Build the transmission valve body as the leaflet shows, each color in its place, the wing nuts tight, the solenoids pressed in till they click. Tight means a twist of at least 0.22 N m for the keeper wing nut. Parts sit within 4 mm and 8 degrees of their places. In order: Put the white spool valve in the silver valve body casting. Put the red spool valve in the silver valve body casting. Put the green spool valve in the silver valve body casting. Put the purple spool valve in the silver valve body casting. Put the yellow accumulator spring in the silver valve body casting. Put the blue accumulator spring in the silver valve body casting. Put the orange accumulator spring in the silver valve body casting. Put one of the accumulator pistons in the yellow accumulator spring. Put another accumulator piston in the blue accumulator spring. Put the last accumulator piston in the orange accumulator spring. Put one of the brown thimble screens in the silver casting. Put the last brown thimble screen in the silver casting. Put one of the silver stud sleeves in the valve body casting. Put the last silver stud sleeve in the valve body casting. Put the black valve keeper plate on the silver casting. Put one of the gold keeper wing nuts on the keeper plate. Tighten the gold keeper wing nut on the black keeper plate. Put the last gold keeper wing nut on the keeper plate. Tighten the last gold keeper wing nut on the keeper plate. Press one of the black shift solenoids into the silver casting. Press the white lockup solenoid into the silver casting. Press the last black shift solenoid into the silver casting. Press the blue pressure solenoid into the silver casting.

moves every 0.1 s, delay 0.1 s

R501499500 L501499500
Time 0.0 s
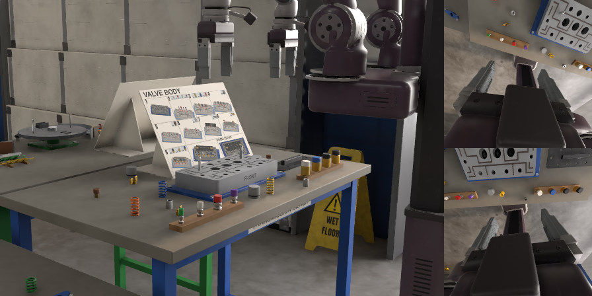C512 R545534673500600500550500587094e589424660 L496529611499600500551501586094e540423585

B499496498
B496484492
B493469484
R506500504 B490456478
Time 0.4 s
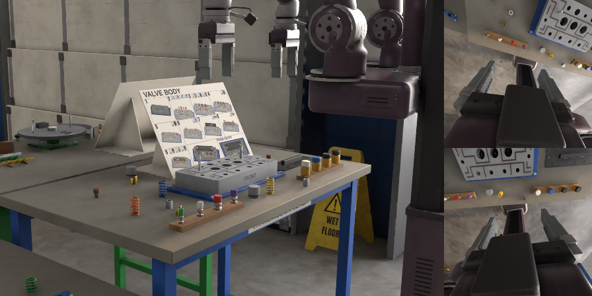C512 R549533677500600501552499585094e595423665 L499529616500600500553500585094e545423592

B487447473
B486443471
L502499499 B487446473
B489453476
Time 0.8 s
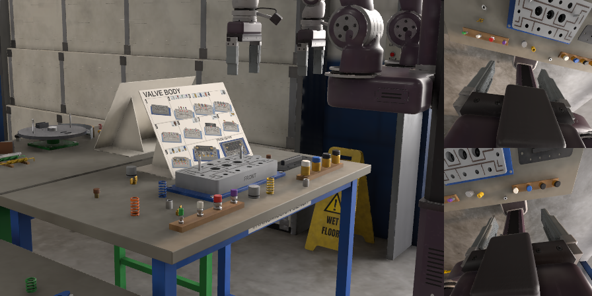C512 R574534700499600500559501581094e616423682 L519528643499600499559501580094e560423612

B491464482
B495480490
hold
hold
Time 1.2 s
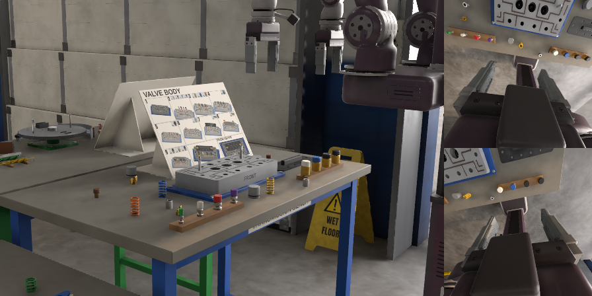C512 R584534708499600500562501579094e625424689 L527528653499600499562501578094e567423621

hold
hold
hold
hold
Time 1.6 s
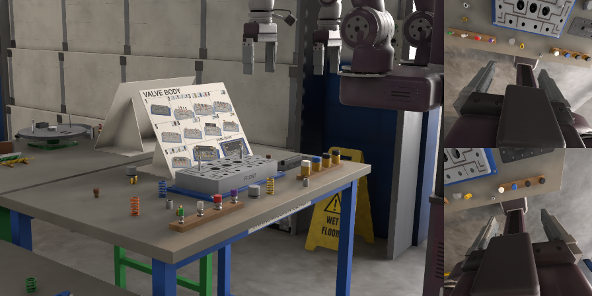C512 R583534707500600500561500579094e625424689 L526529652500600500562500578094e567423621

hold
hold
hold
hold
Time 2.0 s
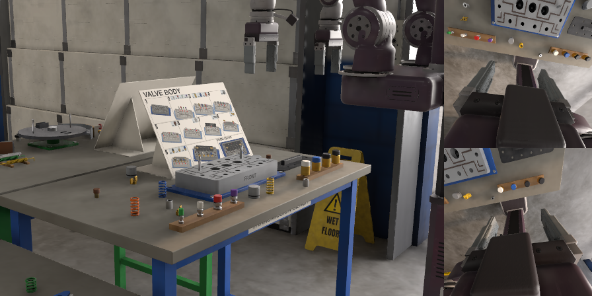C512 R583534707500600500561500579094e625424689 L526528652500600500562501578094e567423621

hold
R502504500e500505500 L502504500e500505500
R502512500e500512500 L502511500e500512500
R501520499e499520500 L501520499e499519501
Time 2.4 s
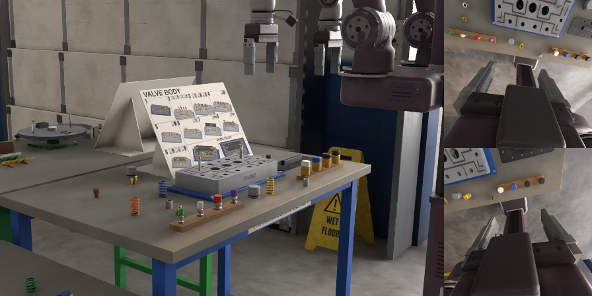C512 R583537707500600500561500579094e625426689 L526532652499600500562501578094e567426621

R500525499e497523501 L500525499e497523502
R500526499e497523502 L500526499e498524502
R501523500e499522501 L501523500e500522501
R501520500e501522500 L501521500e501522500
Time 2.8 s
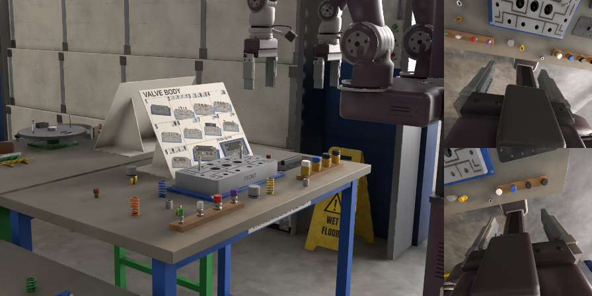C512 R583547707500600500561500579094e624435689 L526542652500600500562501578094e566435622

R501520500e501522499 L501520500e501522499
R501519499e502521499 L501518499e502522498
R501513499e505518498 L501513499e504518497
hold
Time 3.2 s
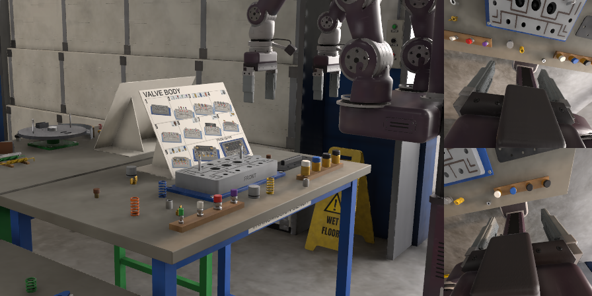C512 R583554707500600500561500579094e625444689 L526549652500600500562501578094e567444621

hold
hold
R501501500
hold
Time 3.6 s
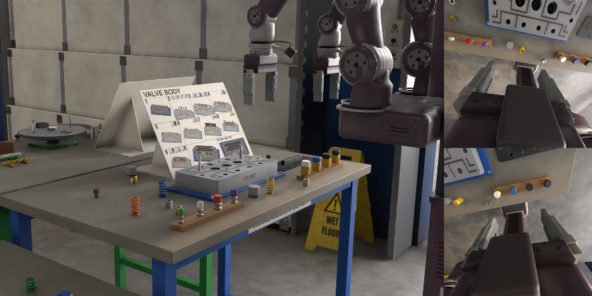C512 R583555707500600500561500579094e625444689 L526549652500600500562501578094e567444621

L499501498500500500460
L491506490500500500460
L482513482500500500460
L474519474500500500487
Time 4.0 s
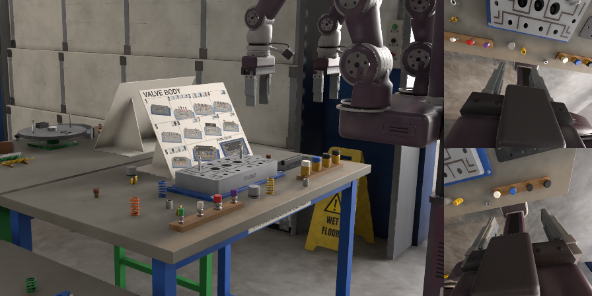C512 R583555707500600500561500579094e625445689 L522552648500600500562500578042e564446621

L470523468
L469524465
L470524464
L472524463
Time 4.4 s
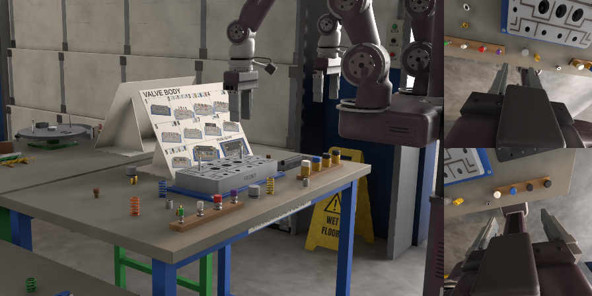C512 R583555707500600500561500579094e625445689 L510562635501600500562499578041e551451619

L473525461
L475525460499499502500
L477524460
L478525459
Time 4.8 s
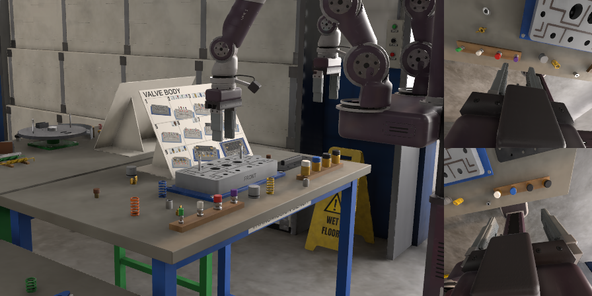C512 R583555707500600500561500579094e625445689 L499573619500600500561500579041e539458612

L480524459
L482525459
L483526458
L486528459
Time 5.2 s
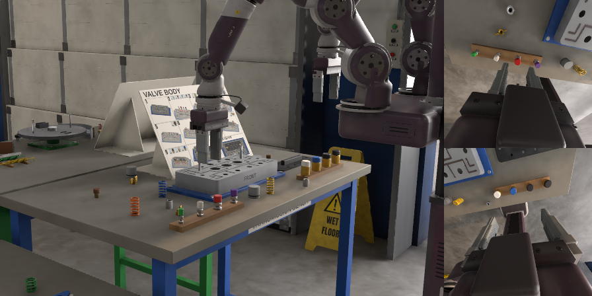C512 R583555707500600500561500579094e625445689 L491584602500600500561500579041e529468603

L488530462
L493529472
L497525483
L499515493
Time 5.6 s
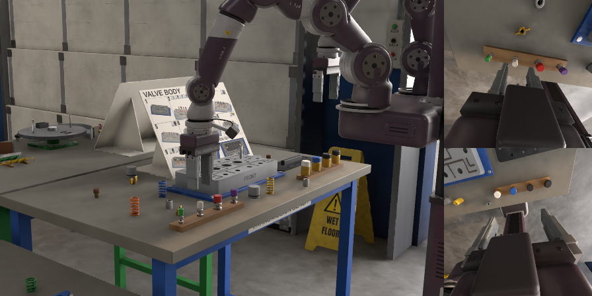C512 R583555707500600500561500579094e625445689 L487596590500600500561500579041e522478595

hold
hold
hold
hold
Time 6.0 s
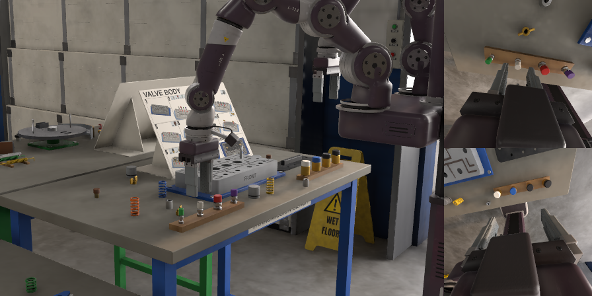C512 R583555707500600500561500579094e625445689 L487598589500600499561501579041e522479595

hold
L502498500
hold
hold
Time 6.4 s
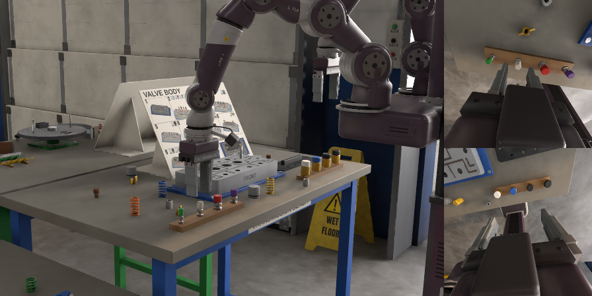C512 R583555707500600500561500579094e625445689 L487597589499600499561501579041e522479595

L502500500
L503509499
L504519499
L504520499
L502516500
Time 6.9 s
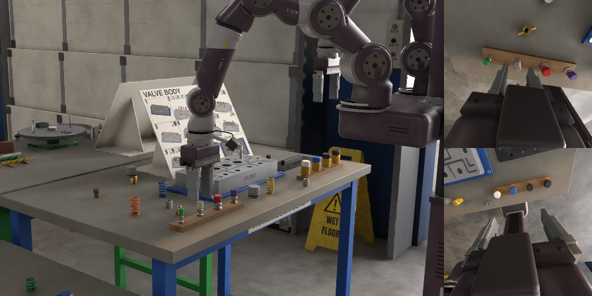C512 R583555707500600500561500579094e625445689 L488603589500600499561501579041e519484594

L501508500
hold
hold
L502498500501500500466
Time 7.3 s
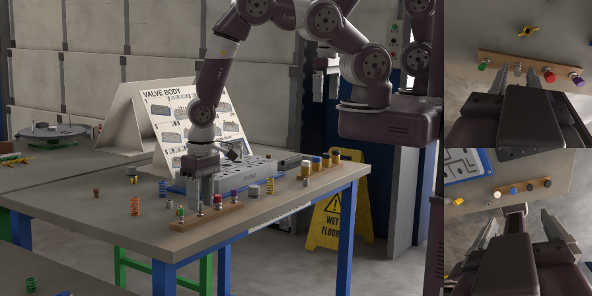C512 R583555707500600500561500579094e625445689 L488606589500600499561501579041e519486594

hold
hold
hold
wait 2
L501486501
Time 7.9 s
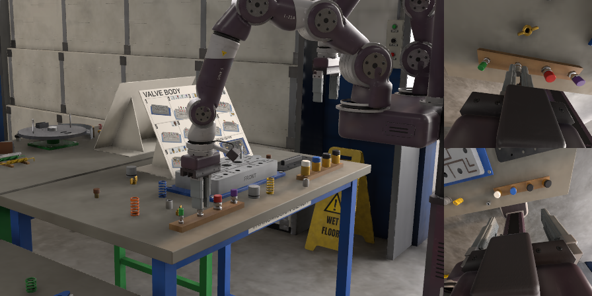C512 R583555707500600500561500579094e625445689 L488606589500600500561500579014e519486593

L501474505
L501467519
L501468534
L501474545500500500500
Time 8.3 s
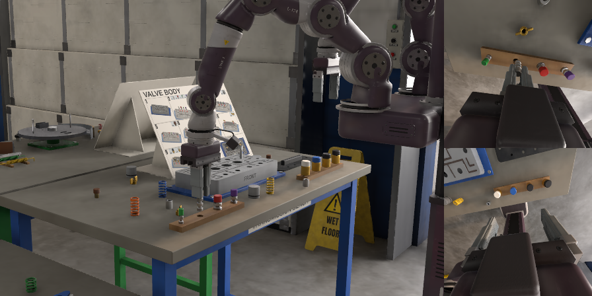C512 R583555707500600500561500579094e625445689 L487596594499600500561501579014e523476599

L500480552
L500485554
L500486554
L500486555
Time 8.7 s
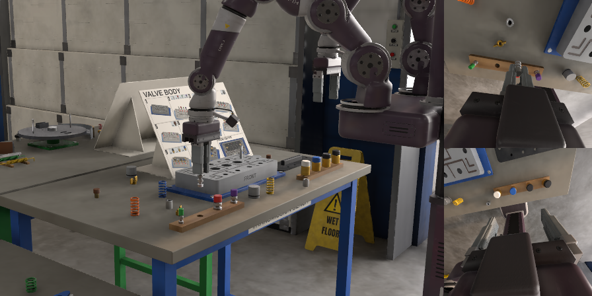C512 R583555707500600500561500579094e625445689 L487588615499600499561501579014e526472613

L500486554
L500487554
L499487555
L500487555
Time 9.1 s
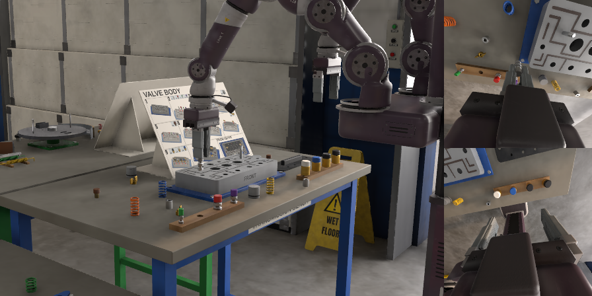C512 R583555707500600500561500579094e625444689 L486583637499600499561501579014e529471625

L500487555
L500490555501500501500
L500496554
L500510549
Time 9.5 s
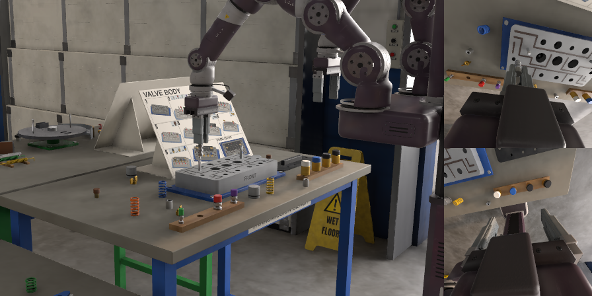C512 R583555707500600500561500579094e625444689 L486579660498600499561502579014e532474637

L500524539
L500529523
L500526509
L501516502
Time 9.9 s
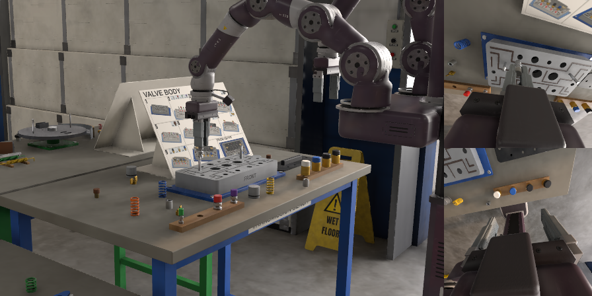C512 R583555707500600500561500579094e625444689 L485588674498600500561501579014e529485645

hold
hold
hold
hold
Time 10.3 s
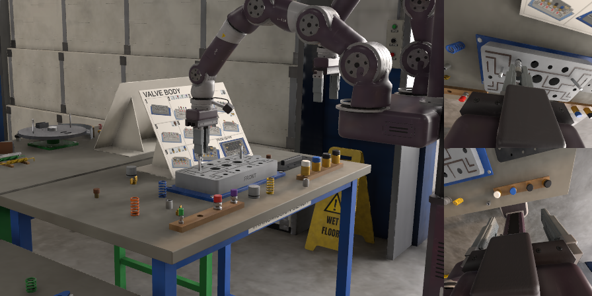C512 R583555707500600500561500579094e625444689 L485591674498600500561501579014e529486645

L502500500
L502501499
L502502499
L502504499
L501504500
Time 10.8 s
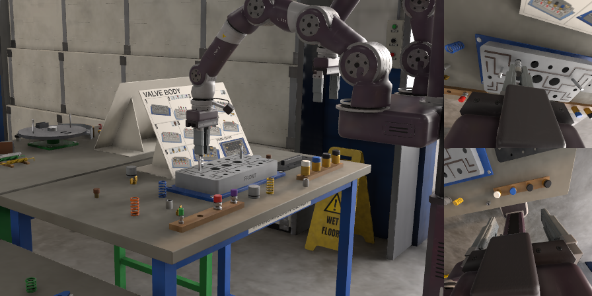C512 R583555707500600500561500579094e625444689 L486592674498600500561501579014e529486645

L501503500
L501502500
L501502499
L501502499
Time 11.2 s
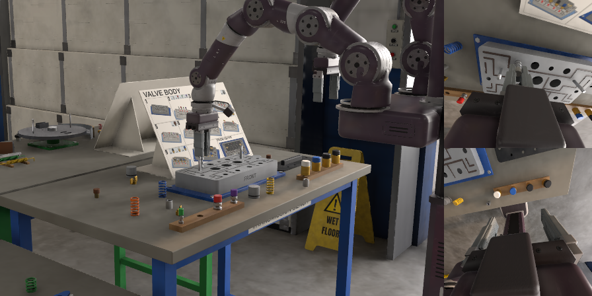C512 R583555707500600500561500579094e625444689 L486594674498600500561501579014e528487645

L501504499
L501505500
L501505500
L501505500
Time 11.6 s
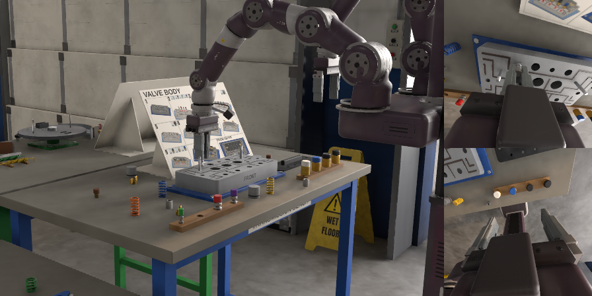C512 R583555707500600500561500579094e625444689 L486596674498600500561501579014e528489646

L501505499
L501504499
L501504499
L501505500
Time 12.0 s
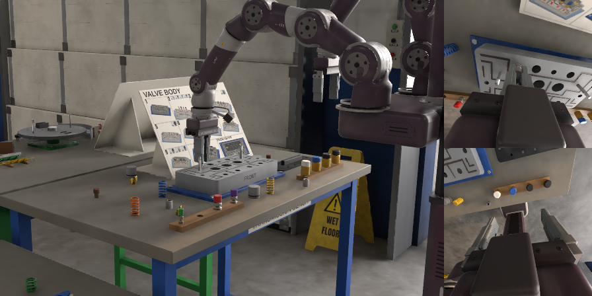C512 R583555707500600500561500579094e625444689 L486598674498600500561501579014e527491646

L501505500
L501504500
hold
hold
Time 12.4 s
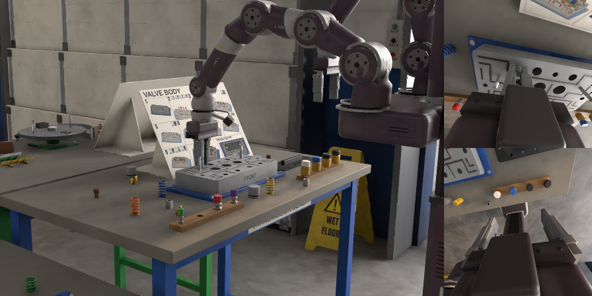C512 R583555707500600500561500579094e625444689 L486600674498600500561501579014e527492646

hold
L501500499500500499516
hold
hold
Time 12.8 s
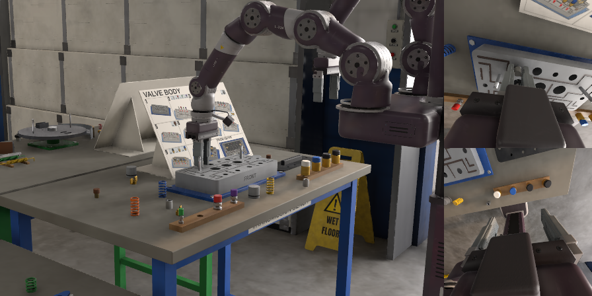C512 R583555707500600500561500579094e625444689 L486600674499600500561501579030e527492646

hold
L501496500
L501483499
L502469495500500501518
L504465481
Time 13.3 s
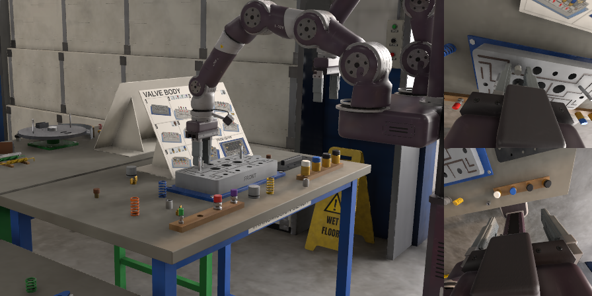C512 R583555707500600500561500579094e625444689 L486596674499600500561501579030e528487645

L507470465
L510482452
L511494446
L511501443
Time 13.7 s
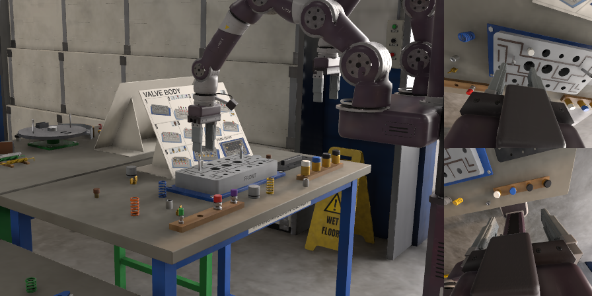C512 R583555707500600500561500579094e625444689 L489586659498600501561501579048e530475635

L511504443
L511505443499499499500
L511504444
L511504444499500499500
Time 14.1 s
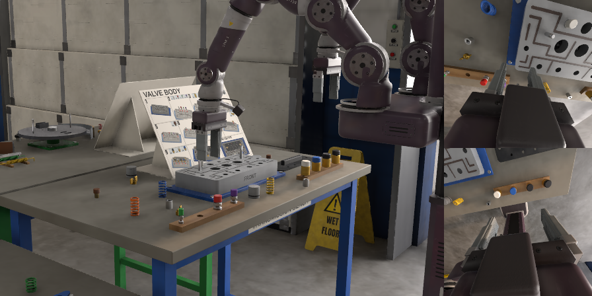C512 R583555707500600500561500579094e625445689 L492588635499600501561500579048e529471622

Re500501500 L512505443e494495468
L511508444
L510511447
L508517460
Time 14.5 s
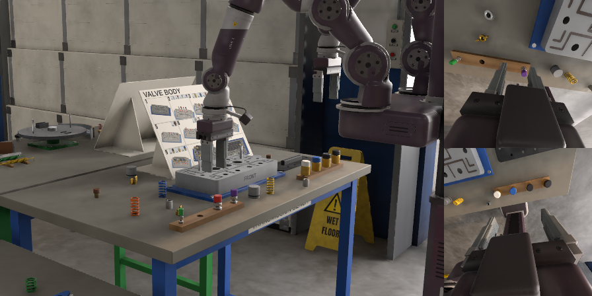C512 R583555707500600500561500579094e625445689 L496591612499600501561500579048e527471608

L506521474
L504515488
hold
L502499499
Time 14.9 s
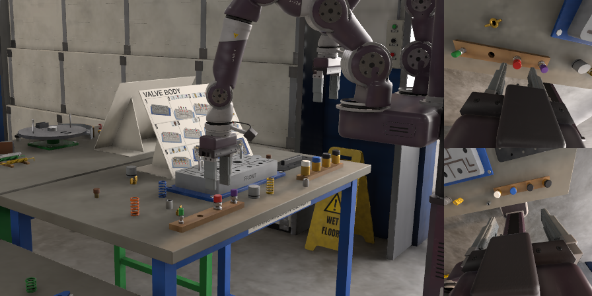C512 R583555707500600500561500579094e625445689 L498598603500600501561500579048e524475603

hold
L501501499
L500510500
L500520501
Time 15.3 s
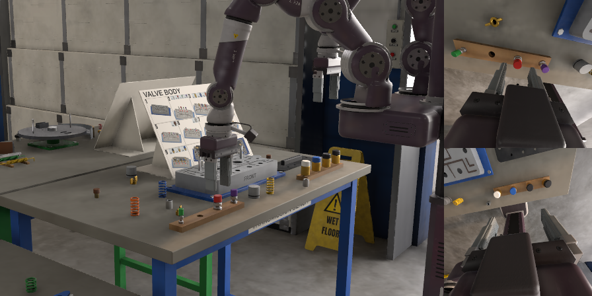C512 R583555707500600500561500579094e625445689 L498598603499600500561500579048e523476603

L501521501
L501516500
L501507500
L502501500
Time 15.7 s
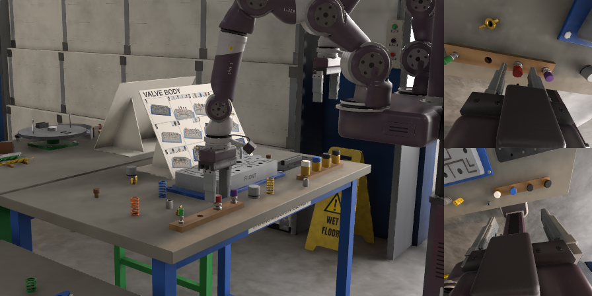C512 R583555707500600500561500579094e625445689 L498607603500600500561500579048e520482603

hold
L501499500499500500463
hold
L501499500
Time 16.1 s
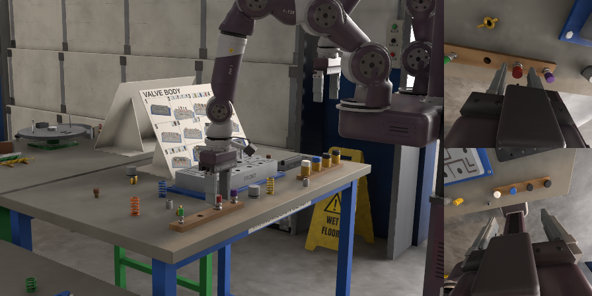C512 R583555707500600500561500579094e625445689 L498607603500600499561501579020e520483604

hold
hold
hold
L501486500
L501472503
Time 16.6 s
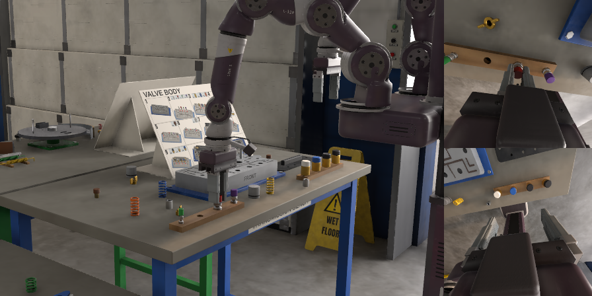C512 R583555707500600500561500579094e625445689 L498605603500600499561501579020e521481604

L500463516
L499463531
L499472545
L498483552501500500500
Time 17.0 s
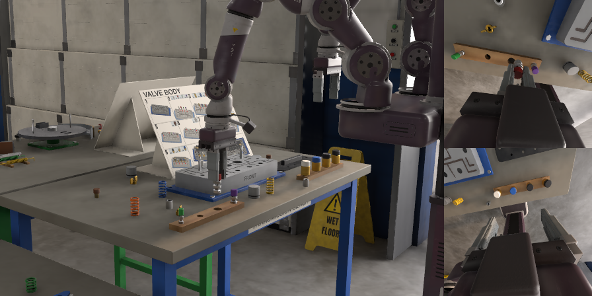C512 R583555707500600500561500579094e625445689 L497591614499600499561502579020e528471611

L497490556
L496493557
L497494557
L498494557
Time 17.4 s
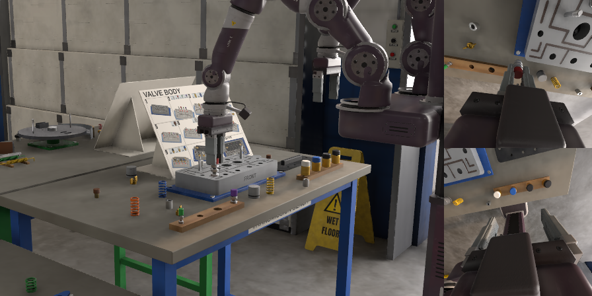C512 R583555707500600500561500579094e625445688 L495588637499600499561502579020e530471626

L497494557
L497494557
L497495557
L497495557
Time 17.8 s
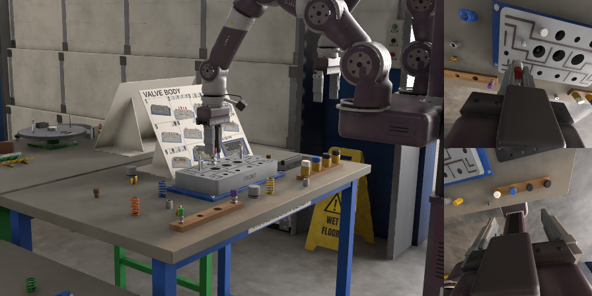C512 R583555707500600500561500579094e625445688 L494586661499600499561501579020e532475638

L497499557
L497504552
L498512536
L500518520
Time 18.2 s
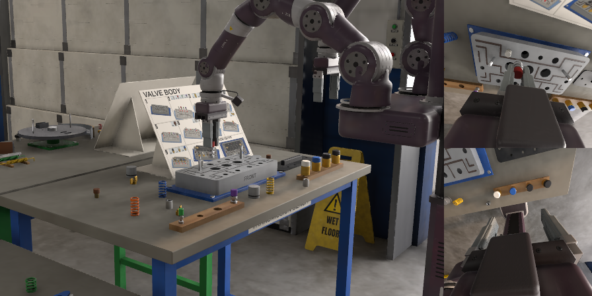C512 R583555707500600500561500579094e625445688 L492588681499600499561501579020e533483649

L501513507
L501505501
hold
hold
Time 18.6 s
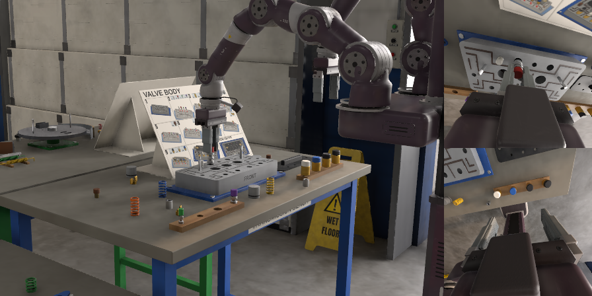C512 R583555707500600500561500579094e626445688 L492592683499600500561501579020e532486650

hold
L500500500
L500501500
R501499499 L500502500
L501502500
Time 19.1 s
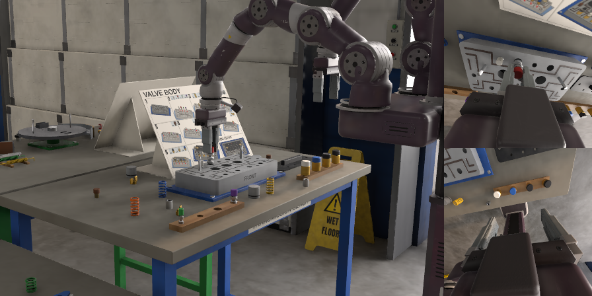C512 R583555707500600500561500579094e626445688 L492592683499600500561501579020e532487651

L501502499
L501502499
L501502499
L501503499
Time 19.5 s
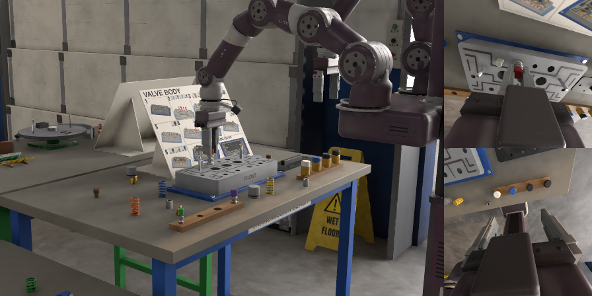C512 R583555707500600500561500579094e626445688 L492593683499600500561501579020e532488651

L501503499
L501504499
L501505499
L501505500
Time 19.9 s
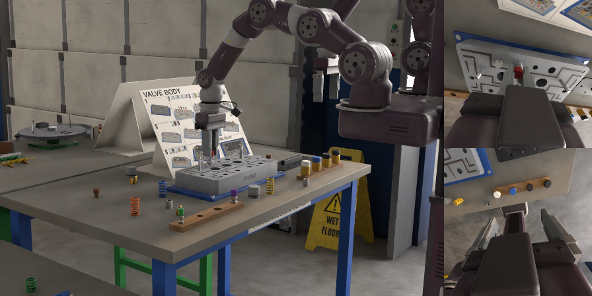C512 R583555707500600500561500579094e626445688 L492595683499600500561501579020e531489651

L501505499
L501505499
L501505499
L501505499
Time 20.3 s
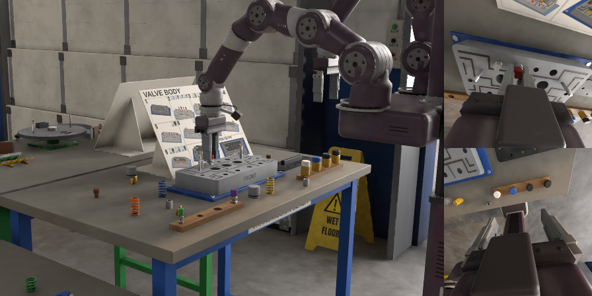C512 R583555707500600500561500579094e626445688 L492598683499600500561501579020e531491652

L501505499
L501504499
L501503499
hold
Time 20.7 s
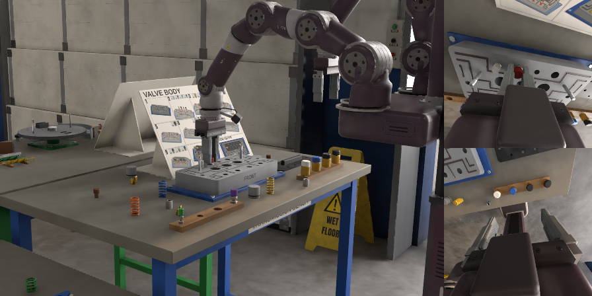C512 R583555707500600500561500579094e626445688 L492600683499600500561501579020e530493652

hold
L501499499500500500515
hold
hold
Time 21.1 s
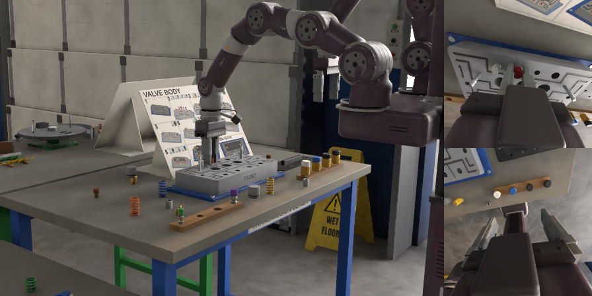C512 R583555707500600500561500579094e626445688 L492600683499600500561501579035e530493652

L501499500
L501498500
L501487499
L500472496500500500503
L498467482
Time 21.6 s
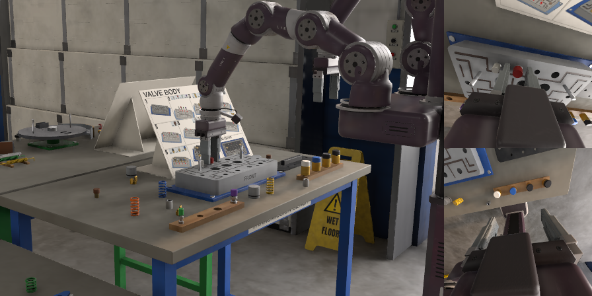C512 R583555707500600500561500579094e626445688 L492597683499600500561501579037e531489651

L496471465
L494482452
L493491445
L493499443
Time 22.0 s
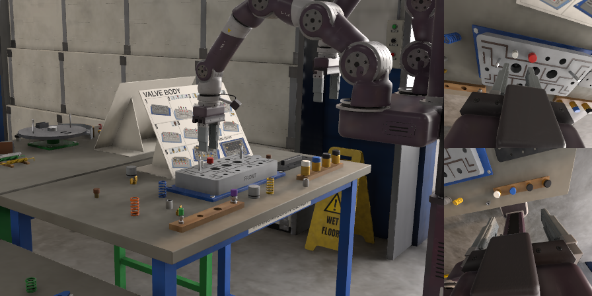C512 R583555707500600500561500579094e626445688 L490587668499600500561501579038e531478640

L493501443
L493501443
L493501442
L492502442
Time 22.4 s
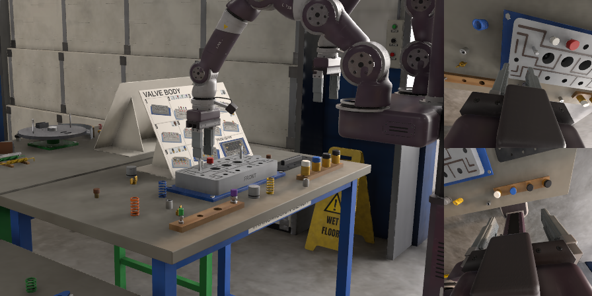C512 R583555707500600500561500579094e625445688 L486588645499600500561500579038e527475627

L493502442
L493502443
L493501442
L493501443
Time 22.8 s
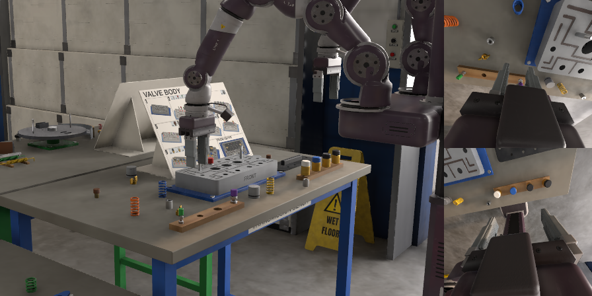C512 R583555707500600500561500579094e625445688 L483589621500600500561500579038e524475613

L493501442
L493502443
L493502442
L493504443
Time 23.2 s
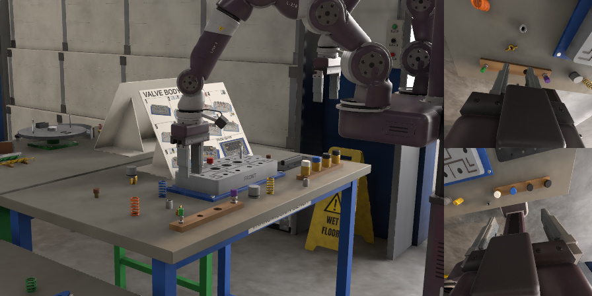C512 R583555707500600500561500579094e625445688 L480590597500600500561500579038e522477598

L493507444
L494514455
L497520470
L499515486
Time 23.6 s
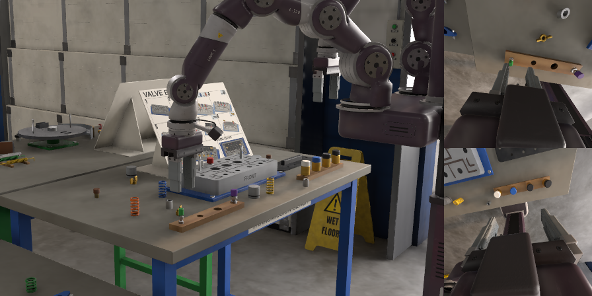C512 R583555707500600500561500579094e625445689 L477595577500600500561500579038e520484587

L500506495
hold
hold
L502510500
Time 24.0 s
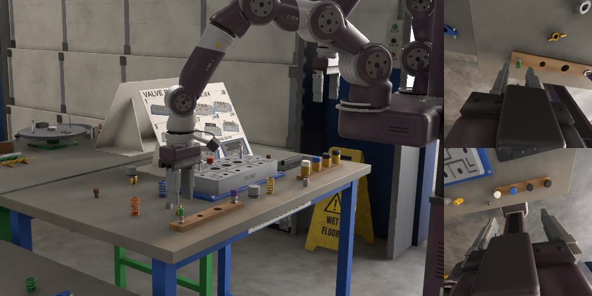C512 R583555707500600500561500579094e625445689 L477598574500600500561501579038e520486586

L502520501
L501522501
L501515500500501501500
L502507500
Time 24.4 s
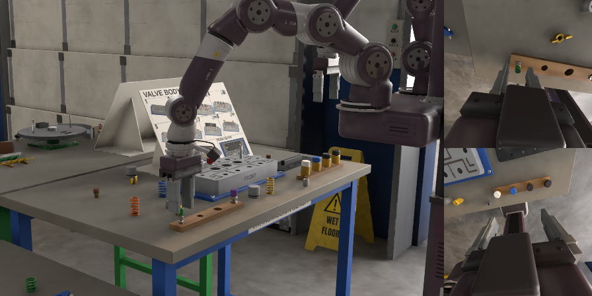C512 R583555707500600500561500579094e625445689 L477605575500600500561500579038e517492586

L502501500
hold
L501499500500500500463
hold
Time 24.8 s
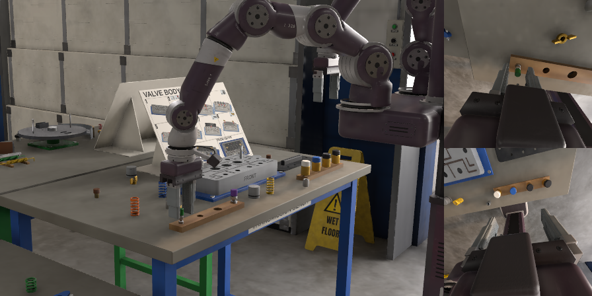C512 R583555707500600500561500579094e625445689 L477607575499600500562501579037e517492585

hold
hold
hold
hold
L501486502
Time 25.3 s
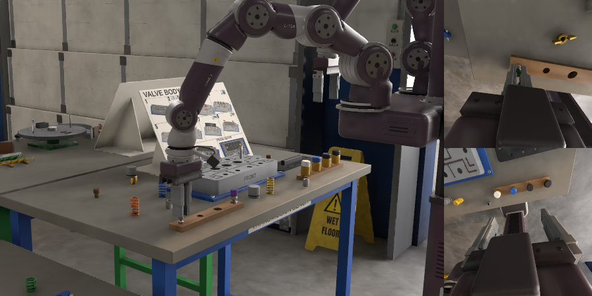C512 R583555707500600500561500579094e625445689 L477607575499600500562501579011e517492585

L502474506
L505470522
L509475539
L511482551
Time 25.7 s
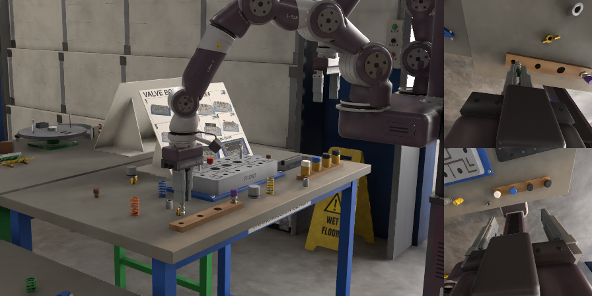C512 R583555707500600500561500579094e625445689 L478597583499600499562502579011e520483591

L512488555
L512491556
L512492556
L513492557
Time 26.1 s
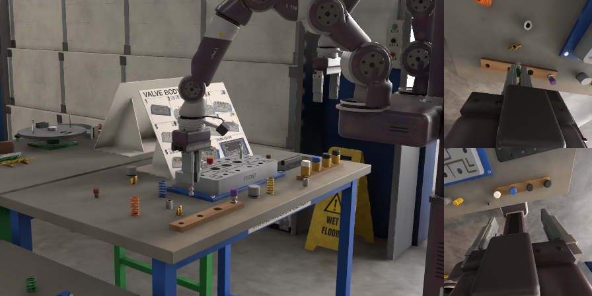C512 R583555707500600500561500579094e625445689 L482593606499600499562502579011e523477606

L513492557
Re500501500 L512492556e505493535
L512492557
L512493557
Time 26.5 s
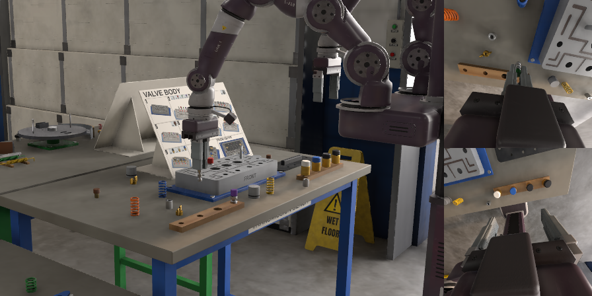C512 R583555707500600500561500579094e626445688 L487590630499600499561502579011e526474620

L512493556
L512493557
L512492557
L512492556
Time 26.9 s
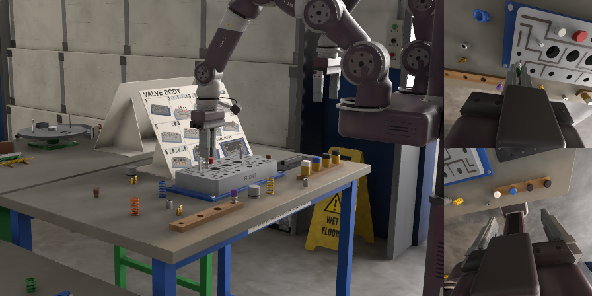C512 R583555707500600500561500579094e626445688 L492587653499600499561501579011e530474634

L511492557
L511493557
L511495556
L511500556
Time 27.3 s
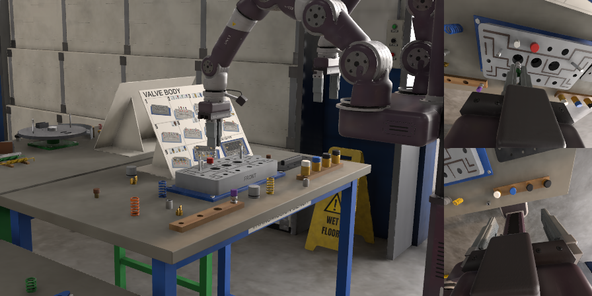C512 R583555707500600500561500579094e626445688 L496584676499600499561501579011e535477646

L510507551
L508516535
L504520517
L502514505
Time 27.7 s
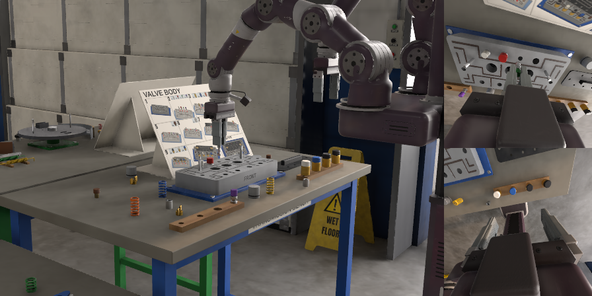C512 R583555707500600500561500579094e626445688 L499590691499600499561501579011e537486655

L501505501
hold
hold
hold
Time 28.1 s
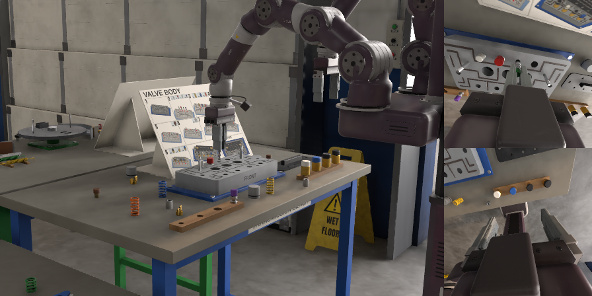C512 R583555707500600500561500579094e626445688 L499591692499600500561501579011e536487656

L500500499
L500501499
L500502499
L501503499
L501503499
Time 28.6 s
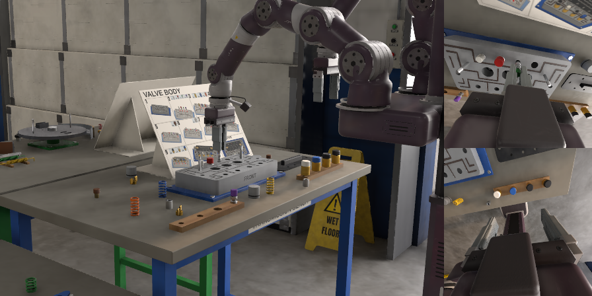C512 R583555707500600500561500579094e626445688 L499592692499600500562501579011e536488656

L501502500
L501502500
L501502499
L501504499
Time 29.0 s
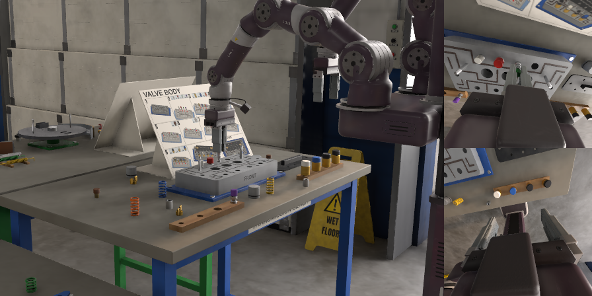C512 R583555707500600500561500579094e626445688 L499594692499600500561501579011e536488656

L501504499
L501505499
L501505499
L501505499
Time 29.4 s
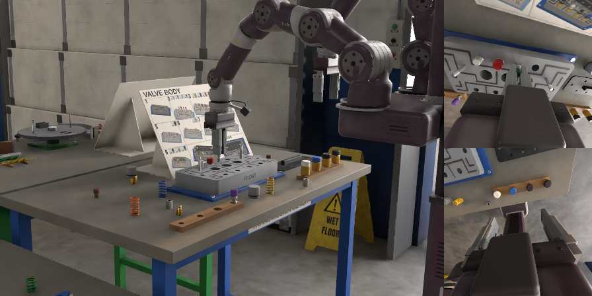C512 R583555707500600500561500579094e626445688 L499596692499600500562501579011e535490656

L501505499
L501505499
L501505499
L501505499
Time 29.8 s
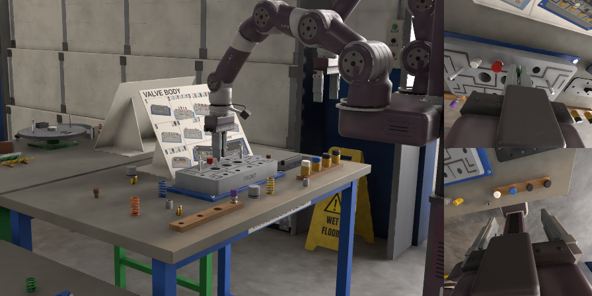C512 R583555707500600500561500579094e626445688 L499598692499600500562501579011e535492657

L501505499
L501503499
hold
hold
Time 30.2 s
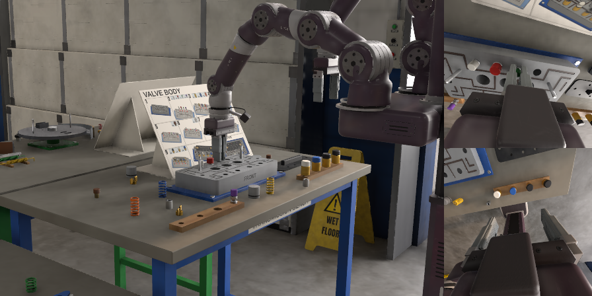C512 R583555707500600500561500579094e626445688 L499600692499600500562501579011e535493657

hold
hold
L501499499500500500516
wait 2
L501499500
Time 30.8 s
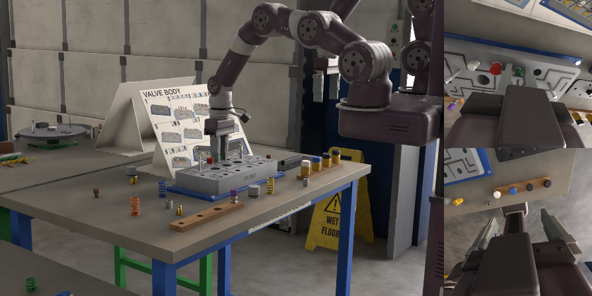C512 R583555707500600500561500579094e626445688 L499600692499600500562501579027e535493657

L501494499
L501481497
L502473489500500500518
L505476470
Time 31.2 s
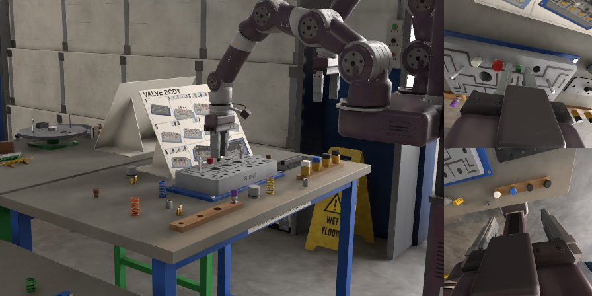C512 R583555707500600500561500579094e626445688 L499594690499600500562501579045e536488655

L507484454
L508491445
L508497443
L508499442
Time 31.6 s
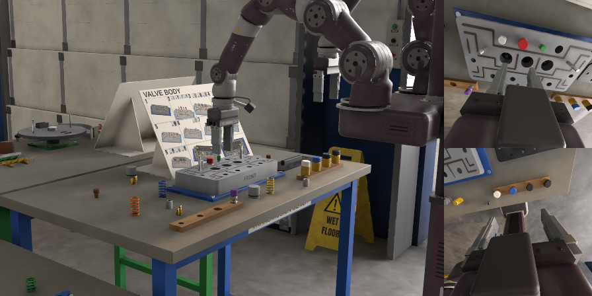C512 R583555707500600500561500579094e626445688 L502590670499600501562500579045e536476644

L509500442499499499500
L509500443
L509500442
L509500442
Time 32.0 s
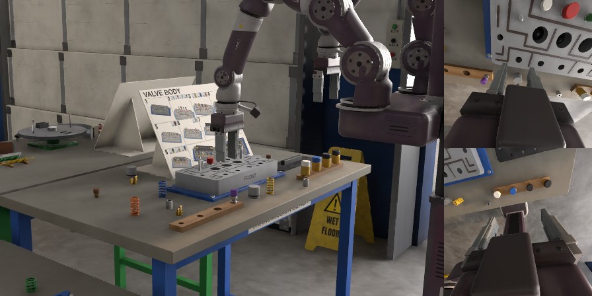C512 R583555707500600500561500579094e626445688 L505590646500600501561500579045e534471631

L509502442
L509505442
L508509448
L506516463
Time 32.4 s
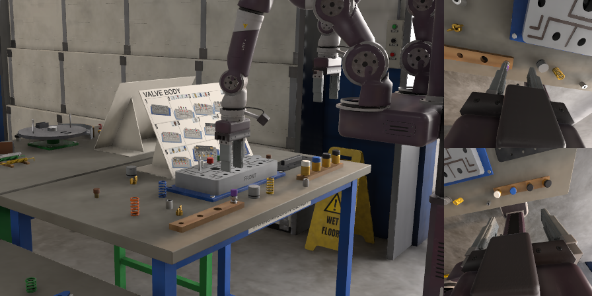C512 R583555707500600500561500579094e626445688 L508593623500600501561499579045e531469617

L504518478
L502511490
hold
hold
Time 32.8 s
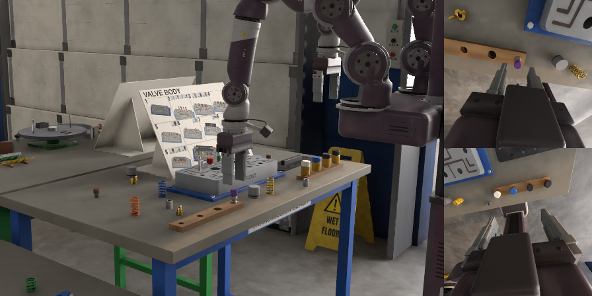C512 R583555707500600500561500579094e625445688 L509598617500600500561500579045e528473614

hold
Re500501500 L501511500e490509503
L500521501
L500522500
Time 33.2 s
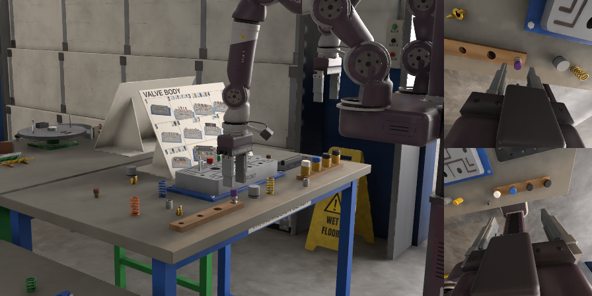C512 R583555707500600500561500579094e626445688 L509602617500600500561500579045e525477614

L501516500500500501500
L502507500
L502502500
hold
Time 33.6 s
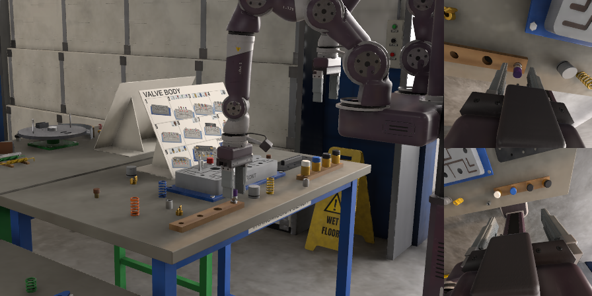C512 R583555707500600500561500579094e626445688 L509607617499600500561500579045e523480615

L501499500500500500464
hold
hold
hold
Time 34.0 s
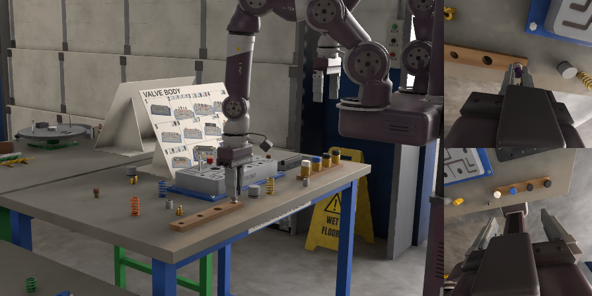C512 R583555707500600500561500579094e626445688 L509607617500600500561500579017e523481615

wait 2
L501485501
L500471504
L500463517
L501464533
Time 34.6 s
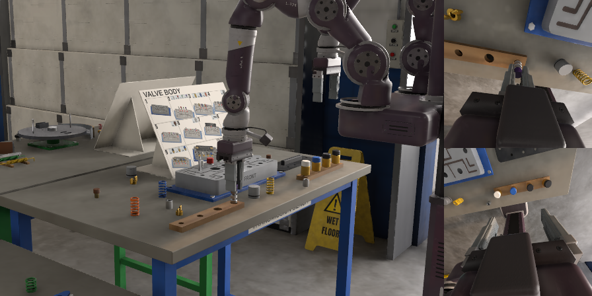C512 R583555707500600500561500579094e626445688 L508599618499600500561501579017e528472616

L500472547
L499483555
L498491558
L498494559
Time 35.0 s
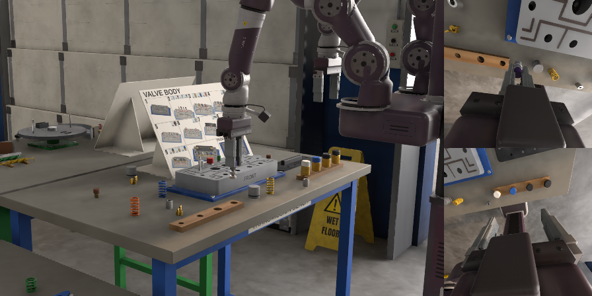C512 R583555707500600500561500579094e626445688 L508589638499600499561501579017e535468629

L499494559
L499494559
L499494558
L499494560
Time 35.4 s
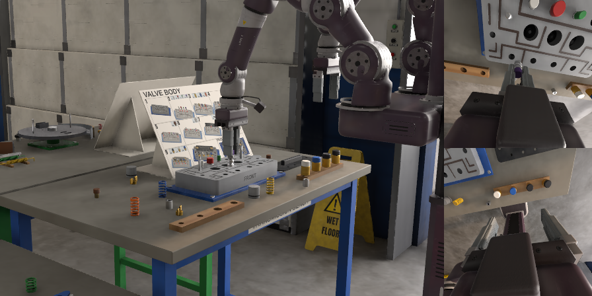C512 R583555707500600500561500579094e626445688 L507587662499600499561501579017e538471642

L498494560
L498495559
L499499558
L499504554
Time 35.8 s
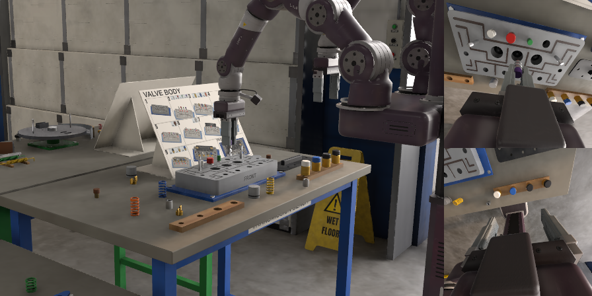C512 R583555707500600500561500579094e626445688 L506585687499600499561501579017e541479654

L499512538
L500518521
L501514508
hold
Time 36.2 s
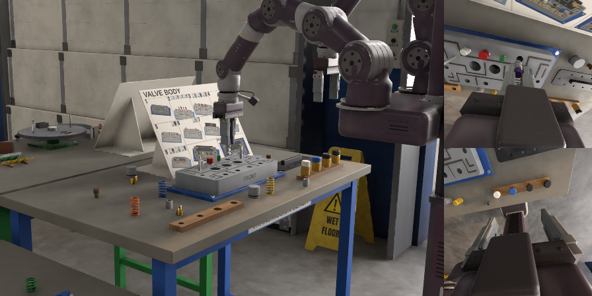C512 R583555707500600500561500579094e626445688 L506591700499600499561501579017e541488660

hold
hold
hold
L500501499
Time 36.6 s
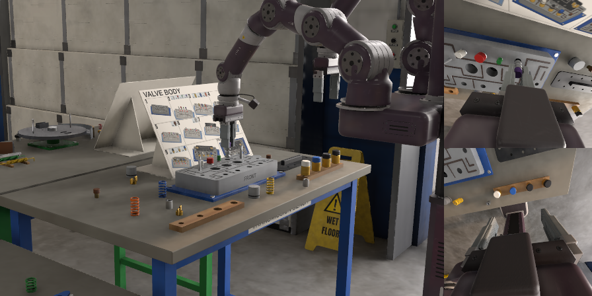C512 R583555707500600500561500579094e626445688 L506591701499600500561501579017e541488660

L500502499
L501503498
L501503499
L501503499
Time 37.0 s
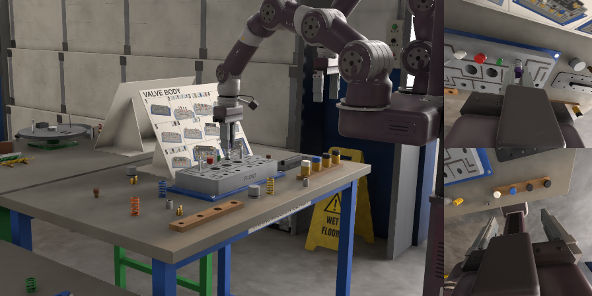C512 R583555707500600500561500579094e626445688 L506593700499600500561501579017e540489661

L501502499
L501502499
L501502499
L501503499
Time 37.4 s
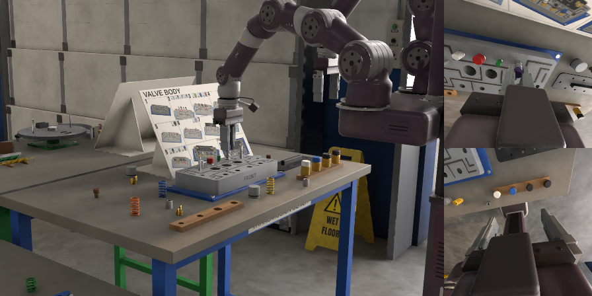C512 R583555707500600500561500579094e626445688 L506594701499600500561501579017e540490661

L501504499
L501505499
L501505499
L501505499
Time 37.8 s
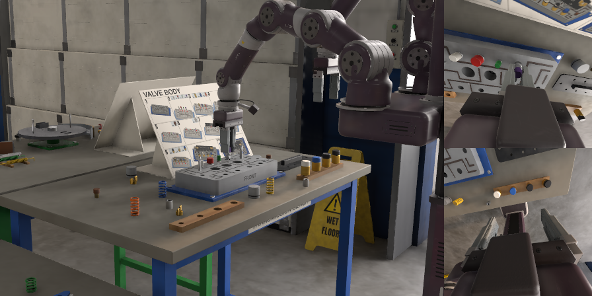C512 R583555707500600500561500579094e626445688 L506596701499600500561501579017e540492661

L501505499
L501505499
L501505499
L501504499
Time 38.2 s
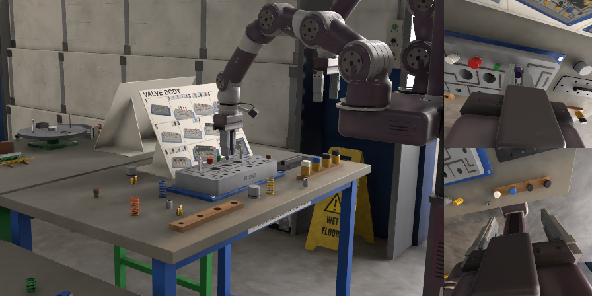C512 R583555707500600500561500579094e626445688 L506599701499600500561501579017e539493662

L501504499
L501503499
hold
hold
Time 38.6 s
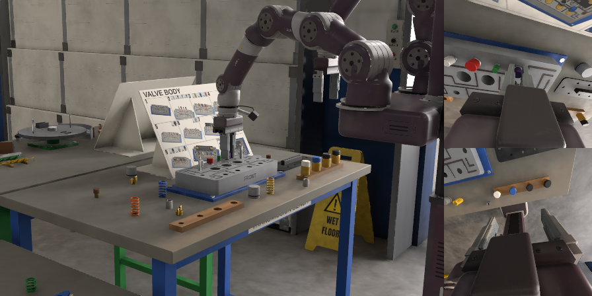C512 R583555707500600500561500579094e626445688 L506600701499600500561501579017e539495662

hold
hold
L501499499500500500516
hold
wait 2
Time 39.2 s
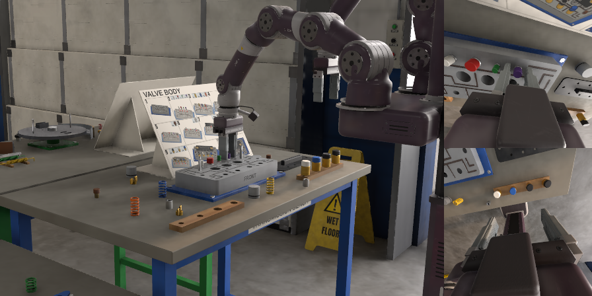C512 R583555707500600500561500579094e626445688 L506600700499600500561501579033e539495662

R502499505 L500494499
R506497517 L501481499
R511495531 L507470497500500500515
R517493541 L520468491
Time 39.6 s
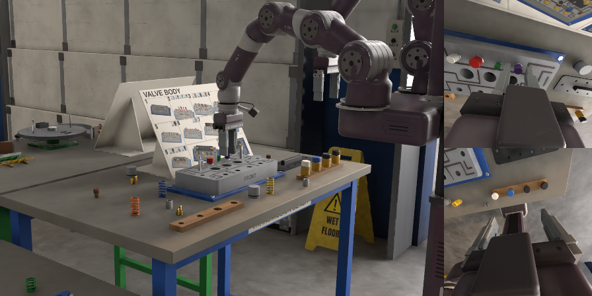C512 R585554714500600500561501579094e627445691 L506594700499600500561501579033e540489661

R522492546 L533474485
R527491546 L544488480
R532491544 L548499477499501499500
R536491540 L549506477
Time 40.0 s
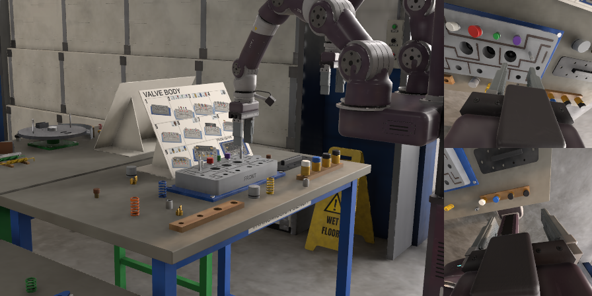C512 R595551733499600499561501579094e630445697 L523588693499600500561501579048e549476658

R540491535 L545507478500501499500
R544491531 L539507481
R547491526 L529505486
R550491521 L516502492
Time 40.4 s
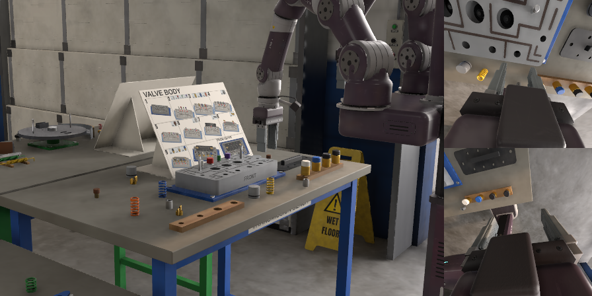C512 R613547747499600499561501579094e637444699 L538591686499600500562500578048e556472657

R548492515
R542493510
R530495505
R517497501
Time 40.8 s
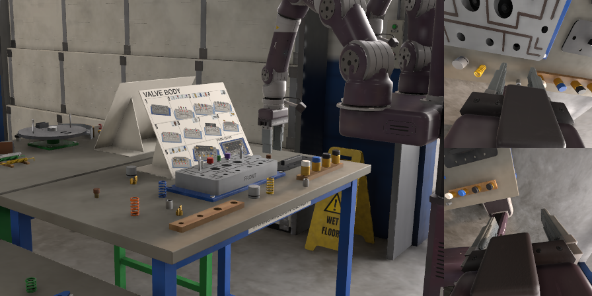C512 R629545752499600500561501579094e642443699 L540591686500600500562500578048e556472657

hold
hold
hold
hold
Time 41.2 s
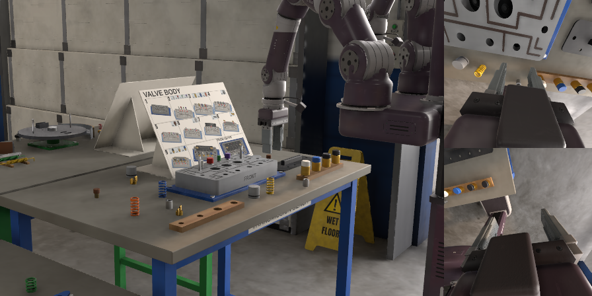C512 R631545752500600500561500579094e642443699 L540591686500600500562500578048e556472657

hold
R501498498 L500500498
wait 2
R500499498
hold
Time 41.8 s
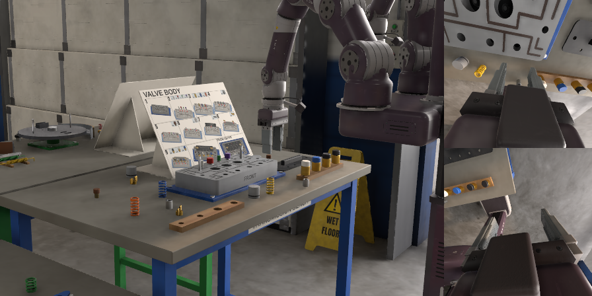C512 R631545752500600500561500579094e642443699 L539592685500600500562500578048e556472657

hold
B499507500
B496520500
B493536500
B492548500
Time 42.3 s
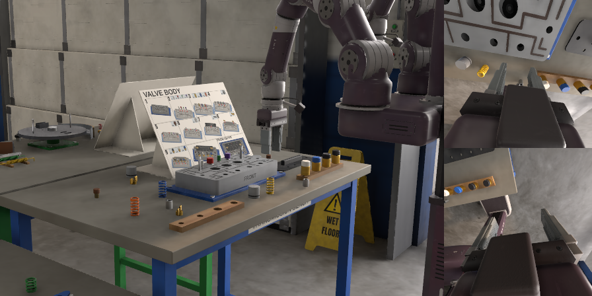C512 R628545747500600500562501579094e639443691 L537592680500600499562501578048e553472650

B491553499
B491550499
B493539500
B496523500
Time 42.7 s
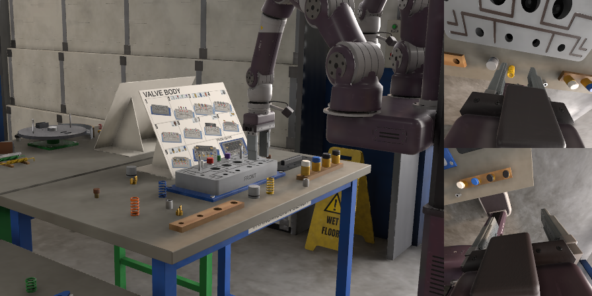C512 R617544726500600501562499579094e629443674 L526592659500600501562499578048e543472633

hold
hold
hold
hold
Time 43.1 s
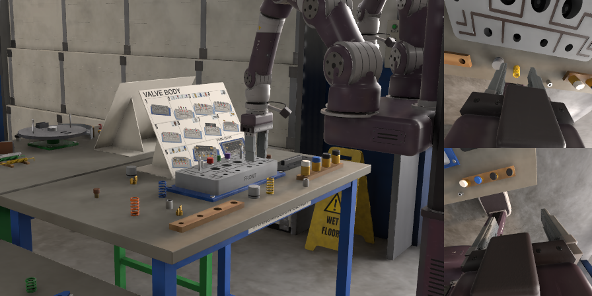C512 R618545727500600500562500579094e628443672 L526592660500600500562500578048e542472631

hold
L507501491
L516503488
L522506485
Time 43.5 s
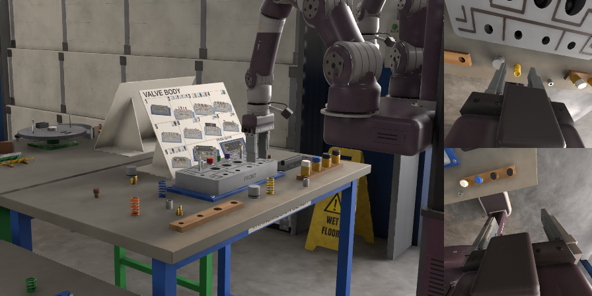C512 R617544725500600500562500579094e628443672 L529592657500600500562500578048e544471631

L524510484500499500500
L518515487
L508515493
L502510496
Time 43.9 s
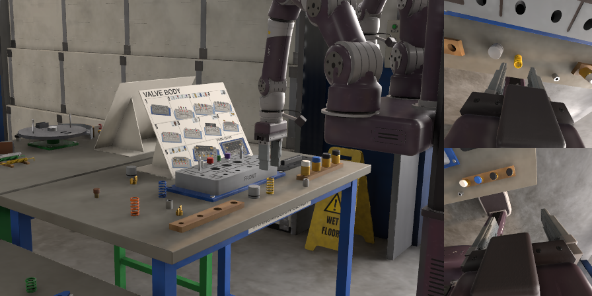C512 R617545726500600500562500579094e628443672 L536598652500600500562500579048e546474633

hold
hold
hold
L501509500
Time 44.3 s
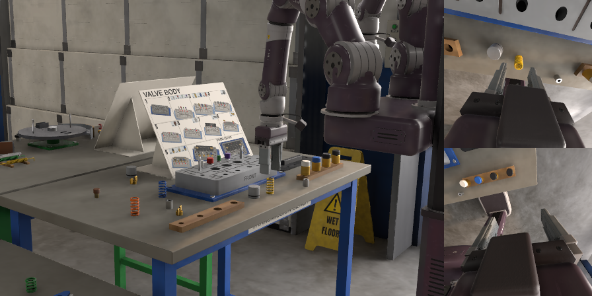C512 R617545726500600500562500579094e628443672 L536599652500600500562500579048e545475633

L501518501501500501500
L500519500
L500514500
L500507499
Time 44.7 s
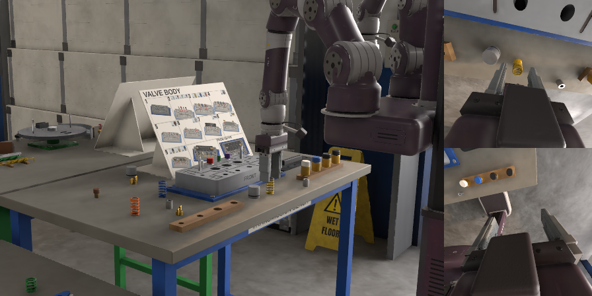C512 R617545726500600500562500579094e628443672 L536606653499600501561500579048e544481637

hold
hold
L501499498500500500467
hold
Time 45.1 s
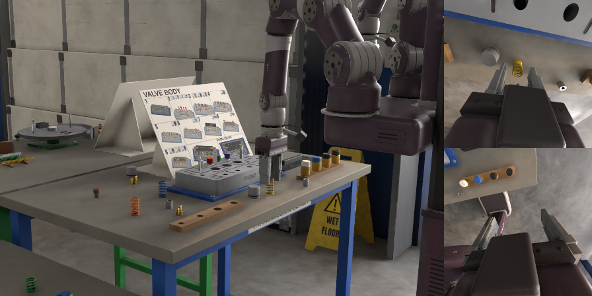C512 R617545726500600500562500579094e628443672 L536607653499600501562500579042e544481637

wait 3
L500499499500500500491
hold
hold
L498485500
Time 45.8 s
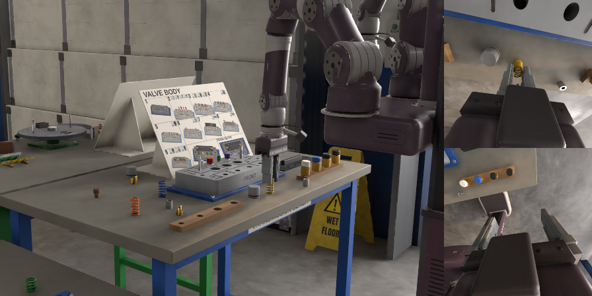C512 R617545726500600500562500579094e628443672 L536607653499600501562500579021e544481637

L494471502
L482463507
L470465512
L460472517
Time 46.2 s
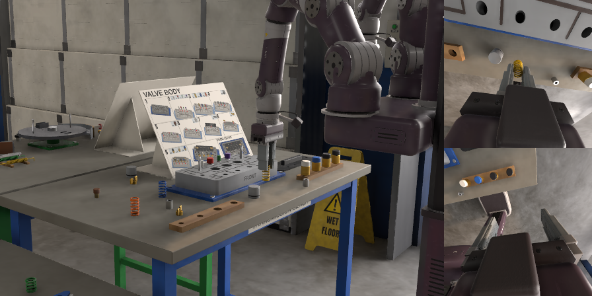C512 R617545726500600500562500579094e628443672 L529594656499600501562500579021e543472631

L455481519
L452486520500499500500
L451489520
L452494519
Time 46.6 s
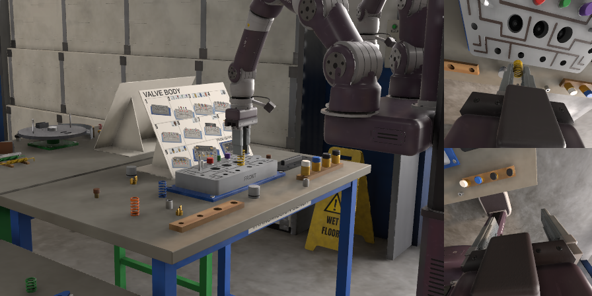C512 R617545726500600500562500579094e628443672 L510587664500600500561500579021e535474630

L456500518
L469509513
L485515506
L495512501
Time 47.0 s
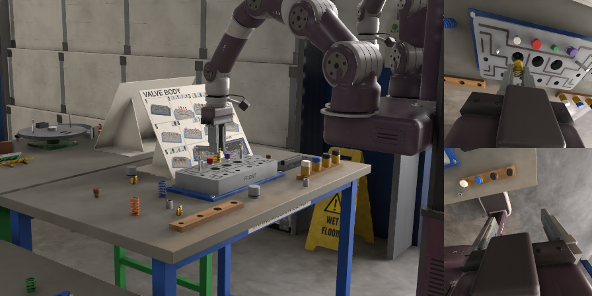C512 R617545726500600500562500579094e628443672 L496590670500600500561500579021e528483632

hold
hold
L501499499
hold
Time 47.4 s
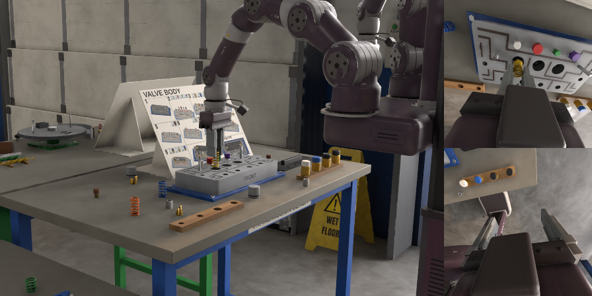C512 R617545726500600500562500579094e628443672 L496591670499600500561500579021e528484632

L500501499
L501502498500500501500
L501503498
L501504499
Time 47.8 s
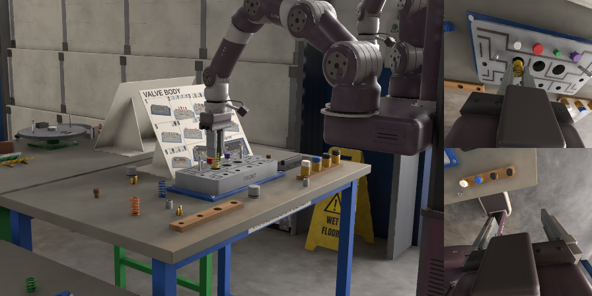C512 R617545726500600500562500579094e628443672 L496593670499600500561501579021e528484632

L500505499
L500505499
L500505498
L501505498
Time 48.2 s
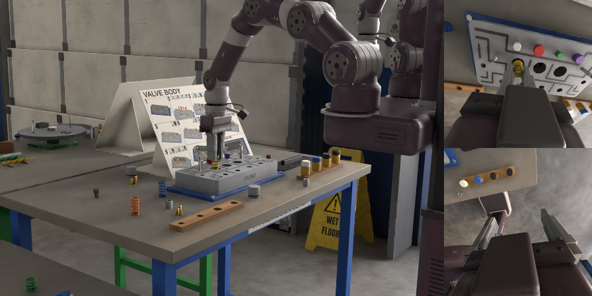C512 R617545726500600500562500579094e628443672 L496595669499600500561501579021e528486633

L500505499
L500505499
L500505499
L501505499
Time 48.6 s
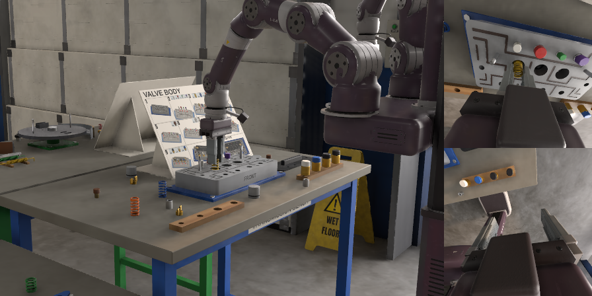C512 R617545726500600500562500579094e628443672 L496598669499600500561501579021e527488633

L501505499
L500505499
L500505499
L500504499
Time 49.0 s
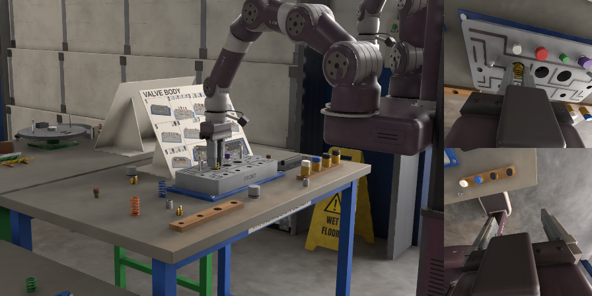C512 R617545726500600500562500579094e628443672 L496600669499600500561501579021e527490634

hold
hold
L501499499501500500514
hold
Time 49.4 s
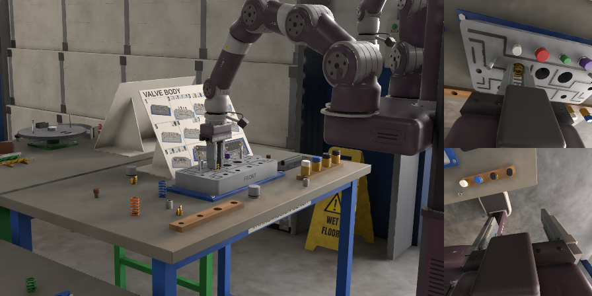C512 R617545726500600500562500579094e628443672 L496601670499600501561500579035e527490634

L500499499500500500500
hold
L500498499
L499485498
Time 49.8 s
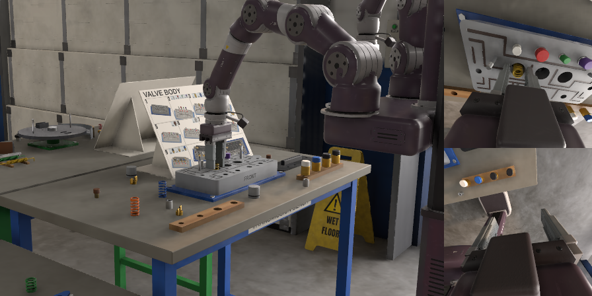C512 R617545726500600500562500579094e628443672 L496601670499600500561500579035e527490634

L497470496500500500512
L486464487
L474469477
L464482469
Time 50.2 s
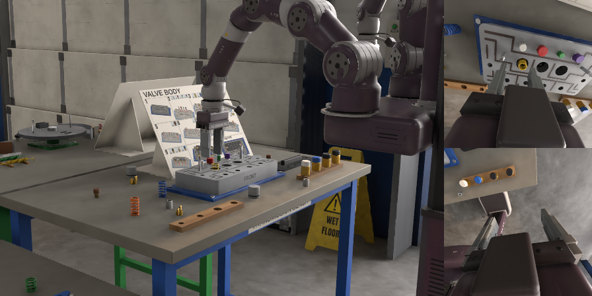C512 R617545726500600500562500579094e628443672 L491588665498600501561500579047e526482628

L458494465
L456504463
L457507464
L458511463
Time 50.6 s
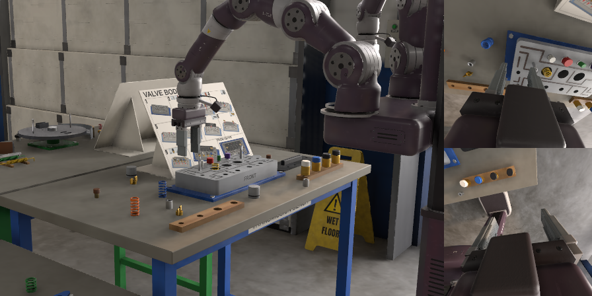C512 R617545726500600500562500579094e628443672 L470589649499600501561500579047e516485619

L461515466
L470522474
L482526484
L492519493
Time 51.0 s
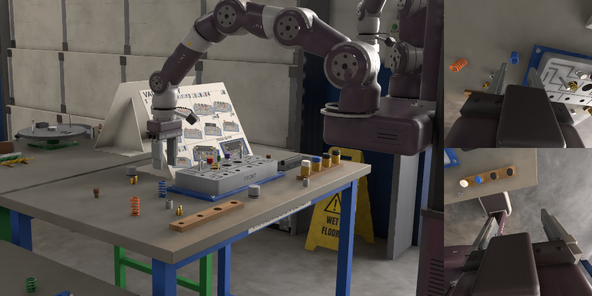C512 R617544725500600500562500579094e628443672 L460598639500600500561500579047e508494614

hold
hold
L501499499
L501500499
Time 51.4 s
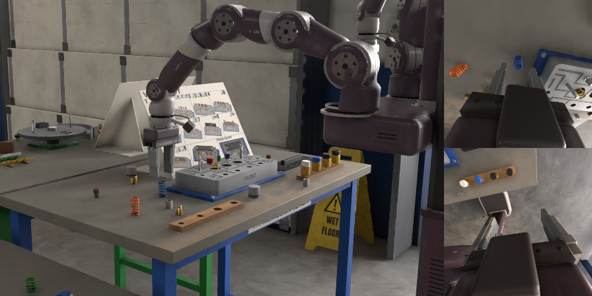C512 R617545726500600500562500579094e628443672 L459599639499600500561501579047e507496614

L501508499
L502517500
L502519500
L501514500500501500500
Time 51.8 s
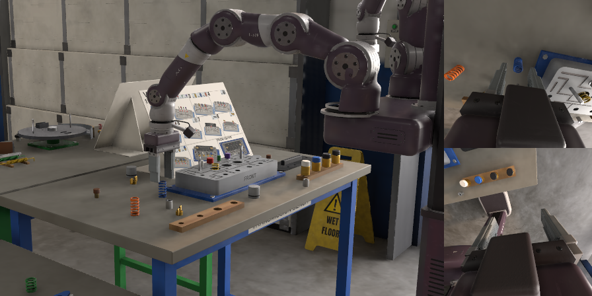C512 R617545726500600500562500579094e628443672 L460604639499600500561501579047e506500614

L501508499
L501502499500500500500
hold
L501499500500500500468
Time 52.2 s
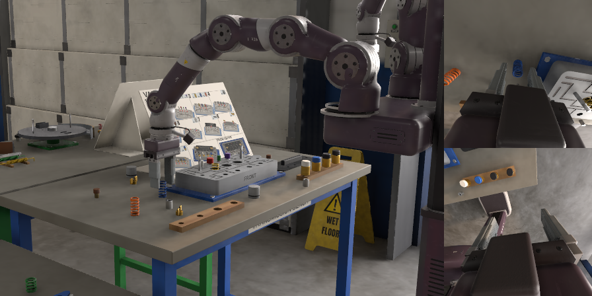C512 R617544726500600500562500579094e628443672 L460607639499600500561501579047e506502615

hold
hold
hold
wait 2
L501482500500500500490
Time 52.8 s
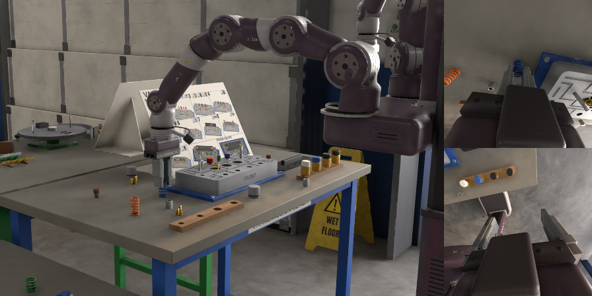C512 R617545726500600500562500579094e628443672 L460607639499600500561501579021e506502615

L502465501
L506450505
L513448509
L522452518
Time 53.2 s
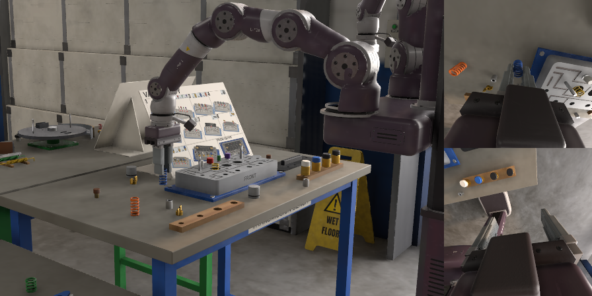C512 R617544725500600500562500579094e628443672 L462589641499600500561501579021e511488614

L531462526
L539476534
L542489537
L544497539
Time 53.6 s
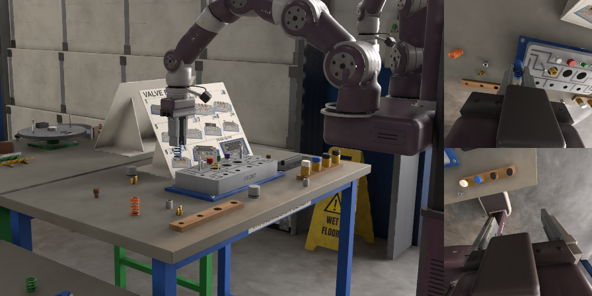C512 R617545726500600500562500579094e628443672 L474579653499600500561501579021e521479620

L545499539
L545501538
L544503538501500500500
L541513536
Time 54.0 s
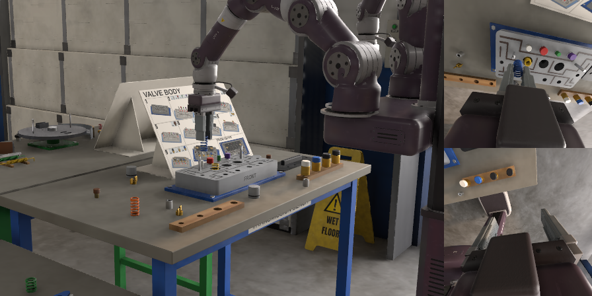C512 R617545726500600500562500579094e628443672 L492579669499600499561501579021e530478630

L536522531
L524529520
L511528509
L503517502
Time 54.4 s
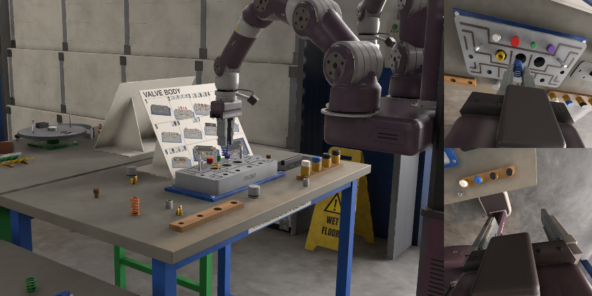C512 R617545726500600500562500579094e628443672 L504589680499600500561501579021e534486637

hold
hold
hold
L500500499
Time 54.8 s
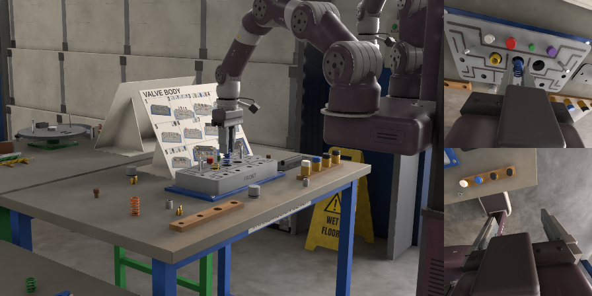C512 R617545726500600500562500579094e628443672 L505591681499600500561500579021e534486638

L500501498
L500502498
L500503498
L500505498
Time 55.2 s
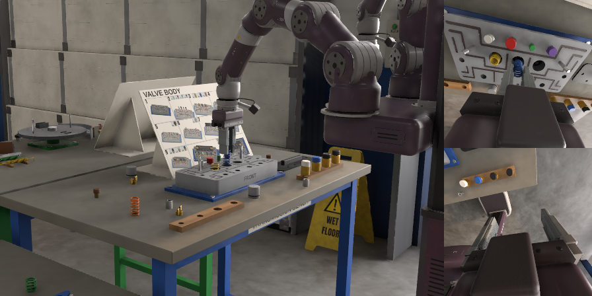C512 R617545726500600500562500579094e628443672 L505592681499600500561501579021e534487638

L500505498
L500505499
L500505499
L500505499
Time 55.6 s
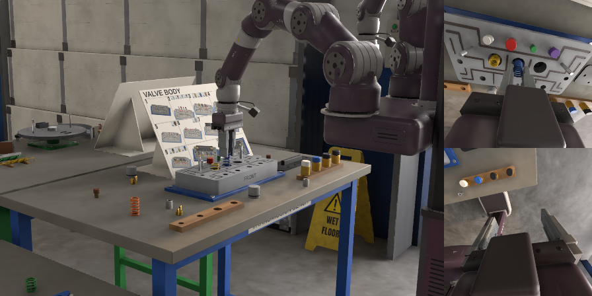C512 R617545726500600500562500579094e628443672 L505595681499600500561501579021e533489639

L500505499
L501505499
L501505498
L500505498
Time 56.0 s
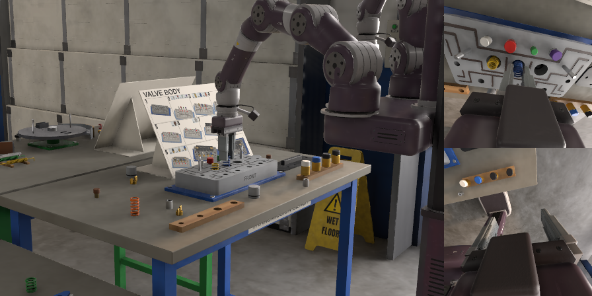C512 R617545726500600500562500579094e628443672 L505598681499600500561501579021e533491639

L500505499
L500505499
L500505499
L500503499
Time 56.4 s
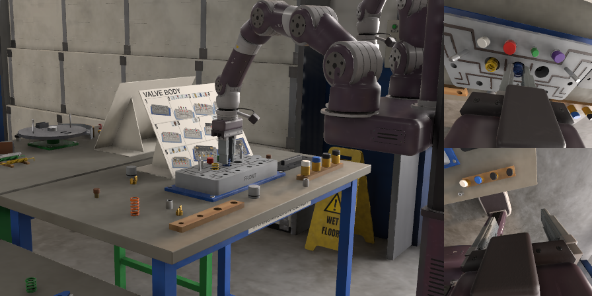C512 R617545726500600500562500579094e628443672 L505600680499600500561501579021e533493640

L500501499
hold
hold
L501500498501500500514
hold
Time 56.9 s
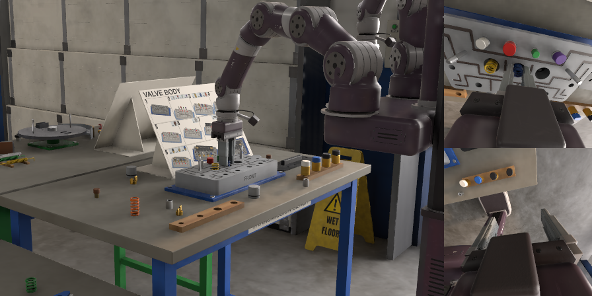C512 R617545726500600500562500579094e628443672 L505601681499600500561500579021e533493640

L500499499
hold
L500491498
L499477496
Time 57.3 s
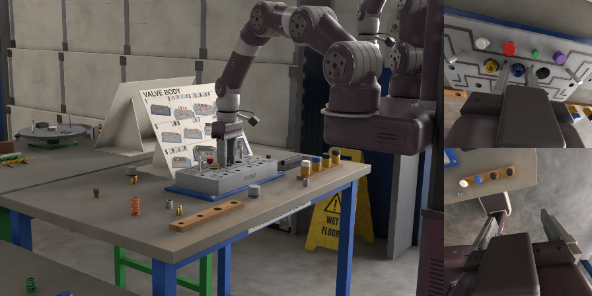C512 R617545726500600500562500579094e628443672 L505601680499600501561500579035e533492639

L493467489500500500512
L483468475
L473477462
L468489455
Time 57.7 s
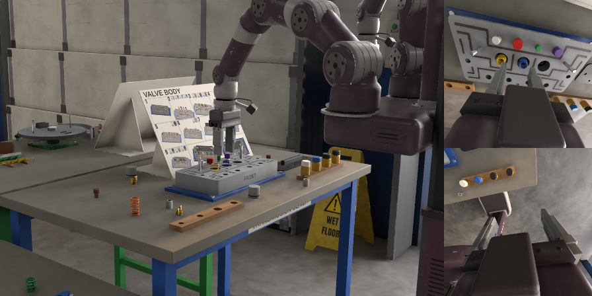C512 R617545726500600500562500579094e628443672 L500589674499600501561500579047e530482632

L466498452
L466502451
L466502451
L466503451
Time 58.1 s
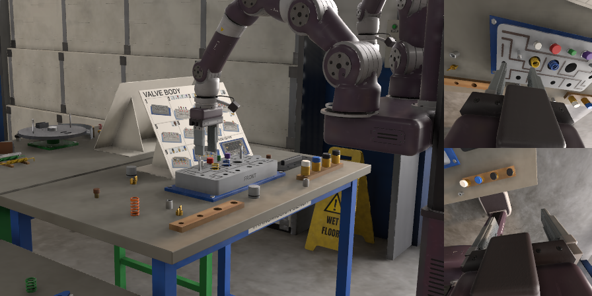C512 R617545726500600500562500579094e628443672 L486588655499600502561499579047e522480621

L466503450
L466504450
L466504451
L466503451
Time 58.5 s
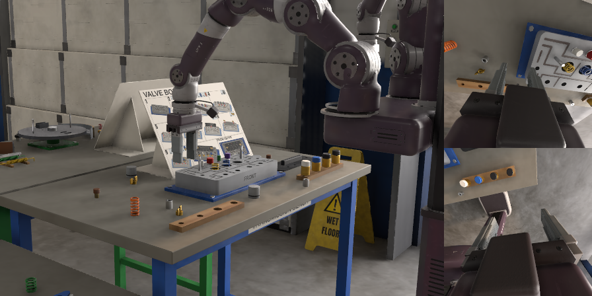C512 R617545726500600500562500579094e628443672 L472589635499600501561499579047e513481609

L465503451
L466503451
L466505452
L466507452
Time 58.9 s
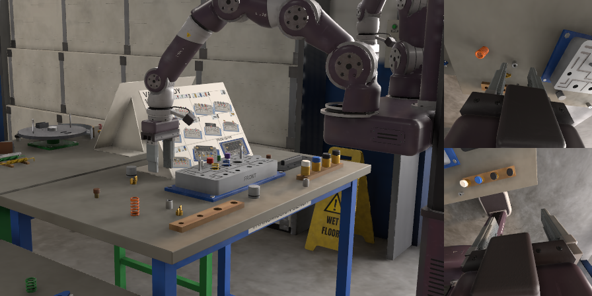C512 R617544726500600500562500579094e628443672 L457591615500600501561499579047e505486598

L470513457
L479519469
L488519482
L496511492499500501500
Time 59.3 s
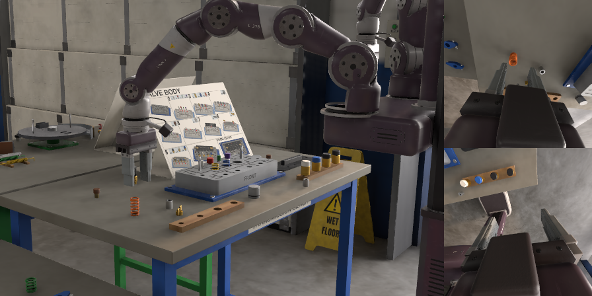C512 R617544725500600500562500579094e628443672 L447597600500600501561499579047e500496590

hold
L501499500
hold
L501503500
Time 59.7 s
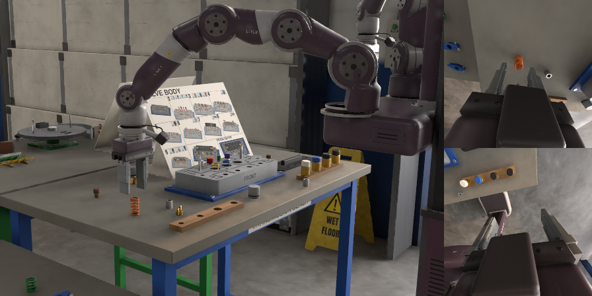C512 R617544725500600500562500579094e628443672 L446599599499600500561500579047e499497590

L502513501499500500500
L503519501
L503517500
L502511500
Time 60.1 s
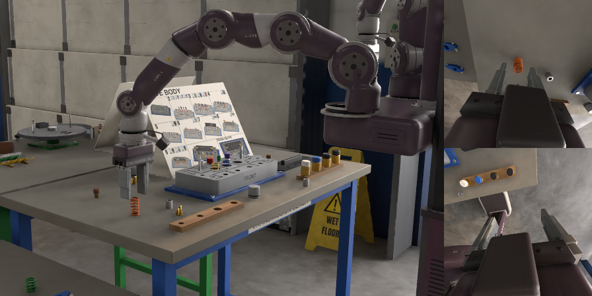C512 R617544725500600500562500579094e628443672 L446605599500600499561501579047e498502591

hold
hold
L501499499500500500468
hold
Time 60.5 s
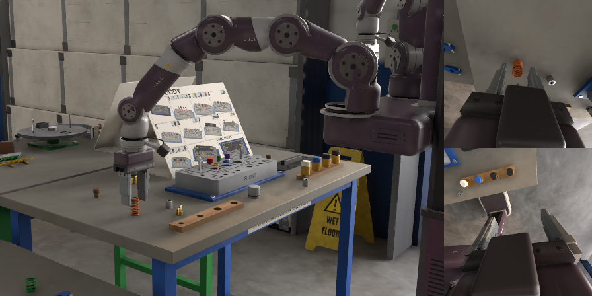C512 R617544725500600500562500579094e628443672 L447607599499600499561501579047e498503591

hold
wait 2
L501498500500500500493
hold
hold
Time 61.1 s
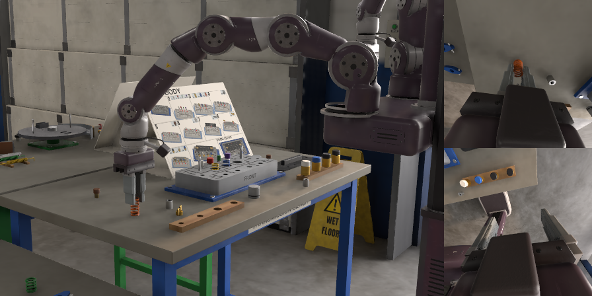C512 R617544725500600500562500579094e628443672 L447607599500600499561501579020e498503591

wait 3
L501499500
hold
hold
L505486504
L511474510
L523471520
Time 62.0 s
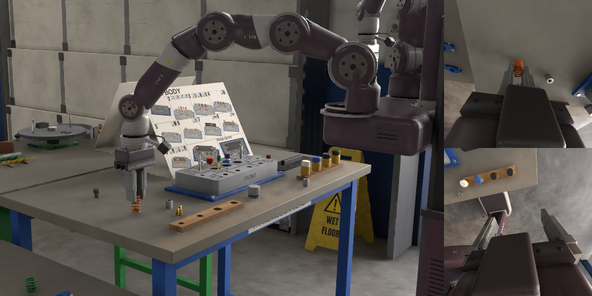C512 R617544725500600500562500579094e628443672 L448602601499600499561501579020e500497592

Re500501501 L533477529e514465518
L539483536
L539488538
L539490539
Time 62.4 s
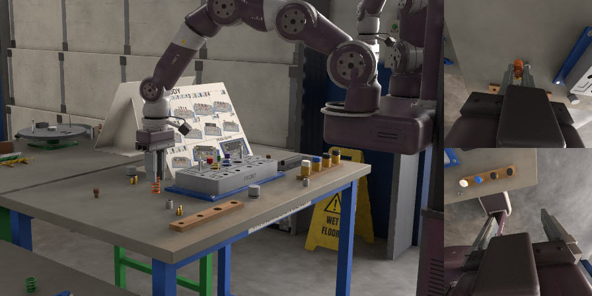C512 R617545725500600500562500579094e628443672 L462595615499600499561502579020e507485601

L538490540
L537491541
L536491542501500500500
L535491542
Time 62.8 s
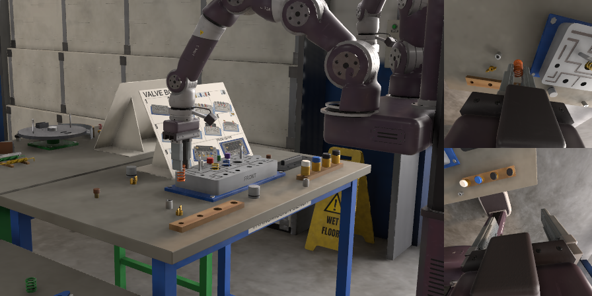C512 R617545726500600500562500579094e628443672 L477591632499600499561502579020e515478611

L535491543
L533491543
L532491544
L530491545
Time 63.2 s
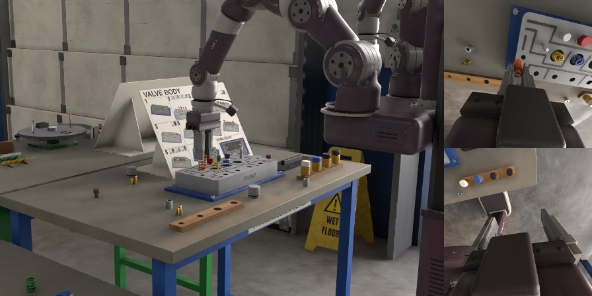C512 R617545726500600500562500579094e628443672 L491588650498600499561502579020e525476621

L529491546
L529491546
L528491547
L527492547
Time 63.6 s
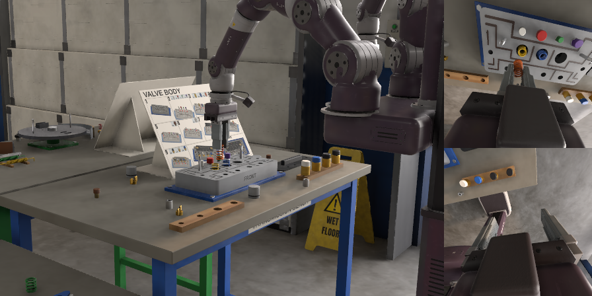C512 R617545726500600500562500579094e628443672 L502584670498600499561502579020e533477631

L525494547
L523502546
L520512541
L513520527
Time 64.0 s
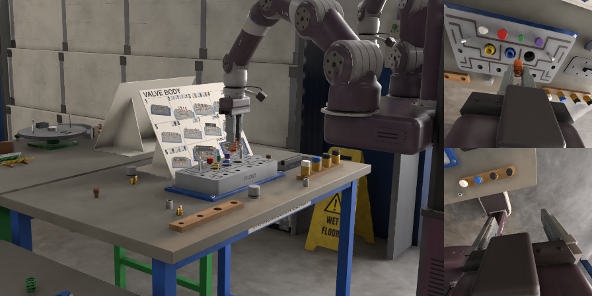C512 R617545726500600500562500579094e628443672 L512585689499600499561502579020e539485641

L506522512
L502514503
L500504499
hold
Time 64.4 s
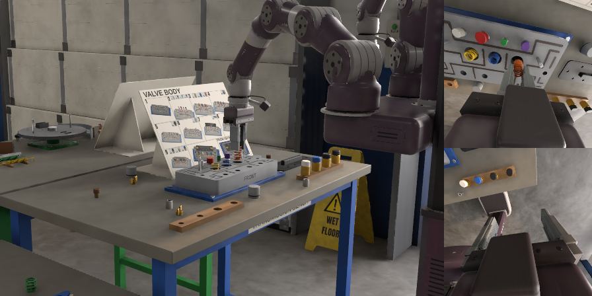C512 R617545726500600500562500579094e628443672 L514591692499600500561501579020e540490644

hold
hold
hold
hold
L499499498
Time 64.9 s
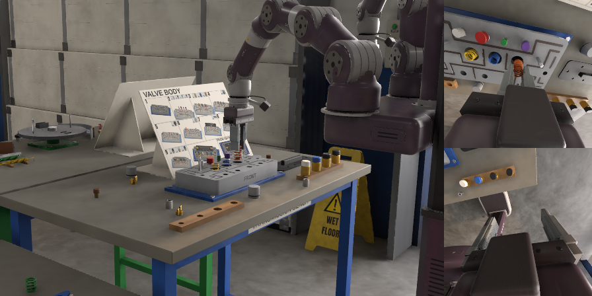C512 R617545726500600500562500579094e628443672 L514591692499600500561501579020e540490644

hold
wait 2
L500500498
L500500497
L500501497
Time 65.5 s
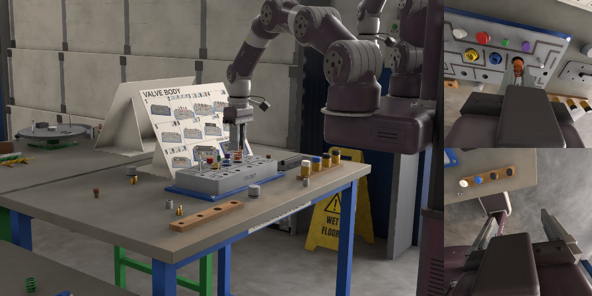C512 R617545726500600500562500579094e628443672 L513592692499600500561501579020e539490644

L500503498
L500505498
L500505499
L500505499
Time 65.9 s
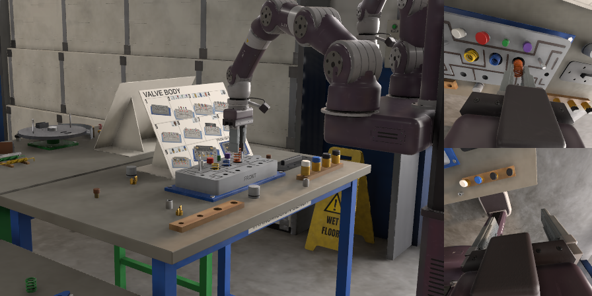C512 R617545726500600500562500579094e628443672 L513593692499600500561501579020e539492644

L500505498
L500505498
L500505498
L501505499
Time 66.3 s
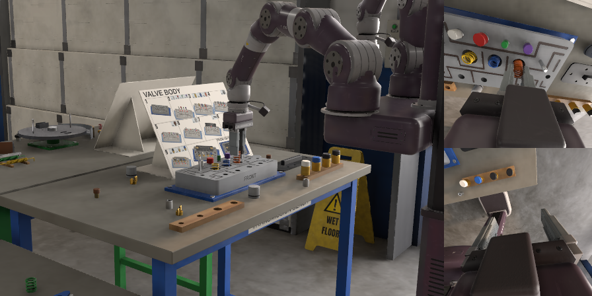C512 R617545726500600500562500579094e628443672 L513596692499600500561501579020e539493644

L501505499
L500505499
L500505499
L500505498
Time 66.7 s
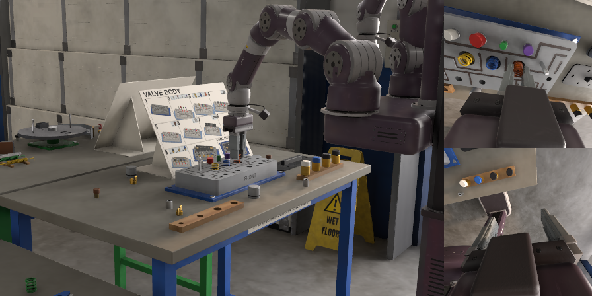C512 R617545726500600500562500579094e628443672 L513598692499600500561501579020e538495645

L500505498
L500504498
L500502499
hold
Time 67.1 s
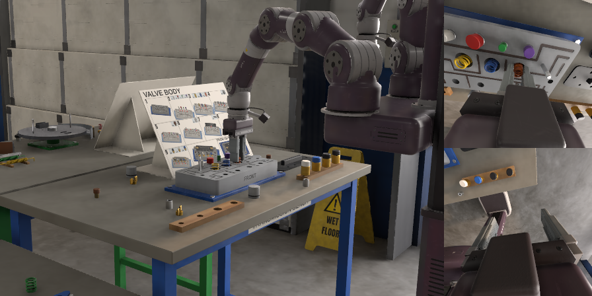C512 R617545726500600500562500579094e628443672 L513601692499600500561500579020e538497645

hold
L500499499500500500515
hold
hold
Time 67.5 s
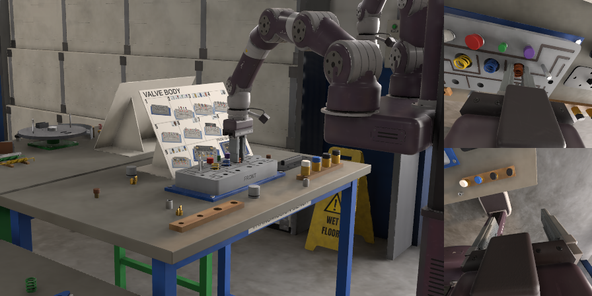C512 R617545726500600500562500579094e628443672 L513601692499600500561501579035e538497645

L500499498
L500496497
L501486495
L502476490501500500523
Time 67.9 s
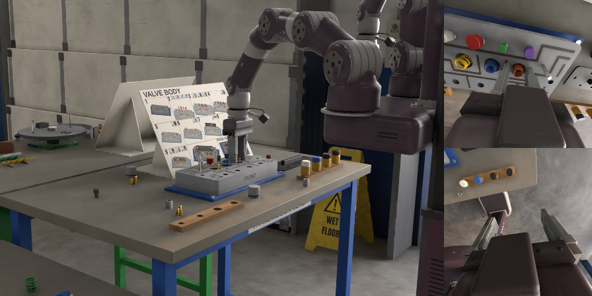C512 R617545726500600500562500579094e628443672 L513600691499600500561501579035e538495645

L506478473
L509487457
L512495447
L512500444499499500500
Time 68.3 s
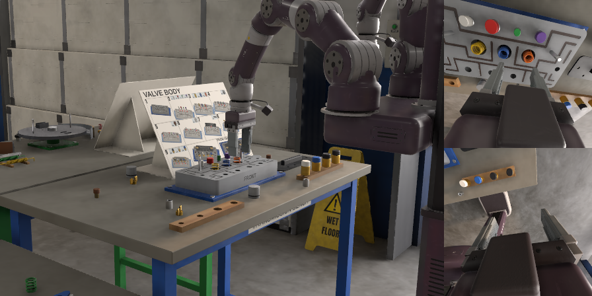C512 R617545726500600500562500579094e628443672 L516593679499600501561500579058e539481637

L512503443
L512505445
L512508445
L512512449499500499500
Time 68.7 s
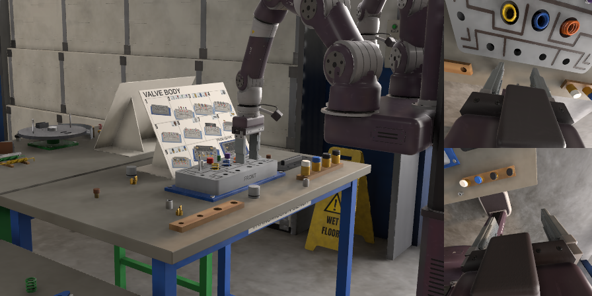C512 R617545726500600500562500579094e628443672 L521594657499600501561500579058e539474629

L509517461
L505520476
L502513489
L501504496
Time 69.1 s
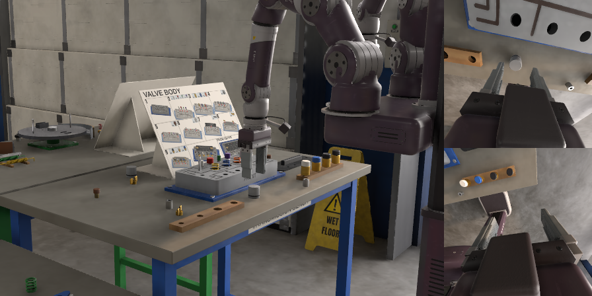C512 R617545726500600500562500579094e628443672 L524602643500600500561500579058e535477628

L501500499
hold
L501502499
L500511498
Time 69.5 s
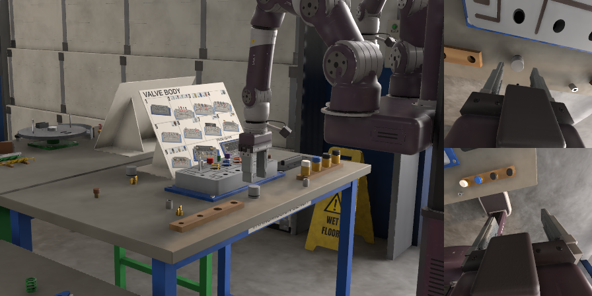C512 R617545726500600500562500579094e628443672 L524602643500600500561500579058e535478628

L499521498
L499521498
L500515499
L501507499
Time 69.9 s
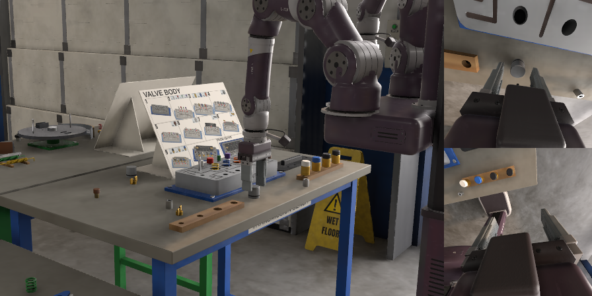C512 R617545726500600500562500579094e628443672 L524610642500600500561500579058e533485630

hold
hold
L500499499500500500464
hold
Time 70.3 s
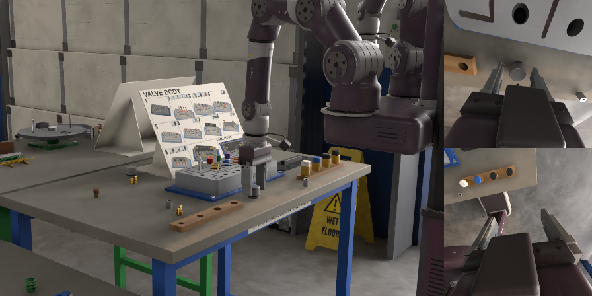C512 R617545726500600500562500579094e628443672 L524611642500600500561500579058e533485631

hold
hold
hold
hold
L499486501
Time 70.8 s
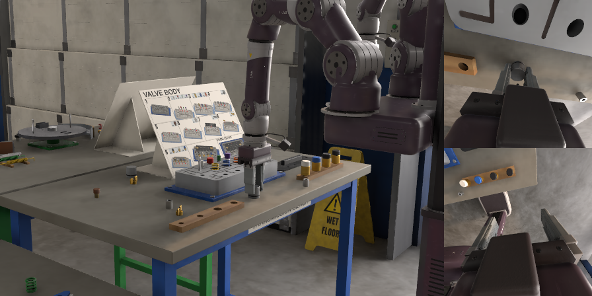C512 R617545726500600500562500579094e628443672 L524611642500600500561500579031e533485631

L496472503
L489464510
L481463518500500500500
L473467526
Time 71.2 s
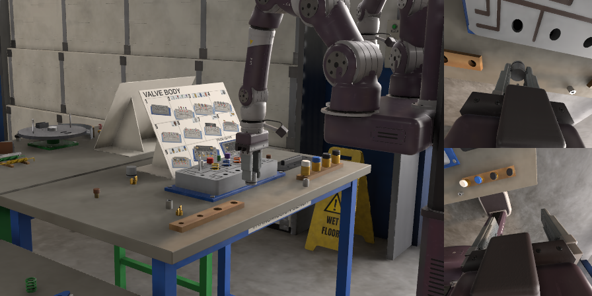C512 R617545726500600500562500579094e628443672 L519598647499600500561500579031e535476627

L469474530
L467481532
L465484534
L466490533
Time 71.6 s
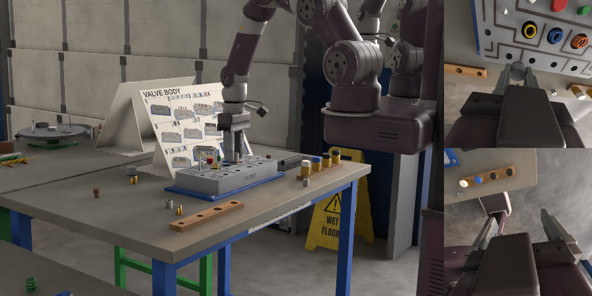C512 R617545726500600500562500579094e628443672 L506589660500600499561500579031e532476628

L469496531501501501500
L479506520
L490513509
L497511502
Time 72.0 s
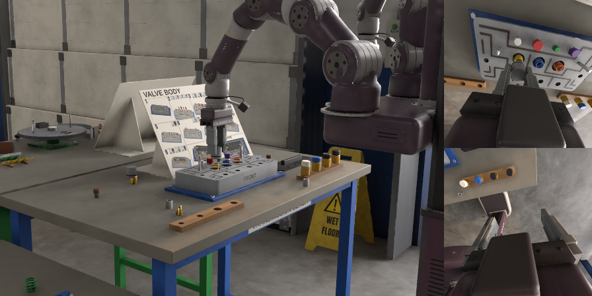C512 R617545726500600500562500579094e628443672 L496591669499600500561501579031e528484632

hold
hold
hold
L500500499
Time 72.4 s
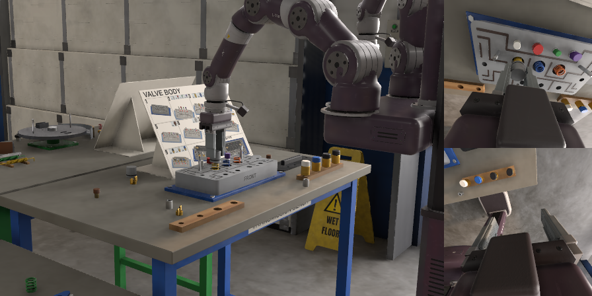C512 R617545726500600500562500579094e628443672 L496592670499600500561501579031e528485632

L500501499
L501502498
L501503498
L501504498
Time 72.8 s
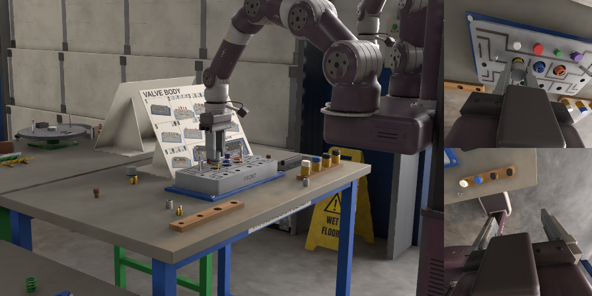C512 R617545726500600500562500579094e628443672 L496593669499600500561500579031e528485632

L500505498
L500505499
L500505499
L501505499
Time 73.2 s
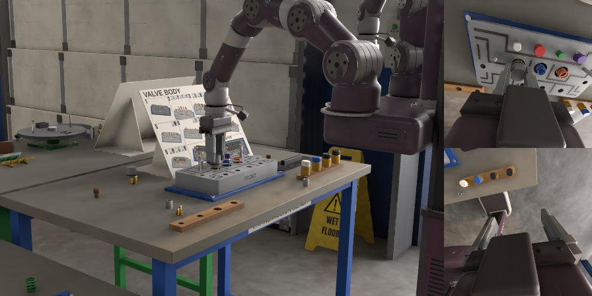C512 R617545726500600500562500579094e628443672 L496596669499600500561501579031e528487633

L501505499
L501504499
L500503499
L500502499
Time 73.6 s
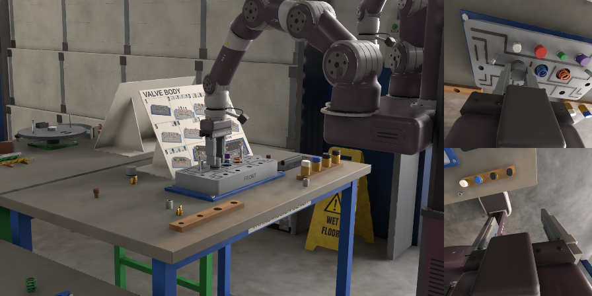C512 R617545726500600500562500579094e628443672 L496598669499600500561501579031e527488633

L500504499
L500499499
hold
hold
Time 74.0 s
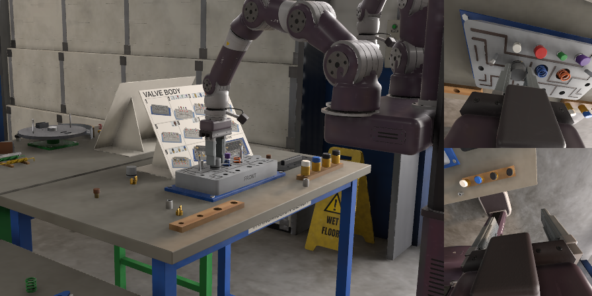C512 R617545726500600500562500579094e628443672 L496598669499600500561500579031e527489633

hold
hold
hold
hold
hold
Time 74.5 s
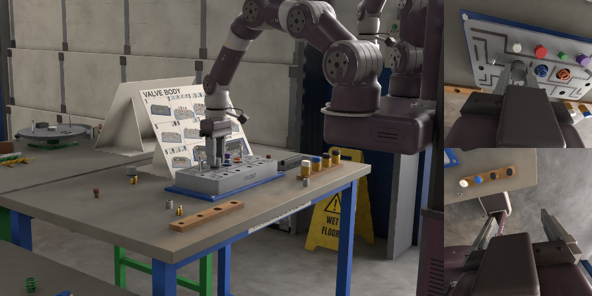C512 R617545726500600500562500579094e628443672 L496598669499600500561500579031e527488633

L500498499
L500497499501500501500
L500497499502500502500
L500499499
L500501499501500501500
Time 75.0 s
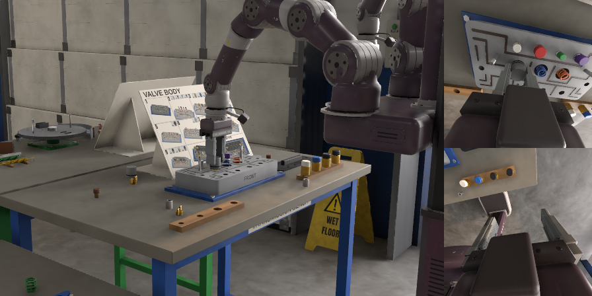C512 R617545726500600500562500579094e628443672 L496597669497600502561500579031e528487633

L500502499
hold
L500502499
L501502499
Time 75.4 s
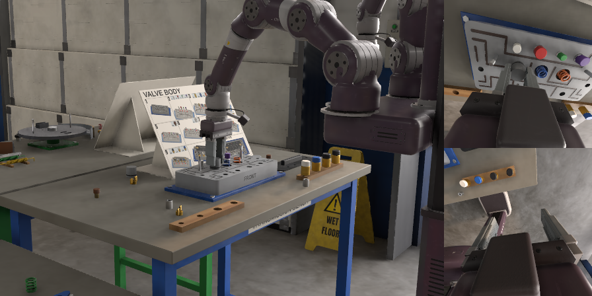C512 R617545726500600500562500579094e628443672 L496598670497600502561500579031e528488633

L501503499
L501504499
L500505498
L500504498
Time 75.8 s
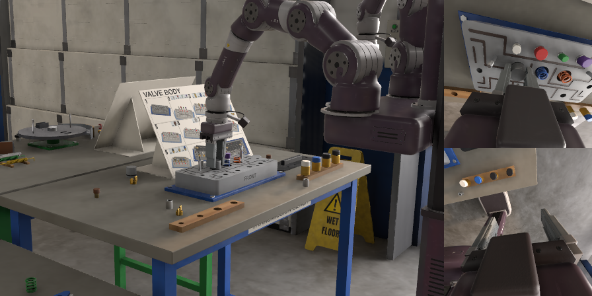C512 R617545726500600500562500579094e628443672 L496600669497600502561500579031e527489633

hold
hold
L500500499500500500515
hold
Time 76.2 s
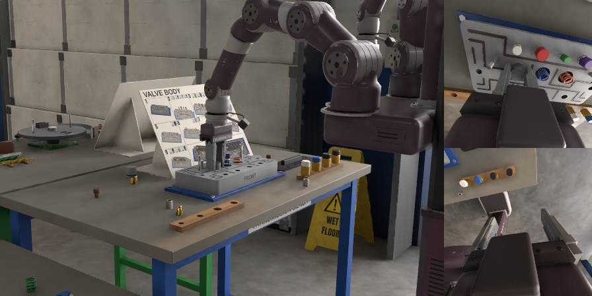C512 R617545726500600500562500579094e628443672 L496601669497600502561500579046e527490633

L500498499
L500486499
L500474497500500500512
L494470487500503500500
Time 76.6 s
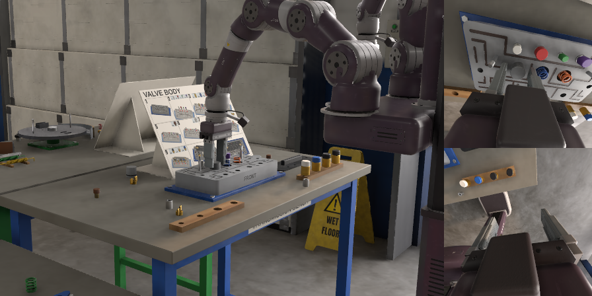C512 R617545726500600500562500579094e628443672 L496596669497600502561500579058e528486632

L487472476500508500500
L480482465499516500500
L476493458499525499500
L475501455498531499500
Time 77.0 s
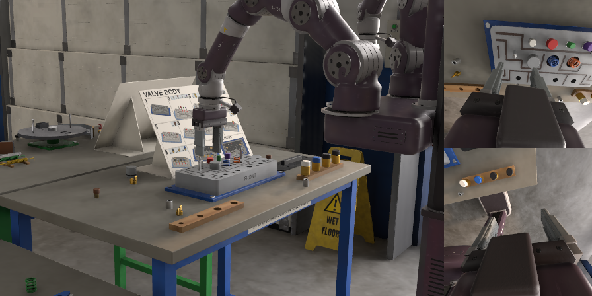C512 R617545726500600500562500579094e628443672 L488588656498600502577500563058e524479623

L474504456498533500500
L474505455498533500500
L476505456498529500500
L479504461499521500500
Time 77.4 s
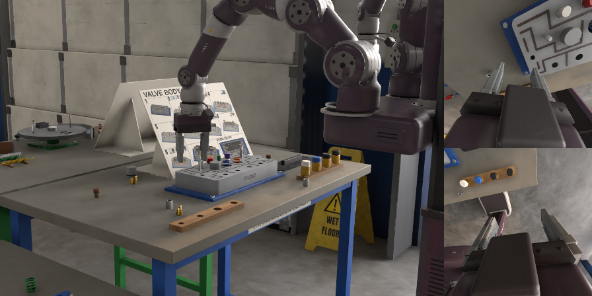C512 R617545726500600500562500579094e628443672 L478590638499600501597501523058e517480614

L483503470499512500500
L490502482499505501500
hold
hold
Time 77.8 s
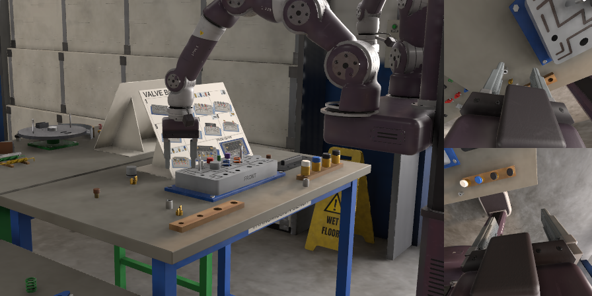C512 R617544725500600500562500579094e628443672 L473591630499600500599501512058e514481609

L501499500500500500500
hold
L501499499
hold
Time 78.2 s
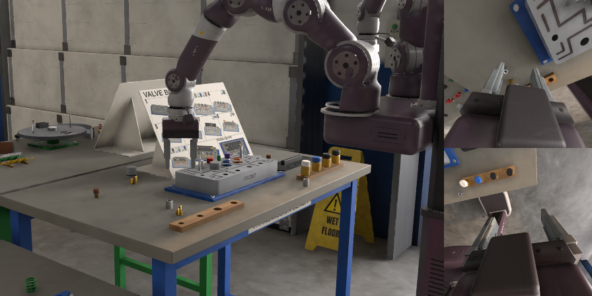C512 R617545726500600500562500579094e628443672 L473591630499600500599501512058e514481609

B506504495
B516511486
B528519476
B539526467
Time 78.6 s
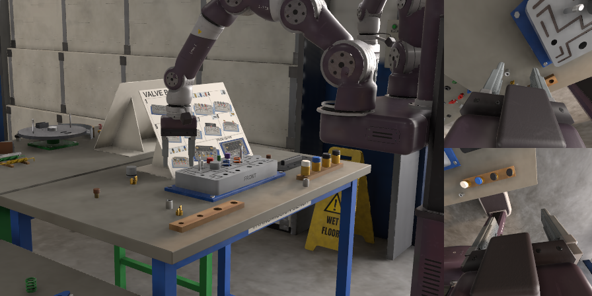C512 R616544726499600500564500576094e624443672 L468590635498600500600502508058e507481613

B547531460
B552534456
B551533456
B548531459
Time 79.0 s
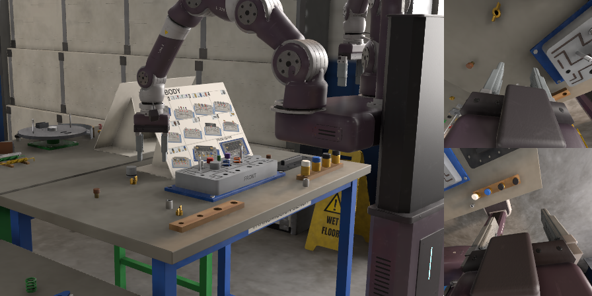C512 R603544728500600500573499568094e607443673 L446592656499600500600501496058e484481629

B543528464
B533522472
B521514481
hold
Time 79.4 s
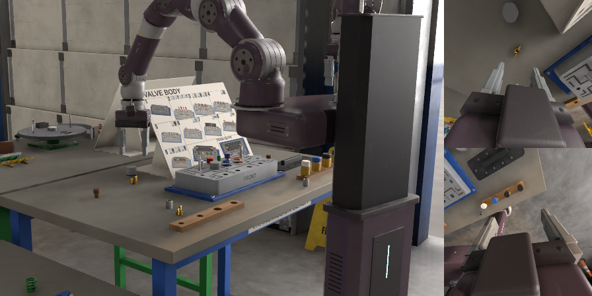C512 R597544730501600500579499562094e596443675 L434592672500600500599501488058e470480641

hold
hold
hold
hold
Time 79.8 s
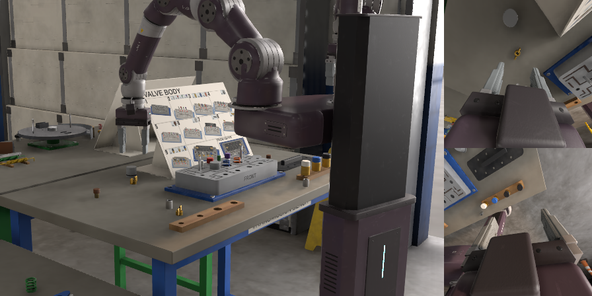C512 R599544729500600500579500561094e596443675 L436591672499600500599501487058e470480642

hold
hold
hold
hold
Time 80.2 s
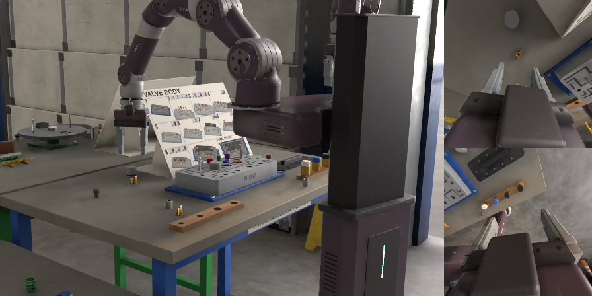C512 R598545730500600500579500562094e596443675 L435591672499600500599501487058e469480642

hold
L500500502
L496502515503500500500
L493505530506500499500
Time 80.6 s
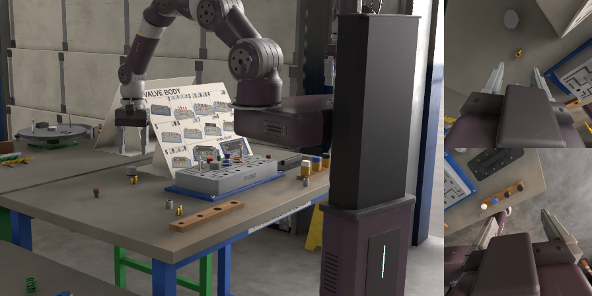C512 R598545730500600500579500562094e596443675 L434592674499600502599501487058e469482643

L491510543511501498500
L490514548514501498500
L491519537511500499500
L495522521505500500500
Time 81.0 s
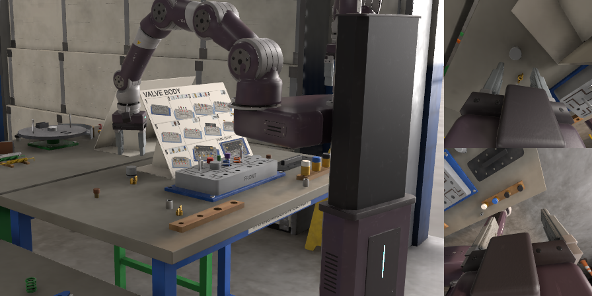C512 R598545730500600500579500562094e596443675 L431598692502599516599500487058e466493648

L498516508
hold
hold
hold
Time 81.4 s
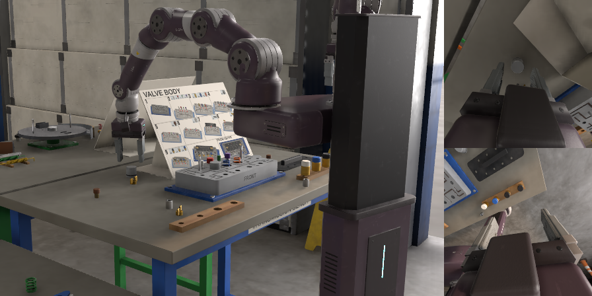C512 R598545730500600500579500562094e596443675 L430602694502599517599500487058e466497649

L501511500
L500521500501500500500
L500523500
L500516500
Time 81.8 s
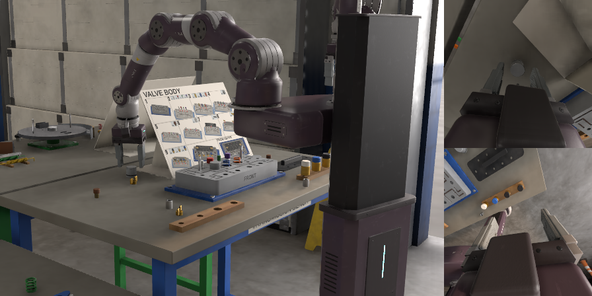C512 R598545730500600500579500562094e596443675 L430609694502598517599500487058e465503650

L501508499
hold
hold
L500499499500500500464
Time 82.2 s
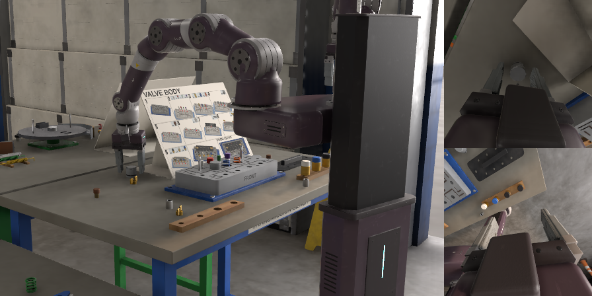C512 R598544730500600500579500562094e596443675 L430611694502598518599501487058e465504650

hold
hold
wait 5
L501499500
hold
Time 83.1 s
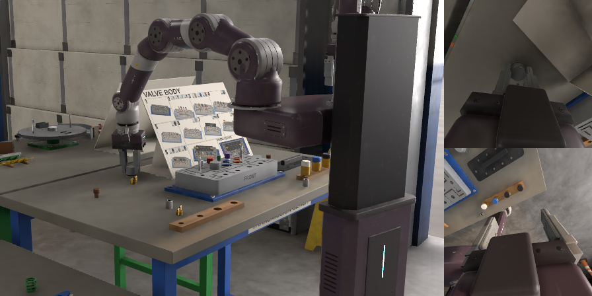C512 R598545730500600500579500562094e596443675 L430611694502598518599500487031e464505650

L501498499
hold
hold
L502483498
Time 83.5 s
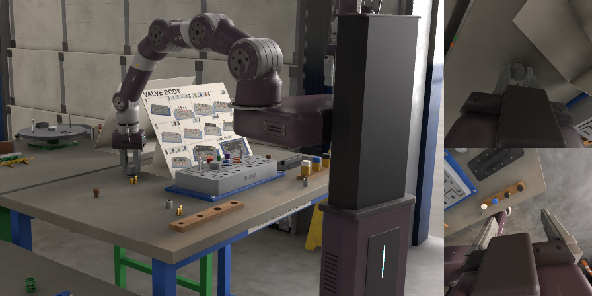C512 R598545730500600500579500562094e596443675 L430611694502598518599501487031e465504650

L504466498
L510453494500499500500
L519451490500497500500
L531457485499492500500
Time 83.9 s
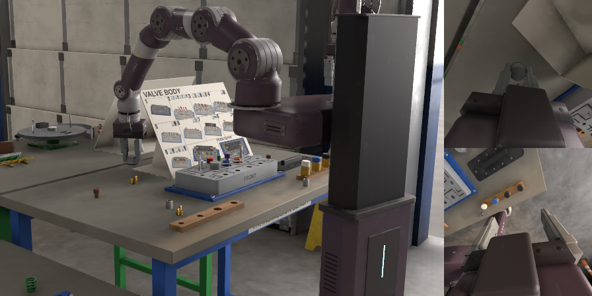C512 R598545730500600500579500562094e596443675 L433597693501598518599501488031e469488647

L542469481499486499500
L551482480499480499500
L554491480499476499500
L556497482499474499500
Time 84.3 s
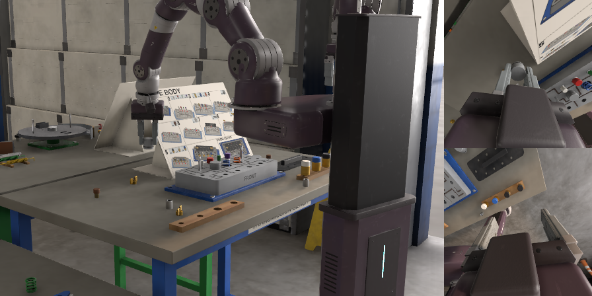C512 R598545730500600500579500562094e596443675 L450586686496598518599502511031e481472644

L556498485499472499500
L555498489499472499500
L555498491500473498500
L555498494500475498500
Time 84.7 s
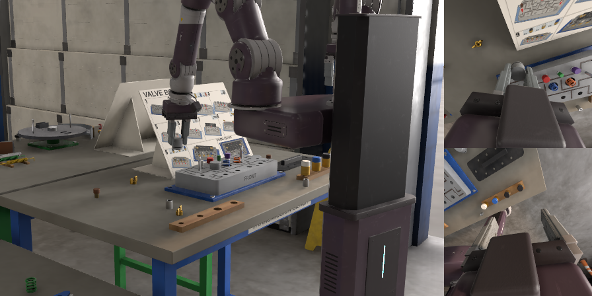C512 R598545730500600500579500562094e596443675 L473585681490598515588501548031e495465646

L557499496499475499500
L559503498499478499500
L557508500500482499500
L543514501500488498500
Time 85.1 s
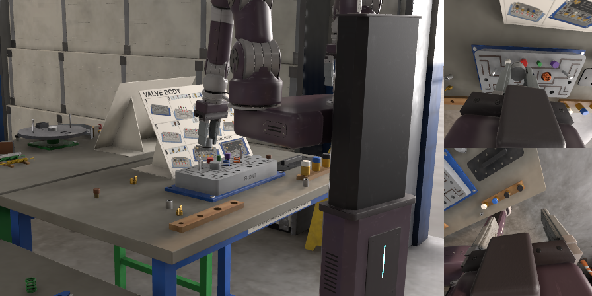C512 R598545730500600500579500562094e596443675 L496586681486599510567501574031e512467644

L525519500
L510516499
hold
hold
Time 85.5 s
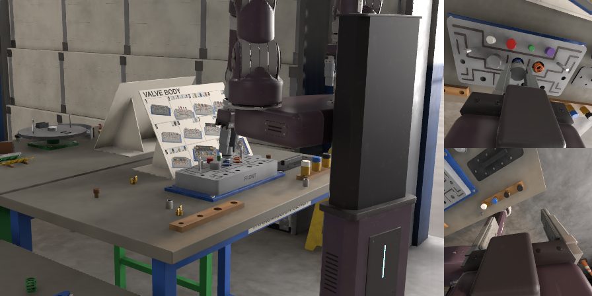C512 R598545730500600500579500562094e596443675 L505592681487599509561501579031e516472647

hold
hold
L499500499
L498502500501500501500
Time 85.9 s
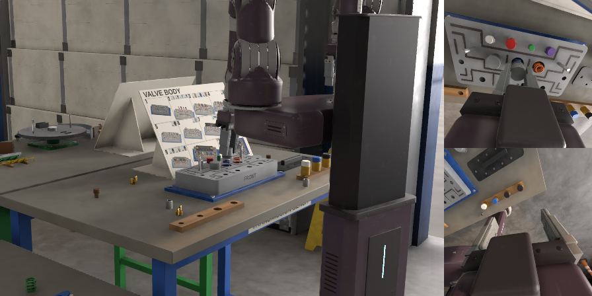C512 R598545730500600500579500562094e596443675 L505592681487599509561500579031e515472647

L499504499
L500504498
L500505498
L500505499
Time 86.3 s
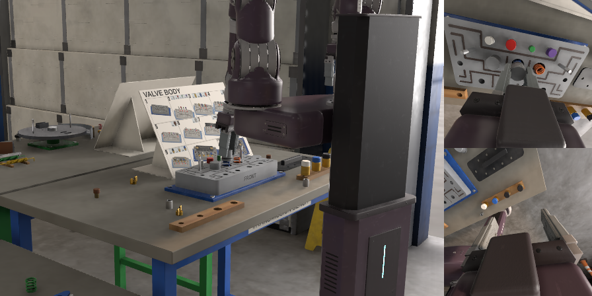C512 R598545730500600500579500562094e596443675 L505594681486599510561500579031e516474647

L500505499
L500505499
L500505499
L500505499
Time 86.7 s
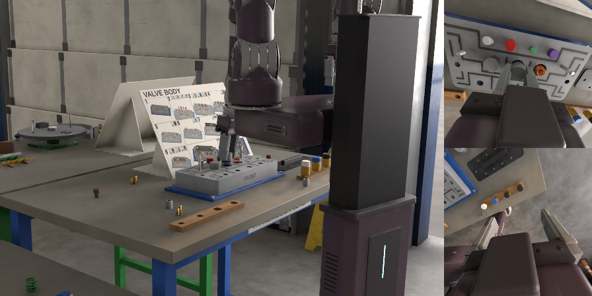C512 R598545730500600500579500562094e596443675 L505596681486599510561500579031e516476647

L500503499
L499502499
L500499499
hold
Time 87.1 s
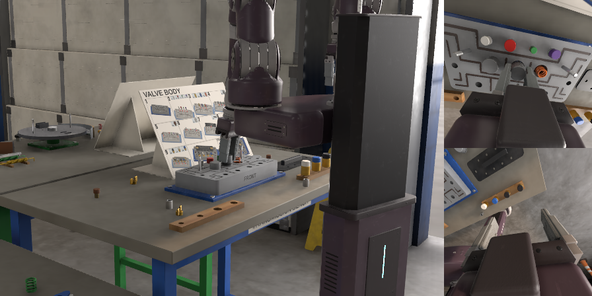C512 R598545730500600500579500562094e596443675 L505598681487599510561500579031e516477648

hold
L499500499
hold
hold
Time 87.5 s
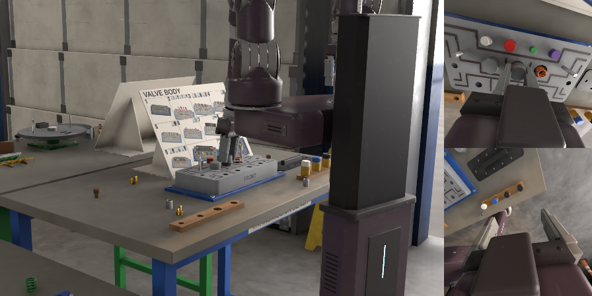C512 R598545730500600500579500562094e596443675 L505598681487599510561500579031e516477648

hold
L499498499
L499497499
L499498499501500501500
L499499499502500502500
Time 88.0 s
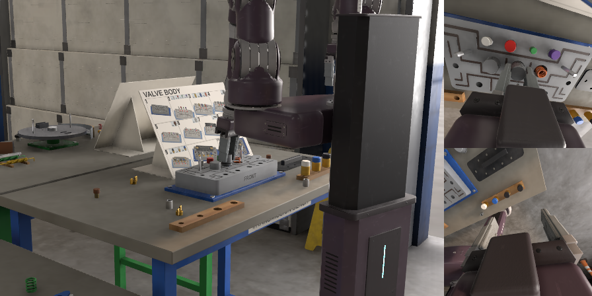C512 R598545730500600500579500562094e596443675 L505597681486598511561500579031e516476647

L499500499
L500501499
L500502498
L500502499
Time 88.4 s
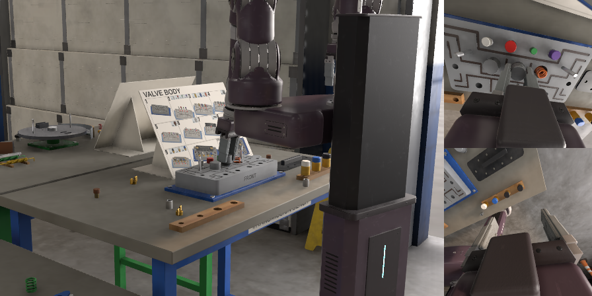C512 R598545730500600500579500562094e596443675 L505597681485598512561500579031e516477646

L499503499
L500499499
L499499499
L499499499500500500500
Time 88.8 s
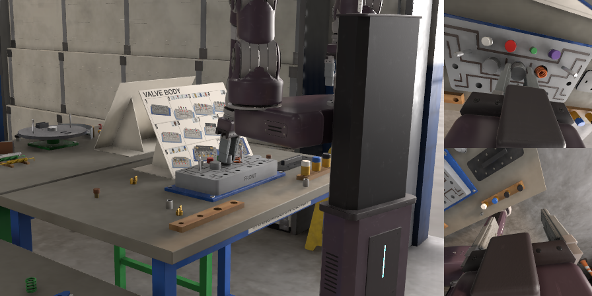C512 R598545730500600500579500562094e596443675 L505597681485598512561500579031e516477645

hold
hold
hold
hold
hold
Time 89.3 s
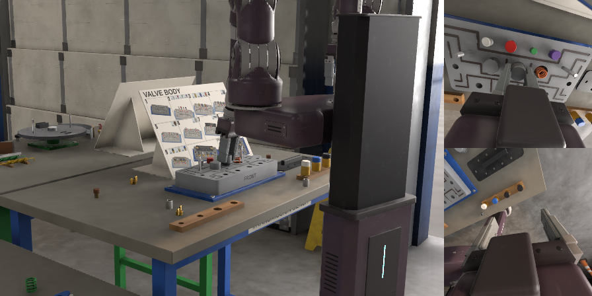C512 R598545730500600500579500562094e596443675 L505597681484598512561500579031e516477645

L500498499
hold
L500498500
L500500500
L500501499
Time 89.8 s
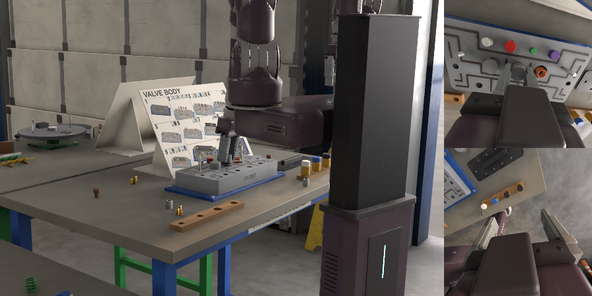C512 R598545730500600500579500562094e596443675 L505597682484598512561500579031e516477646

L500502498
L500502499
L500502499
L500502499
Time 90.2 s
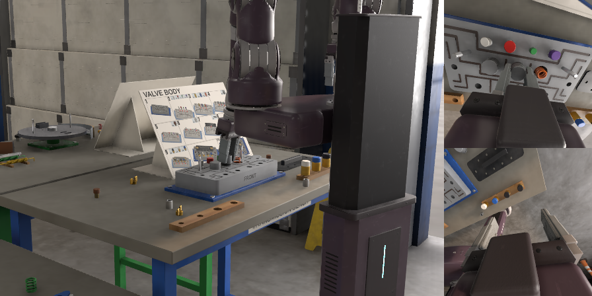C512 R598545730500600500579500562094e596443675 L505598682484598512561500579031e516478646

L500503499
L500505499
L500505499
L500503499
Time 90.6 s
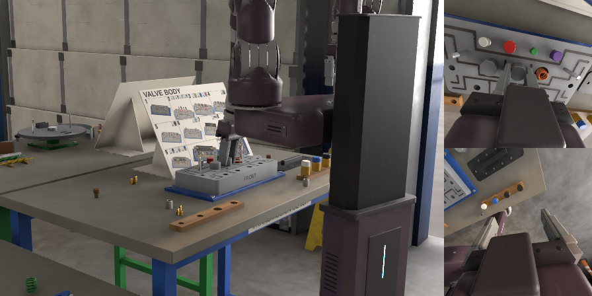C512 R598545730500600500579500562094e596443675 L505600682484598512561500579031e516480646

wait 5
L499500499
hold
hold
L499500499500500500515
hold
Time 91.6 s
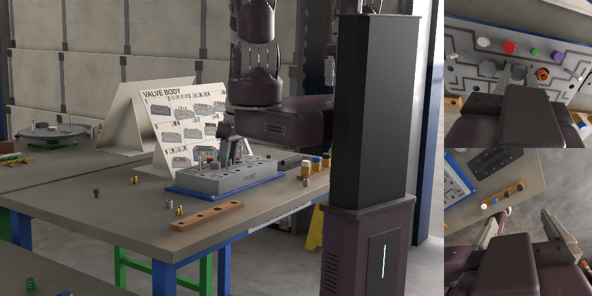C512 R598545730500600500579500562094e596443675 L505601682484598512561500579032e516480646

hold
hold
R499499499500500500464 L500499499
R491505503 L499488499
R480513508500499500500 L497475498
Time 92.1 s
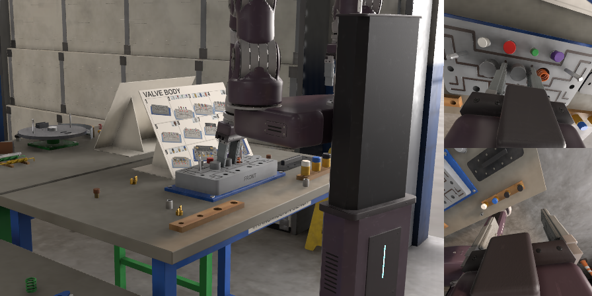C512 R598545730500600500579500562067e596444676 L505600681485598512561500579046e516479646

R469521513500498500500 L484467496
R462526516501497500500 L470467493500501500500
R459529515501496500500 L459470489499502499500
R457530513501495501500 L455473485498502499500
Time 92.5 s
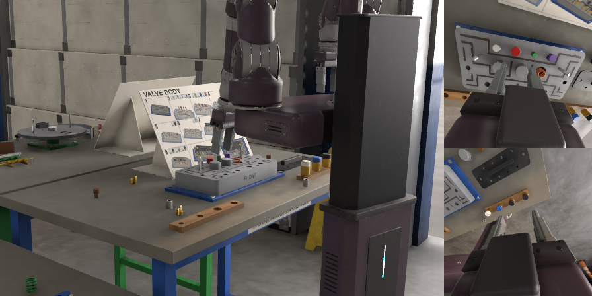C512 R585554736501600500577500564058e590449688 L497587680485598512562500578046e510467642

R457531511500494501500 L454475482498503498500
R458531509500494501500 L454475478498504498500
R458531507501494501500 L455475474497504498500
R459531504501494501500 L458475471497504498500
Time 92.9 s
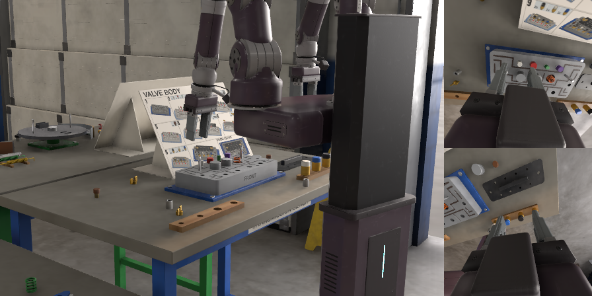C512 R567568741501600499572500570058e580458699 L477577672489599511566499575046e498457636

R459531501501494501500 L462474468497505498500
R458531500501494501500 L465474465497505498500
R459532497501494501500 L468475462496505498500
R460533496501495502500 L472475460496505498500
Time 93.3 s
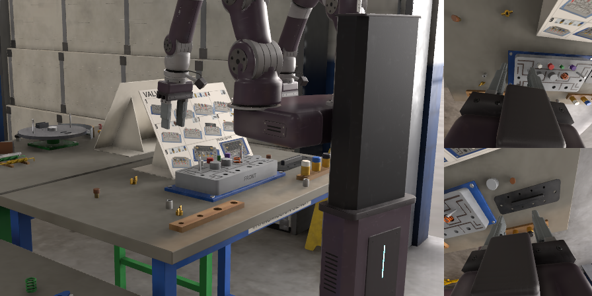C512 R550581741501600500565500576058e567468706 L462567659493599508571499570046e493451624

R462535494501496502500 L476474457496504498500
R464537492501496501500 L479474453496504498500
R473535492 L482475451496504499500
R484530494 L486476450497504499500
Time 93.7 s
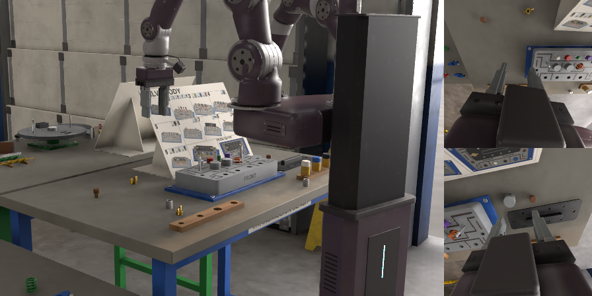C512 R534596739501600500561500579058e556481708 L452556641497600504576500565046e494446612

R493519497 L490476449497504499500
R498508499 L494477450497503499500
L497481456497502499500
L498484463
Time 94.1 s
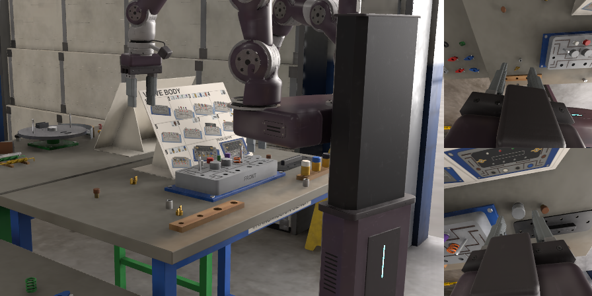C512 R531603738500600500561500579058e554485709 L447546618499600501579500561046e499443603

L499490477
L500496490
hold
hold
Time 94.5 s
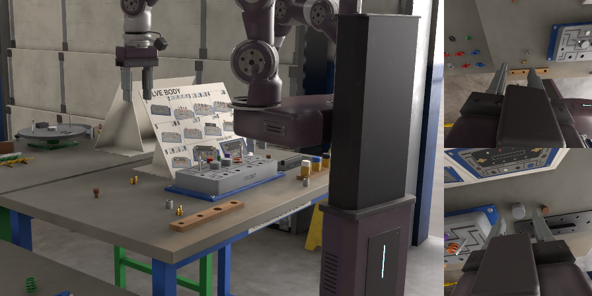C512 R531603738500600501561500579058e554485709 L447544612499600500579501561046e501442601

hold
hold
L502499499
R502499500
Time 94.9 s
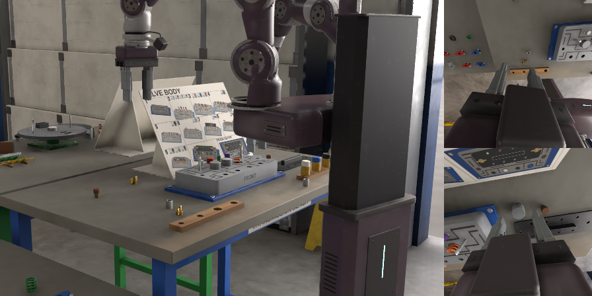C512 R531603738500600501561500579058e554485709 L447544612499600500579501561046e501442601

L502499500
hold
hold
L501499499
R500503500
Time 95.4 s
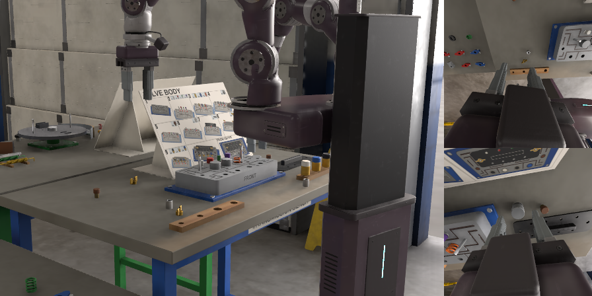C512 R532603738500600501561500579058e554485709 L447544612499600500579501561046e501442601

R500514500
R500522500499500500500
R501521500
R501514500
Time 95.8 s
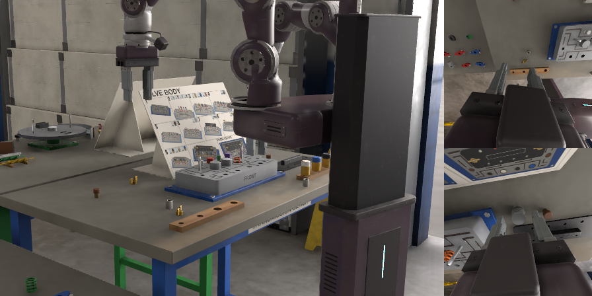C512 R531610738500600499561500579058e552491712 L447544612499600500579501561046e501442601

hold
R501501499
R501499499
R501499499500500500464
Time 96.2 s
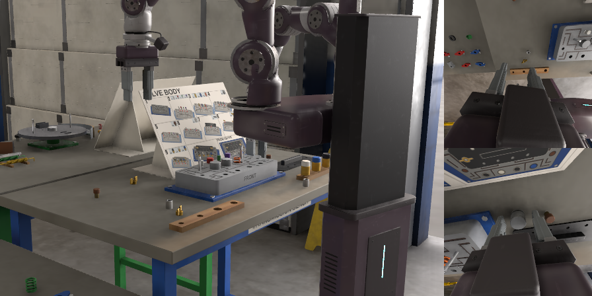C512 R531612738500600500561500579058e552493712 L447544612499600500579501561046e501442601

hold
hold
hold
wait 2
R499485495
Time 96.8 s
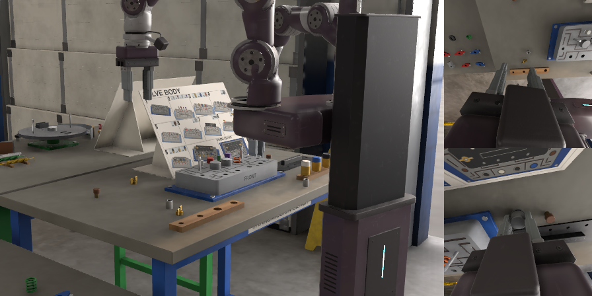C512 R531612738500600500561500579030e552493712 L447544612499600500579501561046e501442601

R496470488
R491461475
R487462464
R485465457
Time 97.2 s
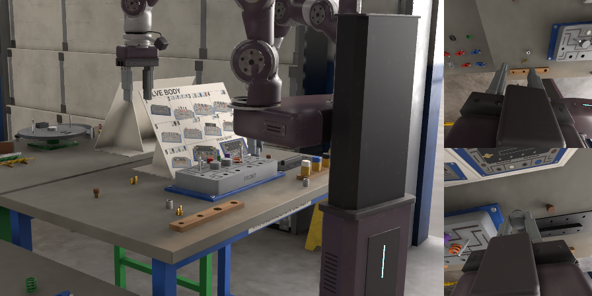C512 R529600731500600500561500579030e552480703 L447544612499600500579501561046e501442601

R483467455
R483469454
R483470452
R482474451
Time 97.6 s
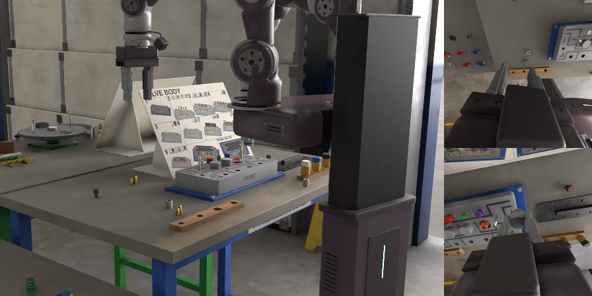C512 R521587713500600501561500579030e550468689 L447544612499600500579501561046e501442601

R482482451
R484501457
R488520467
R494529480
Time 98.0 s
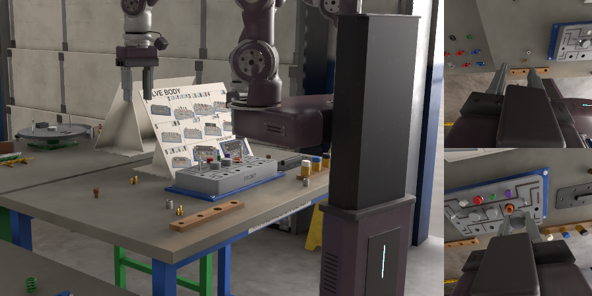C512 R514583694500600500561500579030e546467679 L447544612499600500579501561046e501442601

R498528491500500501500
R501518498
hold
hold
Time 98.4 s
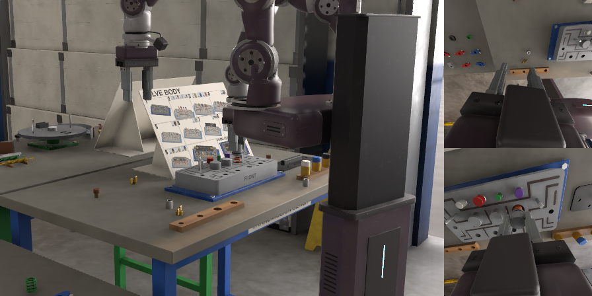C512 R513593691500600500561500579030e542472679 L447544612499600500579501561046e501442601

hold
R501500500
R501502500
R501504500500500501500
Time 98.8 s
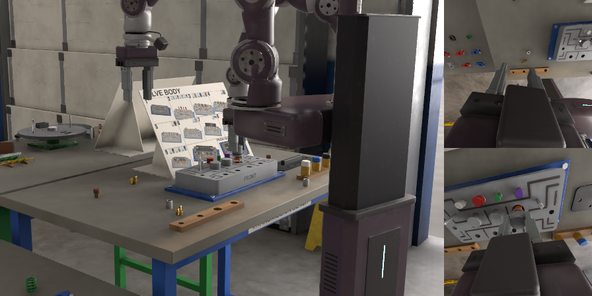C512 R513593691500600500561500579030e541473679 L447544612499600500579501561046e501442601

R501505500
R502505500
R502505500
R501505500
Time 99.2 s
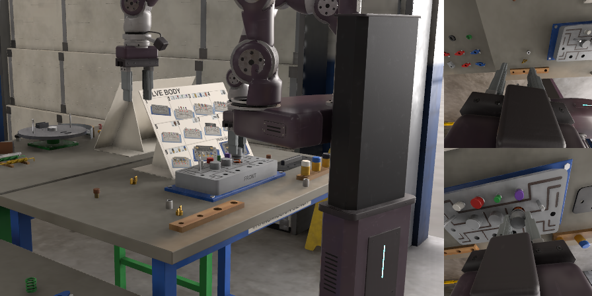C512 R513596691499600500561501579030e540475680 L447544612499600500579501561046e501442601

R501505500
R502505499
R502505499
R501504500
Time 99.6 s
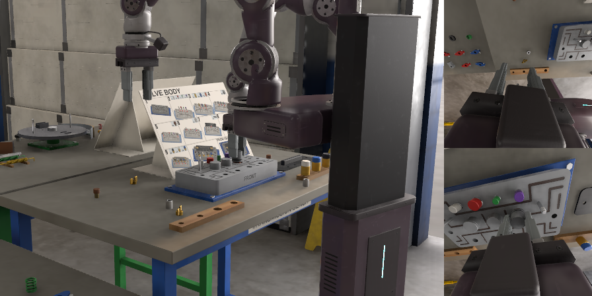C512 R513598691499600500561501579030e539476680 L447544612499600500579501561046e501442601

R501502500
R501501500
R501502500
R501504500
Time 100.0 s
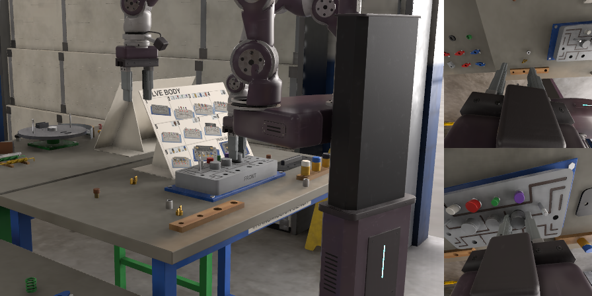C512 R513599691499600500561501579030e539478680 L447544612499600500579501561046e501442601

R502505500
R502505499
hold
R501499500
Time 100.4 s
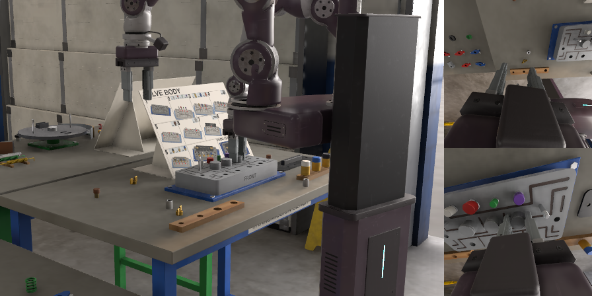C512 R513601691499600500561500579030e538479681 L447544612499600500579501561046e501442601

hold
hold
hold
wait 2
R501499499500500500516
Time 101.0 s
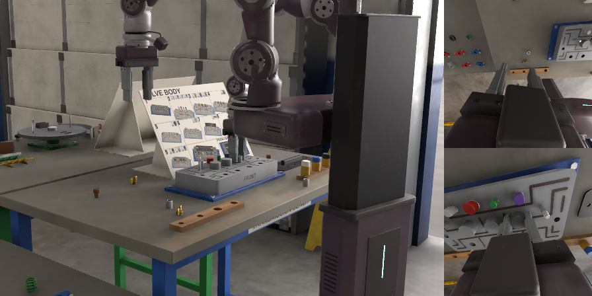C512 R513601691499600500561501579030e538479681 L447544612499600500579501561046e501442601

hold
hold
hold
R502498500
R502486501
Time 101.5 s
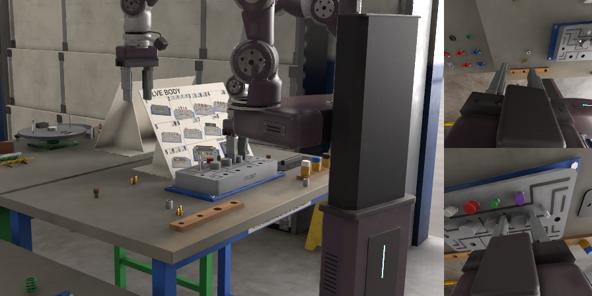C512 R513601691499600500561501579046e538479681 L447544612499600500579501561046e501442601

R502472502
R507465512500500500497
R514468524
R519480537
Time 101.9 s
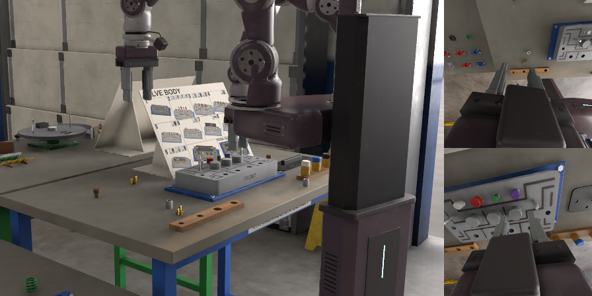C512 R516589696499600500561501579043e545469681 L447544612499600500579501561046e501442601

R524494545
R525505548
R526509549
R526511548
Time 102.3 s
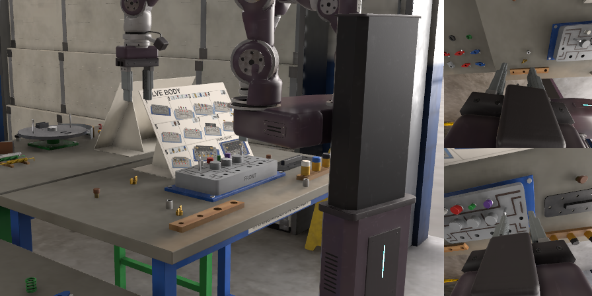C512 R525589715499600499561501579043e552471693 L447544612499600500579501561046e501442601

R526512548501500500500
R526512548
R526512548
R525514548
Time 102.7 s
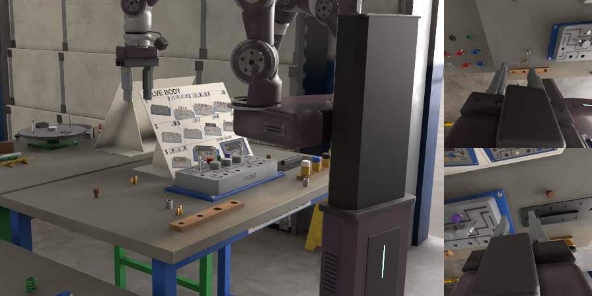C512 R535594735499600499561501580043e558477706 L447544612499600500579501561046e501442601

R524517544
R519522534
R512524521
R506517510
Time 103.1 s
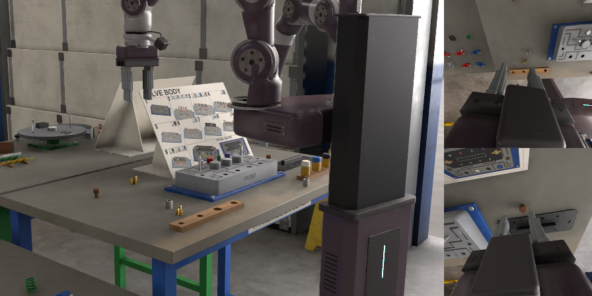C512 R542603749499600499561501580043e562487716 L447544612499600500579501561046e501442601

hold
R501500500
hold
R501500500
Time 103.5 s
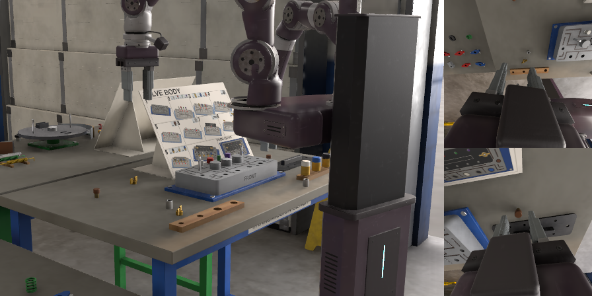C512 R543605750499600500561501579043e562489717 L447544612499600500579501561046e501442601

R501507500
R501515499
R501517498
R501514499
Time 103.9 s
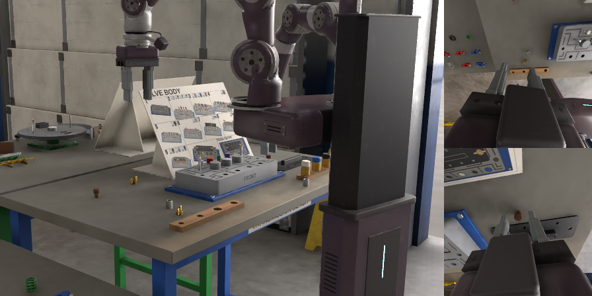C512 R543610750499600500561501579043e561493718 L447544612499600500579501561046e501442601

R501507499
R501502499
hold
R501499499500500499468
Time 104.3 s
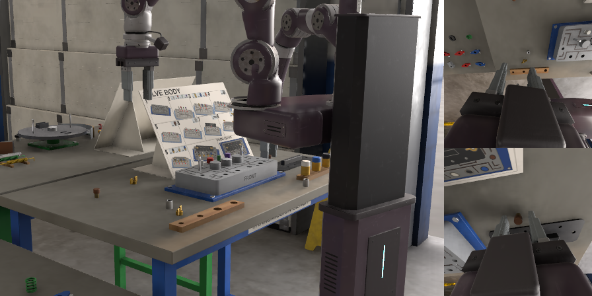C512 R543612750499600500561500580043e561494718 L447544612499600500579501561046e501442601

hold
R500499500
hold
hold
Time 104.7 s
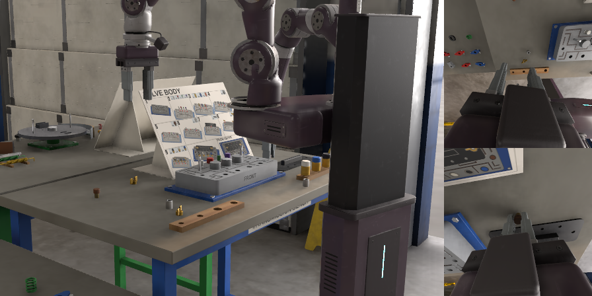C512 R543612750500600500561500580017e561494718 L447544612499600500579501561046e501442601

R501499499500500501493
R501499499500500501504
hold
hold
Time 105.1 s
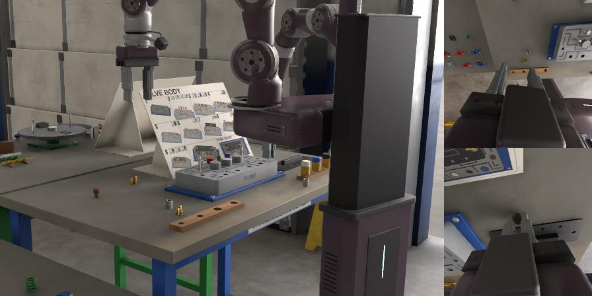C512 R543612750499600500561500580017e561494718 L447544612499600500579501561046e501442601

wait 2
R499487493
R496475485
R492471472
R490474459500500499500
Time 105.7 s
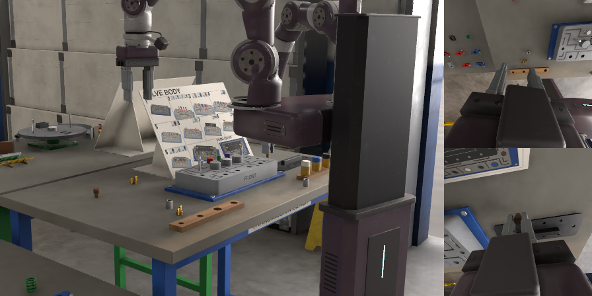C512 R541604744499600501561500580017e560486713 L447544612499600500579501561046e501442601

R488478452
R486480450
R486482451
R487484449499500501500
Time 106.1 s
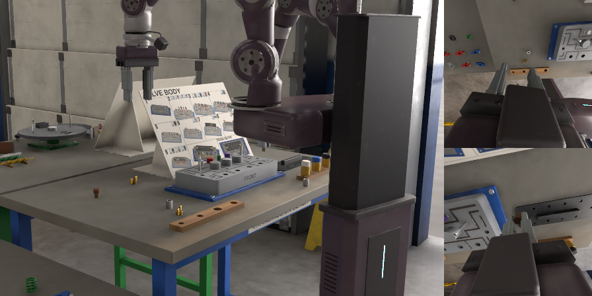C512 R535596724500600501561499580017e556475701 L447544612499600500579501561046e501442601

R487489450
R488494453
R492504468
R496513483
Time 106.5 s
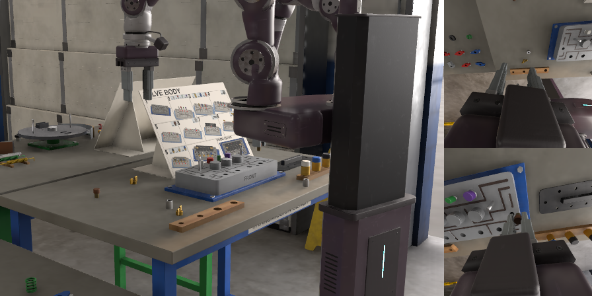C512 R530594706499600501560499580017e551471690 L447544612499600500579501561046e501442601

R500512493
hold
hold
hold
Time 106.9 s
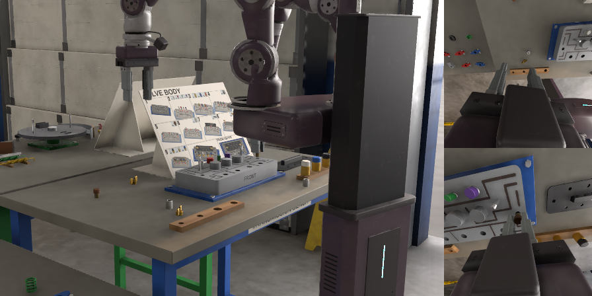C512 R530597705499600501560500580017e550473690 L447544612499600500579501561046e501442601

hold
R501500500
R501502500
R501503500
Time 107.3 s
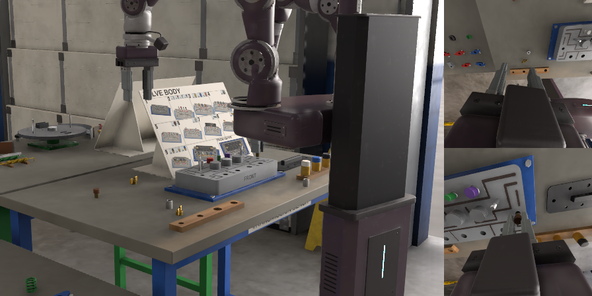C512 R530597705499600501561500580017e549473690 L447544612499600500579501561046e501442601

R501503499
R501502499
R501502500
R501502500
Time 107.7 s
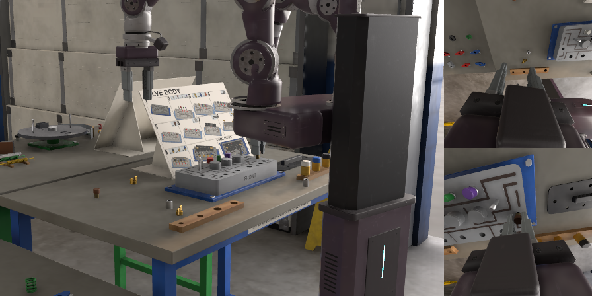C512 R530598704499600501561500580017e549475691 L447544612499600500579501561046e501442601

R501503500
R501504499
R501504499
R501505500
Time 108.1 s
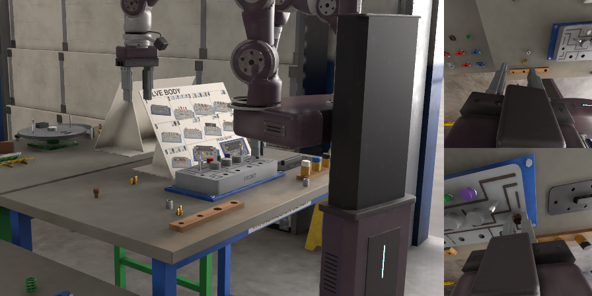C512 R530600704499600501561500580017e548476691 L447544612499600500579501561046e501442601

R501504500
hold
R501500499
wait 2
R502499500500500500515
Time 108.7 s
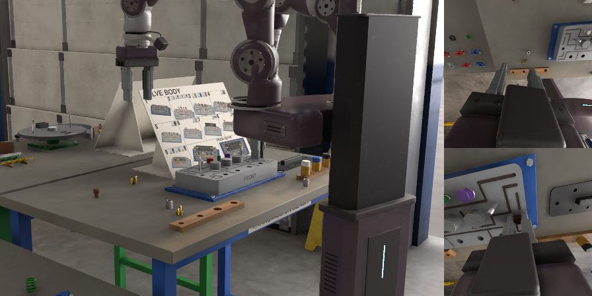C512 R530602704499600501561500580017e548477692 L447544612499600500579501561046e501442601

hold
hold
hold
R501495500 L498503500
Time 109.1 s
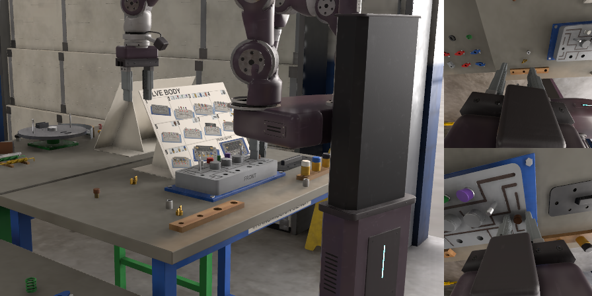C512 R530602704499600501561500580032e548477692 L447544612499600500579501561046e501442601

R503482503 L489513501500498500500
R508470510 L479525502500496500500
R516464521500501500500 L471535503500491500500
R525465529500502500500 L467540504500487501500
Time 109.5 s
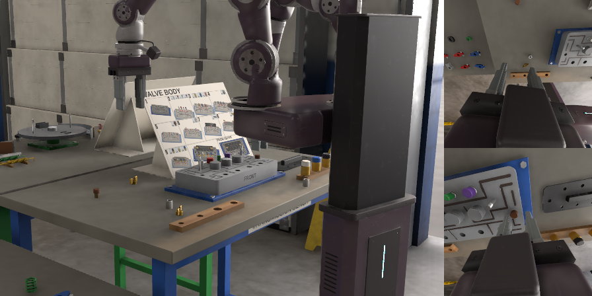C512 R535589711499600501561500579032e554469691 L437555613500600500573500568046e488447604

R531466533500503500500 L465541505500484501500
R535468533500504499500 L465541504500482501500
R539468530500506499500 L465541504500481501500
R542468527500506499500 L465542504500481502500
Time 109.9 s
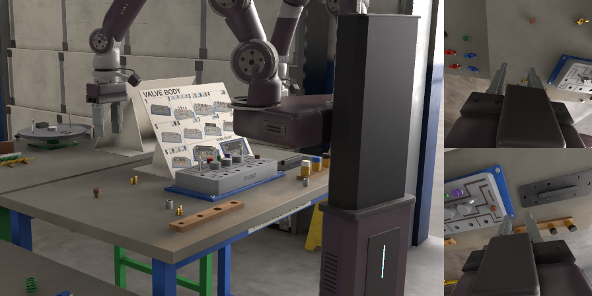C512 R547578722498600501565501576032e569460693 L424571615501600499556500583046e469461607

R543468523500506499500 L465542504500483502500
R544468519500506499500 L466540504500486502500
R547467515500507499500 L470535504500491501500
R549467511500506498500 L478525503
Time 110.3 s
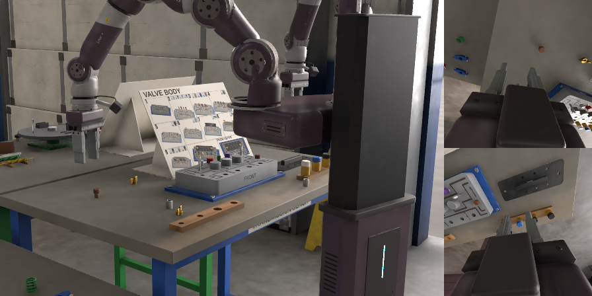C512 R564564731498600501572501569032e582452690 L410588617501600499539501592046e455478609

R550469505500506498500 L489512501501499502500
R551469501500506499500
R552469497500505499500
R549471494500504499500
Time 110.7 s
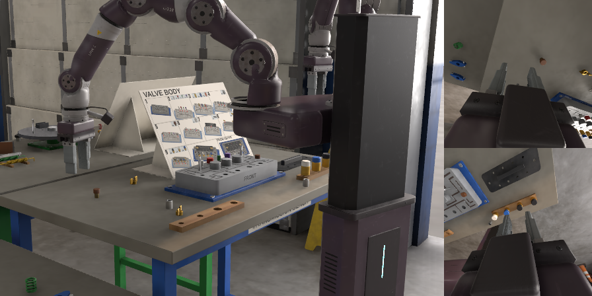C512 R585551732498600501577500563032e592446681 L407591617499600500538500592046e453481609

R541477492
R532482493499501498500 L500500500
R517490496
R506497498
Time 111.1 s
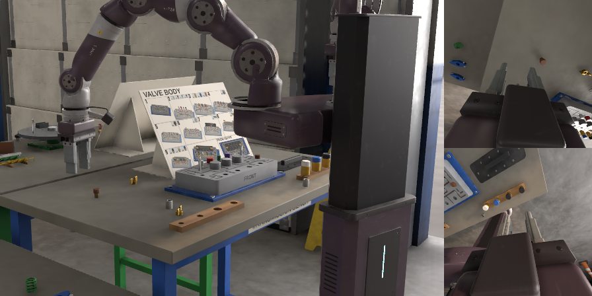C512 R597544730499600501579500562032e596444675 L407591617499600500538500592046e453481609

hold
hold
hold
hold
B494501493
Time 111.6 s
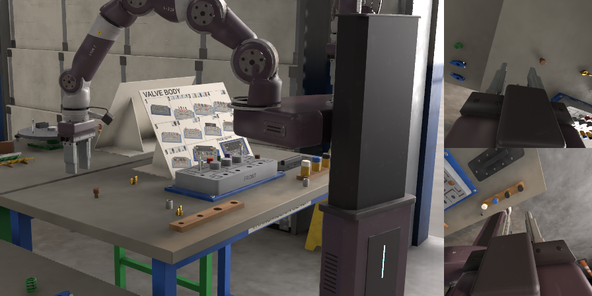C512 R597544730500600501579500562032e596444675 L407591617499600500538500592046e453481609

B482502479
R503499498 B466505460
B454507446
B447508438
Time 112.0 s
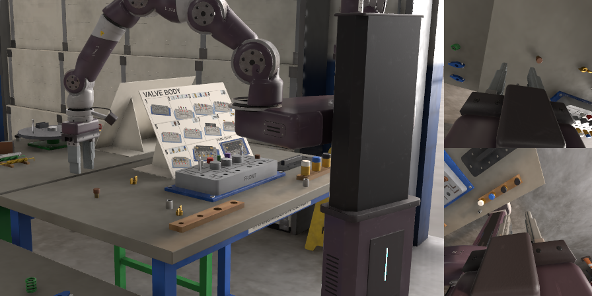C512 R610545720501600500583500556032e608443660 L412592622499600500545501589046e459481609

B447508438
B454507446
B466505460
B482503478
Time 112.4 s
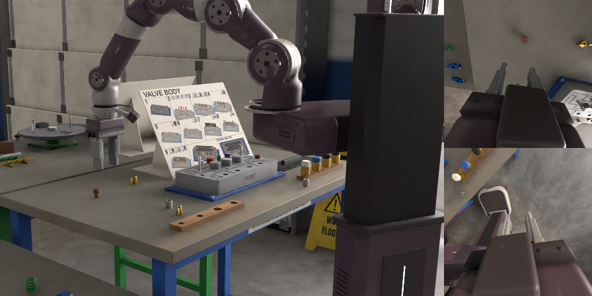C512 R638544691500600501591500541032e623444637 L426591628499600501559500580046e469481610

hold
hold
hold
hold
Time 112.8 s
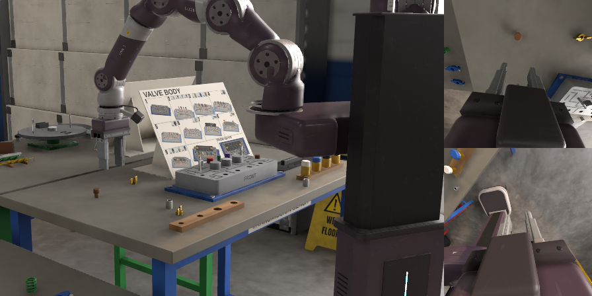C512 R640544688500600500592500539032e624444635 L427592630499600500561501579046e469481610

hold
hold
hold
hold
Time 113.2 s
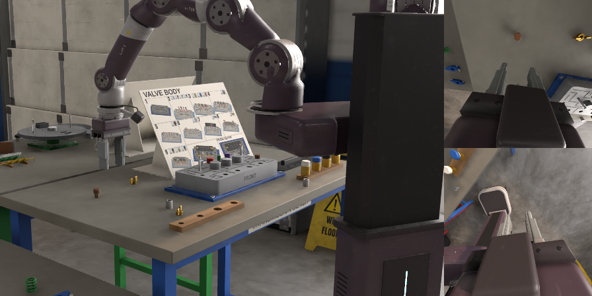C512 R640544688500600501592500539032e624444635 L427591629499600500561500579046e469481610

hold
hold
L492503503
L482508508
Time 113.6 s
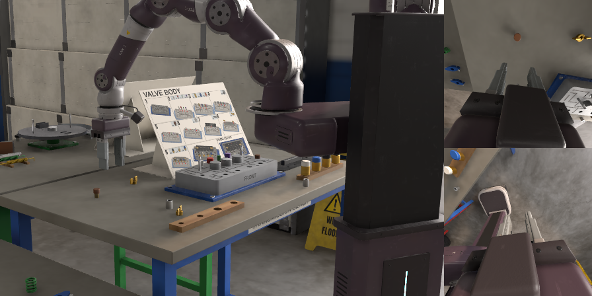C512 R640544688500600500592500539032e624444635 L426592630499600500561500579046e468483610

L474516512
L472521513500500500500
L479523509
L490520505
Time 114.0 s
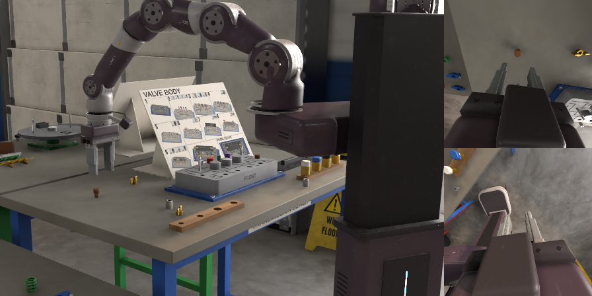C512 R640544688500600500592500539032e624444635 L416599635500600500561500579046e463496613

L497512501
hold
hold
hold
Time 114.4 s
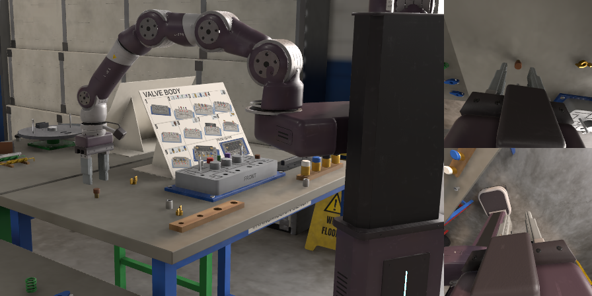C512 R640544688500600501592500539032e624444635 L414603635499600500561500579046e462500613

hold
hold
L502508500
L502517500
L502518500
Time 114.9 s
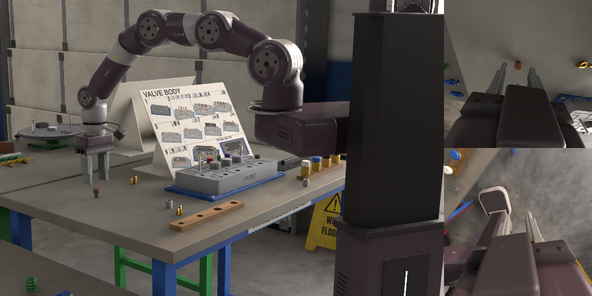C512 R640544688500600500592500539032e624444635 L415606635499600500561500579046e461502613

L501513499
L501507499
hold
hold
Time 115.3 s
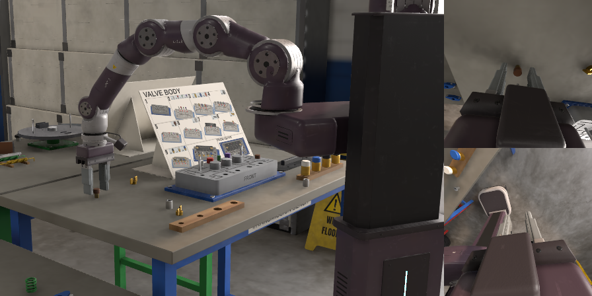C512 R640544688500600500592499539032e624444635 L415611636499600500561500579046e461505614

L502499500500500500466
hold
L501499499
hold
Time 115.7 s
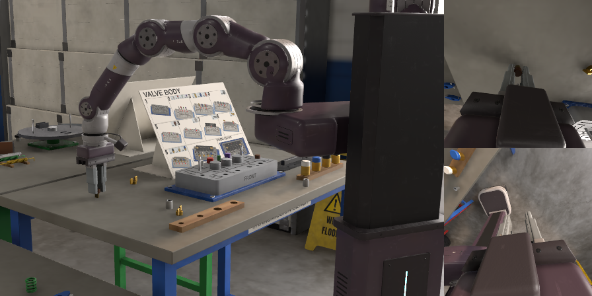C512 R640544688500600500592500539032e624444635 L415611636499600500561500579017e461506614

hold
L501499500500500500493
L501499500500500500504
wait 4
L508486501
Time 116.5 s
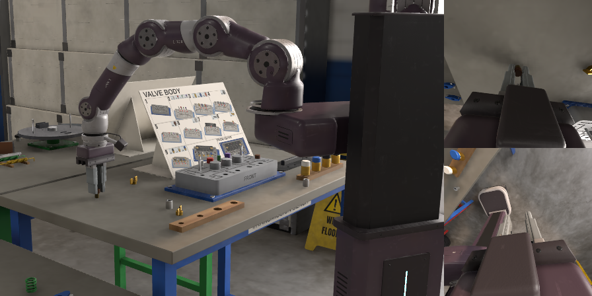C512 R640544688500600500592500539032e624444635 L415611636500600500561500579017e461506614

L518475503
L533473506
L546478507
L553482509
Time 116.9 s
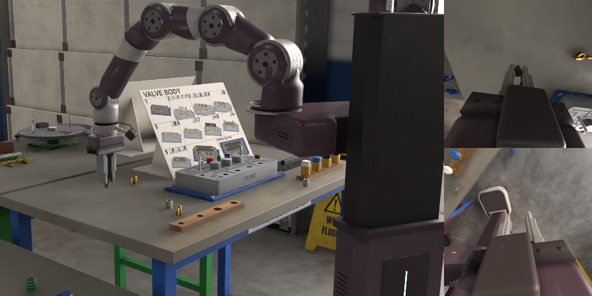C512 R640544688500600500592499539032e624444635 L427602638499600500561501579017e467491616

L554485510
L555487510
L555488510
L555488509
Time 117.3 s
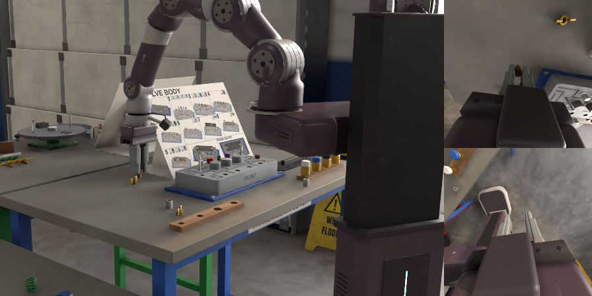C512 R640544688500600500592499539032e624444635 L452596643499600500561501579017e479480620

L556487509500500500500
L555487509
L555489510
L555493510
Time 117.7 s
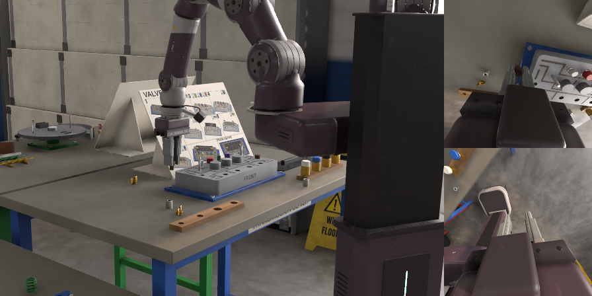C512 R640544688500600500592499539032e624444635 L472592647498600500561501579017e492471625

L550499509
L536508506
L519515503
L507512500
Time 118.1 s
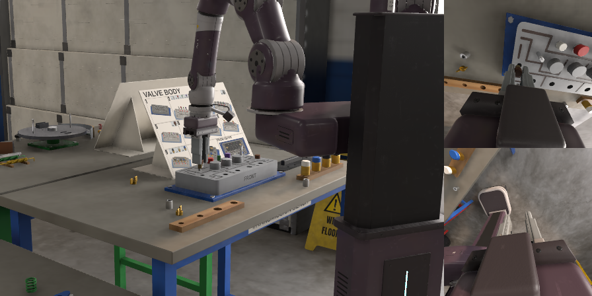C512 R641544688500600500592500539032e624444635 L487595650498600500561501579017e500472630

L502504499
hold
hold
hold
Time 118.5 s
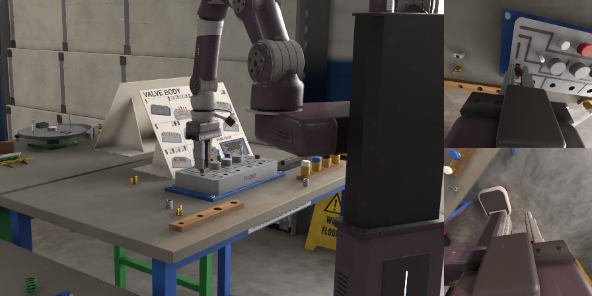C512 R641544688500600500592500539032e624444635 L487596650499600500561500579017e500472630

L500501499
L500502499
L500503498
L500503498
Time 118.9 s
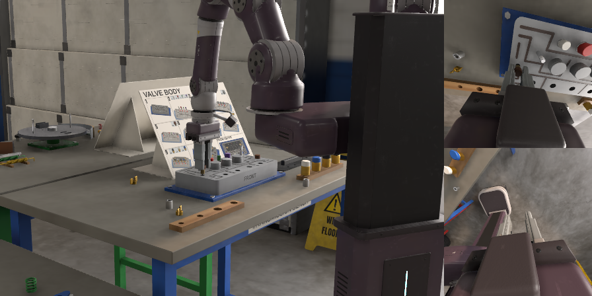C512 R640544688500600500592500539032e624444635 L487597650499600500561501579017e500473631

L500503499
L500502499
L501502499
L500502499
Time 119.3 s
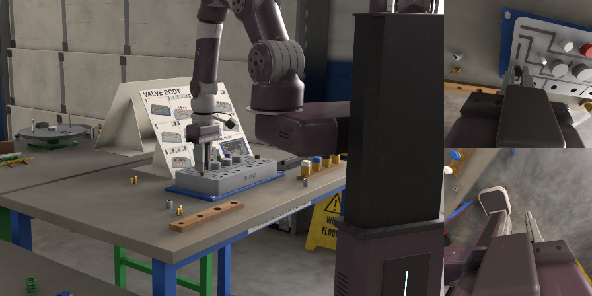C512 R641544688500600500592500539032e624444635 L487598650499600500561501579017e499474631

L500504499
L500505499
L501505499
L501504499
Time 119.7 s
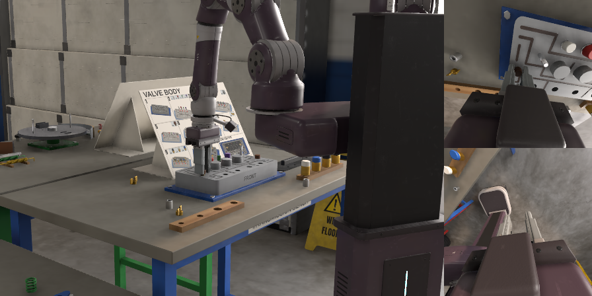C512 R641544688500600500592500539032e624444635 L487601650499600500561501579017e499476632

hold
hold
hold
L500500499500500500515
hold
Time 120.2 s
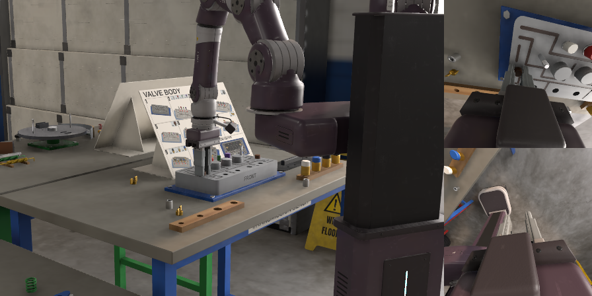C512 R640544688500600500592500539032e624444635 L487601650499600500561501579022e499477633

hold
hold
L501495499
L503485501
L510477505501500500511
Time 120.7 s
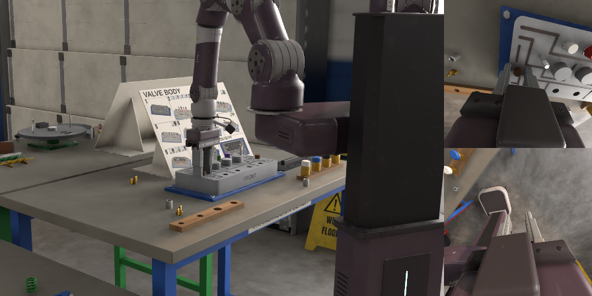C512 R640544688500600500592500539032e624444635 L488600650499600500561501579032e500475632

L525480512
L538488519
L545496523
L548500523500500499500
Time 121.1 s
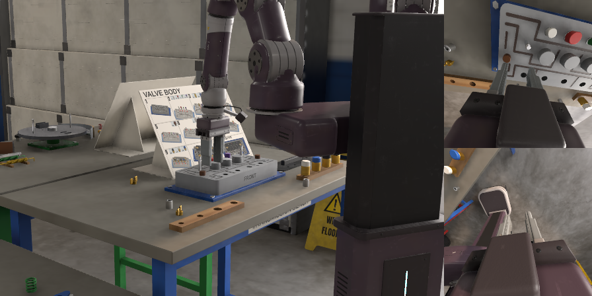C512 R641544688500600500592499539032e624444635 L499593656498600501561500579043e511470634

L550503520
L550503518
L551503517
L552504515
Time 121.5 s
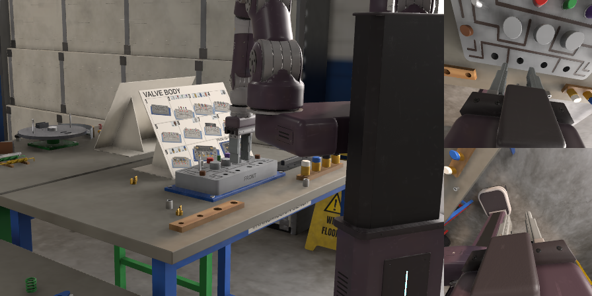C512 R641544688500600500592499539032e624444635 L520594665498600501561501579043e526472639

L553504513
L553504511
L553504509500500498500
L553505507
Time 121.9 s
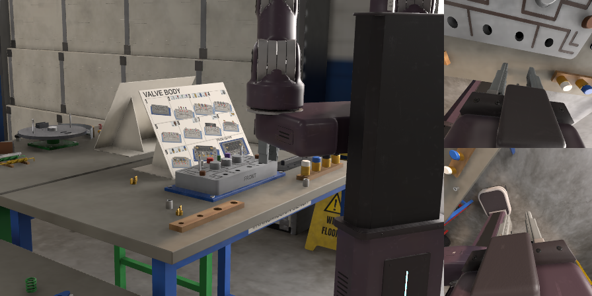C512 R641544688500600500592500539032e624444635 L542596671498600501561501579043e541476642

L552507505
L548512503
L536518502
L521519500
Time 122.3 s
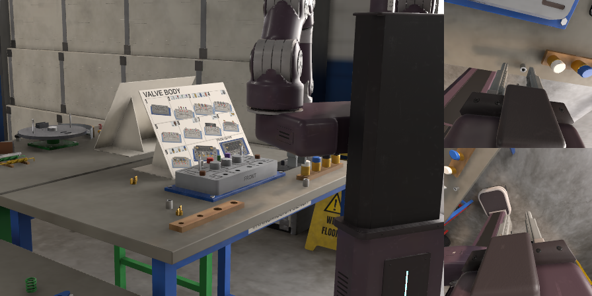C512 R641544688500600500592500539032e624444635 L562600673499600500561500579043e553482643

L508512499
hold
hold
hold
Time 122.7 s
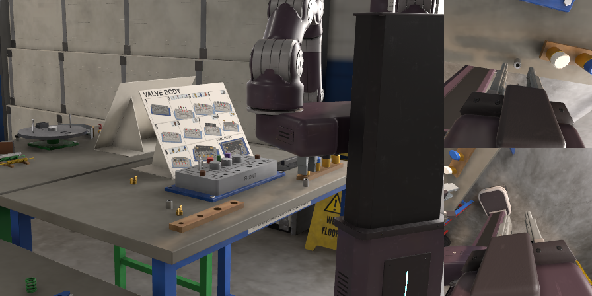C512 R641544688500600500592500539032e624444635 L566605673500600500561500579043e555485644

hold
hold
L499499500
hold
hold
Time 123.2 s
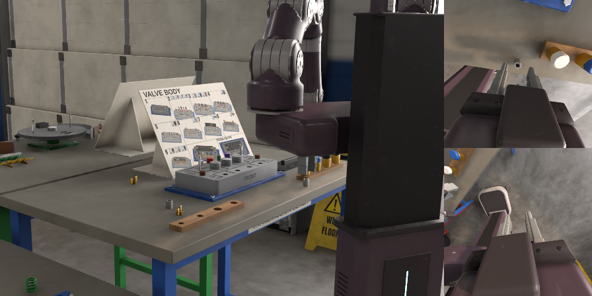C512 R641544688500600500592500539032e624444635 L566605674500600500561500579043e555485644

hold
L499510499
L498520499
L498521498
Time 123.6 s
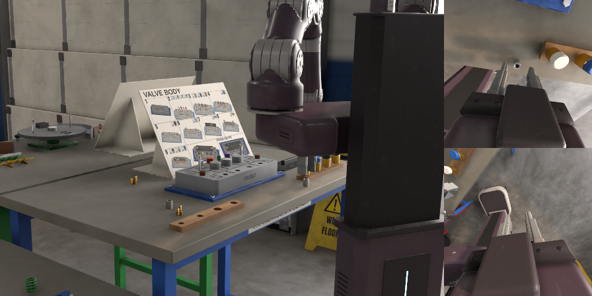C512 R641544688500600500592500539032e624444635 L566608674500600500561500579043e555488645

L499514499
L499507499
hold
hold
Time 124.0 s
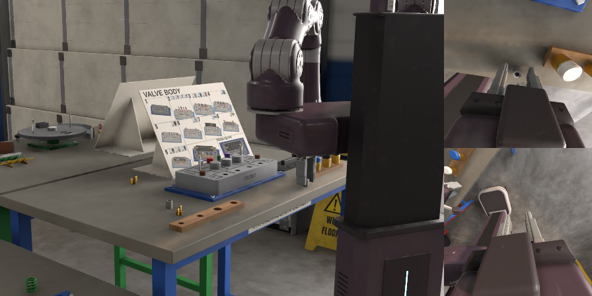C512 R641544688500600500592500539032e624444635 L565613674500600500561500579043e555492646

L500499499500500500466
hold
hold
hold
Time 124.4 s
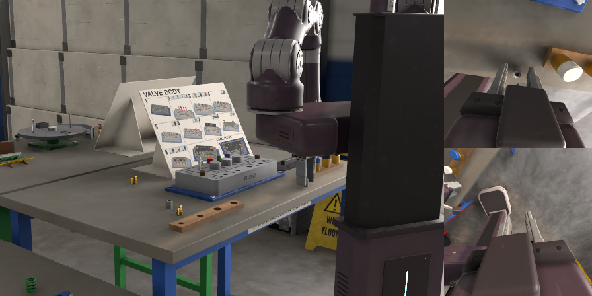C512 R641544688500600500592500539032e624444635 L565613674500600500561500579043e555492646

L499499498
hold
hold
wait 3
L494486503
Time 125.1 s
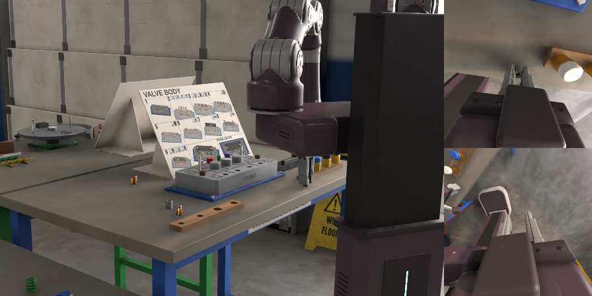C512 R641544688500600500592500539032e624444635 L565613673500600500561500579017e555492646

L487473508
L475467515
L465470521
L459472526
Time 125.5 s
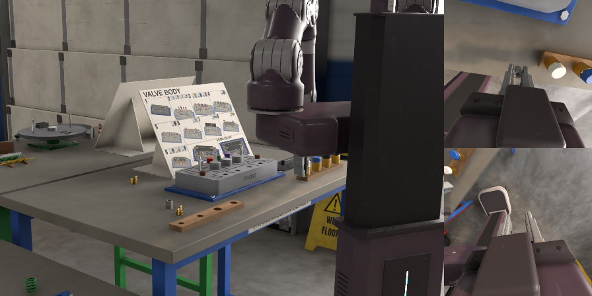C512 R641544688500600500592500539032e624444635 L558603678500600501561499579017e547483646

L458475527
L457476527
L457476527
L457477526
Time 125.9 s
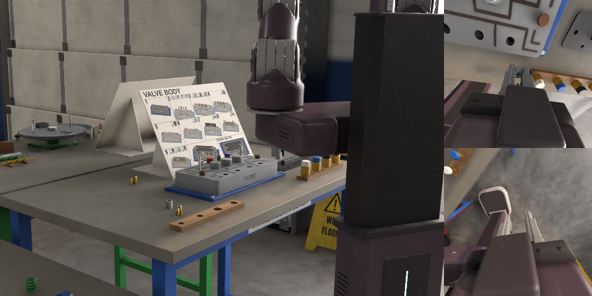C512 R641544688500600500592500539032e624444635 L541593690500600500561500579017e535479647

L456477527
L456481528
L459488526
L471501518
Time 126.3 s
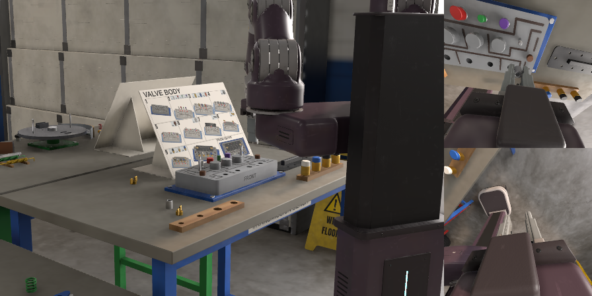C512 R641544688500600501592500539032e624444635 L523584701500600500561500579017e525481649

L484510509
L494510502
hold
hold
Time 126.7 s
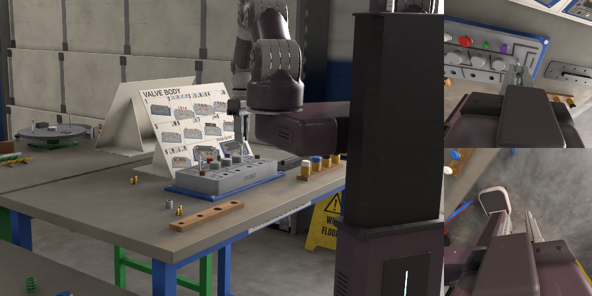C512 R641544688500600500592500539032e624444635 L517587705500600500561500579017e523485651

hold
hold
L500501500
L499502500
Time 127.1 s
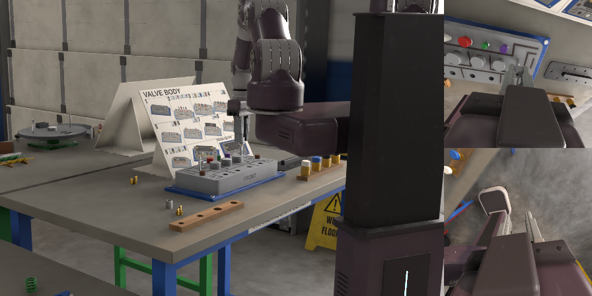C512 R641544688500600500592500539032e624444635 L517588705499600500561500579017e523486651

L499502499
L499502498
L500503498
L500503499
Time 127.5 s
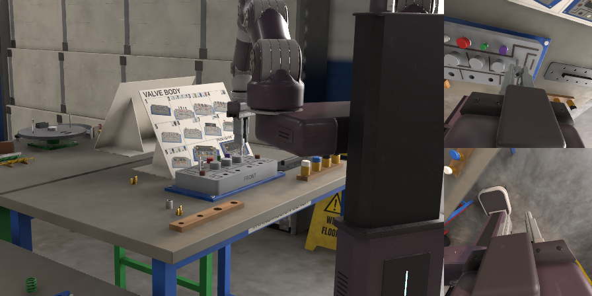C512 R641544688500600500592500539032e624444635 L517589705499600500561500579017e523487651

L500502499
L500502499
L500503499
L500504499
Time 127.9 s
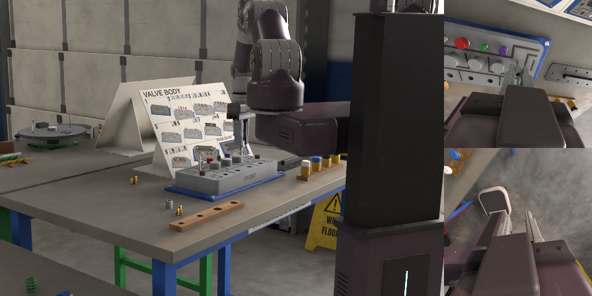C512 R641544688500600500592500539032e624444635 L517590705499600500561500579017e523488652

L500505499
L500505499
L500505499
L500505499
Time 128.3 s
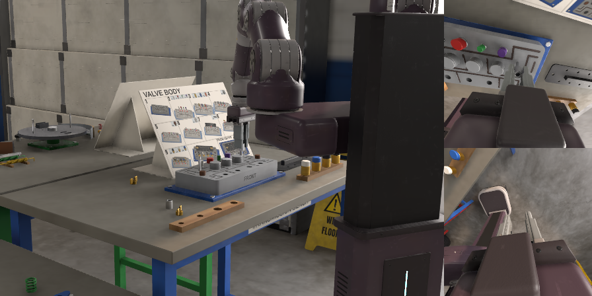C512 R641544688500600500592500539032e624444635 L517593705499600500561500579017e523489652

L500505499
L500505499
L500505499
L500505499
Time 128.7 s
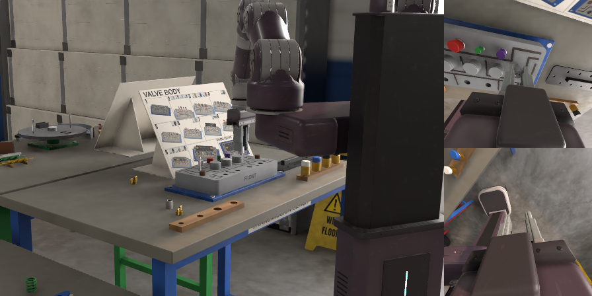C512 R641544688500600500592500539032e624444635 L517596705499600500561500579017e523491653

L500504499
L500505499
L500505499
L500505499
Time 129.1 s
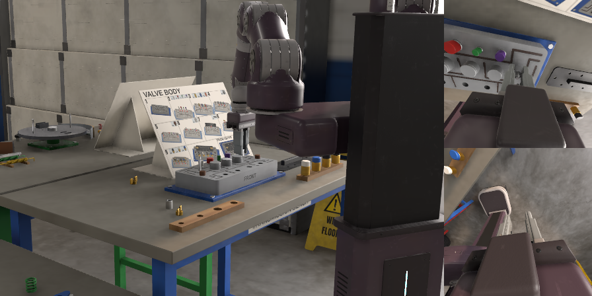C512 R641544688500600500592500539032e624444635 L517598705499600500561500579017e523493654

L500505499
hold
hold
hold
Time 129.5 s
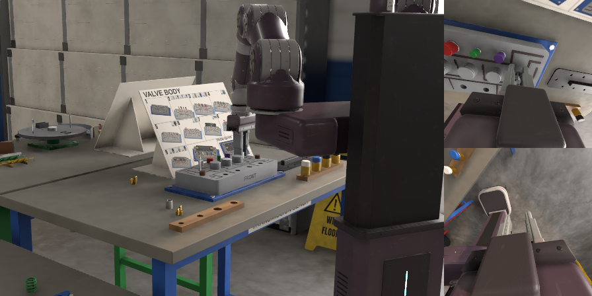C512 R641544688500600500592500539032e624444635 L517599705499600500561500579017e523494654

L500499499500500500514
hold
hold
hold
L499491498
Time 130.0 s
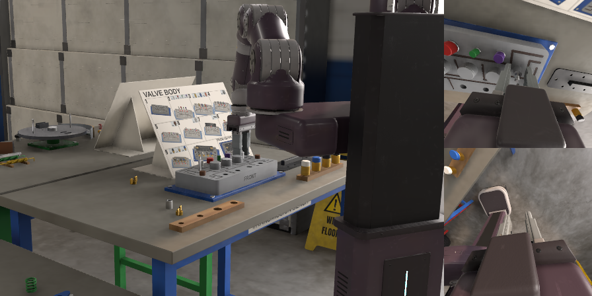C512 R641544688500600500592500539032e624444635 L517599705499600500561500579031e523494654

L498478497
L493470489501500500512
L484470476500501500500
L476478463500502500500
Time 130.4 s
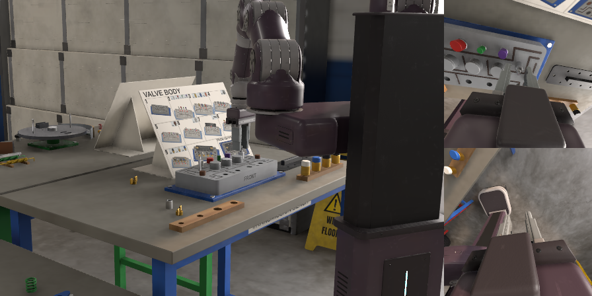C512 R641544688500600500592500539032e624444635 L515591702499600501561500579043e521484649

L471488456499503500500
L469496453499504500500
L469500453499504500500
L469501453499505500500
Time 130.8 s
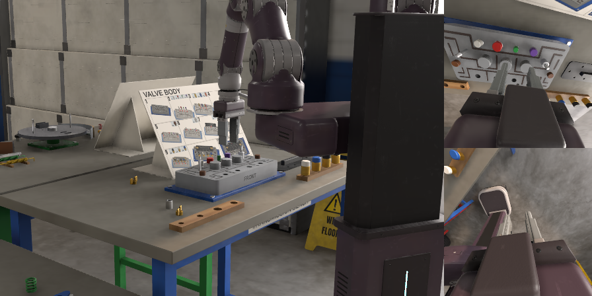C512 R641544688500600500592500539032e624444635 L503586685500600501565499576043e514474640

L469501452499505500500
L469501452499505501500
L469501452499506501500
L469501452499506500500
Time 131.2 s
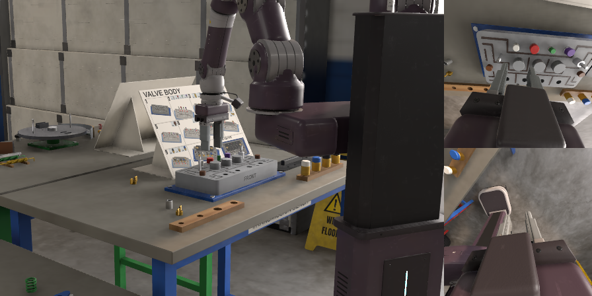C512 R641544688500600500592500539032e624444635 L490587666500600501571500571043e505469631

Re500501500 L469501453499505500500e476492480
L469501452499505501500
L470501453499505501500
L469501453499505501500
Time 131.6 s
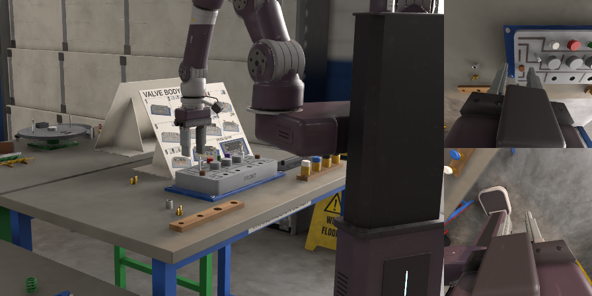C512 R640544688500600500592500539032e624444635 L477587647500600501576499565043e495466622

L469503452499504501500
L473506457499503500500
L479510466
L486510477499501501500
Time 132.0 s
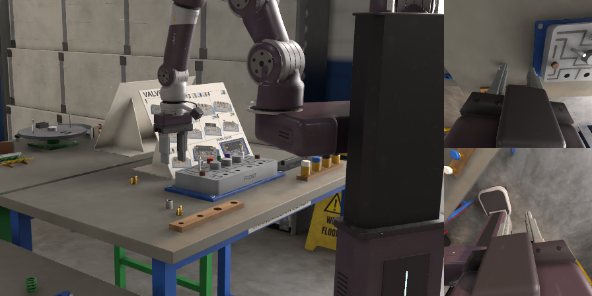C512 R640544688500600500592500539032e624444635 L466589629500600501579499561043e486468612

L494505489
hold
hold
L500500499500500500500
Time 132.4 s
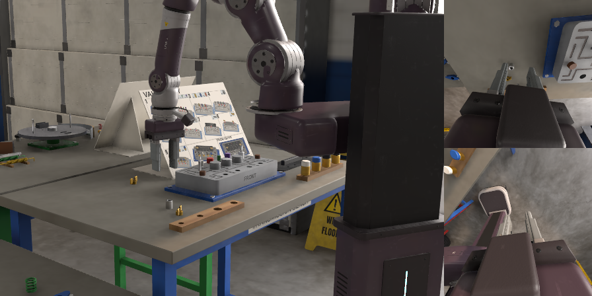C512 R640544688500600500592500539032e624444635 L463591625499600500580500561043e484468611

L500500499
hold
hold
B502498502
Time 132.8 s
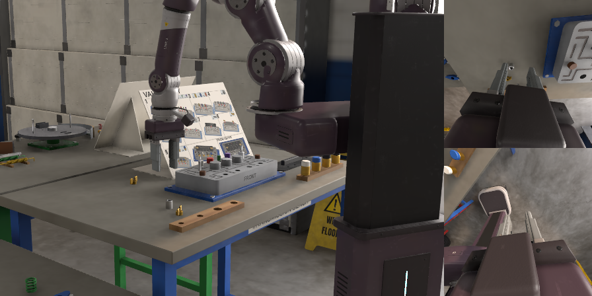C512 R640544688500600500592500539032e624444635 L463591625500600500580500561043e484469611

B508490509
B517480518
B526470527
B534461534
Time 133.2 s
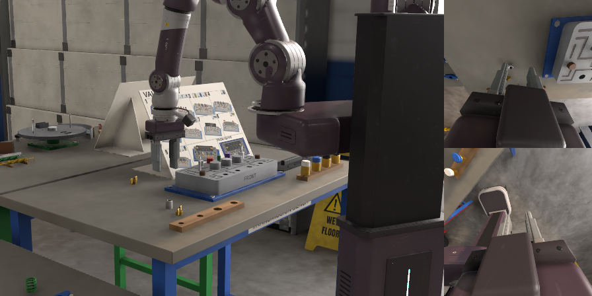C512 R639544695500600501591499542032e626444646 L464591626500600501577500563043e487468615

B539456540
B543453543
B543453543
B540455541
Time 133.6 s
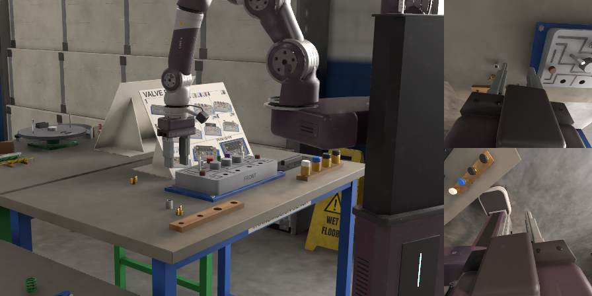C512 R637544725500600501585500552032e629444674 L471591636499600500570500572043e495469627

B536460537
B530466531
B521475522
B511486512
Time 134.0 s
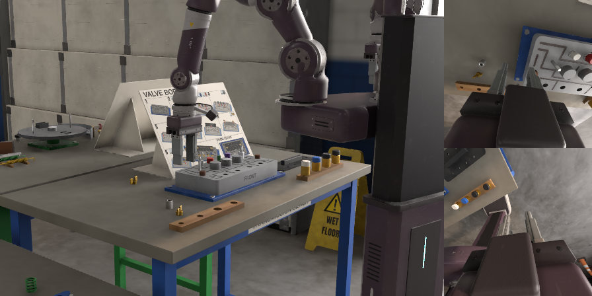C512 R632545750500600500580500561032e629444695 L475591645499600500562501578043e500469636

hold
hold
hold
hold
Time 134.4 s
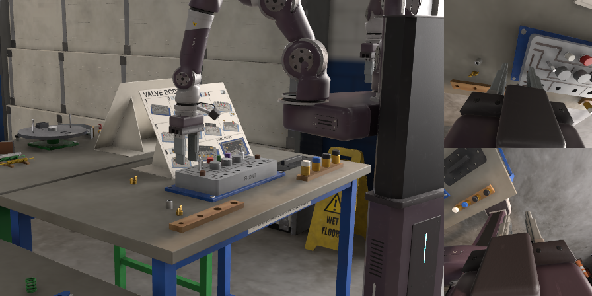C512 R631544751500600501579499562032e629444697 L476591644499600500561500579043e500469637

hold
hold
hold
hold
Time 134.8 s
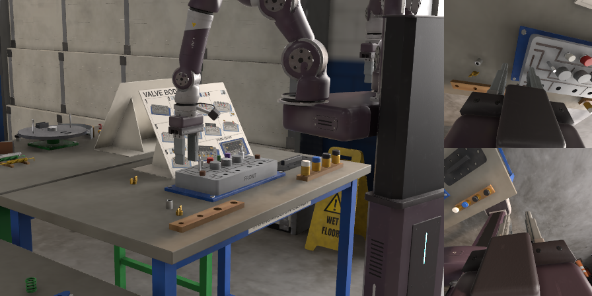C512 R631544753500600500579500562032e629444697 L476591646499600500561500579043e500469637

L493502486
L485505472
L481508459
L482510453
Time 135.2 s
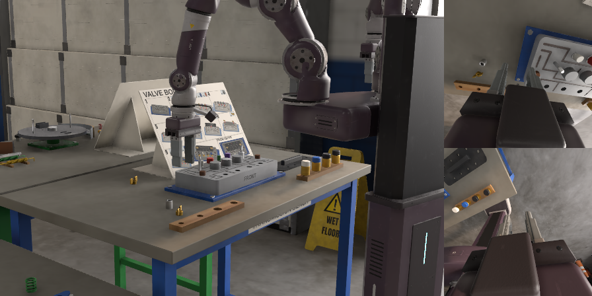C512 R631544752500600500579500562032e629444697 L471593636500600500561500579043e496471630

L486513448
L491516449
L495521461
L498523476
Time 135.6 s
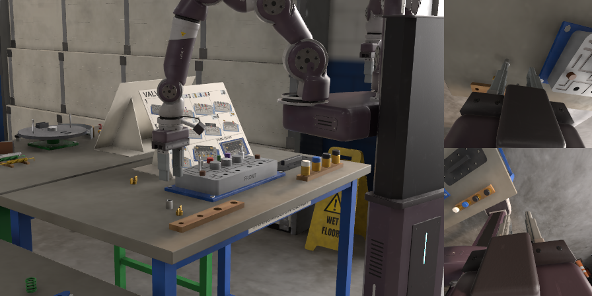C512 R631544752500600501579500562032e629444697 L466599618500600501561499579043e491477617

L500515489
L501505496
hold
L501499500
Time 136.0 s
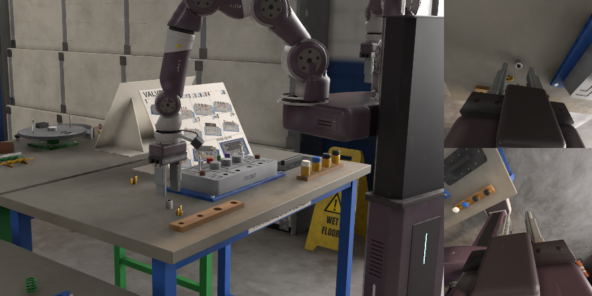C512 R630544752500600501579500562032e629444697 L466605613500600500561500579043e489481615

hold
hold
L501510500500501500500
L501519501
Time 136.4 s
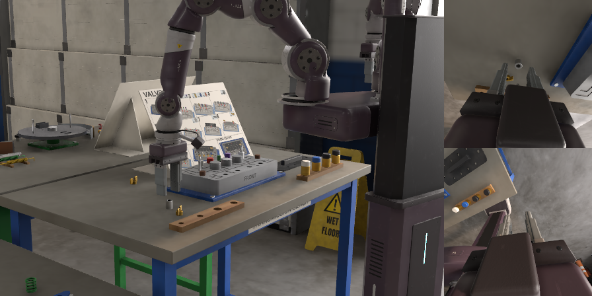C512 R631544752500600501579500562032e629444697 L466605614499600500561500579043e488482615

L501521501
L501515501
L502508500
hold
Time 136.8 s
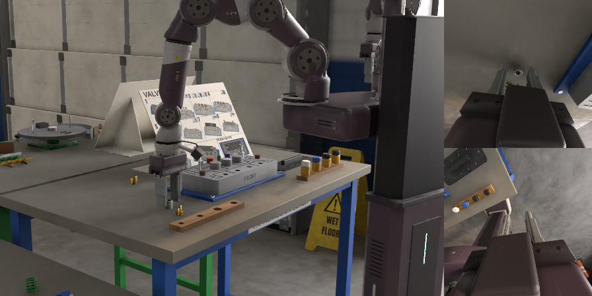C512 R630544752500600501579500562032e629444697 L466613614500600500562500579043e486488615

hold
L500498500499500501465
hold
L501499500500500500500
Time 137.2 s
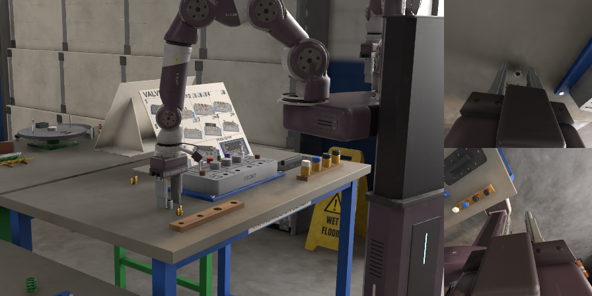C512 R631544752500600501579500562032e629444697 L466613614499600499562501579019e486488615

hold
hold
hold
hold
hold
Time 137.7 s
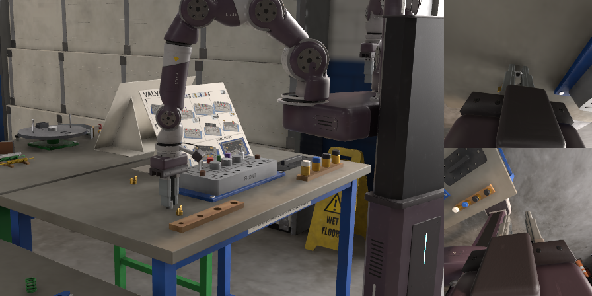C512 R631544752500600501579500562032e629444697 L466613614499600500562501579016e486488615

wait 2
L501487506
L501474514
L503468527
L506469538
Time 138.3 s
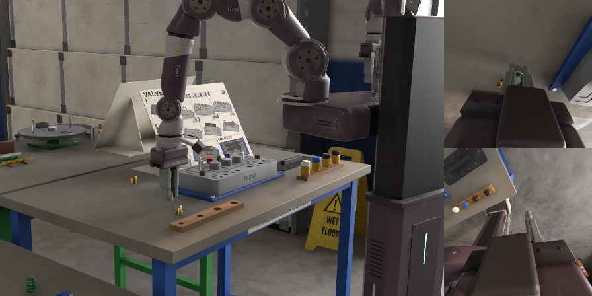C512 R630544752500600501579499562032e629444697 L466605620499600499562501579016e489481620

L508472544
L511474546
L514476545
L517476544
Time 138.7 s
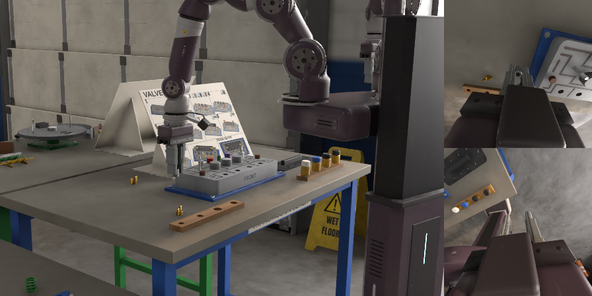C512 R631544752500600501579499562032e629444697 L470594638499600499562502579016e496471633

L520476543
L523477542
L526482540
L527488537
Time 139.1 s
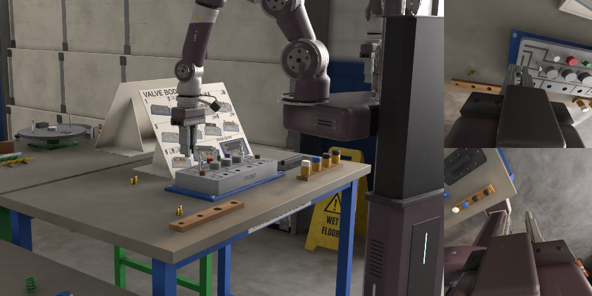C512 R631544752500600501579499562032e629444697 L479585656499600499562502579016e506464643

L520501526
L511510513
L504510504
L501504500
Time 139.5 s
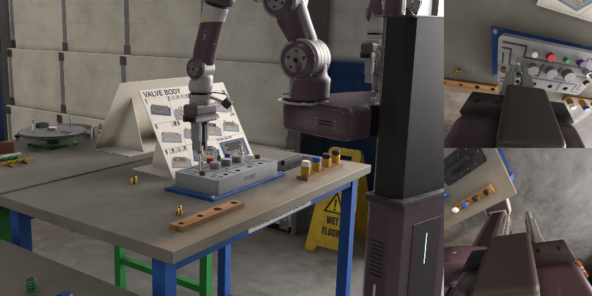C512 R631544752500600500579500562032e629444697 L485587664499600499562501579016e508465649

hold
hold
hold
L500500499
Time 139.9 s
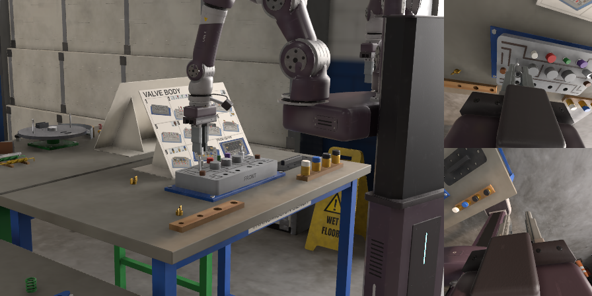C512 R631544752500600501579500562032e629444697 L485587664499600500562501579016e508466649

L499501498
L500502498
L500503498
L501504499
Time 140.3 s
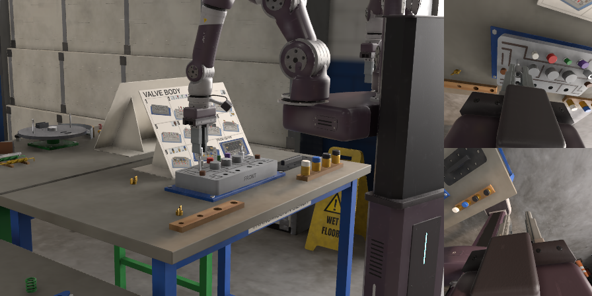C512 R631544752500600501579500562032e629444697 L484588663499600500562501579016e508466649

L501503499501500500500
L501502499
L501502499
L500503499
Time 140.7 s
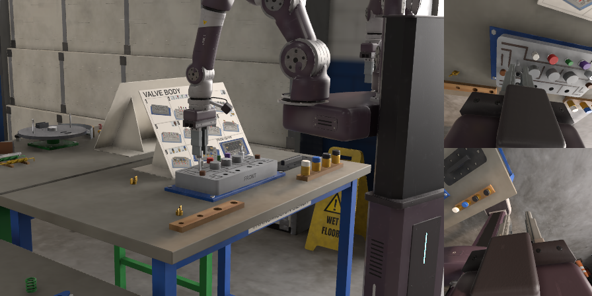C512 R631544752500600500579500562032e629444697 L484590663499600500562500579016e507467649

L500505499
L500505499
L501505500
L501505500
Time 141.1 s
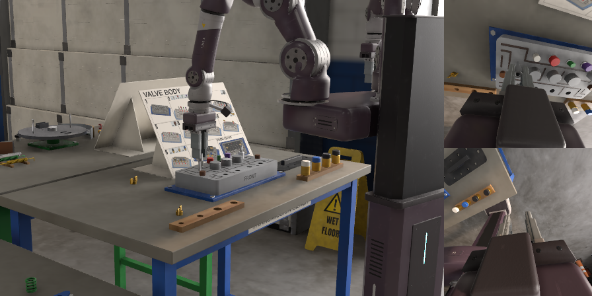C512 R631544752500600501579500562032e629444697 L484592663499600500562500579016e505469650

L501505499
L501505499
L500505499
L500505499
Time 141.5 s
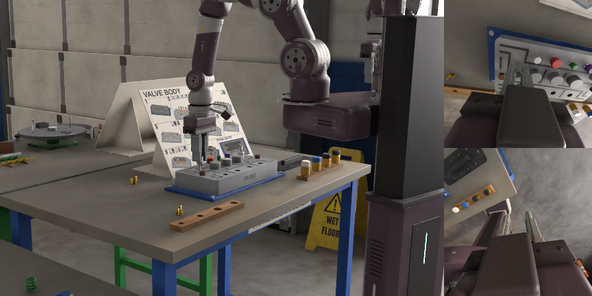C512 R631544752500600501579500562032e629444697 L484595663500600500562500579016e504471650

L501505499
L501505499
L500505500
L500505500
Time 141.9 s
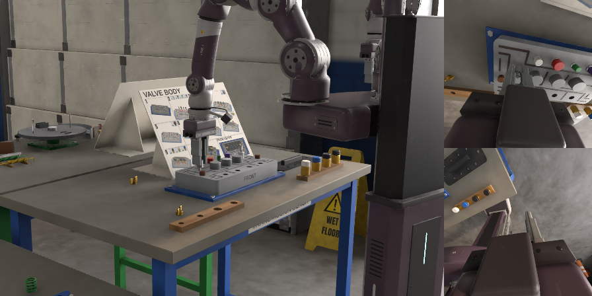C512 R631544752500600500579500562032e629444697 L484597663500600500562500579016e503473651

L501505499
L501505499
hold
hold
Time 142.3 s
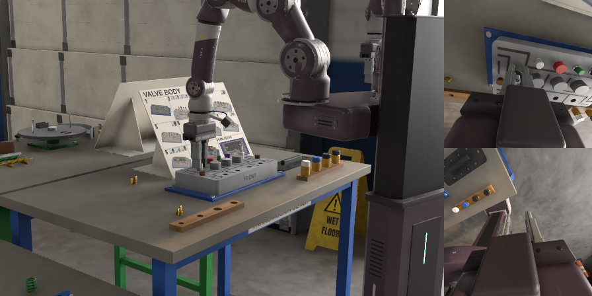C512 R631544752500600501579500562032e629444697 L484599663499600500562500579016e502475652

L501500499500500500515
hold
hold
hold
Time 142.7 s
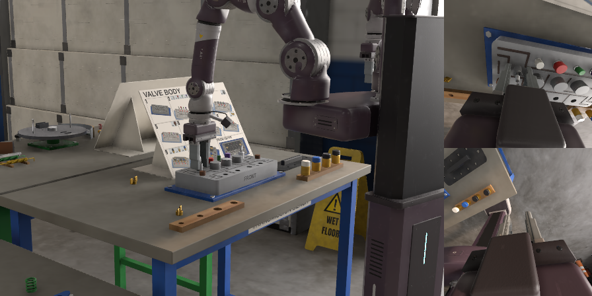C512 R631544752500600500579500562032e629444697 L484600663500600500562500579031e502475652

L500498499
L501487500
L502472501500500500510
L509465511500497500500
L519466523500494500500
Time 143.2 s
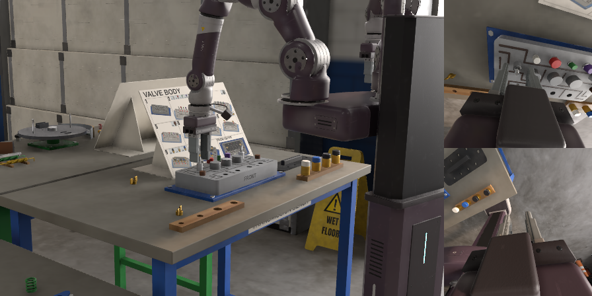C512 R631544752500600501579499562032e629444697 L486590665499600500560500580041e508468650

L527477533500489500500
L532489540500485500500
L536500543500480499500
L536504543501478499500
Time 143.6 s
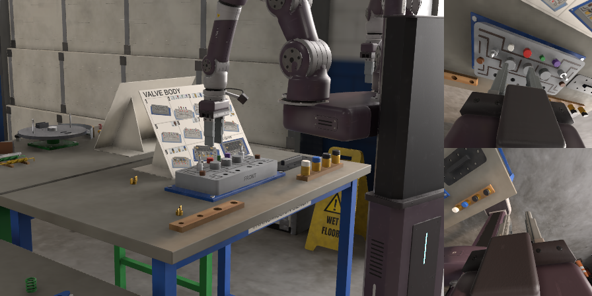C512 R631544752500600501579499562032e629444697 L498585681498600499543501590041e519464659

L537505543501476499500
L538505542501475499500
L538505541501474499500
L538506541501473499500
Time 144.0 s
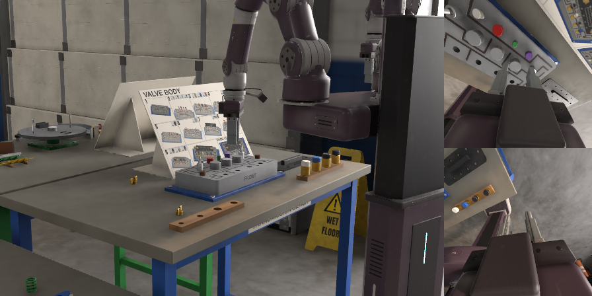C512 R631544752500600501579499562032e629444697 L513587699499600499509501600041e528467670

L538506540501472499500
L539505539502472499500
L540505539502472499500
L541506538501473499500
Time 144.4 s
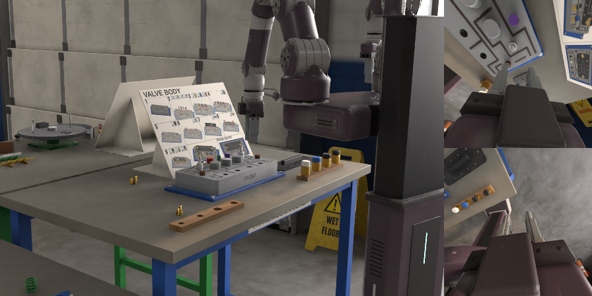C512 R631544752500600501579500562032e629444697 L529589715499600500470500595041e539473679

L541506538501474500500
L540506537501475500500
L541506537501476499500
L541506536501478499500
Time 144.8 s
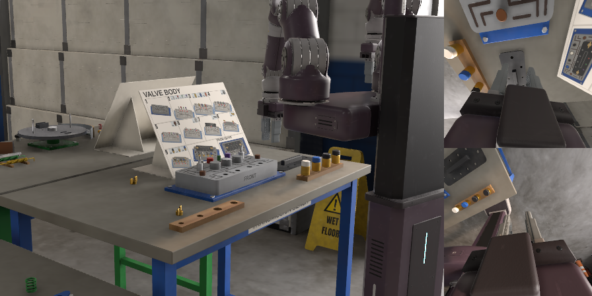C512 R631544752500600501579500562032e629444697 L546592731499600499438500578041e549481687

L540511534502481499500
L538518532502485499500
L529525523501490499500
L517528513
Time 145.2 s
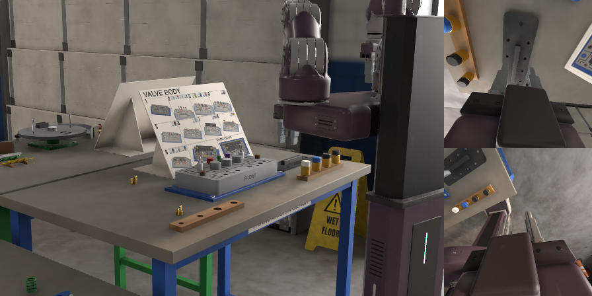C512 R631544752500600501579500562032e629444697 L561599744499600500422500563041e558493694

L507521505
hold
hold
L500499499501500500500
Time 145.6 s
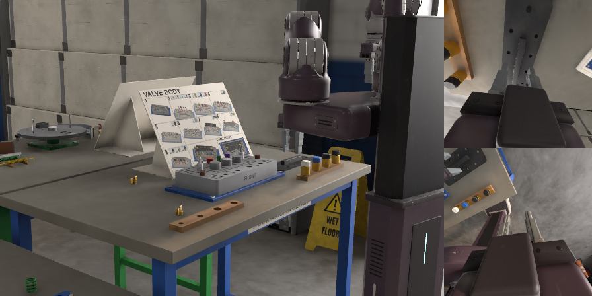C512 R631544752500600500579500562032e629444697 L563605746500600500422500562041e559499695

hold
L500500499
L500508499
L500517499
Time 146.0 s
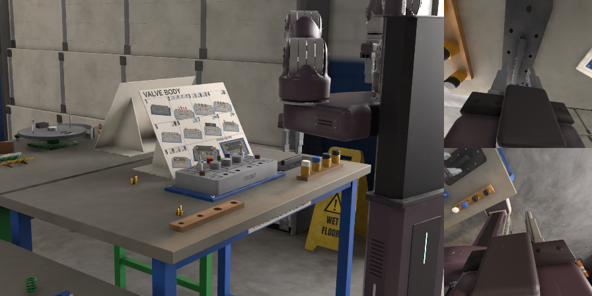C512 R631544752500600500579500562032e629444697 L563606746500600500422500562041e559500695

L500520499
L500516499
L500510499
hold
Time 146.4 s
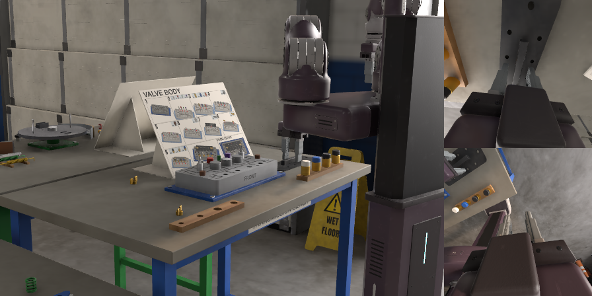C512 R631544752500600500579500562032e629444697 L563613746500600500422500562041e559506697

hold
L499498498500500500460
hold
L500499499
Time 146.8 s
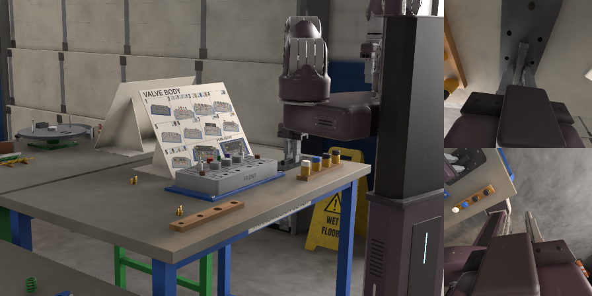C512 R631544752500600500579500562032e629444697 L563613745500600500422500562014e559506696

hold
L500499499
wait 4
L499499498
hold
hold
hold
L499482498
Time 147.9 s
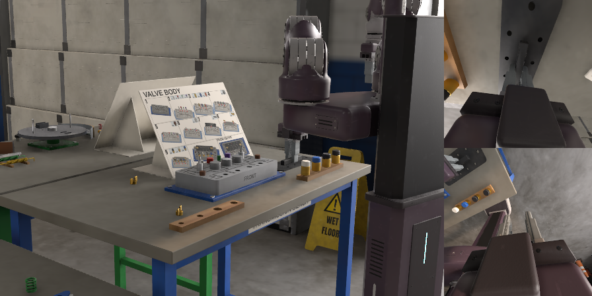C512 R631544752500600500579500562032e629444697 L563613745500600500422500562014e559506696

L498465497
L495450494
L490446488
L481448480
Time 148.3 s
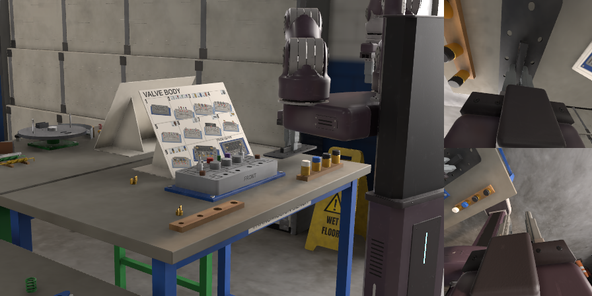C512 R631544752500600500579500562032e629444697 L561596743500600501422499562014e557490692

L473458472
L465473465
L460484460
L459492458499499501500
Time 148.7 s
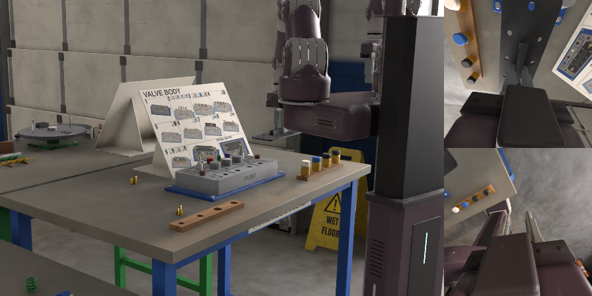C512 R631544752500600500579500562032e629444697 L547584730500600501422500562014e550474683

L459493458
L458494457
L458495457
L458495457
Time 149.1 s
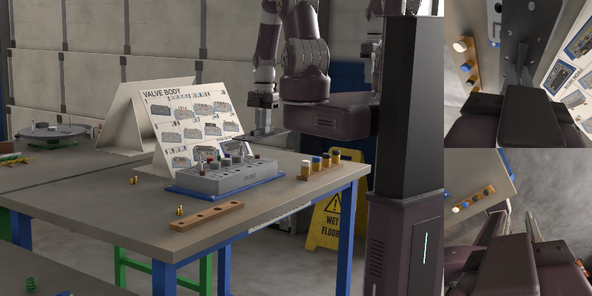C512 R631544752500600500579500562032e629444697 L530582713500600501421499562014e540467674

L458495457
L458495457
L458496457
L458500457
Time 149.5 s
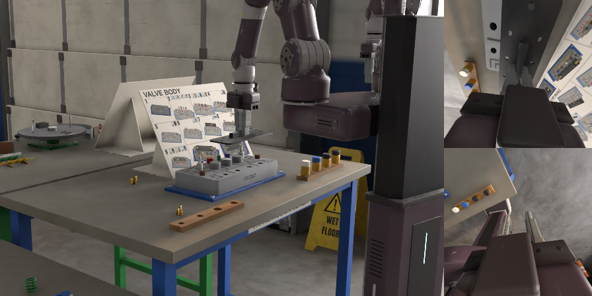C512 R631544752500600500579500562032e629444697 L513581696500600501421499562014e529463665

L461505460
L473513471
L486517484
L495512493
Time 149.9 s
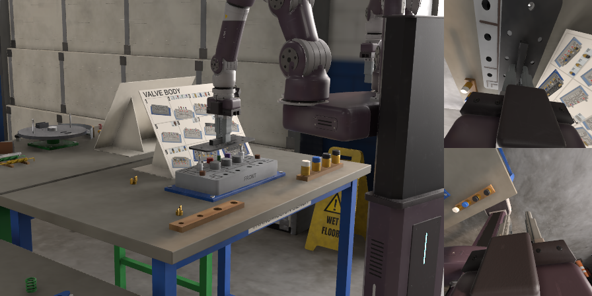C512 R631544752500600501579500562032e629444697 L501586684500600500421500562014e520466661

hold
hold
hold
L500499499
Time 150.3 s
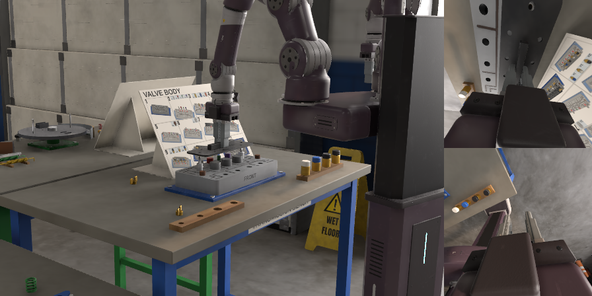C512 R631544752500600500579500562032e629444697 L501587684499600500421499562014e519466661

L500500499
L501501499
L501501499
L501501499
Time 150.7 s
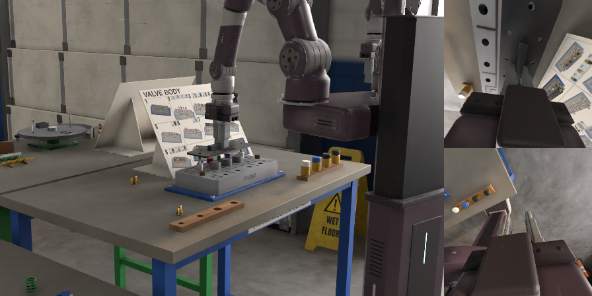C512 R631544752500600500579500562032e629444697 L501588684499600500421499562014e519467662

L500501499
L500502499
L500502499
L501502499
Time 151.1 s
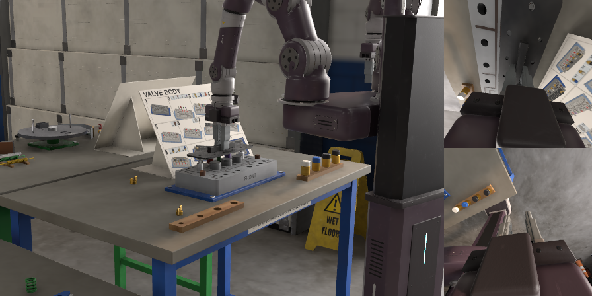C512 R631544752500600500579500562032e629444697 L500590684499600500421499562014e518468662

L501502499
L501503499
L500504499
L500504499
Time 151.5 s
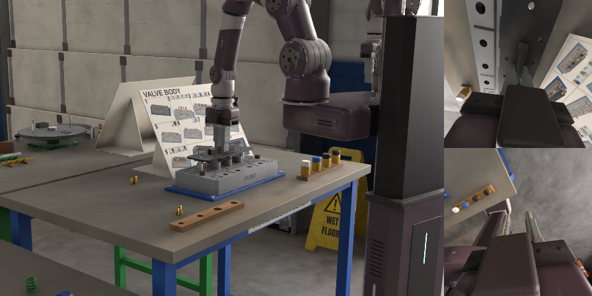C512 R631544752500600500579500562032e629444697 L501592684499600500421499562014e518470663

L500504499
L501504499
L501503499501500500500
L500501499
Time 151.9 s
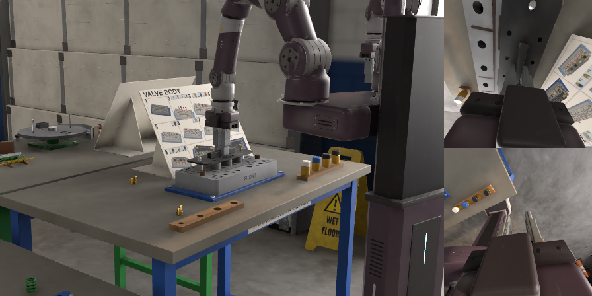C512 R631544752500600500579500562032e629444697 L501594684500600500421499562014e517471664

hold
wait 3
L500498499
hold
hold
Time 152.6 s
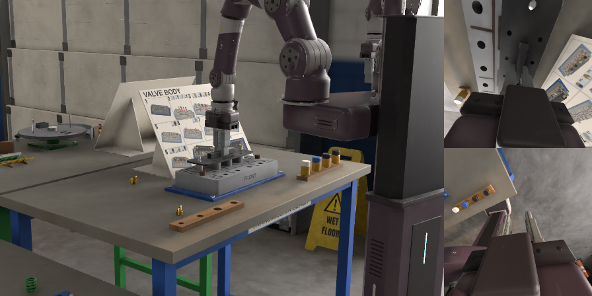C512 R631544752500600500579500562032e629444697 L500594684499600501421499562014e517471664

hold
hold
L501499499500500500515
hold
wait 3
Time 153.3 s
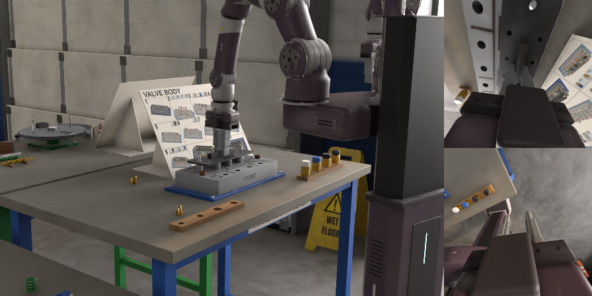C512 R631544752500600500579500562032e629444697 L501594684499600501421499562029e517471664

hold
L499493499
L497481499
L488477497500507500500
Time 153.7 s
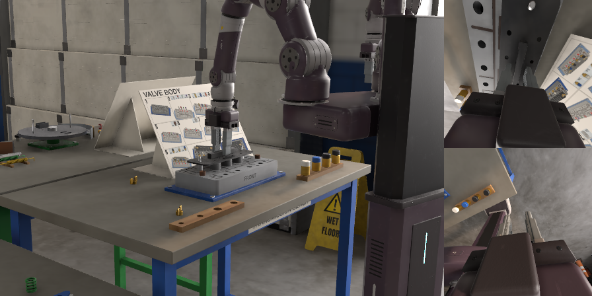C512 R631544752500600500579500562032e629444697 L500591684499600501421499562029e518469662

L473484494500519500500
L462495493500532500500
L461502493499540500500
L464505493499544500500
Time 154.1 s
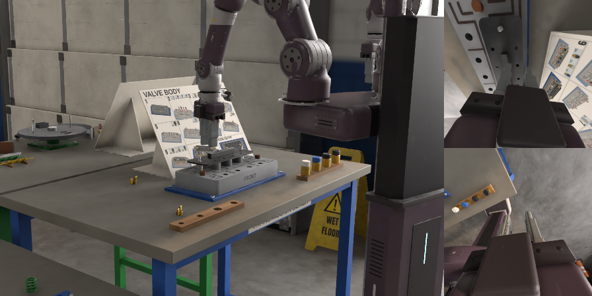C512 R631544752500600500579500562032e629444697 L487587682500600501451499587029e512469658

L468506494500545500500
L470506494500545501500
L472505494500544501500
L472505494500545501500
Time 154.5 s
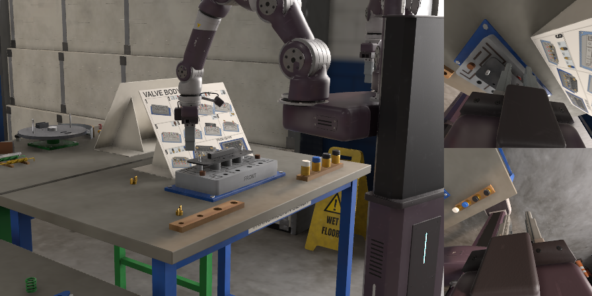C512 R631544752500600501579500562032e629444697 L474590679500600500513500599029e504474656

L472506495500545501500
L473506495500544501500
L473505494500544501500
L472504494500545501500
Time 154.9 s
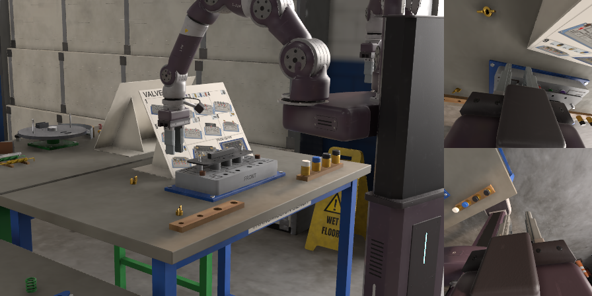C512 R631544752500600500579500562032e629444697 L462592677500600500570500571029e498479654

L471505495500545501500
L470506495500544501500
L469507495500544501500
L466509494500545501500
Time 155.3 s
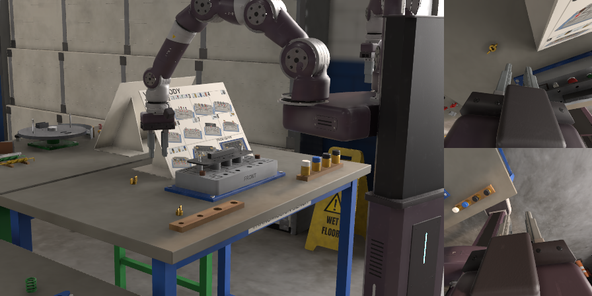C512 R631544752500600501579500562032e629444697 L449595675500600500599500514029e491486653

L463512493500544501500
L465517493500535501500
L473523495500519501500
L484521497500507501500
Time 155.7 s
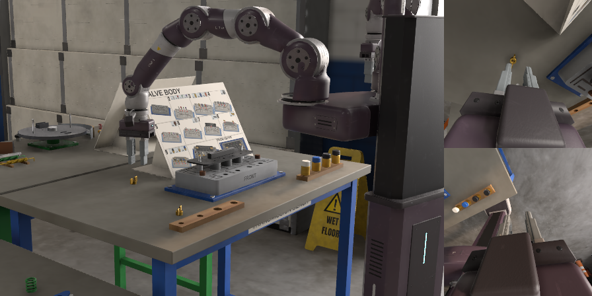C512 R630544752500600501579500562032e629444697 L435602673500600499594500466029e484500651

L494511499
hold
hold
hold
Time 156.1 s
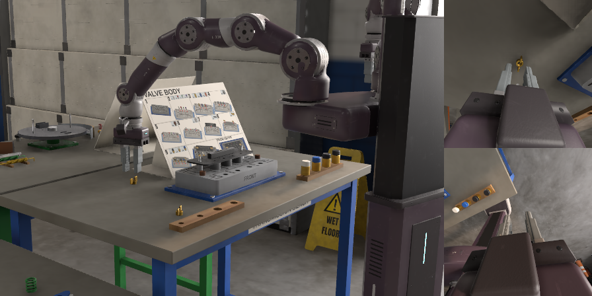C512 R631544752500600501579500562032e629444697 L434605672499600499594500465029e483503651

hold
hold
L501499500
hold
hold
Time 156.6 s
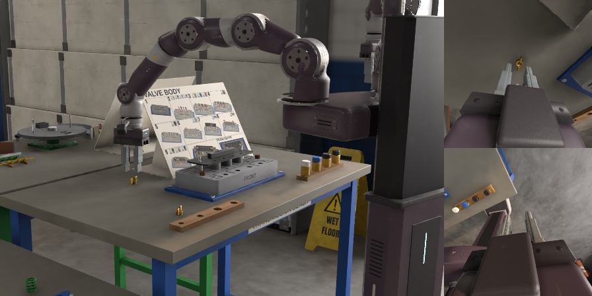C512 R631544752500600501579500562032e629444697 L434605673499600499594501465029e483503651

hold
L503507500500503500500
L504515500500505500500
L504516500
L501511500
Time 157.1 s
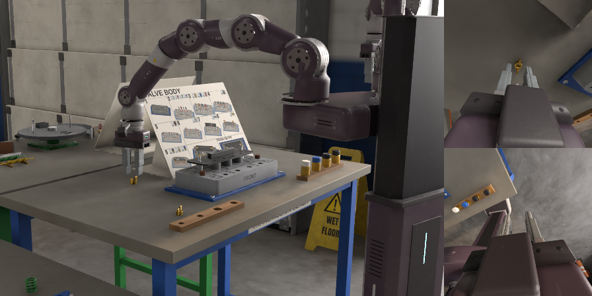C512 R631544752500600501579500562032e629444697 L435610673500600499592500461029e483506651

L501506500
hold
hold
L501499499500500500471
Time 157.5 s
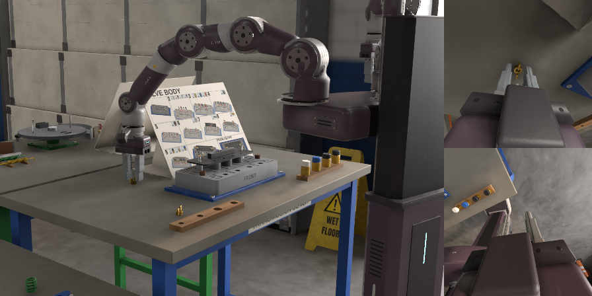C512 R631544752500600501579500562032e629444697 L435612673499600499592500461029e483508652

hold
hold
hold
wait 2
L504482501
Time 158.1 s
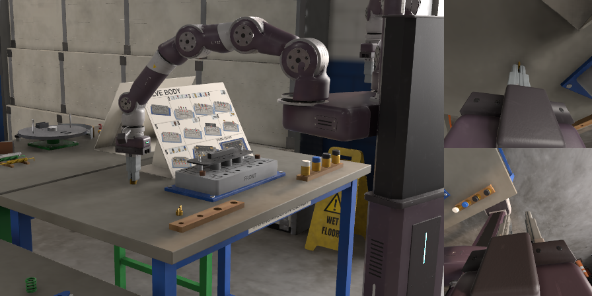C512 R631544752500600501579500562032e629444697 L435612673499600499592500461003e483508652

L508466502500499500500
L520458507500491500500
L533460512500482499500
L543468516500470499500
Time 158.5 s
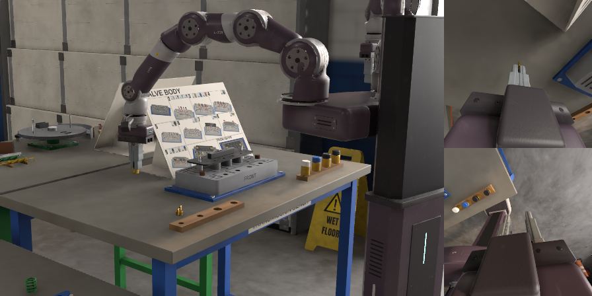C512 R630544752500600501579499562032e629444697 L440600675499600500595501469003e488492653

L547478517500461499500
L546486516500456499500
L544489516500455499500
L542490515500454499500
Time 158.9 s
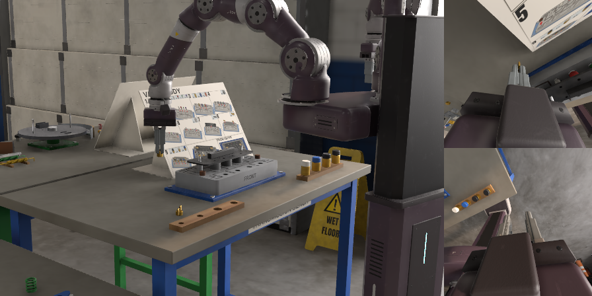C512 R631544752500600500579500562032e629444697 L458591682498600500597502524003e499480657

L540491514501454499500
L539491513501454499500
L538491514500454499500
L538492514500455499500
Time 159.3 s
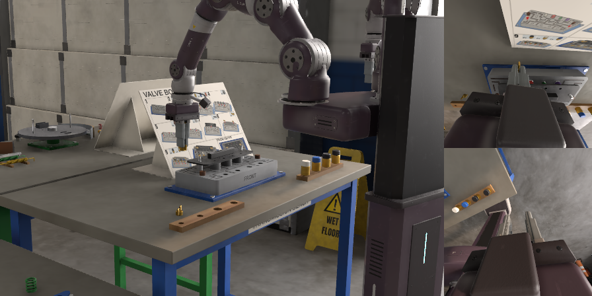C512 R631544752500600500579500562032e629444697 L474588688499600500562501579003e508474661

L538492514501454499500
L539491514501455499500
L541491514500454499500
L543491515500454499500
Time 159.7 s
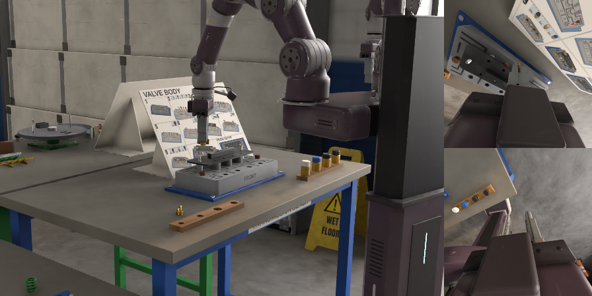C512 R631544752500600500579500562032e629444697 L490585695499600500502500600003e517469664

L546491516501454500500
L548493518501458500500
L549498518500463499500
L536508512500477499500
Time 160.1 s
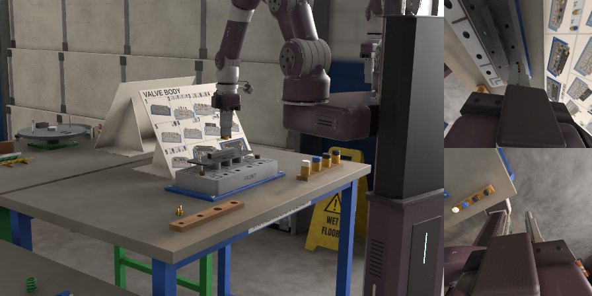C512 R631544752500600500579500562032e629444697 L509582702498600500443499582003e529466668

L520516506501491499500
L508512502
L502504500
hold
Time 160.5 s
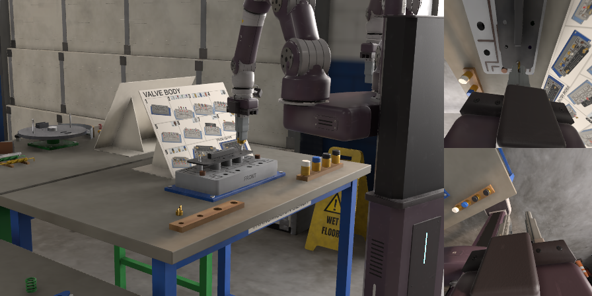C512 R631544752500600500579500562032e629444697 L517586705500600500432499574003e531469671

hold
hold
hold
L500500499
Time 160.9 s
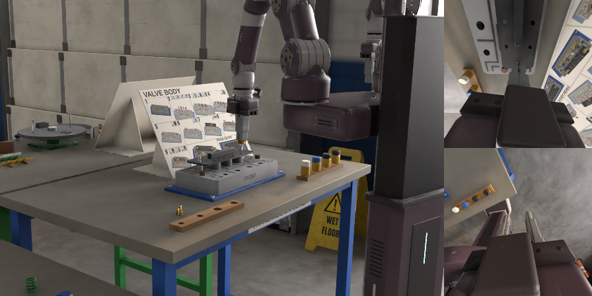C512 R631544752500600500579500562032e629444697 L517586705500600501432499574003e531469671

L499501498
L499502498
L500503498
L500503499
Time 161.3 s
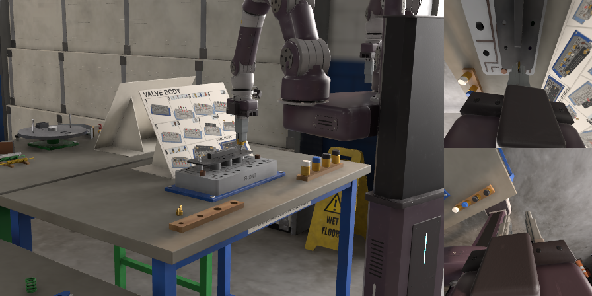C512 R631544752500600500579500562032e629444697 L517588705500600500432499573003e531470672

L500502499500500500500
L500502499
L500503499
L501504499
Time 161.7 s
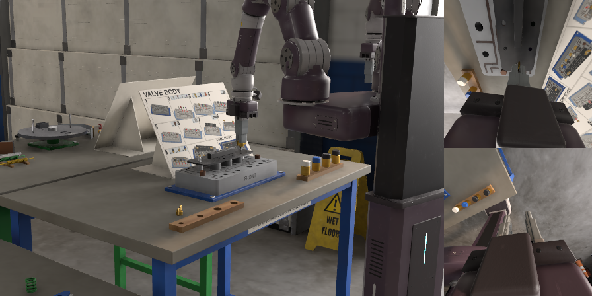C512 R631544752500600501579500562032e629444697 L516588705500600500432500573003e530470672

L501506499
L501506500
L501504500
hold
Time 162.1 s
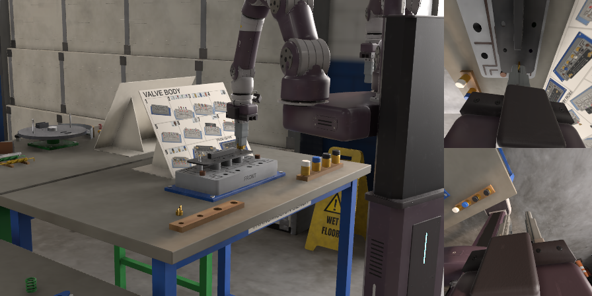C512 R630544752500600501579500562032e629444697 L516591705500600500432500573003e530472673

L501499499
hold
hold
hold
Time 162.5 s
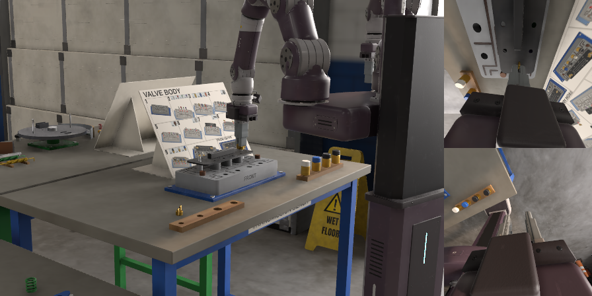C512 R631544752500600500579500562032e629444697 L516591705500600500432500574003e530472673

hold
hold
L501499500500522500500
L501499500500544500500
L501499500500554500500
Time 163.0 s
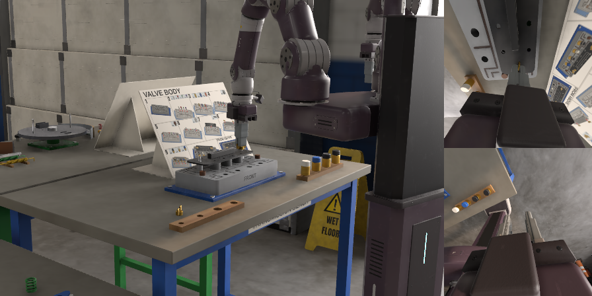C512 R631544752500600501579500562032e629444697 L516591705500600500457500590003e530472673

L502499500500554500500
L502499500500555500500
L502499499500555500500
L502499499500555500500
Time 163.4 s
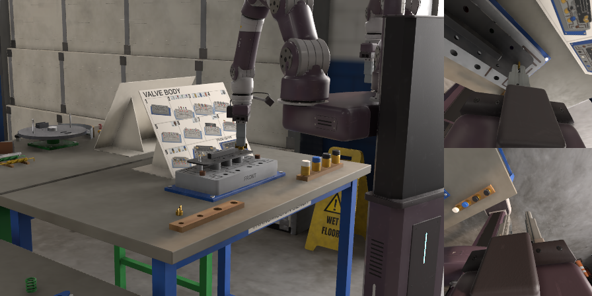C512 R631544752500600500579500562032e629444697 L516591705499600500532500595003e530472673

L501499499500556500500
L501499499500556500500
L501499499500555500500
L501499499500554500500
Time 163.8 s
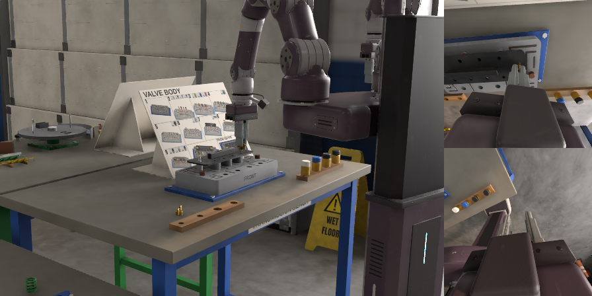C512 R631544752500600500579500562032e629444697 L516591705500600500590500543003e530472673

L501499498500554500500
L501499498500554500500
L501499498500554500500
L500499498500555500500
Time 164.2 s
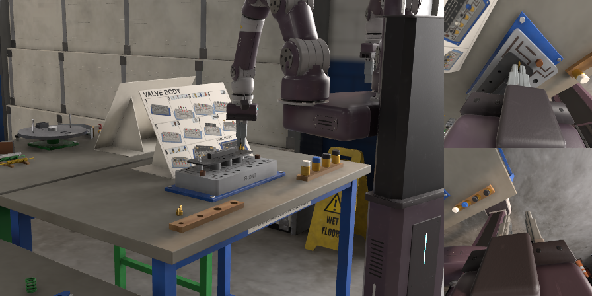C512 R631544752500600500579500562032e629444697 L517591705500600500594501467003e530472673

L500499498500554500500
L500499499500554500500
L500499499500554500500
L500499499501555500500
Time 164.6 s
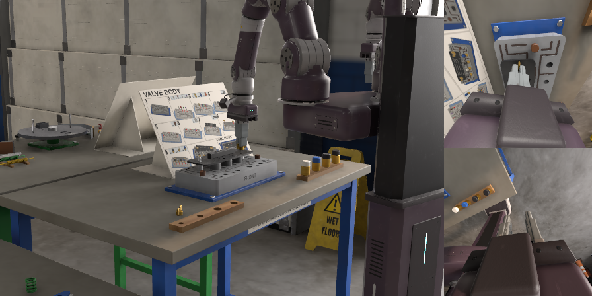C512 R631544752500600500579500562032e629444697 L517591705500600500544500410003e530472673

L500499499501547500540
L499499499500511500540
L500499499500471500531
L500499499500450500500
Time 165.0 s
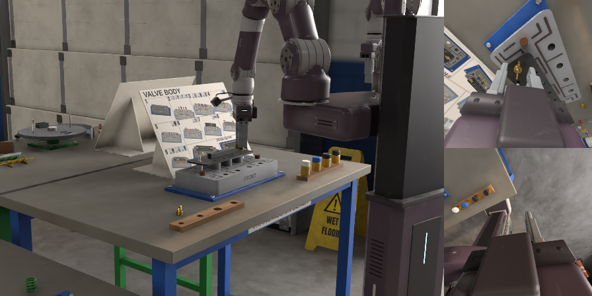C512 R631544752500600500579500562032e629444697 L517591705499600500526500403046e530472673

L500499499500445500500
L500500499500446500500
L500500499501446500500
L500499498500446500500
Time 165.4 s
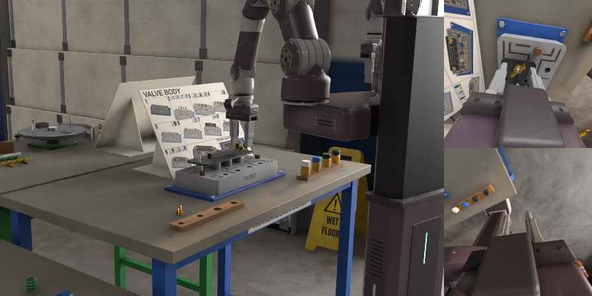C512 R631544752500600500579500562032e629444697 L517591705499600500587501450046e530472673

L500499498500446500500
L500499499500446500500
L500499499500446500500
L500499499500445500500
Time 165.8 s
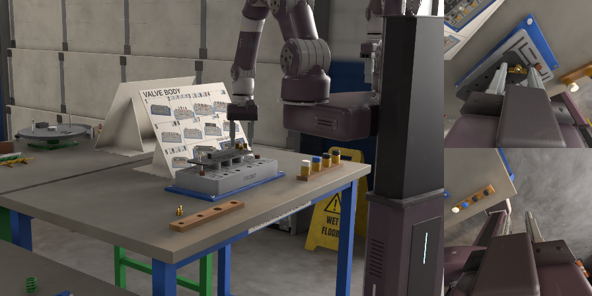C512 R631544752500600500579500562032e629444697 L517591705499600500597501526046e530472673

L501499499500445500500
L501499499501445500500
L500499499501446500464
L500500498500447500500
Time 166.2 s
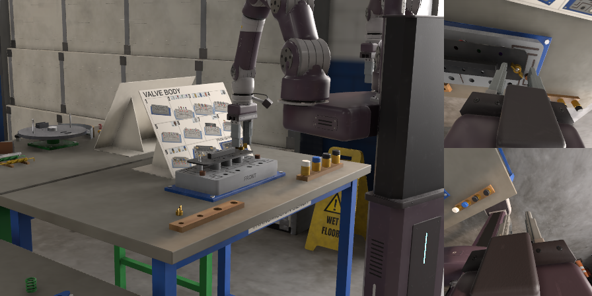C512 R631544752500600500579500562032e629444697 L517591705499600500550500587027e530472673

L501500498500449499500
L501499499500467500500
L500499499500488500500
L500499499
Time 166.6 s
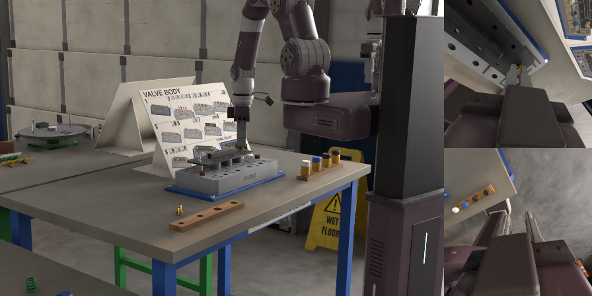C512 R631544752500600500579500562032e629444697 L517591705500600500503500600010e530472673

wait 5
L500499498
hold
hold
L500499499
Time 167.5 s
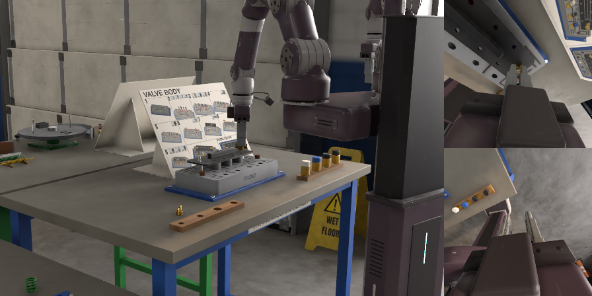C512 R631544752500600500579500562032e629444697 L517591705500600500504500600010e530472673

L500499499501511500500
L500499499501532500500
L500500498500548500500
L500500498500554500500
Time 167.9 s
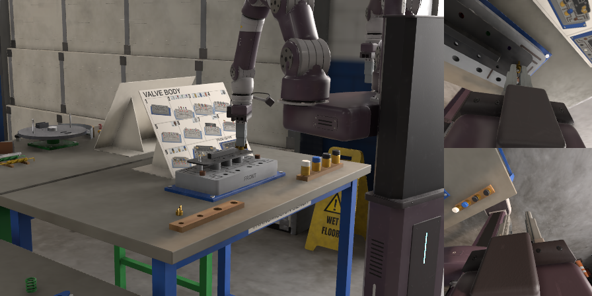C512 R631544752500600500579500562032e629444697 L517591705500600500542500591010e530472673

L500499499500555500500
L500499498500555500500
L500499498500555500500
L500499498500554500500
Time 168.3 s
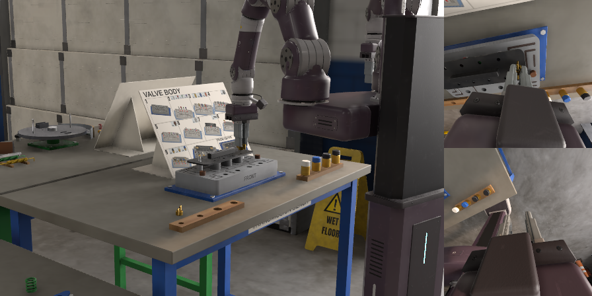C512 R631544752500600500579500562032e629444697 L517591705500600500594500535010e530472673

L500499498500555501500
L500500499500554501500
L500500499500555500500
L500500499500554500500
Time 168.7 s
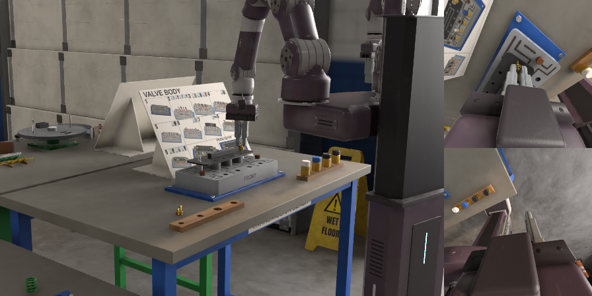C512 R631544752500600500579500562032e629444697 L517591705500600500591500459010e530472673

L500499499500555500500
L500499499500555500500
L500499499500554500500
L500499499501554500500
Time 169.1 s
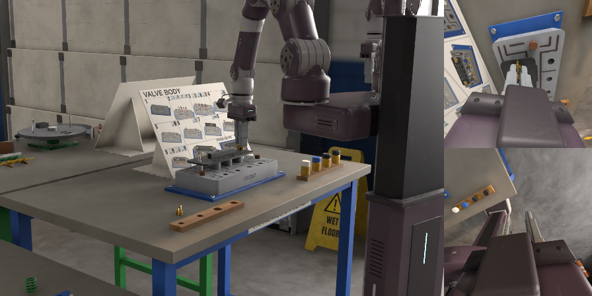C512 R631544752500600500579500562032e629444697 L517591705500600500534500406010e530473673

L500499499501530500536
L500499499500489500500
L500499498500458500500
L500499498500447500500
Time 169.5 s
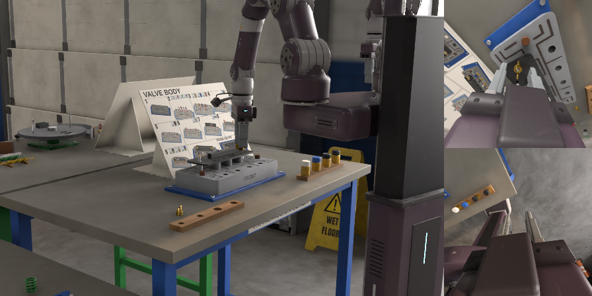C512 R631544752500600500579500562032e629444697 L517591705500600500535500406046e530472673

L500499499500445500500
L500500499500445500500
L500500499500445500500
L500499498500446500500
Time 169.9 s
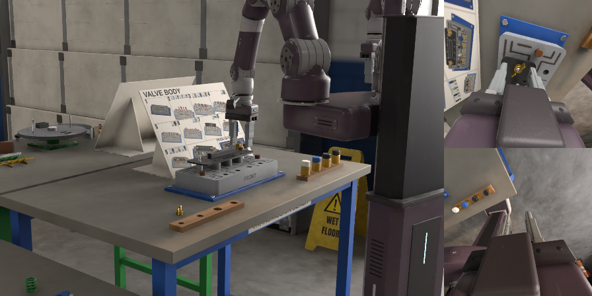C512 R631544752500600500579500562032e629444697 L516591705500600500591500459046e530473673

L500499499500446500500
L501499499500446500500
L501499499500445500500
L500499499500446500500
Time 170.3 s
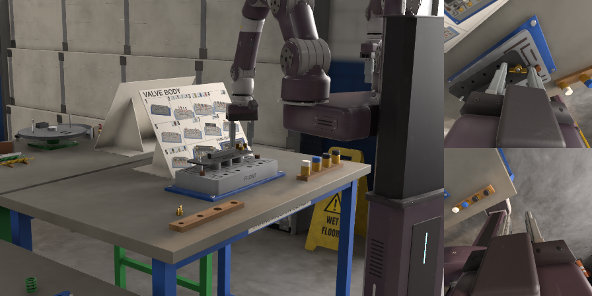C512 R631544752500600500579500562032e629444697 L517591705499600500594501535046e530472673

L500499498500446500500
L500499498500445500500
L500499499500446500464
L500500499501446500500
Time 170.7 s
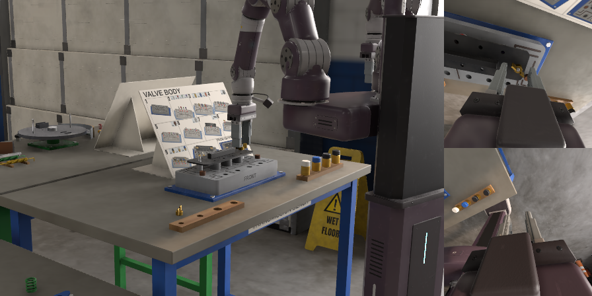C512 R631544752500600500579500562032e629444697 L517591705499600500541501591035e530472673

L500500499501458500500
L501499499500479500500
hold
L500499499
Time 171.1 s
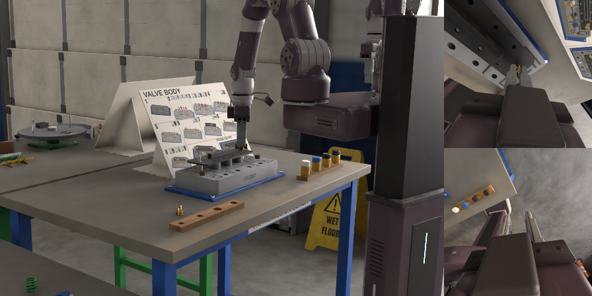C512 R631544752500600500579500562032e629444697 L517591705499600500503500600010e530473673

hold
hold
hold
L500499498501522500500
L500499498500544500500
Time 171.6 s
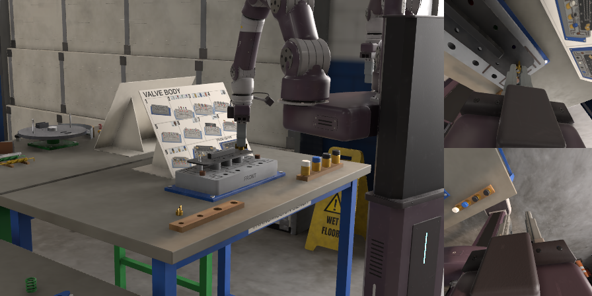C512 R631544752500600500579500562032e629444697 L516591705499600500514500599010e530472673

L500499499500554500500
L501500499500554500500
L501500498500554500497
L500499498500554500500
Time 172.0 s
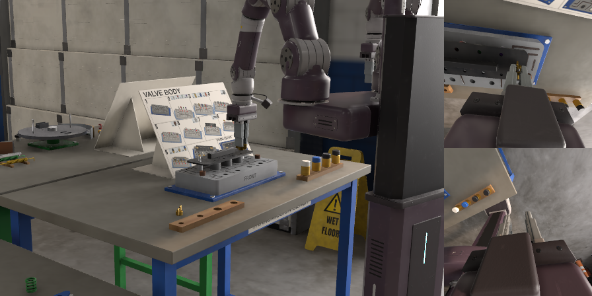C512 R631544752500600500579500562032e629444697 L517591705499600500579500561011e530472673

L500499498499555500500
L500499499500554500500
L500500499500554500503
L500500499500554500500
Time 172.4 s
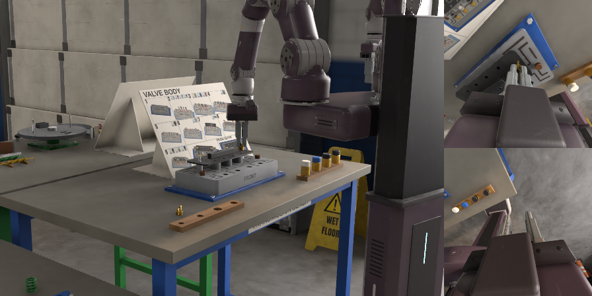C512 R631544752500600500579500562032e629444697 L517591705500600500599500486014e530472673

L500500499500554500496
L500499499500555500500
L500499499500555500500
L500499499500554500500
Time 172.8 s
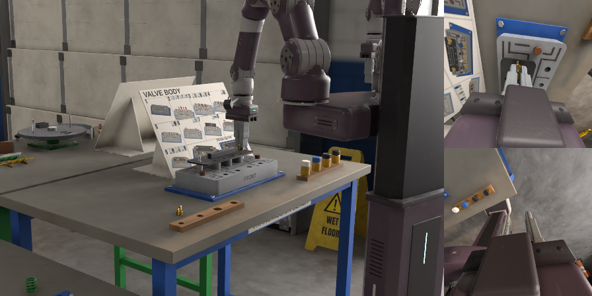C512 R631544752500600500579500562032e629444697 L517591705500600500561500420010e530473673

L500499499500555500500
L500499499500547500536
L500499499501510500500
L500499499501471500500
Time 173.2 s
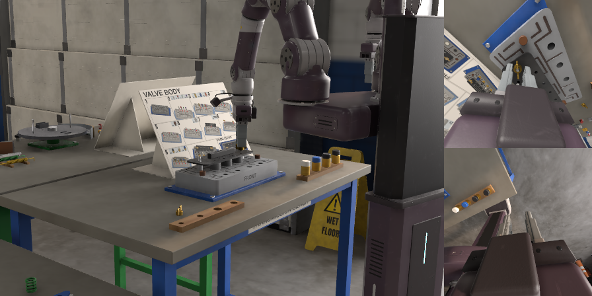C512 R631544752500600500579500562032e629444697 L517591705500600500510500401046e530473673

L500499498500450500500
L500499498500445500500
L500499499500445500500
L500500499500445500500
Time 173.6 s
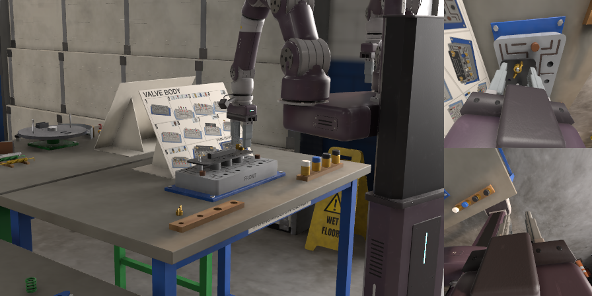C512 R631544752500600500579500562032e629444697 L516591705500600500576500435046e530473673

L500500499500446500500
L501499499500446500500
L501499499500446500500
L500499499500445500500
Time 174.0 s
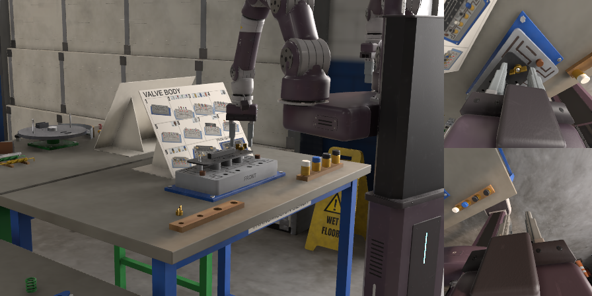C512 R631544752500600500579500562032e629444697 L517591705500600500599500516046e530473673

L500499498500445500500
L500499498500446500500
L500499499500446500500
L500499499500446500464
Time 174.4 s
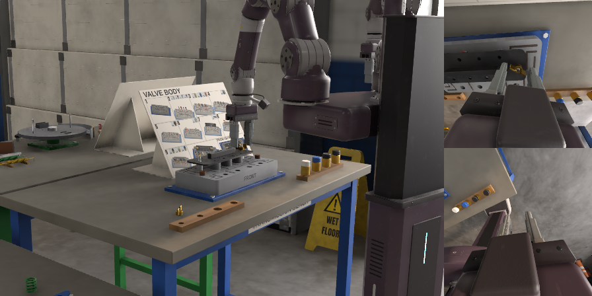C512 R631544752500600500579500562032e629444697 L517591705500600500566500575046e530473673

L500499499500446500500
L500500499501449500500
L500500499501467500500
hold
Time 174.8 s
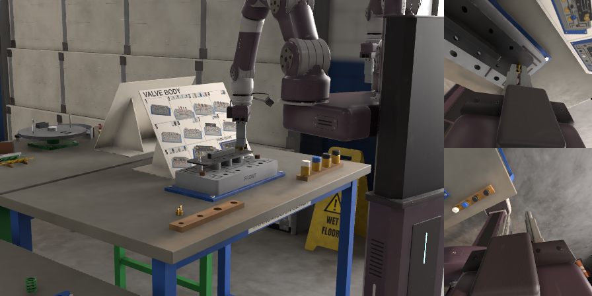C512 R631544752500600500579500562032e629444697 L516591705500600500505500600009e530473673

hold
L500499499500500500500
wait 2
L500499498500522500500
L500499498500544500500
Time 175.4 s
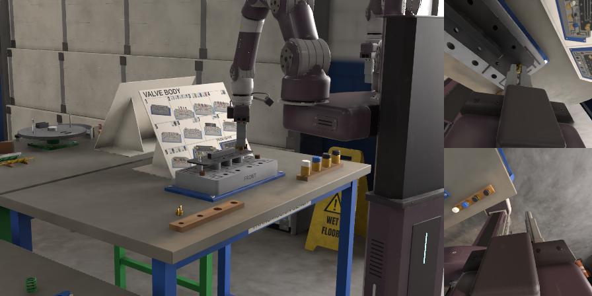C512 R631544752500600500579500562032e629444697 L516591705500600500505500600009e530473673

L500499499500555500500
L501499499500554500500
L501499498500554500500
L500499498500555500500
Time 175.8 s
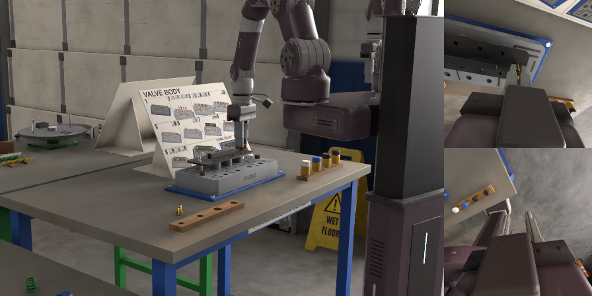C512 R631544752500600500579500562032e629444697 L517591705500600500573500569010e530473673

L500500498500555500500
L500500499500554500500
L500500499500554500500
L500499499500555500500
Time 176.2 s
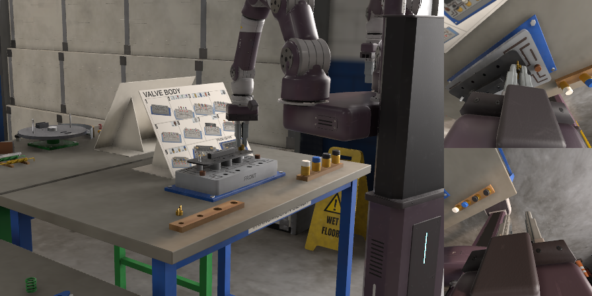C512 R631544752500600500579500562032e629444697 L517591705500600500600500497010e530473673

L500499499501555500500
L500499499501554500500
L500499499500555500500
L500499499500554500500
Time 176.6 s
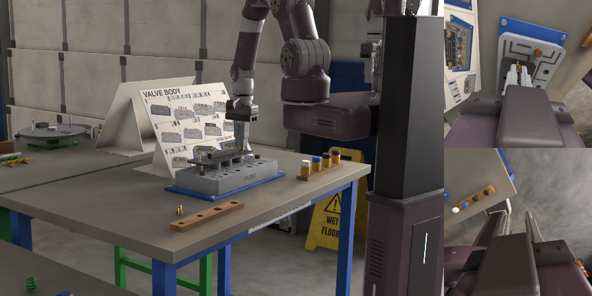C512 R631544752500600500579500562032e629444697 L517591705500600500568500427010e530473673

L500499499500554500500
L500499499501547500536
L500499499501511501500
L500500498500471501500
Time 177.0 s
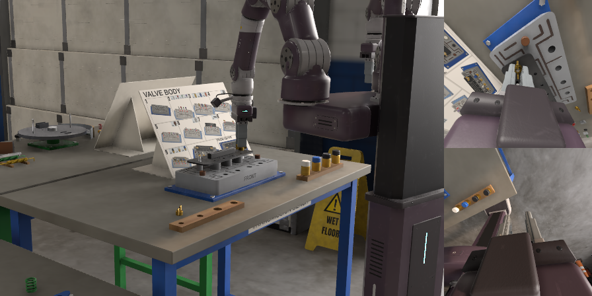C512 R631544752500600500579500562032e629444697 L517591705500600500506500400044e530473673

L500500498500450500500
L500499499500446500500
L500499499500446500500
L500499499500445500500
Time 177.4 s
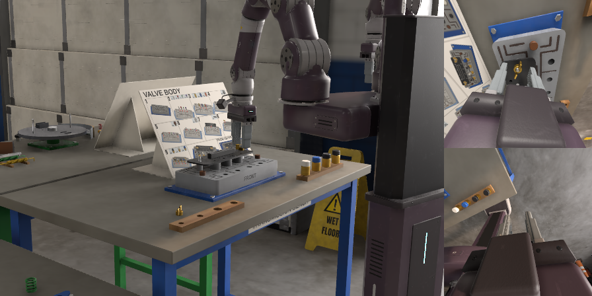C512 R631544752500600500579500562032e629444697 L517591705499600500569500427046e530473673

L500499498500446500500
L500499498500445500500
L500499499500446500500
L500499499500445500500
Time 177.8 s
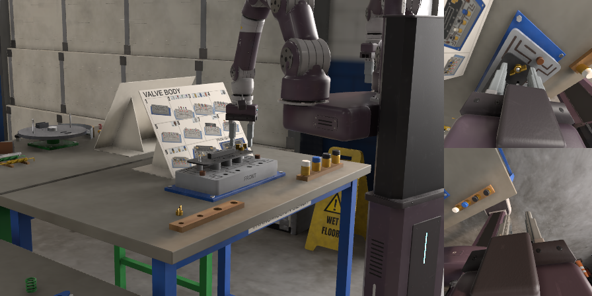C512 R631544752500600500579500562032e629444697 L516591705499600500600501497046e530473673

L501499499501446500500
L501500499501446500500
L500499499500446500500
L500499499500445500464
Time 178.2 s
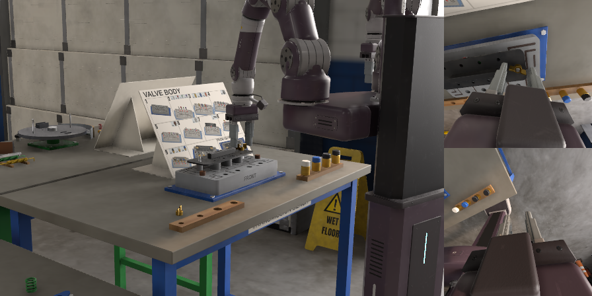C512 R631544752500600500579500562032e629444697 L517591705499600500573500568046e530473673

L500499498500445500500
L500500498500449500500
L501499499501468500500
L501499499501488500500
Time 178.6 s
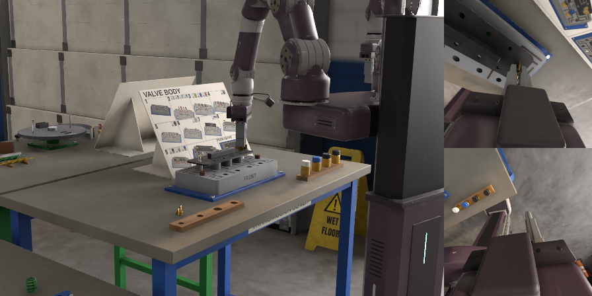C512 R631544752500600500579500562032e629444697 L516591705499600500508500600010e530473673

hold
hold
L500499499500522500500
L500499499500544500500
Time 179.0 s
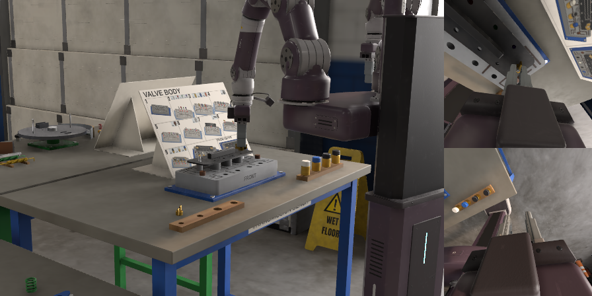C512 R631544752500600500579500562032e629444697 L517591705499600500506500600010e530473673

L500499499500553500500
L500500499500554500500
L500500499500555500500
L500500499500555500500
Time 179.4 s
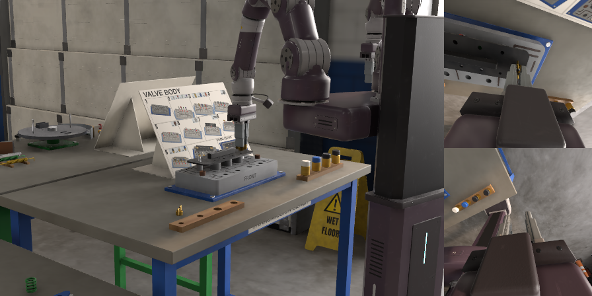C512 R631544752500600500579500562032e629444697 L517591705500600500573500568010e530473673

L500499499500554500500
L500499499500554500500
L500499499500555501500
L500499499500554501500
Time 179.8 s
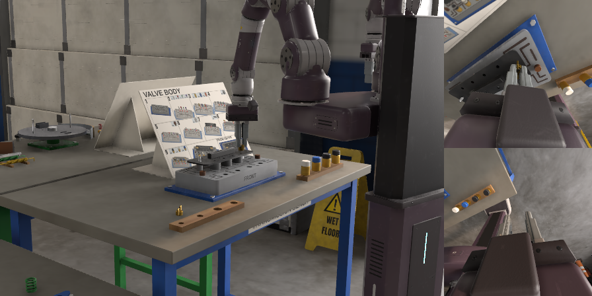C512 R631544752500600500579500562032e629444697 L517591705500600500600500496010e530473673

L500499499500554500500
L500499499500555500500
L500500499500555500500
L500499499500554500500
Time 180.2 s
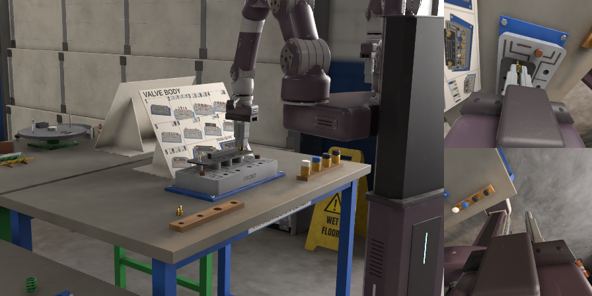C512 R631544752500600500579500562032e629444697 L517591705500600500568500426010e530473673

L500499499500554500500
L500499499501547500536
L500499499501511500500
L500499498500471500500
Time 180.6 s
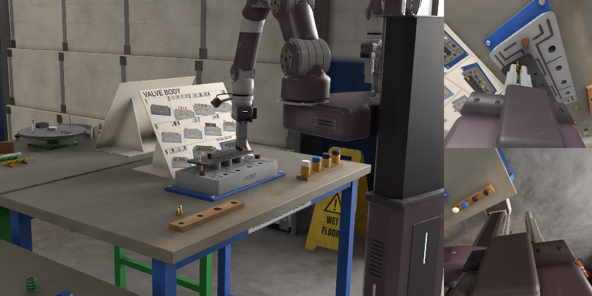C512 R631544752500600500579500562032e629444697 L517591705500600500506500400028e530473673

L500500498500449500500
L500500499500446500500
L500499499500446500500
L500499499500446500500
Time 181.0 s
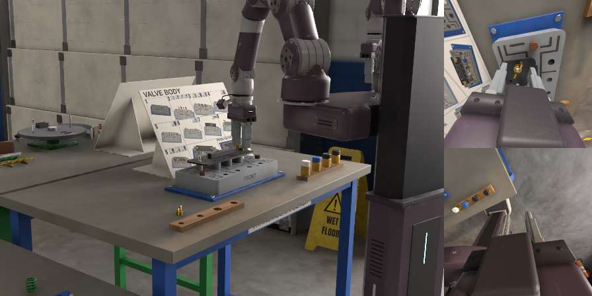C512 R631544752500600500579500562032e629444697 L516592705500600500569500427046e530473673

L500499498500446500500
L500499498500446500500
L500499499500445500500
L501499499500446500500
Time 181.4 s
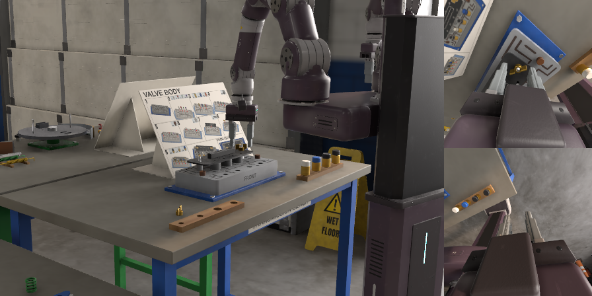C512 R631544752500600500579500562032e629444697 L516591705499600500600501497046e530473673

L501500499500446500500
L500500499500446500500
L500499499500445500500
L500499499501445500464
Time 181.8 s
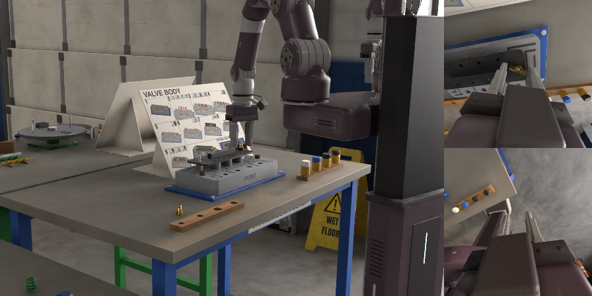C512 R631544752500600500579500562032e629444697 L517592705499600500573501568046e530473673

L500499498501445500500
L500499498500449500500
L500499499500467500500
hold
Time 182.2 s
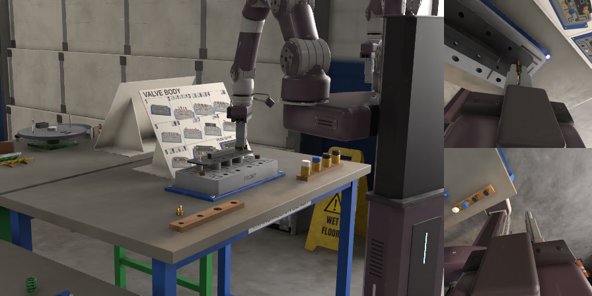C512 R631544752500600500579500562032e629444697 L517591705499600500508500600010e530473673

hold
hold
hold
hold
L500499498500522500500
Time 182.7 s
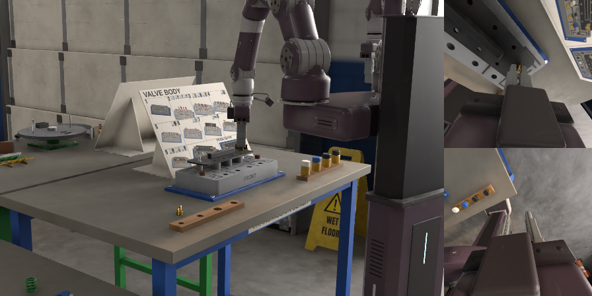C512 R631544752500600500579500562032e629444697 L516592705499600500504500600010e530473673

L500499498500544500500
L500499499500554500500
L501500499500556500500
L500500498500555500500
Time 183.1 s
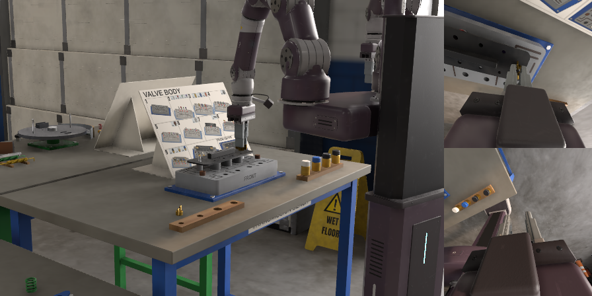C512 R631544752500600500579500562032e629444697 L517592705499600500567500574010e530473673

L500499498500555500500
L500499498500555500500
L500499499500555500500
L500500499500556500500
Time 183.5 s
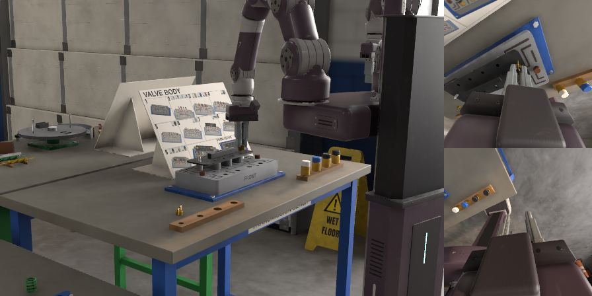C512 R631544752500600500579500562032e629444697 L517592705500600500600500504010e530473673

L500500499500555501500
L500499499500555501500
L500499499500555500500
L500499499500556500500
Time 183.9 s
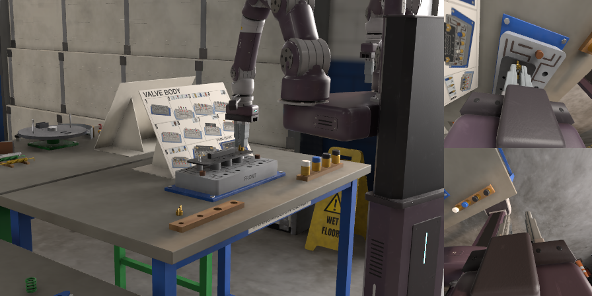C512 R631544752500600500579500562032e629444697 L517592705500600500572500431010e530473673

L500499499500555500500
L500499499500555500500
L500499499500555500500
L500499499501555501500
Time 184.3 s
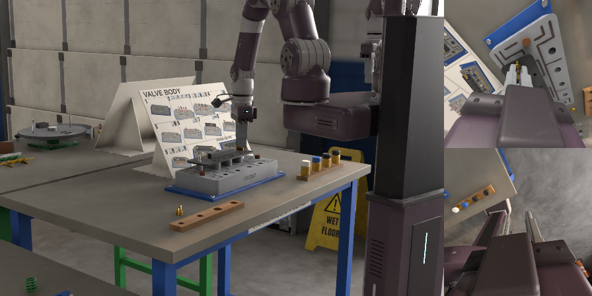C512 R631544752500600500579500562032e629444697 L517592705500600500502500400012e530473673

L500500499501554501500
L500499499500498500500
hold
hold
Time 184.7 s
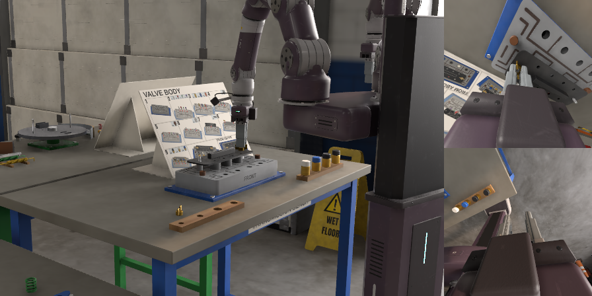C512 R631544752500600500579500562032e629444697 L517592705500600500485500401010e530473673

hold
hold
L500499498500500500525
hold
hold
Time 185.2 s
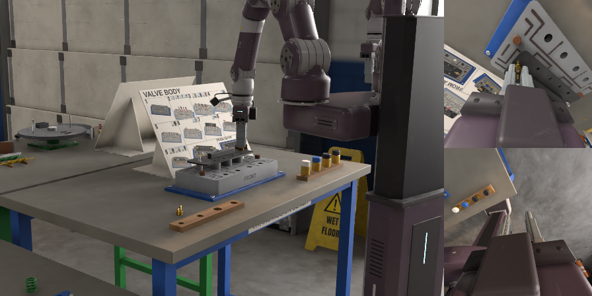C512 R631544752500600500579500562032e629444697 L517592705500600500484500401035e530473673

hold
hold
L498491496
L495480493500500500496
L486478484501488500500
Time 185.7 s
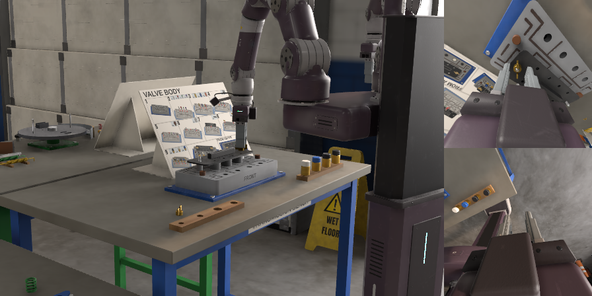C512 R631544752500600500579500562032e629444697 L516589704500600500484500401034e530470671

L477485474500471500500
L473494470500459500500
L474499471500455500500
L476501473499454500500
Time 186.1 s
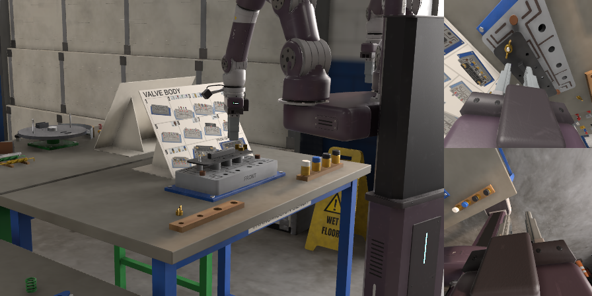C512 R631544752500600500579500562032e629444697 L507584694500600501526501404031e525466663

L478501475499454500500
L480501477499454500500
L481501477500454501500
L481502478500455501500
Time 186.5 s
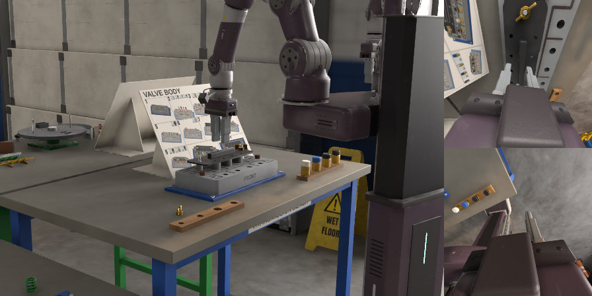C512 R631544752500600500579500562032e629444697 L498585684500600500580500440031e519466658

L481502479500456500500
L482501479499455500500
L482501480499454500500
L483501480499455500500
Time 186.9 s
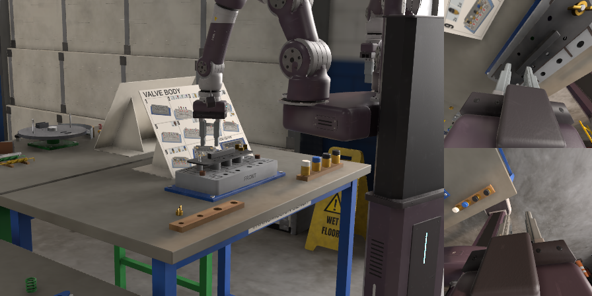C512 R631544752500600500579500562032e629444697 L490586676500600500600500501031e514466653

L483501480500455500500
L483501481500456501500
L483501481500456501500
L483501480499455500500
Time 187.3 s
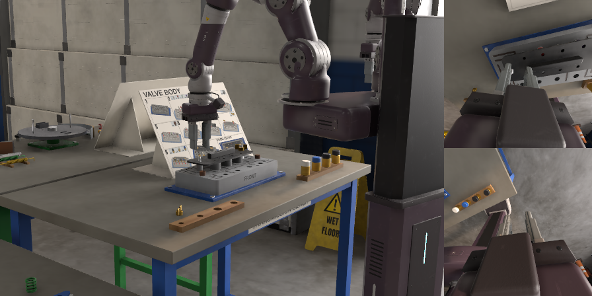C512 R631544752500600500579500562032e629444697 L482586668500600501578500562031e509467648

L484501480499455500500
L483501480500455501500
L482501480500455501500
L482501480500455500500
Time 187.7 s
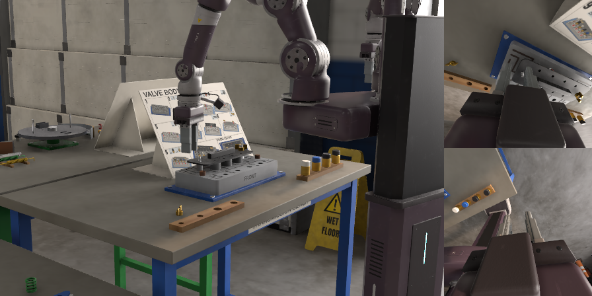C512 R631544752500600500579500562032e629444697 L475587659499600500524500597031e505468643

L483501479500455500500
L482501478500454500500
L481501478499455500500
L479501478499456501500
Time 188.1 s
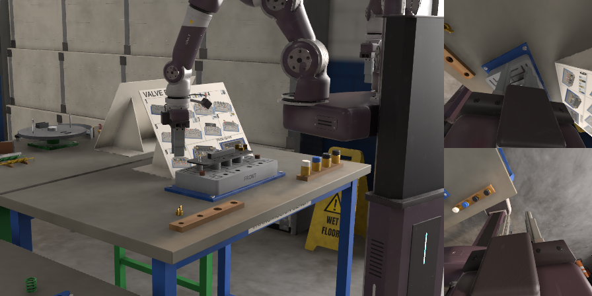C512 R631544752500600500579500562032e629444697 L467588651500600500460500591031e500470638

L479501476500455501500
L478502474500455501500
L476502473500456500500
L476504473500463500500
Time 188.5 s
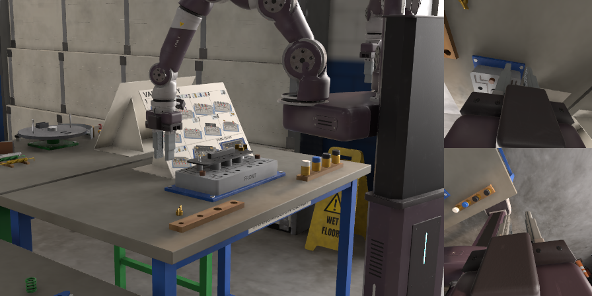C512 R631544752500600500579500562032e629444697 L458589640500600500412500548031e495474631

L478507474499474501500
L485506482499486501500
L494502492
L500499499
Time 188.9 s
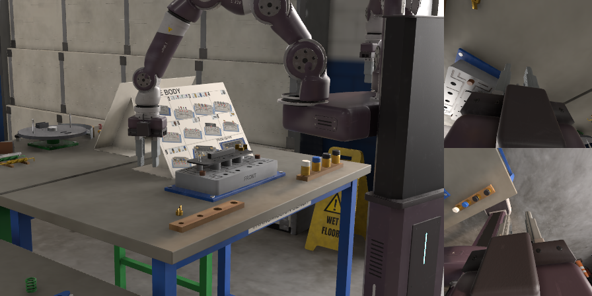C512 R630544752500600501579500562032e629444697 L450591631500600500401500517031e491477627

hold
hold
hold
hold
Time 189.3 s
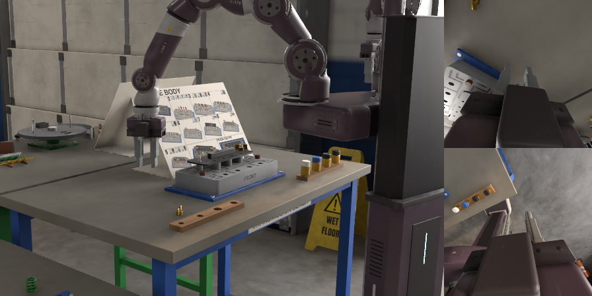C512 R630544752500600501579500562032e629444697 L450591632499600499402500517031e491477627

L501499500
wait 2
L501499500
B496497500
B488489500
B477478501
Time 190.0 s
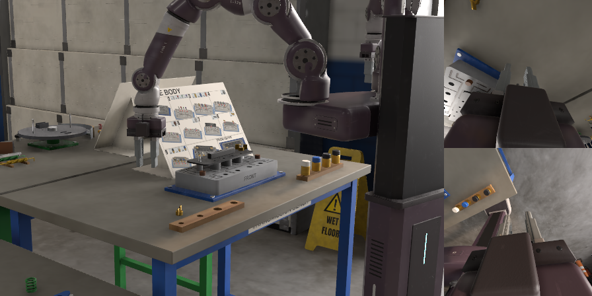C512 R631544752501600500579499562032e631444696 L450592632500600499402500518031e494477626

B468469501
B460462501
B456459500
B456459500
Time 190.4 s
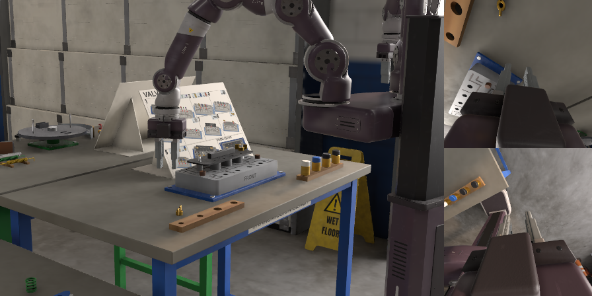C512 R651544749500600501579500562032e652444693 L471591628499600499402499517031e515477623

B459461501
B465467501
B474476501
B485486500
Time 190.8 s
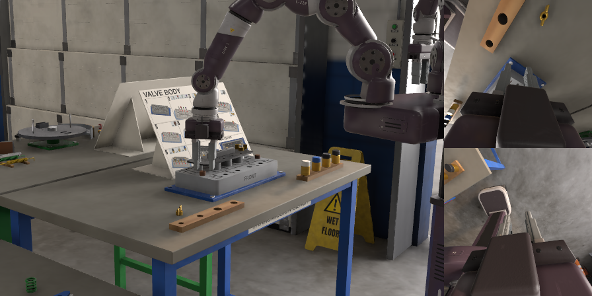C512 R673544745500600501579500562032e672444690 L493591624499600500401499517031e535477620

hold
hold
hold
hold
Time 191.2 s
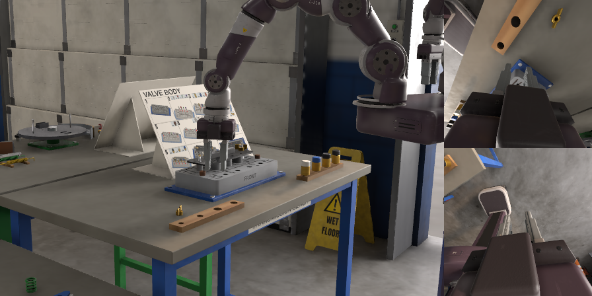C512 R675544745500600501579500562032e674444690 L495591624499600499401500517031e537477619

hold
hold
hold
hold
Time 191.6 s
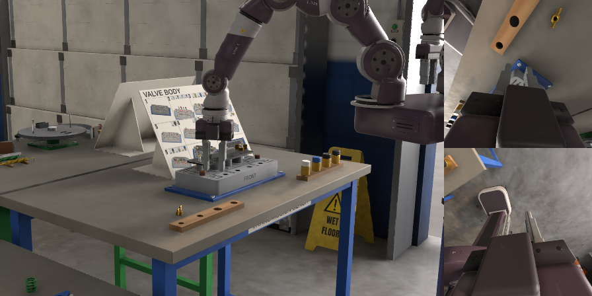C512 R676544745500600501579500562032e674444690 L496591624499600499401499517031e537477619

hold
hold
L491502489
L481505477
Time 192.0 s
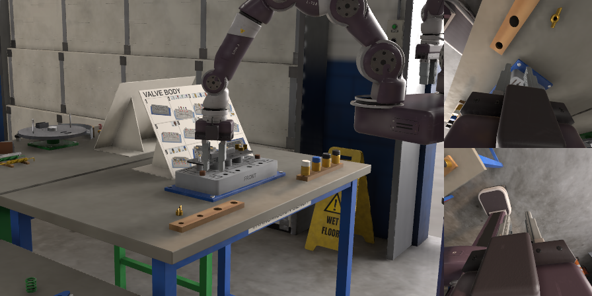C512 R676544745500600501579500562032e674444690 L495591624500600499401500517031e536478619

L472509468
L467511464
L465514462
L467517463
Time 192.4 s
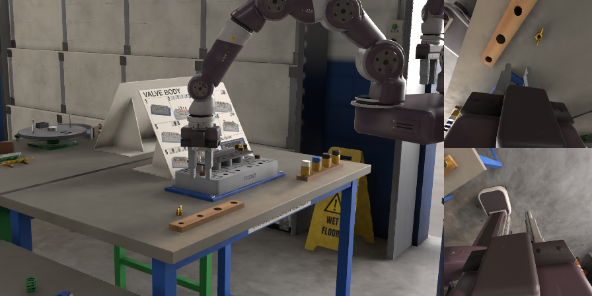C512 R676544745500600501579500562032e674444690 L481597609500600500401500517031e529488610

L476521472
L485522483
L494514493
hold
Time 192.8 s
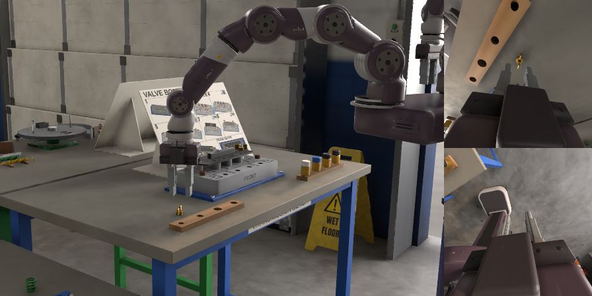C512 R675544745500600501579500562032e674444690 L474604600501600500401501517031e525499605

hold
hold
L501499500
hold
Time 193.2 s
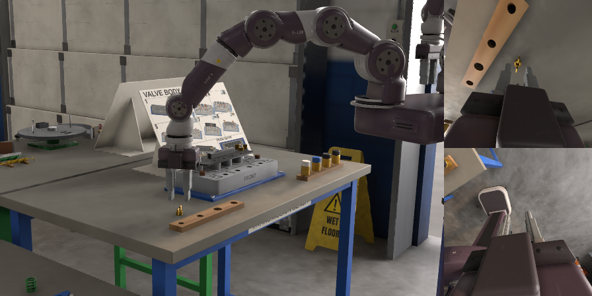C512 R676544745500600501579500562032e674444690 L474605600500600499401500517031e525499605

L501504500
L501512500
L501516501500501500500
L501514501
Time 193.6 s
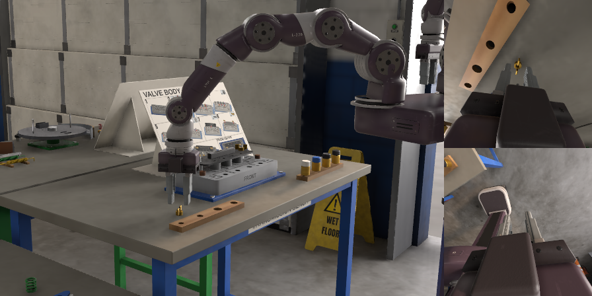C512 R676544745500600501579500562032e674444690 L474609600500600499402500517031e524503605

L501508500
hold
L501500500
L501499500500500501470
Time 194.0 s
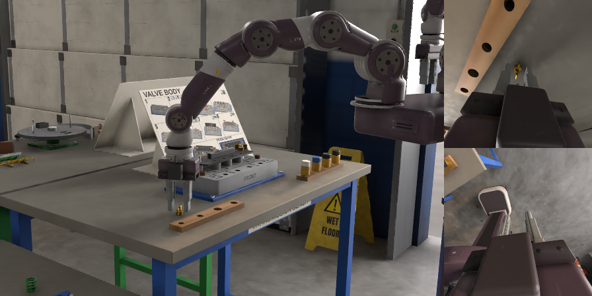C512 R676544745500600501579499562032e674444690 L474612601500600499402500518031e523505605

hold
hold
hold
hold
hold
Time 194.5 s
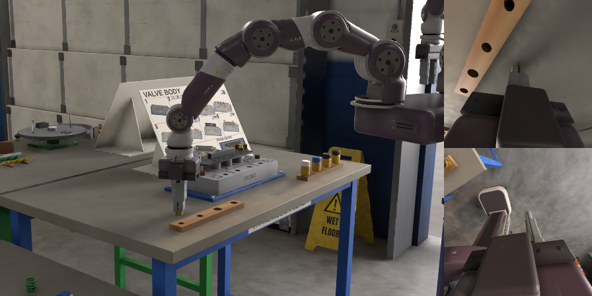C512 R676544745500600501579499562032e674444690 L474612601499600499402499518003e523505605

L503485508
L504471517
L507466531500499499500
L510469544500498499500
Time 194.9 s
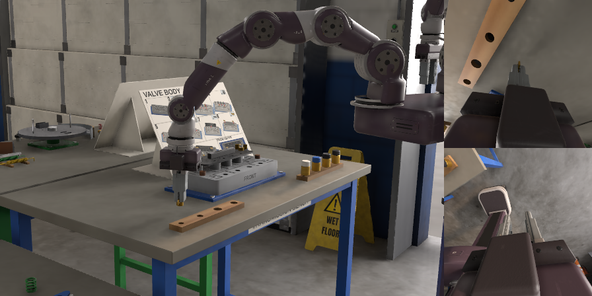C512 R676544745500600501579499562032e674444690 L475603607499600499402499517003e525496610

L511473552500497499500
L511475554501497499500
L511476553501497499500
L511476553501497500500
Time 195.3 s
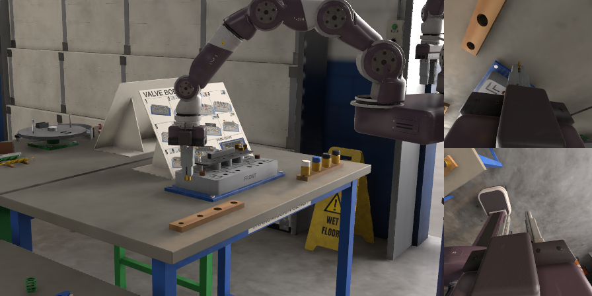C512 R676544745500600501579499562032e674444690 L479593629499600499401500513003e529487622

L511476554500496500500
L511477554
L510481554501497499500
L510486551
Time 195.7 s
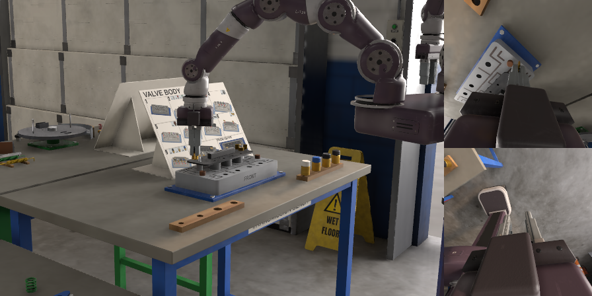C512 R676544745500600501579499562032e674444690 L483584652499600499400499508003e534482634

L508500536
L505511520
L502511508
hold
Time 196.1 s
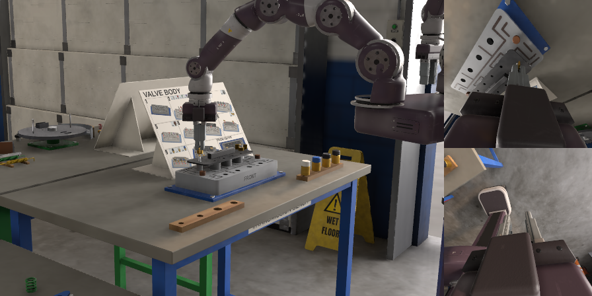C512 R676544745500600501579500562032e674444690 L485586662500600499400500508003e535485640

L501499499500499501500
hold
L501499500500500500500
hold
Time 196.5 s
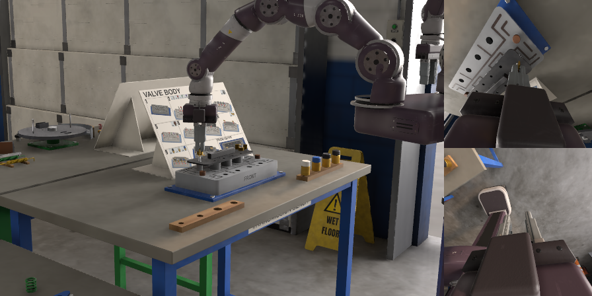C512 R676544745500600501579500562032e674444690 L485586662499600499400499507003e535485640

hold
hold
L501499500
L501500500
L501502500
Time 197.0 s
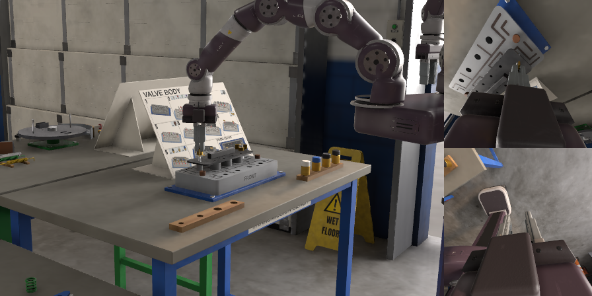C512 R676544745500600501579500562032e674444690 L485587662500600500400500507003e535486641

L501503500
L501503500
L500503500
L500502499
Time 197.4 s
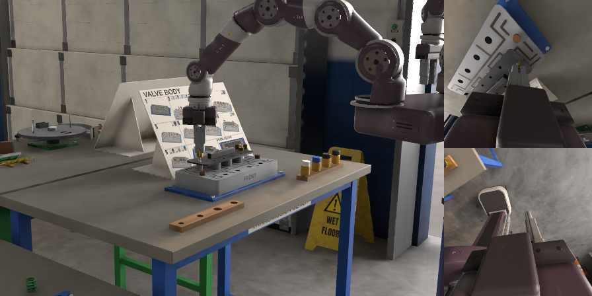C512 R676544745500600501579500562032e674444690 L485588663500600499400500507003e534487641

L501502499
L501504499
L501505500
L501504500
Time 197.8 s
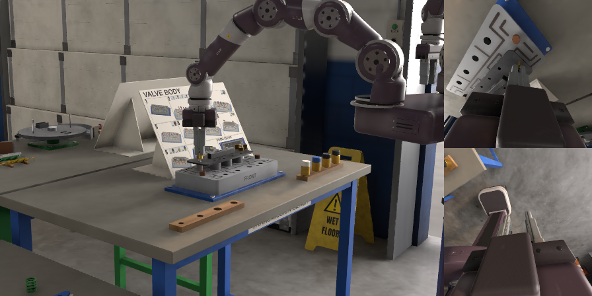C512 R676544745500600501579500562032e674444690 L485590663500600499400500507003e534488641

L501502499
hold
hold
hold
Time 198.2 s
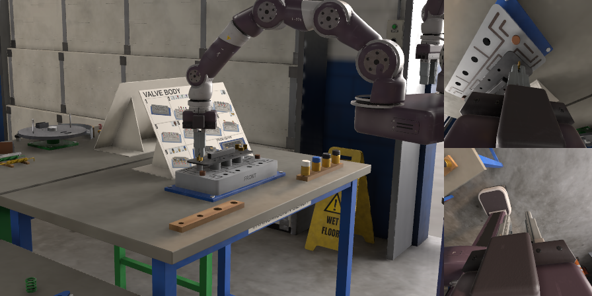C512 R676544745500600501579500562032e674444690 L485591662500600499400500507003e534488641

L501500500500522500500
L501500500500544500500
L501500500500553500500
L501500500500555500500
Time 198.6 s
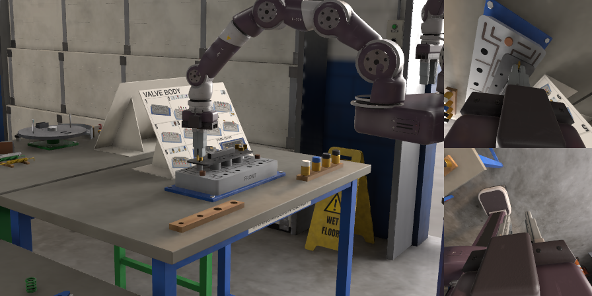C512 R676544745500600501579500562032e674444690 L485591663499600499415500553003e534488641

L501500500500555500500
L501500500500555500500
L501500500500554500500
L501500500500555500500
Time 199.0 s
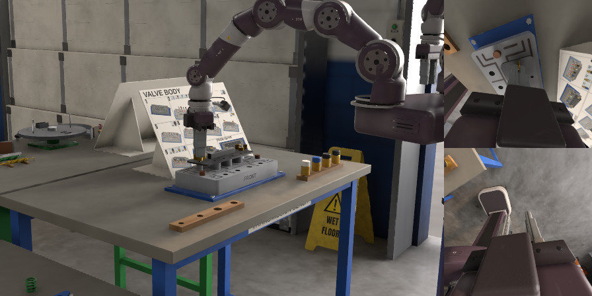C512 R676544745500600501579500562032e674444690 L485591663499600499477500597003e534488641

L501500500500556500500
L501500500500555500500
L501500500500555500500
L501500500500555500500
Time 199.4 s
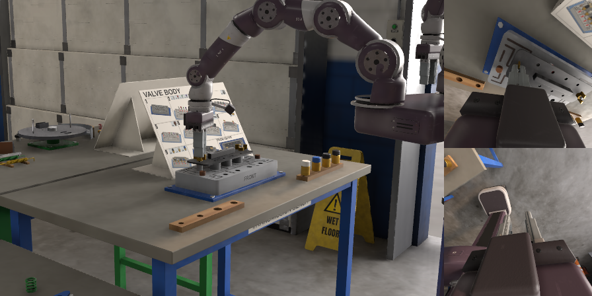C512 R676544745500600501579500562032e674444690 L485591663499600500553501584003e534488641

L501500500500555500500
L501500500500555500500
L501500500500555500500
L501500500500555500500
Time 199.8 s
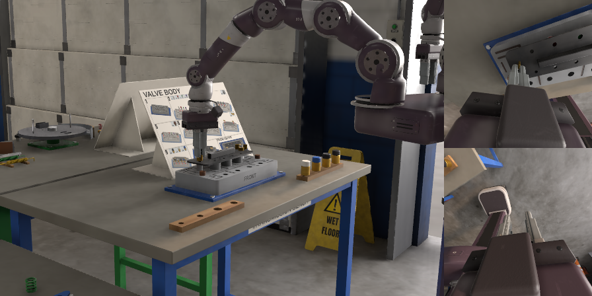C512 R676544745500600501579500562032e674444690 L485591663499600500597501523003e534488641

L501500500500555500500
L501500500500555500500
L501500500500556500500
L501500500500548500540
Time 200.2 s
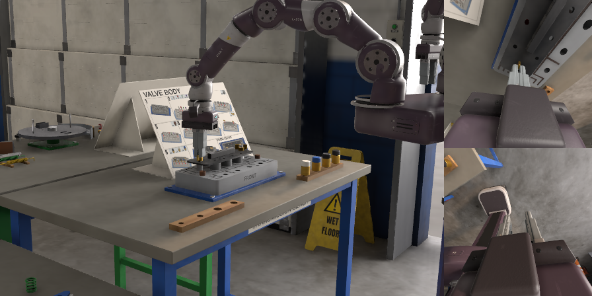C512 R676544745500600501579500562032e674444690 L485591663500600500585500447003e534489641

L501500500500512500540
L501500500500472500538
L500499499500450500500
L501499499500445500500
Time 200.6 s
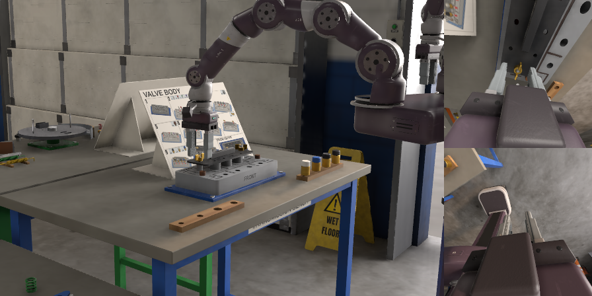C512 R676544745500600500579500562032e674444690 L485591663500600500593500464047e534489641

L501499499500445500500
L501499499500445500500
L501499499500445500500
L501499500500446500500
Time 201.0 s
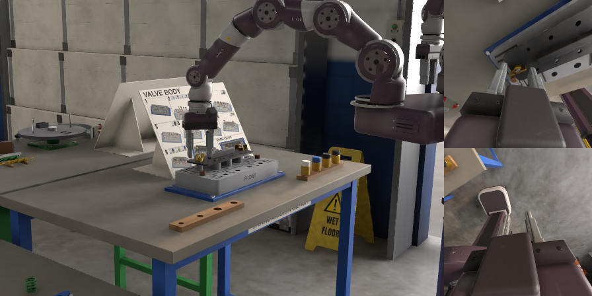C512 R676544745500600501579500562032e674444690 L485591663500600500591500541047e534489641

L501499500500446500500
L501499499500446500500
L501499499500445500500
L500499499500446500500
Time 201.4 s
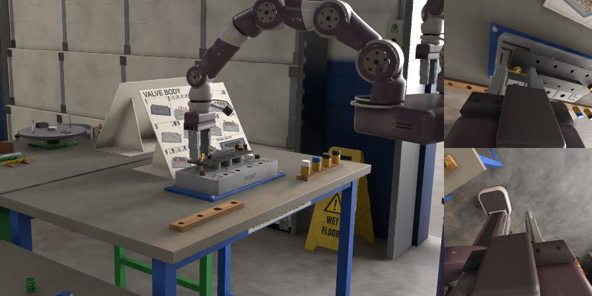C512 R676544745500600501579500562032e674444690 L485591663500600500535500594047e534489641

L500499500500446500500
L501499500500445500464
L501499500500446500500
L501499499500449500500
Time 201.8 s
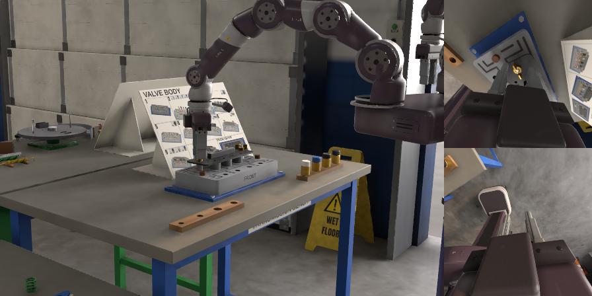C512 R676544745500600501579500562032e674444690 L485591663500600499459500591012e534489641

L501498500500467501500
hold
L501499499
hold
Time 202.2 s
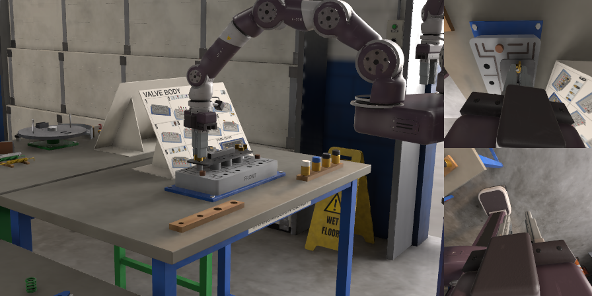C512 R676544745500600501579500562032e674444690 L485591663499600499435500576011e534488641

hold
hold
L501499500500522500500
L501499500500543500500
L501499500500553500500
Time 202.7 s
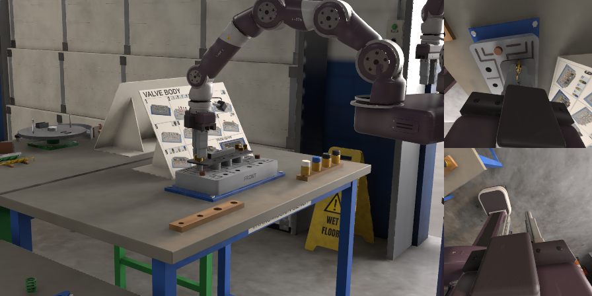C512 R676544745500600501579500562032e674444690 L485591663499600499460500592011e534489641

L500499499500554500500
L500499499500555500497
L500499500500555500500
L500499500500555500500
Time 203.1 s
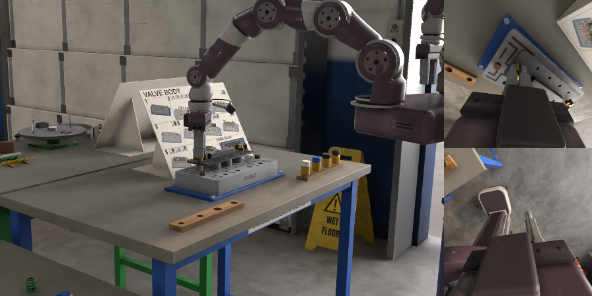C512 R676544745500600501579500562032e674444690 L485591663499600500537501593008e534489641

L501499500500554500503
L501499500500554500500
L501499500500554500500
L501499500500555500500
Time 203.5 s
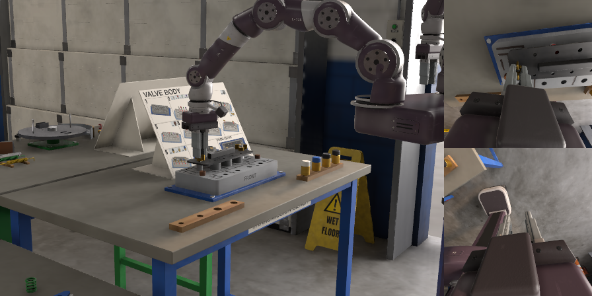C512 R676544745500600501579500562032e674444690 L485591663500600500591501540011e534489641

L501499499500555500497
L501499499500554500509
L501499499500554500500
L501499500500555501500
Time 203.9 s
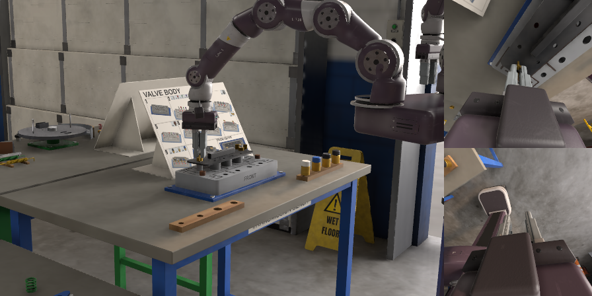C512 R676544745500600500579500562032e674444690 L485591663500600499593500464010e534489641

L501499500500548501536
L501499499500511500500
L500499499500471500500
L500499499500450500500
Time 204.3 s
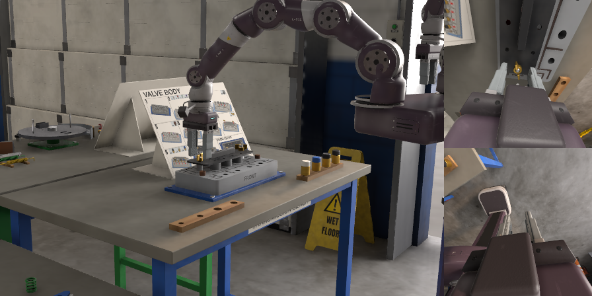C512 R676544745500600501579500562032e674444690 L485591663499600499585500447046e534489641

L501499500500446500500
L501499500500446500500
L501499499500445500500
L501499499500446500500
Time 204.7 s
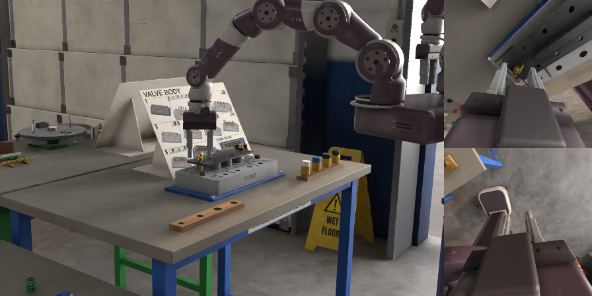C512 R676544745500600501579500562032e674444690 L485591663500600499598501522046e534489641

L501499499500445500500
L501499500500446500500
L501499500500445500500
L501499500500446500500
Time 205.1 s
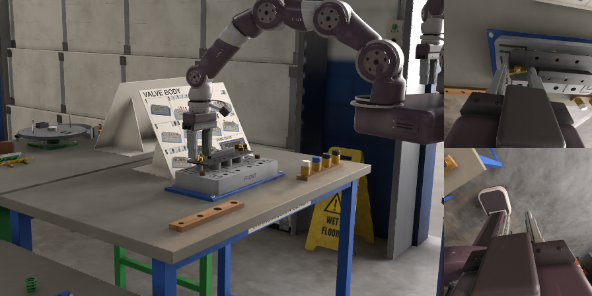C512 R676544745500600501579500562032e674444690 L485591663500600499553501585046e534489641

L501499499500446500500
L501499499500446501500
L501499499500446501464
L501499500501446500500
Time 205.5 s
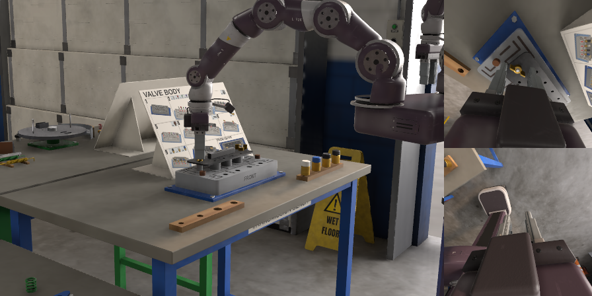C512 R676544745500600501579500562032e674444690 L485591663499600499478501598037e534489641

L500499499501449500500
L500499499500467500500
hold
hold
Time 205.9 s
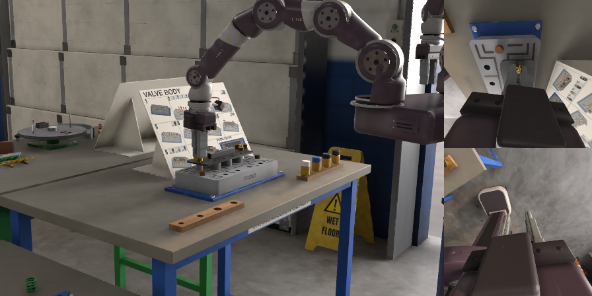C512 R676544745500600501579500562032e674444690 L485591663500600500434500575010e534489641

hold
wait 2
L501499500500522500500
L501499500500543500500
L501499500500553500500
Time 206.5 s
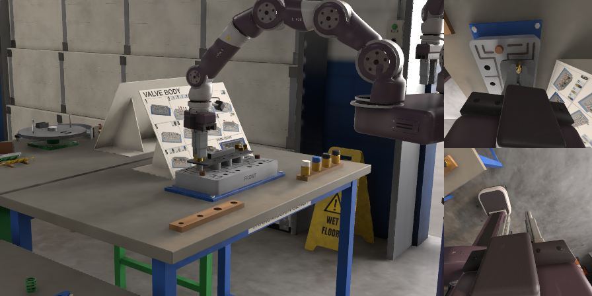C512 R676544745500600501579500562032e674444690 L485591663500600500451500587010e534489641

L501499499500555500500
L500499500500555500500
L500499500500555500500
L500499500500555500500
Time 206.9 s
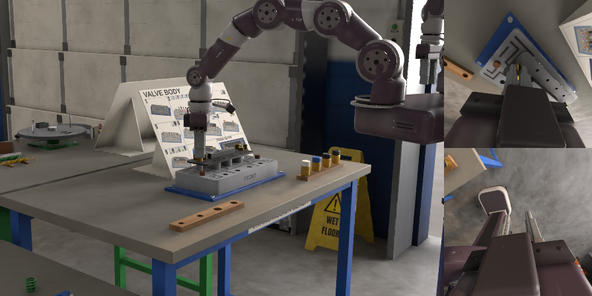C512 R676544745500600501579500562032e674444690 L485591663500600499527501596010e534489641

L501499500500554500500
L501499500500554500500
L501499499500555500500
L501499499500554500500
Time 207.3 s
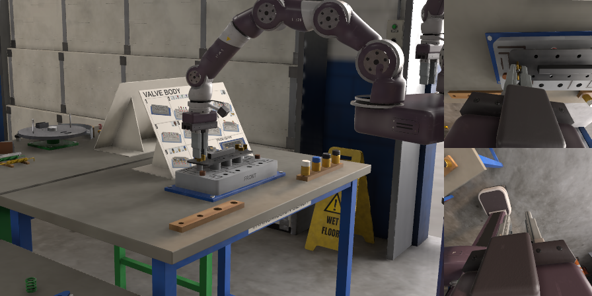C512 R676544745500600501579500562032e674444690 L485591663500600499587501548011e534489641

L501499499500554500500
L501499499500554500500
L501499499500554500500
L501499499500554500500
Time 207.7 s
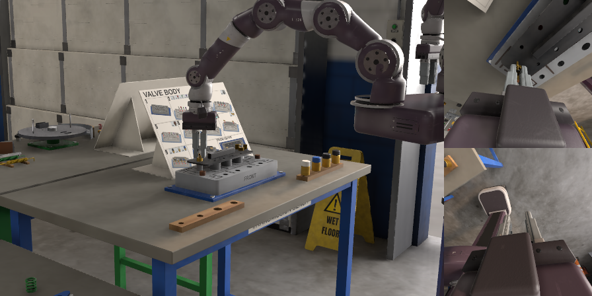C512 R676544745500600501579500562032e674444690 L485591663500600499596500473010e534489641

L501499500500547500536
L501499500500510500500
L501499500500471501500
L501499499500450501500
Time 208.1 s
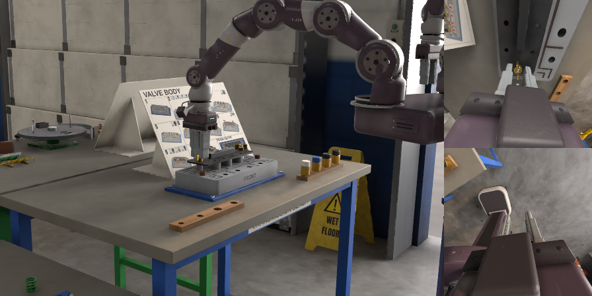C512 R676544745500600501579500562032e674444690 L485591663500600499580500439047e534489641

L501499499501446500500
L500499499501446500500
L500499499500445500500
L500499500500446500500
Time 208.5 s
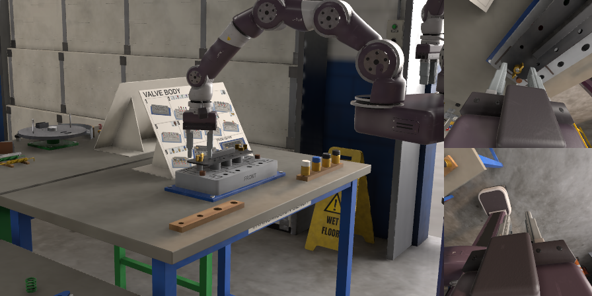C512 R676544745500600501579500562032e674444690 L485591663499600500599501513047e534489641

L501499500500446500500
L501499500500446500500
L501499499500446500500
L501499499500445500500
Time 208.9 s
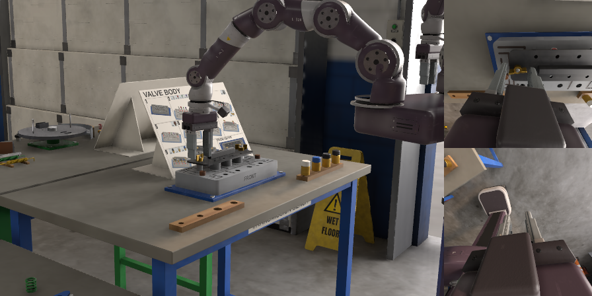C512 R676544745500600501579500562032e674444690 L485591663499600499561501579047e534489641

L501499499500446500500
L501499500501446500500
L501499500501446500464
L501499499500445500500
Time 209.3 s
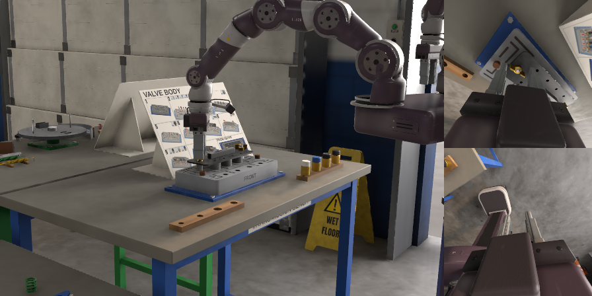C512 R676544745500600501579500562032e674444690 L485592663499600500487500599047e534489641

L501499499500450500500
L501499500500468500500
hold
hold
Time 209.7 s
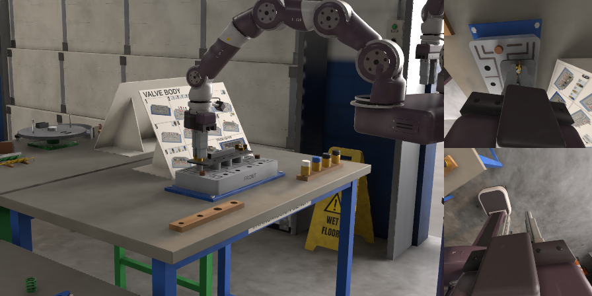C512 R676544745500600501579500562032e674444690 L485592663500600500435500576011e534489641

hold
hold
hold
L501499499500521500500
L501499499500543500500
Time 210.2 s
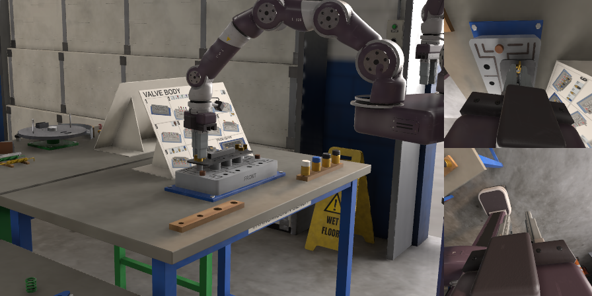C512 R676544745500600501579500562032e674444690 L485592663500600500443500582011e534489641

L500499499500554500500
L500499500500555500500
L500499500500555500497
L501499500500554500500
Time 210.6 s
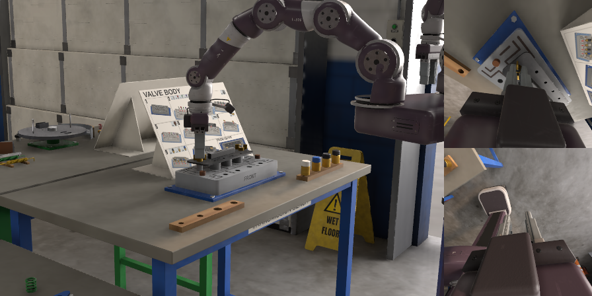C512 R676544745500600501579500562032e674444690 L485592663500600499517501598008e534489641

L501499500500555500500
L500499500500554500503
L500499500501555500500
L501499500501554500500
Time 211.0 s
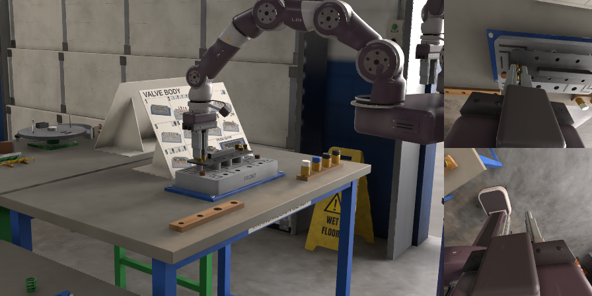C512 R676544745500600501579500562032e674444690 L485592663500600500582500557011e534489641

L501499499500555501497
L501499499500554501500
L501499499500554500500
L501499499500553500500
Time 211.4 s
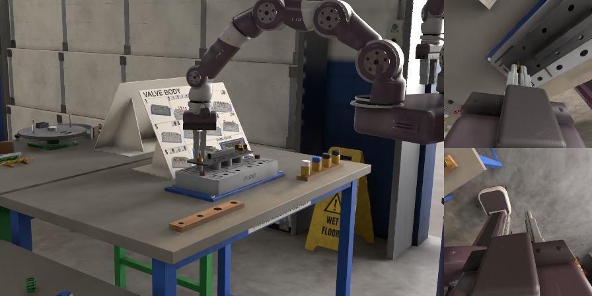C512 R676544745500600500579500562032e674444690 L485592663500600500598500483008e534489641

L501499499500555500500
L500499499500547500539
L500499498500511500500
L500499498500471501500
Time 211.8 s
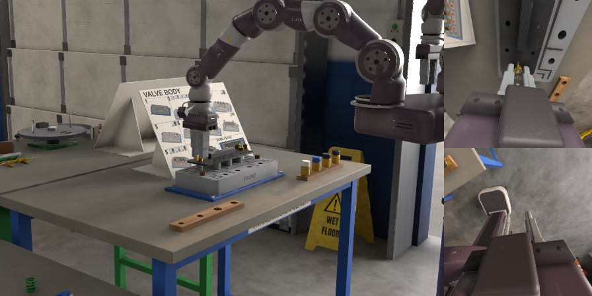C512 R676544745500600501579500562032e674444690 L485592663500600500579500439046e534489641

L501499499500449501500
L501499500500445500500
L501499500500446500500
L501499500500445500500
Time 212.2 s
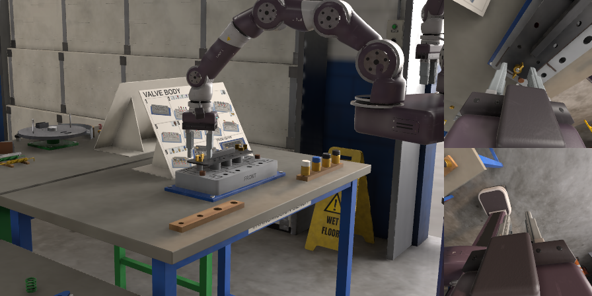C512 R676544745500600501579500562032e674444690 L485592663499600500600501503046e534489641

L501499500500446500500
L500499499500446500500
L500499499500446500500
L501499499500446500500
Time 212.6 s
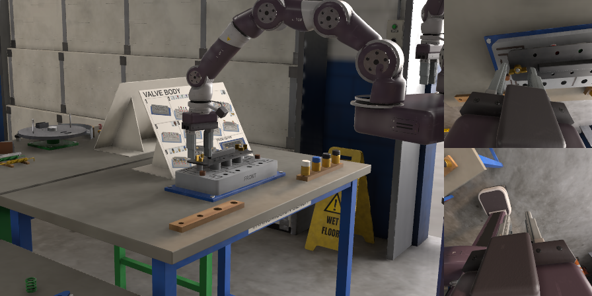C512 R676544745500600501579500562032e674444690 L484592663499600499569501572046e534489641

L501499500500445500500
L501499500501446500500
L501499499501447500500
L501499499500446500464
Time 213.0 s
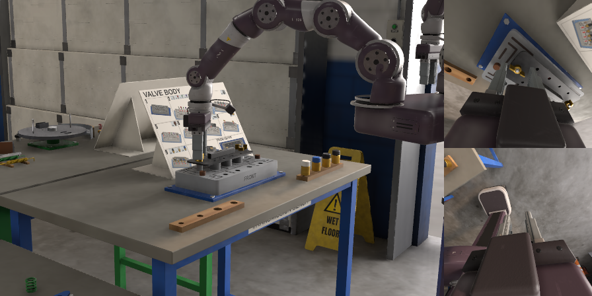C512 R676544745500600501579500562032e674444690 L485592663499600500497500600046e534489641

L501499499500445500500
L501499500500449500500
L501499500500468500500
L501499500500487500500
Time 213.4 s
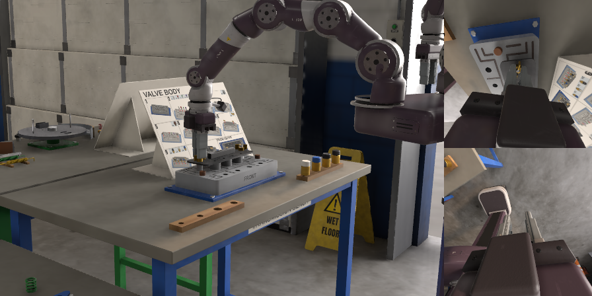C512 R676544745500600501579500562032e674444690 L485592663499600499436500577010e534489641

hold
hold
L501499499500523500500
L501499499500544500500
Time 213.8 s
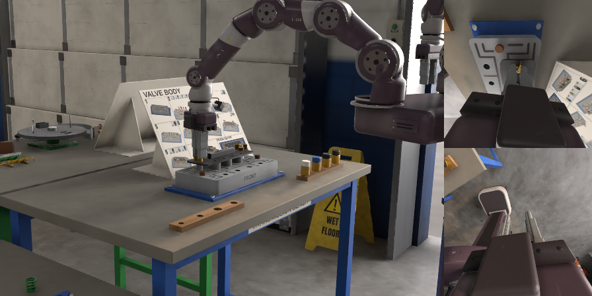C512 R676544745500600501579500562032e674444690 L485592663500600499443500582010e534489641

L501499499500554500500
L500499499500554500500
L500499500500555500497
L500499500500555500509
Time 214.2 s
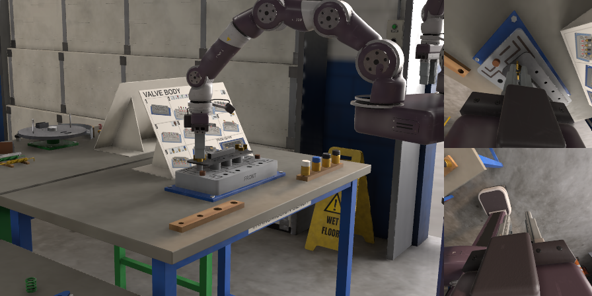C512 R676544745500600501579500562032e674444690 L485592663500600499518501598008e534489641

L501499500501554500500
L501499500501554500500
L501499500500554500500
L501499499500555500500
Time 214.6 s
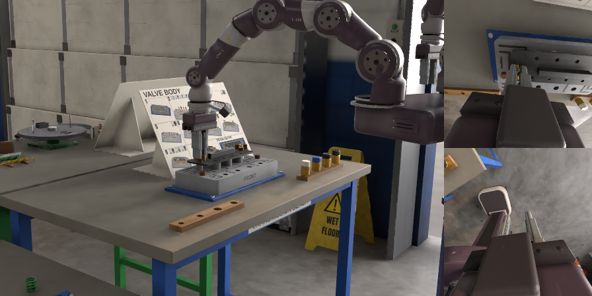C512 R676544745500600501579500562032e674444690 L485592663500600500582500558010e534489641

L501499499500555500500
L501499499500554501500
L501499500500554501500
L501499500500555500500
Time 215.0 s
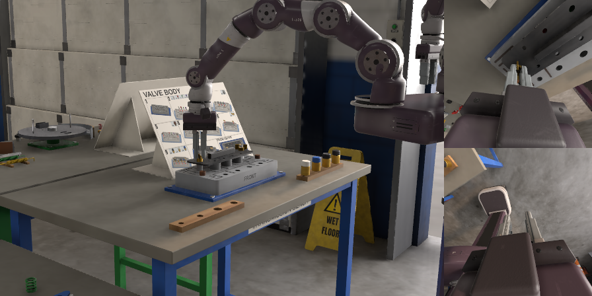C512 R676544745500600501579500562032e674444690 L485592663500600500598500483010e534489641

L501499499500554500500
L501499499500547500536
L501499499500511500500
L501499500500471500500
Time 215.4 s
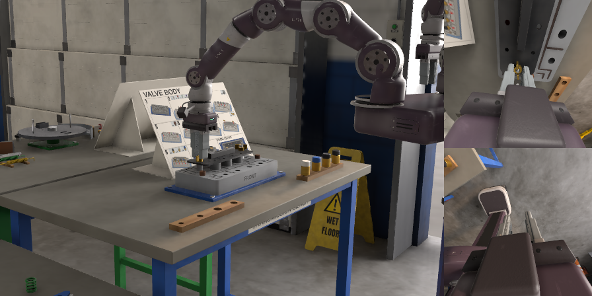C512 R676544745500600501579500562032e674444690 L485592663500600499575500434046e534489641

L500499499500450501500
L500499499500445501500
L501499499500446500500
L501499500500446500500
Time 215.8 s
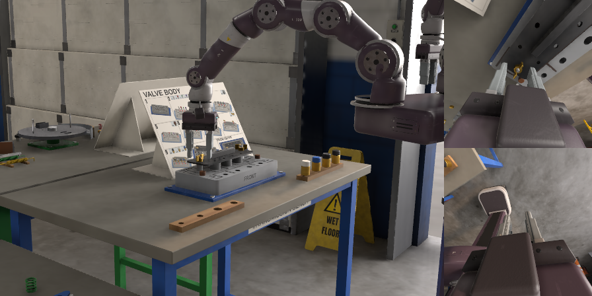C512 R676544745500600501579500562032e674444690 L485592663499600500600501502046e534489641

L501499500500445500500
L501499500500445500500
L501499499500445500500
L501499499500446500500
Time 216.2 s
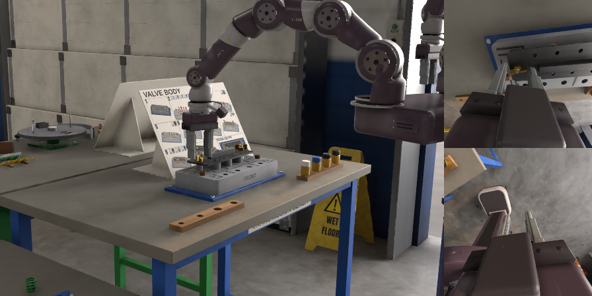C512 R676544745500600501579500562032e674444690 L485592663499600499569501573046e534489641

L501499499500446500500
L501499500501446500500
L501499500501446500500
L501499499500445500464
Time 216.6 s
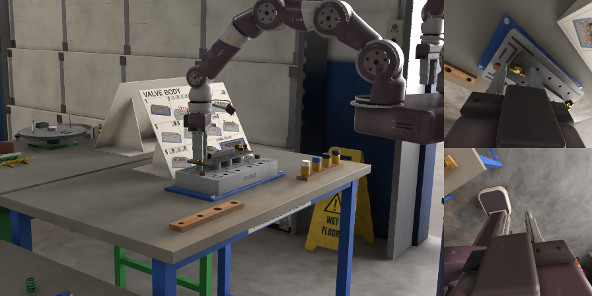C512 R676544745500600501579500562032e674444690 L485592663499600500497500600046e534489641

L500499499500446500500
L500499500500450500500
L501499500500467500500
hold
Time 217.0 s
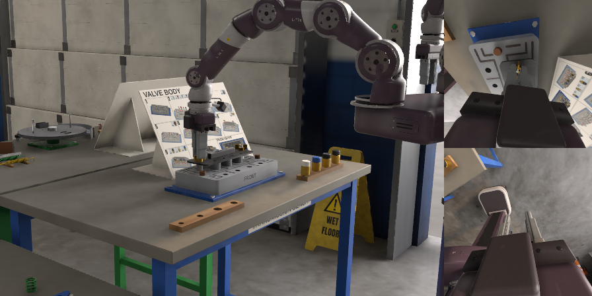C512 R676544745500600501579500562032e674444690 L485592663500600499436500577010e534489641

hold
hold
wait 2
L501499499500522500500
L501499499500544500500
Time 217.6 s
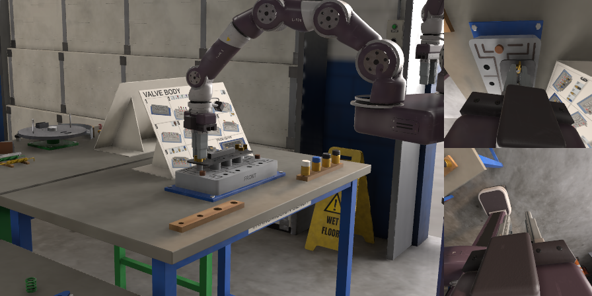C512 R676544745500600501579500562032e674444690 L485592663500600499437500578010e534489641

L501499500500554500500
L501499500500554500500
L501499500501556500500
L500499500501555500500
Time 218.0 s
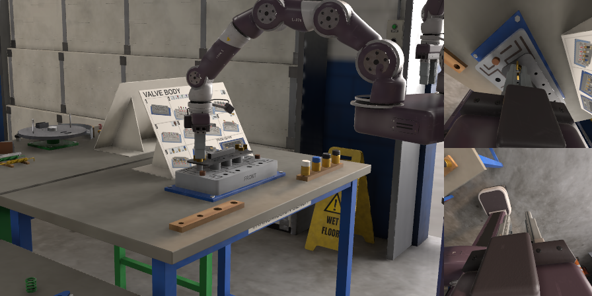C512 R676544745500600501579500562032e674444690 L485592663500600499509501600011e534489641

L500499500500555500500
L501499500500556501500
L501499500500555500500
L501499499500554500500
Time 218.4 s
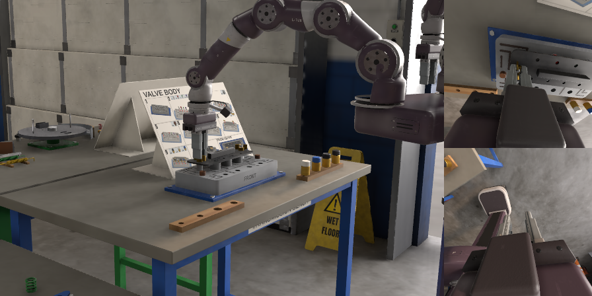C512 R676544745500600501579500562032e674444690 L485592663499600500578500563011e534489641

L501499499500555500500
L501499499500556501500
L501499499500555500500
L501499500500554500500
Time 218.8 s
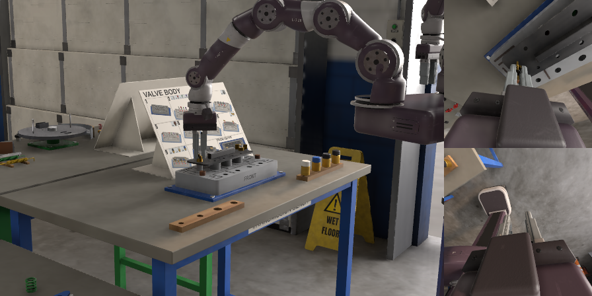C512 R676544745500600500579500562032e674444690 L485592663500600500599500489011e534489641

L501499500500555500500
L501499499500555501500
L501499499500556500500
L501499499500554500500
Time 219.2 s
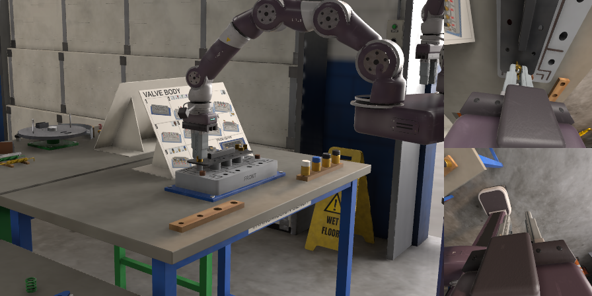C512 R676544745500600501579500562032e674444690 L485592663500600499562500422013e534490641

L501499499500541500500
L501499499500484500500
hold
hold
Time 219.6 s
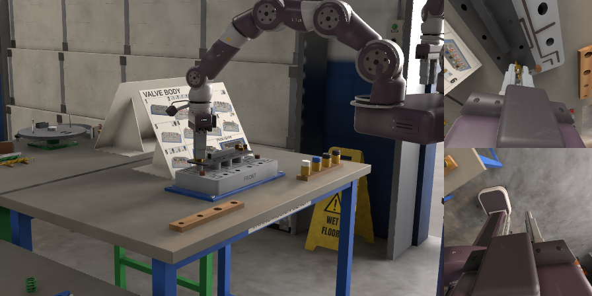C512 R676544745500600501579500562032e674444690 L485592663500600499549499413010e534490641

hold
hold
L500499500500500500524
hold
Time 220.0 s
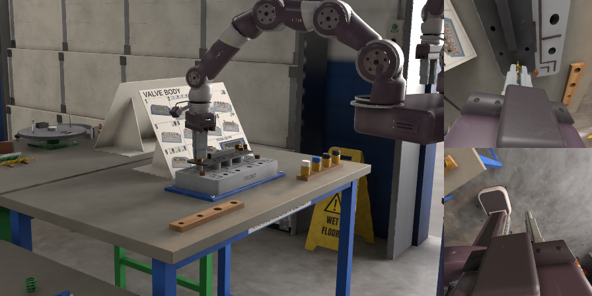C512 R676544745500600501579500562032e674444690 L485592663500600499551499414028e534490641

hold
hold
L503494500
L506483502
L515477507500497500520
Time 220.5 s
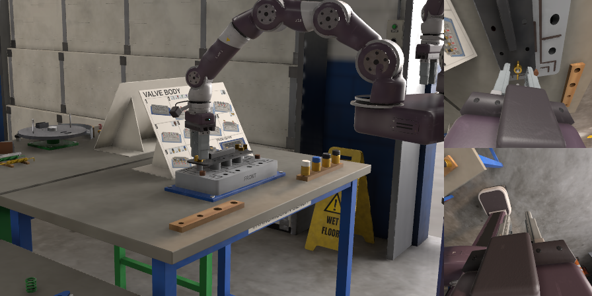C512 R676544745500600501579500562032e674444690 L485591663500600499551499414034e535487641

L531481516500491500500
L543490523500485500500
L548496525500480500500
L548500526500476500500
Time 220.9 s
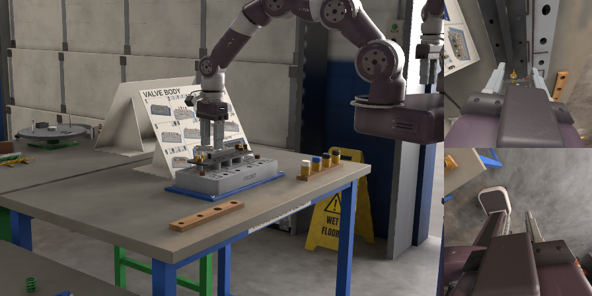C512 R676544745500600501579499562032e674444690 L498584670499600500564500423054e544478646

L550501526500473499500
L549501525500472499500
L549502525501471499500
L549502525501469499500
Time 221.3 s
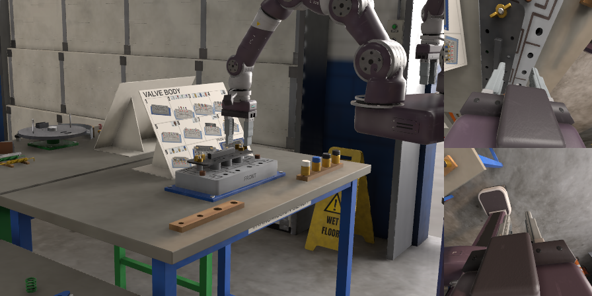C512 R676544745500600500579499562032e674444690 L518585681499600499588501453054e554474653

L548502526500469499500
L549502526500468499500
L549502526500468499500
L549502526501468499500
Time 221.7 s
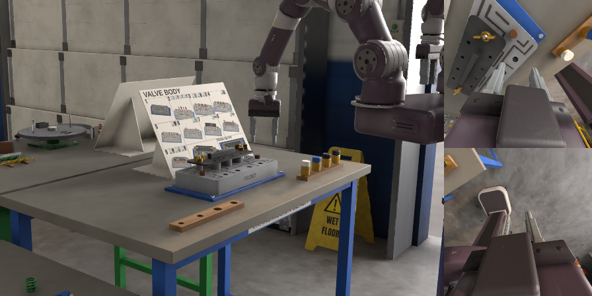C512 R676544745500600501579499562032e674444690 L538586693499600500600501496054e565472660

L548502526501468499500
L548502525500469499500
L549502525500470499500
L549502525501472499500
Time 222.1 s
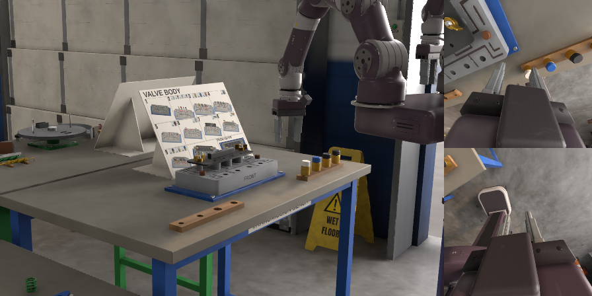C512 R676544745500600501579500562032e674444690 L558587704499600500592501540054e577473667

L549502526501473499500
L549503526500476499500
L548506526500478499500
L541512521501484499500
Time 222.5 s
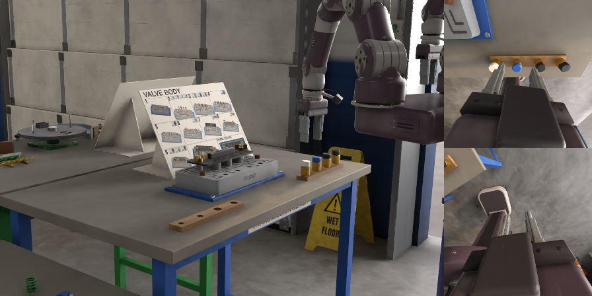C512 R676544745500600501579500562032e674444690 L578588715499600499571501571054e588476673

L529518515501491499500
L517518508
L506510503
L501503500
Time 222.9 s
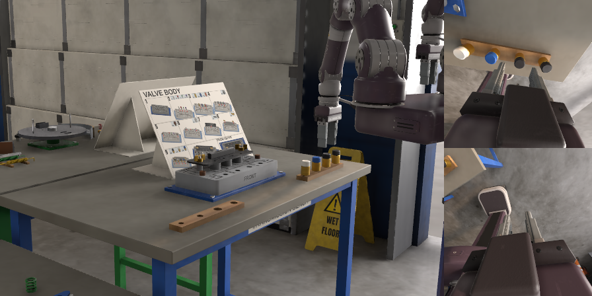C512 R676544745500600500579500562032e674444690 L589595721500600500562501579054e593482678

hold
hold
hold
hold
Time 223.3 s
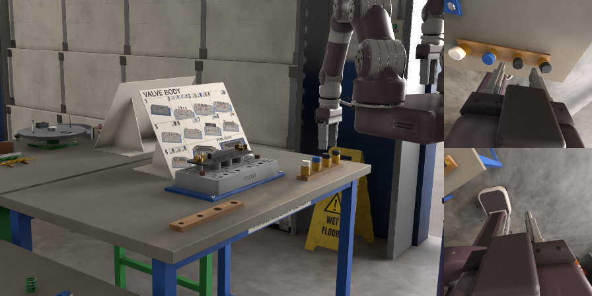C512 R676544745500600500579500562032e674444690 L589595721500600500562500578054e593482678

L499499498
hold
hold
hold
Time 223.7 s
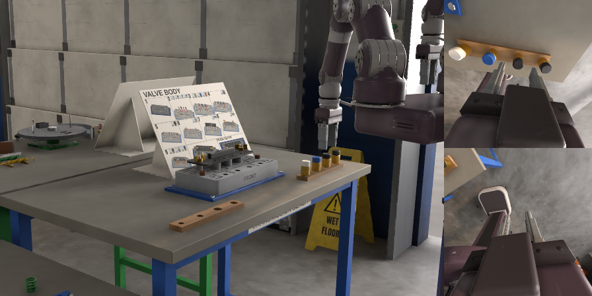C512 R676544745500600500579500562032e674444690 L589595721500600500562500578054e593482678

hold
L499513500
L499525500500499501500
L499527500
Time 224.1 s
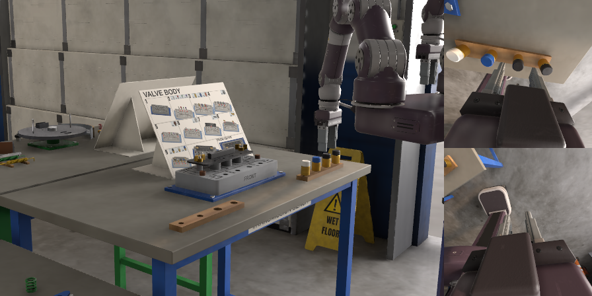C512 R676544745500600500579500562032e674444690 L589600721500600500562501579054e592486680

L500520500
L500511499
hold
L500499498501500500500
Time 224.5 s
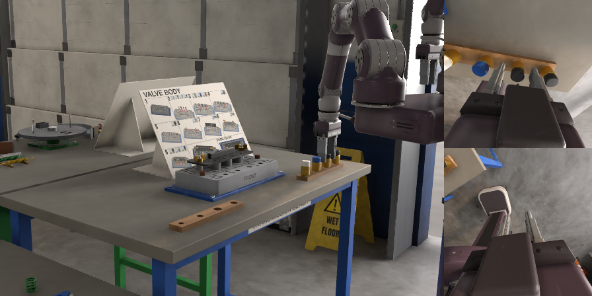C512 R676544745500600500579500562032e674444690 L589606721499600500561501579054e592491681

L500499498501500500460
L499499499500500500460
L499500499500500500461
hold
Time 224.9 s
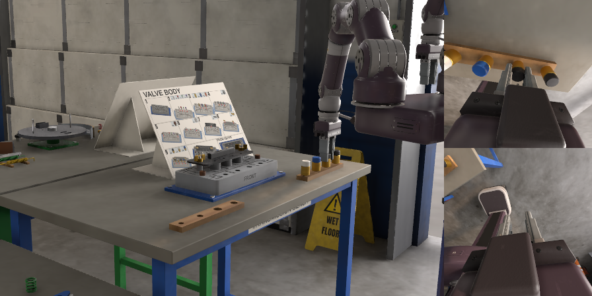C512 R676544745500600500579500562032e674444690 L588606721499600500561500579027e592491681

hold
hold
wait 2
L500487498
L498473497
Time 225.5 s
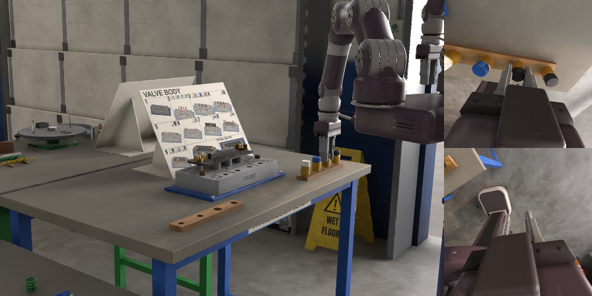C512 R676544745500600500579500562032e674444690 L588605721499600500561500579027e592490681

L491461492
L483457485
L472464476
L463476470
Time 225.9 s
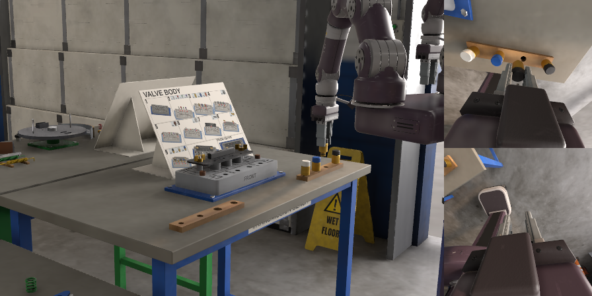C512 R676544745500600500579500562032e674444690 L582589716499600501561500579027e589476673

L458488466
L456493465
L456495464
L457495464
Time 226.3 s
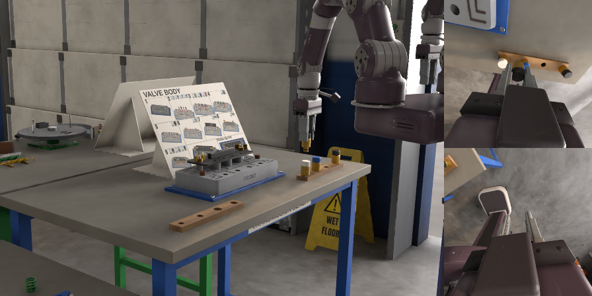C512 R676544745500600500579500562032e674444690 L564586702500600501561500579027e578470665

L457496464
L456496464
L456496464
L456496465
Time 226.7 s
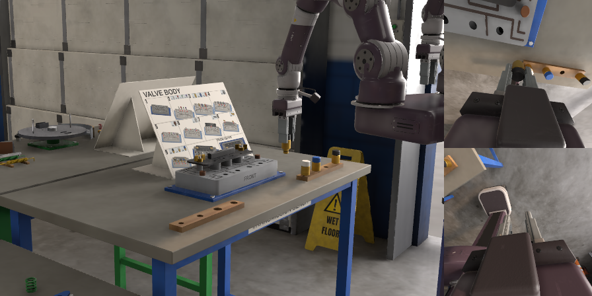C512 R676544745500600500579500562032e674444690 L546584688500600501561499579027e568468656

L456496464
L456496464
L456496464
L457496464
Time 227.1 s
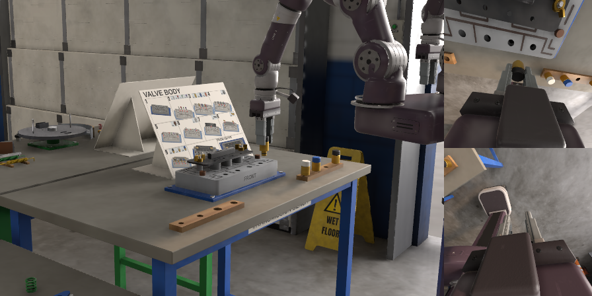C512 R676544745500600500579500562032e674444690 L526583671500600501561500579027e558468647

L456497464
L457498464
L458504466
L461511469
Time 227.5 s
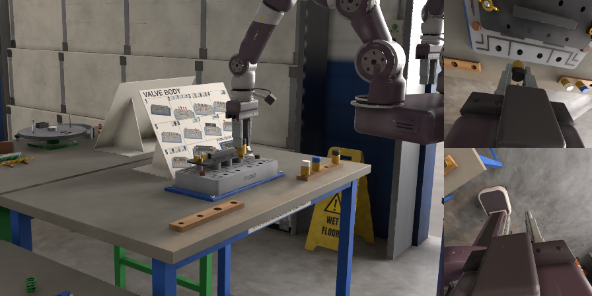C512 R676544745500600500579500562032e674444690 L510583658500600500561500579027e548471638

L474517479
L488520489
L497514496
L500504499
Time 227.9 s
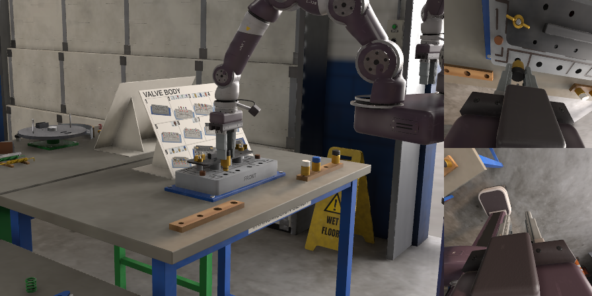C512 R675544745500600501579500562032e674444690 L503591653500600500561500579027e542477636

hold
hold
hold
hold
L500500499
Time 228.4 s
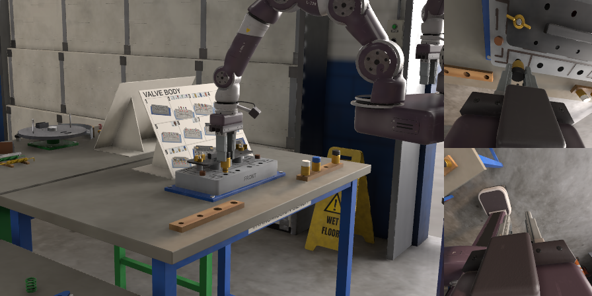C512 R676544745500600501579500562032e674444690 L503591653499600500561501579027e542477636

L501500499
L502502498
L502503499
L501505499
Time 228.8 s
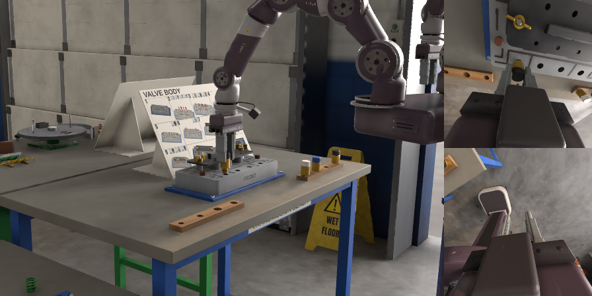C512 R676544745500600501579500562032e674444690 L503592652499600500561501579027e541478636

L500505500
L501505499
L501504499
L501504499
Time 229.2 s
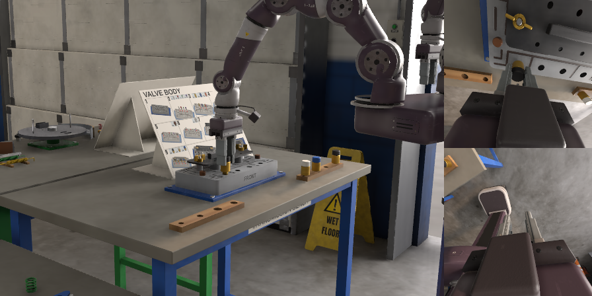C512 R676544745500600500579500562032e674444690 L503594653499600500561501579027e541480637

L501504499
L501505499
L500505499
L500507499
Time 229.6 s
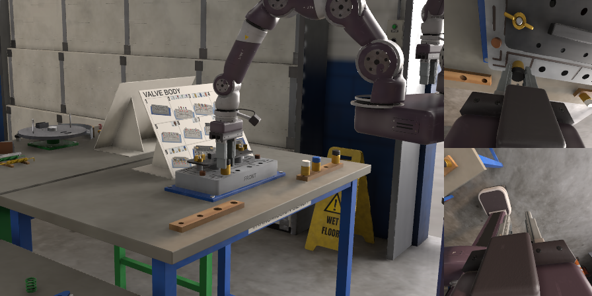C512 R676544745500600501579500562032e674444690 L503596653499600500561501579027e540481637

L500509499
L500511499
L500513499
L498500499
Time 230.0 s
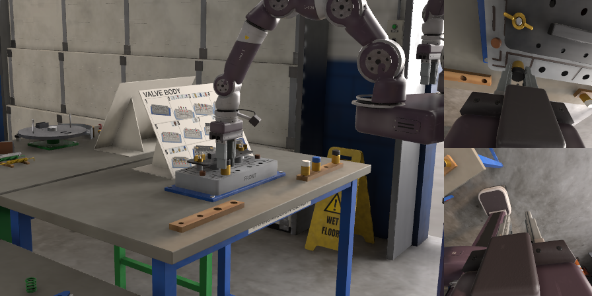C512 R676544745500600501579500562032e674444690 L503596653499600500561501579027e539481637

L499500499
hold
hold
hold
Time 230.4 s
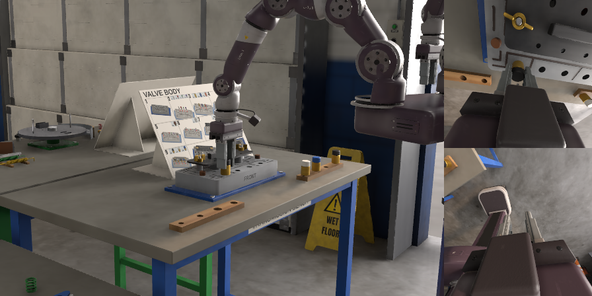C512 R676544745500600500579500562032e674444690 L503596653499600500561501579027e540481637

hold
L500499499
L500498499
hold
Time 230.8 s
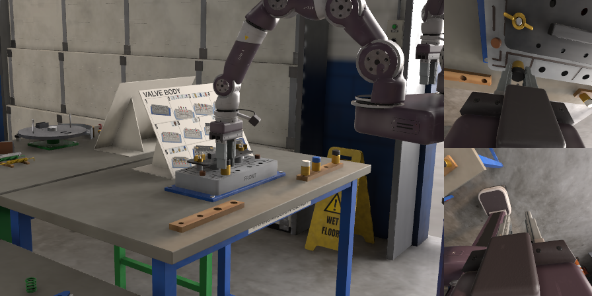C512 R676544745500600500579500562032e674444690 L503596653499600500561501579027e540481637

hold
hold
L500498499500500500515
hold
hold
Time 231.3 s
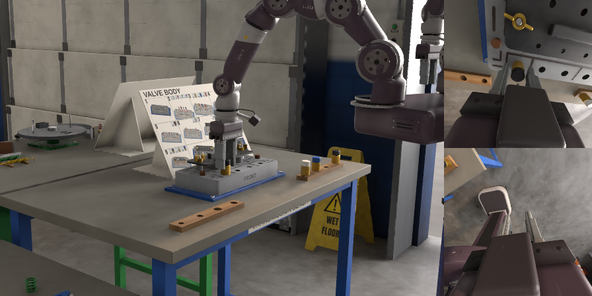C512 R676544745500600501579500562032e674444690 L503596653499600500561501579042e540481637

hold
L501491500
L501476500
L510468505500500500512
L526474514
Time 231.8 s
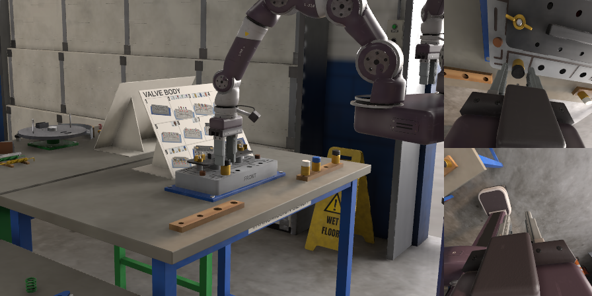C512 R675544745500600500579500562032e674444690 L503590653499600500561501579042e544475636

L539484522
L546494528
L550500530
L551503531
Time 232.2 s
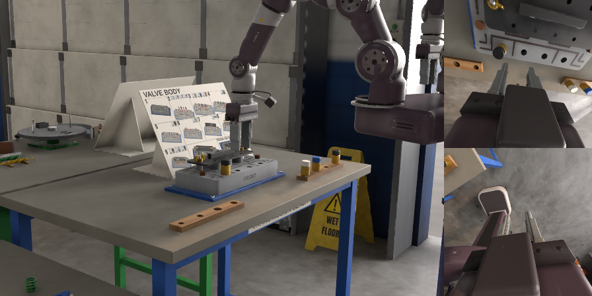C512 R676544745500600501579499562032e674444690 L519584663499600499561501579054e554469643

L551503530
L551504530
L552504530
L552504530
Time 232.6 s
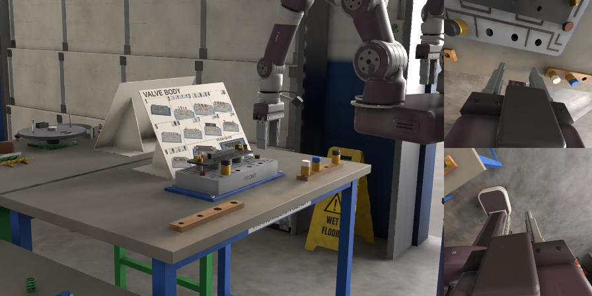C512 R676544745500600501579499562032e674444690 L540586676498600499561501579054e565468652

L552505530
L550508530
L543513525
L532520518
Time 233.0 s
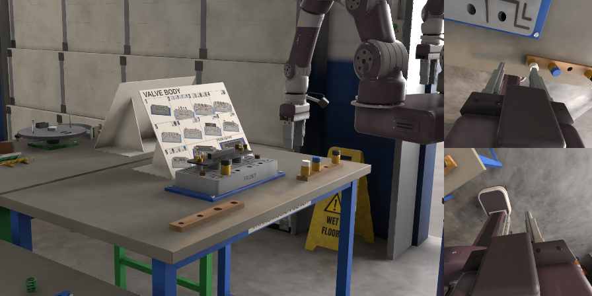C512 R676544745500600501579499562032e674444690 L561589689498600499561501579054e576470662

L518519509
L507510503
hold
hold
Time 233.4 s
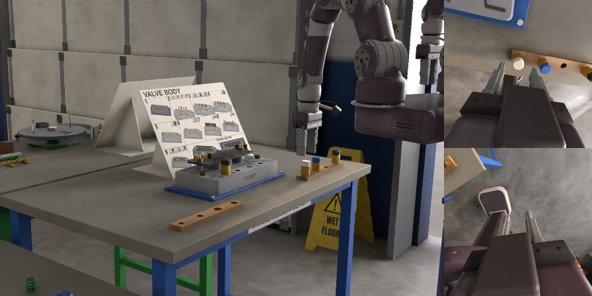C512 R676544745500600500579500562032e674444690 L567595693499600500561501579054e578474665

L500500498
L500508499
L500521500501500499500
L500527500
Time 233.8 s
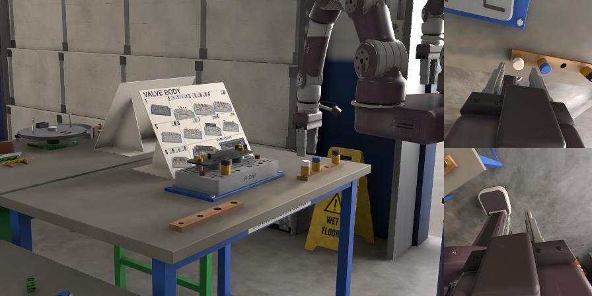C512 R676544745500600501579500562032e674444690 L567597693500600500561500579054e577477667

L499525499
L500516499
L501507498
hold
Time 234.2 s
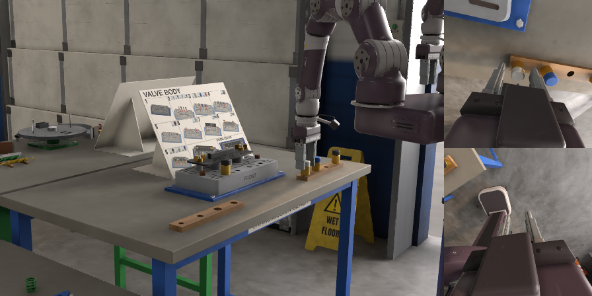C512 R676544745500600500579500562032e674444690 L567606694501600500561499579054e576483670

L500499499
L499499500500500500460
L499499499500500500460
L500499499500500500464
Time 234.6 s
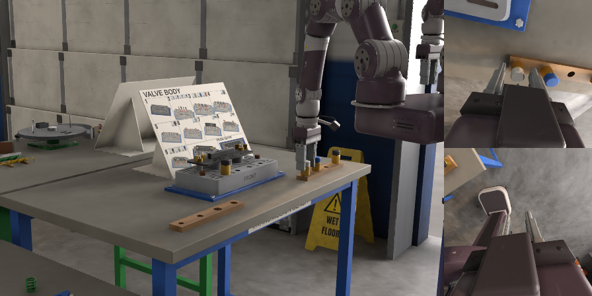C512 R676544745500600500579500562032e674444690 L567606694500600501561499579027e576483670

hold
hold
hold
L499486498
L495474496
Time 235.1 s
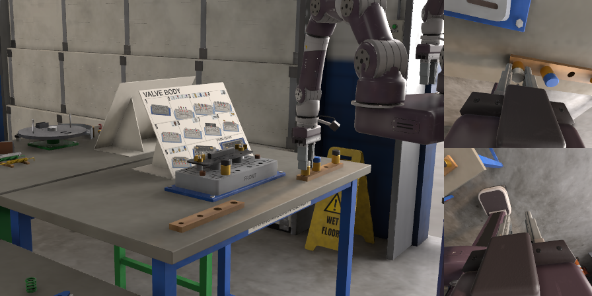C512 R676544745500600500579500562032e674444690 L567606693500600500561499579027e576482669

L480469489
L464472480
L454478475
L450484473
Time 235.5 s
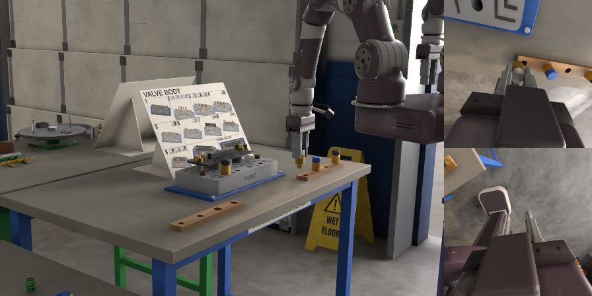C512 R676544745500600500579500562032e674444690 L557594688501600501561499579027e569473660

L449487473
L449487473500500502500
L449487472
L448488471
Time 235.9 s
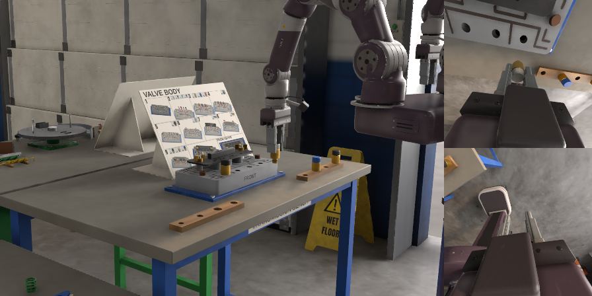C512 R676544745500600500579500562032e674444690 L536589677500600502561499579027e559470650

L449493472
L452498474
L466508482
L482514490
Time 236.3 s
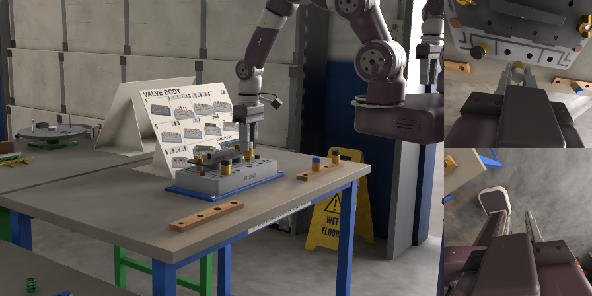C512 R676544745500600500579500562032e674444690 L515587667500600501561499579027e549473644

L493512495
hold
hold
hold
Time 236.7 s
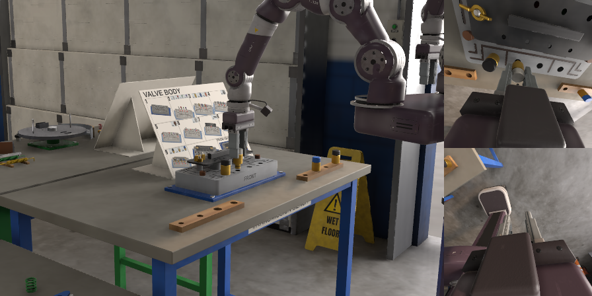C512 R676544745500600500579500562032e674444690 L512591665499600501561500579027e547476644

hold
hold
hold
L501500499
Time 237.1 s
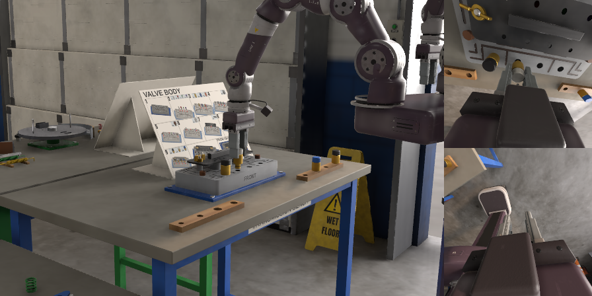C512 R676544745500600500579500562032e674444690 L512591665499600501561500579027e547476644

L501502499499500500500
L501504499
L500504499
L500505499
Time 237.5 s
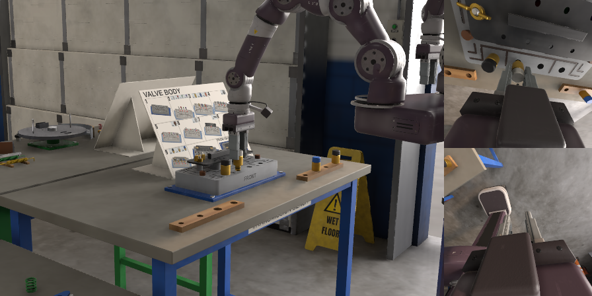C512 R676544745500600501579500562032e674444690 L512593665500600500561501579027e546477644

L501505499
L501505499
L501505499
L501505499
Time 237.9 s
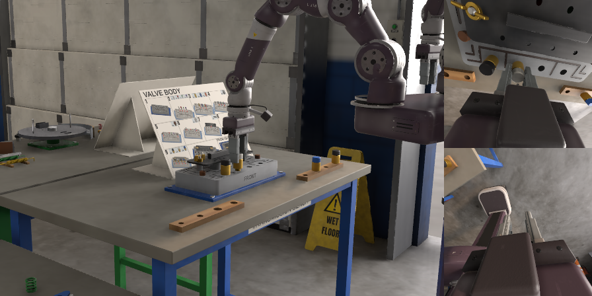C512 R676544745500600500579500562032e674444690 L512595665499600500561500579027e545479645

L501504499
L501504499
L501506499
L501508499
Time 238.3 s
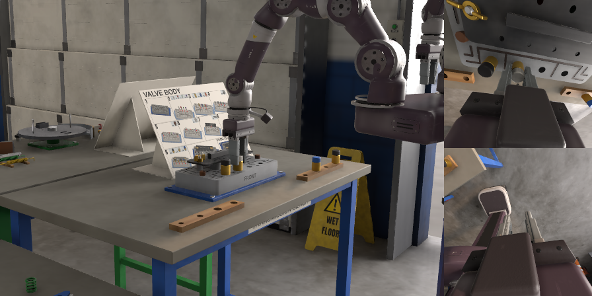C512 R676544745500600501579500562032e674444690 L512596665499600500561501579027e545480645

L501511499
L501512499
L499500500
L500500499
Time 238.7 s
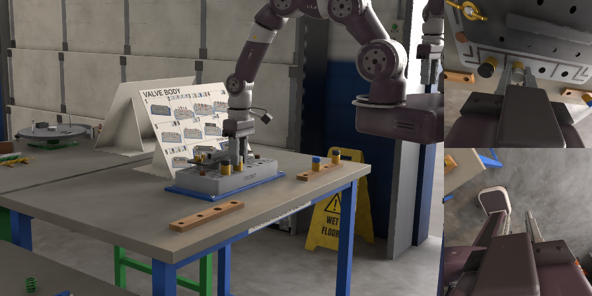C512 R676544745500600501579500562032e674444690 L512597665499600500561501579027e545481645

hold
hold
hold
hold
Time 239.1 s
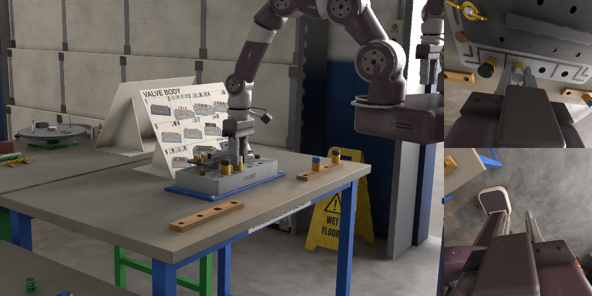C512 R676544745500600501579500562032e674444690 L512597665499600500561500579027e545480645

L501499499
L501498499
L501497499
hold
hold
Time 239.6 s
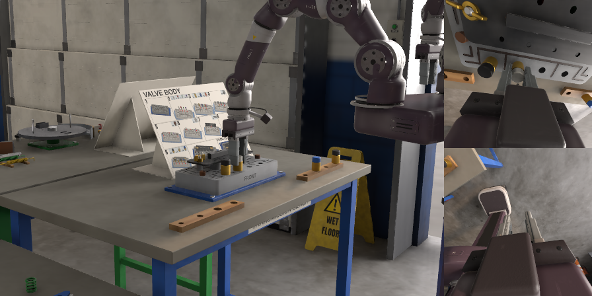C512 R676544745500600500579500562032e674444690 L512597665499600500561500579027e545480645

L501498499
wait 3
L501499499500500500515
hold
hold
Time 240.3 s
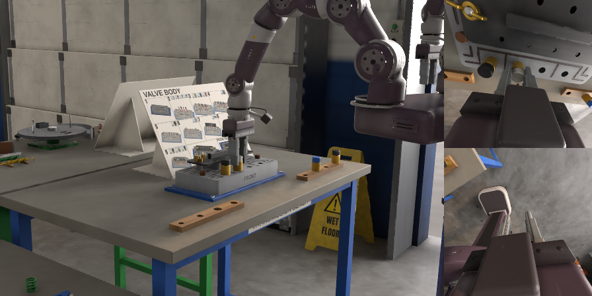C512 R676544745500600501579500562032e674444690 L512597665499600500561500579042e545480645

hold
L501493500
L501478500
L506468503500500500512
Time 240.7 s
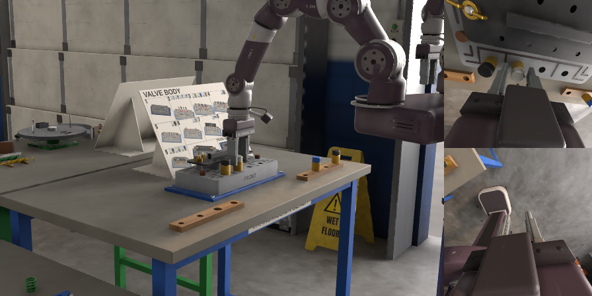C512 R676544745500600500579500562032e674444690 L512595665499600500561501579042e546477644

L520471514
L533480525
L541491532
L545498535
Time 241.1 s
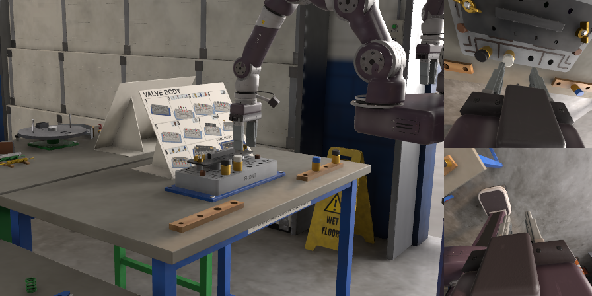C512 R676544745500600501579499562032e674444690 L521584672499600500561501579054e556470648

L547501536
L547501536
L547502535
L547502535
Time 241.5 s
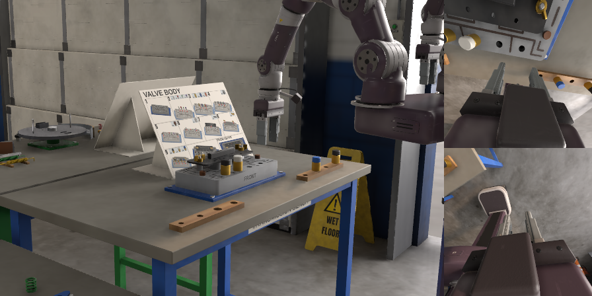C512 R676544745500600501579499562032e674444690 L540585688498600499561501579054e567470657

L547502536
L547502536
L547502536
L547502536
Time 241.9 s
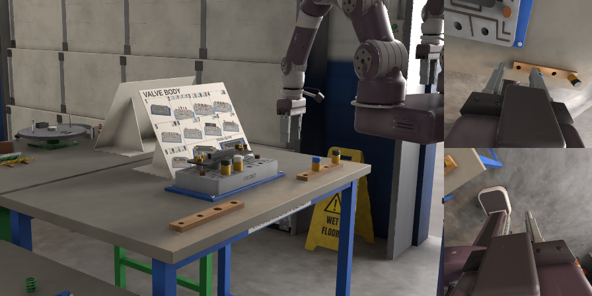C512 R676544745500600501579500562032e674444690 L560586703499600499561501579054e578472666

L547502535
L546502535
L547503536
L546504536
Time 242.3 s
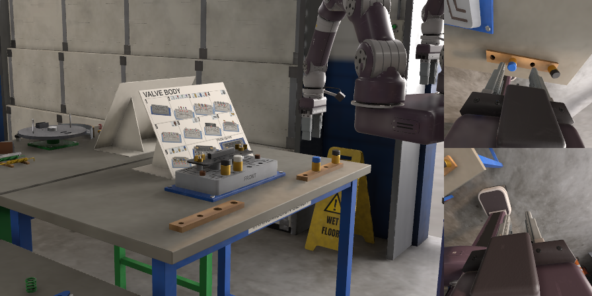C512 R676544745500600501579500562032e674444690 L579586718499600499561501579054e589477674

L546506535
L542511531
L530517522
L518519513
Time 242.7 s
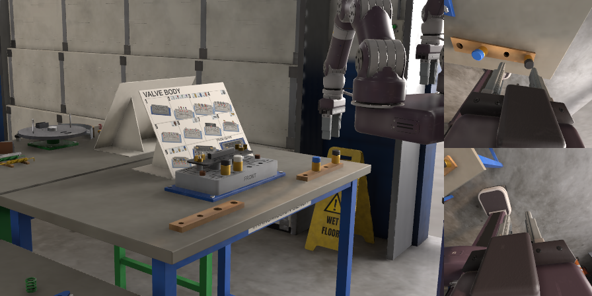C512 R676544745500600501579500562032e674444690 L596590732499600499561501579054e598486682

L508512505
L502504501
L500500499
hold
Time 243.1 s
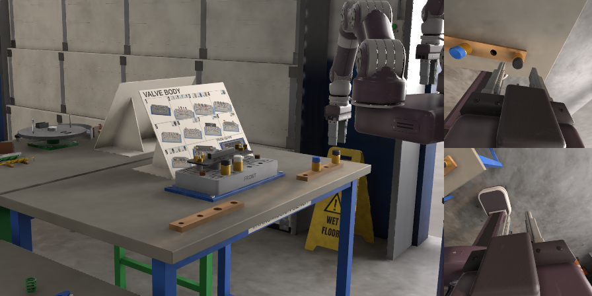C512 R676544745500600500579500562032e674444690 L599594735499600500561501579054e599490683

L500505499
L499518500501499500500
L499527500
L499527499
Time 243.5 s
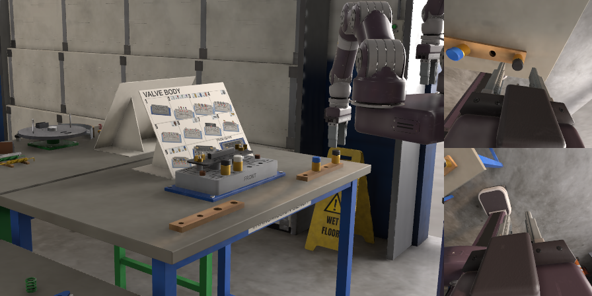C512 R676544745500600500579500562032e674444690 L599599735499600500561500580054e599494685

L499519499
L500508499
hold
L500499498
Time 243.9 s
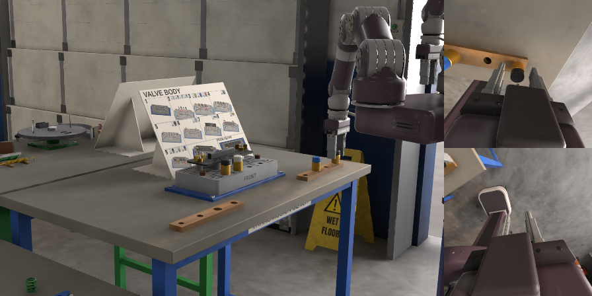C512 R676544745500600500579500562032e674444690 L599606735499600501561500580054e599498686

L499499498500500499460
L499499499500500499460
L500499499500500500467
hold
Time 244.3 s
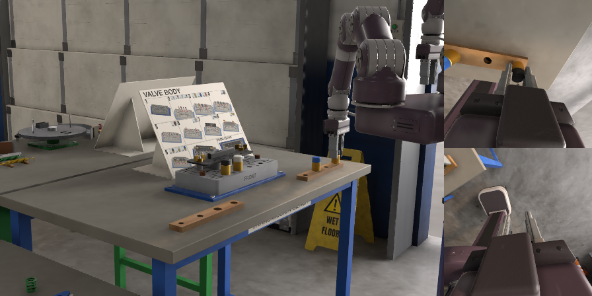C512 R676544745500600500579500562032e674444690 L599606735500600501560500580027e599498686

hold
hold
L499486498
L497471497
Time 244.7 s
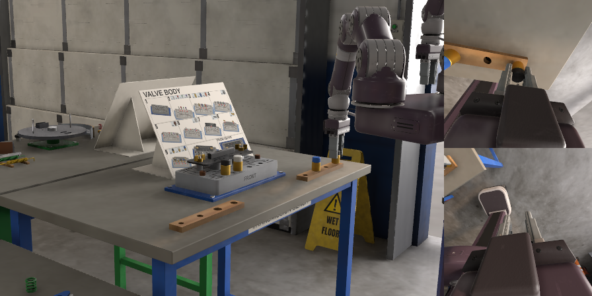C512 R676544745500600500579500562032e674444690 L599606735500600500561500580027e599497686

L486462489
L473463478
L462472470
L456483466
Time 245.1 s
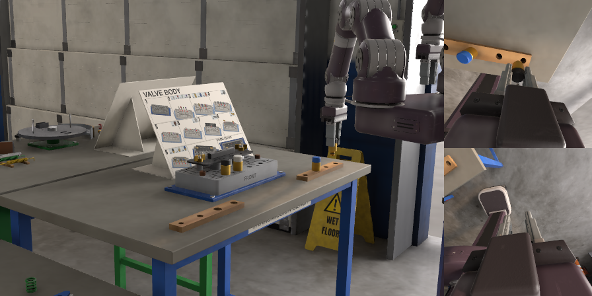C512 R676544745500600500579500562032e674444690 L592592730500600502561499580027e593483679

L453491463
L452494463
L453495463
L452495463
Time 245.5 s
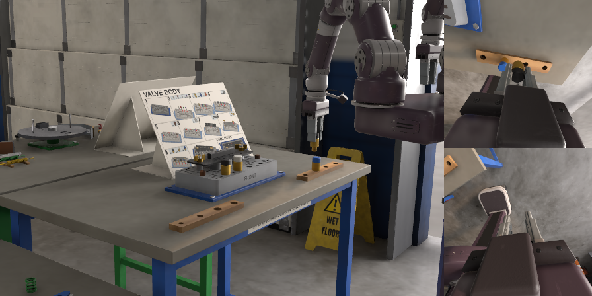C512 R676544745500600500579500562032e674444690 L573588715500600501561499580027e582476671

L452494462
L452494463
L453495463
L452495463
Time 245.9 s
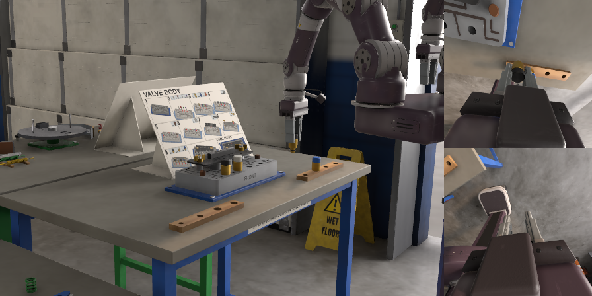C512 R676544745500600500579500562032e674444690 L553586701500600501561499580027e570472662

L452495463
L453496464
L453499464499501501500
L456504465
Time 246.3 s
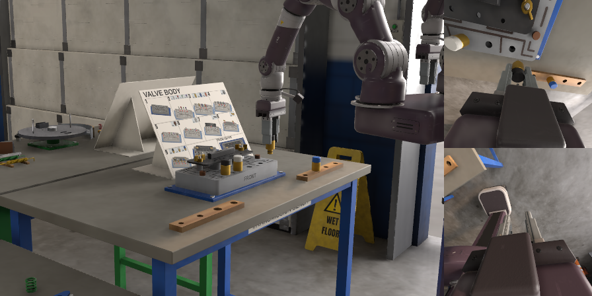C512 R676544745500600500579500562032e674444690 L531585684500600501561499579027e559471654

L469512475
L483518486
L494513494
L499505498
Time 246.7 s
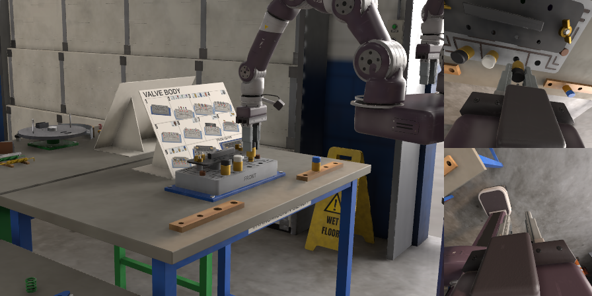C512 R676544745500600501579500562032e674444690 L522591677500600500561500579027e552476651

hold
hold
hold
L500500499
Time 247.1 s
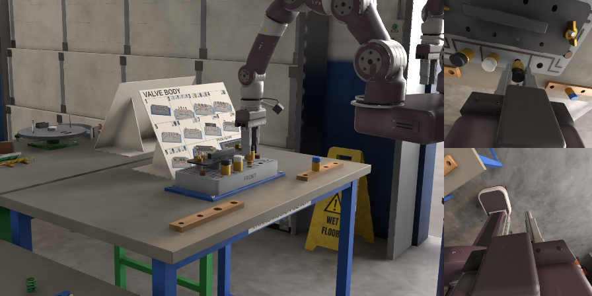C512 R676544745500600501579500562032e674444690 L522591677500600500561500579027e552476651

L500501498
L500502498
L501504499
L501505499
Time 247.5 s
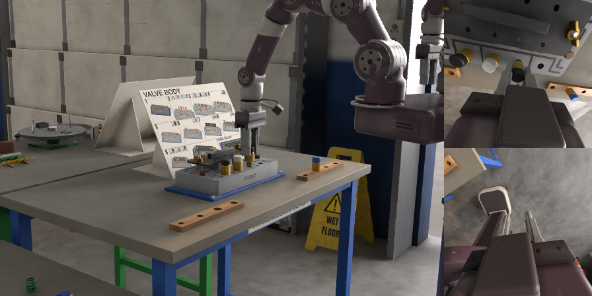C512 R676544745500600500579500562032e674444690 L522593677500600500561500579027e552477652

L500505499
L500505499
L501504499
L501504499
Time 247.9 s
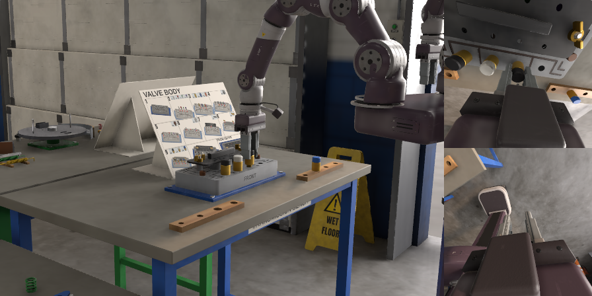C512 R676544745500600500579500562032e674444690 L522595677500600500561500579027e551479652

L501505499
L500505499
L501505499
L501507499
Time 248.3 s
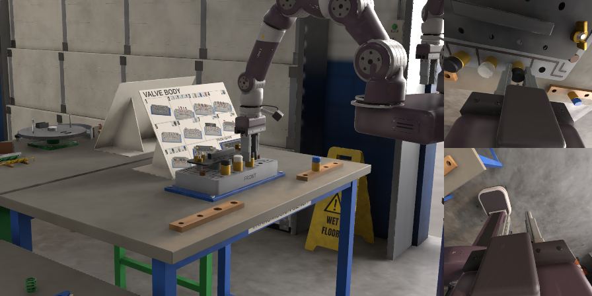C512 R676544745500600501579500562032e674444690 L522596677499600500561500579027e550480653

L501510499
L500512499
L499500500
L500500499
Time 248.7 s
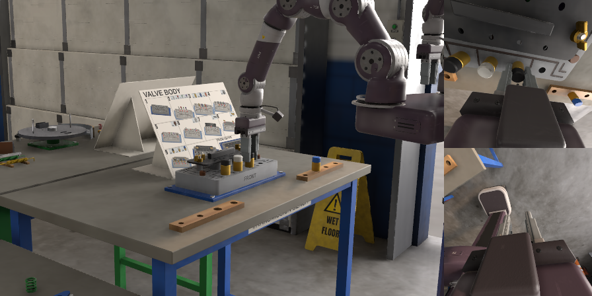C512 R676545745500600500579500562032e674444690 L522597677499600500561500579027e550480653

hold
hold
hold
hold
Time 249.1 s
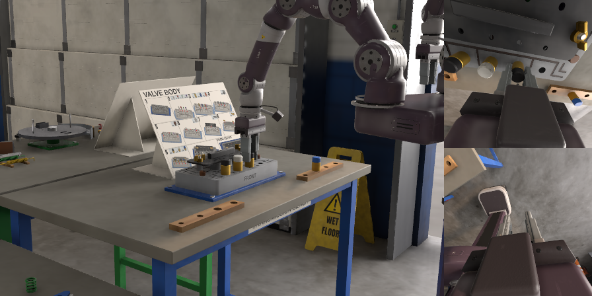C512 R676544745500600501579500562032e674444690 L522597677499600500561500579027e550480653

L501499499
L501497499
hold
hold
hold
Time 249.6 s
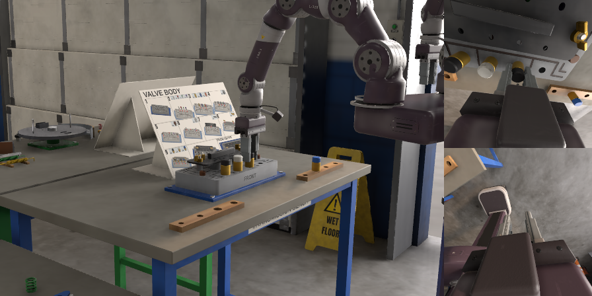C512 R676544745500600500579500562032e674444690 L522597677499600500561500579027e551480653

L501498499
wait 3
L501499499500500500515
hold
hold
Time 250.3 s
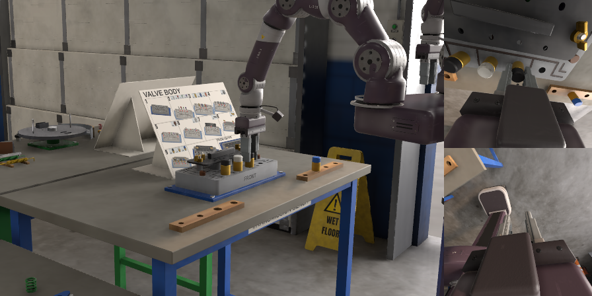C512 R676544745500600500579500562032e674444690 L522597677499600500561500579042e551480653

hold
L500494499
L500481499
L505471501500500500512
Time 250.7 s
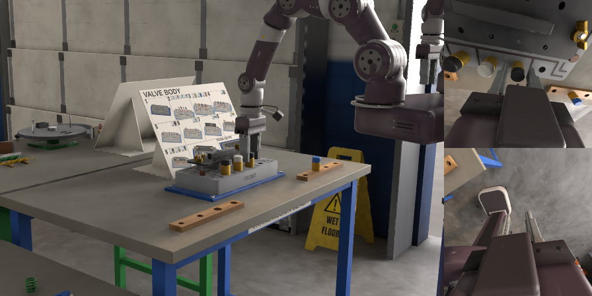C512 R676544745500600500579500562032e674444690 L522595677499600500561500579042e552478652

L516472507
L528479514
L538489520
L544497523
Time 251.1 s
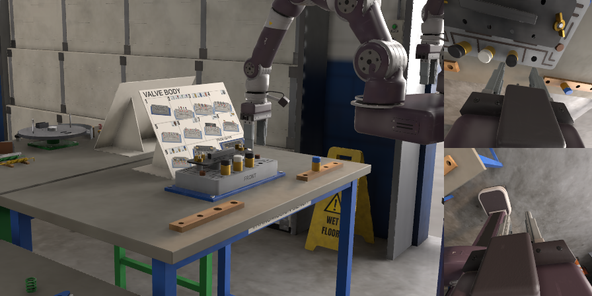C512 R676544745500600501579500562032e674444690 L529585681499600500561501579054e560470653

L546502523
L546502523
L547503523
L547503524
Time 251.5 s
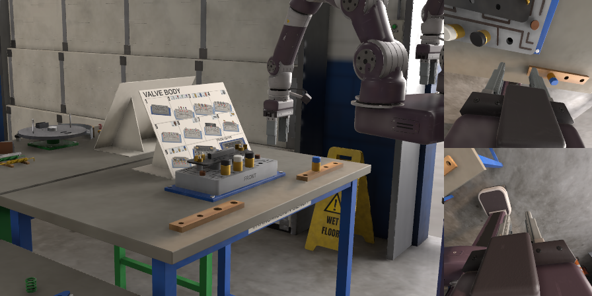C512 R676544745500600500579500562032e674444690 L548585691499600499561501579054e571470660

L546504523
L546505524
L546509523
L541513520
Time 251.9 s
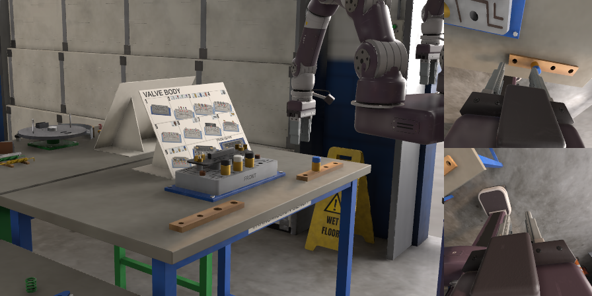C512 R676544745500600500579500562032e674444690 L567587702499600500561501579054e582472667

L528518514
L516518507
L506511502
hold
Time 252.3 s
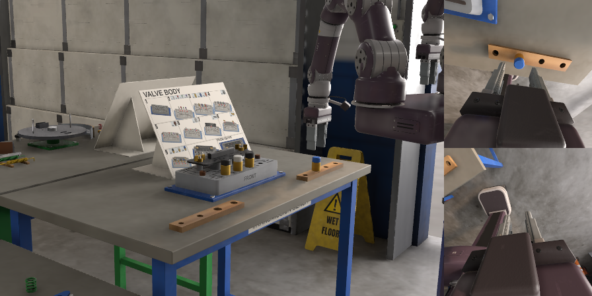C512 R676544745500600500579500562032e674444690 L578594707499600499561501579054e586477672

hold
hold
L500514499
L499527500501500500500
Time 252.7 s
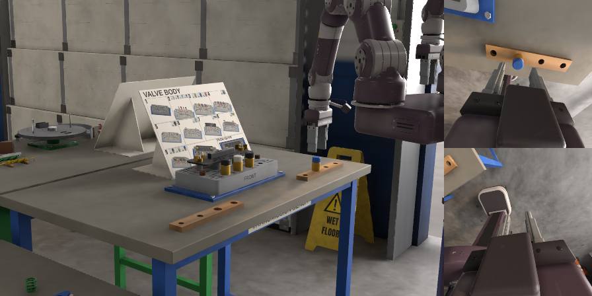C512 R676544745500600500579500562032e674444690 L578595707499600500561500579054e586479673

L499528499
L500521499
L500512498
hold
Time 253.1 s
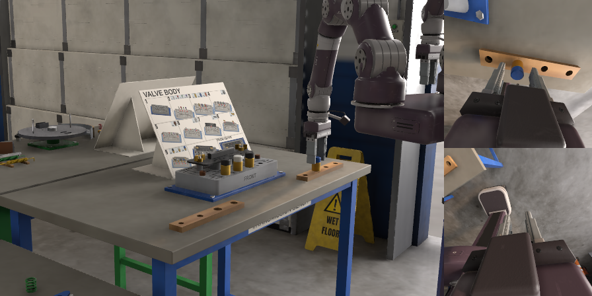C512 R676544745500600500579500562032e674444690 L578606708500600500561500579054e585486676

hold
L500499499500500500460
L500499499500500500460
L500499499500500500460
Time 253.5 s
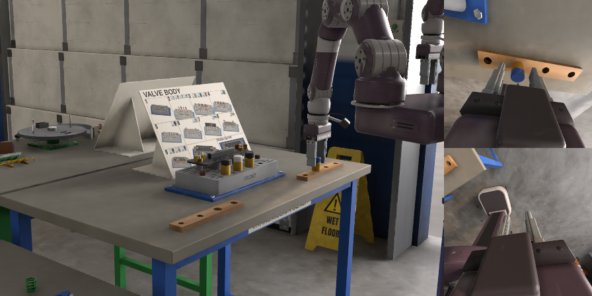C512 R676544745500600500579500562032e674444690 L578606707500600500561500579036e585486676

L500499498501500500473
hold
hold
L500499499
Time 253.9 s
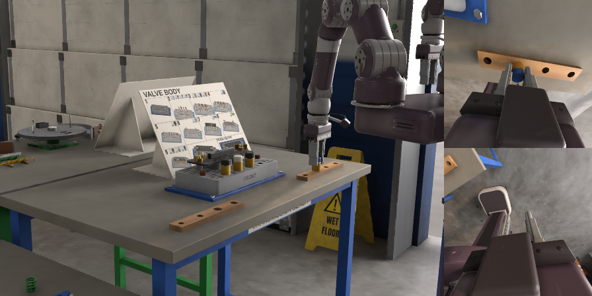C512 R676544745500600500579500562032e674444690 L578606707500600501561499579027e585486676

hold
hold
L500488499
L497477498
L485471493
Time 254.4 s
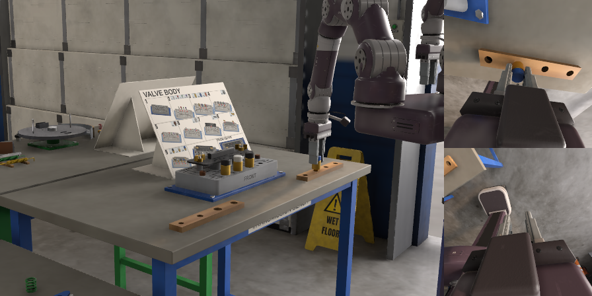C512 R676544745500600500579500562032e674444690 L577602707499600502561499579027e585482674

L472472487
L461477484
L456482482
L455485481
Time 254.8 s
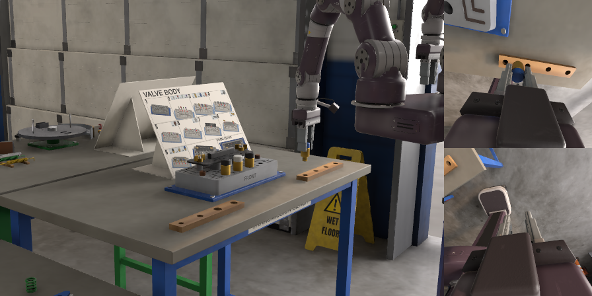C512 R676544745500600500579500562032e674444690 L563592702500600502561499579027e576475667

L454486481
L454488481
L454489481499500501500
L454493481
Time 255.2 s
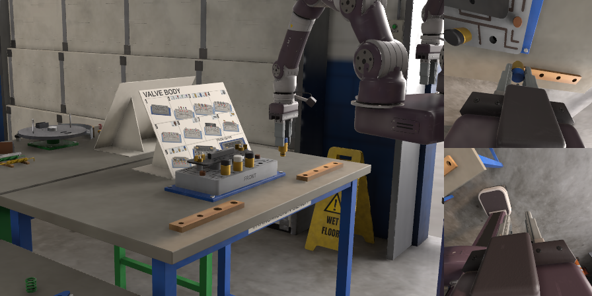C512 R676544745500600500579500562032e674444690 L544587694500600501561499579027e566472660

L458499483
L472508488
L486514493
L496511497
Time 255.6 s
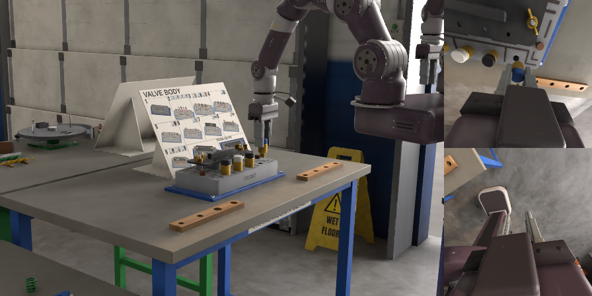C512 R676544745500600501579500562032e674444690 L531590689500600501561500579027e559476658

hold
hold
hold
hold
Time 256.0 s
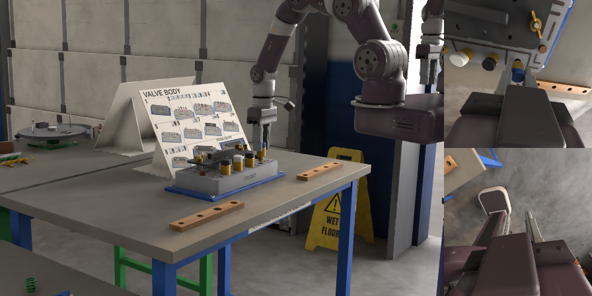C512 R676544745500600500579500562032e674444690 L531591689499600501561500579027e558476658

L500500499
L499501499
L499503499
L500504499
L501505499
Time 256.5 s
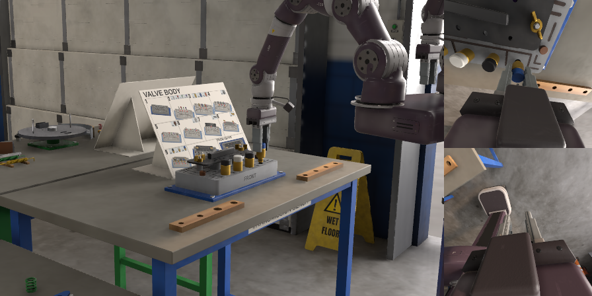C512 R676544745500600500579500562032e674444690 L531592689499600500561500579027e558478659

L501505499
L500505499
L500505499
L500505499
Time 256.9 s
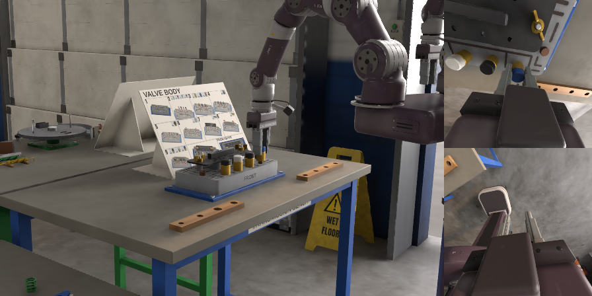C512 R676544745500600500579500562032e674444690 L531595689499600500561500579027e557479659

L501504499
L501504499
L501505499
L501507499
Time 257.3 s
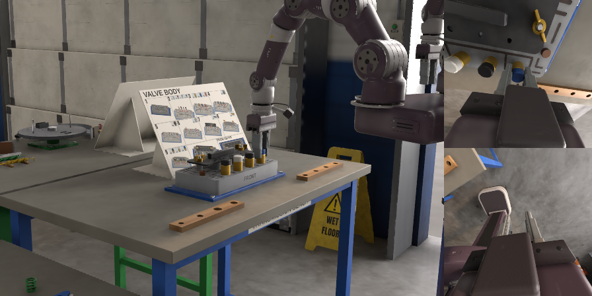C512 R676544745500600501579500562032e674444690 L531596689499600501561500579027e557480660

L501510499
L501512499
L499500500
L500500499
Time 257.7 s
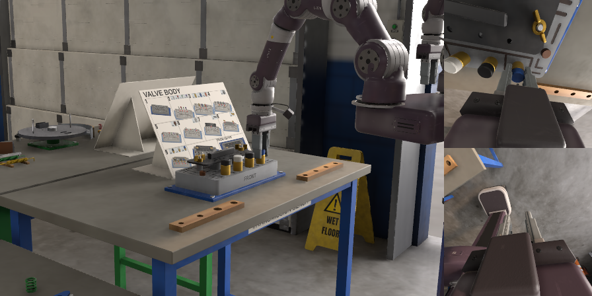C512 R676544745500600501579500562032e674444690 L531597689499600501561500579027e556481660

hold
hold
hold
hold
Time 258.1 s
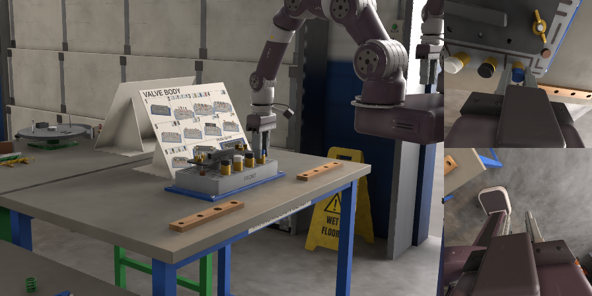C512 R676544745500600501579500562032e674444690 L531597689499600501561500579027e557481660

L501500499
L501499499
L501498499
L501497499
hold
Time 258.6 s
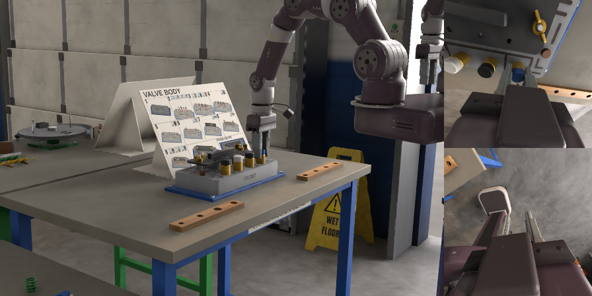C512 R676544745500600500579500562032e674444690 L531597689499600501561500579027e557480660

hold
L501499499
hold
hold
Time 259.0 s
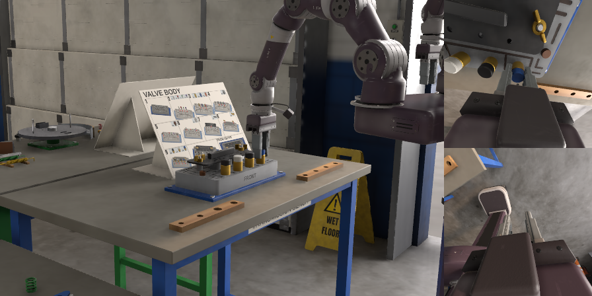C512 R676544745500600501579500562032e674444690 L531597689499600501561500579027e557481660

hold
L501499499500500500515
hold
hold
hold
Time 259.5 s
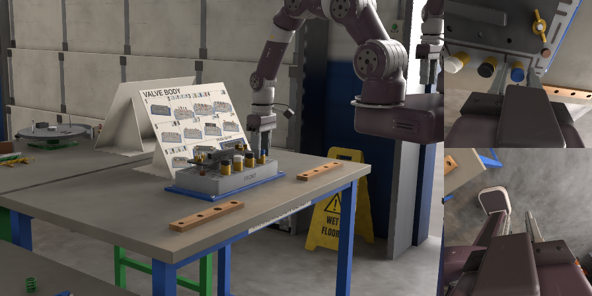C512 R676544745500600500579500562032e674444690 L531596689499600500561500579042e557480660

L500494499
L500480499
L503467496
L510461488
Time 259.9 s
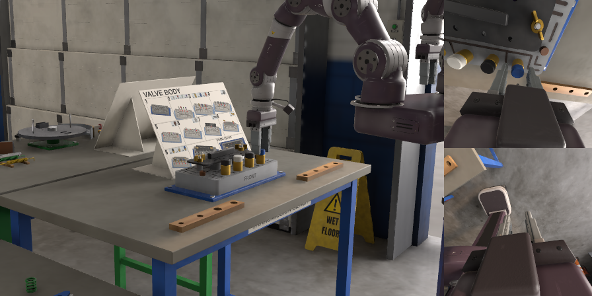C512 R676544745500600500579500562032e674444690 L531589689499600501561500579042e559475657

L518460480
L524465473
L526470470
L522477473
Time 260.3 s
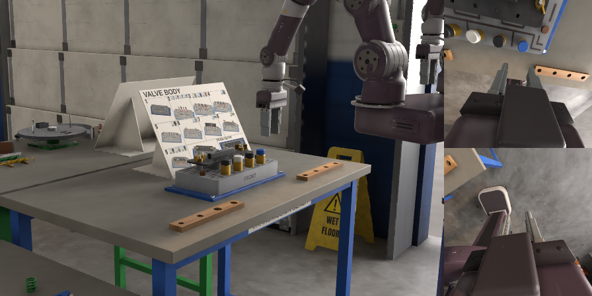C512 R676544745500600500579500562032e674444690 L540575679498600501561500579042e568461647

L516484480
L509492489
hold
hold
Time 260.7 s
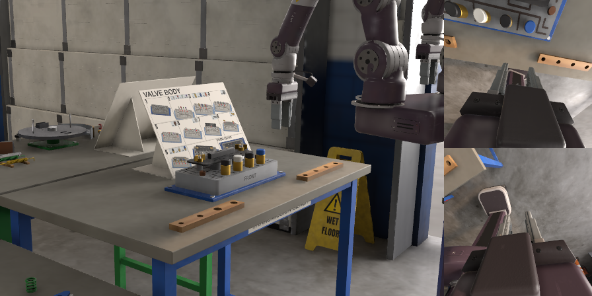C512 R676544745500600500579500562032e674444690 L544570674499600501561500579042e572457643

hold
hold
hold
hold
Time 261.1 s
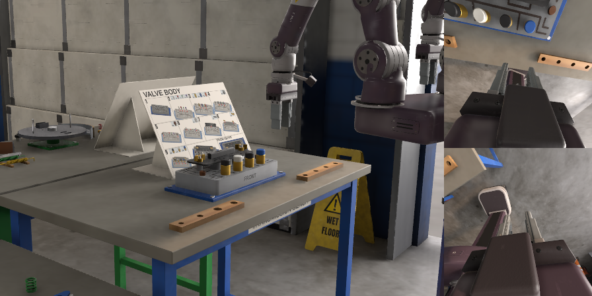C512 R676544745500600500579500562032e674444690 L544571674499600500561500579042e572457643

hold
hold
hold
hold
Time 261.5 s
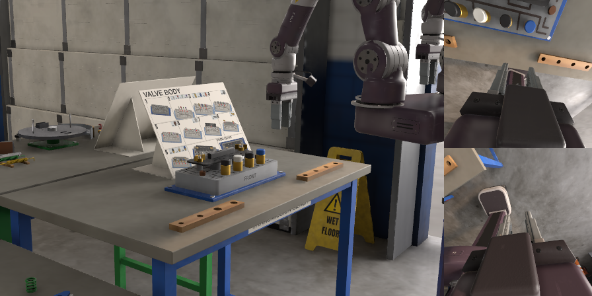C512 R676544745500600500579500562032e674444690 L544571674499600500561500579042e572457643

hold
hold
hold
hold
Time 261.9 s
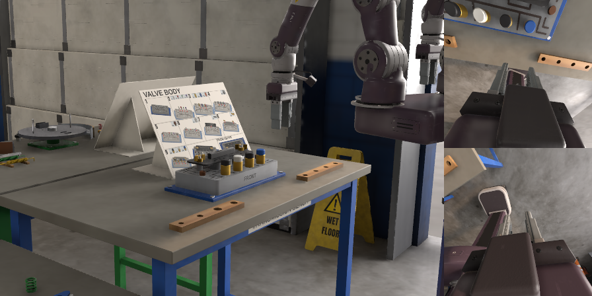C512 R676544745500600500579500562032e674444690 L544571674499600500561500579042e572457643

done
